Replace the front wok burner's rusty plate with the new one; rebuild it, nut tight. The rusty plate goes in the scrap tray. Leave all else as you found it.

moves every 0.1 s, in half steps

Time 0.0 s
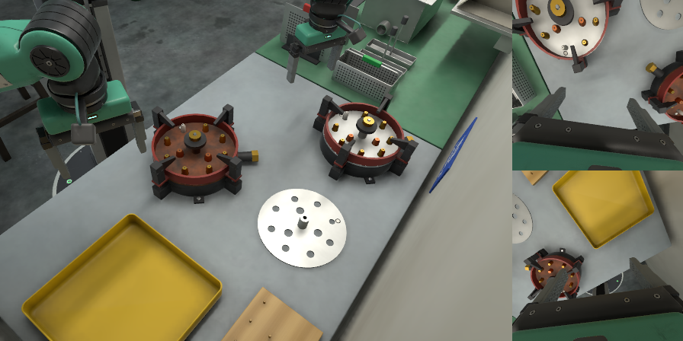C551 R449622348500600500414500449110e361597354 L544642441500600501414500449110e539584534

R497498500 L497498500
R496498499 L496498499
R491498498 L494498495 B499501501
R487498494500502500500 L491498490500502500500 B499503503
R482498490 L489498485 B498505505
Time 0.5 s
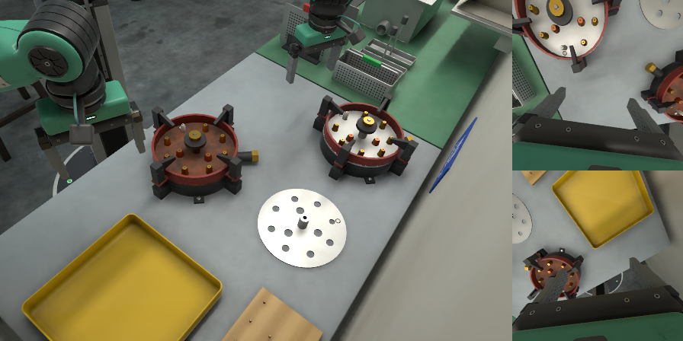C551 R449622347500600500414500449110e361597354 L544642441500600501414500449110e539586533

R480498486500502500500 L488498480500502500500 B498506506
R476500482500502500500 L485498474500502500500 B497507507
R470498480500504500500 L482496469500504500500 B497508508
R464498478500504500500 L478496464498504499500 B496509509
R462498476500504500500 L476496460498504499500 B495511511
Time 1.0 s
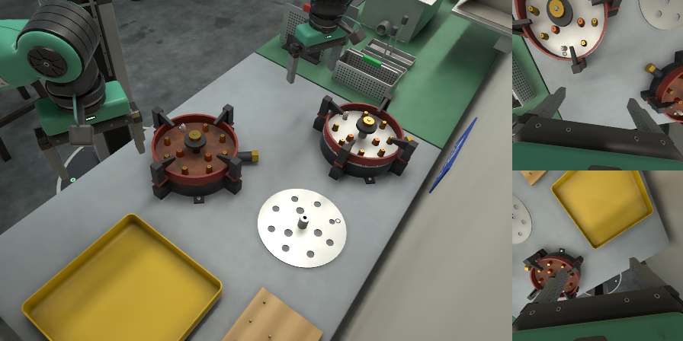C551 R448622347500600500414500449110e361596355 L544642440500600501414500449110e540591533

R458500473500504500500e464502499 L473498457500504500500 B495512512
R456498471498506499500 L473498454500506500500 B495513513
R454498467500506500500 L471500450500506500500 B494513513
R453500463500506500500 L469498446500506500500 B494514514
R450500463500506500500 L466496443500506500500 B494515515
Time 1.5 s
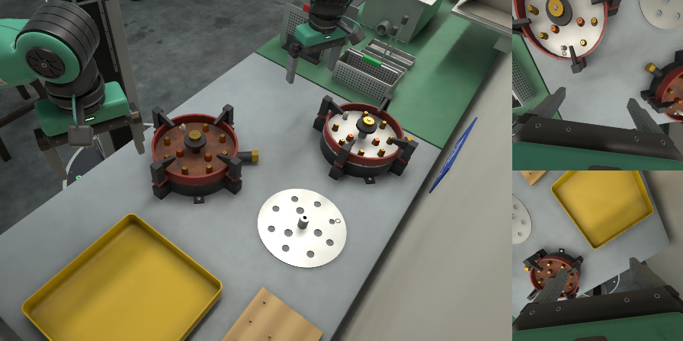C551 R448622347500600500414500449110e360595358 L543642440499600501414500449110e541599532

R447498464500506500500 L468498442500506500500 B494516516
R447498464500506500500e456496500 L469498440498506499500 B493516516
R447498464500506500500 L468498442498506499500 B493516516
R445498462500508500500 L465498442500506500500 B493516516
R445498462500508500500 L466498441500506500500 B493516516
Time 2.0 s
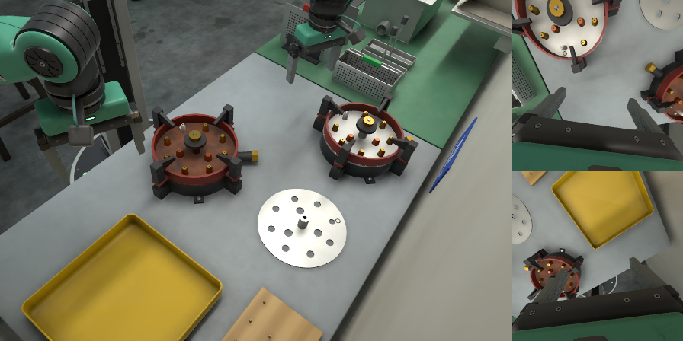C551 R448622347500600500413500450110e360593362 L543642441499600501414500449110e542605531

R445500462500506500500 L466498441500506500500 B493516516
R447500464500506500500 L468498442498506499500 B493515516
R449498465500506500500e460492501 L469498443498506499500 B494515515
R452496468500506500500e465494502 L471498447500506500500 B494515515
R453498469500506500500 L473496449500506500500 B494514514
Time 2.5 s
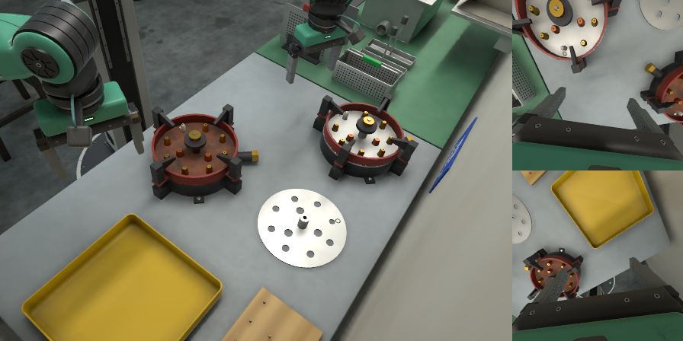C551 R448622347500600500414500450110e360590367 L543642440500600501414501449110e542608530

R456498469500506500500 L474498453500506500500 B494513513
R457498470 L473498454500506500500 B495513512
R461500472500504500500 L475498458500504500500 B495512512
R467500477500504500500 L479498462497504500500 B496510511
R471498481499504502500 L482498469497504500500 B496509509
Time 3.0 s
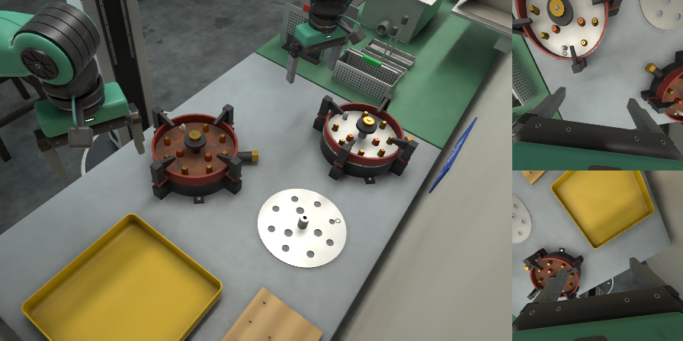C551 R448622347500600501414501449110e360587371 L544642440500600501414500449110e541608530

R473496483497504500500 L482498472500504500500 B497508508
R479498485 L488498477 B497507507
R482498490500502500500 L488498483500502500500 B498505505
R488498493 L492498488 B498504504
R493498496 L495498493
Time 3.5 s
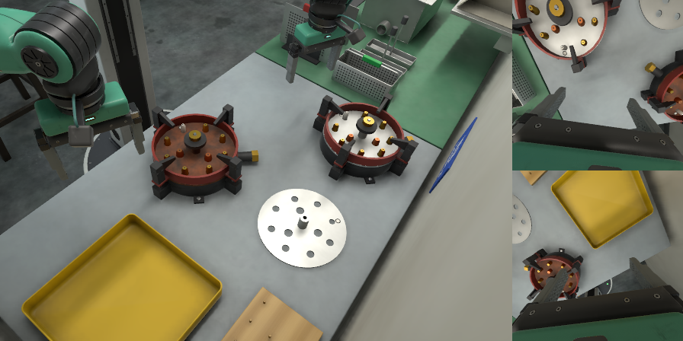C551 R448622347500600500414500449110e360585373 L543642441500600501414500449110e541608530

hold
hold
hold
R500496503e507508498 L500496503e501504496
Re508514496 Le505512494
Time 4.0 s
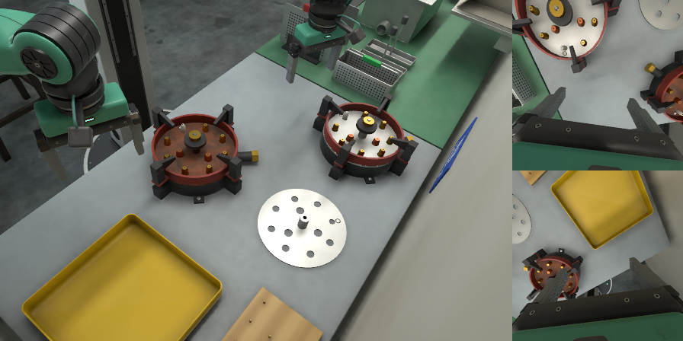C551 R448622347500600500414500449110e361585373 L543641440500600501414500449110e541609530

Re508520494 Le508520491
Re509524492 Le508524491
Re509526492 Le507526488
Re511528493 L497498503e507526488
Re511526493 Le507526488
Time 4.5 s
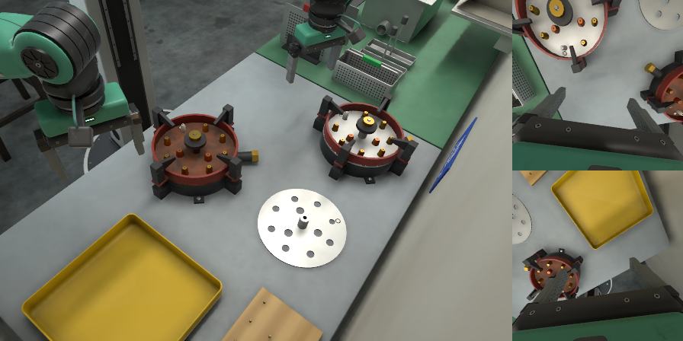C551 R448622347500600500414500449110e362591371 L543641440500600501414500449110e543615528

Re511524493 L499498504e506522489
Re509520495 Le505518491
R500498503 L500500503
hold
hold
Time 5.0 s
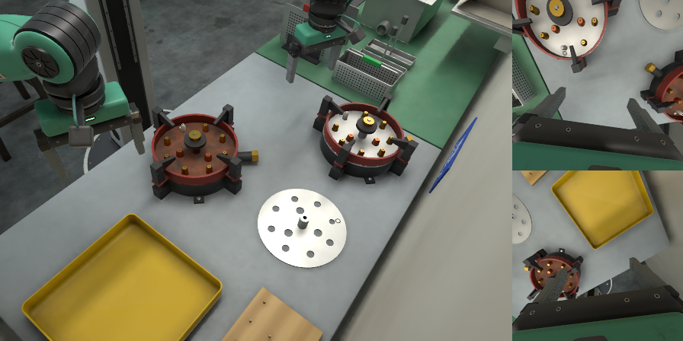C551 R448622347500600500414500449110e363594370 L543641440500600501414500449110e544619527

hold
hold
R508506509500498500460e507498495 L483502499500510500460e509494495
R520516517500494500460e510490491 L464506493500522500460e518482494
R537524528500490500460e522484487 L438510484500538500460e527466486
R552528538500486500500e536494491 L415514476499552502461e530450476
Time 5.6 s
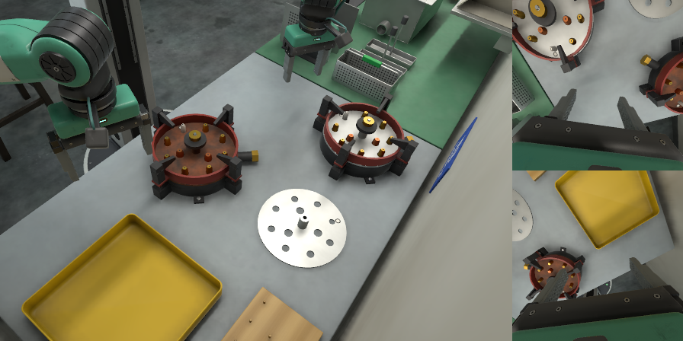C551 R452625350500600500416500446110e364592369 L536643438500600501407500462066e547615526

R566534549500482500500 L404518475499566502500e528444466
R576536556498478499460 L403520476499574502500e509464458
R582540561498476499466 L403524476500576500500e488490451
R587540562500476500500 L401528475497576500500e477504447
R587540562500476500500 L401532475497570500500
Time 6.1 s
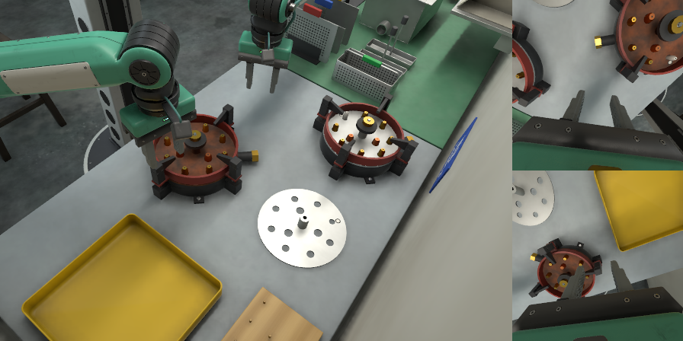C551 R472636363500600500428500431046e381598369 L512649431500600501403500525045e548608515

R581538559500476500500 L405534476499562502500
R571534552500480497500 L424538481500546500500
R559530544500484497500 L448540488500530500500
R543526533498488499500 L475546495500514500500
R528520523500492500500 L492550501
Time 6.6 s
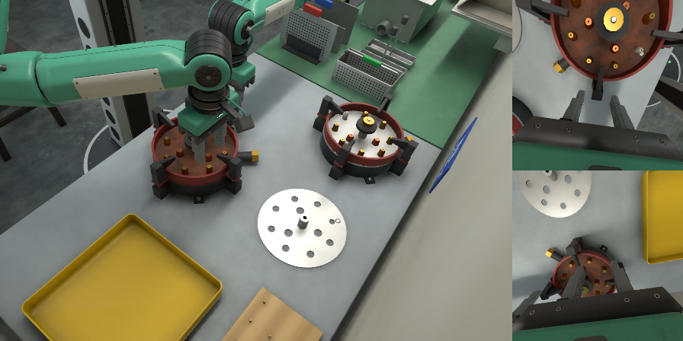C551 R488644374500600500440500420046e397603373 L495658426500600501418500558045e541611506

R514510512 L499550504
L500540503497500500500
L500526500
L499516502
L499504502500500500500
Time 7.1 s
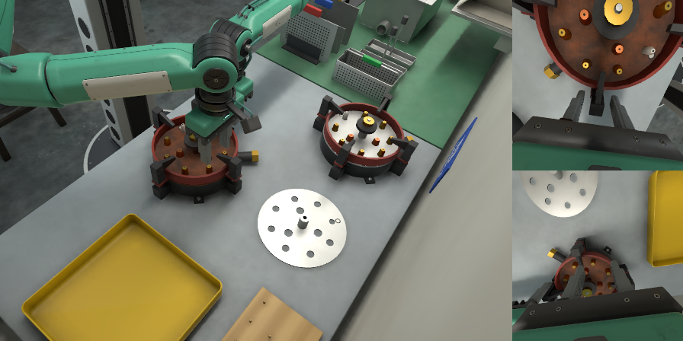C551 R491646376500600500441500419046e399603374 L495669426500600500419500558045e539615508

L500500503
hold
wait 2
R499498504
R501496506 L501496506
R501496506
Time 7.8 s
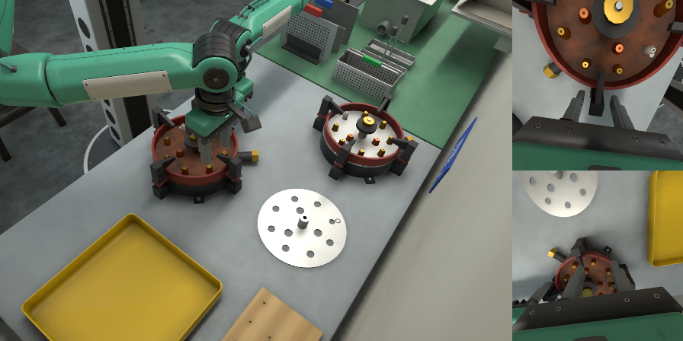C551 R491646377500600500441500419046e399604374 L495669427500600500419500558045e539615508

hold
hold
hold
L499498502500500500460
L499498502500500500460
L499498502500500500463
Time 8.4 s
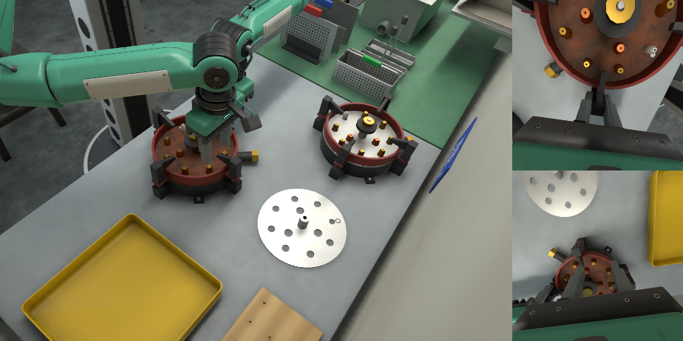C551 R491646377500600500441500419046e399603374 L495669426500600500419500558019e540615508

L496498505
hold
R497498503
R505502507 L496494505
R515510513 L497488503
R527520520 L497476503
R537528528e542518522 L497462503
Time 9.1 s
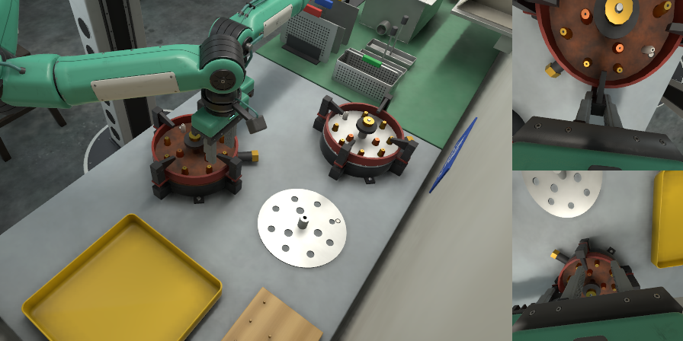C551 R493648378500600500441500419046e402604375 L495668426500600500419500558019e540614508

R540534530e545522524 L499456504
R534540525e538520524 L499454504
R523546516e526518519 L499460510500506500500
R511550509e513516516 L503470518500514500500
R502548504e505518512 L509486533501526498500
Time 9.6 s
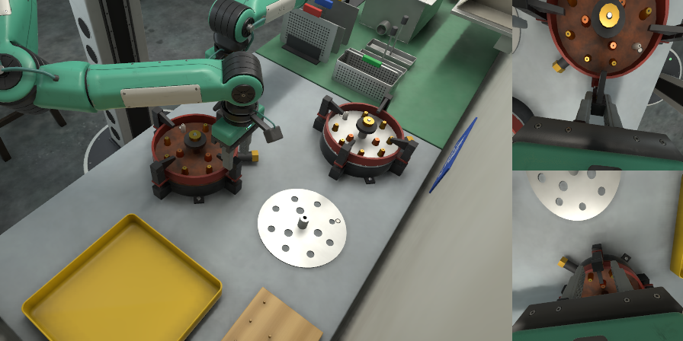C551 R502660383500600500441500419046e409610380 L495657428500600500422500562019e543611508

R499542502e503516513 L517500548500540497500
R499532502 L521518562500552497500
R499520502 L526532571500560497500
R499510504 L525546573503562497500
L523554569503558497500
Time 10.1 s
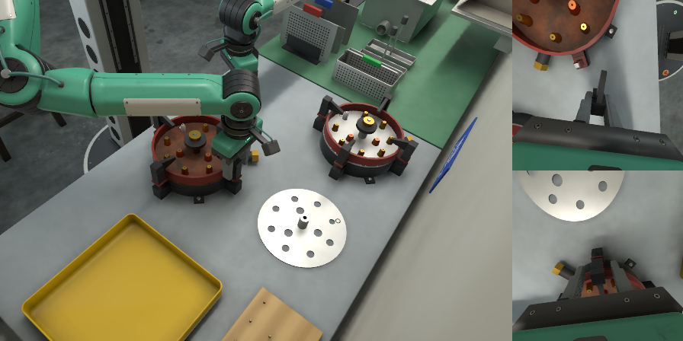C551 R502668383500600500441500419046e409612382 L501664443502600500457501590019e551608521

L518560557501548498500
L514562540501534498500
L506560524501520498500
L502554510
L499540504500502500500
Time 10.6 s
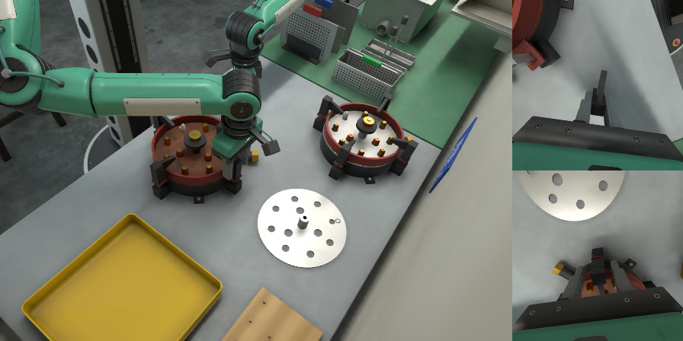C551 R502668383500600500441500419046e409612382 L504679453503600501483500599019e552610529

L499524502
L499510502
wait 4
L499498502
hold
hold
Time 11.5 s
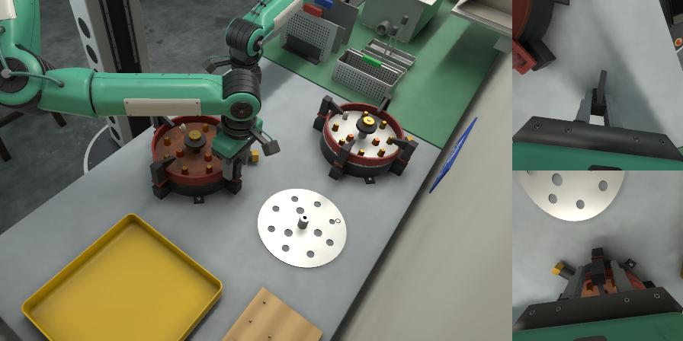C551 R502668383500600500441500419046e409612382 L504683453503600501484500599019e551611530

hold
R497498500500500500460 L499498502500500500526
R497498500500500500460
R499498502500500500460
R499498502500500500477
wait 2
R499496502
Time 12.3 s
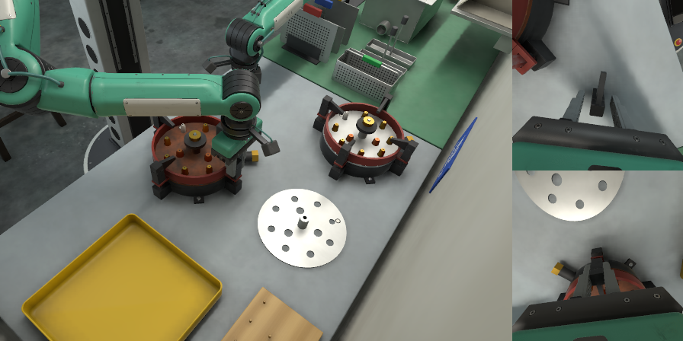C551 R501668383500600500441500419020e409612382 L504683453503600501484500599045e551611530

R499490502 L499492502
R497478500 L499482502
R497464500 L499468502
R499456502 L499458502
R500452500 L499454502
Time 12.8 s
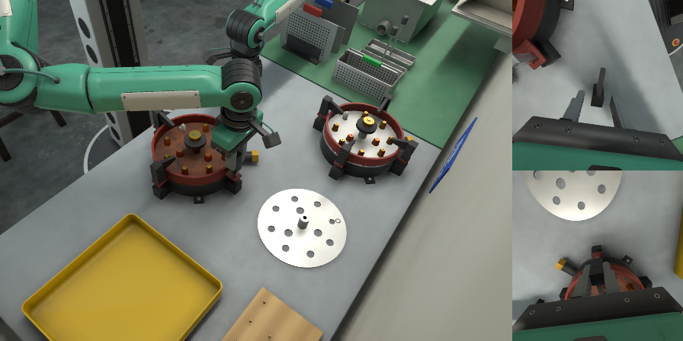C551 R501662383500600500442500419020e408610380 L504677453503600501484500599045e552609530

R498458496 L493454499500502500500
R493468484500504500500 L479456491500506500500
R487482466500512500500 L461460478500514500500
R482498441498518499500 L438464462500522500500
R476514423498524499500e481500495 L420466449502530501500
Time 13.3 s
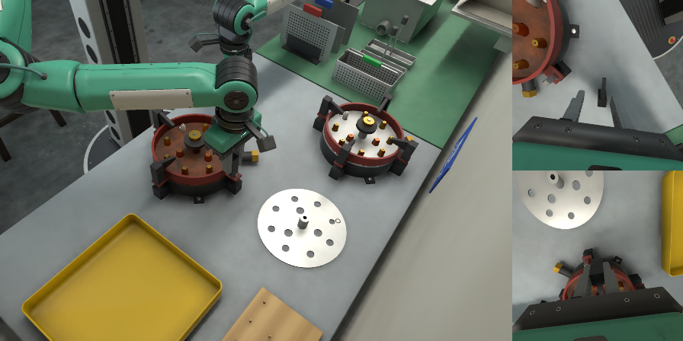C551 R499657374500600500434500425020e407607377 L495666447503600500496500600045e552606522

R472530412497528497500e481504497 L410470446502536501500
R469542409497528497500e483506499 L411474447502542501500
R472552414497526497500 L413476448499546502500
R476558428498524499500 L414478450499546502500
R482562446498518499500 L414480450499544502500
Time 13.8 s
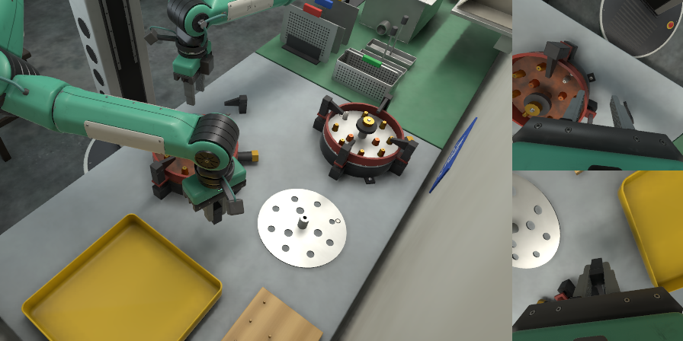C551 R492670352501600498418500442020e402608377 L473660432502600500534499594045e541604498

R491558467498510499500 L416484448500540503500
R497554487497504500500 L414486447500536503500
R500544500 L422488453499530502500
R501528506 L442490467499522502500
R499510504 L464492481499512502500
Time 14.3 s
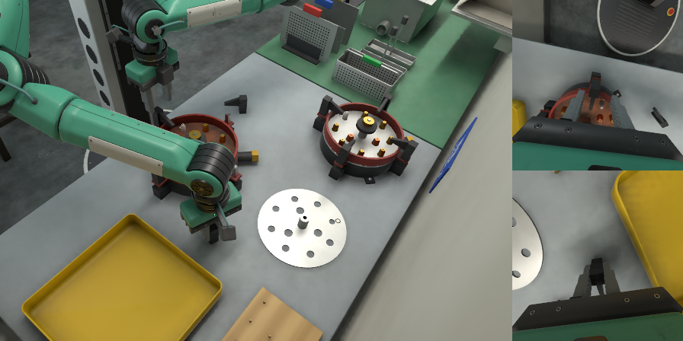C551 R491682349501600497417500445020e403611380 L454657420500600500558499582045e526602480

L485496493
hold
hold
L500498503
L500500503
L503508503
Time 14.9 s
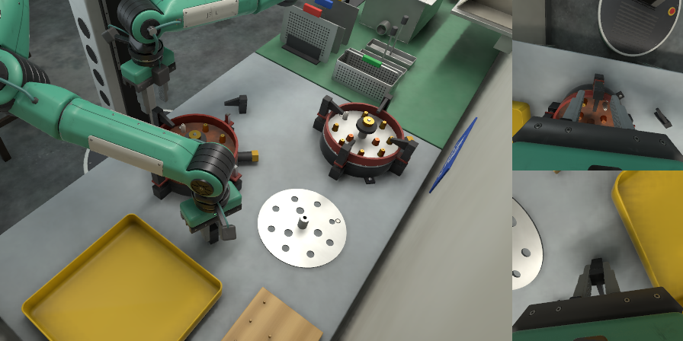C551 R491682349501600497417500445020e404611380 L453657419500600500558500581045e524602479

L506520505
L505534504
L502540504
L499540502
L499532502
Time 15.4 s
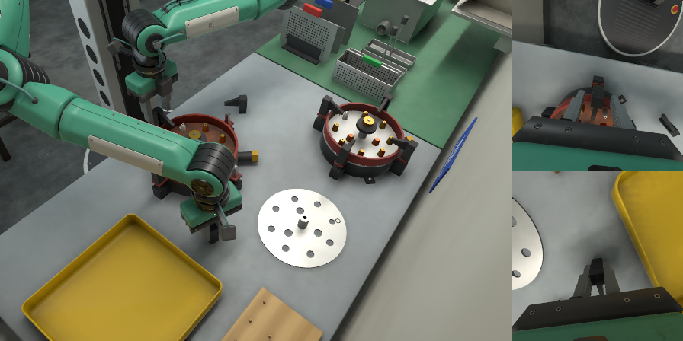C551 R491682349501600497417499444020e404611380 L454665420500600500558500581045e523605480

L500520503
L500510503
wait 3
R500496503
hold
hold
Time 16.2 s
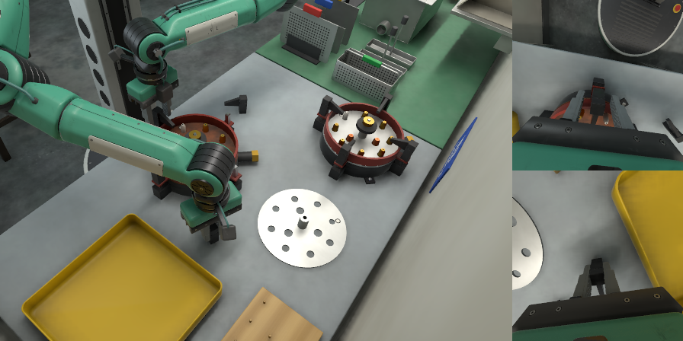C551 R491682349501600497417500444020e404611380 L453669420500600500558500581045e523606481

hold
R499498502500500500526 L500498503500500500460
L500498503500500500460
L500498503500500500469
hold
R500496503
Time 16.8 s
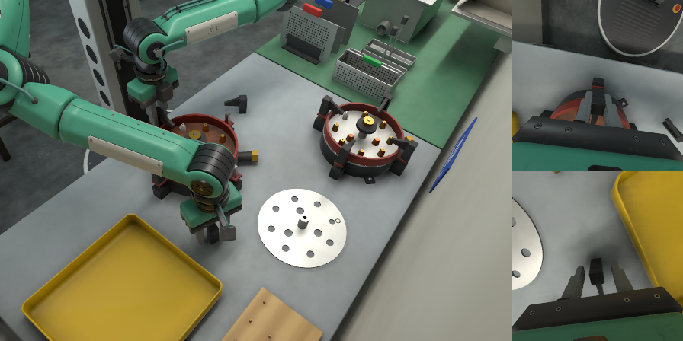C551 R491682349501600498417500444046e404611380 L454669420500600500558500581019e523606481

R500490503 L500490503
R500482503 L500482503
R499470504 L500468503
R499460504 L499460504
R499454504 L499454504
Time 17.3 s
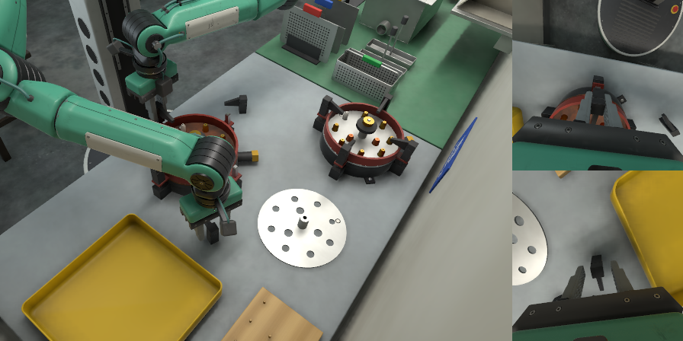C551 R491677349501600497417500444046e402609378 L454663420500600500558500581019e524604480

R498450506500502500500 L503456503
R490448509500512500500 L515460504500502500500
R479448519500524500500 L529466509500504500500
R463450535501540498500 L552474512500506500500
R448452547503556500500e446514502 L574480515500508500500
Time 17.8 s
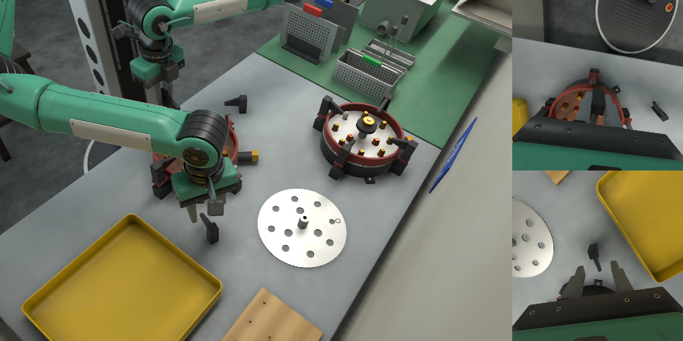C551 R487664353502600497409500459046e396607375 L460654421500600500560500580019e530600482

R436456558503568500500e437522507 L590484517500512500500
R431462565503576500500 L596488520500514500500
R425470565502582501500 L600496521502516501500
R426478564503580503500 L598502519503516500500
R433488559503572503500 L600508518501516498500
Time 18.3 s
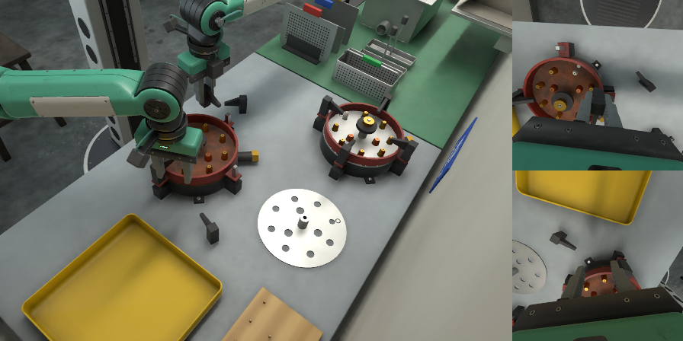C551 R469655368501600499403501524046e378612378 L484653425499600501570500572019e545595495

R442496551503562503500e452526523 L600512518500516500500
R457508539502548501500 L601520519500518500500
R473520527502532501500 L601528519500518500500
R487536515 L598538519500516500500
R495546506500504500500 L597548518500512500500
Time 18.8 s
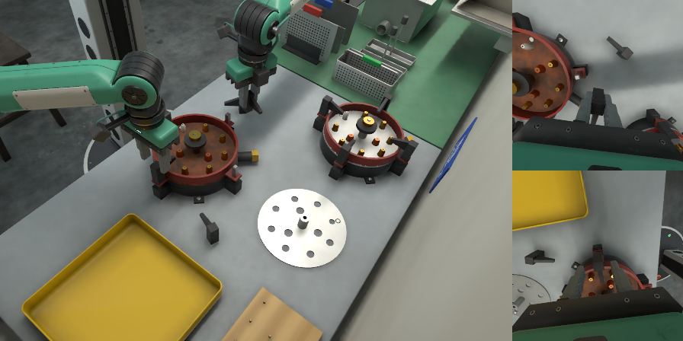C551 R460659376500600500419500558046e368617382 L510660429499600502580499560019e555592509

R500548503 L591554516500510500500
R500538503 L581556515500510500500
R500524503 L559558513500508500500
R499514502 L538558508
L517554504
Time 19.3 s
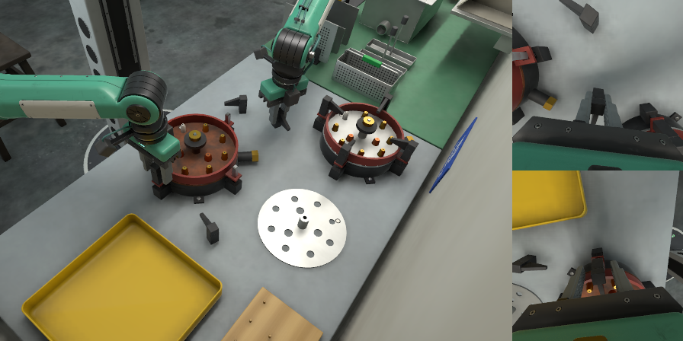C551 R460668376500600500419500558046e367619384 L528675433499600503584500554019e556596517

L504544501
L497530503
L499514502
L499504502
L499500502
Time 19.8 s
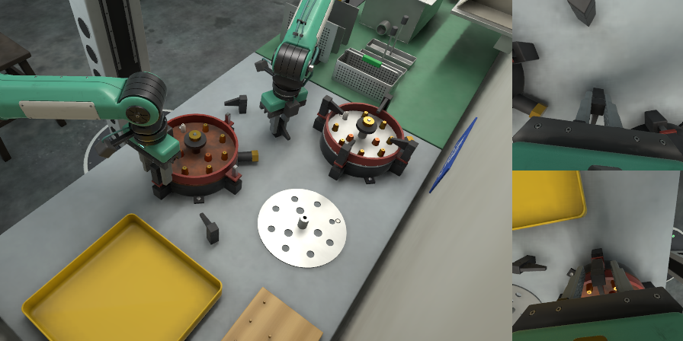C551 R460668376500600500419500558046e367619384 L529682433499600502584500554019e554599517

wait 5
R499498502
hold
hold
L499498502
hold
hold
hold
hold
R499498502500500500460 L500498503500500500522
R499498502500500500460
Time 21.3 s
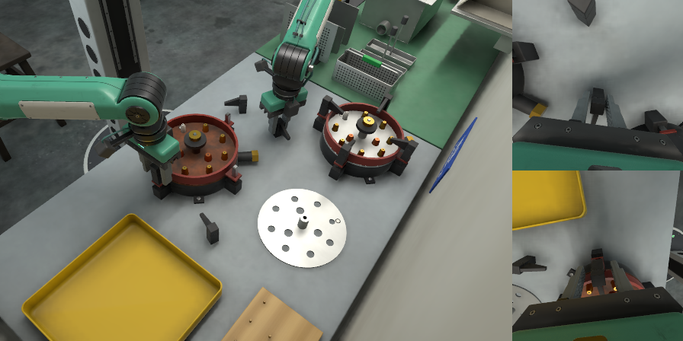C551 R460668376500600500419500558036e367619384 L529682433499600503584499554038e554599517

R499498502500500500460
R500498503500500500475
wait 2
R502494501 L499496502
R500488503 L499490502
R499476502 L499478502
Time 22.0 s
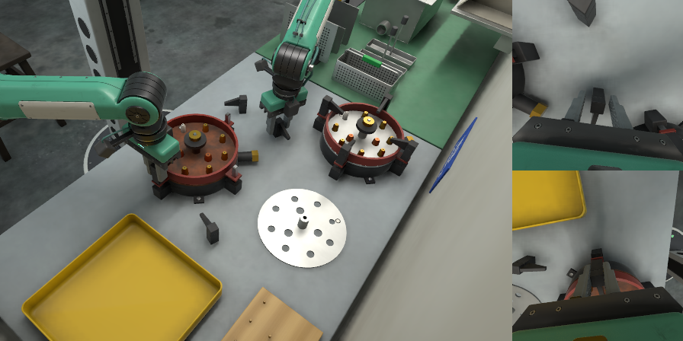C551 R459668376500600500419499558020e367619384 L529682433499600503584499554041e554599517

R499464502 L500466503
R499456502 L500456503
R500452503 L499452504
R494458501 L493452499500504500500
R481470495 L482454493500508500500
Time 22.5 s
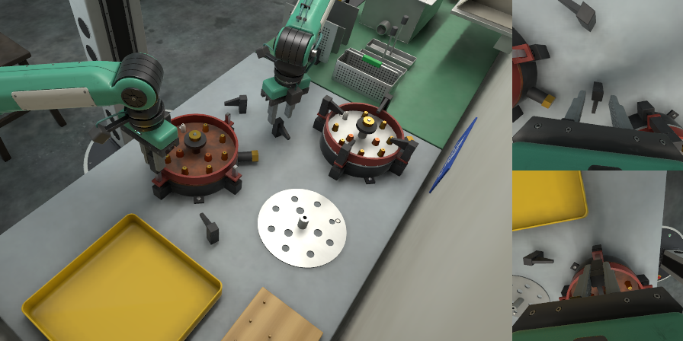C551 R459658376500600500418500558020e367616382 L529671432499600503585499553041e557594517

R460486485499498502500 L467458483500514500500
R438500477499494502500 L446462471499522502500
R421516470499492502500e427476504 L428466461499532502500
R410530467497492500500 L410468451498538499500
R409544466497494500500 L404472446498542499500
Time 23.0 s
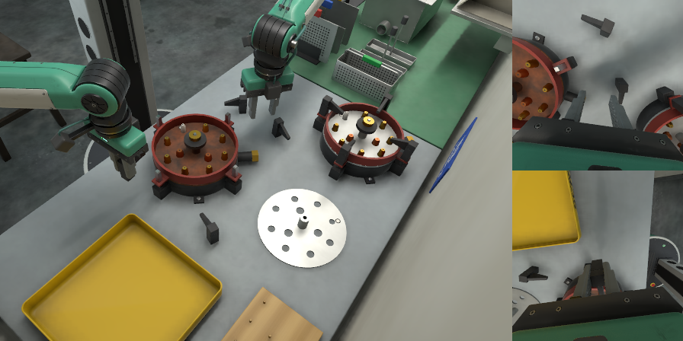C551 R443660370499600499416500554020e351609382 L514662424499600502594500533041e553591506

R413552467499494502500 L401476444497546500500
R426558473499494502500 L401480444497546500500
R447562482 L400482445498546499500e441490417
R468560489499498502500 L407486449498542499500e440486422
R487552497500498500500 L419490453497536500500
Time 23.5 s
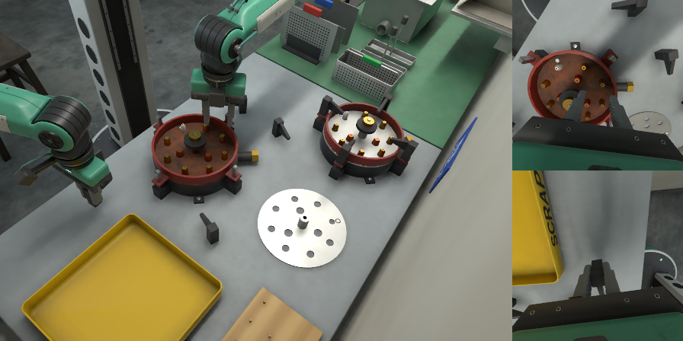C551 R427674363498600498414500551020e338604385 L491658410500600501600500497041e540589485

R499540502 L436494465497528500500
R502524504 L454498477499520502500
R499510504 L473498488500512500500
L488498495
hold
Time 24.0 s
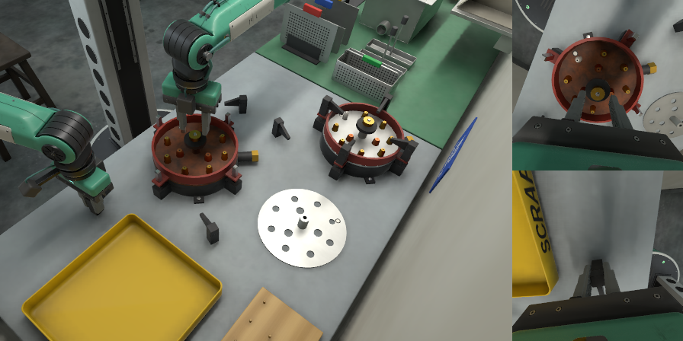C551 R426682362499600497413500550020e339606386 L478657402500600501597500477041e531588477

hold
hold
L502500504
L502504504
L502510504
L502514501
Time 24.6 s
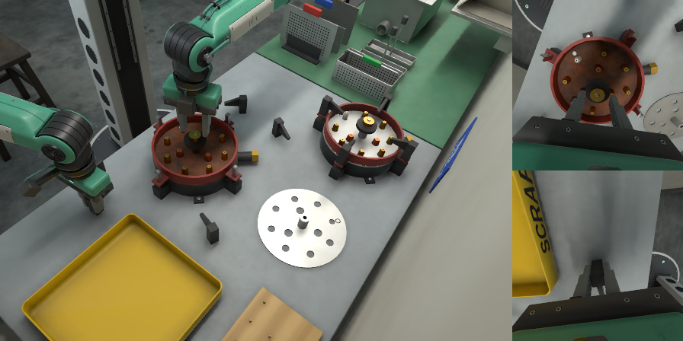C551 R426682362499600498413500550020e339606386 L478658402500600500597500477041e531589477

L500520503
L499522502
L500518503
L500512503
hold
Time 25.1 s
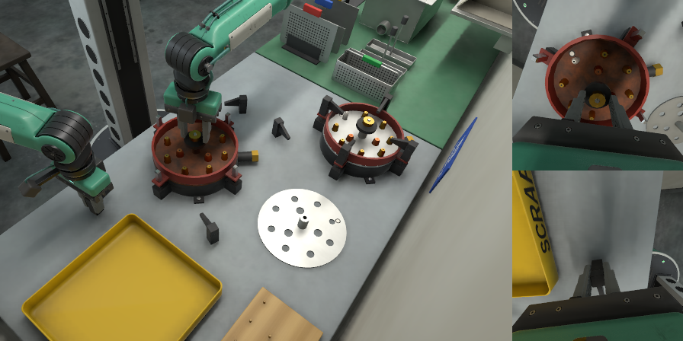C551 R426682362499600498413500550020e339606386 L478663402500600500597500477041e530591477

hold
hold
L500498503500500500460
L500498503500500500460
L500498503500500500469
hold
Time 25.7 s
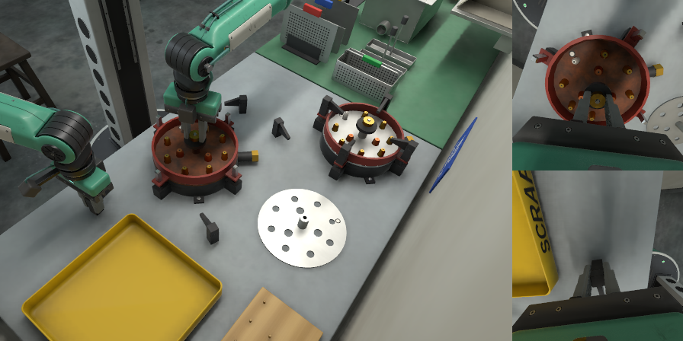C551 R426682362499600498413500550020e339606386 L478663402500600501597500477025e530592477

L502498501500482500500
L502498501500448500500
L502498501498416499500
L502498501497394500500
L502498501499384502500
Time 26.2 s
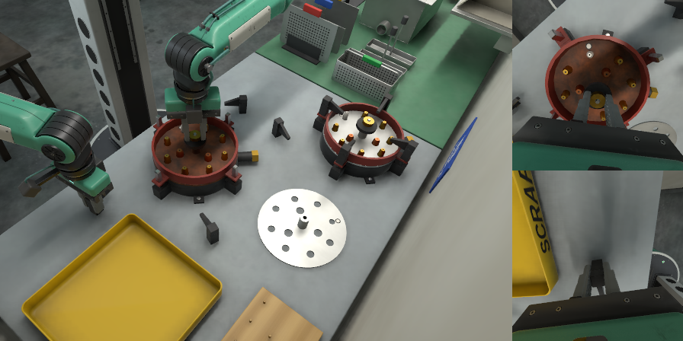C551 R426682362499600498413500550020e339607386 L478663402500600500596500528025e529595479

L502496501500382500500e489524507
L502496501500384500500
R500500503 L502496501500384500500
L502496501500384500500
L502496501498384499500
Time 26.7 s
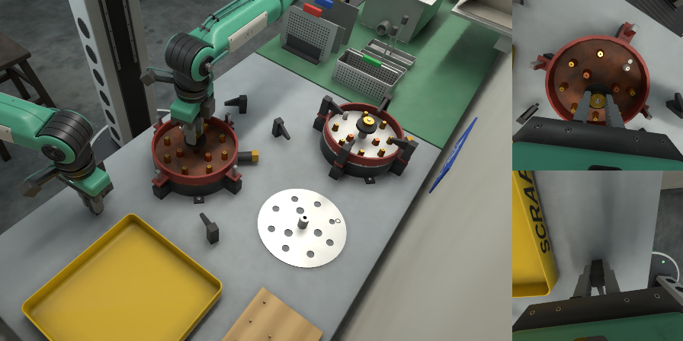C551 R426682362499600498413500550020e339606386 L478663402500600501534499594025e526603481

L502496501498384499500
L503496503499382502500
L503496503499382502500e482530509
L503496503500384500500
L503496503500384500500
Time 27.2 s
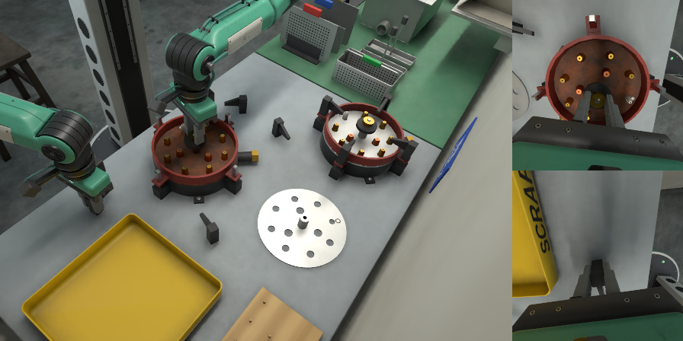C551 R426682362499600498413500550020e339607386 L478663402500600500435500576025e522612484

L503496503500384500500
L503496503500384500500
L503496503500382500500
L503496503500382500500
L503496503497384500500
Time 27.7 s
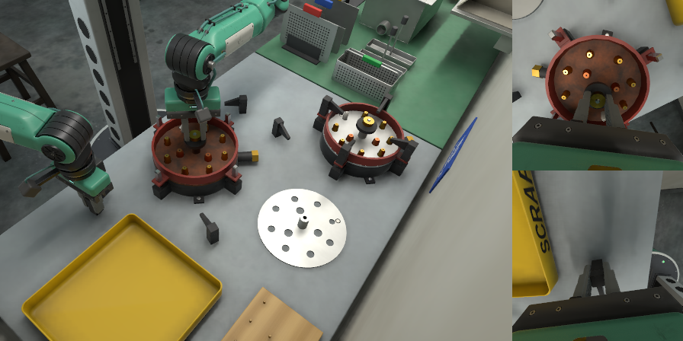C551 R426682362499600498413500550020e339607386 L478663402500600501401500483025e513622487

L503496503497384500500e460530508
L503496503499384502500
L503496503499382502500
L503496503499382502500e467518502
L503496503499382502500e486506498
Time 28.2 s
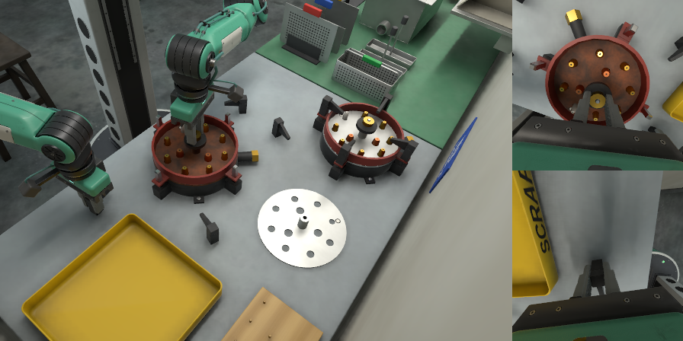C551 R426682362499600498413500550020e339607386 L478663402500600501475501403025e502629489

L503496503499384502500e500498497
L504496501500384500500e497500497
L504496501498384499500
L504496501498390499500e456518503
L504496501500400500500e457514501
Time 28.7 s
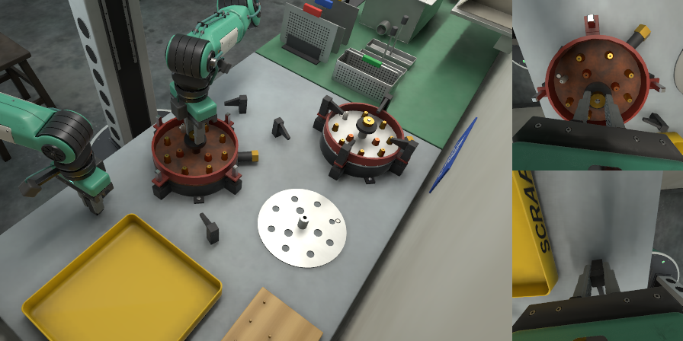C551 R426682362499600498413500550020e339607386 L478663402500600501570500429025e497632490

L504496501498428499500e479506501
L504496501498464499500
hold
hold
L500498503500500500500
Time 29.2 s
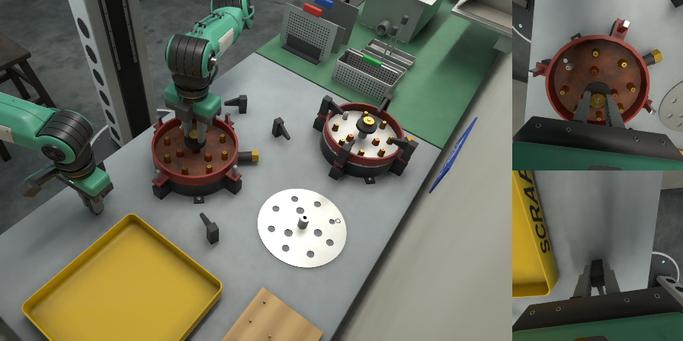C551 R426682362499600498413500550020e339607386 L477663402500600501590500455025e493633490

hold
hold
hold
L500498503500500500500
hold
hold
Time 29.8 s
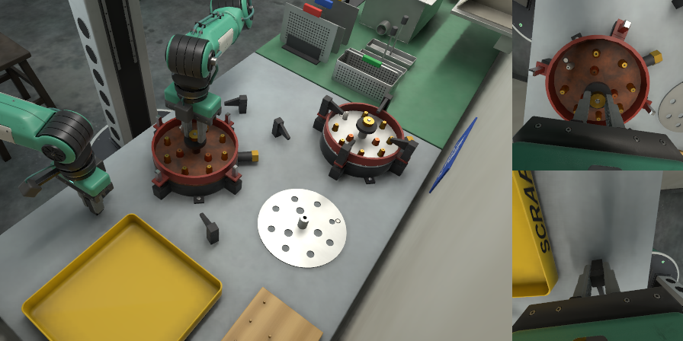C551 R426682362498600498413500550020e339607386 L477663402500600501590500457025e493633490

hold
L500498503500502500511
hold
hold
hold
hold
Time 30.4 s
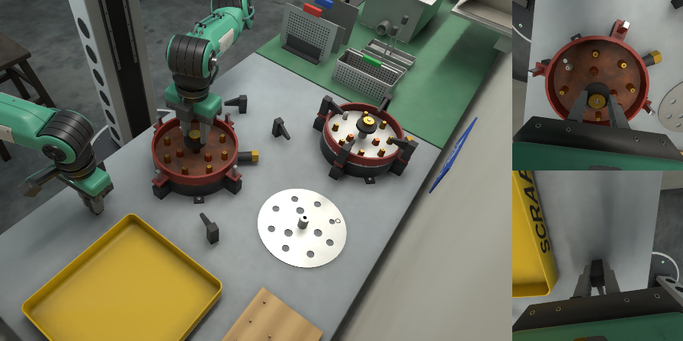C551 R426682362498600498413500550020e339607386 L478663402500600501590500456036e493633490

L499498502498518499500
L502496501498546499500
L504496501500576500500
L502496501500600500500e552474491
L500498503500612500500
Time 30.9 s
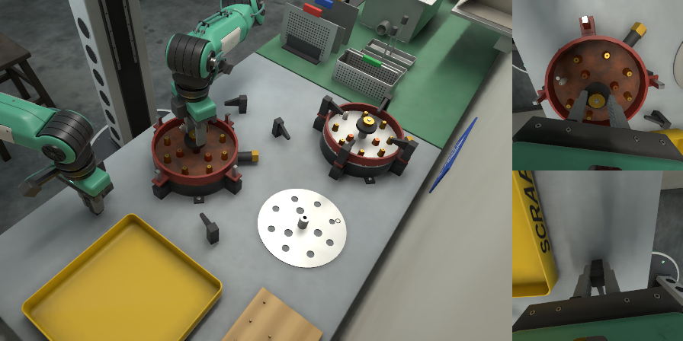C551 R426682362498600498413500550020e339607386 L478663402501600500550500413036e500630489

L500498503500616500500
L499498502500616500500e550464487
L499498502500616500500
L500498503500616500500
L500498503500616500500
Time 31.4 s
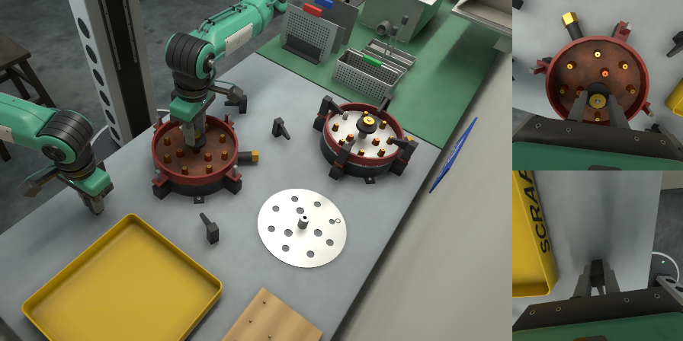C551 R426682362498600498413500550020e339607386 L478663402501600500451500413036e513622487

L500498503500616500500e537458484
L499498502500616500500
L500498503501616498500
L497498503501616498500
L497496503500616500500
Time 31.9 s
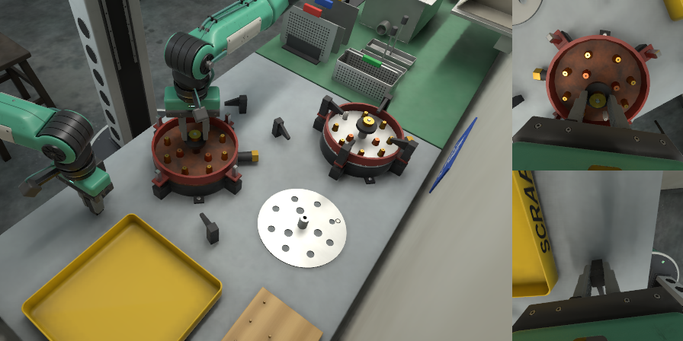C551 R426682362498600498413500550020e339606386 L478663402501600500400501499036e521612484

L500498503500618500500
L500498503500616500500
L500498503501616498500e518460484
L500498503501616498500
L500498503500616500500
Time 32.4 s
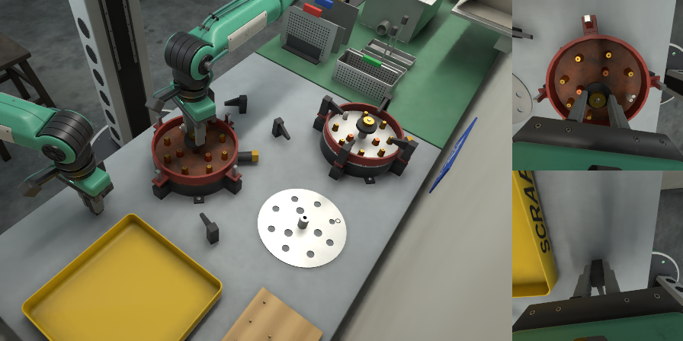C551 R426682362498600498413500550020e339607386 L478663402501600500448500586036e527603481

L500498503500618500500
L499498502500618500500
L499498502500616500500
L499498502500616500500e506466484
L500498503500616500500
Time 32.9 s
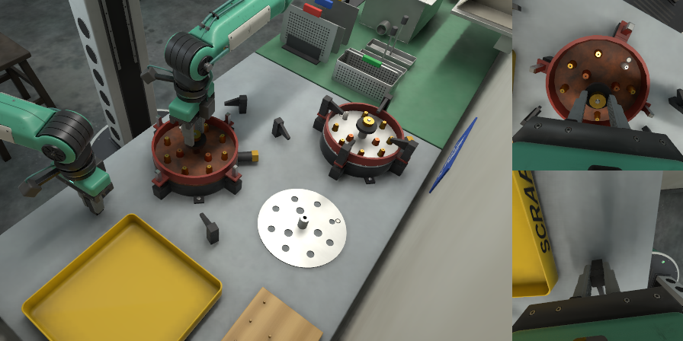C551 R426682362498600498413500550020e339607386 L478663402500600500548500588036e529595478

L500496503500616500500
L499498504500604500500
L500498503498586499500
L500498503500556500500
L500496503500526500500
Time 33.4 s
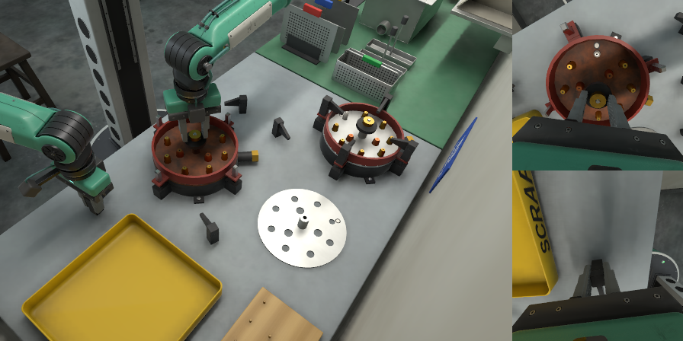C551 R426682362498600498413500550020e339607386 L478663402500600500594500534036e531590477

hold
L500500503
hold
hold
L500498503500500500464
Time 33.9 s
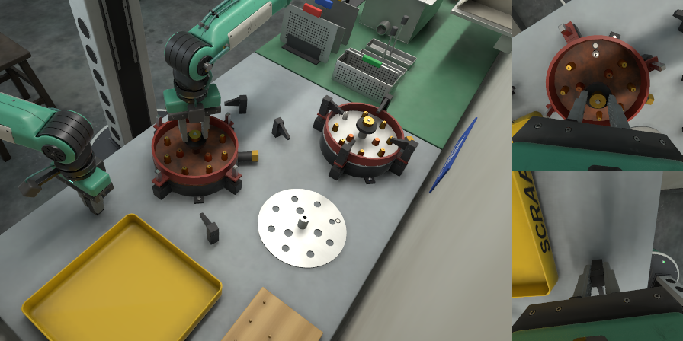C551 R426682362498600498413500550020e339607386 L478663402500600500595500532036e531590477

hold
hold
hold
L499498502500494500500
L499498502500472500500
L499498502499446502500
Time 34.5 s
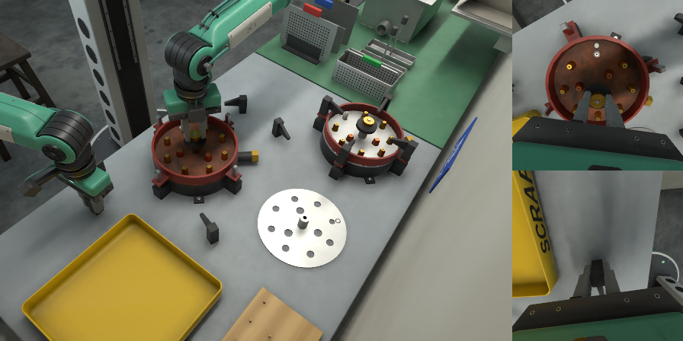C551 R426682362498600498413500550020e339607386 L478663402501600500594499535025e530590477

L499498502499416502500e496512502
L499498502500396500500
L499498502499386502500
L500498503499384502500
L500498503499382502500
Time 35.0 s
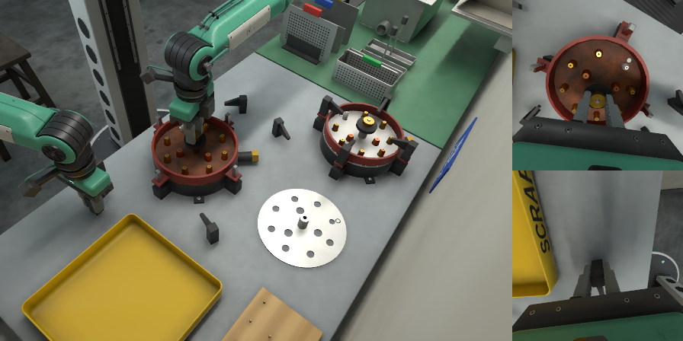C551 R426682362499600498413500550020e339607386 L478663402501600500527500596025e529595479

L500498503499382502500
L500496503499382502500
L500496503499384502500e488528508
L500496503499384502500
L500496503499384502500
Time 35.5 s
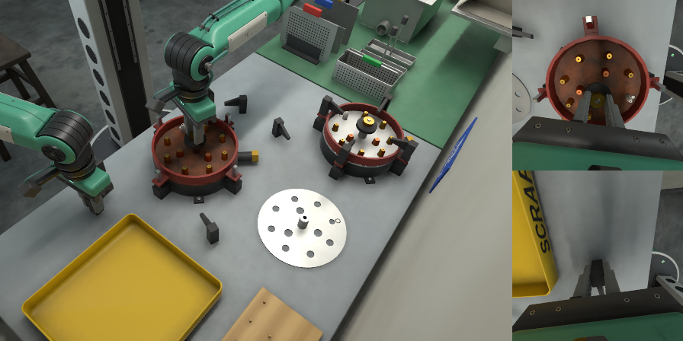C551 R426682362499600498413500550020e339607386 L478663402500600500430500572025e526604481

L499496504499384502500
L499496504499384502500
L499496504499384502500e480532509
L499496504499384502500
L499496504499384502500
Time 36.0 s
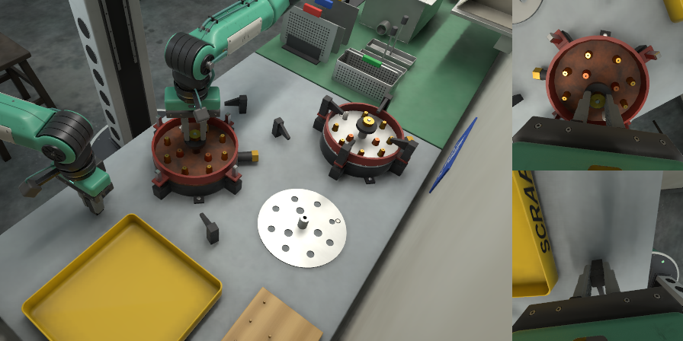C551 R426682362498600498413500550020e339607386 L478663402500600500403500476025e521613484

L499496504499384502500
L499496504499384502500
L499496504499382502500e464532509
L499496504499384502500
L499496504499384502500
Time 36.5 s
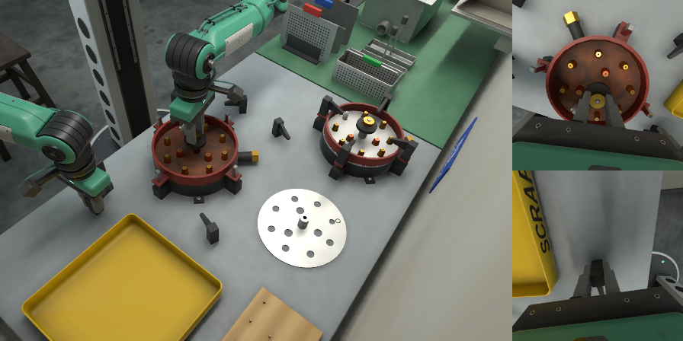C551 R426682362499600498413500550020e339606386 L478663402501600501472501404025e512622487

L500496503499384502500e455532507
L499496502499382502500
L499496502497382500500
L499496502497388500500e449526505
L500496503497408500500
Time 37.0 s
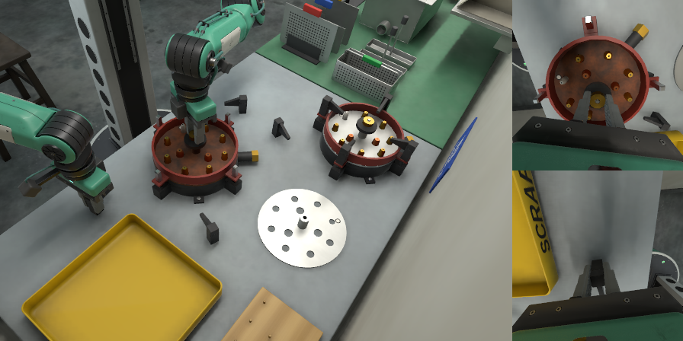C551 R426682362499600498413500550020e339607386 L478663402501600501561500421025e499630490

L502496501497432500500
L502496501497464500500
L502496501497488500500
hold
hold
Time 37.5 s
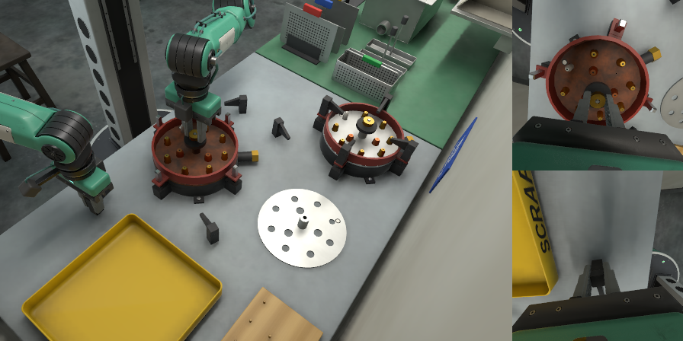C551 R426682362499600498413500550020e339607386 L478663402500600501588500452025e495632490

L500498503500500500500
hold
hold
hold
L500498503500500500511
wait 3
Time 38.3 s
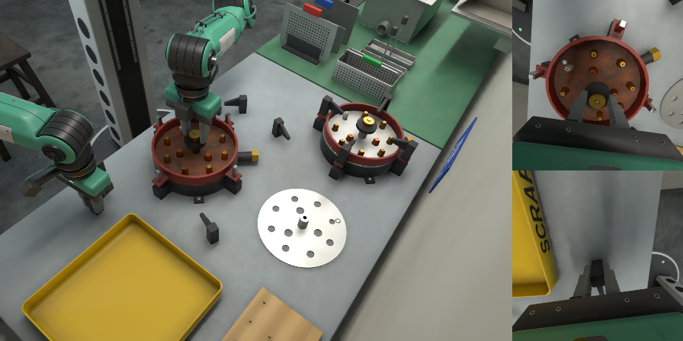C551 R426682362498600498413500550020e339607386 L478663402500600501588500452036e494632490

L499498502500504500500
L499498502498526499500
L500498500498554499500
L502496501500584500500
L502498501500604500500e553470489
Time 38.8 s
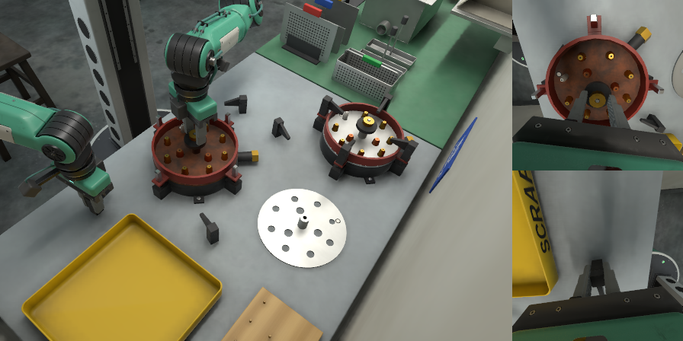C551 R426682362499600498413500550020e339607386 L478662402501600500558500419036e499630490

L500498503500614500500
L500498503500616500500
L500496503500616500500
L500498503500616500500e547462487
L500498503500616500500
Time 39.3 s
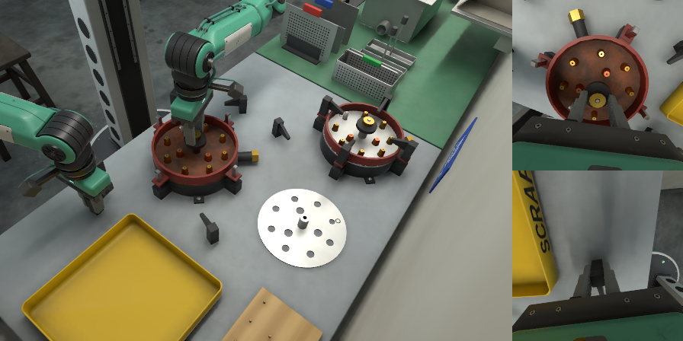C551 R426682362499600498413500550020e339607386 L478663402501600500460500408036e512622487

L500498503500616500500
L497498503500616500500
L497498503501616498500
L500498503501616498500e530458483
L500498503500616500500
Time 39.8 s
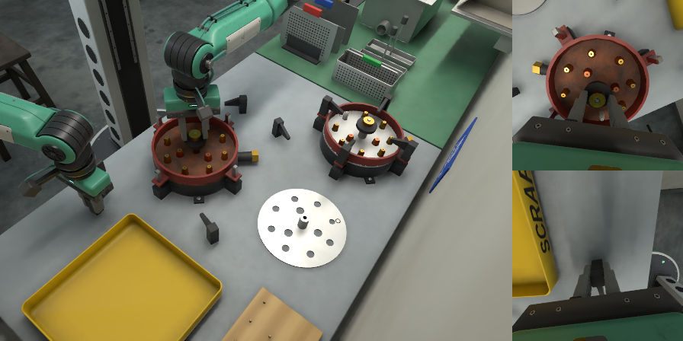C551 R426682362499600498413500550020e339607386 L478663402501600500401501488036e521613484

L500498503500618500500
L499496502500618500500
L500496503501616498500
L500498503501616498500
L500498503500616500500e514462486
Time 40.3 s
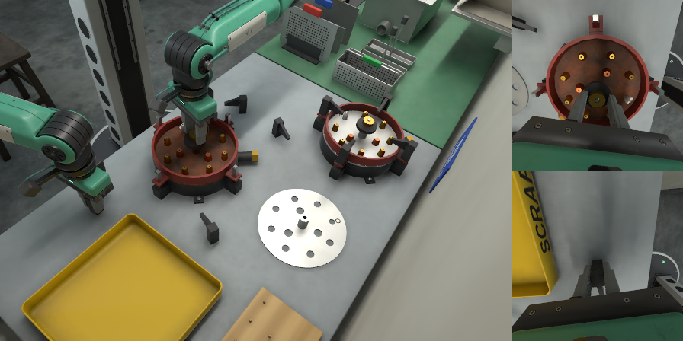C551 R426682362499600498413500550020e339607386 L478663402501600500440500580036e526604481

L499498502500616500500
L500498503500616500500
L500500503500616500500
L500498503500616500500
L499498502500616500500
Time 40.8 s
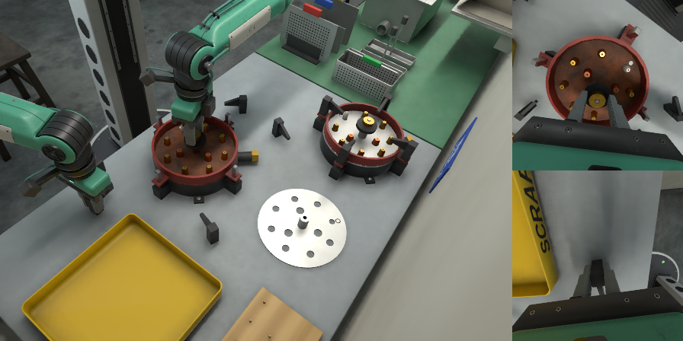C551 R426682362498600498413500550020e339607386 L478663402500600500539500592036e529595479

L499498502500618500500e504468485
L500498503498616499500
L500496503498600499500
L500498503500578500500
L500498503500546500500
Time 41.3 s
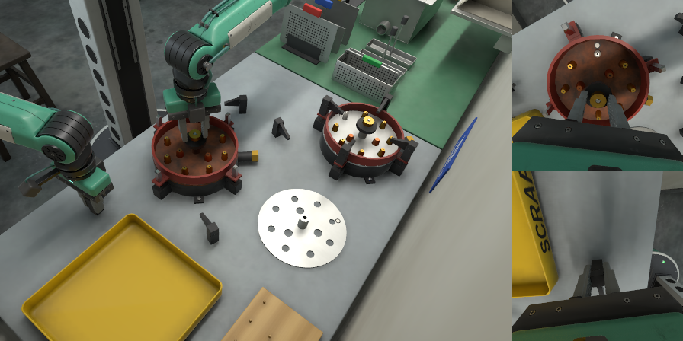C551 R426682362499600498413500550020e339607386 L478663402500600500595500530036e531589476

hold
hold
hold
L500498503500500500464
hold
hold
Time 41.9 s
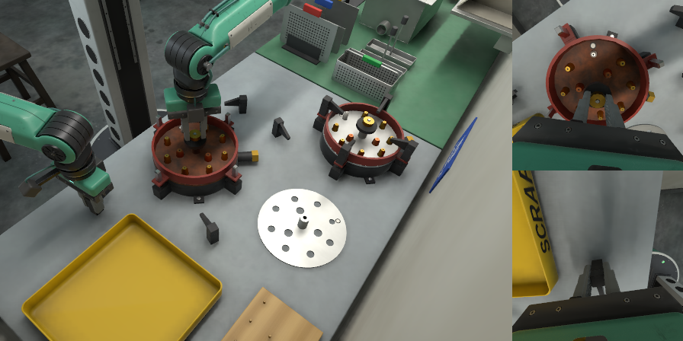C551 R426682362498600498413500550020e339607386 L478663402500600500596500527025e531589476

hold
L499498502500488500500
L499498502500462500500
L499498502500432500500
L499498502499404502500e495518503
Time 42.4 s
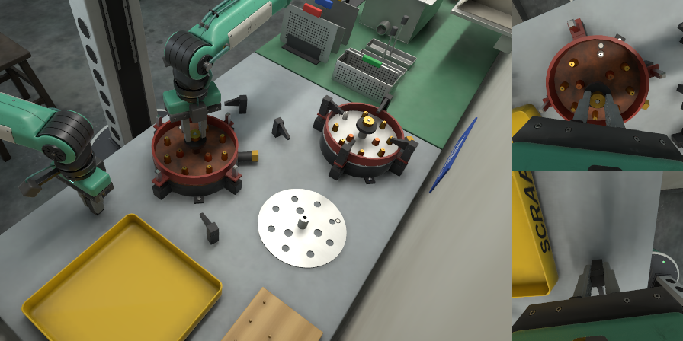C551 R426682362498600498413500550020e339607386 L478663402501600500586499550025e530591477

L499498502499388502500
L500498503499384502500
L500498503499384502500
L500498503499382502500
L500498503499384502500e488526505
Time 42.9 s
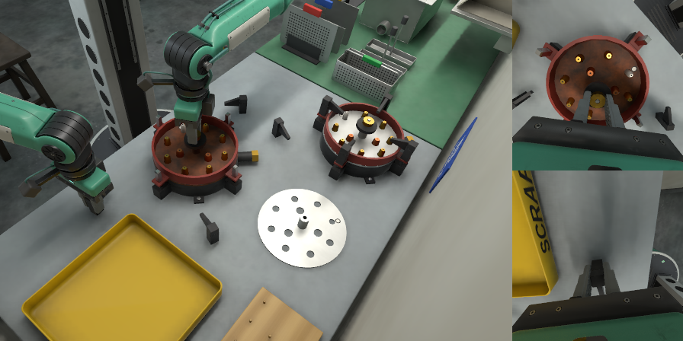C551 R426682362499600498413500550020e339607386 L478663402501600500502500600025e529597479

L500498503499384502500
L500498503499384502500
L500498503499382502500
L500498503499384502500
L500498503499384502500
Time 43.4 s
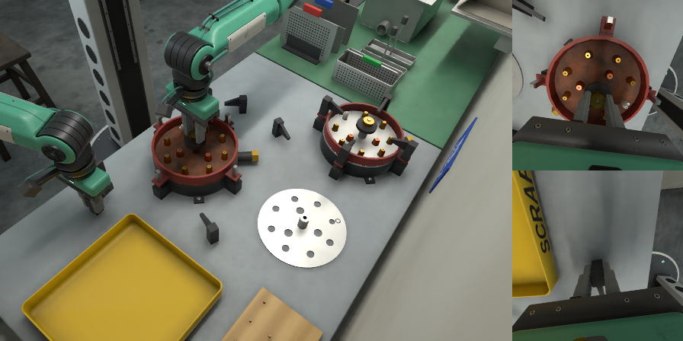C551 R426682362499600498413500550020e339607386 L478663402501600501415500553025e525605482

L499498504499384502500e481532510
L499496504499382502500
L499496504499384502500
L499496504499384502500
L499496504499384502500e471534510
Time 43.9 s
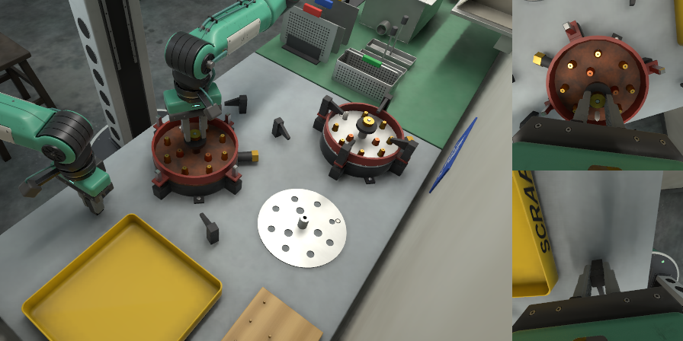C551 R426682362499600498413500550020e339606386 L478662402500600500412501453025e519615485

L499496504499382502500
L499496504499384502500
L499496504499384502500
L500496503499384502500e460532508
L500496503499384502500
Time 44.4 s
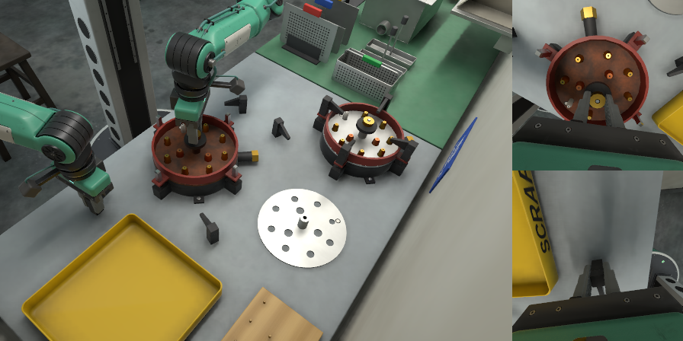C551 R426682362499600498413500550020e339607386 L478662402500600501496501400025e510624488

L500496503499382502500
L499496502497384500500e451528506
L500496503497392500500
L502498501497410500500
L502498501497436500500
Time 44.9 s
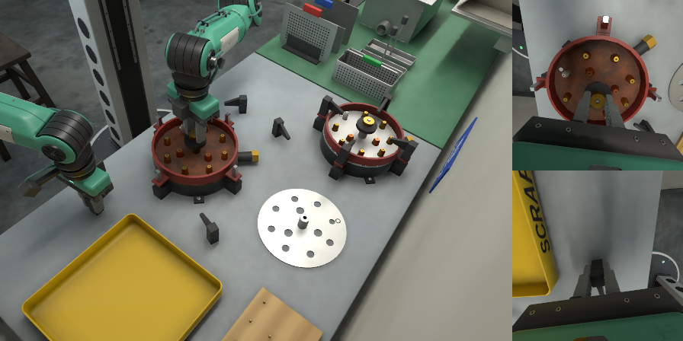C551 R426682362499600498413500550020e339607386 L478662402500600501580500440025e497631490

L502498501498470499500
hold
hold
L500498503500500500500
hold
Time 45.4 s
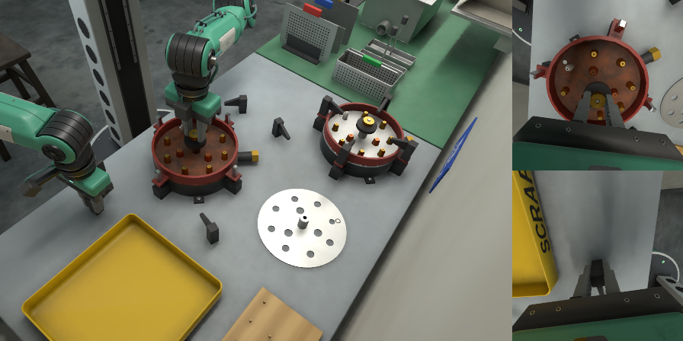C551 R426682362499600498413500550020e339607386 L478662402500600501588500452025e495632490

hold
hold
L500498503500502500511
hold
L500498503500500500500
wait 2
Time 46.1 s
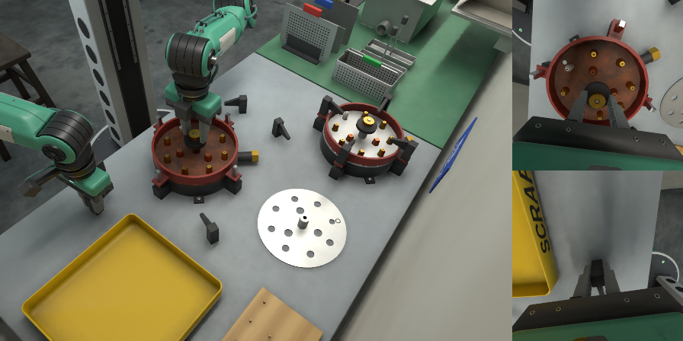C551 R426682362498600498413500550020e339607386 L478662402500600501588500452036e495632490

L499498502498522499500
L500498500498552499500
L502498501500582500500
L500498503500602500500e552472491
L500496503500612500500
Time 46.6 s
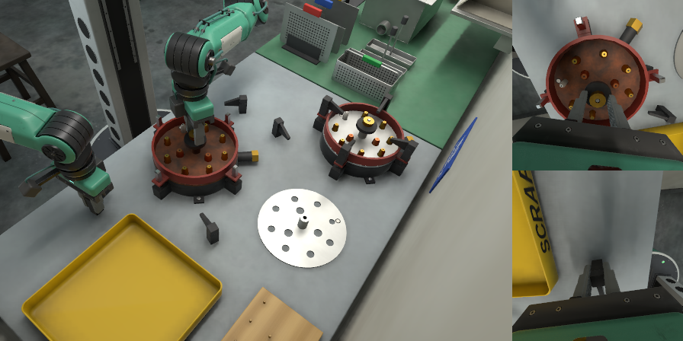C551 R426682362499600498413500550020e339607386 L478662402501600500543500410036e502629489

L500498503500616500500
L499498502500616500500
L499498502500616500500e546462486
L500496503500616500500
L502498504500616500500
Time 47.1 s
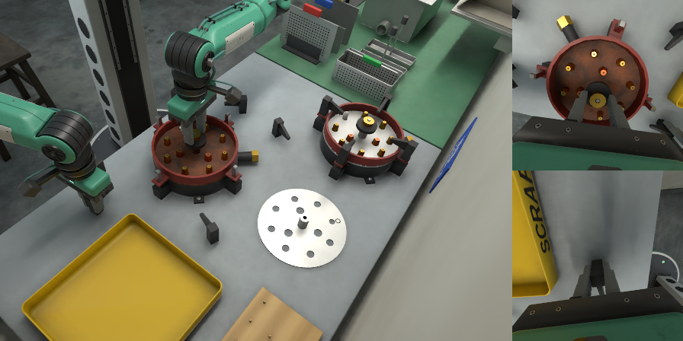C551 R426682362499600498413500550020e339607386 L478662402501600500443500418036e515620487

L499498502502616501500
L499498502501616498500e530458483
L500498503501616498500
L500498503500616500500
L499498502500616500500
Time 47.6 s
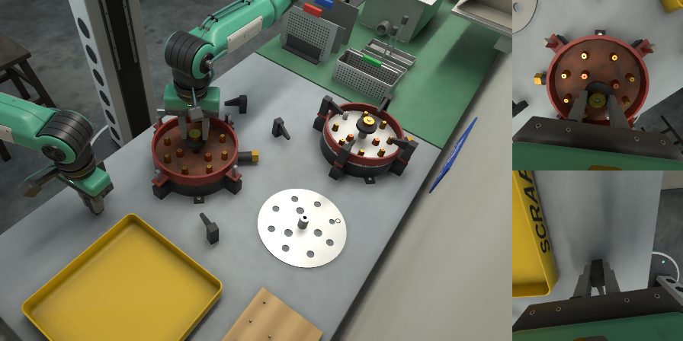C551 R426682362499600498413500550020e339607386 L478662402501600500400501507036e522610484

L500496503500616500500
L499498504500616500500e520460485
L500498503500616500500
L500498503500616500500
L500498503501616498500
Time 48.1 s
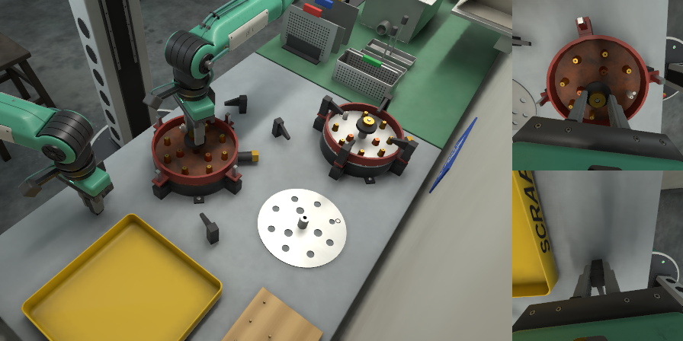C551 R426682362499600498413500550020e339607386 L478662402500600500456500590036e527601481

L499498502500616500500
L499498502500616500500
L500498503500606500500
L500498503500590500500
L500498503500558500500e504482493
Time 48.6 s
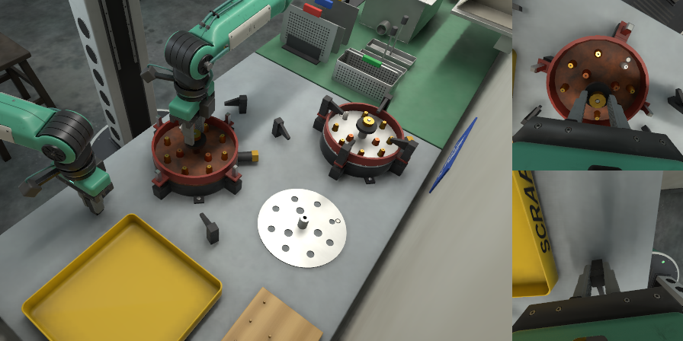C551 R426682362499600498413500550020e339607386 L478662402500600500544500590036e529595478

hold
hold
L499498502500500500464
hold
hold
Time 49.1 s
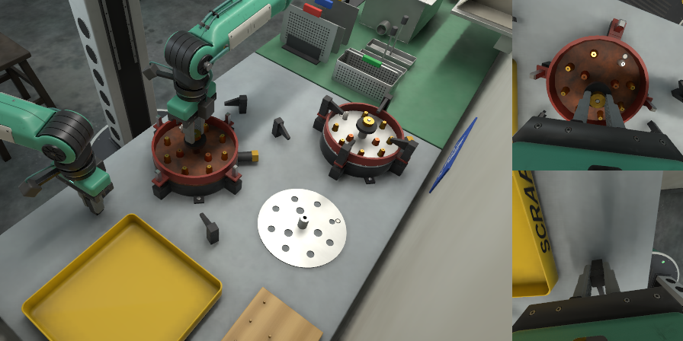C551 R426682362498600498413500550020e339607386 L478662402500600501548499587025e530593478

hold
hold
L500498503498478499500
L500498503498450499500
L500498503499420502500
L500498503499398502500
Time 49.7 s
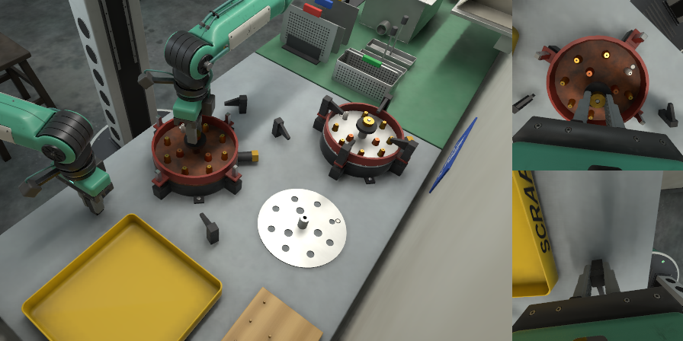C551 R426682362499600498413500550020e339607386 L478662402500600500509500600025e529596479

L500498503500386500500
L500496503500384500500e488526508
L500496503499384502500
L500496503499384502500
L500496503499384502500
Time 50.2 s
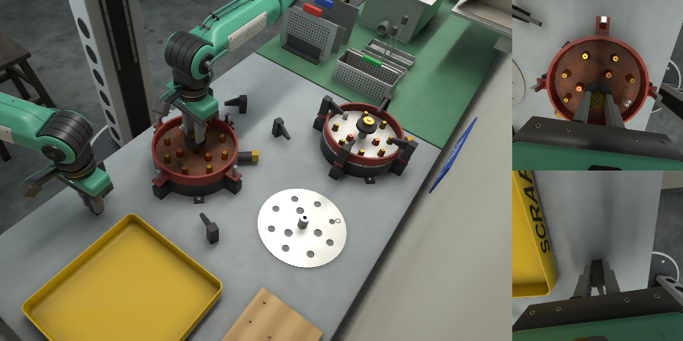C551 R426682362499600498413500550020e339606386 L478662402500600500419500559025e526604481

L499496504500382500500e482530509
L499496504500382500500
L499496504499384502500
L499496504499384502500
L499496504499384502500
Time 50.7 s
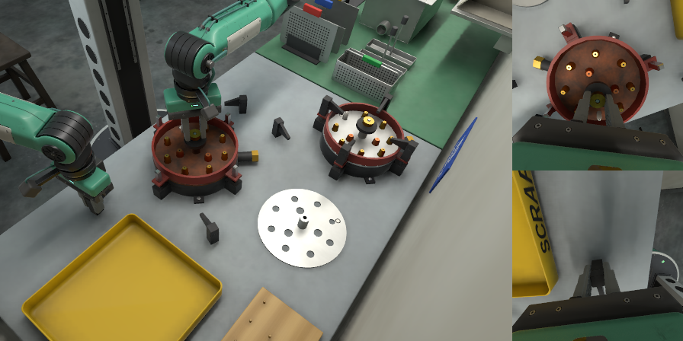C551 R426682362499600498413500550020e339607386 L478662402500600500409501459025e521613484

L499496504499384502500e470532508
L499496504499384502500
L499496504499384502500
L499496504499382502500
L500496503499384502500e460532508
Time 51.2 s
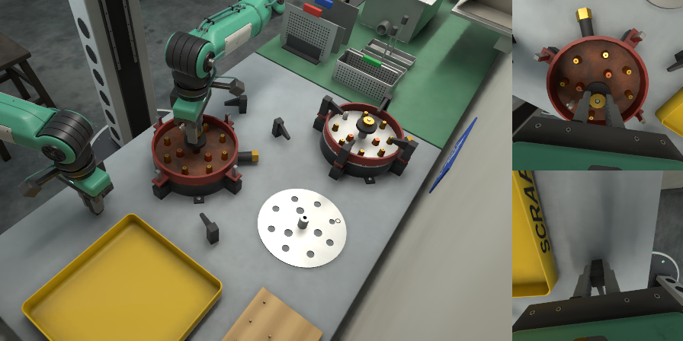C551 R426682362499600498413500550020e339606386 L478662402501600501489501401025e511622487

L500496503499384502500
L499496502497382500500
L499496502497384500500e451530506
L500496503497396500500
L502496501497414500500
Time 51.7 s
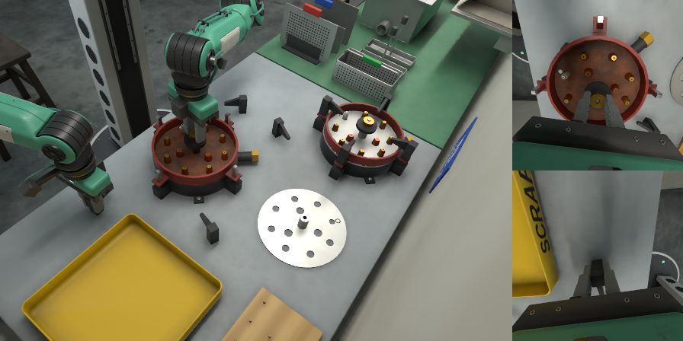C551 R426682362499600498413500550020e339607386 L478662402501600501577500436025e500630489

L502496501497444500500
L502496501497474500500
hold
hold
L502496501498502499511
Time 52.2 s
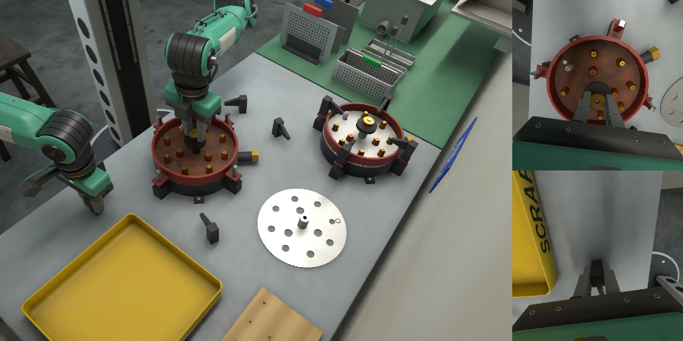C551 R426682362499600498413500550020e339607386 L478662402500600501587500451025e495632490

hold
hold
hold
L499500502499510502500
L499500502500536500500
L500498503500566500500e538480492
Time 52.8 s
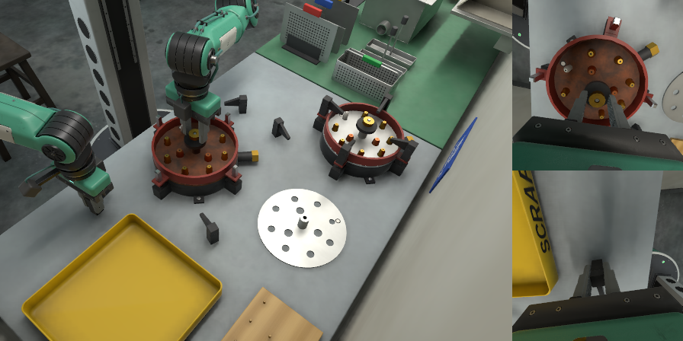C551 R426682362499600498413500550020e339607386 L478662402500600500584500446036e497631490

L500498503500592500500
L500498503500608500500
L499498504500616500500e551464488
L497496503500616500500
L500498503500616500500
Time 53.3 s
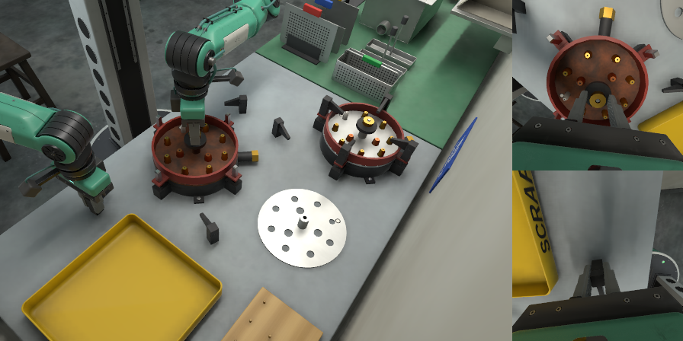C551 R426682362499600498413500550020e339606386 L478662402501600500501500400036e510624488

L499498502500616500500
L500498503500616500500e540460484
L499496502500616500500
L500498503501616498500
L500498503501616498500
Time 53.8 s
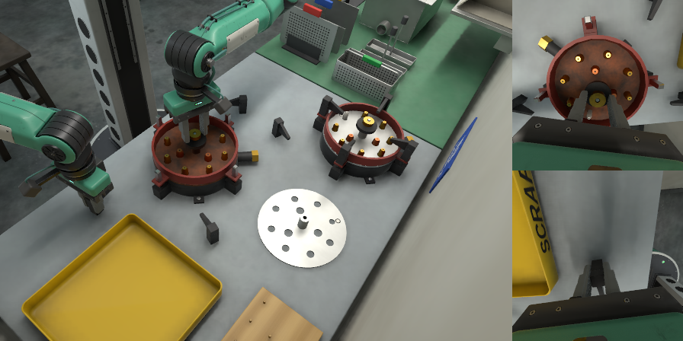C551 R426682362499600498413500550020e339607386 L478662402501600500414501448036e520614485

L499498502500616500500
L499498502500616500500
L499498504500616500500e523460485
L500498503500618500500
L500498503500616500500
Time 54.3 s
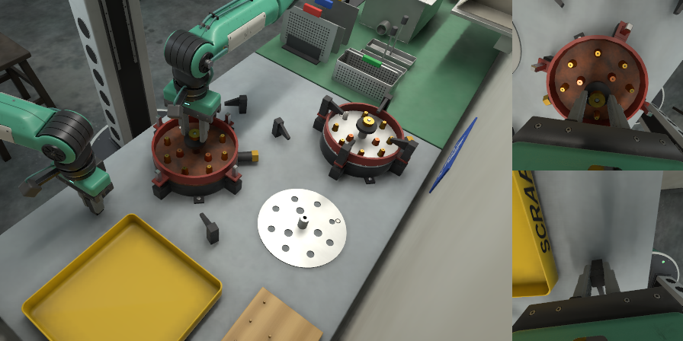C551 R426682362499600498413500550020e339607386 L478662402500600500412501548036e526605482

L500498503501616498500
L500498503501618498500
L499498502500618500500
L500498503500616500500e510466488
L500498503500612500500
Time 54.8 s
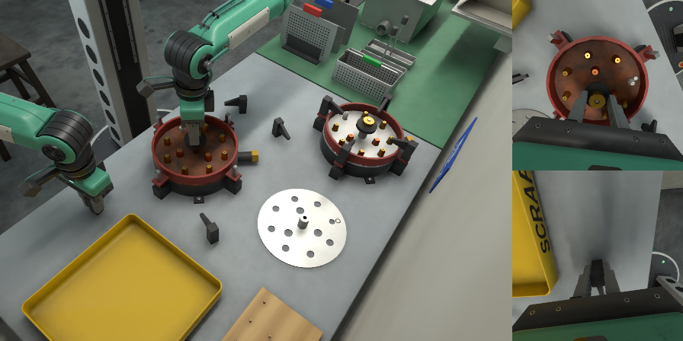C551 R426682362499600498413500550020e339607386 L478662402500600500487500599036e529597479

L500496503500596500500
L499498502500574500500
L500498503500540500500
L500498503500514500500
hold
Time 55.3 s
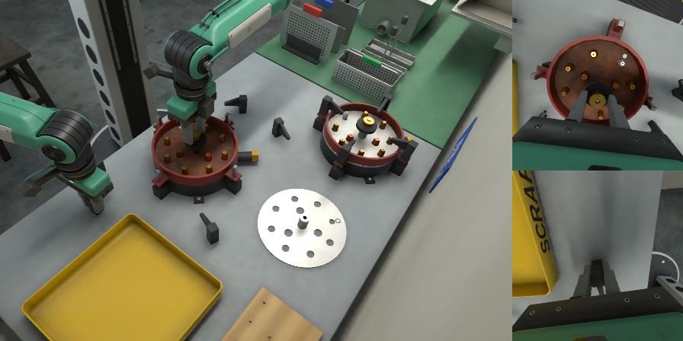C551 R426682362499600498413500550020e339607386 L478662402500600500549499587036e530593478

hold
L500498503500500500464
hold
hold
hold
L500498503500492500500
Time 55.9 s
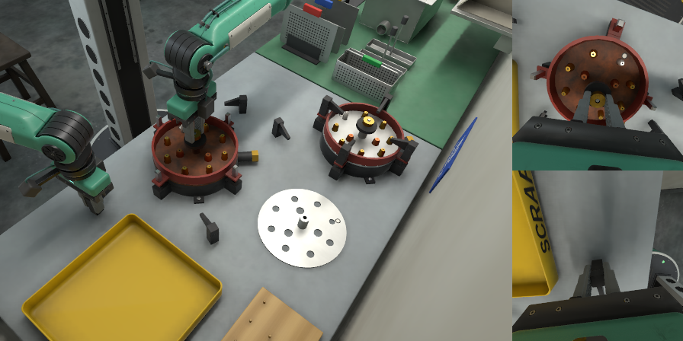C551 R426682362499600498413500550020e339607386 L478662402500600501550499587025e530593478

L500498503500472500500
L500498503500446500500
L500498503499416502500
L500498503499396502500e492522506
L500498503500386500500
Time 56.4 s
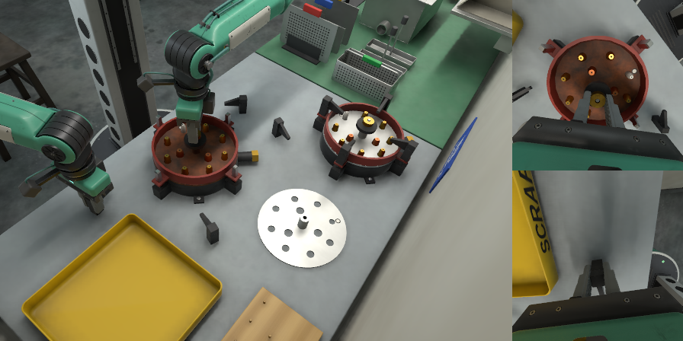C551 R426682362499600498413500550020e339606386 L478662402500600500496500600025e529597479

L500498503500384500500
L500498503500384500500
L500498503500384500500
L500498503499382502500
L499498504499382502500e485530508
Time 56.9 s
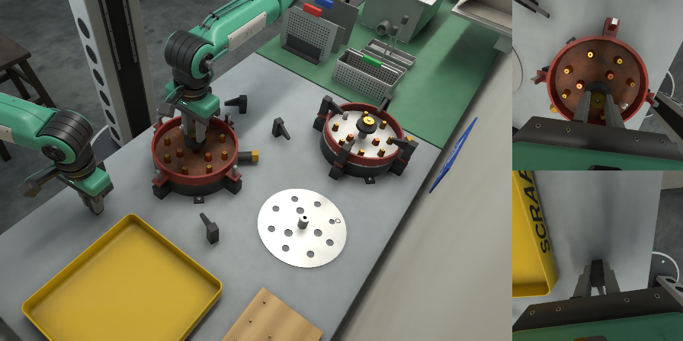C551 R426682362499600498413500550020e339606386 L478662402500600500412500547025e525605482

L499498504500382500500
L499498504500384500500
L499498504499384502500
L499498504499384502500
L499498504499384502500
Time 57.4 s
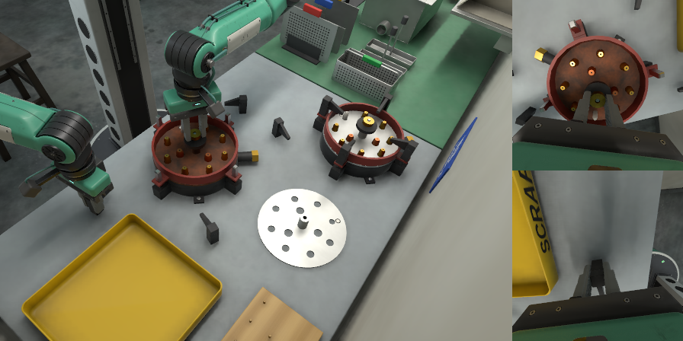C551 R426682362499600498413500550020e339607386 L478662402501600500415501447025e520614485

L499498504499384502500e468532507
L499496504499384502500
L500496503499384502500
L500494503499384502500
L500494503499390502500e459528505
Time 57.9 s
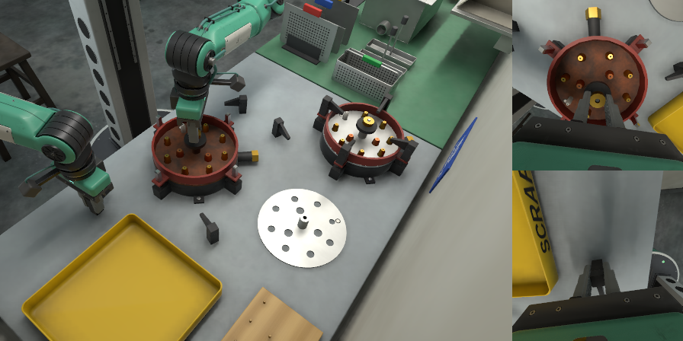C551 R426682362499600498413500550020e339607386 L478661402500600500503500400025e510624488

L499496502500412500500
L499496502500440500500
L500496503498470499500
L500498503
hold
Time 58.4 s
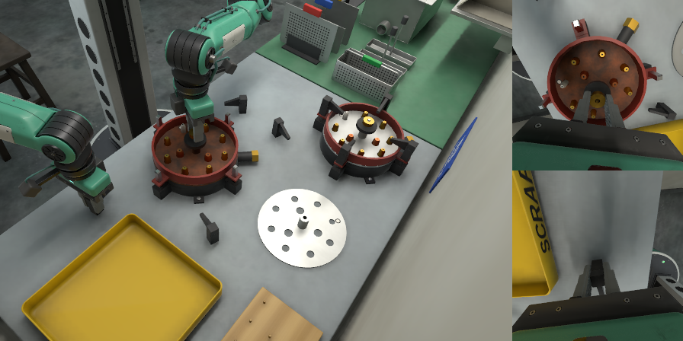C551 R426682362499600498413500550020e339607386 L478661402501600500548500412025e505627489

hold
R500496503
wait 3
R500498503500500500540
R500498503500500500540
R499498502500500500540
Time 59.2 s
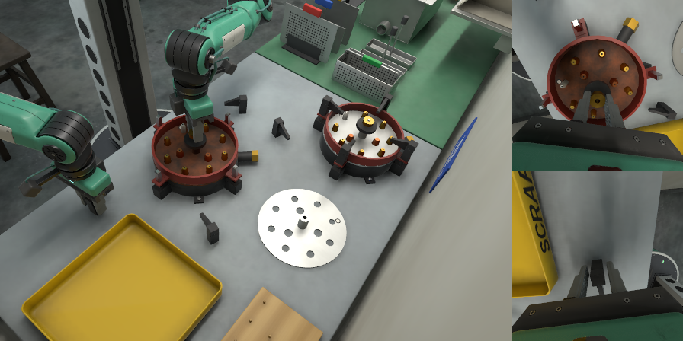C551 R426682363498600498413500550043e339607386 L478661402501600500548500412025e505627489

R499498502498500499529
hold
R500498503500500500500
R502496501
R500492503 L500492503
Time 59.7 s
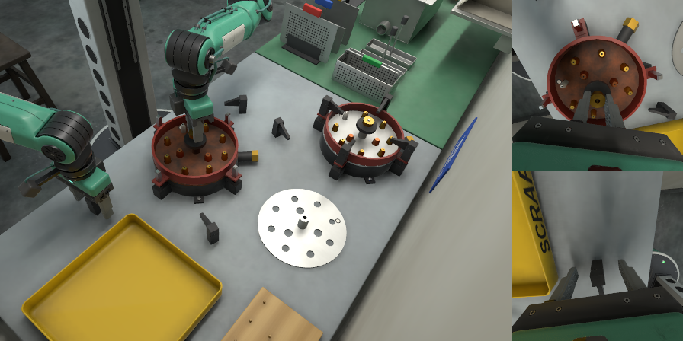C551 R426682362499600498413500550072e339606386 L478661402501600500548500412025e505627489

R499484504 L500486503
R499470504 L500476503
R500460503 L500472503
R499452502 L512476505
R502450504 L527486505
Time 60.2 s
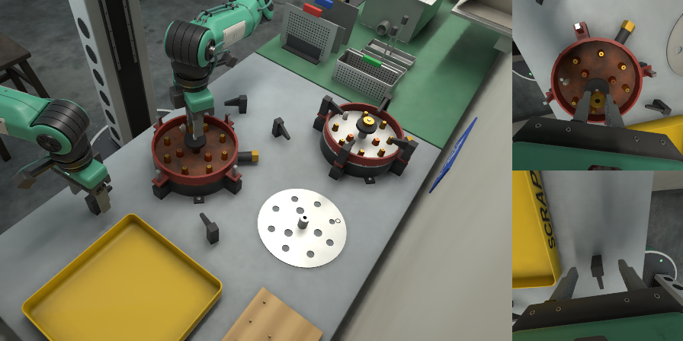C551 R426674363499600498413500550072e338603384 L478656402501600500548499412025e505626488

R509450508 L553494505
R521454515 L573504506
R534458528500498500500 L590514505
R549460538500496500500 L597522505500502500500
R563464550500496500500 L600528505e546486520
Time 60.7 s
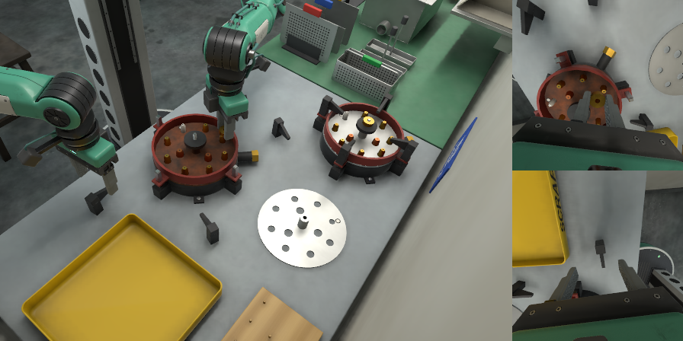C551 R432663367499600498413500549072e342603382 L497659403500600500547500412025e514625492

R575468557500496500500 L601534506e544486519
R582472563500496500500 L601540506e538486516
R589472569503494500500 L600544505
R590476573503494500500 L591548506498502499500
R590480570501496498500 L581550505
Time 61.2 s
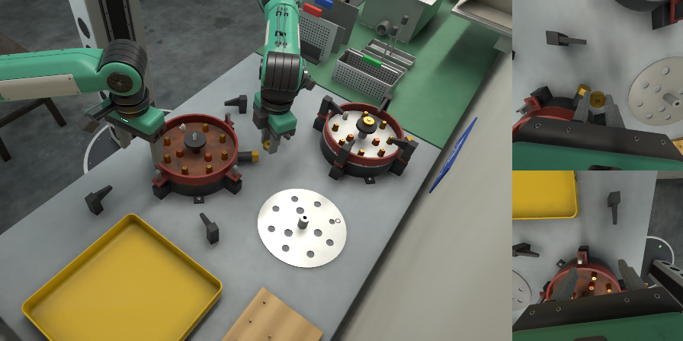C551 R454656383499600499411499545072e363614381 L523670404500600500546500411025e523622497

R586486569501496498500e598516495 L561554504
R580488564501496498500e591498487 L541554503
R567494553501496498500e578490487 L519554503
R557500545501496498500e564500498 L506546502
R540508533 L499532502
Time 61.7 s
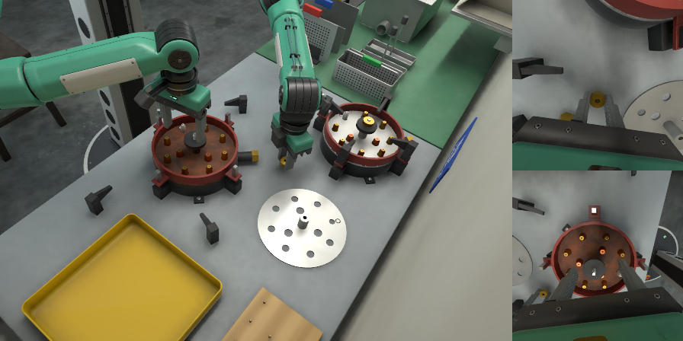C551 R474654398500600500409500542072e384615380 L533684404501600500546500411025e523622497

R525516523 L497516503
R511528512
R503536505
R500536503 L499500502
R500528503
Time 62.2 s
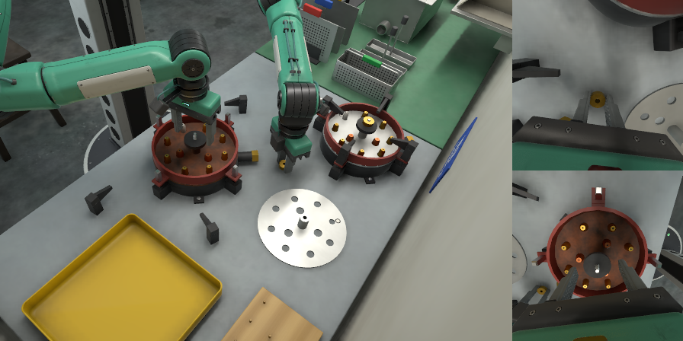C551 R477661401500600500409500542072e387618382 L533686404501600500546500411025e522623497

R500518503
R499512502
hold
hold
hold
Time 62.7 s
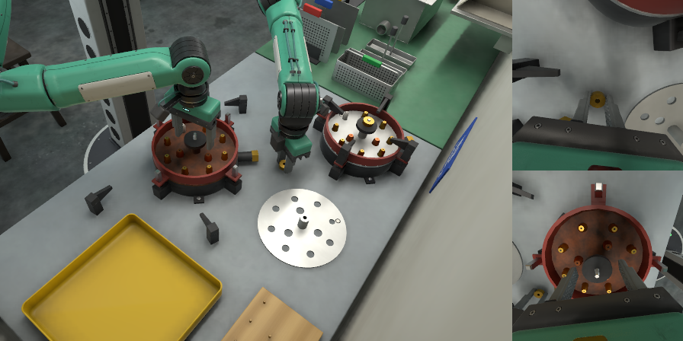C551 R477665401500600500409500542072e387619383 L533686404501600500546500411025e522622496

R500498503500500500460 L499500502500500500512
R499498502500500500460
R499498502500500500460
R499498502500500500460
R500498503500500500490
R500498503500500500490
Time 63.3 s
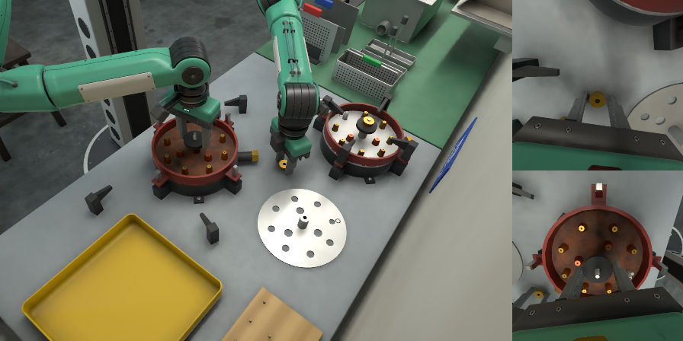C551 R477665401500600500409500542050e387619383 L533687404501600500546500411037e522622496

R500492503500500500490 L500494503
R502482501 L500488503
R502466501 L500476503
R499450502 L500466503
R494444498 L500456503499502502500
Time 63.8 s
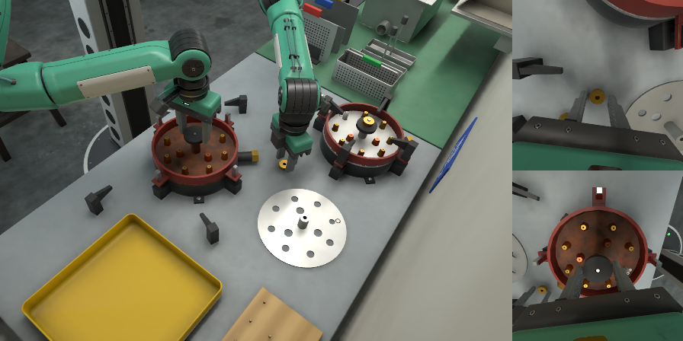C551 R477661401500600500409500542050e387617381 L533684404501600500546500411037e523622497

R488450493 L499454504500504500500
R474462481499498502500e482464472 L492450506500506500500
R459470468e462456468 L478450511500510500500
R445478454500498500500 L455450520500514500500
R431486445 L428452531500518500500e503510518
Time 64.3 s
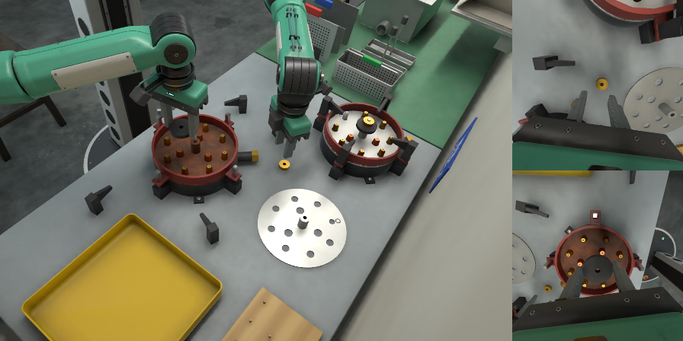C551 R470650394500600500409500541050e380609375 L528671406501600500539500408037e526622499

R423492439500496500500 L413456539500520500500e501514521
R422498438 L407462543502522501500e496516517
R423504436500496500500 L406470541502522501500
R423508436500496500500 L406478541502522501500
R423512436499496502500 L406486541500522500500
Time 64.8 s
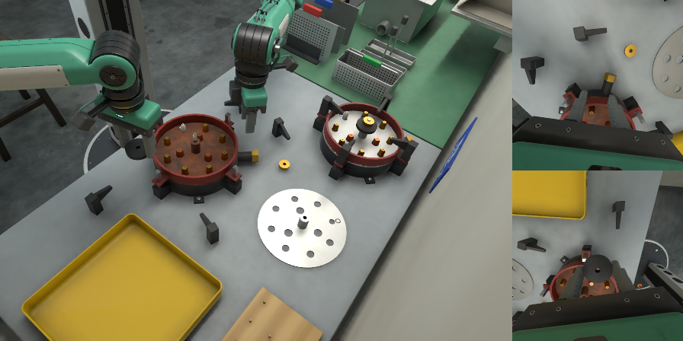C551 R449651377500600500407500537050e357599373 L505662415501600500521500402037e524627504

R423518439499496502500 L406494541500522500500e484516507
R423522439500496500500e433472515 L407502540502520501500e499502502
R423528439500496500500 L408508538502516501500e509490495
R425536437 L422514534500512500500e511488493
R425542437500496500500 L443522528500508500500e498500499
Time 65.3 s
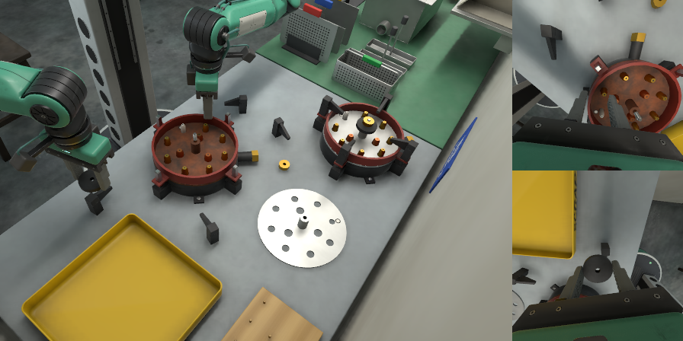C551 R430658360500600500406500534050e339590377 L482663425501600500505500400037e524627505

R428550443 L467522517502506501500e493506502
R437558450 L485512508
R453568463
R466582475497498500500
R480580486
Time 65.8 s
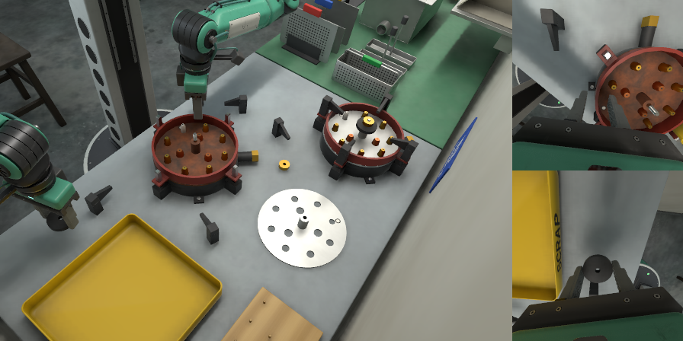C551 R415675348500600500405500532050e334589379 L477665426501600500503500400037e523628505

R493564496
R499542502500500500500
R500522503
R500508503
hold
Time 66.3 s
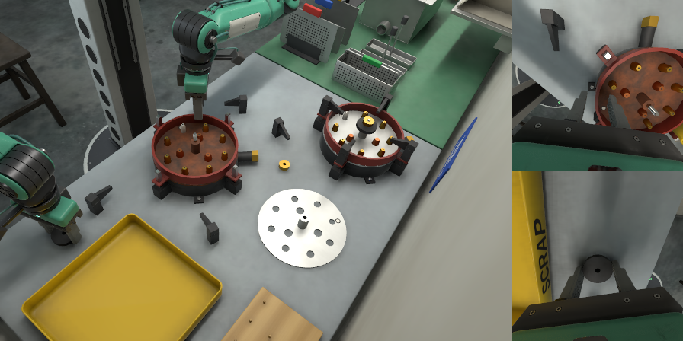C551 R414686347500600500405500532050e336594380 L477665427501600500503500400037e523628505

hold
L500498503500500500485
hold
hold
hold
L499500502
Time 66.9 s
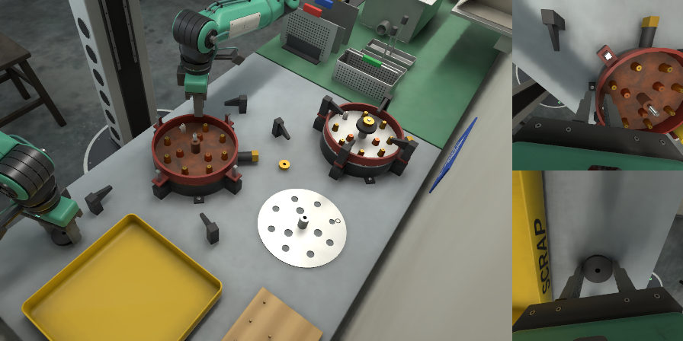C551 R414686347500600500405500532050e336594380 L477665427501600501503500400022e523628505

L499508502
L499520502
L499530502
L499534502
L500528503
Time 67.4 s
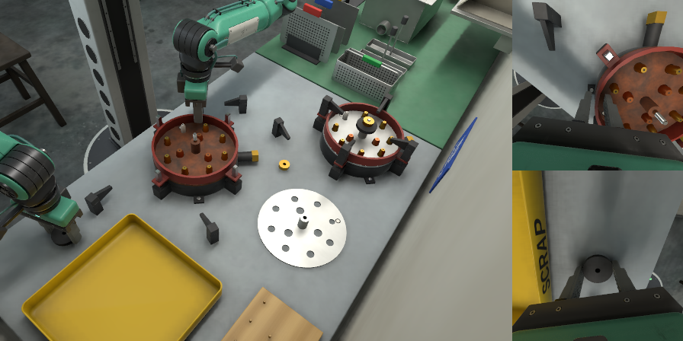C551 R414686347500600500405500532050e336594380 L477670426500600501503501400022e521630507

L500518503
hold
hold
hold
L500498503500500500478
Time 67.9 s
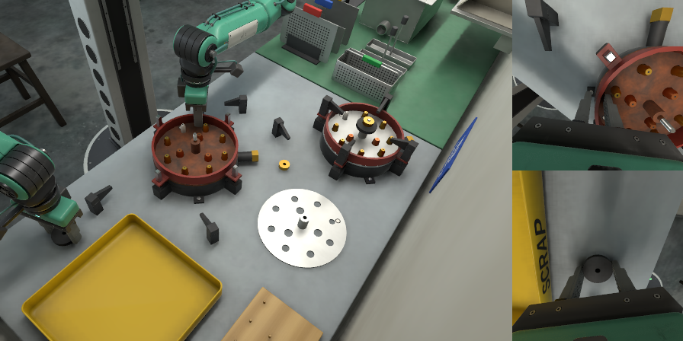C551 R414686347500600500405500532050e336594380 L477674426501600500503500400022e521631507

hold
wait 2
L500496503
L500492503
L500488503
L499484502
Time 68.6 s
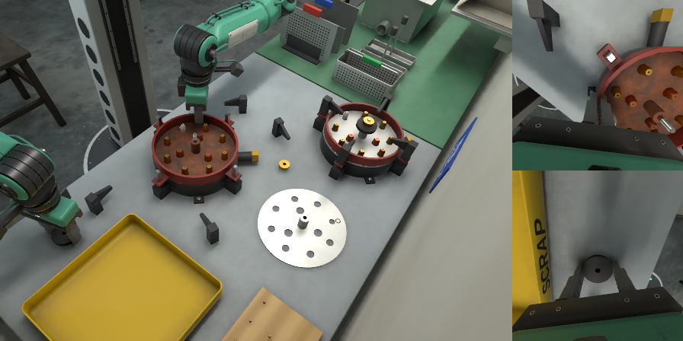C551 R414686346500600500405500532050e336594380 L477673427501600502503502400003e521630507

L499482502
L500482500
L500482500
L499482502
L499482502
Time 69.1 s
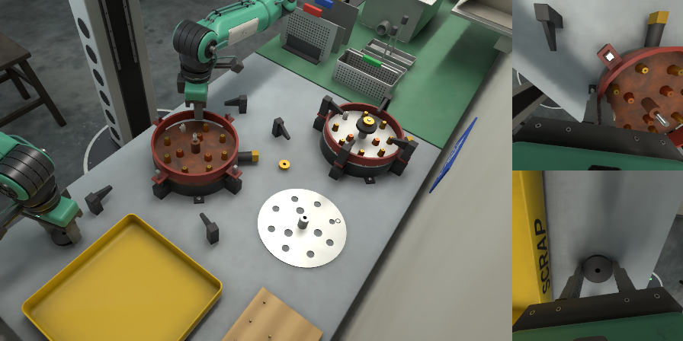C551 R414686346500600500405500532050e336594380 L477671427501600503503503400003e521630506

L500482500
L500482500
L499480502493500499500
L499480502
L502482501
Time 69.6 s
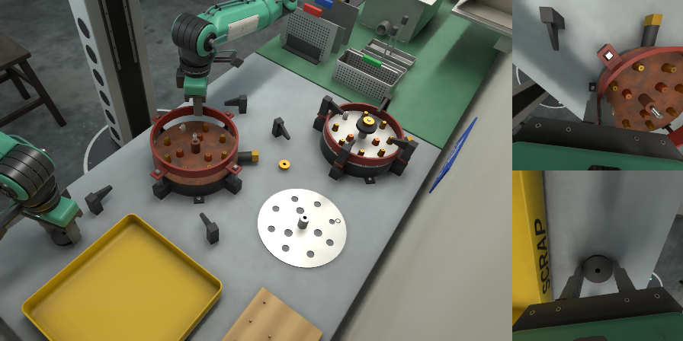C551 R414686346500600500405500532050e336593380 L477667427501600501503501400003e522629506

L502484501494500501500
L499484502e507492495
L499484502
L500482500
L500484503
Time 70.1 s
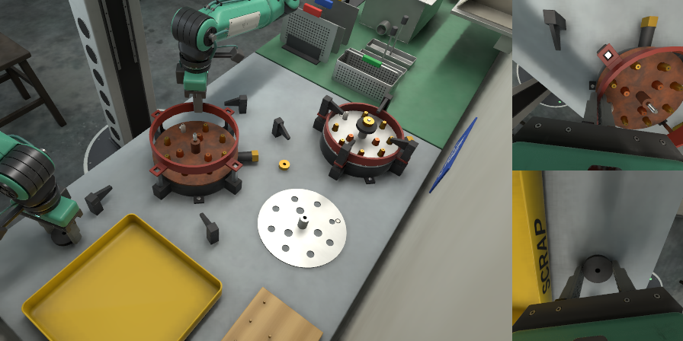C551 R414686346500600500405500532050e336593380 L477664427501600501503501400003e523628505

L499484502e509488492
L499486502e513486490
Le508490494
L500494503
hold
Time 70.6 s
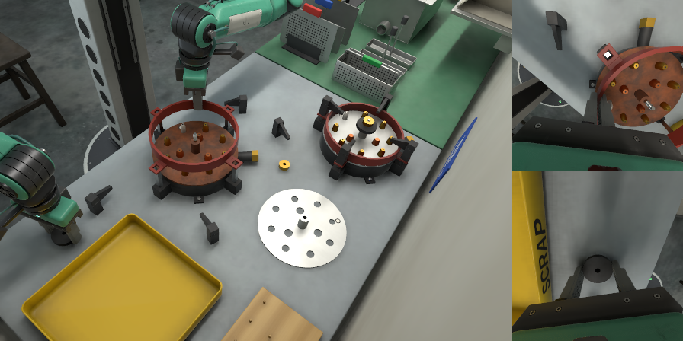C551 R414686347500600500405500532050e335594380 L477662427501600501503501400003e524626504

hold
R500502503500500500513
hold
hold
hold
R500494503 L500490500
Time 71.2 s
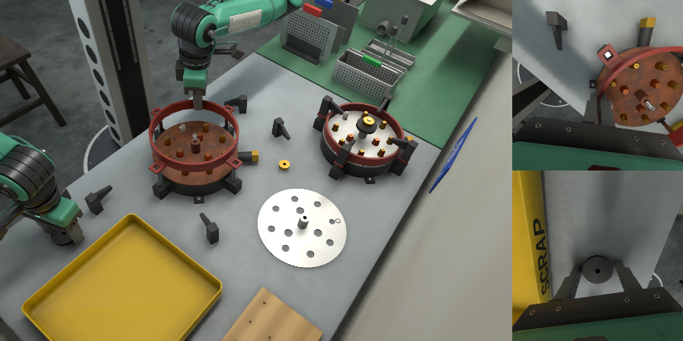C551 R414686347500600500405500532063e336594380 L477662427501600501503501400003e524626504

R500488503 L500484500e509486492
R500476503 L499474502e522474487
R500464503 L500464503e530462483
R500456503 L504462511e536460488
R500452503 L509468523e541460500
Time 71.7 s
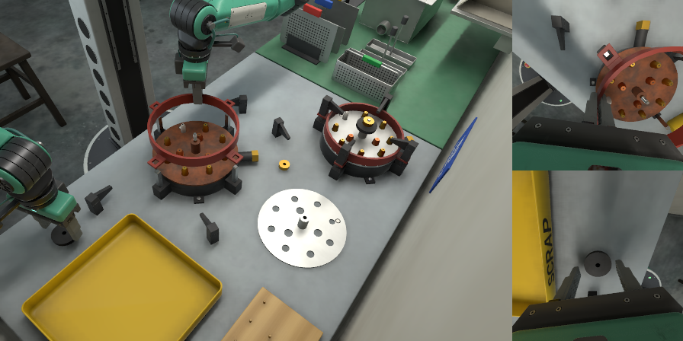C551 R414681347500600500405500532063e334591380 L477657427501600501503501400003e530620501

R502450507 L520478545e554460519
R513448516504500498500 L531484570e557472547
R528452529507498498500 L539492590e552490575
R545456540510498498500 L542500603e548498592
R562460557514498496500 L545506608e545498602
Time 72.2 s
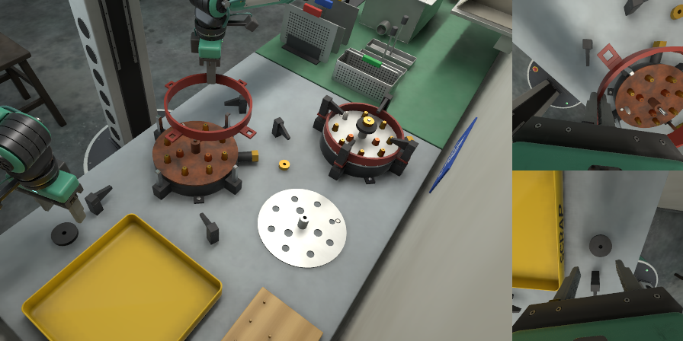C551 R419668351501600504405500531063e334588378 L485654445501600500503500400003e544614515

R576464568518498494500 L547510609e543494611
R585468576519496493500 L548514608e538488617
R590470580521496494500 L548516608e531484622
R591472581521496494500 L545520605e525478623
R593476582521494494500 L542524597496498499500
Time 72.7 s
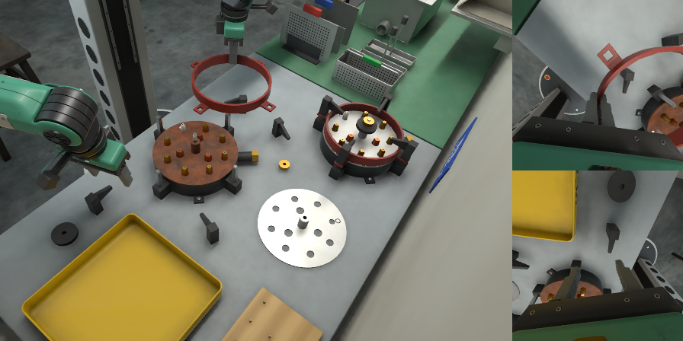C551 R439661368506598520404500529063e347597376 L496658470500600500503500400003e553611546

R590480583521494494500 L534526581
R590482583521496494500 L525528557
R588484579521496494500 L514528533
R588486576521496494500 L505526512
R579490571518498494500 L500518500
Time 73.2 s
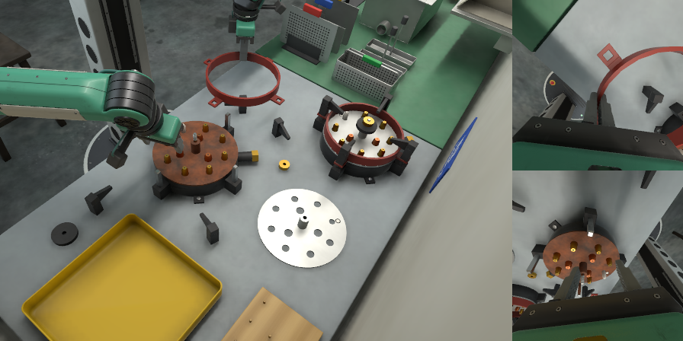C551 R465656391510591540403500524063e367608376 L503667486501600500503500400003e553609563

R568492562517498496500 L497506500
R551494548513498497500
R534496534508498496500
R517498520
R506498508501500498500
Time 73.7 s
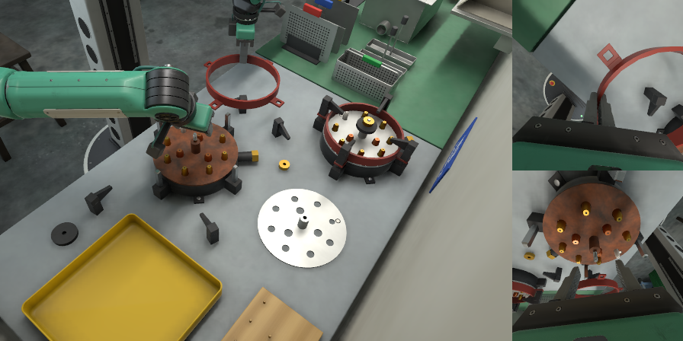C551 R477656402511587548403500523063e378613378 L503669486501600500503500400003e553609563

R500498503
hold
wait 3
L498494496
hold
hold
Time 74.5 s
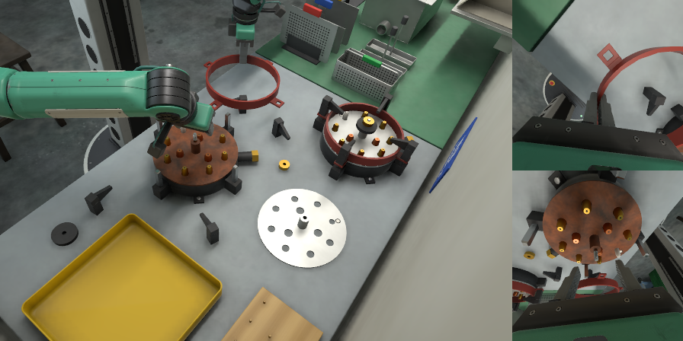C551 R478656402512587549403500523063e379613379 L503668485501600500503500400003e553609563

L497496500
hold
R499500502500500500470
R499510502
R499522502
R499538502
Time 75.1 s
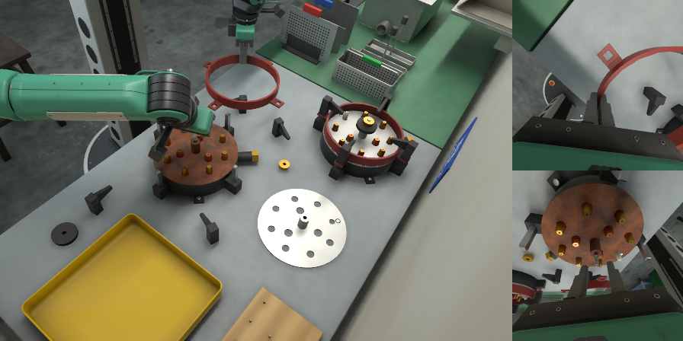C551 R478659402511587549403500523033e379614379 L503669485501600500503500400003e553610563

R499548502
R497552503
R497546500
R499532502
R499518502
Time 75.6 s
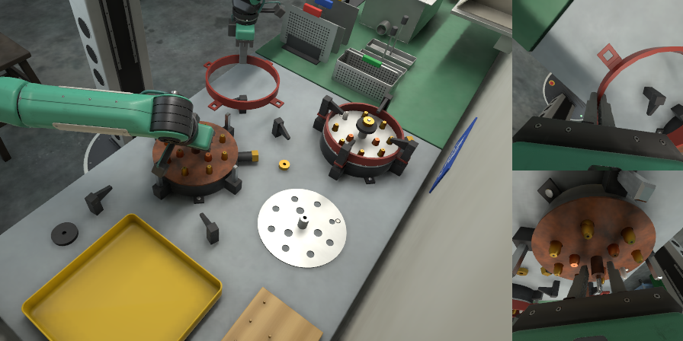C551 R478670402511587549403500523033e379618382 L503669485501600500503500400003e553610563

hold
R499500502
hold
hold
R499498502500500500467
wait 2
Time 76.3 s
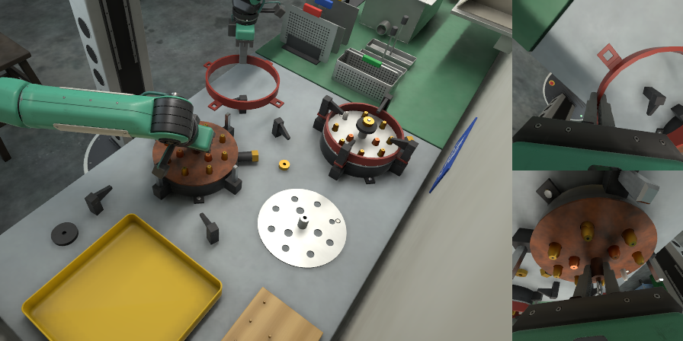C551 R478671402511587549403500523020e379618382 L502669485501600500503500400003e553610563

hold
R499494502
R499486502
R499474502
R499460502
R499454502
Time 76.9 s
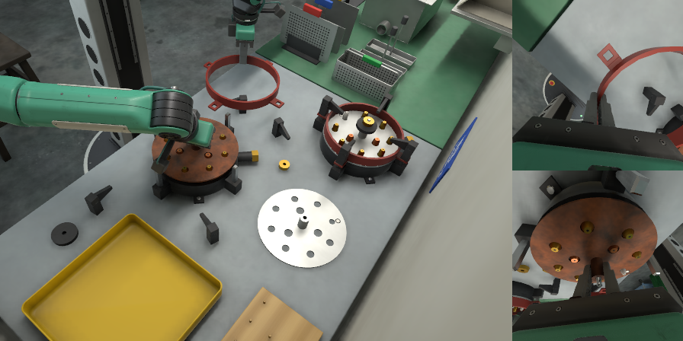C551 R478667402511587549403500523020e379617381 L503669485501600500503500400003e553610563

R497448500
R498448499e502492494
R498450499
R497454500
R497452500
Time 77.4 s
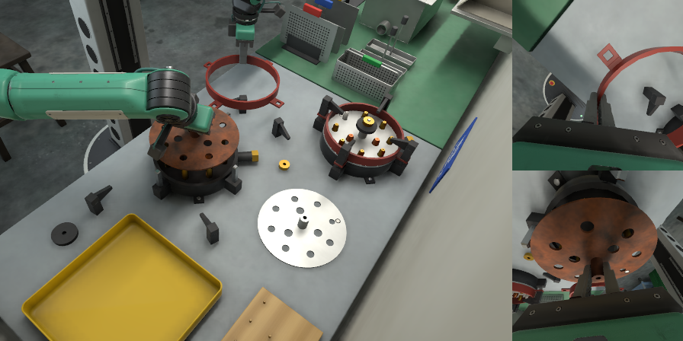C551 R478657402511587549403500523020e379614379 L503669485501600500503500400003e553610563

R497458495500502500500
R494466479500506500500
R488476459500512500500
R481484432501520498500
R475492414501526498500
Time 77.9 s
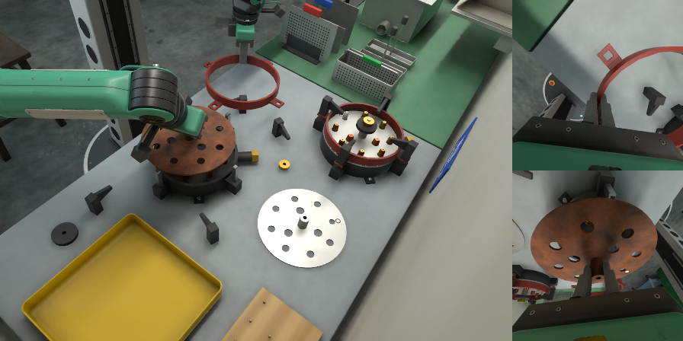C551 R475650391517586547406500533020e375610377 L503669485501600500503500400003e553610563

R473498404500532500500
R474502403500538500500
R475504401500542500500
R474510403500546500500
R474514403500550500500
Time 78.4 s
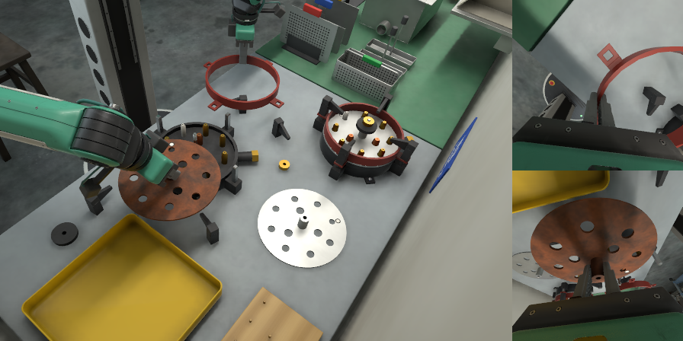C551 R469653365533586538424500565020e364606376 L502669485501600500503500400003e553610563

R474518400500550500500
R474520400500550500500
R475522401500550500500
R473524402500548500500
R471526400499544502500
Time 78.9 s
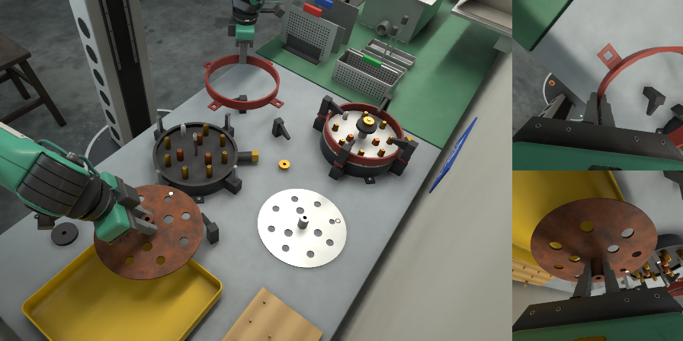C551 R463660341545586523456499590020e358606377 L502669485501600500503500400003e553610563

R471524400499542502500
R473522404498536499500
R475520409498530499500
R479516422498522499500
R485512446500514500500
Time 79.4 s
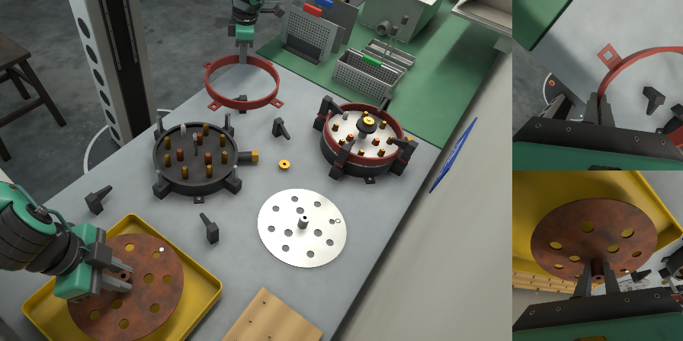C551 R456669315550586507486500599020e362606376 L502669485501600500503500400003e553610563

R492504470500508500500
R496496492
R500492503
hold
hold
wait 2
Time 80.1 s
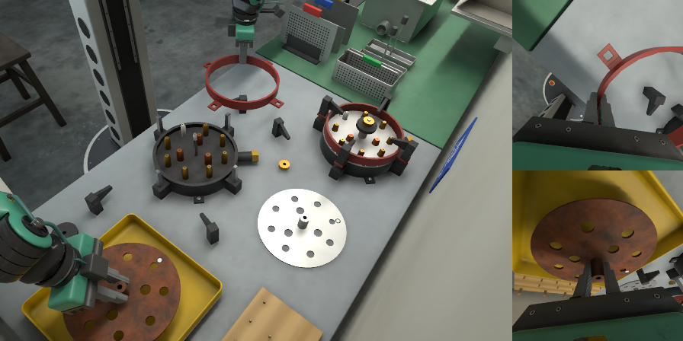C551 R455670312549587506488500599020e364606376 L502669485501600500503500400003e553610563

R501488506
hold
hold
hold
R497502503
R497514503
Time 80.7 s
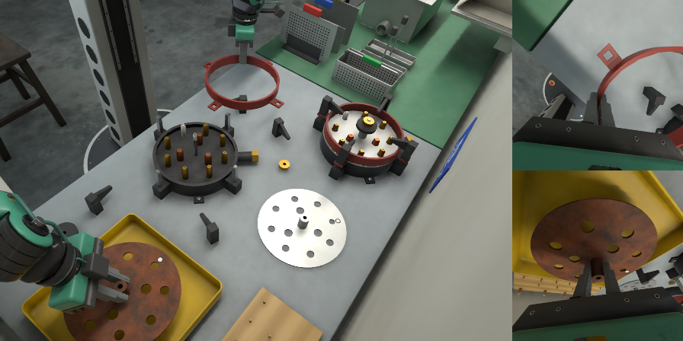C551 R455670312550587506488500599020e364606376 L502669485501600500503500400003e553610563

R499526504
R499530504
R499532504
R499530504
R497518503
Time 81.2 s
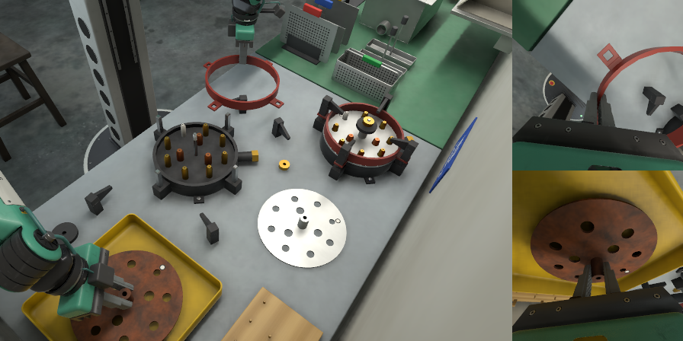C551 R455680313549587506488500599020e368610377 L502669485501600500503500400003e553610563

R497504503
R497498503
R499498504
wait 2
R499492502500500500500
hold
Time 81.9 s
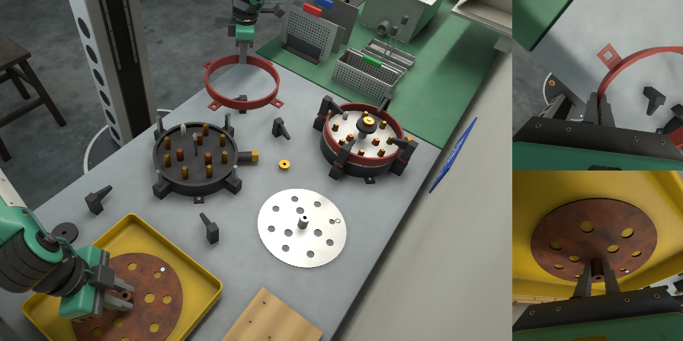C551 R455681312550587505488501599020e368610378 L502669485501600500503500400003e553610563

hold
hold
R497492503
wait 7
R500496503500500500513
hold
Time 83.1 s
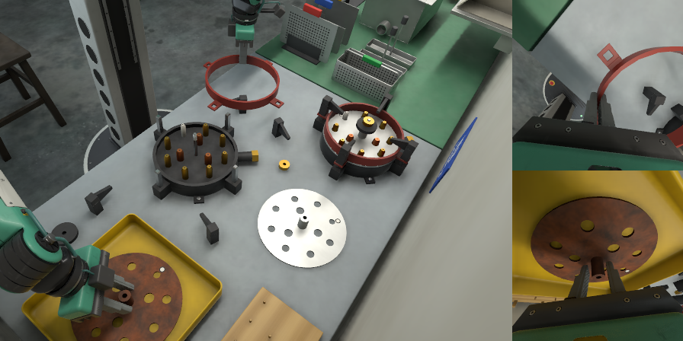C551 R455681312550586505488501599031e368610378 L502669485501600500503500400003e553610563

hold
hold
R499498504
R499490504
R499482504
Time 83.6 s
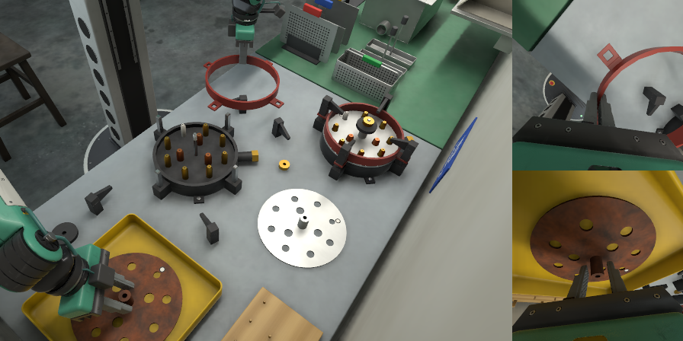C551 R455680313550587505488501599033e368610378 L502669485501600500503500400003e553610563

R499462504
R500444503
R505436504500502500500
R512442510502504501500
R526446516502506501500
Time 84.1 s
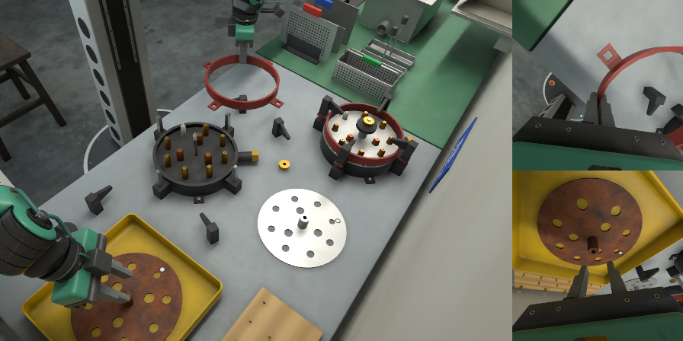C551 R457667314549587505490500600033e364606376 L502669485501600500503500400003e553610563

R540448523500508500500
R554452532500512500500
R562458538500514500500
R575460544500516500500
R587462549498518499500
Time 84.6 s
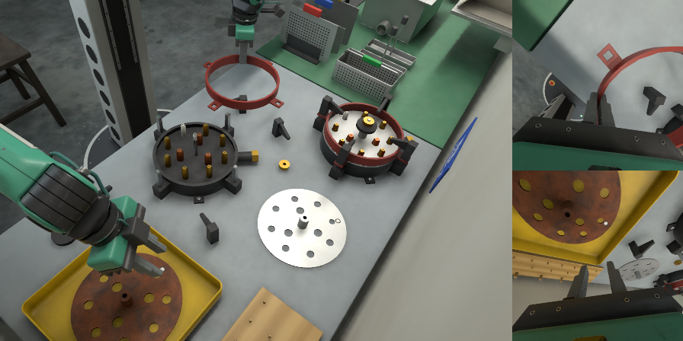C551 R471657321550587500501500600033e367604374 L502669485501600500503500400003e553610563

R594468552498522499500
R597470555500524500500
R600474558500524500500e576520506
R600478558500524500500
R599486559500524500500
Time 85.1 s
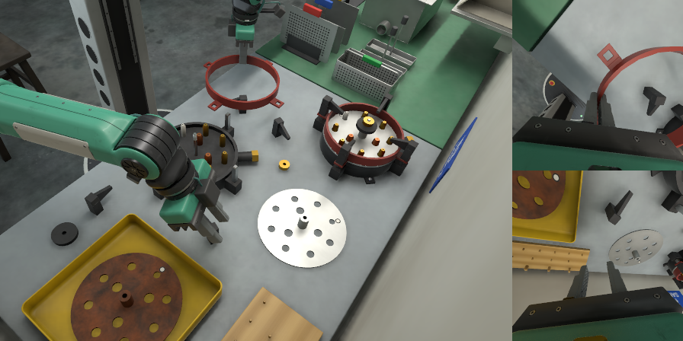C551 R499650336548587489523500597033e383608375 L502669485501600500503500400003e553610563

R599490556500524500500
R599498556500524500500
R599506556498524499500
R593516554498522499500
R589526553500520500500
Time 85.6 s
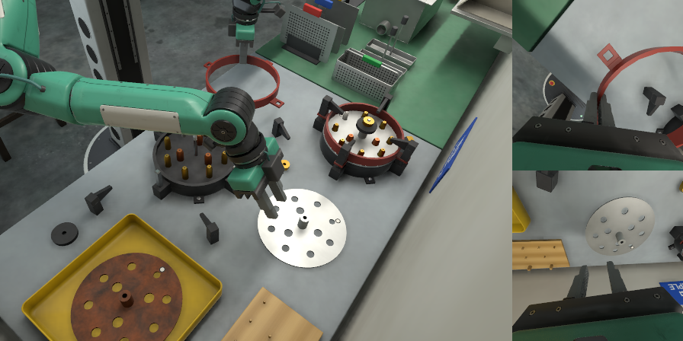C551 R525652350545587479543500590033e407611381 L503669485501600500503500400003e553610563

R578540547500520500500
R569554542500518500500
R557562535498514499500
R547562528498510499500
R532558521498508499500
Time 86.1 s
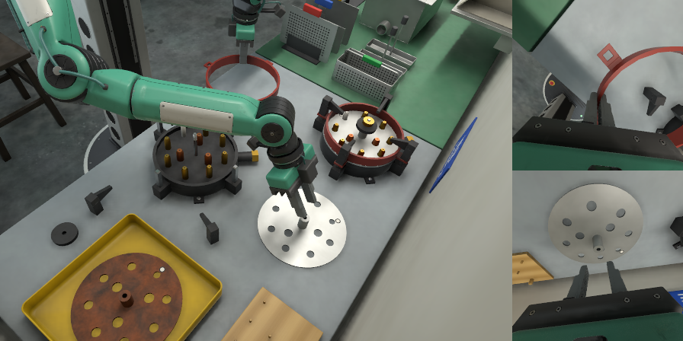C551 R541668359542587473554500584033e426615392 L503669485501600500503500400003e553610563

R520548514
R506528508500502500500
R500508503
hold
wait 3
R496498499
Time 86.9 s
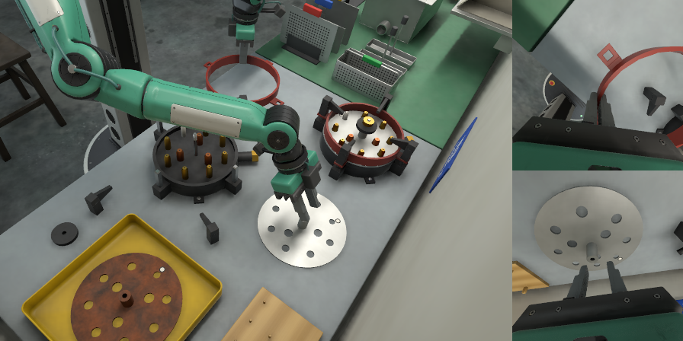C551 R544673361541587472555500583033e430616396 L503669485501600500503500400003e553610563

R494498498
R494498498
R496498499
hold
hold
R493500496
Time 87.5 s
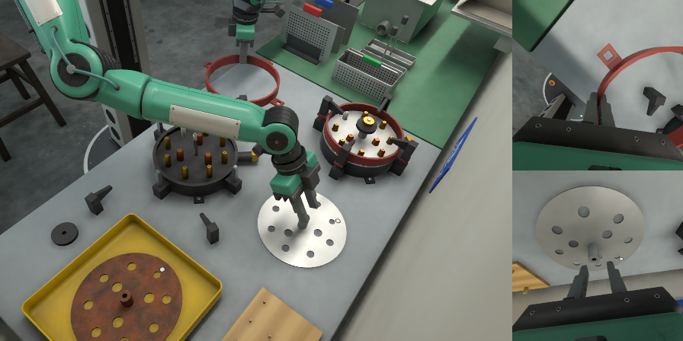C551 R543673360541587472555500583033e430616395 L503669485501600500503500400003e553610563

R489504494
R491512495
R494522501
R496534502
R497540500
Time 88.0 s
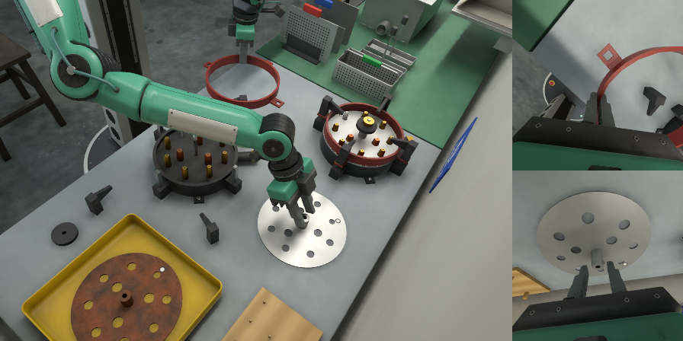C551 R542678359541587472555500583033e429617396 L503669485501600500503500400003e553610563

R497530500
R499516502
hold
R499500502
R497498500
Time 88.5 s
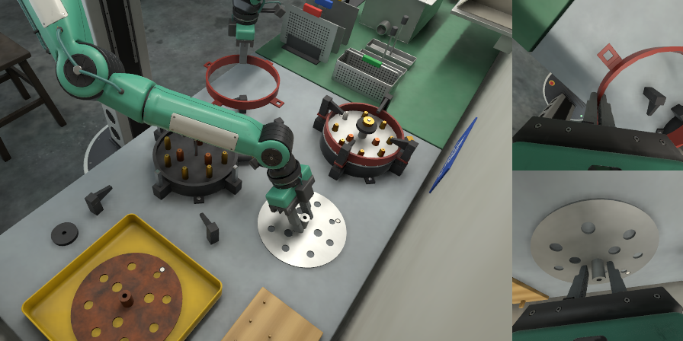C551 R542683359541587472555500583033e431617398 L503669485501600500503500400003e553610563

hold
R497496500501500498467
hold
hold
hold
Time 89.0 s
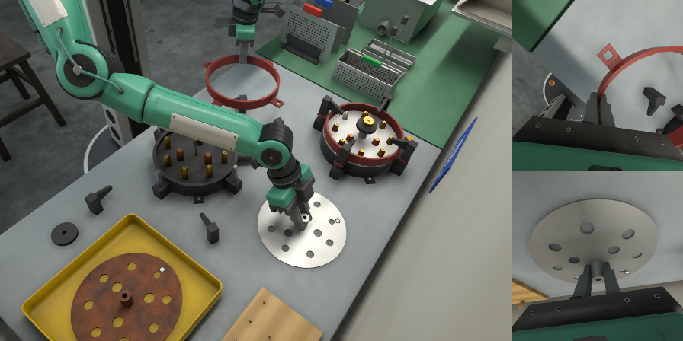C551 R542683359542587472555500583020e431617398 L503669486501600500503500400003e553610563

hold
R496490499
R496482499
R497468500
R499448504
R491426511498488499500
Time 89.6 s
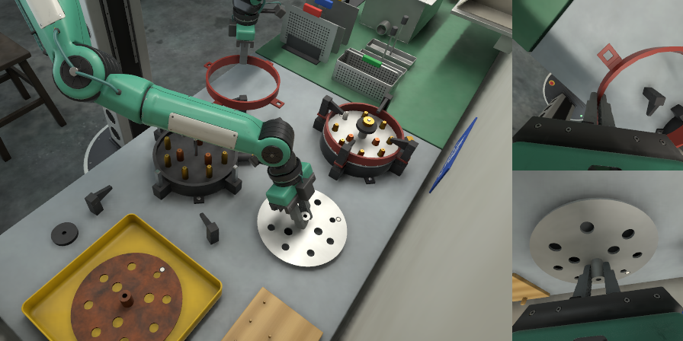C551 R542679359541587473555499583020e429617396 L503669485501600500503500400003e553610563

R479406516498474499500
R464398525498456499500
R451402534500442497500
R436420546500434497500
R424432554500432497500
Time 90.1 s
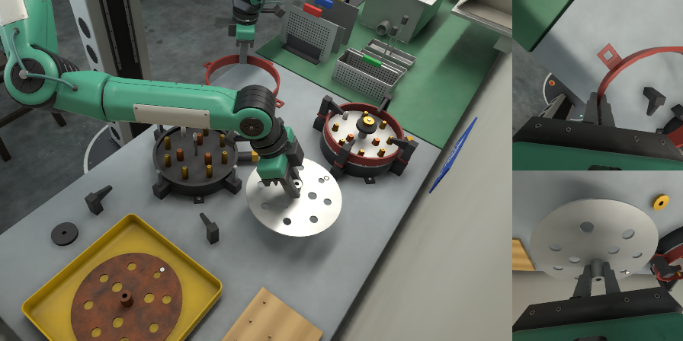C551 R533657366549587491518500598020e413613384 L503669485501600500503500400003e553610563

R410450561498432499500
R402460564498432499500
R397474568501432498500
R396480569501432498500
R394490568500432500500
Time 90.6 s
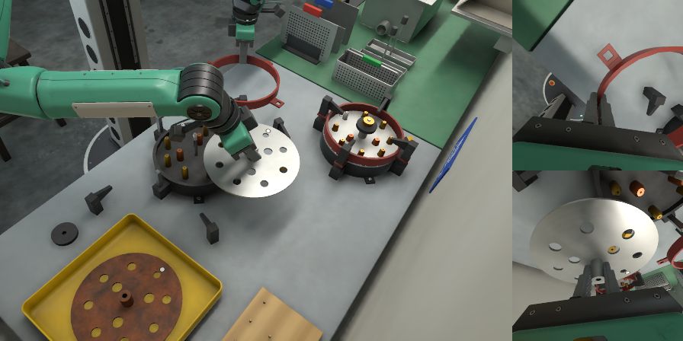C551 R508650383545587521458500591020e391609376 L503669485501600500503500400003e553610563

R395492566498432499500
R402498562501432498500
R409502557501432498500
R422504547501432498500
R434506539500434500500
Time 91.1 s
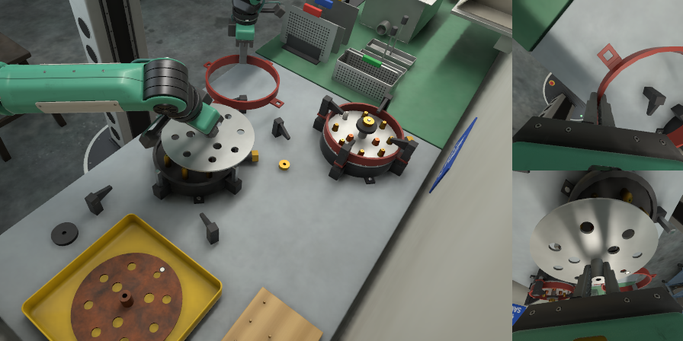C551 R486651396528587541417501555020e378607374 L502669485501600500503500400003e553610563

R451506527500448500500
R468506520501464498500
R483504512501482498500
R491502505
R497498500
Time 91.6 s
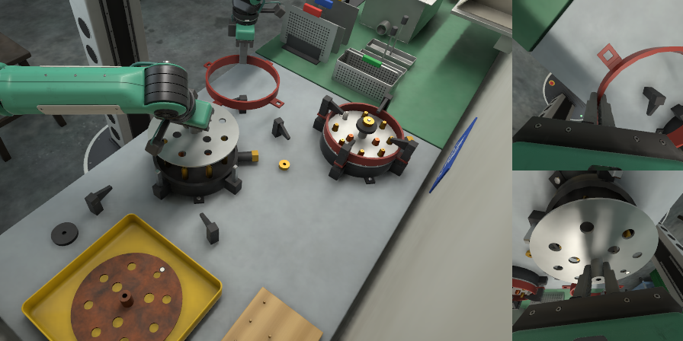C551 R477654402512587548403501524020e377606374 L503669485501600500503500400003e553610563

hold
hold
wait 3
R499494504
hold
hold
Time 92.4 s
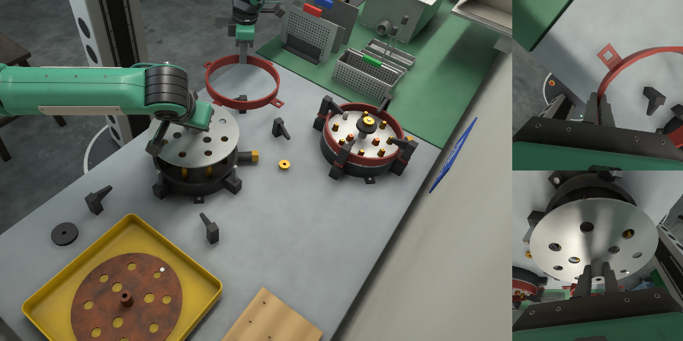C551 R477655402512587549403501524020e378607374 L503669485501600500503500400003e553610563

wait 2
R499494502500498500500
R499496502
R500500500
R500502500
R499502502
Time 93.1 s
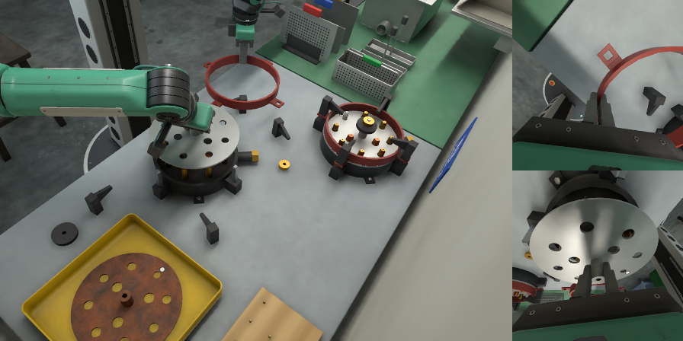C551 R478656402512587548403500523020e378607374 L503669485501600500503500400003e553610563

R497502503
R497502500502500501500
R499502502
R500502500502498504500
R499502502
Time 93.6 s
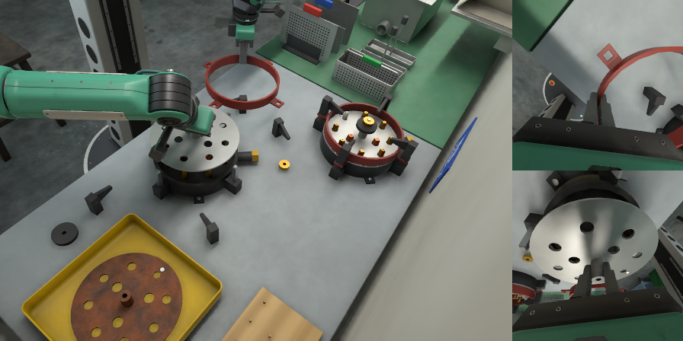C551 R478658402510586549403499523020e379608375 L502669485501600500503500400003e553610563

R500502500502498504500
R502502501500500503500
R502500501
R500500500
R500500500
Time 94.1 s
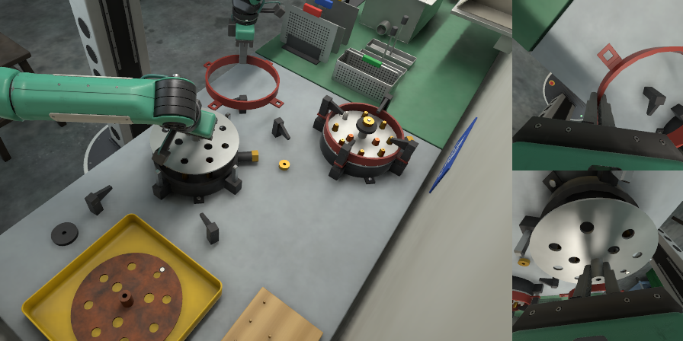C551 R478660402508586550403496522020e381608375 L502669485501600500503500400003e553610563

R500502500
R500502500500500497500
R498502499499502494500
R497502500499502494500
R497504500499502494500
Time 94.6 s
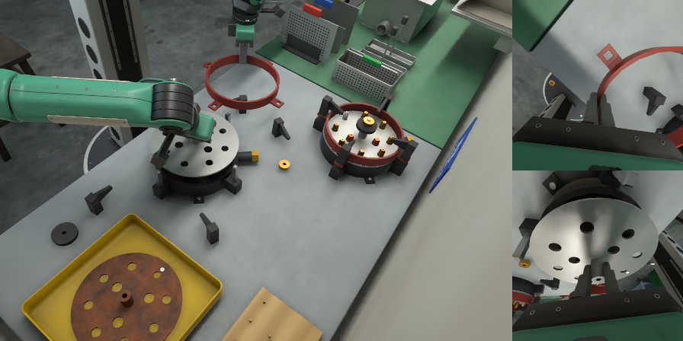C551 R478663402510587549403499523020e379609376 L503669485501600500503500400003e553610563

R499504502
R496502502
R497502503
R499502502
R499502502
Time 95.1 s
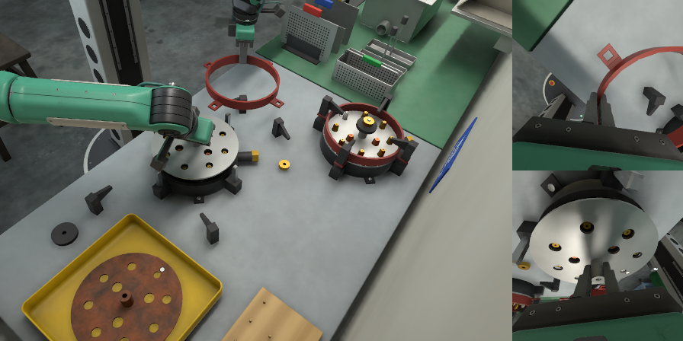C551 R478666402512586549403500523020e379610376 L503669485501600500503500400003e553610563

R497504500
R499504502
R499502502
R499502502
R497502500
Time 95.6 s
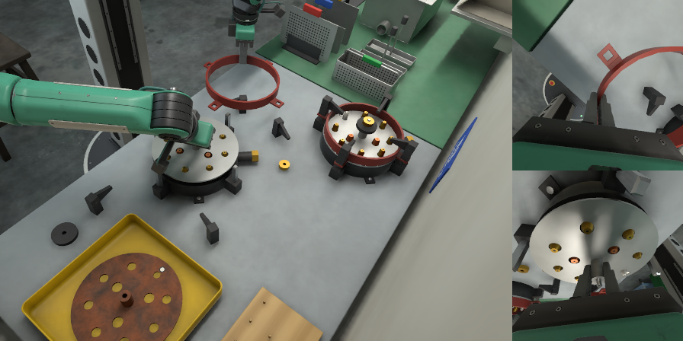C551 R478668402512586549403500523020e379611377 L503669485501600500503500400003e553610563

R497502500
R497502500
R499504502
R499504502
R499502502
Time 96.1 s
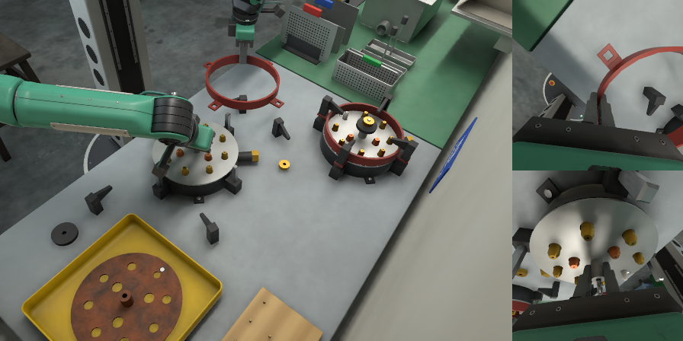C551 R478671402512586549403500523020e379612378 L503669485501600500503500400003e553610563

R499500502
R497500503
hold
hold
R497494500500500500500
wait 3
R497492500
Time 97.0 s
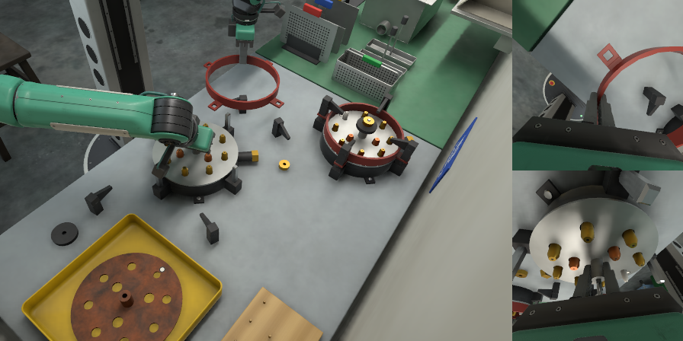C551 R478672402512587548403500523020e379612378 L503669485501600500503500400003e553610563

hold
hold
hold
R499498502500500500513
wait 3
R499498502 L498494499
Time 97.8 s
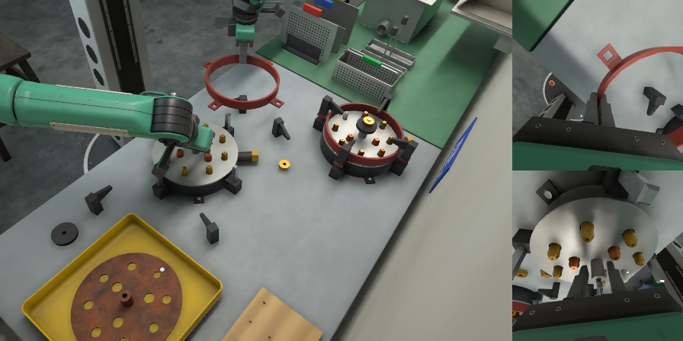C551 R478671402512587548403500523033e379612378 L502669485501600500503500400003e553610563

R497490503 L498488499
R499478504 L498482499
R497458503 L499476502
R499444502 L496472499
R497432500 L492470485
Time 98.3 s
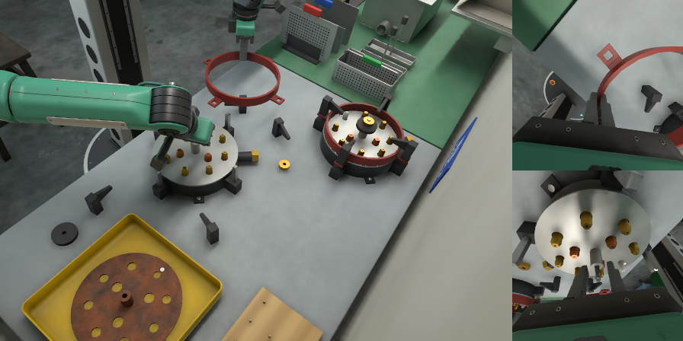C551 R478664402512587548403500523033e378610376 L502665485501600500503500400003e554609562

R497432500 L484468466
R489442494 L473466441
R479460485497500500500 L463466420
R465476471493502502500 L456468403e482518381
R451486459490502502500 L452470395494502501500e476512376
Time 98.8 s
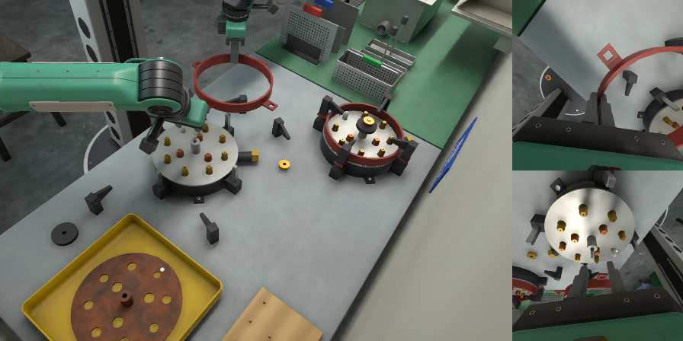C551 R475652400512588547403501523033e375604373 L497659472501600501504501400003e551613541

R436498449486502504500 L451472394e466510378
R425506440483502504500 L452476395e460508386
R420514436481502505500 L452480395e456502390
R422518435481504505500 L454486396e454496396
R422524435482504506500 L456490403
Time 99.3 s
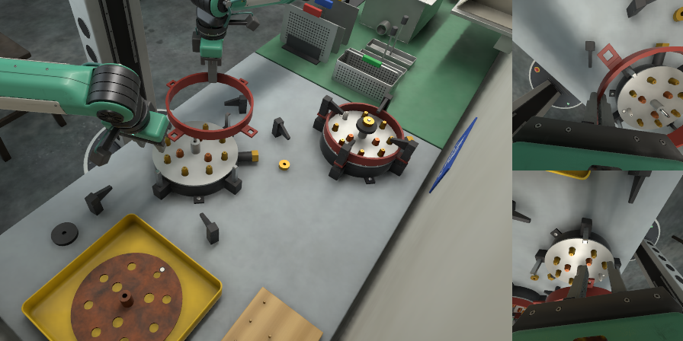C551 R455654383509594532403501526033e358596372 L483654441501600501503501400003e541615511

R422528435482504506500 L463498417
R420530436482504506500 L474506437
R420532436482504506500 L484514460
R422536435481504505500 L493524484
R422540435481504505500 L500530497
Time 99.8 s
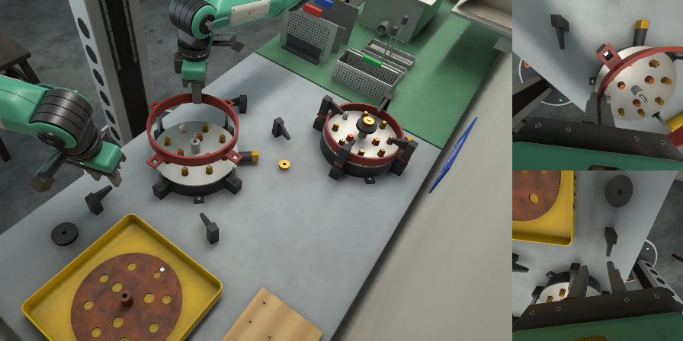C551 R435663365506598517404500529033e343588374 L477658426501600500503500400003e533616499

R422542435482502506500 L502524501
R423542439482502506500 L500512503
R435544446485504506500
R446546458488502505500
R463540472490502502500
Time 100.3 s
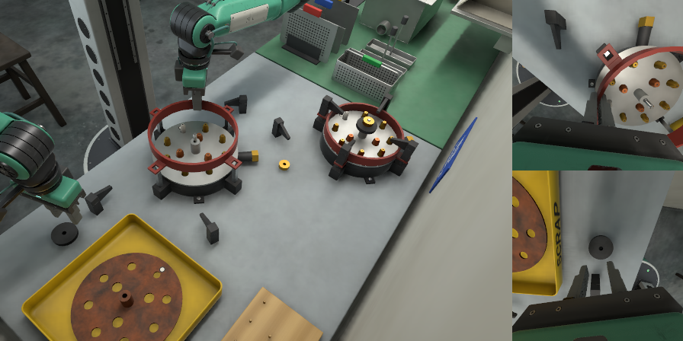C551 R417675350501600503405500532033e335585377 L477662426501600500503500400003e532617500

R476532482 L502494501
R489516494497500500500
R497504500
hold
hold
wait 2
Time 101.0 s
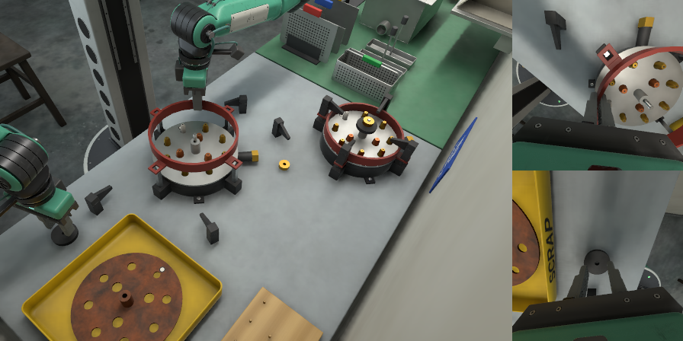C551 R414679347501600501405500532033e335586377 L477662426501600500503500400003e532617500

L500494503
R502496504
hold
L500494503
hold
R500498503500500500539
L500496503
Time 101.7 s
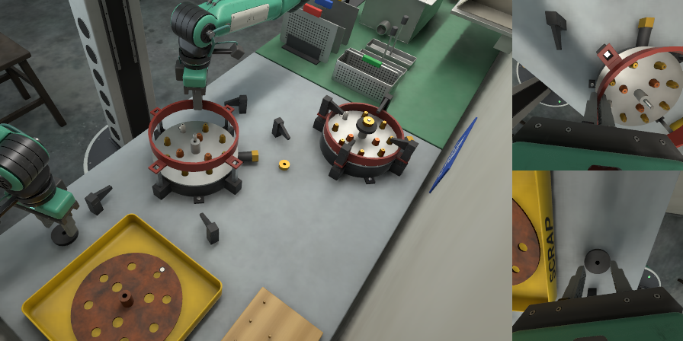C551 R414679347501600501405500532054e335586377 L477662426501600500503500400003e532617500

R499500502 L500498503
R499504502 L500502503
R500508503 L502504501
R500508503 L502506501e500496497
R499508502 L500506503
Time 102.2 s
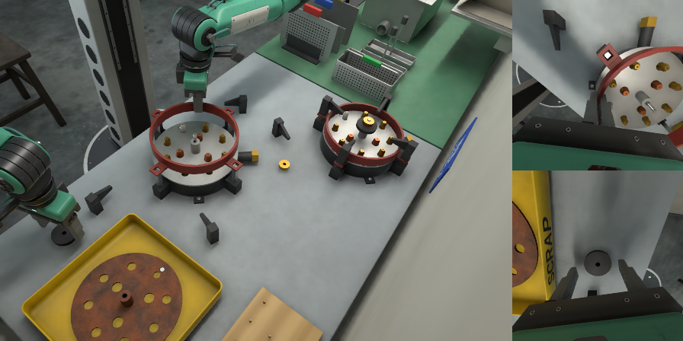C551 R414681347501600501405500532072e335587377 L477664427501600500503500400003e532618501

R497508503 L499504502
R499508504 L499506502
R500508503497500500500 L499506502
R500508503 L500506503
R500508503 L502504501
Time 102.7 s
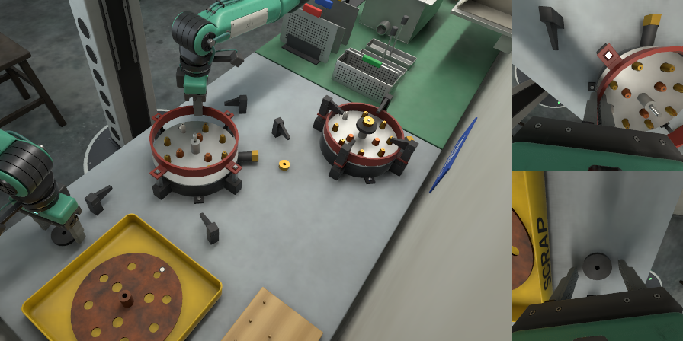C551 R414684347500600500405500532072e336588378 L477667427501600500503500400003e532618501

R500508503 L502504501
R500506503 L499506502
R500502503 L499506502
L499506502
L502504501
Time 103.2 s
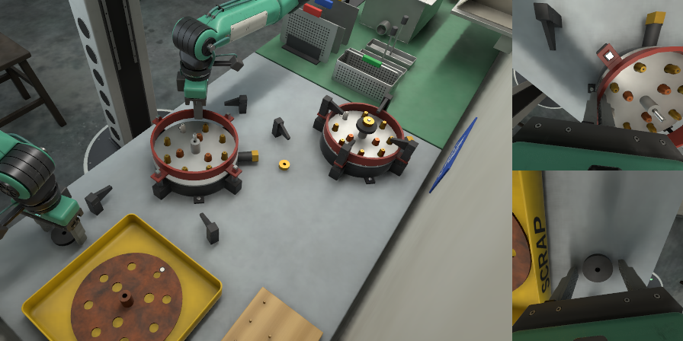C551 R414686347500600500405500532072e337589378 L477670427501600500503500400003e531619502

L502506501
L500506503
L499506502
L499504502
L499504502
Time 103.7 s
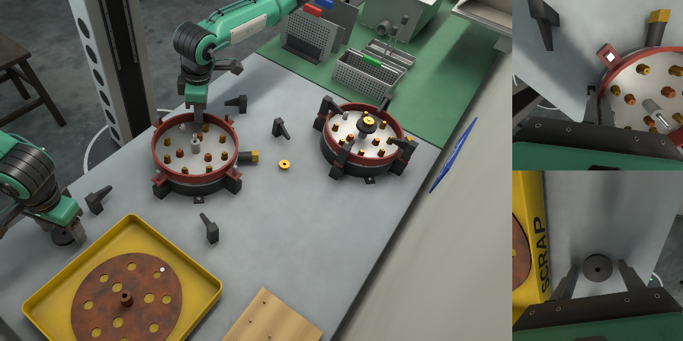C551 R414686347500600500405500532072e336589378 L477673427501600500503500400003e530620503

L500506503
L502504501
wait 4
L500494503
hold
hold
hold
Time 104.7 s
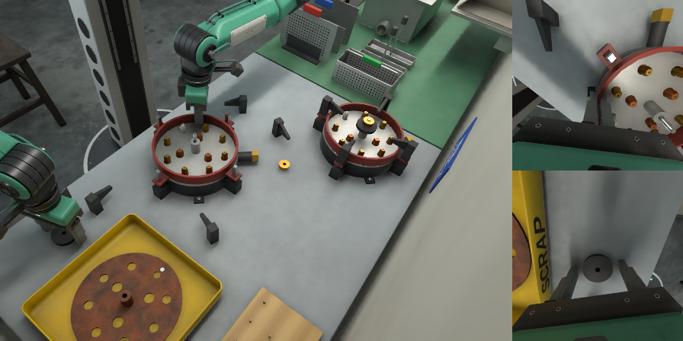C551 R414686347500600500405500532072e337589378 L477674427501600500503500400003e530621503

R500496503500500500460 L499498502500500500518
R500496503500500500460
R500498503500500500460
R499498502500500500460
R499498502500500500490
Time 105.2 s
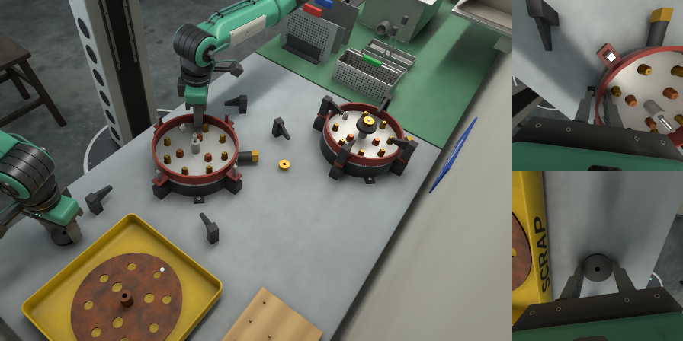C551 R414686347500600500405500532050e337589378 L477674427501600500503500400021e530621503

R500492503500500500490 L500492503
R500484503500500500490 L500482503
R502472501 L500464503
R502462501 L502452501
R506454508 L513450497500496500500
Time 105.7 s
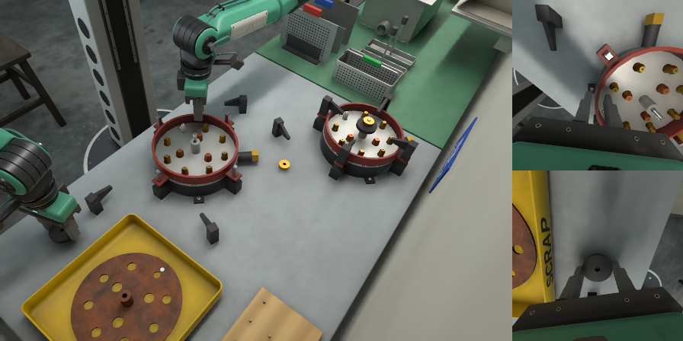C551 R414682347500600500405500532050e335587377 L477669427501600500503500400021e531619502

R514450514500502500500 L529458490500494500500
R528448526 L556468479500490500500
R540448536500502500500 L578476472500486500500e525472498
R554452548500502500500 L591486466500480500500e526472500
R565458557500502500500 L593494466500476500500e518478500
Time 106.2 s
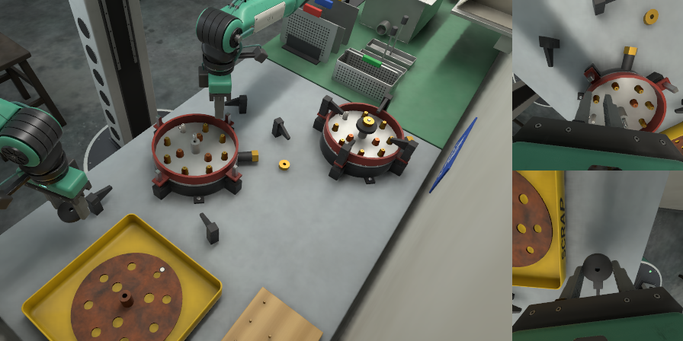C551 R422669354500600500406500533050e337585376 L492660420500600500514500401021e537613502

R574462564500504500500 L593508466500474500500e513486500
R580466572500504500500 L593518463498474499500e508488496
R585470576500504500500 L593532463498474499500
R588472579500504500500 L592544465498476499500
R588474579500504500500 L592554465500478500500
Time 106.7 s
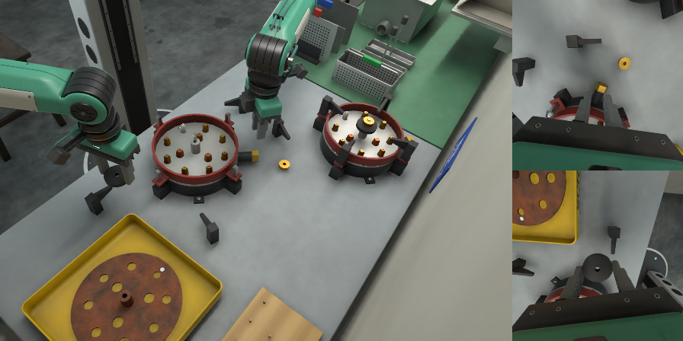C551 R443661372500600500407500537050e351594373 L517667410500600501536500407021e538611501

R588476579500504500500 L588558466498482499500
R587480577500504500500 L571554474498486499500
R585482576500504500500 L547548482498492499500
R579484571500504500500 L523530491498496499500
R570488563 L506510499
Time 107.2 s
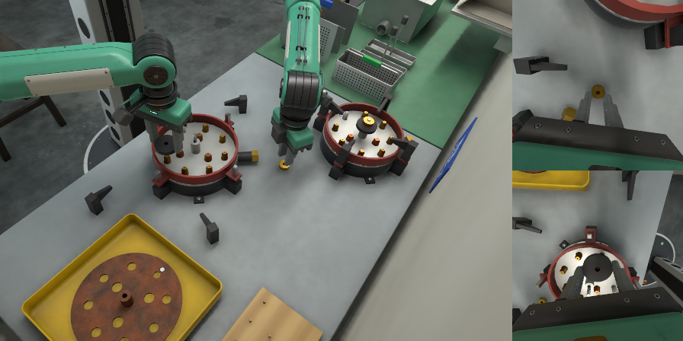C551 R464657389500600500408500540050e375605373 L533679404500600501546501411021e534611496

R560490553498502499500
R548492545498502499500 L499498504
R534496534
R523498522501502498500
R511502512
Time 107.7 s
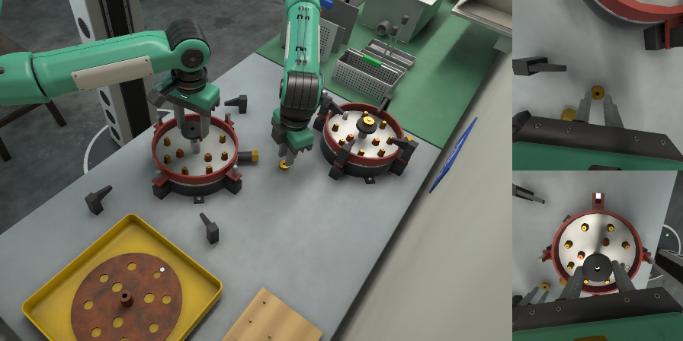C551 R477656401500600500409500542050e388609375 L533680404501600500546500411021e534611496

R503506505
hold
hold
hold
L500500503499500502520
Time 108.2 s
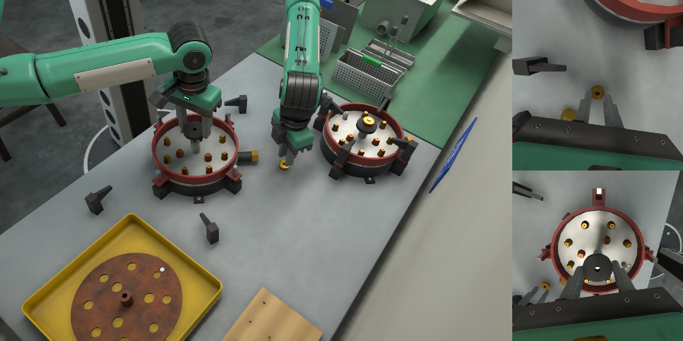C551 R478657401501600500409500542050e388609376 L533680404501600500546500411021e534612496

R500500503 L499502502
R500504503 L499504502
R500506503 L499506502
R499506502 L500508503e498496493
R499506502 L499508502
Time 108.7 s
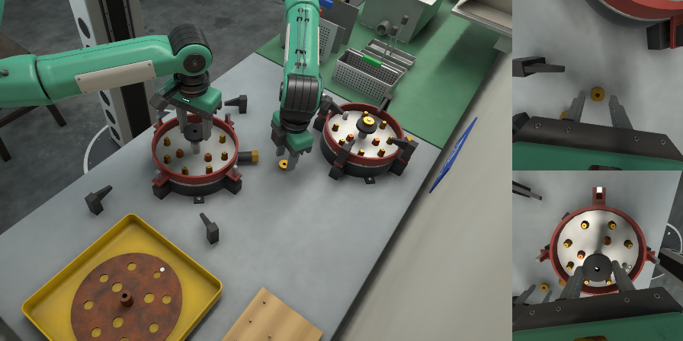C551 R478659401501600501409500542050e388610376 L533682404500600500546500411041e534612496

R499508502499500502500 L499508502
R500508503501500506500 L499510502
R500506503502500507500 L500510503
R500506503504500508500 L500510503
R500506503502500507500 L500508503
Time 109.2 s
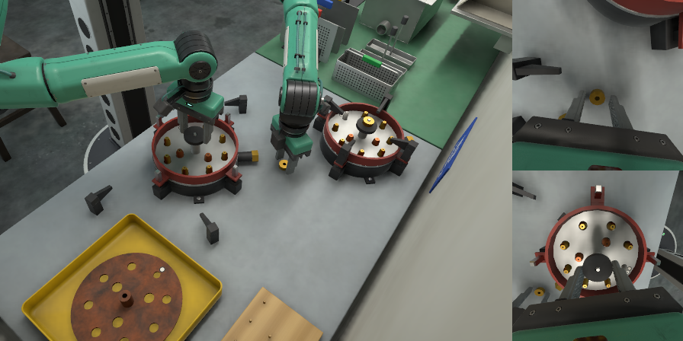C551 R478661401495600502409495542050e390610377 L533685404500600500546500411041e533612496

R502506501502500507500 L500508503
R502506501502500504500 L499506502
R502506501
R502506501500500500500
R502506501 L500498503
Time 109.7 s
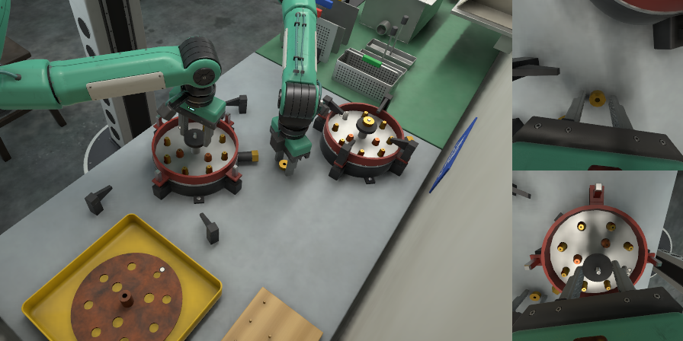C551 R478663401492600504410492542050e392611377 L533686404500600500546500411041e532613495

R502506501498500496500
R500506503495500488500
R500506503493500484500
hold
hold
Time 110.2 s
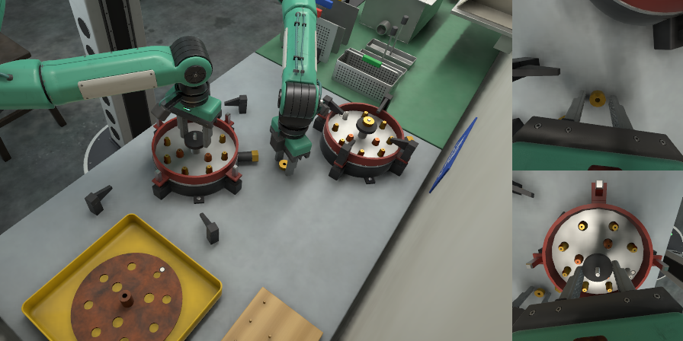C551 R478665401500600500409500542050e388612377 L533686404500600500546500411041e532613496

R500498503500500500500
hold
hold
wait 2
R500498503500500500513 L500498503500500500460
L500498503500500500460
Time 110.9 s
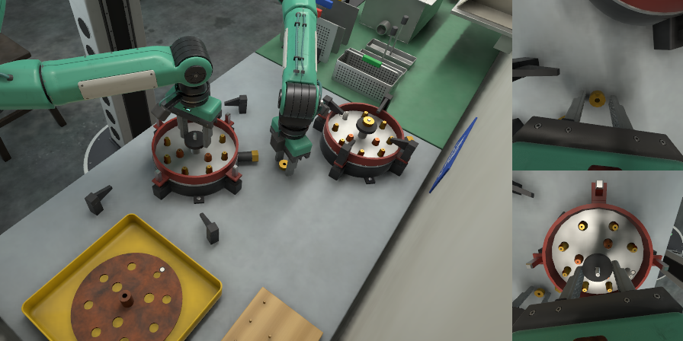C551 R478665401500600500409500542051e388612377 L533686404500600500546500411038e532613496

L499498502500500500462
hold
R499494502 L499494502
R499486502 L500488503
R499472502 L500478503
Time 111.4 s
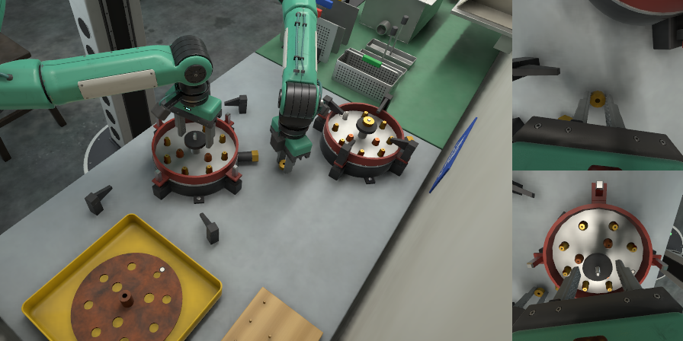C551 R478664401500600500409500542063e388611377 L533686404500600500546500411025e532613495

R499454502 L499468504
R496450499 L499458504
R487458494 L500454503
R474474484 L493454502
R459488471500502500500 L480454502
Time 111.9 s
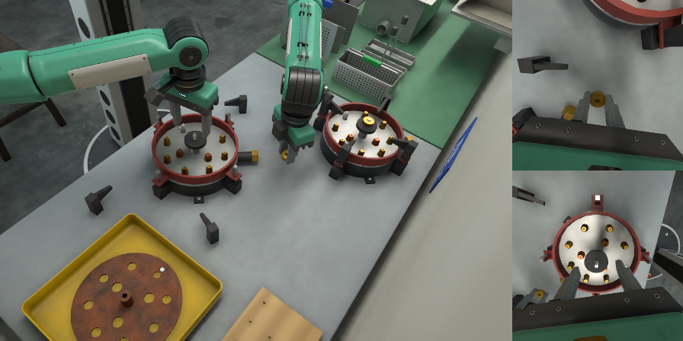C551 R475654399500600500409500542063e386607374 L533676404500600500546500411025e535610497

R444500461500504500500 L465452502
R430510452500504500500 L445452501500498500500e499490489
R421516445500504500500 L425454500
R412522437500504500500 L408456499
R409526434500506500500 L396460500
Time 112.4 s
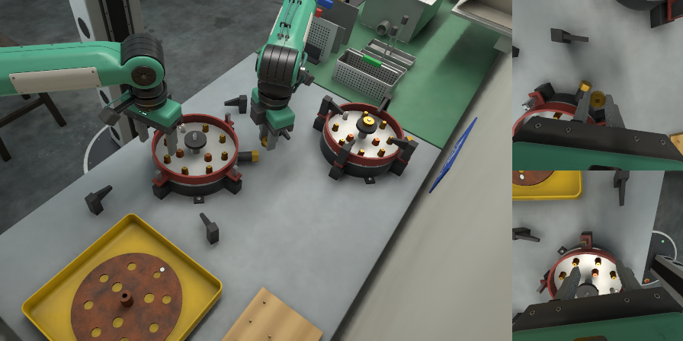C551 R457657386501600500411500545063e365600372 L517664403500600500547500412025e534609495

R408528436499506502500 L389464499
R412530437499506502500 L389468499500498500500
R416530441500504500500 L393472500e461504465
R424530447500504500500 L401478501e463502466
R436528455 L413486501
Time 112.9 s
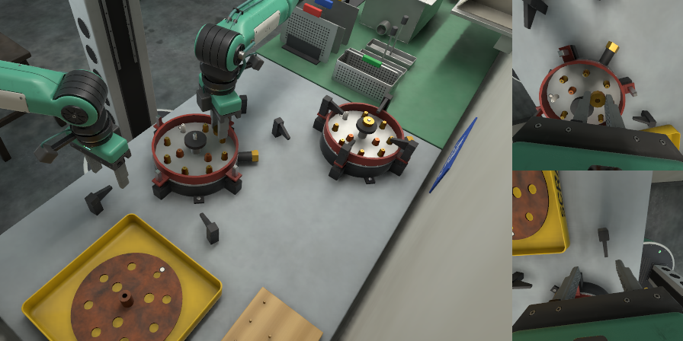C551 R435665369500600500413500549063e344591375 L489657402501600500548499412025e525611487

R451526465500502500500 L429494501
R465520476500502500500 L452500502
R479512488 L472502503
R491506495 L489504501
L497504503
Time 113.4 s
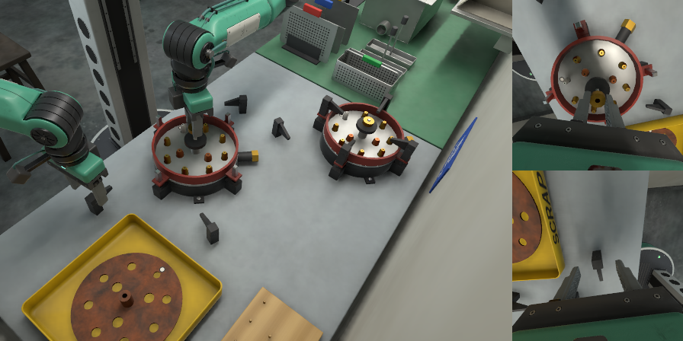C551 R426670363500600500413500550063e339588376 L478657402501600500548500412025e520613484

L500502503
L500500503
hold
hold
R500498503500502500483 L500500503
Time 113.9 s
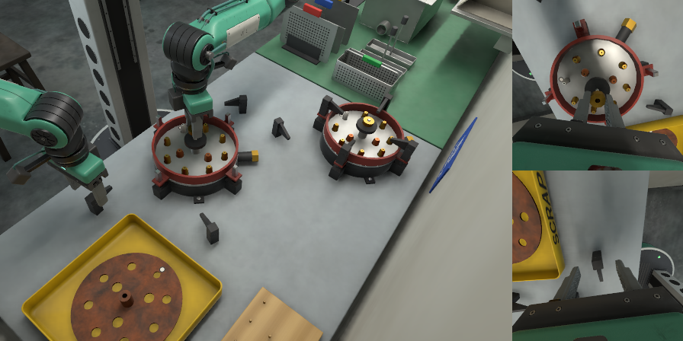C551 R426670363500600500413500550063e339588376 L478658402501600500548500412025e519613484

R500500503 L502502504
R500504503 L501504506
R500508503 L499506504
R500508503 L500506503
R500508503 L500508503
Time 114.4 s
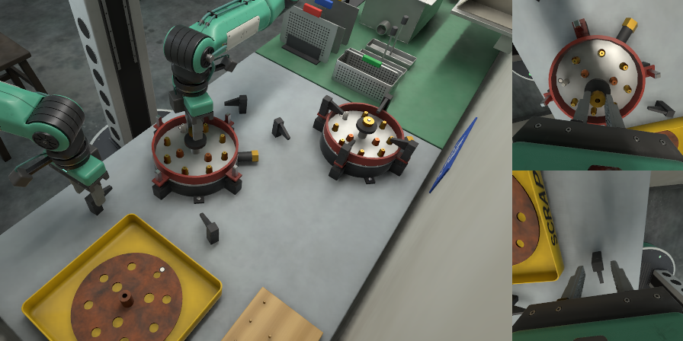C551 R426672363500600501414500551046e339589376 L478659402501600500548500412025e519614485

R500508503 L500508503
R500510503 L500508503
R499510502 L500506503
R499508502 L500508503
R500508503 L500506503
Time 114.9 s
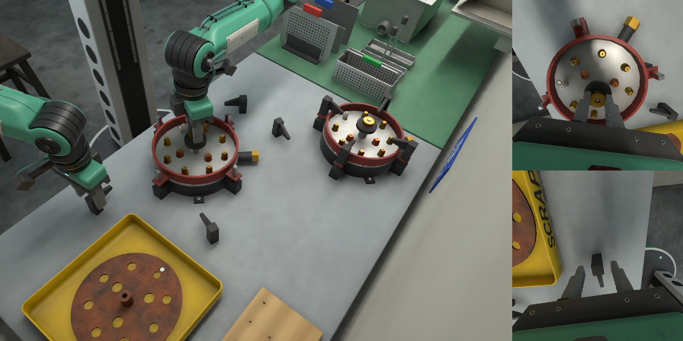C551 R426675363500600501414500551046e339590377 L478662402501600500548500412025e519615485

R500508503
R500510503
R500510503
R500510503
R499510502
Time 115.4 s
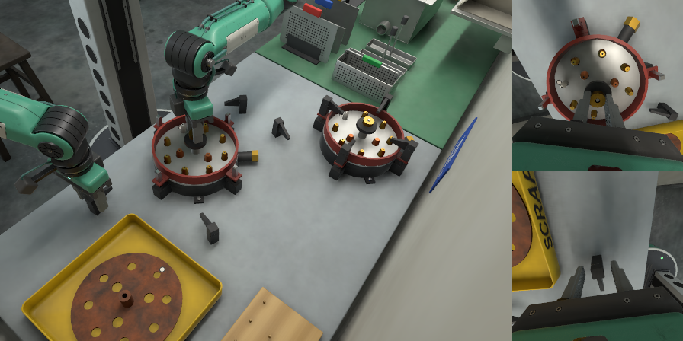C551 R426678363500600501414500551046e340592377 L478662402501600500548500412025e519615485

R499508502
R500508503
R500508503
R500510503
R502508501
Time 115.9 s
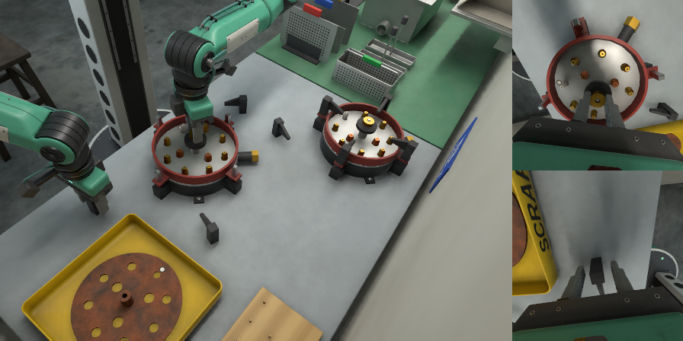C551 R426681363500600501414500551046e341593377 L478662402501600500548500412025e519615485

hold
hold
hold
L499502502500536500500
L499502502500576500500e519472487
L499502502500602500500
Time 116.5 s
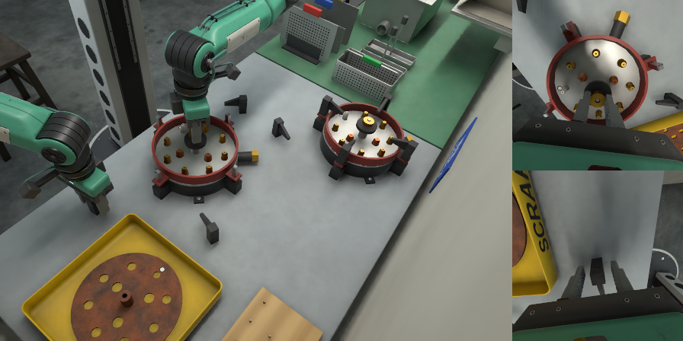C551 R426682363500600501414500551046e341593377 L478662402500600500524500403025e521613484

L499502502500610500500
L499502502501616498500e520462485
L499502502501618498500
L499502502500618500500
L499502502500618500500
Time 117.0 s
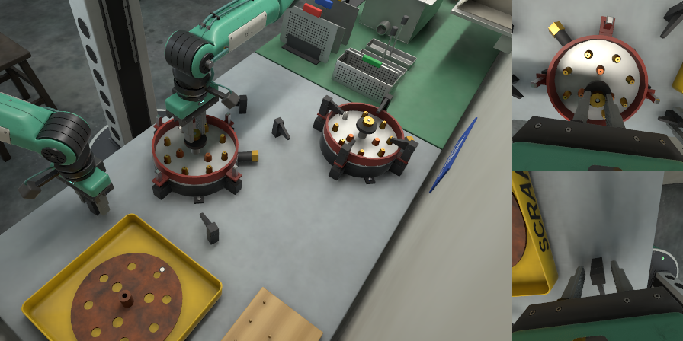C551 R427682363500600501414500551046e341593377 L478662402500600500431500428025e526604481

L499502502500620500500e512464486
L499502502500618500500
L499502502498618499500
L499502502498618499500
L499502502501618498500e504468485
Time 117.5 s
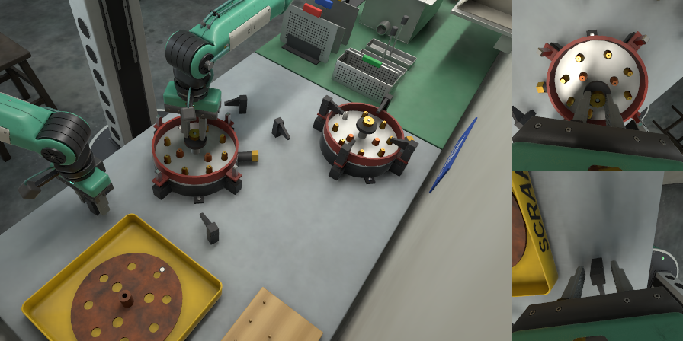C551 R426682363500600501414500551046e341593377 L478662402500600500403500523025e529596479

L499502502498618499500
L497502503498618499500
L497502503498618499500e502474488
L497504503500618500500
L497504503500618500500
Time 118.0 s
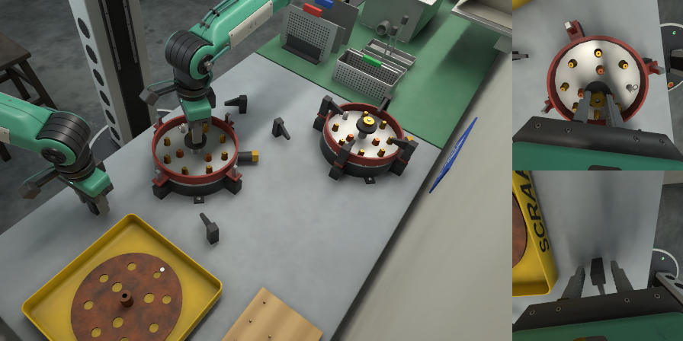C551 R427682363500600501414500551046e341593377 L478662402500600501471499596025e531588476

L497504503498618499500
L497504503498618499500e499478489
L497504503500618500500
L497504503500620500500
L497504503500618500500
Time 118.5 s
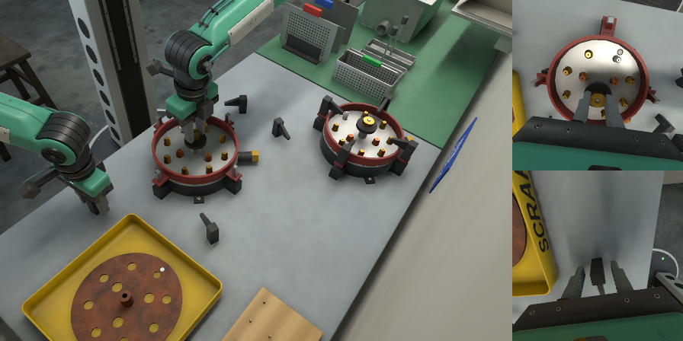C551 R426682363500600501414500551046e341593377 L478662402500600501560499580025e531583474

L497504503500618500500e496482492
L497504503500618500500
L497504503500616500500
L497504503500610500500
L497504503500596500500e495490493
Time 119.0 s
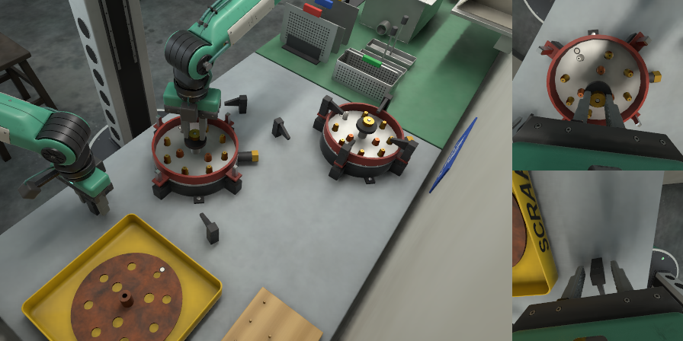C551 R426682363500600501414500551046e341593377 L478662402500600500598500480025e531579473

L497504503500560500500
hold
hold
hold
L500498503
hold
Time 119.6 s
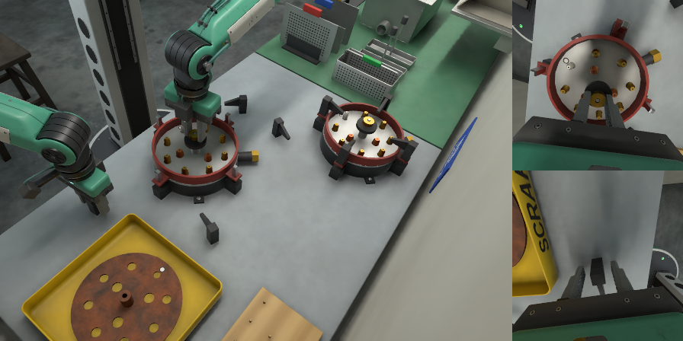C551 R426682363500600501414500551046e341593377 L478662402500600500590500456025e531578473

hold
hold
L500498503500500500511
hold
hold
hold
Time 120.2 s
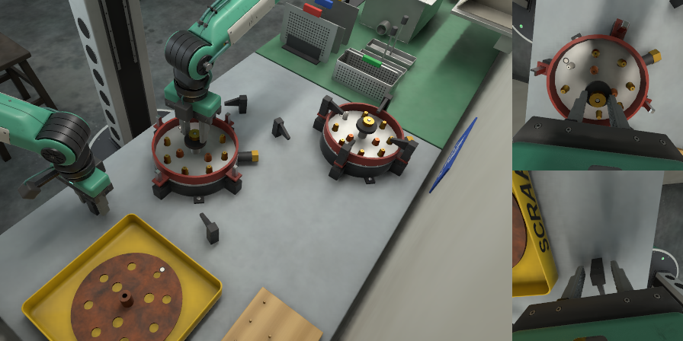C551 R426682363500600501414500551046e341593377 L478662402500600501590500456036e531578473

L499500502500490500500
L497502503500466500500
L497502503500436500500
L500500503498408499500
L500498503498390499500e497514503
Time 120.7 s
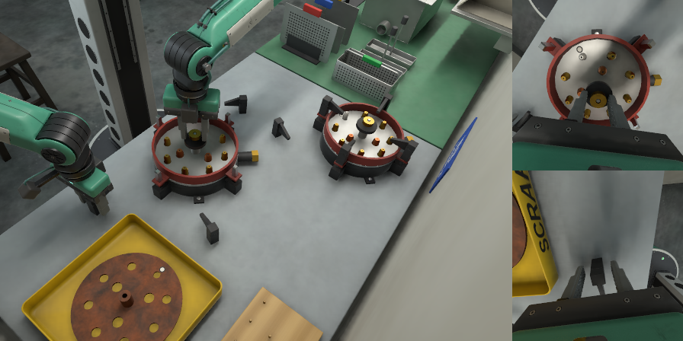C551 R426682363500600501414500551046e341593377 L478663402501600501600499496036e531580473

L500498503500384500500
L500498503499384502500
L500498503500384500500e499518507
L500498503500384500500
L499498502500384500500
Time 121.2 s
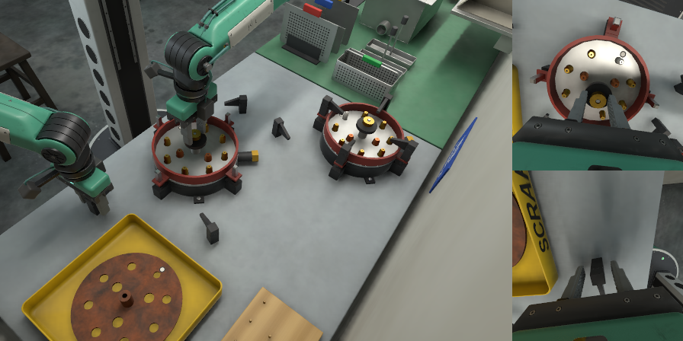C551 R426682363500600501414500551046e341593377 L478662402500600501545499589036e531584475

L500498503500384500500e496518505
L500498503500384500500
L503498503498382499500
L500498503500384500500
L500498503500384500500e493522505
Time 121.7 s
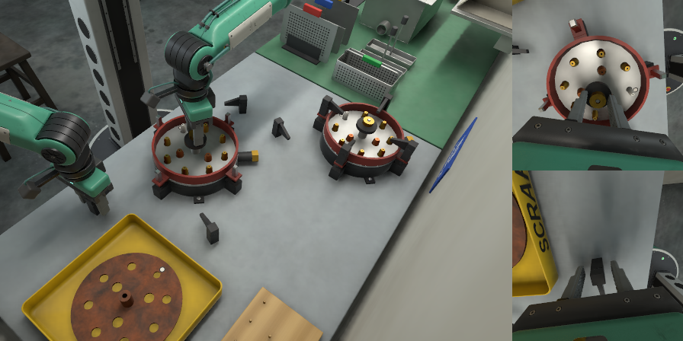C551 R426682363500600501414500551046e341593377 L478662402500600501446500584036e530590477

L500498503500382500500
L500498503500382500500
L500496503500384500500
L500498503500384500500e489524507
L500498503498384499500
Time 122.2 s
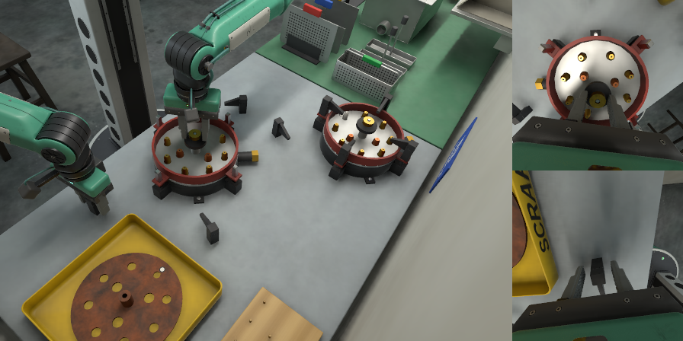C551 R426682363500600501414500551046e341593377 L478662402500600501400500506036e528597479

L500498503498384499500
L499498502499384502500
L500498503499384502500e485530508
L500498503500384500500
L500498503500382500500
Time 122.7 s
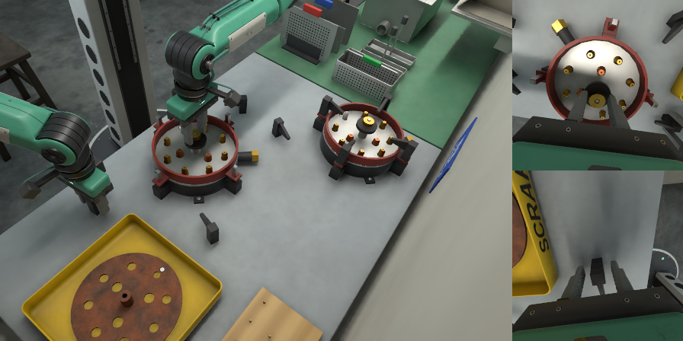C551 R426682363500600501414500551046e341593377 L478662402500600501444501417036e525605482

L500498503500384500500e480532509
L500498503498390499500
L500496503498408499500
L500498503500434500500
L499498502500466500500
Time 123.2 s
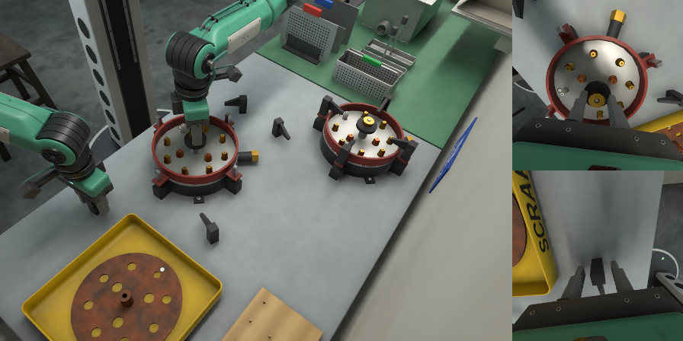C551 R426682363500600501414500551046e341593377 L478662402500600501531501405036e520613484

hold
L500498503
hold
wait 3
L499498504
hold
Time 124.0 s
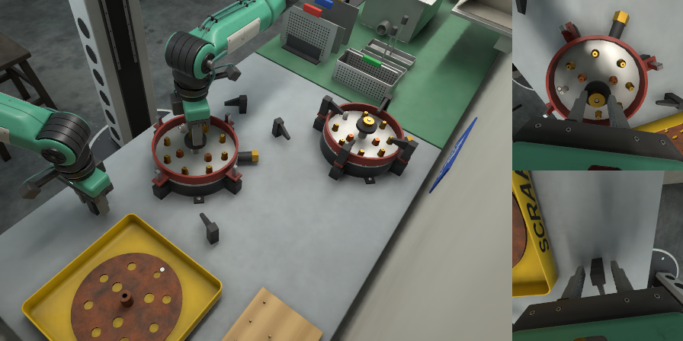C551 R426682363500600501414500551046e341593377 L478662402501600501532501405036e520613484

hold
hold
L500498503499500502464
hold
hold
hold
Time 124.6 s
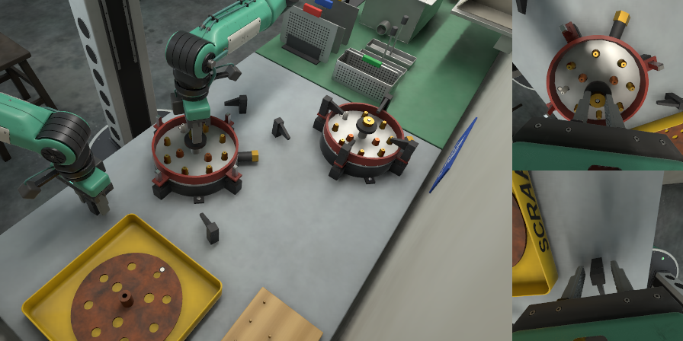C551 R426682363500600501414500551046e341593377 L478662402500600501532501405025e520613485

L502498501498510499500
L502498501498538499500e512482492
L502498501498568499500
L500498503498594499500
L500498503498610499500e520462485
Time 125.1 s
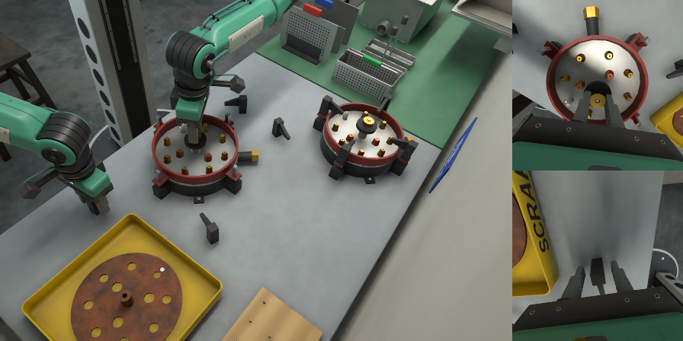C551 R426682363500600501414500551046e341593377 L478662402500600501479501402025e523609483

L500498503498616499500
L500498503498616499500
L500498503500616500500
L500500503500616500500e512466486
L500500503498618499500
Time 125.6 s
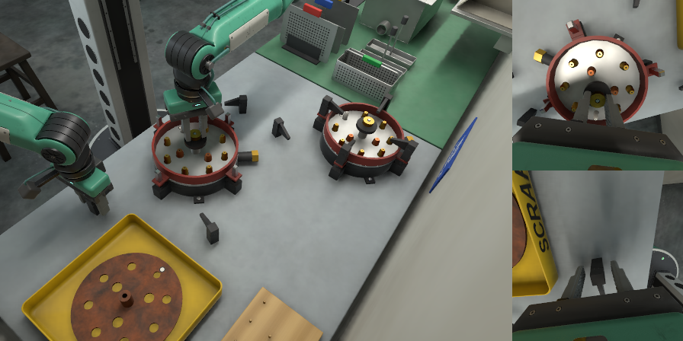C551 R426682363500600501414500551046e341593377 L478662402500600501409500458025e527600480

L500500503498618499500
L502500504500616500500
L502500504500616500500e506470487
L502500504498616499500
L502500504498616499500
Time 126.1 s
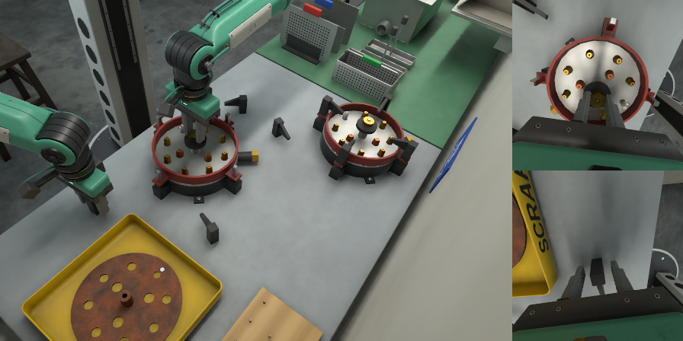C551 R426682363500600501414500551046e341593377 L478662402500600500425500566025e530593478

L502500504498618499500
L502500504500618497500e502472488
L502500504498616499500
L502500504498616499500
L502500504498616499500
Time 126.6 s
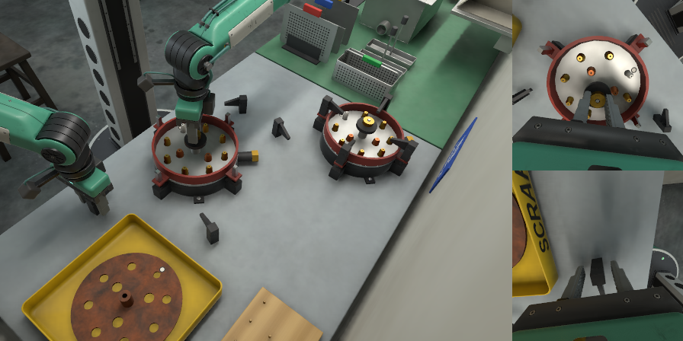C551 R426682363500600501414500551046e341593377 L478662402500600501519500598025e531587476

L503500503498618499500e499478489
L503500503498616499500
L502500501498616499500
L502500501498616499500
L502500501498616499500e496482492
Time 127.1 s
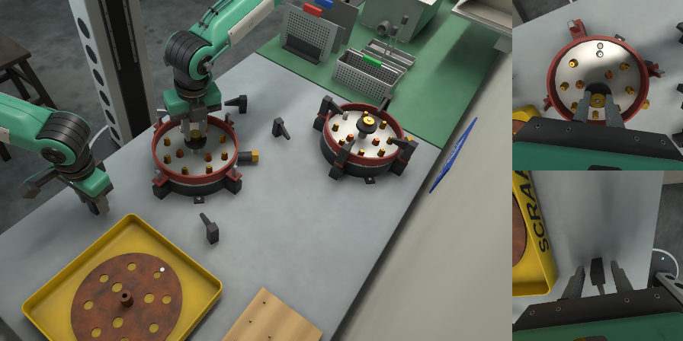C551 R426682363500600501414500551046e341593377 L478662402500600501594500533025e531582474

L502500501498618499500
L502500501498612499500
L500500503498594499500
L500500503500568500500e497490495
L500500503500536500500
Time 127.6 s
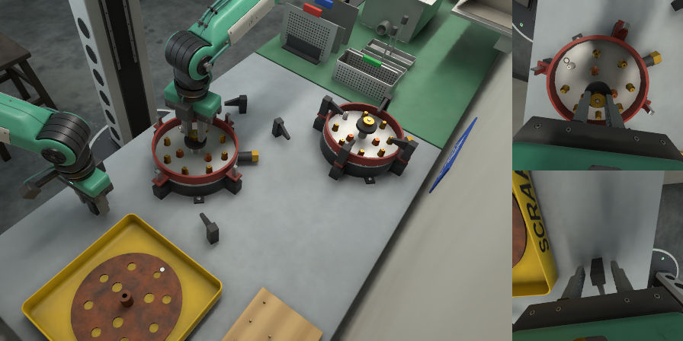C551 R426682363500600501414500551046e341593377 L478662402500600501589500455025e531578473

hold
hold
L499500502500500500511
hold
hold
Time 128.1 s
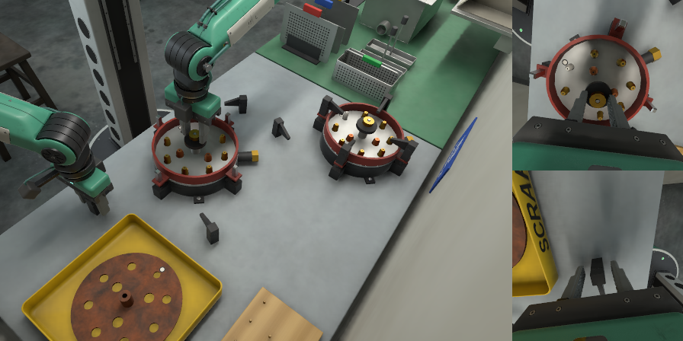C551 R426682363500600501414500551046e341593377 L478662402500600501588500452036e531578472

L500498503
L500498503497498500500
L500498503497478500500
L500498503500450500500
L500498503500420500500
L499498502500398500500e496510499
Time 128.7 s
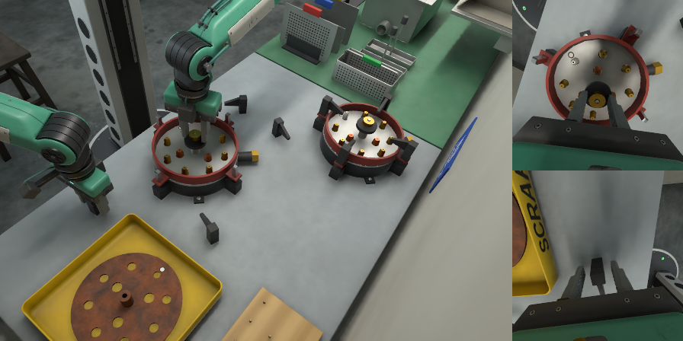C551 R426682363500600501414500551046e341593377 L478663402501600500599500483036e531579473

L500498503500386500500
L500496503500384500500
L499498504500384500500
L499498504500384500500
L500498503498384499500e498518506
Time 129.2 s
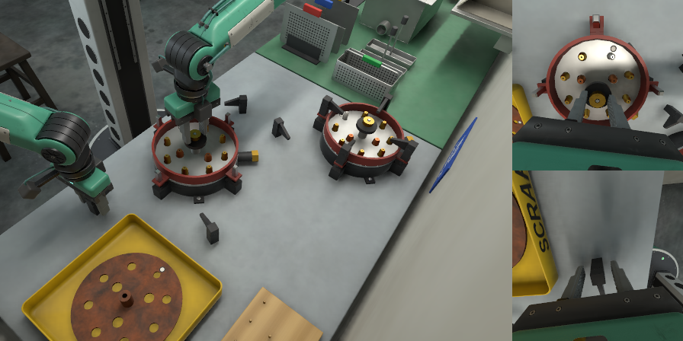C551 R426682363500600501414500551046e341593377 L478662402500600501573499568036e531584475

L500498503498382499500
L499498502500382500500e495516503
L500500503499384502500
L502498501500384500500
L500498503500382500500
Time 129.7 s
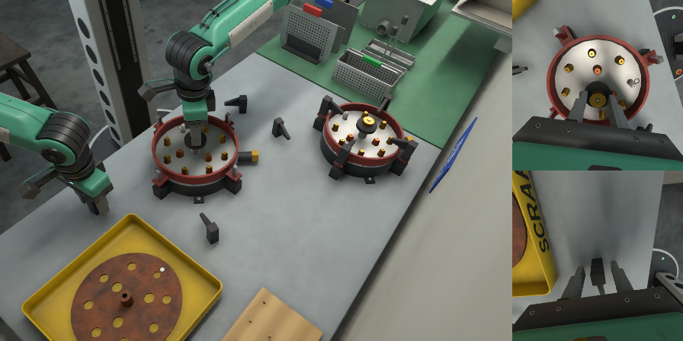C551 R426682363500600501414500551046e341593377 L478662402500600500468500595036e531589477

L500498503500384500500e493522505
L500498503500384500500
L500498503500384500500
L500498503500382500500
L500498503498382499500e491526508
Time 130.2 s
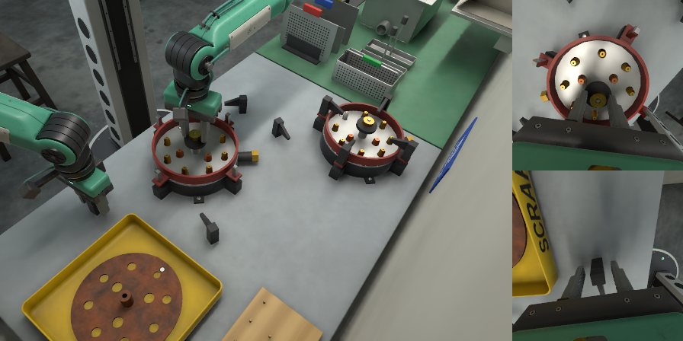C551 R426682363500600501414500551046e341593377 L478662402500600501402500520036e529596479

L500498503498384499500
L500498503499384502500
L500500503499384502500e485530508
L500498503500384500500
L499498502500384500500
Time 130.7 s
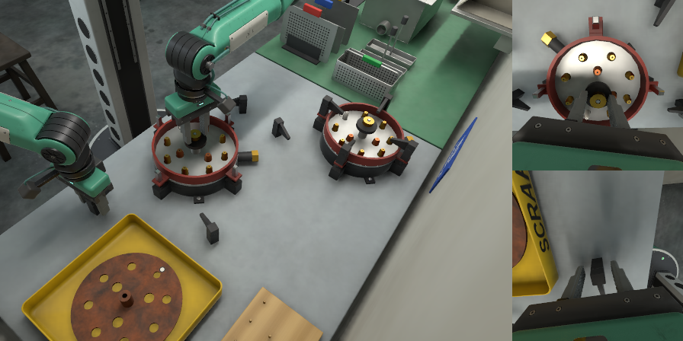C551 R427682363500600501414500551046e341593377 L478662402500600501433501425036e526603481

L500498503500384500500e481534507
L500498503498384499500
L500498503498398499500
L499498504499418502500e484522507
L500498503499450502500
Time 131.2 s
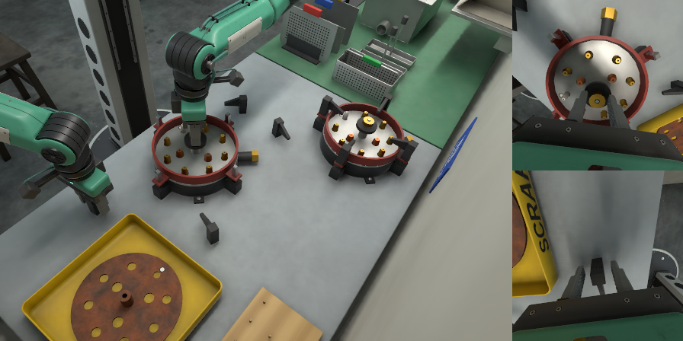C551 R426682363500600501414500551046e341593377 L478662402501600501514501401036e522611484

L500498503
hold
hold
L500498503500500500464
hold
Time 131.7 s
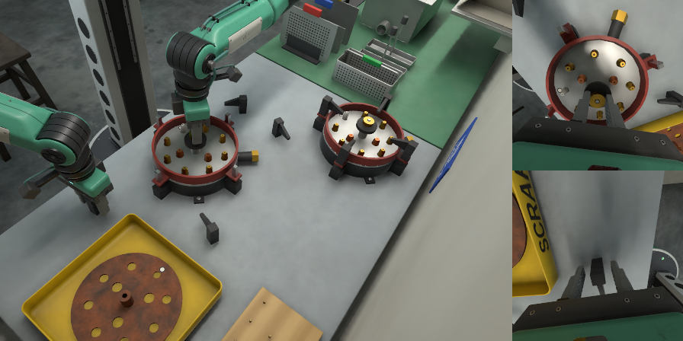C551 R426682363500600501414500551046e341593377 L478662402500600501529501404025e521612484

hold
hold
L499498502498502499500
L499498502498520499500
L499498502500546500500
L499498502500578500500
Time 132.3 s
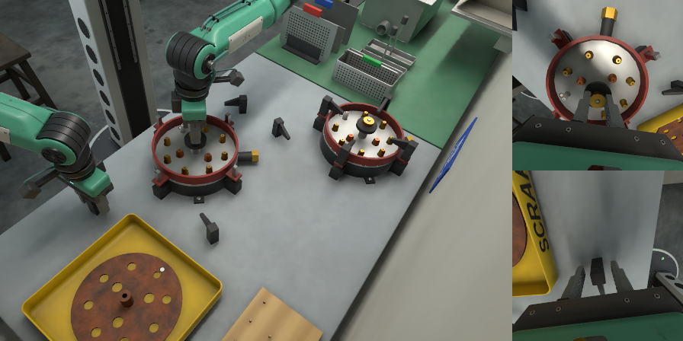C551 R427682363500600501414500551046e341593377 L478662402500600501508501400025e522611484

L499498502498602499500e519466487
L499498502500614500500
L500498503500616500500
L499498504498616499500e514464483
L499498504498616499500
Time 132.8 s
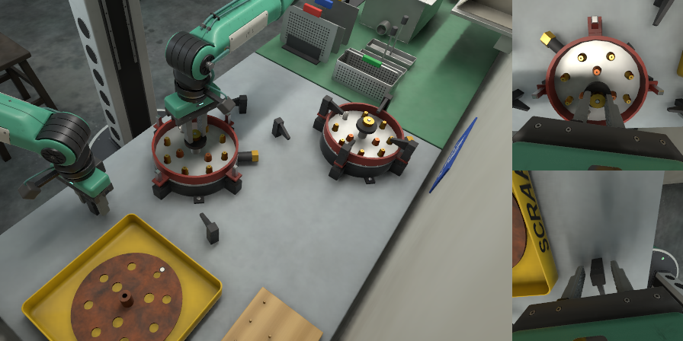C551 R426682363500600501414500551046e341593377 L478662402500600500426500433025e527602481

L499498504500616500500
L499498504501616498500
L501498506500616500500e507470488
L501498506500618500500
L501498506500618497500
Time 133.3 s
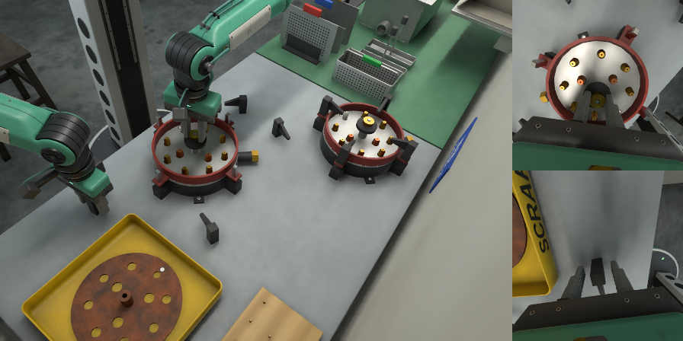C551 R426682363500600501414500551046e341593377 L478663402500600500408500540025e529594478

L502498504500616497500e503472487
L502498504500616497500
L502500504500616497500
L502500504498616499500e502472488
L502500504498616499500
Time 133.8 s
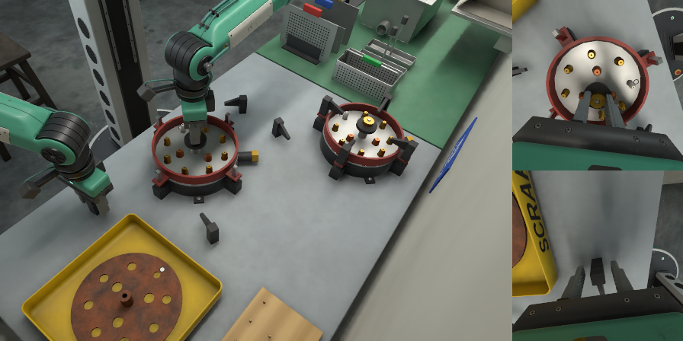C551 R426682363500600501414500551046e341593377 L478663402500600501488499599025e531588476

L503500503498616499500
L503500503498616499500
L503500503498618499500
L503500503498618499500e498480490
L503500503498618499500
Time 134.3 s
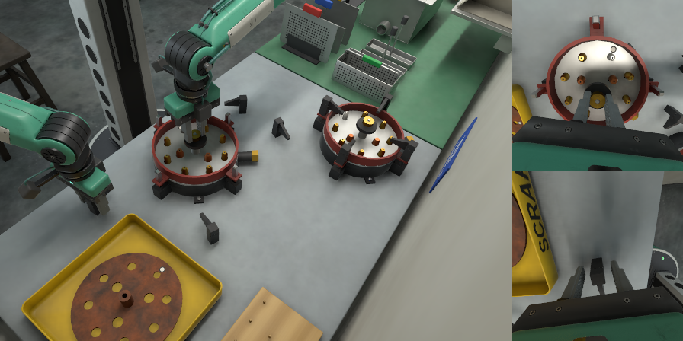C551 R426682363500600501414500551046e341593377 L478663402500600501580499560025e531583474

L502500501498616499500
L502500501498616499500
L502500501498614499500e496484492
L500500500498600499500
L500500500500578500500
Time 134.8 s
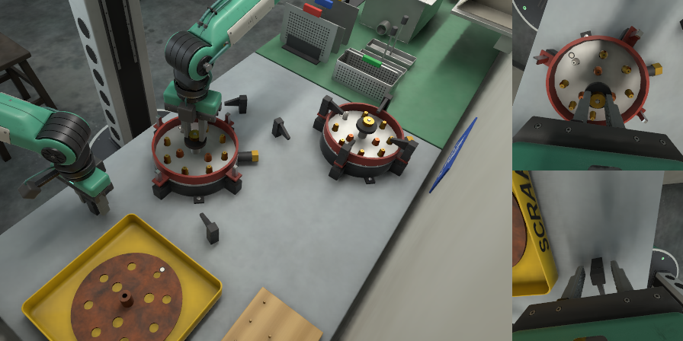C551 R427682363500600501414500551046e341593377 L478663402501600501595500469025e531578473

L500500500500546500500
L499500502499520502500
R499498502
hold
L500498503500500500500
hold
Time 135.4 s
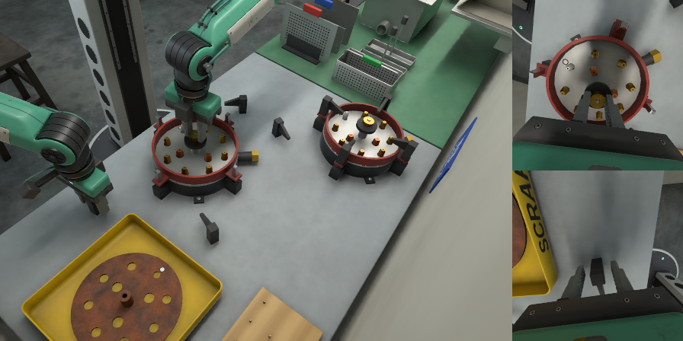C551 R426682363500600501414500551046e341593377 L478663402500600501589500455025e531578473

hold
hold
L500498503500500500511
hold
hold
L499498502500480500500
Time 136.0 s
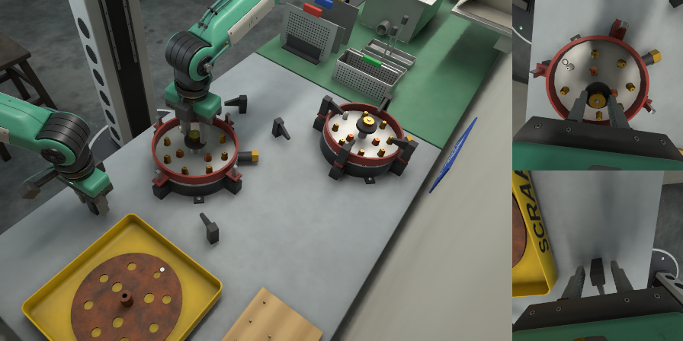C551 R426682363500600501414500551046e341593377 L478663402500600501590500456036e531578473

L499498502497450500500
L499500502497420500500
L500498503500398500500e496514502
L499498502500388500500
L499498502500384500500
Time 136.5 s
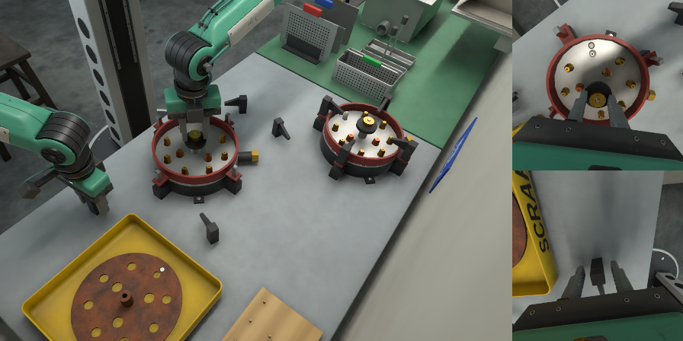C551 R426682363500600501414500551046e341593377 L478663402500600500597499525036e531581474

L500500503500384500500e496516502
L500498503500384500500
L500498503500384500500
L499498504500382500500
L500498503498382499500e496520505
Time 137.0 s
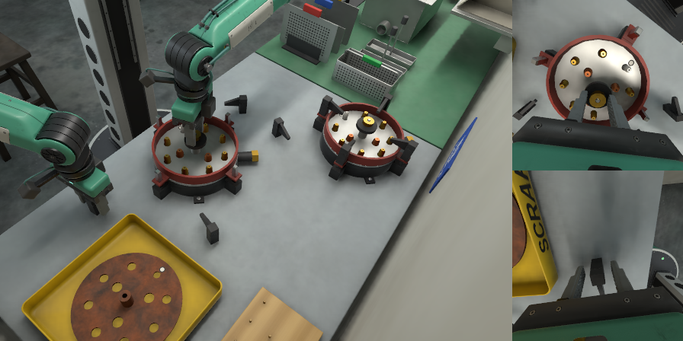C551 R426682363500600501414500551046e341593377 L478663402500600501517499598036e531586475

L500498503498384499500
L502498501500384500500
L500498503499384502500
L502498504500384500500e494522508
L500498503500384500500
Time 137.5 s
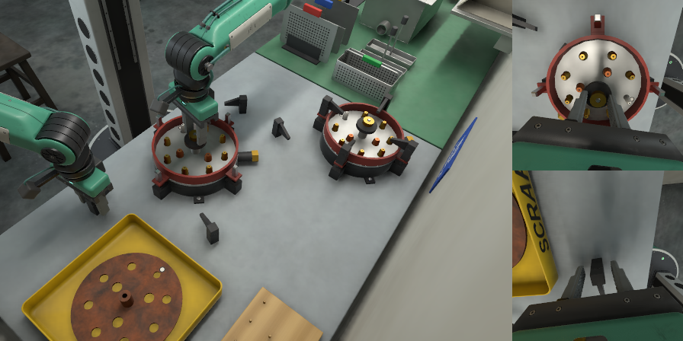C551 R426682363500600501414500551046e341593377 L478663402500600500431500572036e530592478

L499498502500382500500
L497500503500382500500e491528508
L500498503500384500500
L500498503498384499500
L500498503498384499500e487530510
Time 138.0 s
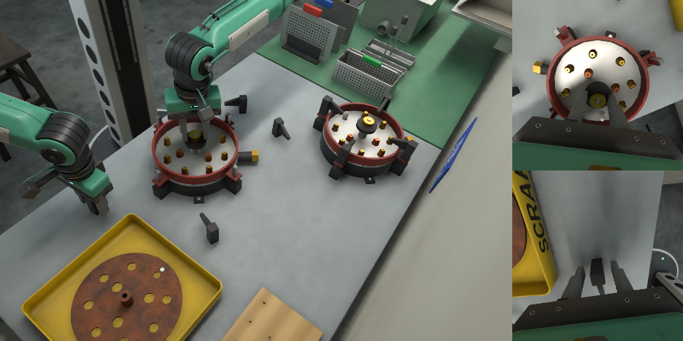C551 R426682363500600501414500551046e341593377 L478663402501600501406501466036e528599480

L500498503499384502500
L500498503499394502500
L500500503500410500500e486524507
L500498503500440500500
L500498503500472500500
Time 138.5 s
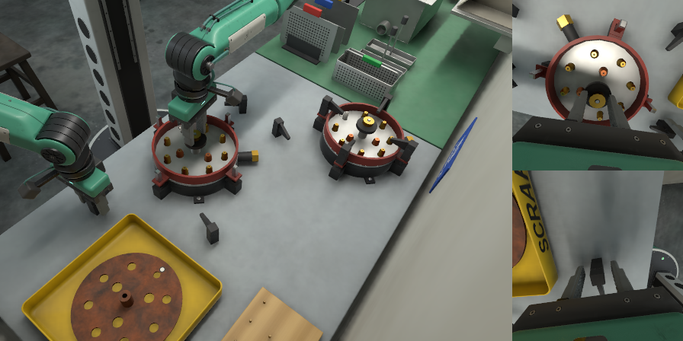C551 R426682363500600501414500551046e341593377 L478663402500600501455501411036e525606482

hold
hold
L500498503498500499464
hold
hold
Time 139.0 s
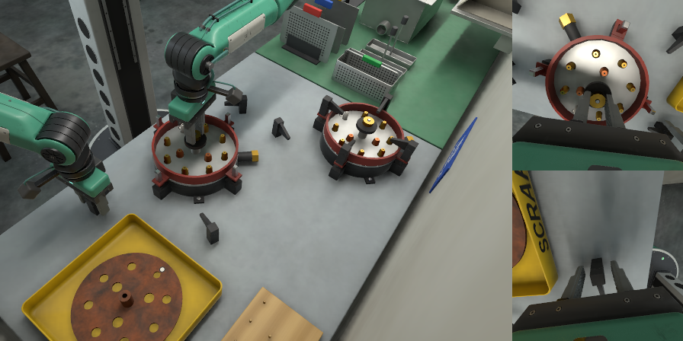C551 R426682363500600501414500551046e341593377 L478663402501600500456501410025e525606482

hold
hold
L500498503500520500500
L500498503500550500500
L500498503500580500500
L500498503500602500500e513466487
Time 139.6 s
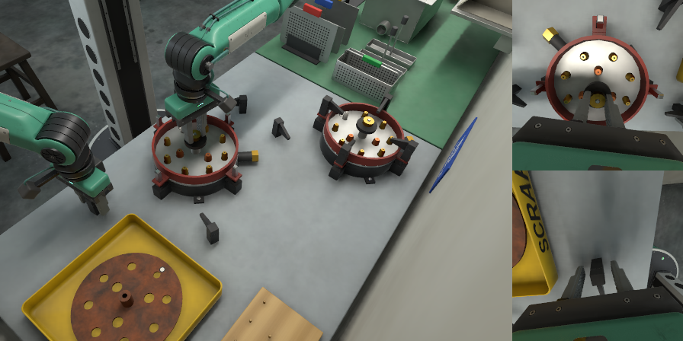C551 R426682363500600501414500551046e341593377 L478663402500600500424501435025e526604482

L500498503500614500500
L500498503500616500500
L500498503500616500500
L500498503500616500500e507466485
L500498503501616498500
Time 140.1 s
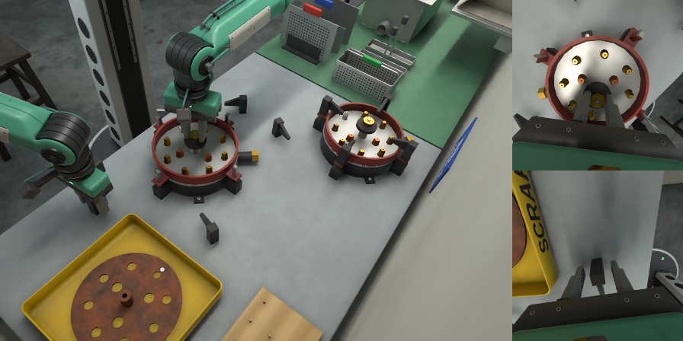C551 R426682363500600501414500551046e341593377 L478663402500600500405500532025e529596479

L502498504501616498500
L502498504498618499500
L502498504498618499500e505472488
L502498504498616499500
L502498504498616499500
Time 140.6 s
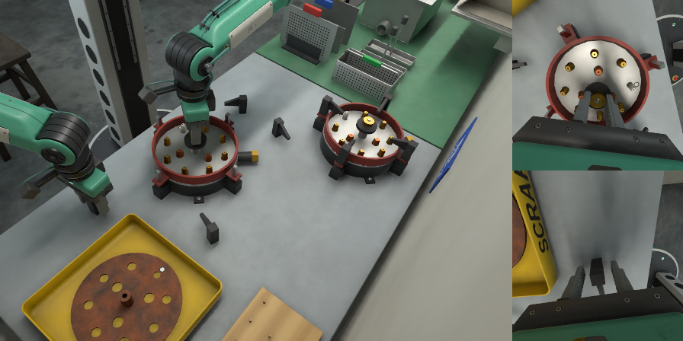C551 R426682363500600501414500551046e341593377 L478663402500600500480500598025e531589477

L502498504498616499500
L500498503498618499500e499476489
L500498503498616499500
L502498501498616499500
L502498501498616499500
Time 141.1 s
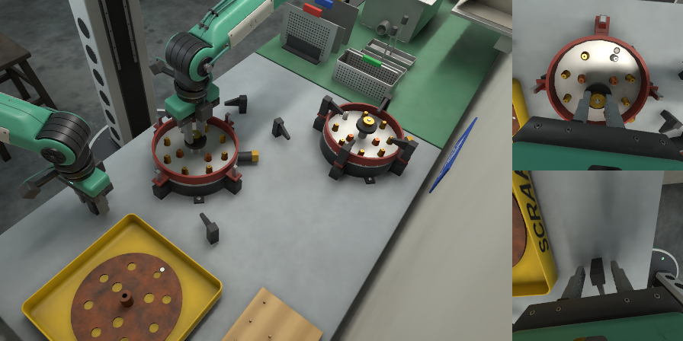C551 R426682363500600501414500551046e341593377 L478663402500600501567499574025e531584475

L502498501498618499500e498480490
L502498501498616499500
L500498503498616499500
L500498503498606499500
L500498503498592499500e497488495
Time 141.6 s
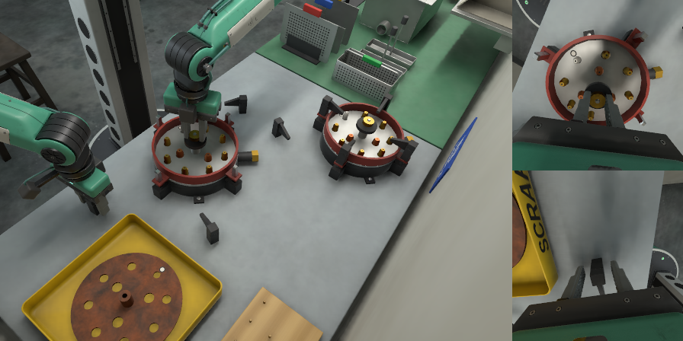C551 R426682363500600501414500551046e341593377 L478663402500600501598500481025e531580473

L500498503500562500500
L499498502500530500500
hold
hold
L500498503500500500511
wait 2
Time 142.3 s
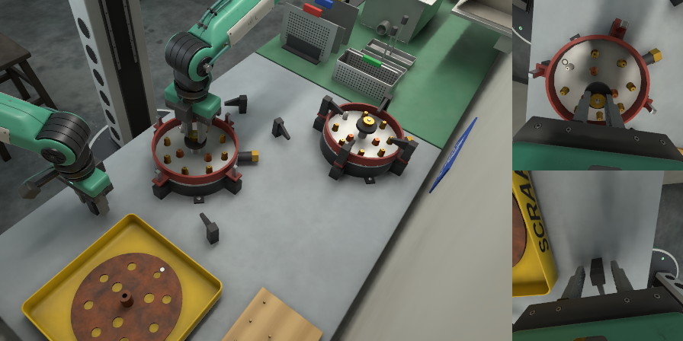C551 R426682363500600501414500551046e341593377 L478663402501600501589500454025e531578473

hold
hold
hold
hold
L500498503500480500500
L500498503500452500500
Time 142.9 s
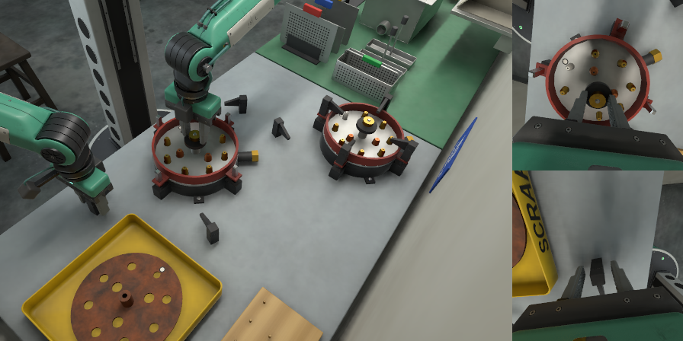C551 R426682363500600501414500551046e341593377 L478663402501600501589500455036e531578473

L500498503498420499500e499508502
L499498502497398500500
L499498502499388502500e499516504
L500500503500384500500
L500498503500384500500
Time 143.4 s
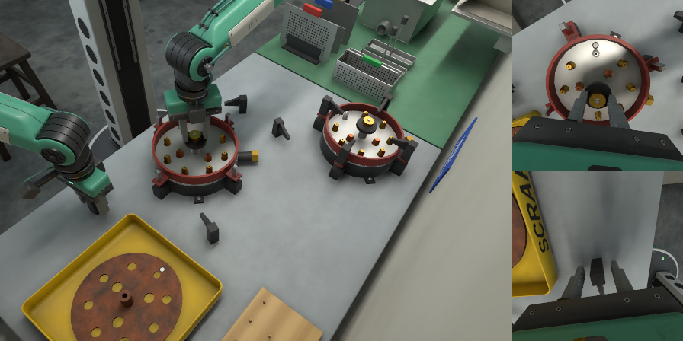C551 R426682363500600501414500551046e341593377 L478663402500600501590500543036e531582474

L500498503500384500500e496514502
L499498504500384500500
L500498503500384500500
L500498503500382500500
L500498503500382500500
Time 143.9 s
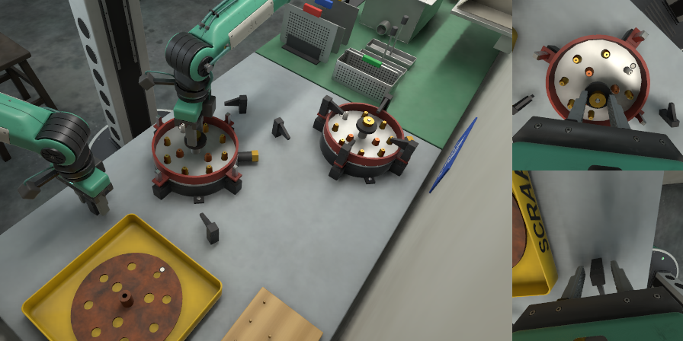C551 R426682363500600501414500551046e341593377 L478663402500600501509499600036e531587476

L500498503498384499500e495518503
L500498503500384500500
L500498503500382500500
L500500503500382500500
L500500503500384500500e492524506
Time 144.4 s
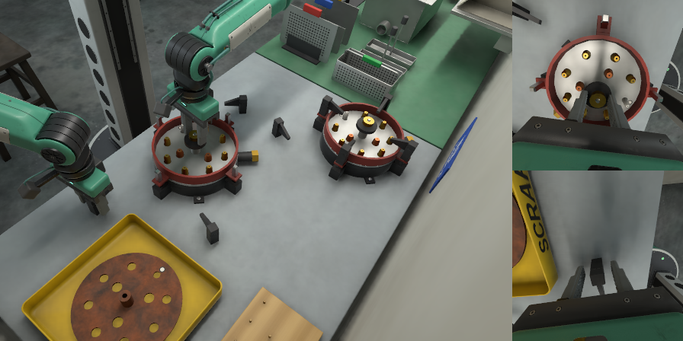C551 R426682363500600501414500551046e341593377 L478663402500600501418500557036e530593478

L500498503500384500500
L500498503500384500500
L500498503498384499500
L500498503498384499500e488528508
L499498502499384502500
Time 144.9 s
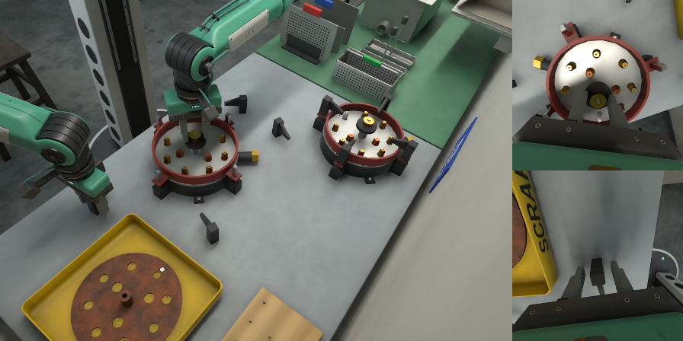C551 R426682363500600501414500551046e341593377 L478663402501600501409501458036e527600480

L500498503499394502500
L500498503500410500500
L500498503500440500500e490512502
L499498502500472500500
L500498503498492499500
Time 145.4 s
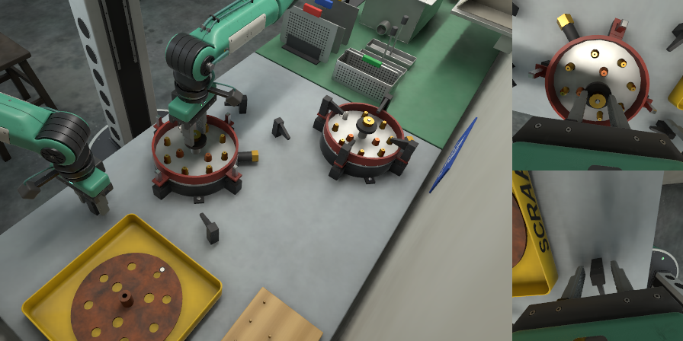C551 R426682363500600501414500551046e341593377 L478663402500600501454501411036e525605482

hold
hold
L500498503500500500464
hold
hold
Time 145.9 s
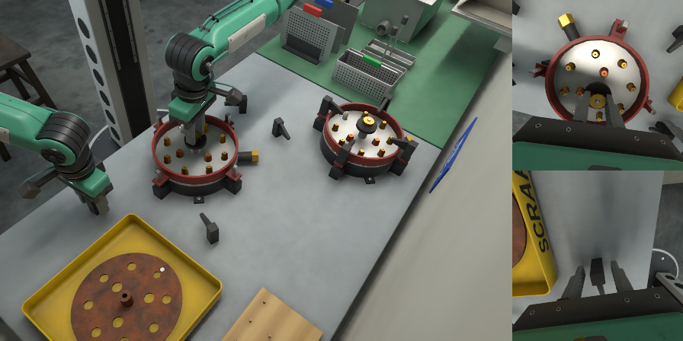C551 R426682363500600501414500551046e341593377 L478663402501600500455501411025e525605482

hold
L500496503500502500500
L500496503500524500500
L500496503500560500500
L500498503500592500500
L500498503500608500500e512466486
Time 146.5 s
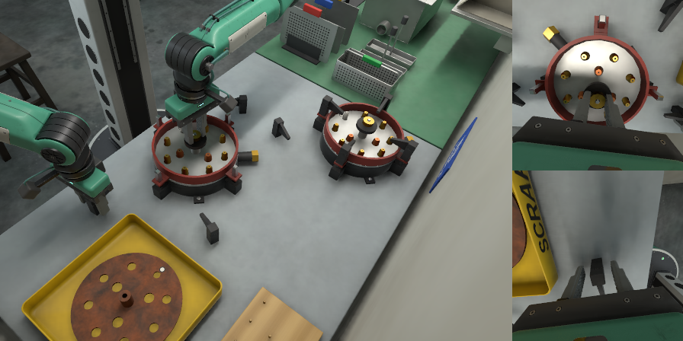C551 R426682363500600501414500551046e341593377 L478663402500600500425500433025e526603481

L500498503500614500500
L500498503500616500500
L500498503501616498500
L502498504501618498500e506466484
L502498504500618500500
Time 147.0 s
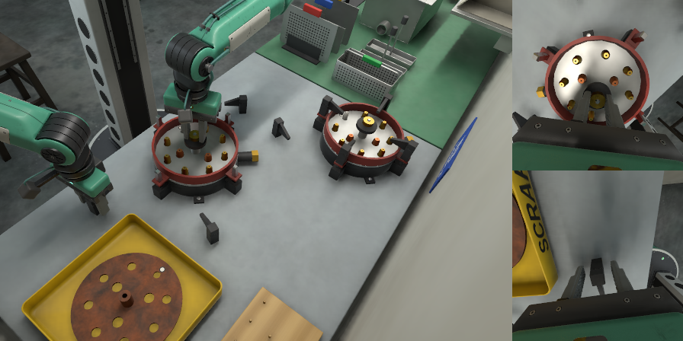C551 R426682363500600501414500551046e341593377 L478663402500600500405500530025e529595479

L502498504500616500500
L502498504498616499500
L502498504498616499500e503474490
L502498504500616497500
L502498504500616497500
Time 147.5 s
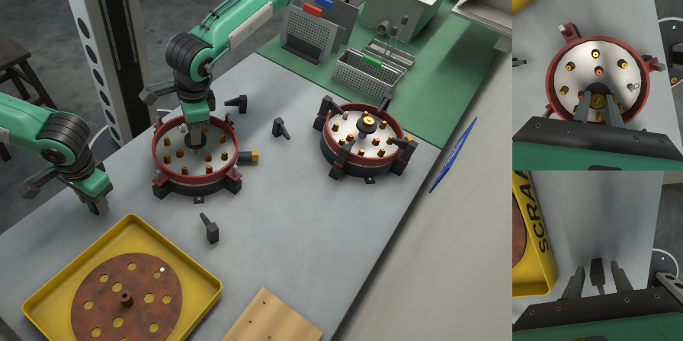C551 R426682363500600501414500551046e341593377 L478663402500600500478500598025e531588476

L502498504498616499500e501478490
L503498503498618499500
L503498503498612499500
L502498501498602499500
L502498501498588499500e498484493
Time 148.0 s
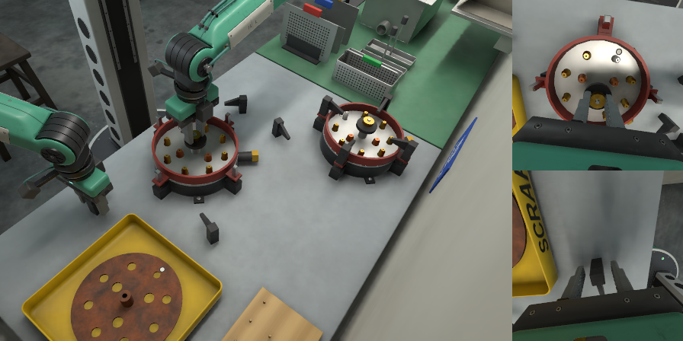C551 R426682363500600501414500551046e341593377 L478663402500600501570499571025e531584475

L502498501498572499500
L502498501498562499500
L502498501498560499500
L502498501500560500500
L502498501500560500500
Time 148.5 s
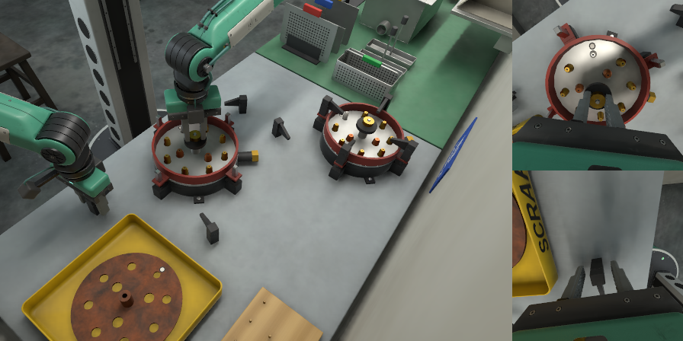C551 R426682363500600501414500551046e341593377 L478663402500600501598500522025e531581474

L500498503498550499500e496488492
L500498503500496500500
hold
hold
hold
hold
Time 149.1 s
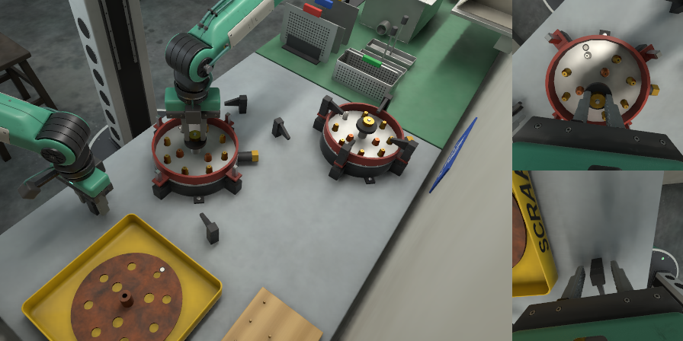C551 R426682363500600501414500551046e341593377 L478663402500600501599500512025e531580473

L500498503500512500500
L500498503500524500500
L500498503500524500500
hold
hold
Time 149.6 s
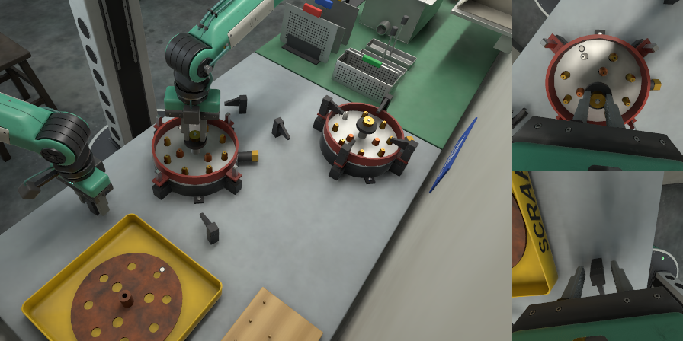C551 R426682363500600501414500551046e341593377 L478663402500600501600500502025e531580473

hold
R500498503500500500460 L500498503500504500521
R500498503500500500460
R500498503500500500460
hold
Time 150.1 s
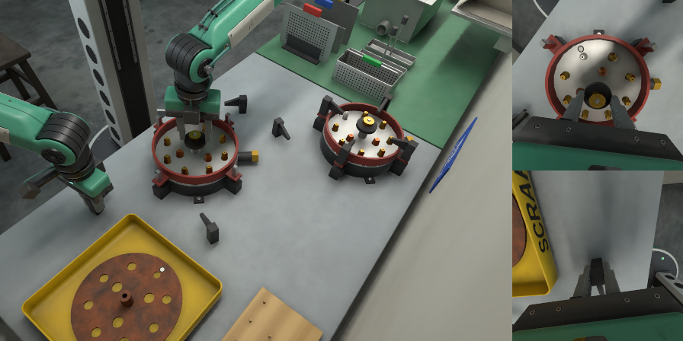C551 R426682363500600501414500551020e341593377 L478663402500600501600500501046e531580473

hold
hold
R500494503 L499494504
R500486503 L499488504
R500476503 L500476503
R499464502 L500466503
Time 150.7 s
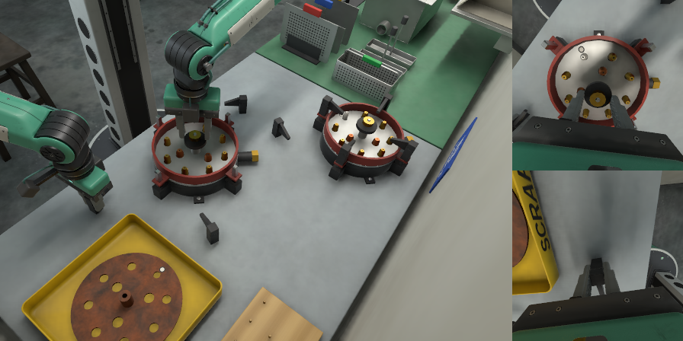C551 R426680363500600501414500551020e340592377 L478662402500600501600500500046e531579473

R506452505 L506466508498498499500
R519442511500502500500 L520474517498494499500
R541436519500504500500 L542488527500490500500
R564432527499504502500 L565500541499484502500
R580436535499506502500 L580508551499476502500
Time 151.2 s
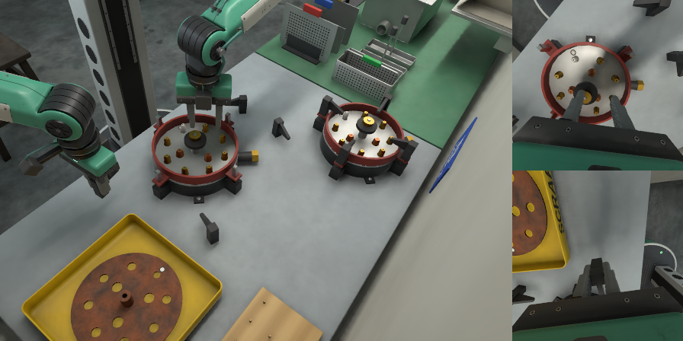C551 R434666366500600501415500553020e344591375 L486656407500600501600500507046e539576479

R592442540499508502500 L585516555500470500500
R592456540500508500500 L585522555501468498500
R586472538498506499500 L585526555500466500500e545504561
R568488531498506499500 L585528555500466500500
R550498524 L587528554500468500500
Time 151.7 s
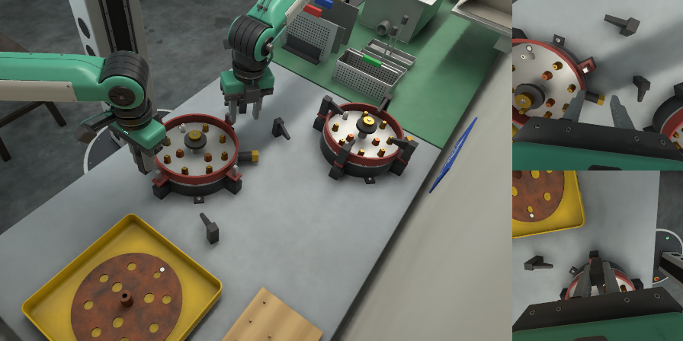C551 R456657375500600500418500558020e363598372 L508662420500600500594500535046e553577496

R531506516500502500500 L585530555500470500500
R514508509 L583530553498474499500
R502504504 L571528546500480500500
L551524535500486500500
R499498502 L530514520500490500500
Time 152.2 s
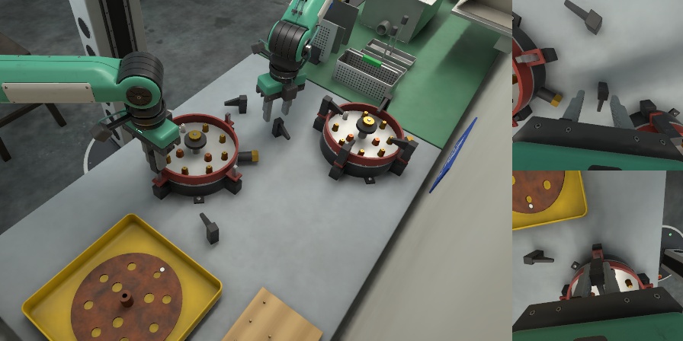C551 R460658377500600500419500559020e367601372 L526670432500600500585500553046e560580512

L512506510
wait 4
L499498502
hold
hold
L499498502
hold
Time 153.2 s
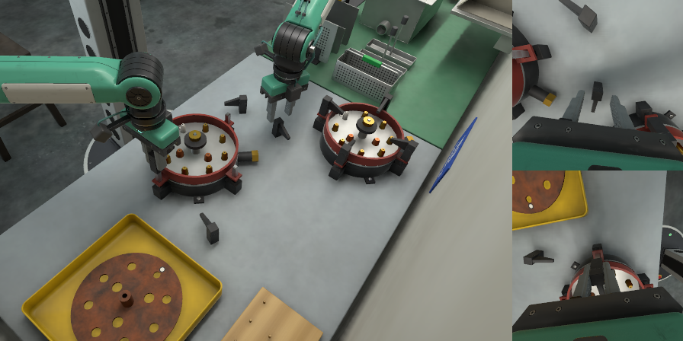C551 R460658377500600500419500558020e367601372 L529671433500600500583500556046e560581514

hold
R499498502 L500500500500502500500
R497500503 L501502498500504497500
R497504503 L503506497500504497500
R497506503 L503508500
R500508503 L500510503
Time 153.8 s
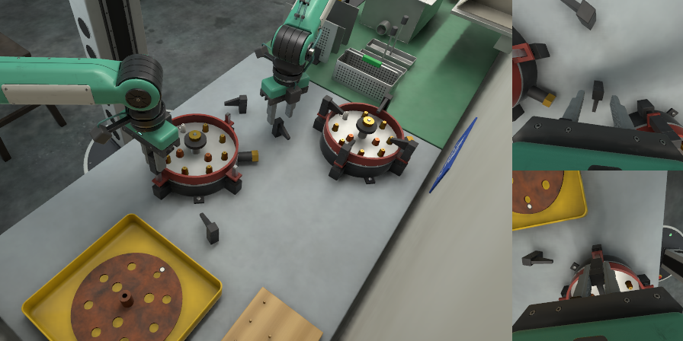C551 R460660377500600500419500559020e367601372 L529672432501600501584499554046e560581512

R500508503 L500510503
R500508503 L500508503
R499508502 L500508503
R500508503 L499508502
R500508503 L499510502
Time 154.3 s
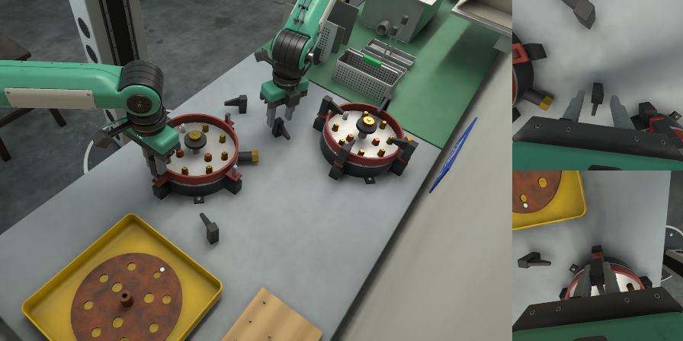C551 R460662377500600500419500559020e367602373 L529675433501600500584499554046e559583512

R500508503 L499510502e496502492
R499508502 L500510503
R499508502 L500508503
R500508503 L499510502
R500508503 L499510502
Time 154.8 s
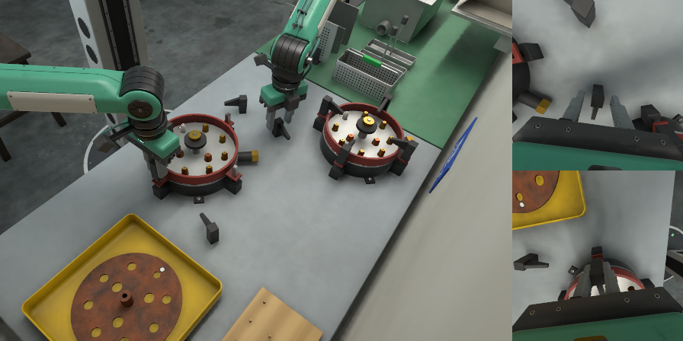C551 R460665377500600500419500558020e367603374 L529678432501600500584499554046e558584511

R500510503 L500510503
R499508502 L500510503
R500508503 L500510503
R500506503 L499508502
L500508503
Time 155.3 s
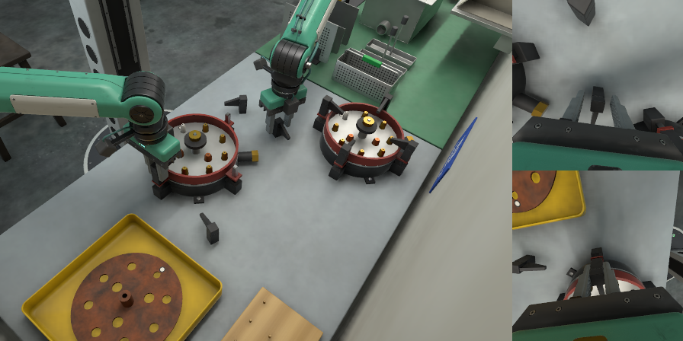C551 R460668377500600500419500558020e368604374 L529681432501600500584499554046e558585511

L500508503
hold
hold
R499500502
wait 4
L502498501
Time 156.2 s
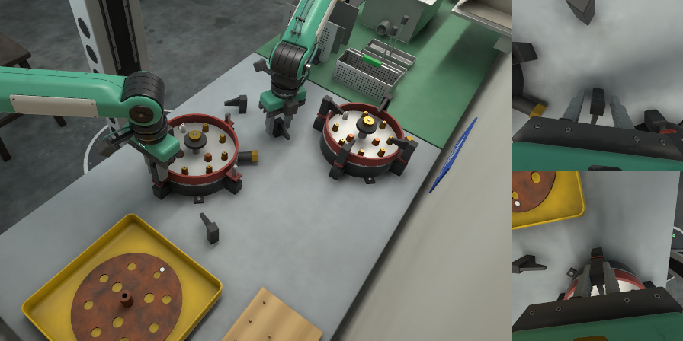C551 R460668377500600500419500558020e368604374 L529682433501600500584499554046e557586511

hold
hold
hold
R499498502
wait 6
R500496503
R500498503500500500526 L499498502500500500460
L499498502500500500460
L499498502500500500464
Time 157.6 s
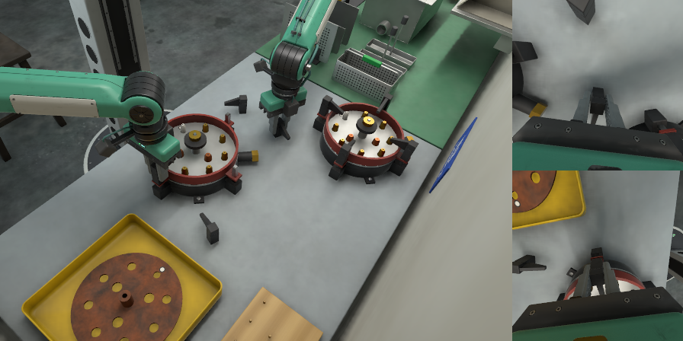C551 R460668377500600500419500558020e368604374 L529682432501600501584499554019e557586511

L500498503
hold
hold
hold
hold
R499496502
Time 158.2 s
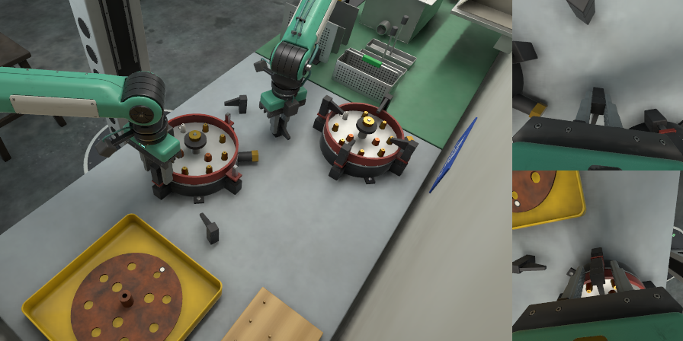C551 R460668377500600500419500558046e368604374 L529682432501600501584499554019e557586511

R499490502 L499490502
R499482502 L499482502
R500470503 L499468502
R500460503 L496458502
R500454503 L484446500500498500500
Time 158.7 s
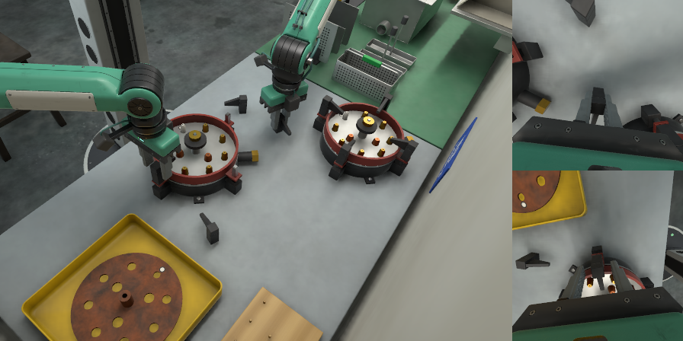C551 R460663377500600500419500558046e367602373 L529677432501600500584499554019e559583512

R500452500 L467442499
R508460494500490500500 L445436494500494500500
R520472483500476500500 L424436491500492500500
R537486468500460500500 L409440487500490500500e485480456
R550496458500444500500 L402446486500488500500e478484448
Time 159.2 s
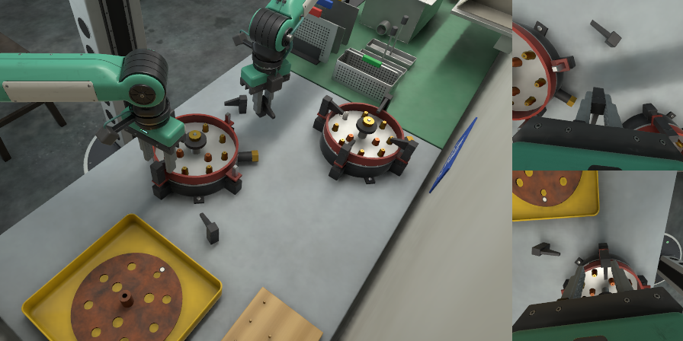C551 R463655374500600500413500549046e371599371 L517663430501600500582499558019e558578506

R563508449500430500500 L399458486500484503500e472494446
R570518441500422500500 L399468486499484502500
R574530436498418499500 L399478486500484500500
R571538440498420499500 L399486486500484500500
R566544446498428499500 L399494486499482502500
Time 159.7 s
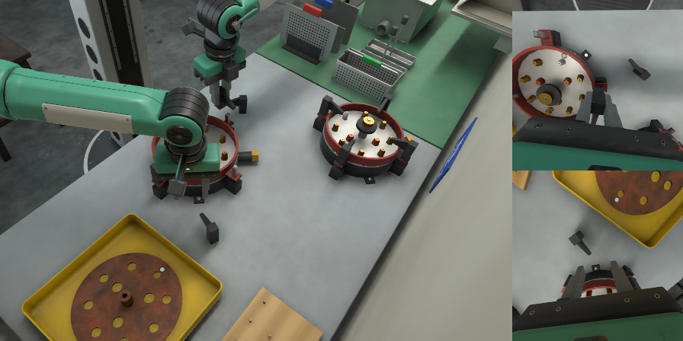C551 R482661357500600501402500479046e390597369 L488655425501600501572499570019e549578491

R557546454498436499500 L399498486499482502500
R541542466498452499500 L401504488500484500500
R525532479498470499500 L402506489500488500500
R512518492498486499500 L408508489500490500500
L418510489499490502500
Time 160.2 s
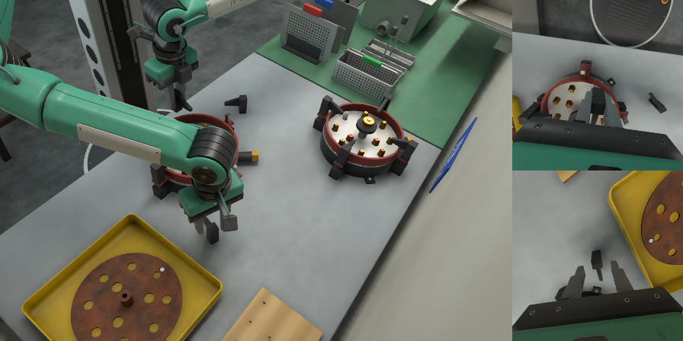C551 R491670349500600501417500445046e403598372 L463656421501600501562499579019e534584477

L440510494
L461510496500496500500e471508481
L483508499500498500500e483502489
L496506502
hold
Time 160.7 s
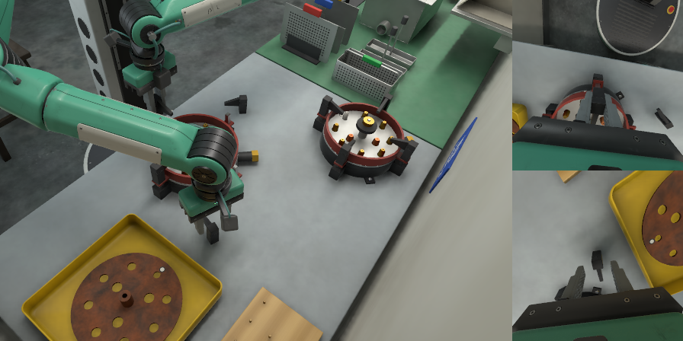C551 R491671349500600500417500445046e403598372 L454659420501600501559499581019e527587473

hold
hold
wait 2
L500498503
R500500503 L502500501
R502502501 L503504500
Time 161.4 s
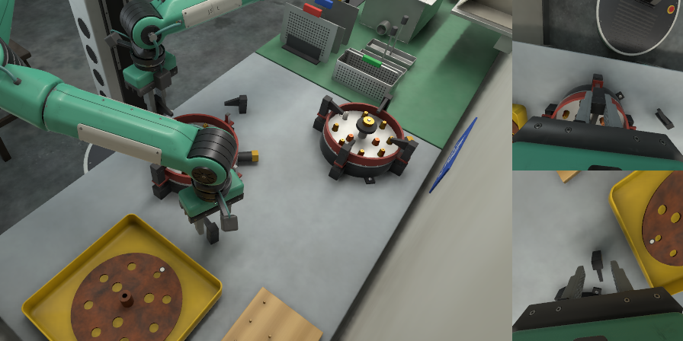C551 R491671349500600500416500445046e403598372 L454659420501600501559499581019e527587473

R502506501 L502506501
R500508503 L500508503
R499508504 L500508503
R500508503 L500508503
R500508503 L500508503
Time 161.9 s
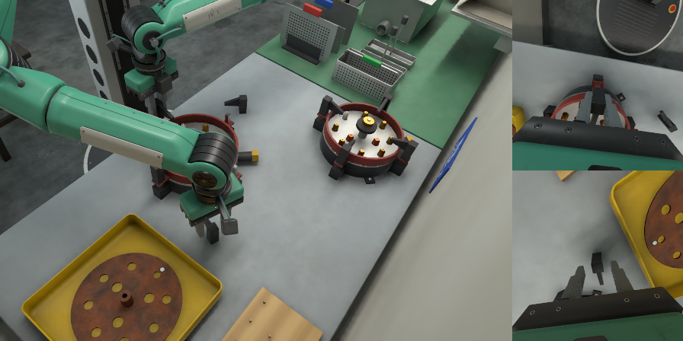C551 R491673349500600500416500445046e403599372 L454662419501600501559499581019e527588473

R500508503 L500508503
R499508502 L500508503
R499508502 L500508503
R499508504 L500508503
R501508506 L500508503
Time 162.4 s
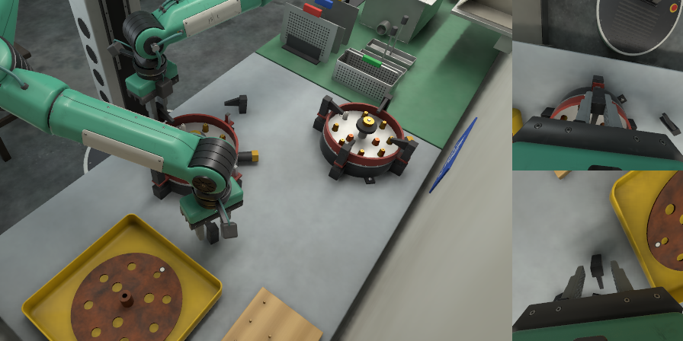C551 R491677349500600500416500445046e404600373 L454665419501600501559499581019e526590474

R500510503 L500508503
R500510503 L500508503
R500508503 L500508503
R500508503 L500508503
R499508502 L500508503
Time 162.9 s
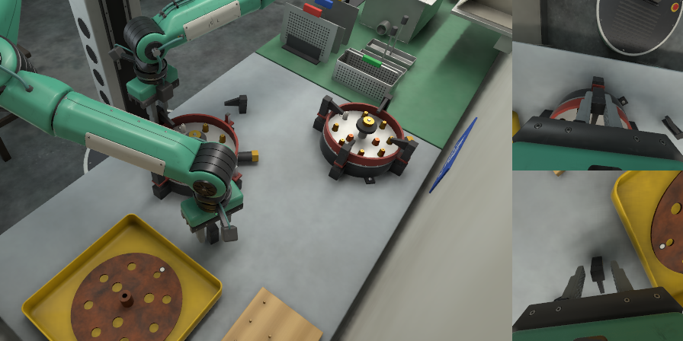C551 R492680349500600500416500445046e405601374 L454668419501600501559499581019e526591474

R497508503 L500506503
R500508503 L500502503
R500508503
hold
hold
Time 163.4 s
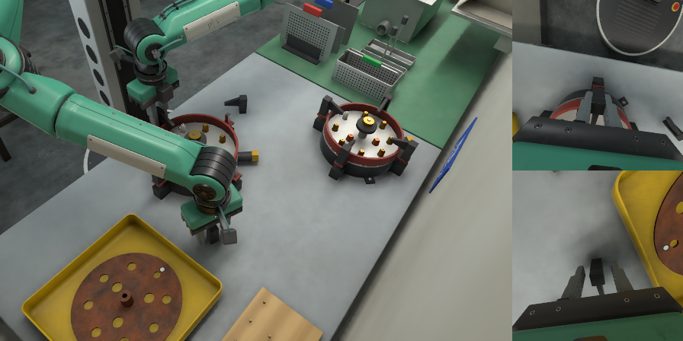C551 R491682349500600500417500445046e405602375 L454669419501600501559499581019e525592474

hold
L500498503
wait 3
R500496503500498500460 L500498503500500500526
R500498503500498500460
R500498503500500500462
hold
hold
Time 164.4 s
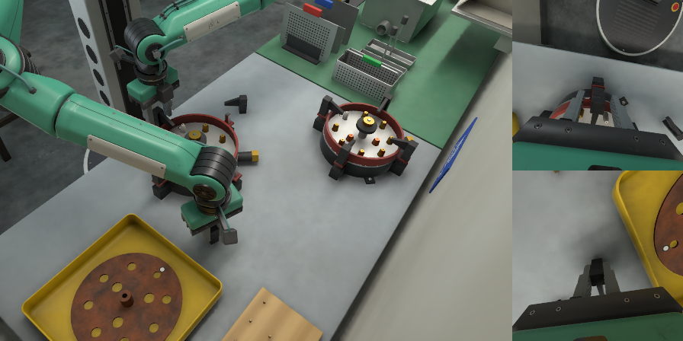C551 R492682349500600500417500445020e405602375 L454669419501600501559499581045e525592474

R499492504 L499492502
R499484504 L500486503
R499470502 L499474504
R500458503 L499462504
R503446515499496502500 L499452504
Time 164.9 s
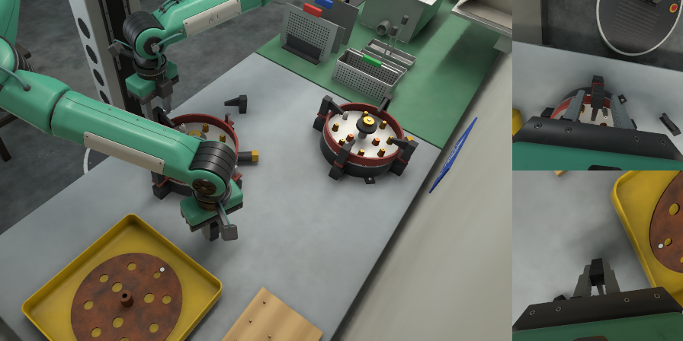C551 R491678349500600500417500445020e404600373 L454665419501600501559499581045e526590474

R507438532499492502500 L502452504500498500500
R515432554500484500500 L512462510500494500500
R521432572500478500500 L525476520500490500500
R527438590500474500500 L549490535500482500500
R529446597500472500500 L570502548500474500500
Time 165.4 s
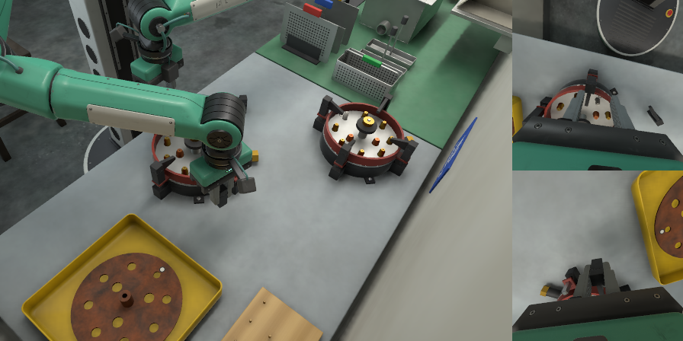C551 R496661363500600499426500433020e404595371 L459656423501600501553499585045e533586477

R527464596502472501500 L583512556500466500500
R525480586502476501500 L584520559500460500500
R519494568500482500500 L584526559500456500500e561510580
R512502549500486500500 L585528558500454500500
R505506525 L585530558498454499500
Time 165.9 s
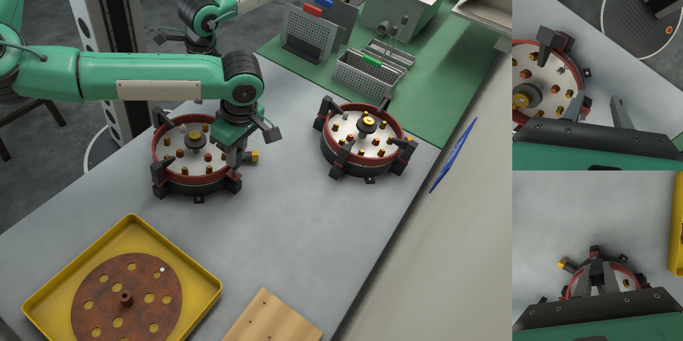C551 R501657382500600500441500420020e409595372 L481661437500600500520500598045e549588497

R502506510 L582532558500456500500
L582534558501462498500
R499500502 L580532554501468498500
L562528544500476500500
L543522530500484500500
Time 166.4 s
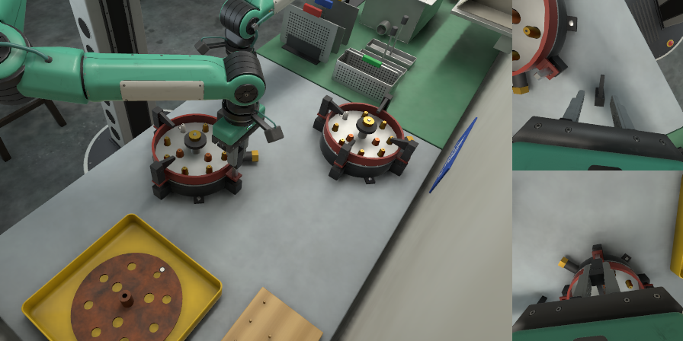C551 R502659383500600500441500419020e410596373 L501670451500600501488499599045e559591519

L520514517500492500500
L506504505
hold
hold
hold
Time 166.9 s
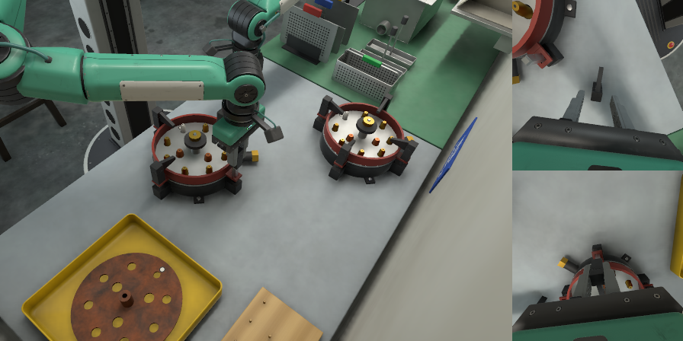C551 R502659383500600500441500419020e410596373 L504672453500600501484499599045e559592522

hold
hold
R497498500 L497498500
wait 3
L500500503
R497500503 L503502503
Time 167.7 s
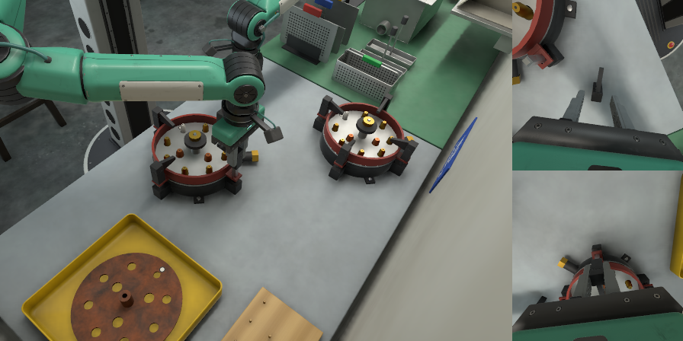C551 R502659383500600500441500419020e410596373 L504672453500600501484499599045e559592522

R497504503 L504506501
R497506503 L502508501
R499508502 L499508502
R499508502 L499510502
R499508502 L499510502
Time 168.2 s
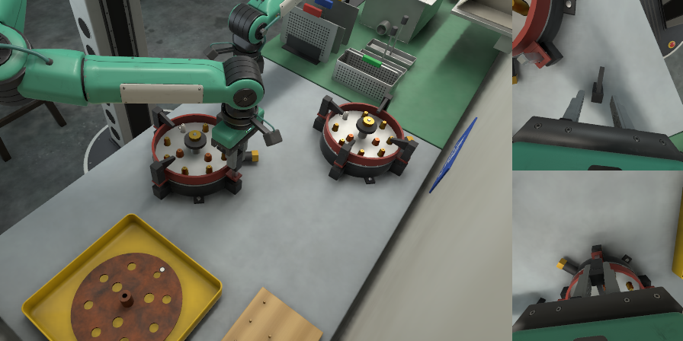C551 R502661383500600500441500419020e410597373 L504674453500600501484499599045e559593523

R499508502 L499510502
R499508502 L499510502
R497508503 L499510502
R499508502 L499510502
R499508502 L499510502e498500496
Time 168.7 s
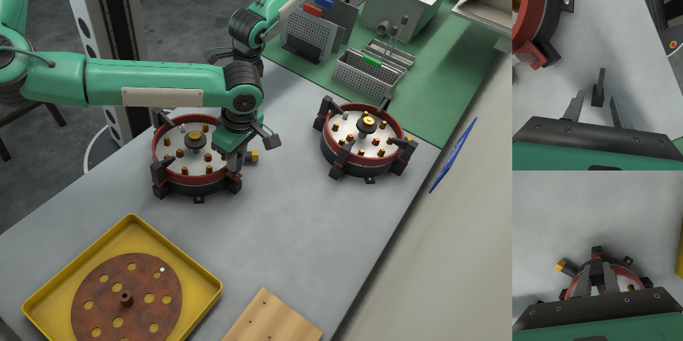C551 R502664383500600500441500419020e410598374 L504677453500600501484499599045e558594522

R499508502e504512508 L500510503e498500496
R499508502 L500508503e498500496
R499510502 L499510502
R499508502 L499508502
R497508503 L499510502
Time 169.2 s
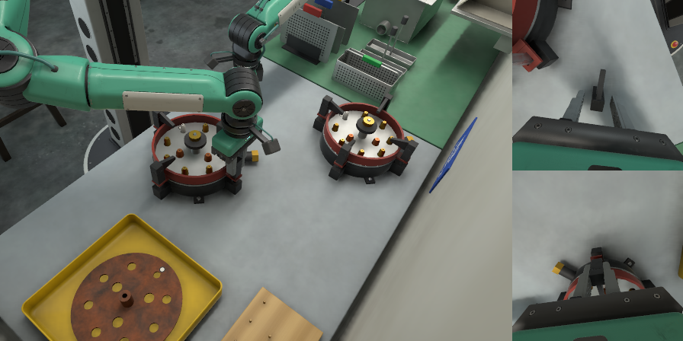C551 R502667383500600500441500419020e410600375 L504680453500600501484499599045e558595522

R499508502 L499510502
R499506502 L499510502
L499510502
L499508502
hold
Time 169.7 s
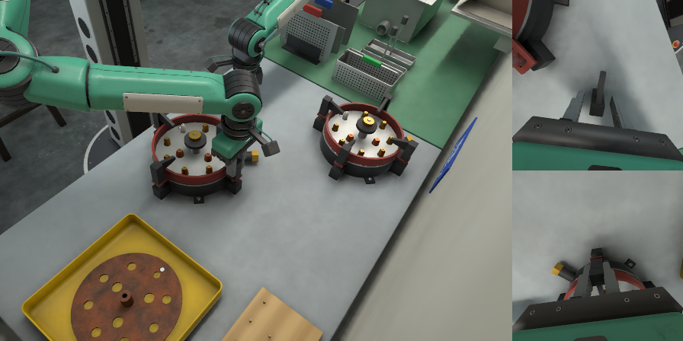C551 R502668383500600500441500419020e410600375 L504683453500600501484499599045e557596522

hold
hold
R499498502
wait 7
R499498502500500500526 L499498502500498500460
L499498502498498499460
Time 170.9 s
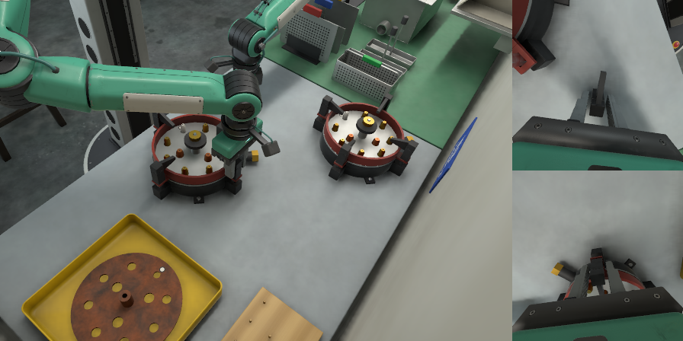C551 R502668383500600500441500419030e410600375 L504683453500600501484499599031e557596522

L499500502498500499469
hold
L499498502
R499492502 L500492500
R499486502 L500482500
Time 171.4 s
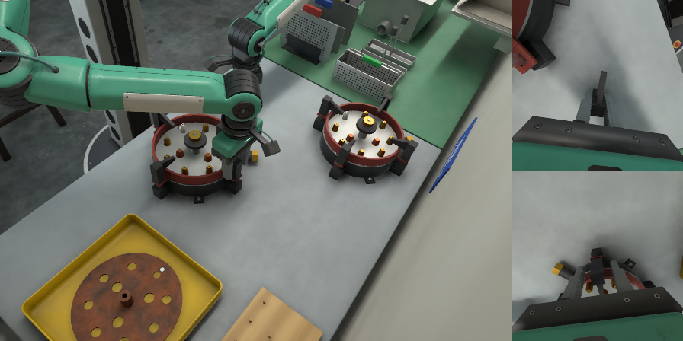C551 R502667383500600500441500419046e410600375 L505682453501600500484500599019e557596522

R499472502 L498466499
R497460503 L497454500500498500500
R499452502 L495442491500490500500
R496452499 L491436480500480500500
R488454493500502500500 L485434462500466500500
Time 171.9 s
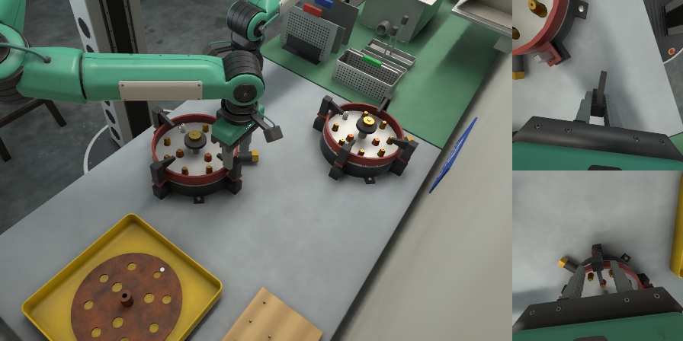C551 R501657383500600500441500419046e409596373 L503669450501600500474500597019e559592521

R477462484500506500500 L481434445500454500500
R460468470500512500500 L474440434500444500500
R445472457500518500500 L472448430500440500500e474498437
R428476445500524500500 L474466434500442500500e472502440
R418482437500528500500 L477482440500446500500
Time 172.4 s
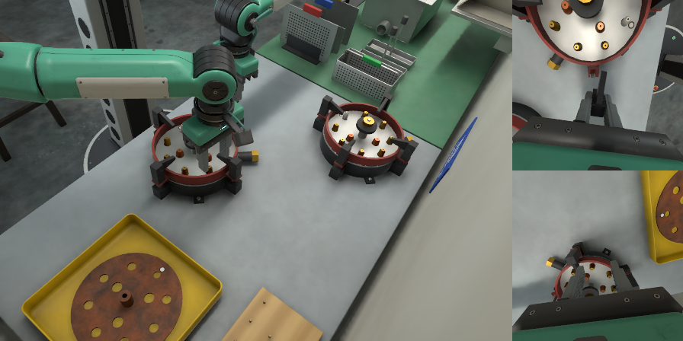C551 R488650372500600500430500429046e398592368 L498657432501600501431500572019e554591507

R411486431500530500500 L483496455500458500500
R411486431500530500500 L489502470497472500500
R411488431500530500500 L493506486497486500500
R416490435500528500500 L497506497
R425492443499526502500 L500504503
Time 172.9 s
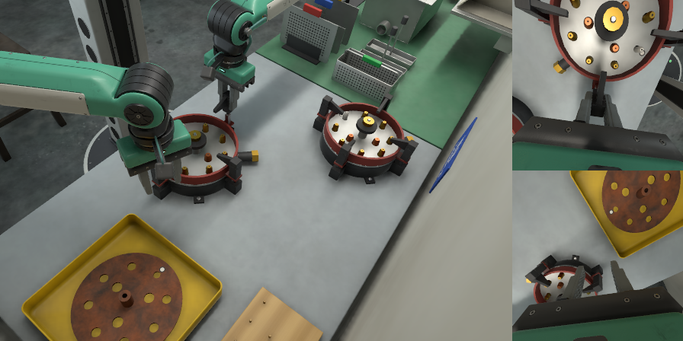C551 R466647354501600500414501450046e375587365 L495659426501600500419500559019e549594501

R437494450499522502500
R454494464500516500500
R470496477500510500500
R485496490
hold
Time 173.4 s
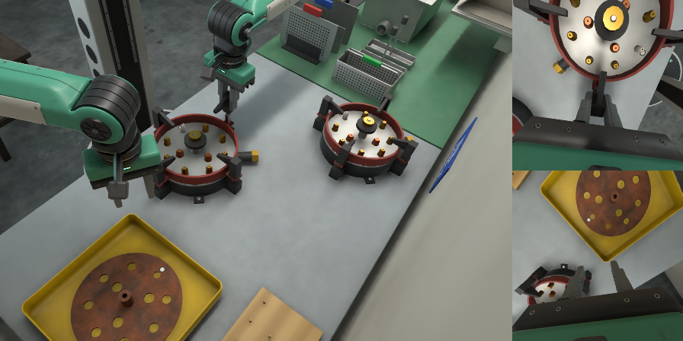C551 R457647347500600500409500459046e366585366 L495659426501600500419500559019e549594501

hold
hold
R499498504
hold
L500500503
L500502503
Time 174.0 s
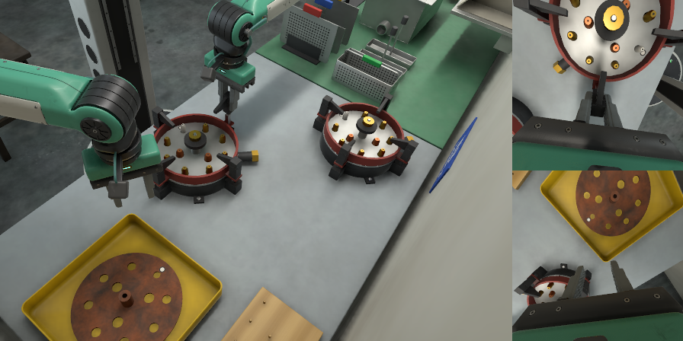C551 R457647347500600500409500459046e366585366 L496659426501600500419500559019e549594501

L500506503
L500508503
L500508503
L500508503
L500508503
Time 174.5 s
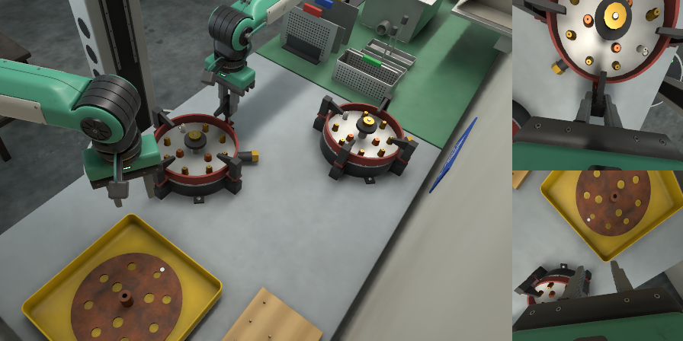C551 R457647347500600500409500459046e366585366 L496662426500600500419500559019e549595502

L500510503
L502512504
L502510504
L502508504
L502510504
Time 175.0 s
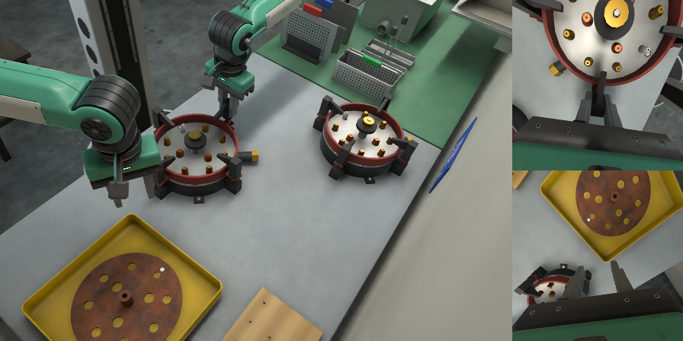C551 R457647347500600500409500459046e366585366 L495665426500600500419500559019e548597502

L502510504
L502508504
L502508504
L502510504
L502510504
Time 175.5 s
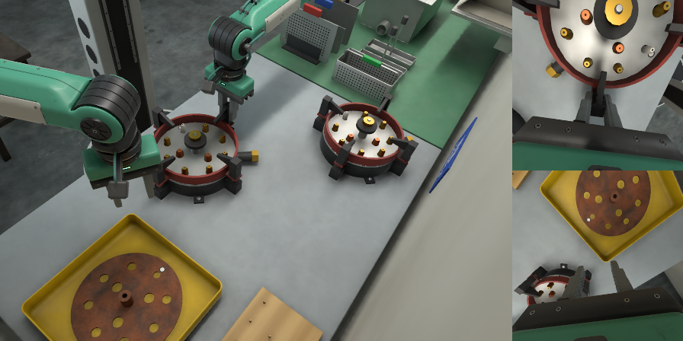C551 R457647347500600500409500459046e366585366 L495667426500600500419500559019e547598502

L502508504
L502504504
hold
hold
L500498503
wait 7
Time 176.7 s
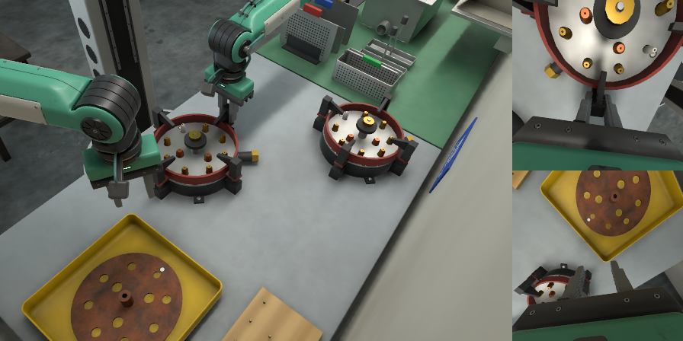C551 R457647347500600500409500459046e366585366 L495669426501600500419500559019e547599502

L500498503500500500526
hold
hold
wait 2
L500494503
L502488504
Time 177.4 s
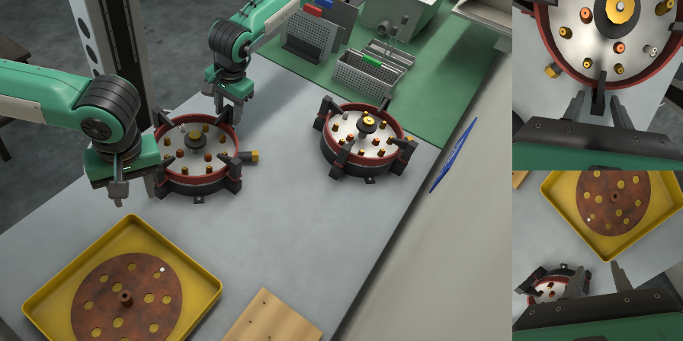C551 R457647347500600500409500459046e366585366 L495669426501600501419500559045e547599502

L502476504
L500464503
L500454503
L500450503
L505452512
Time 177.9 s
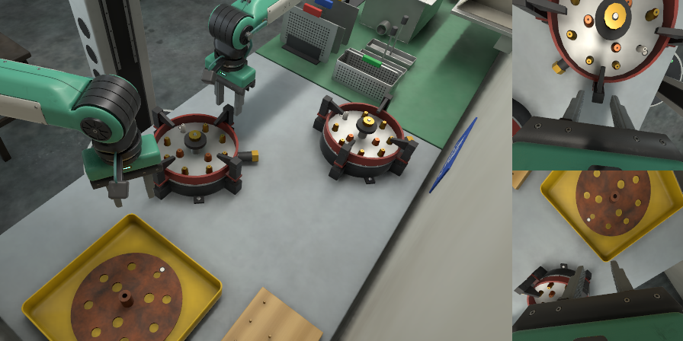C551 R457647347500600500409500459046e366585366 L496660426501600500419500559045e549595502

L515456526
L531462544
L543468561
L551472573
L551474576e541474576
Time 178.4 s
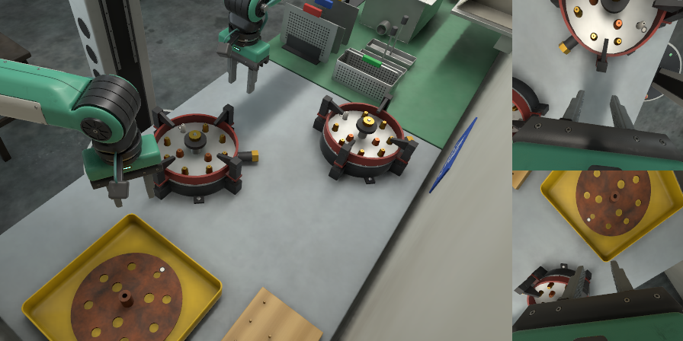C551 R457647347500600500409500459046e366585366 L503651436501600500419500559045e557590514

L544480566
L533486548
L518490531
L508494515
hold
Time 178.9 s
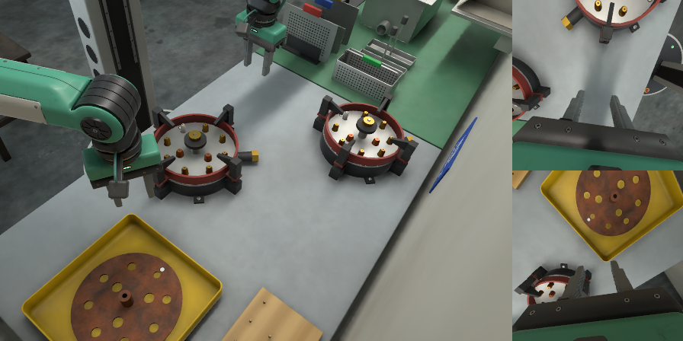C551 R457647347500600500409500459046e366585366 L511647449500600500419500559045e563586526

hold
hold
hold
L500500503
hold
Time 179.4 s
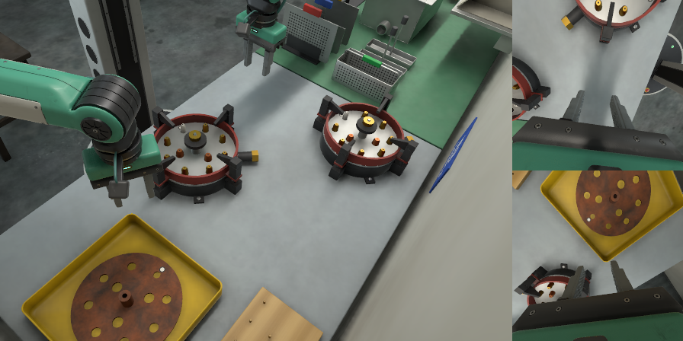C551 R457647347500600500409500459046e366585366 L511647449500600501419500559045e563586526

hold
hold
hold
hold
hold
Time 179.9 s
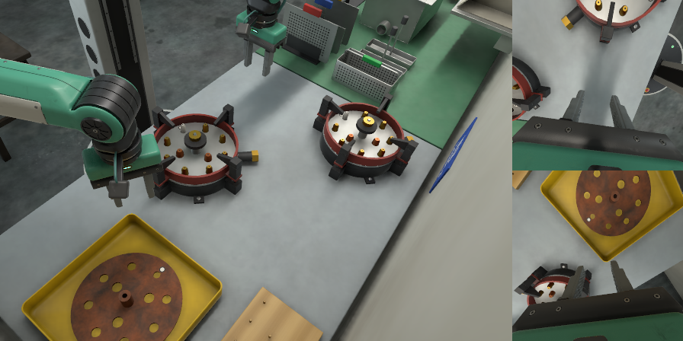C551 R457647347500600500409500459046e366585366 L512647449500600501419500559045e563586526

done
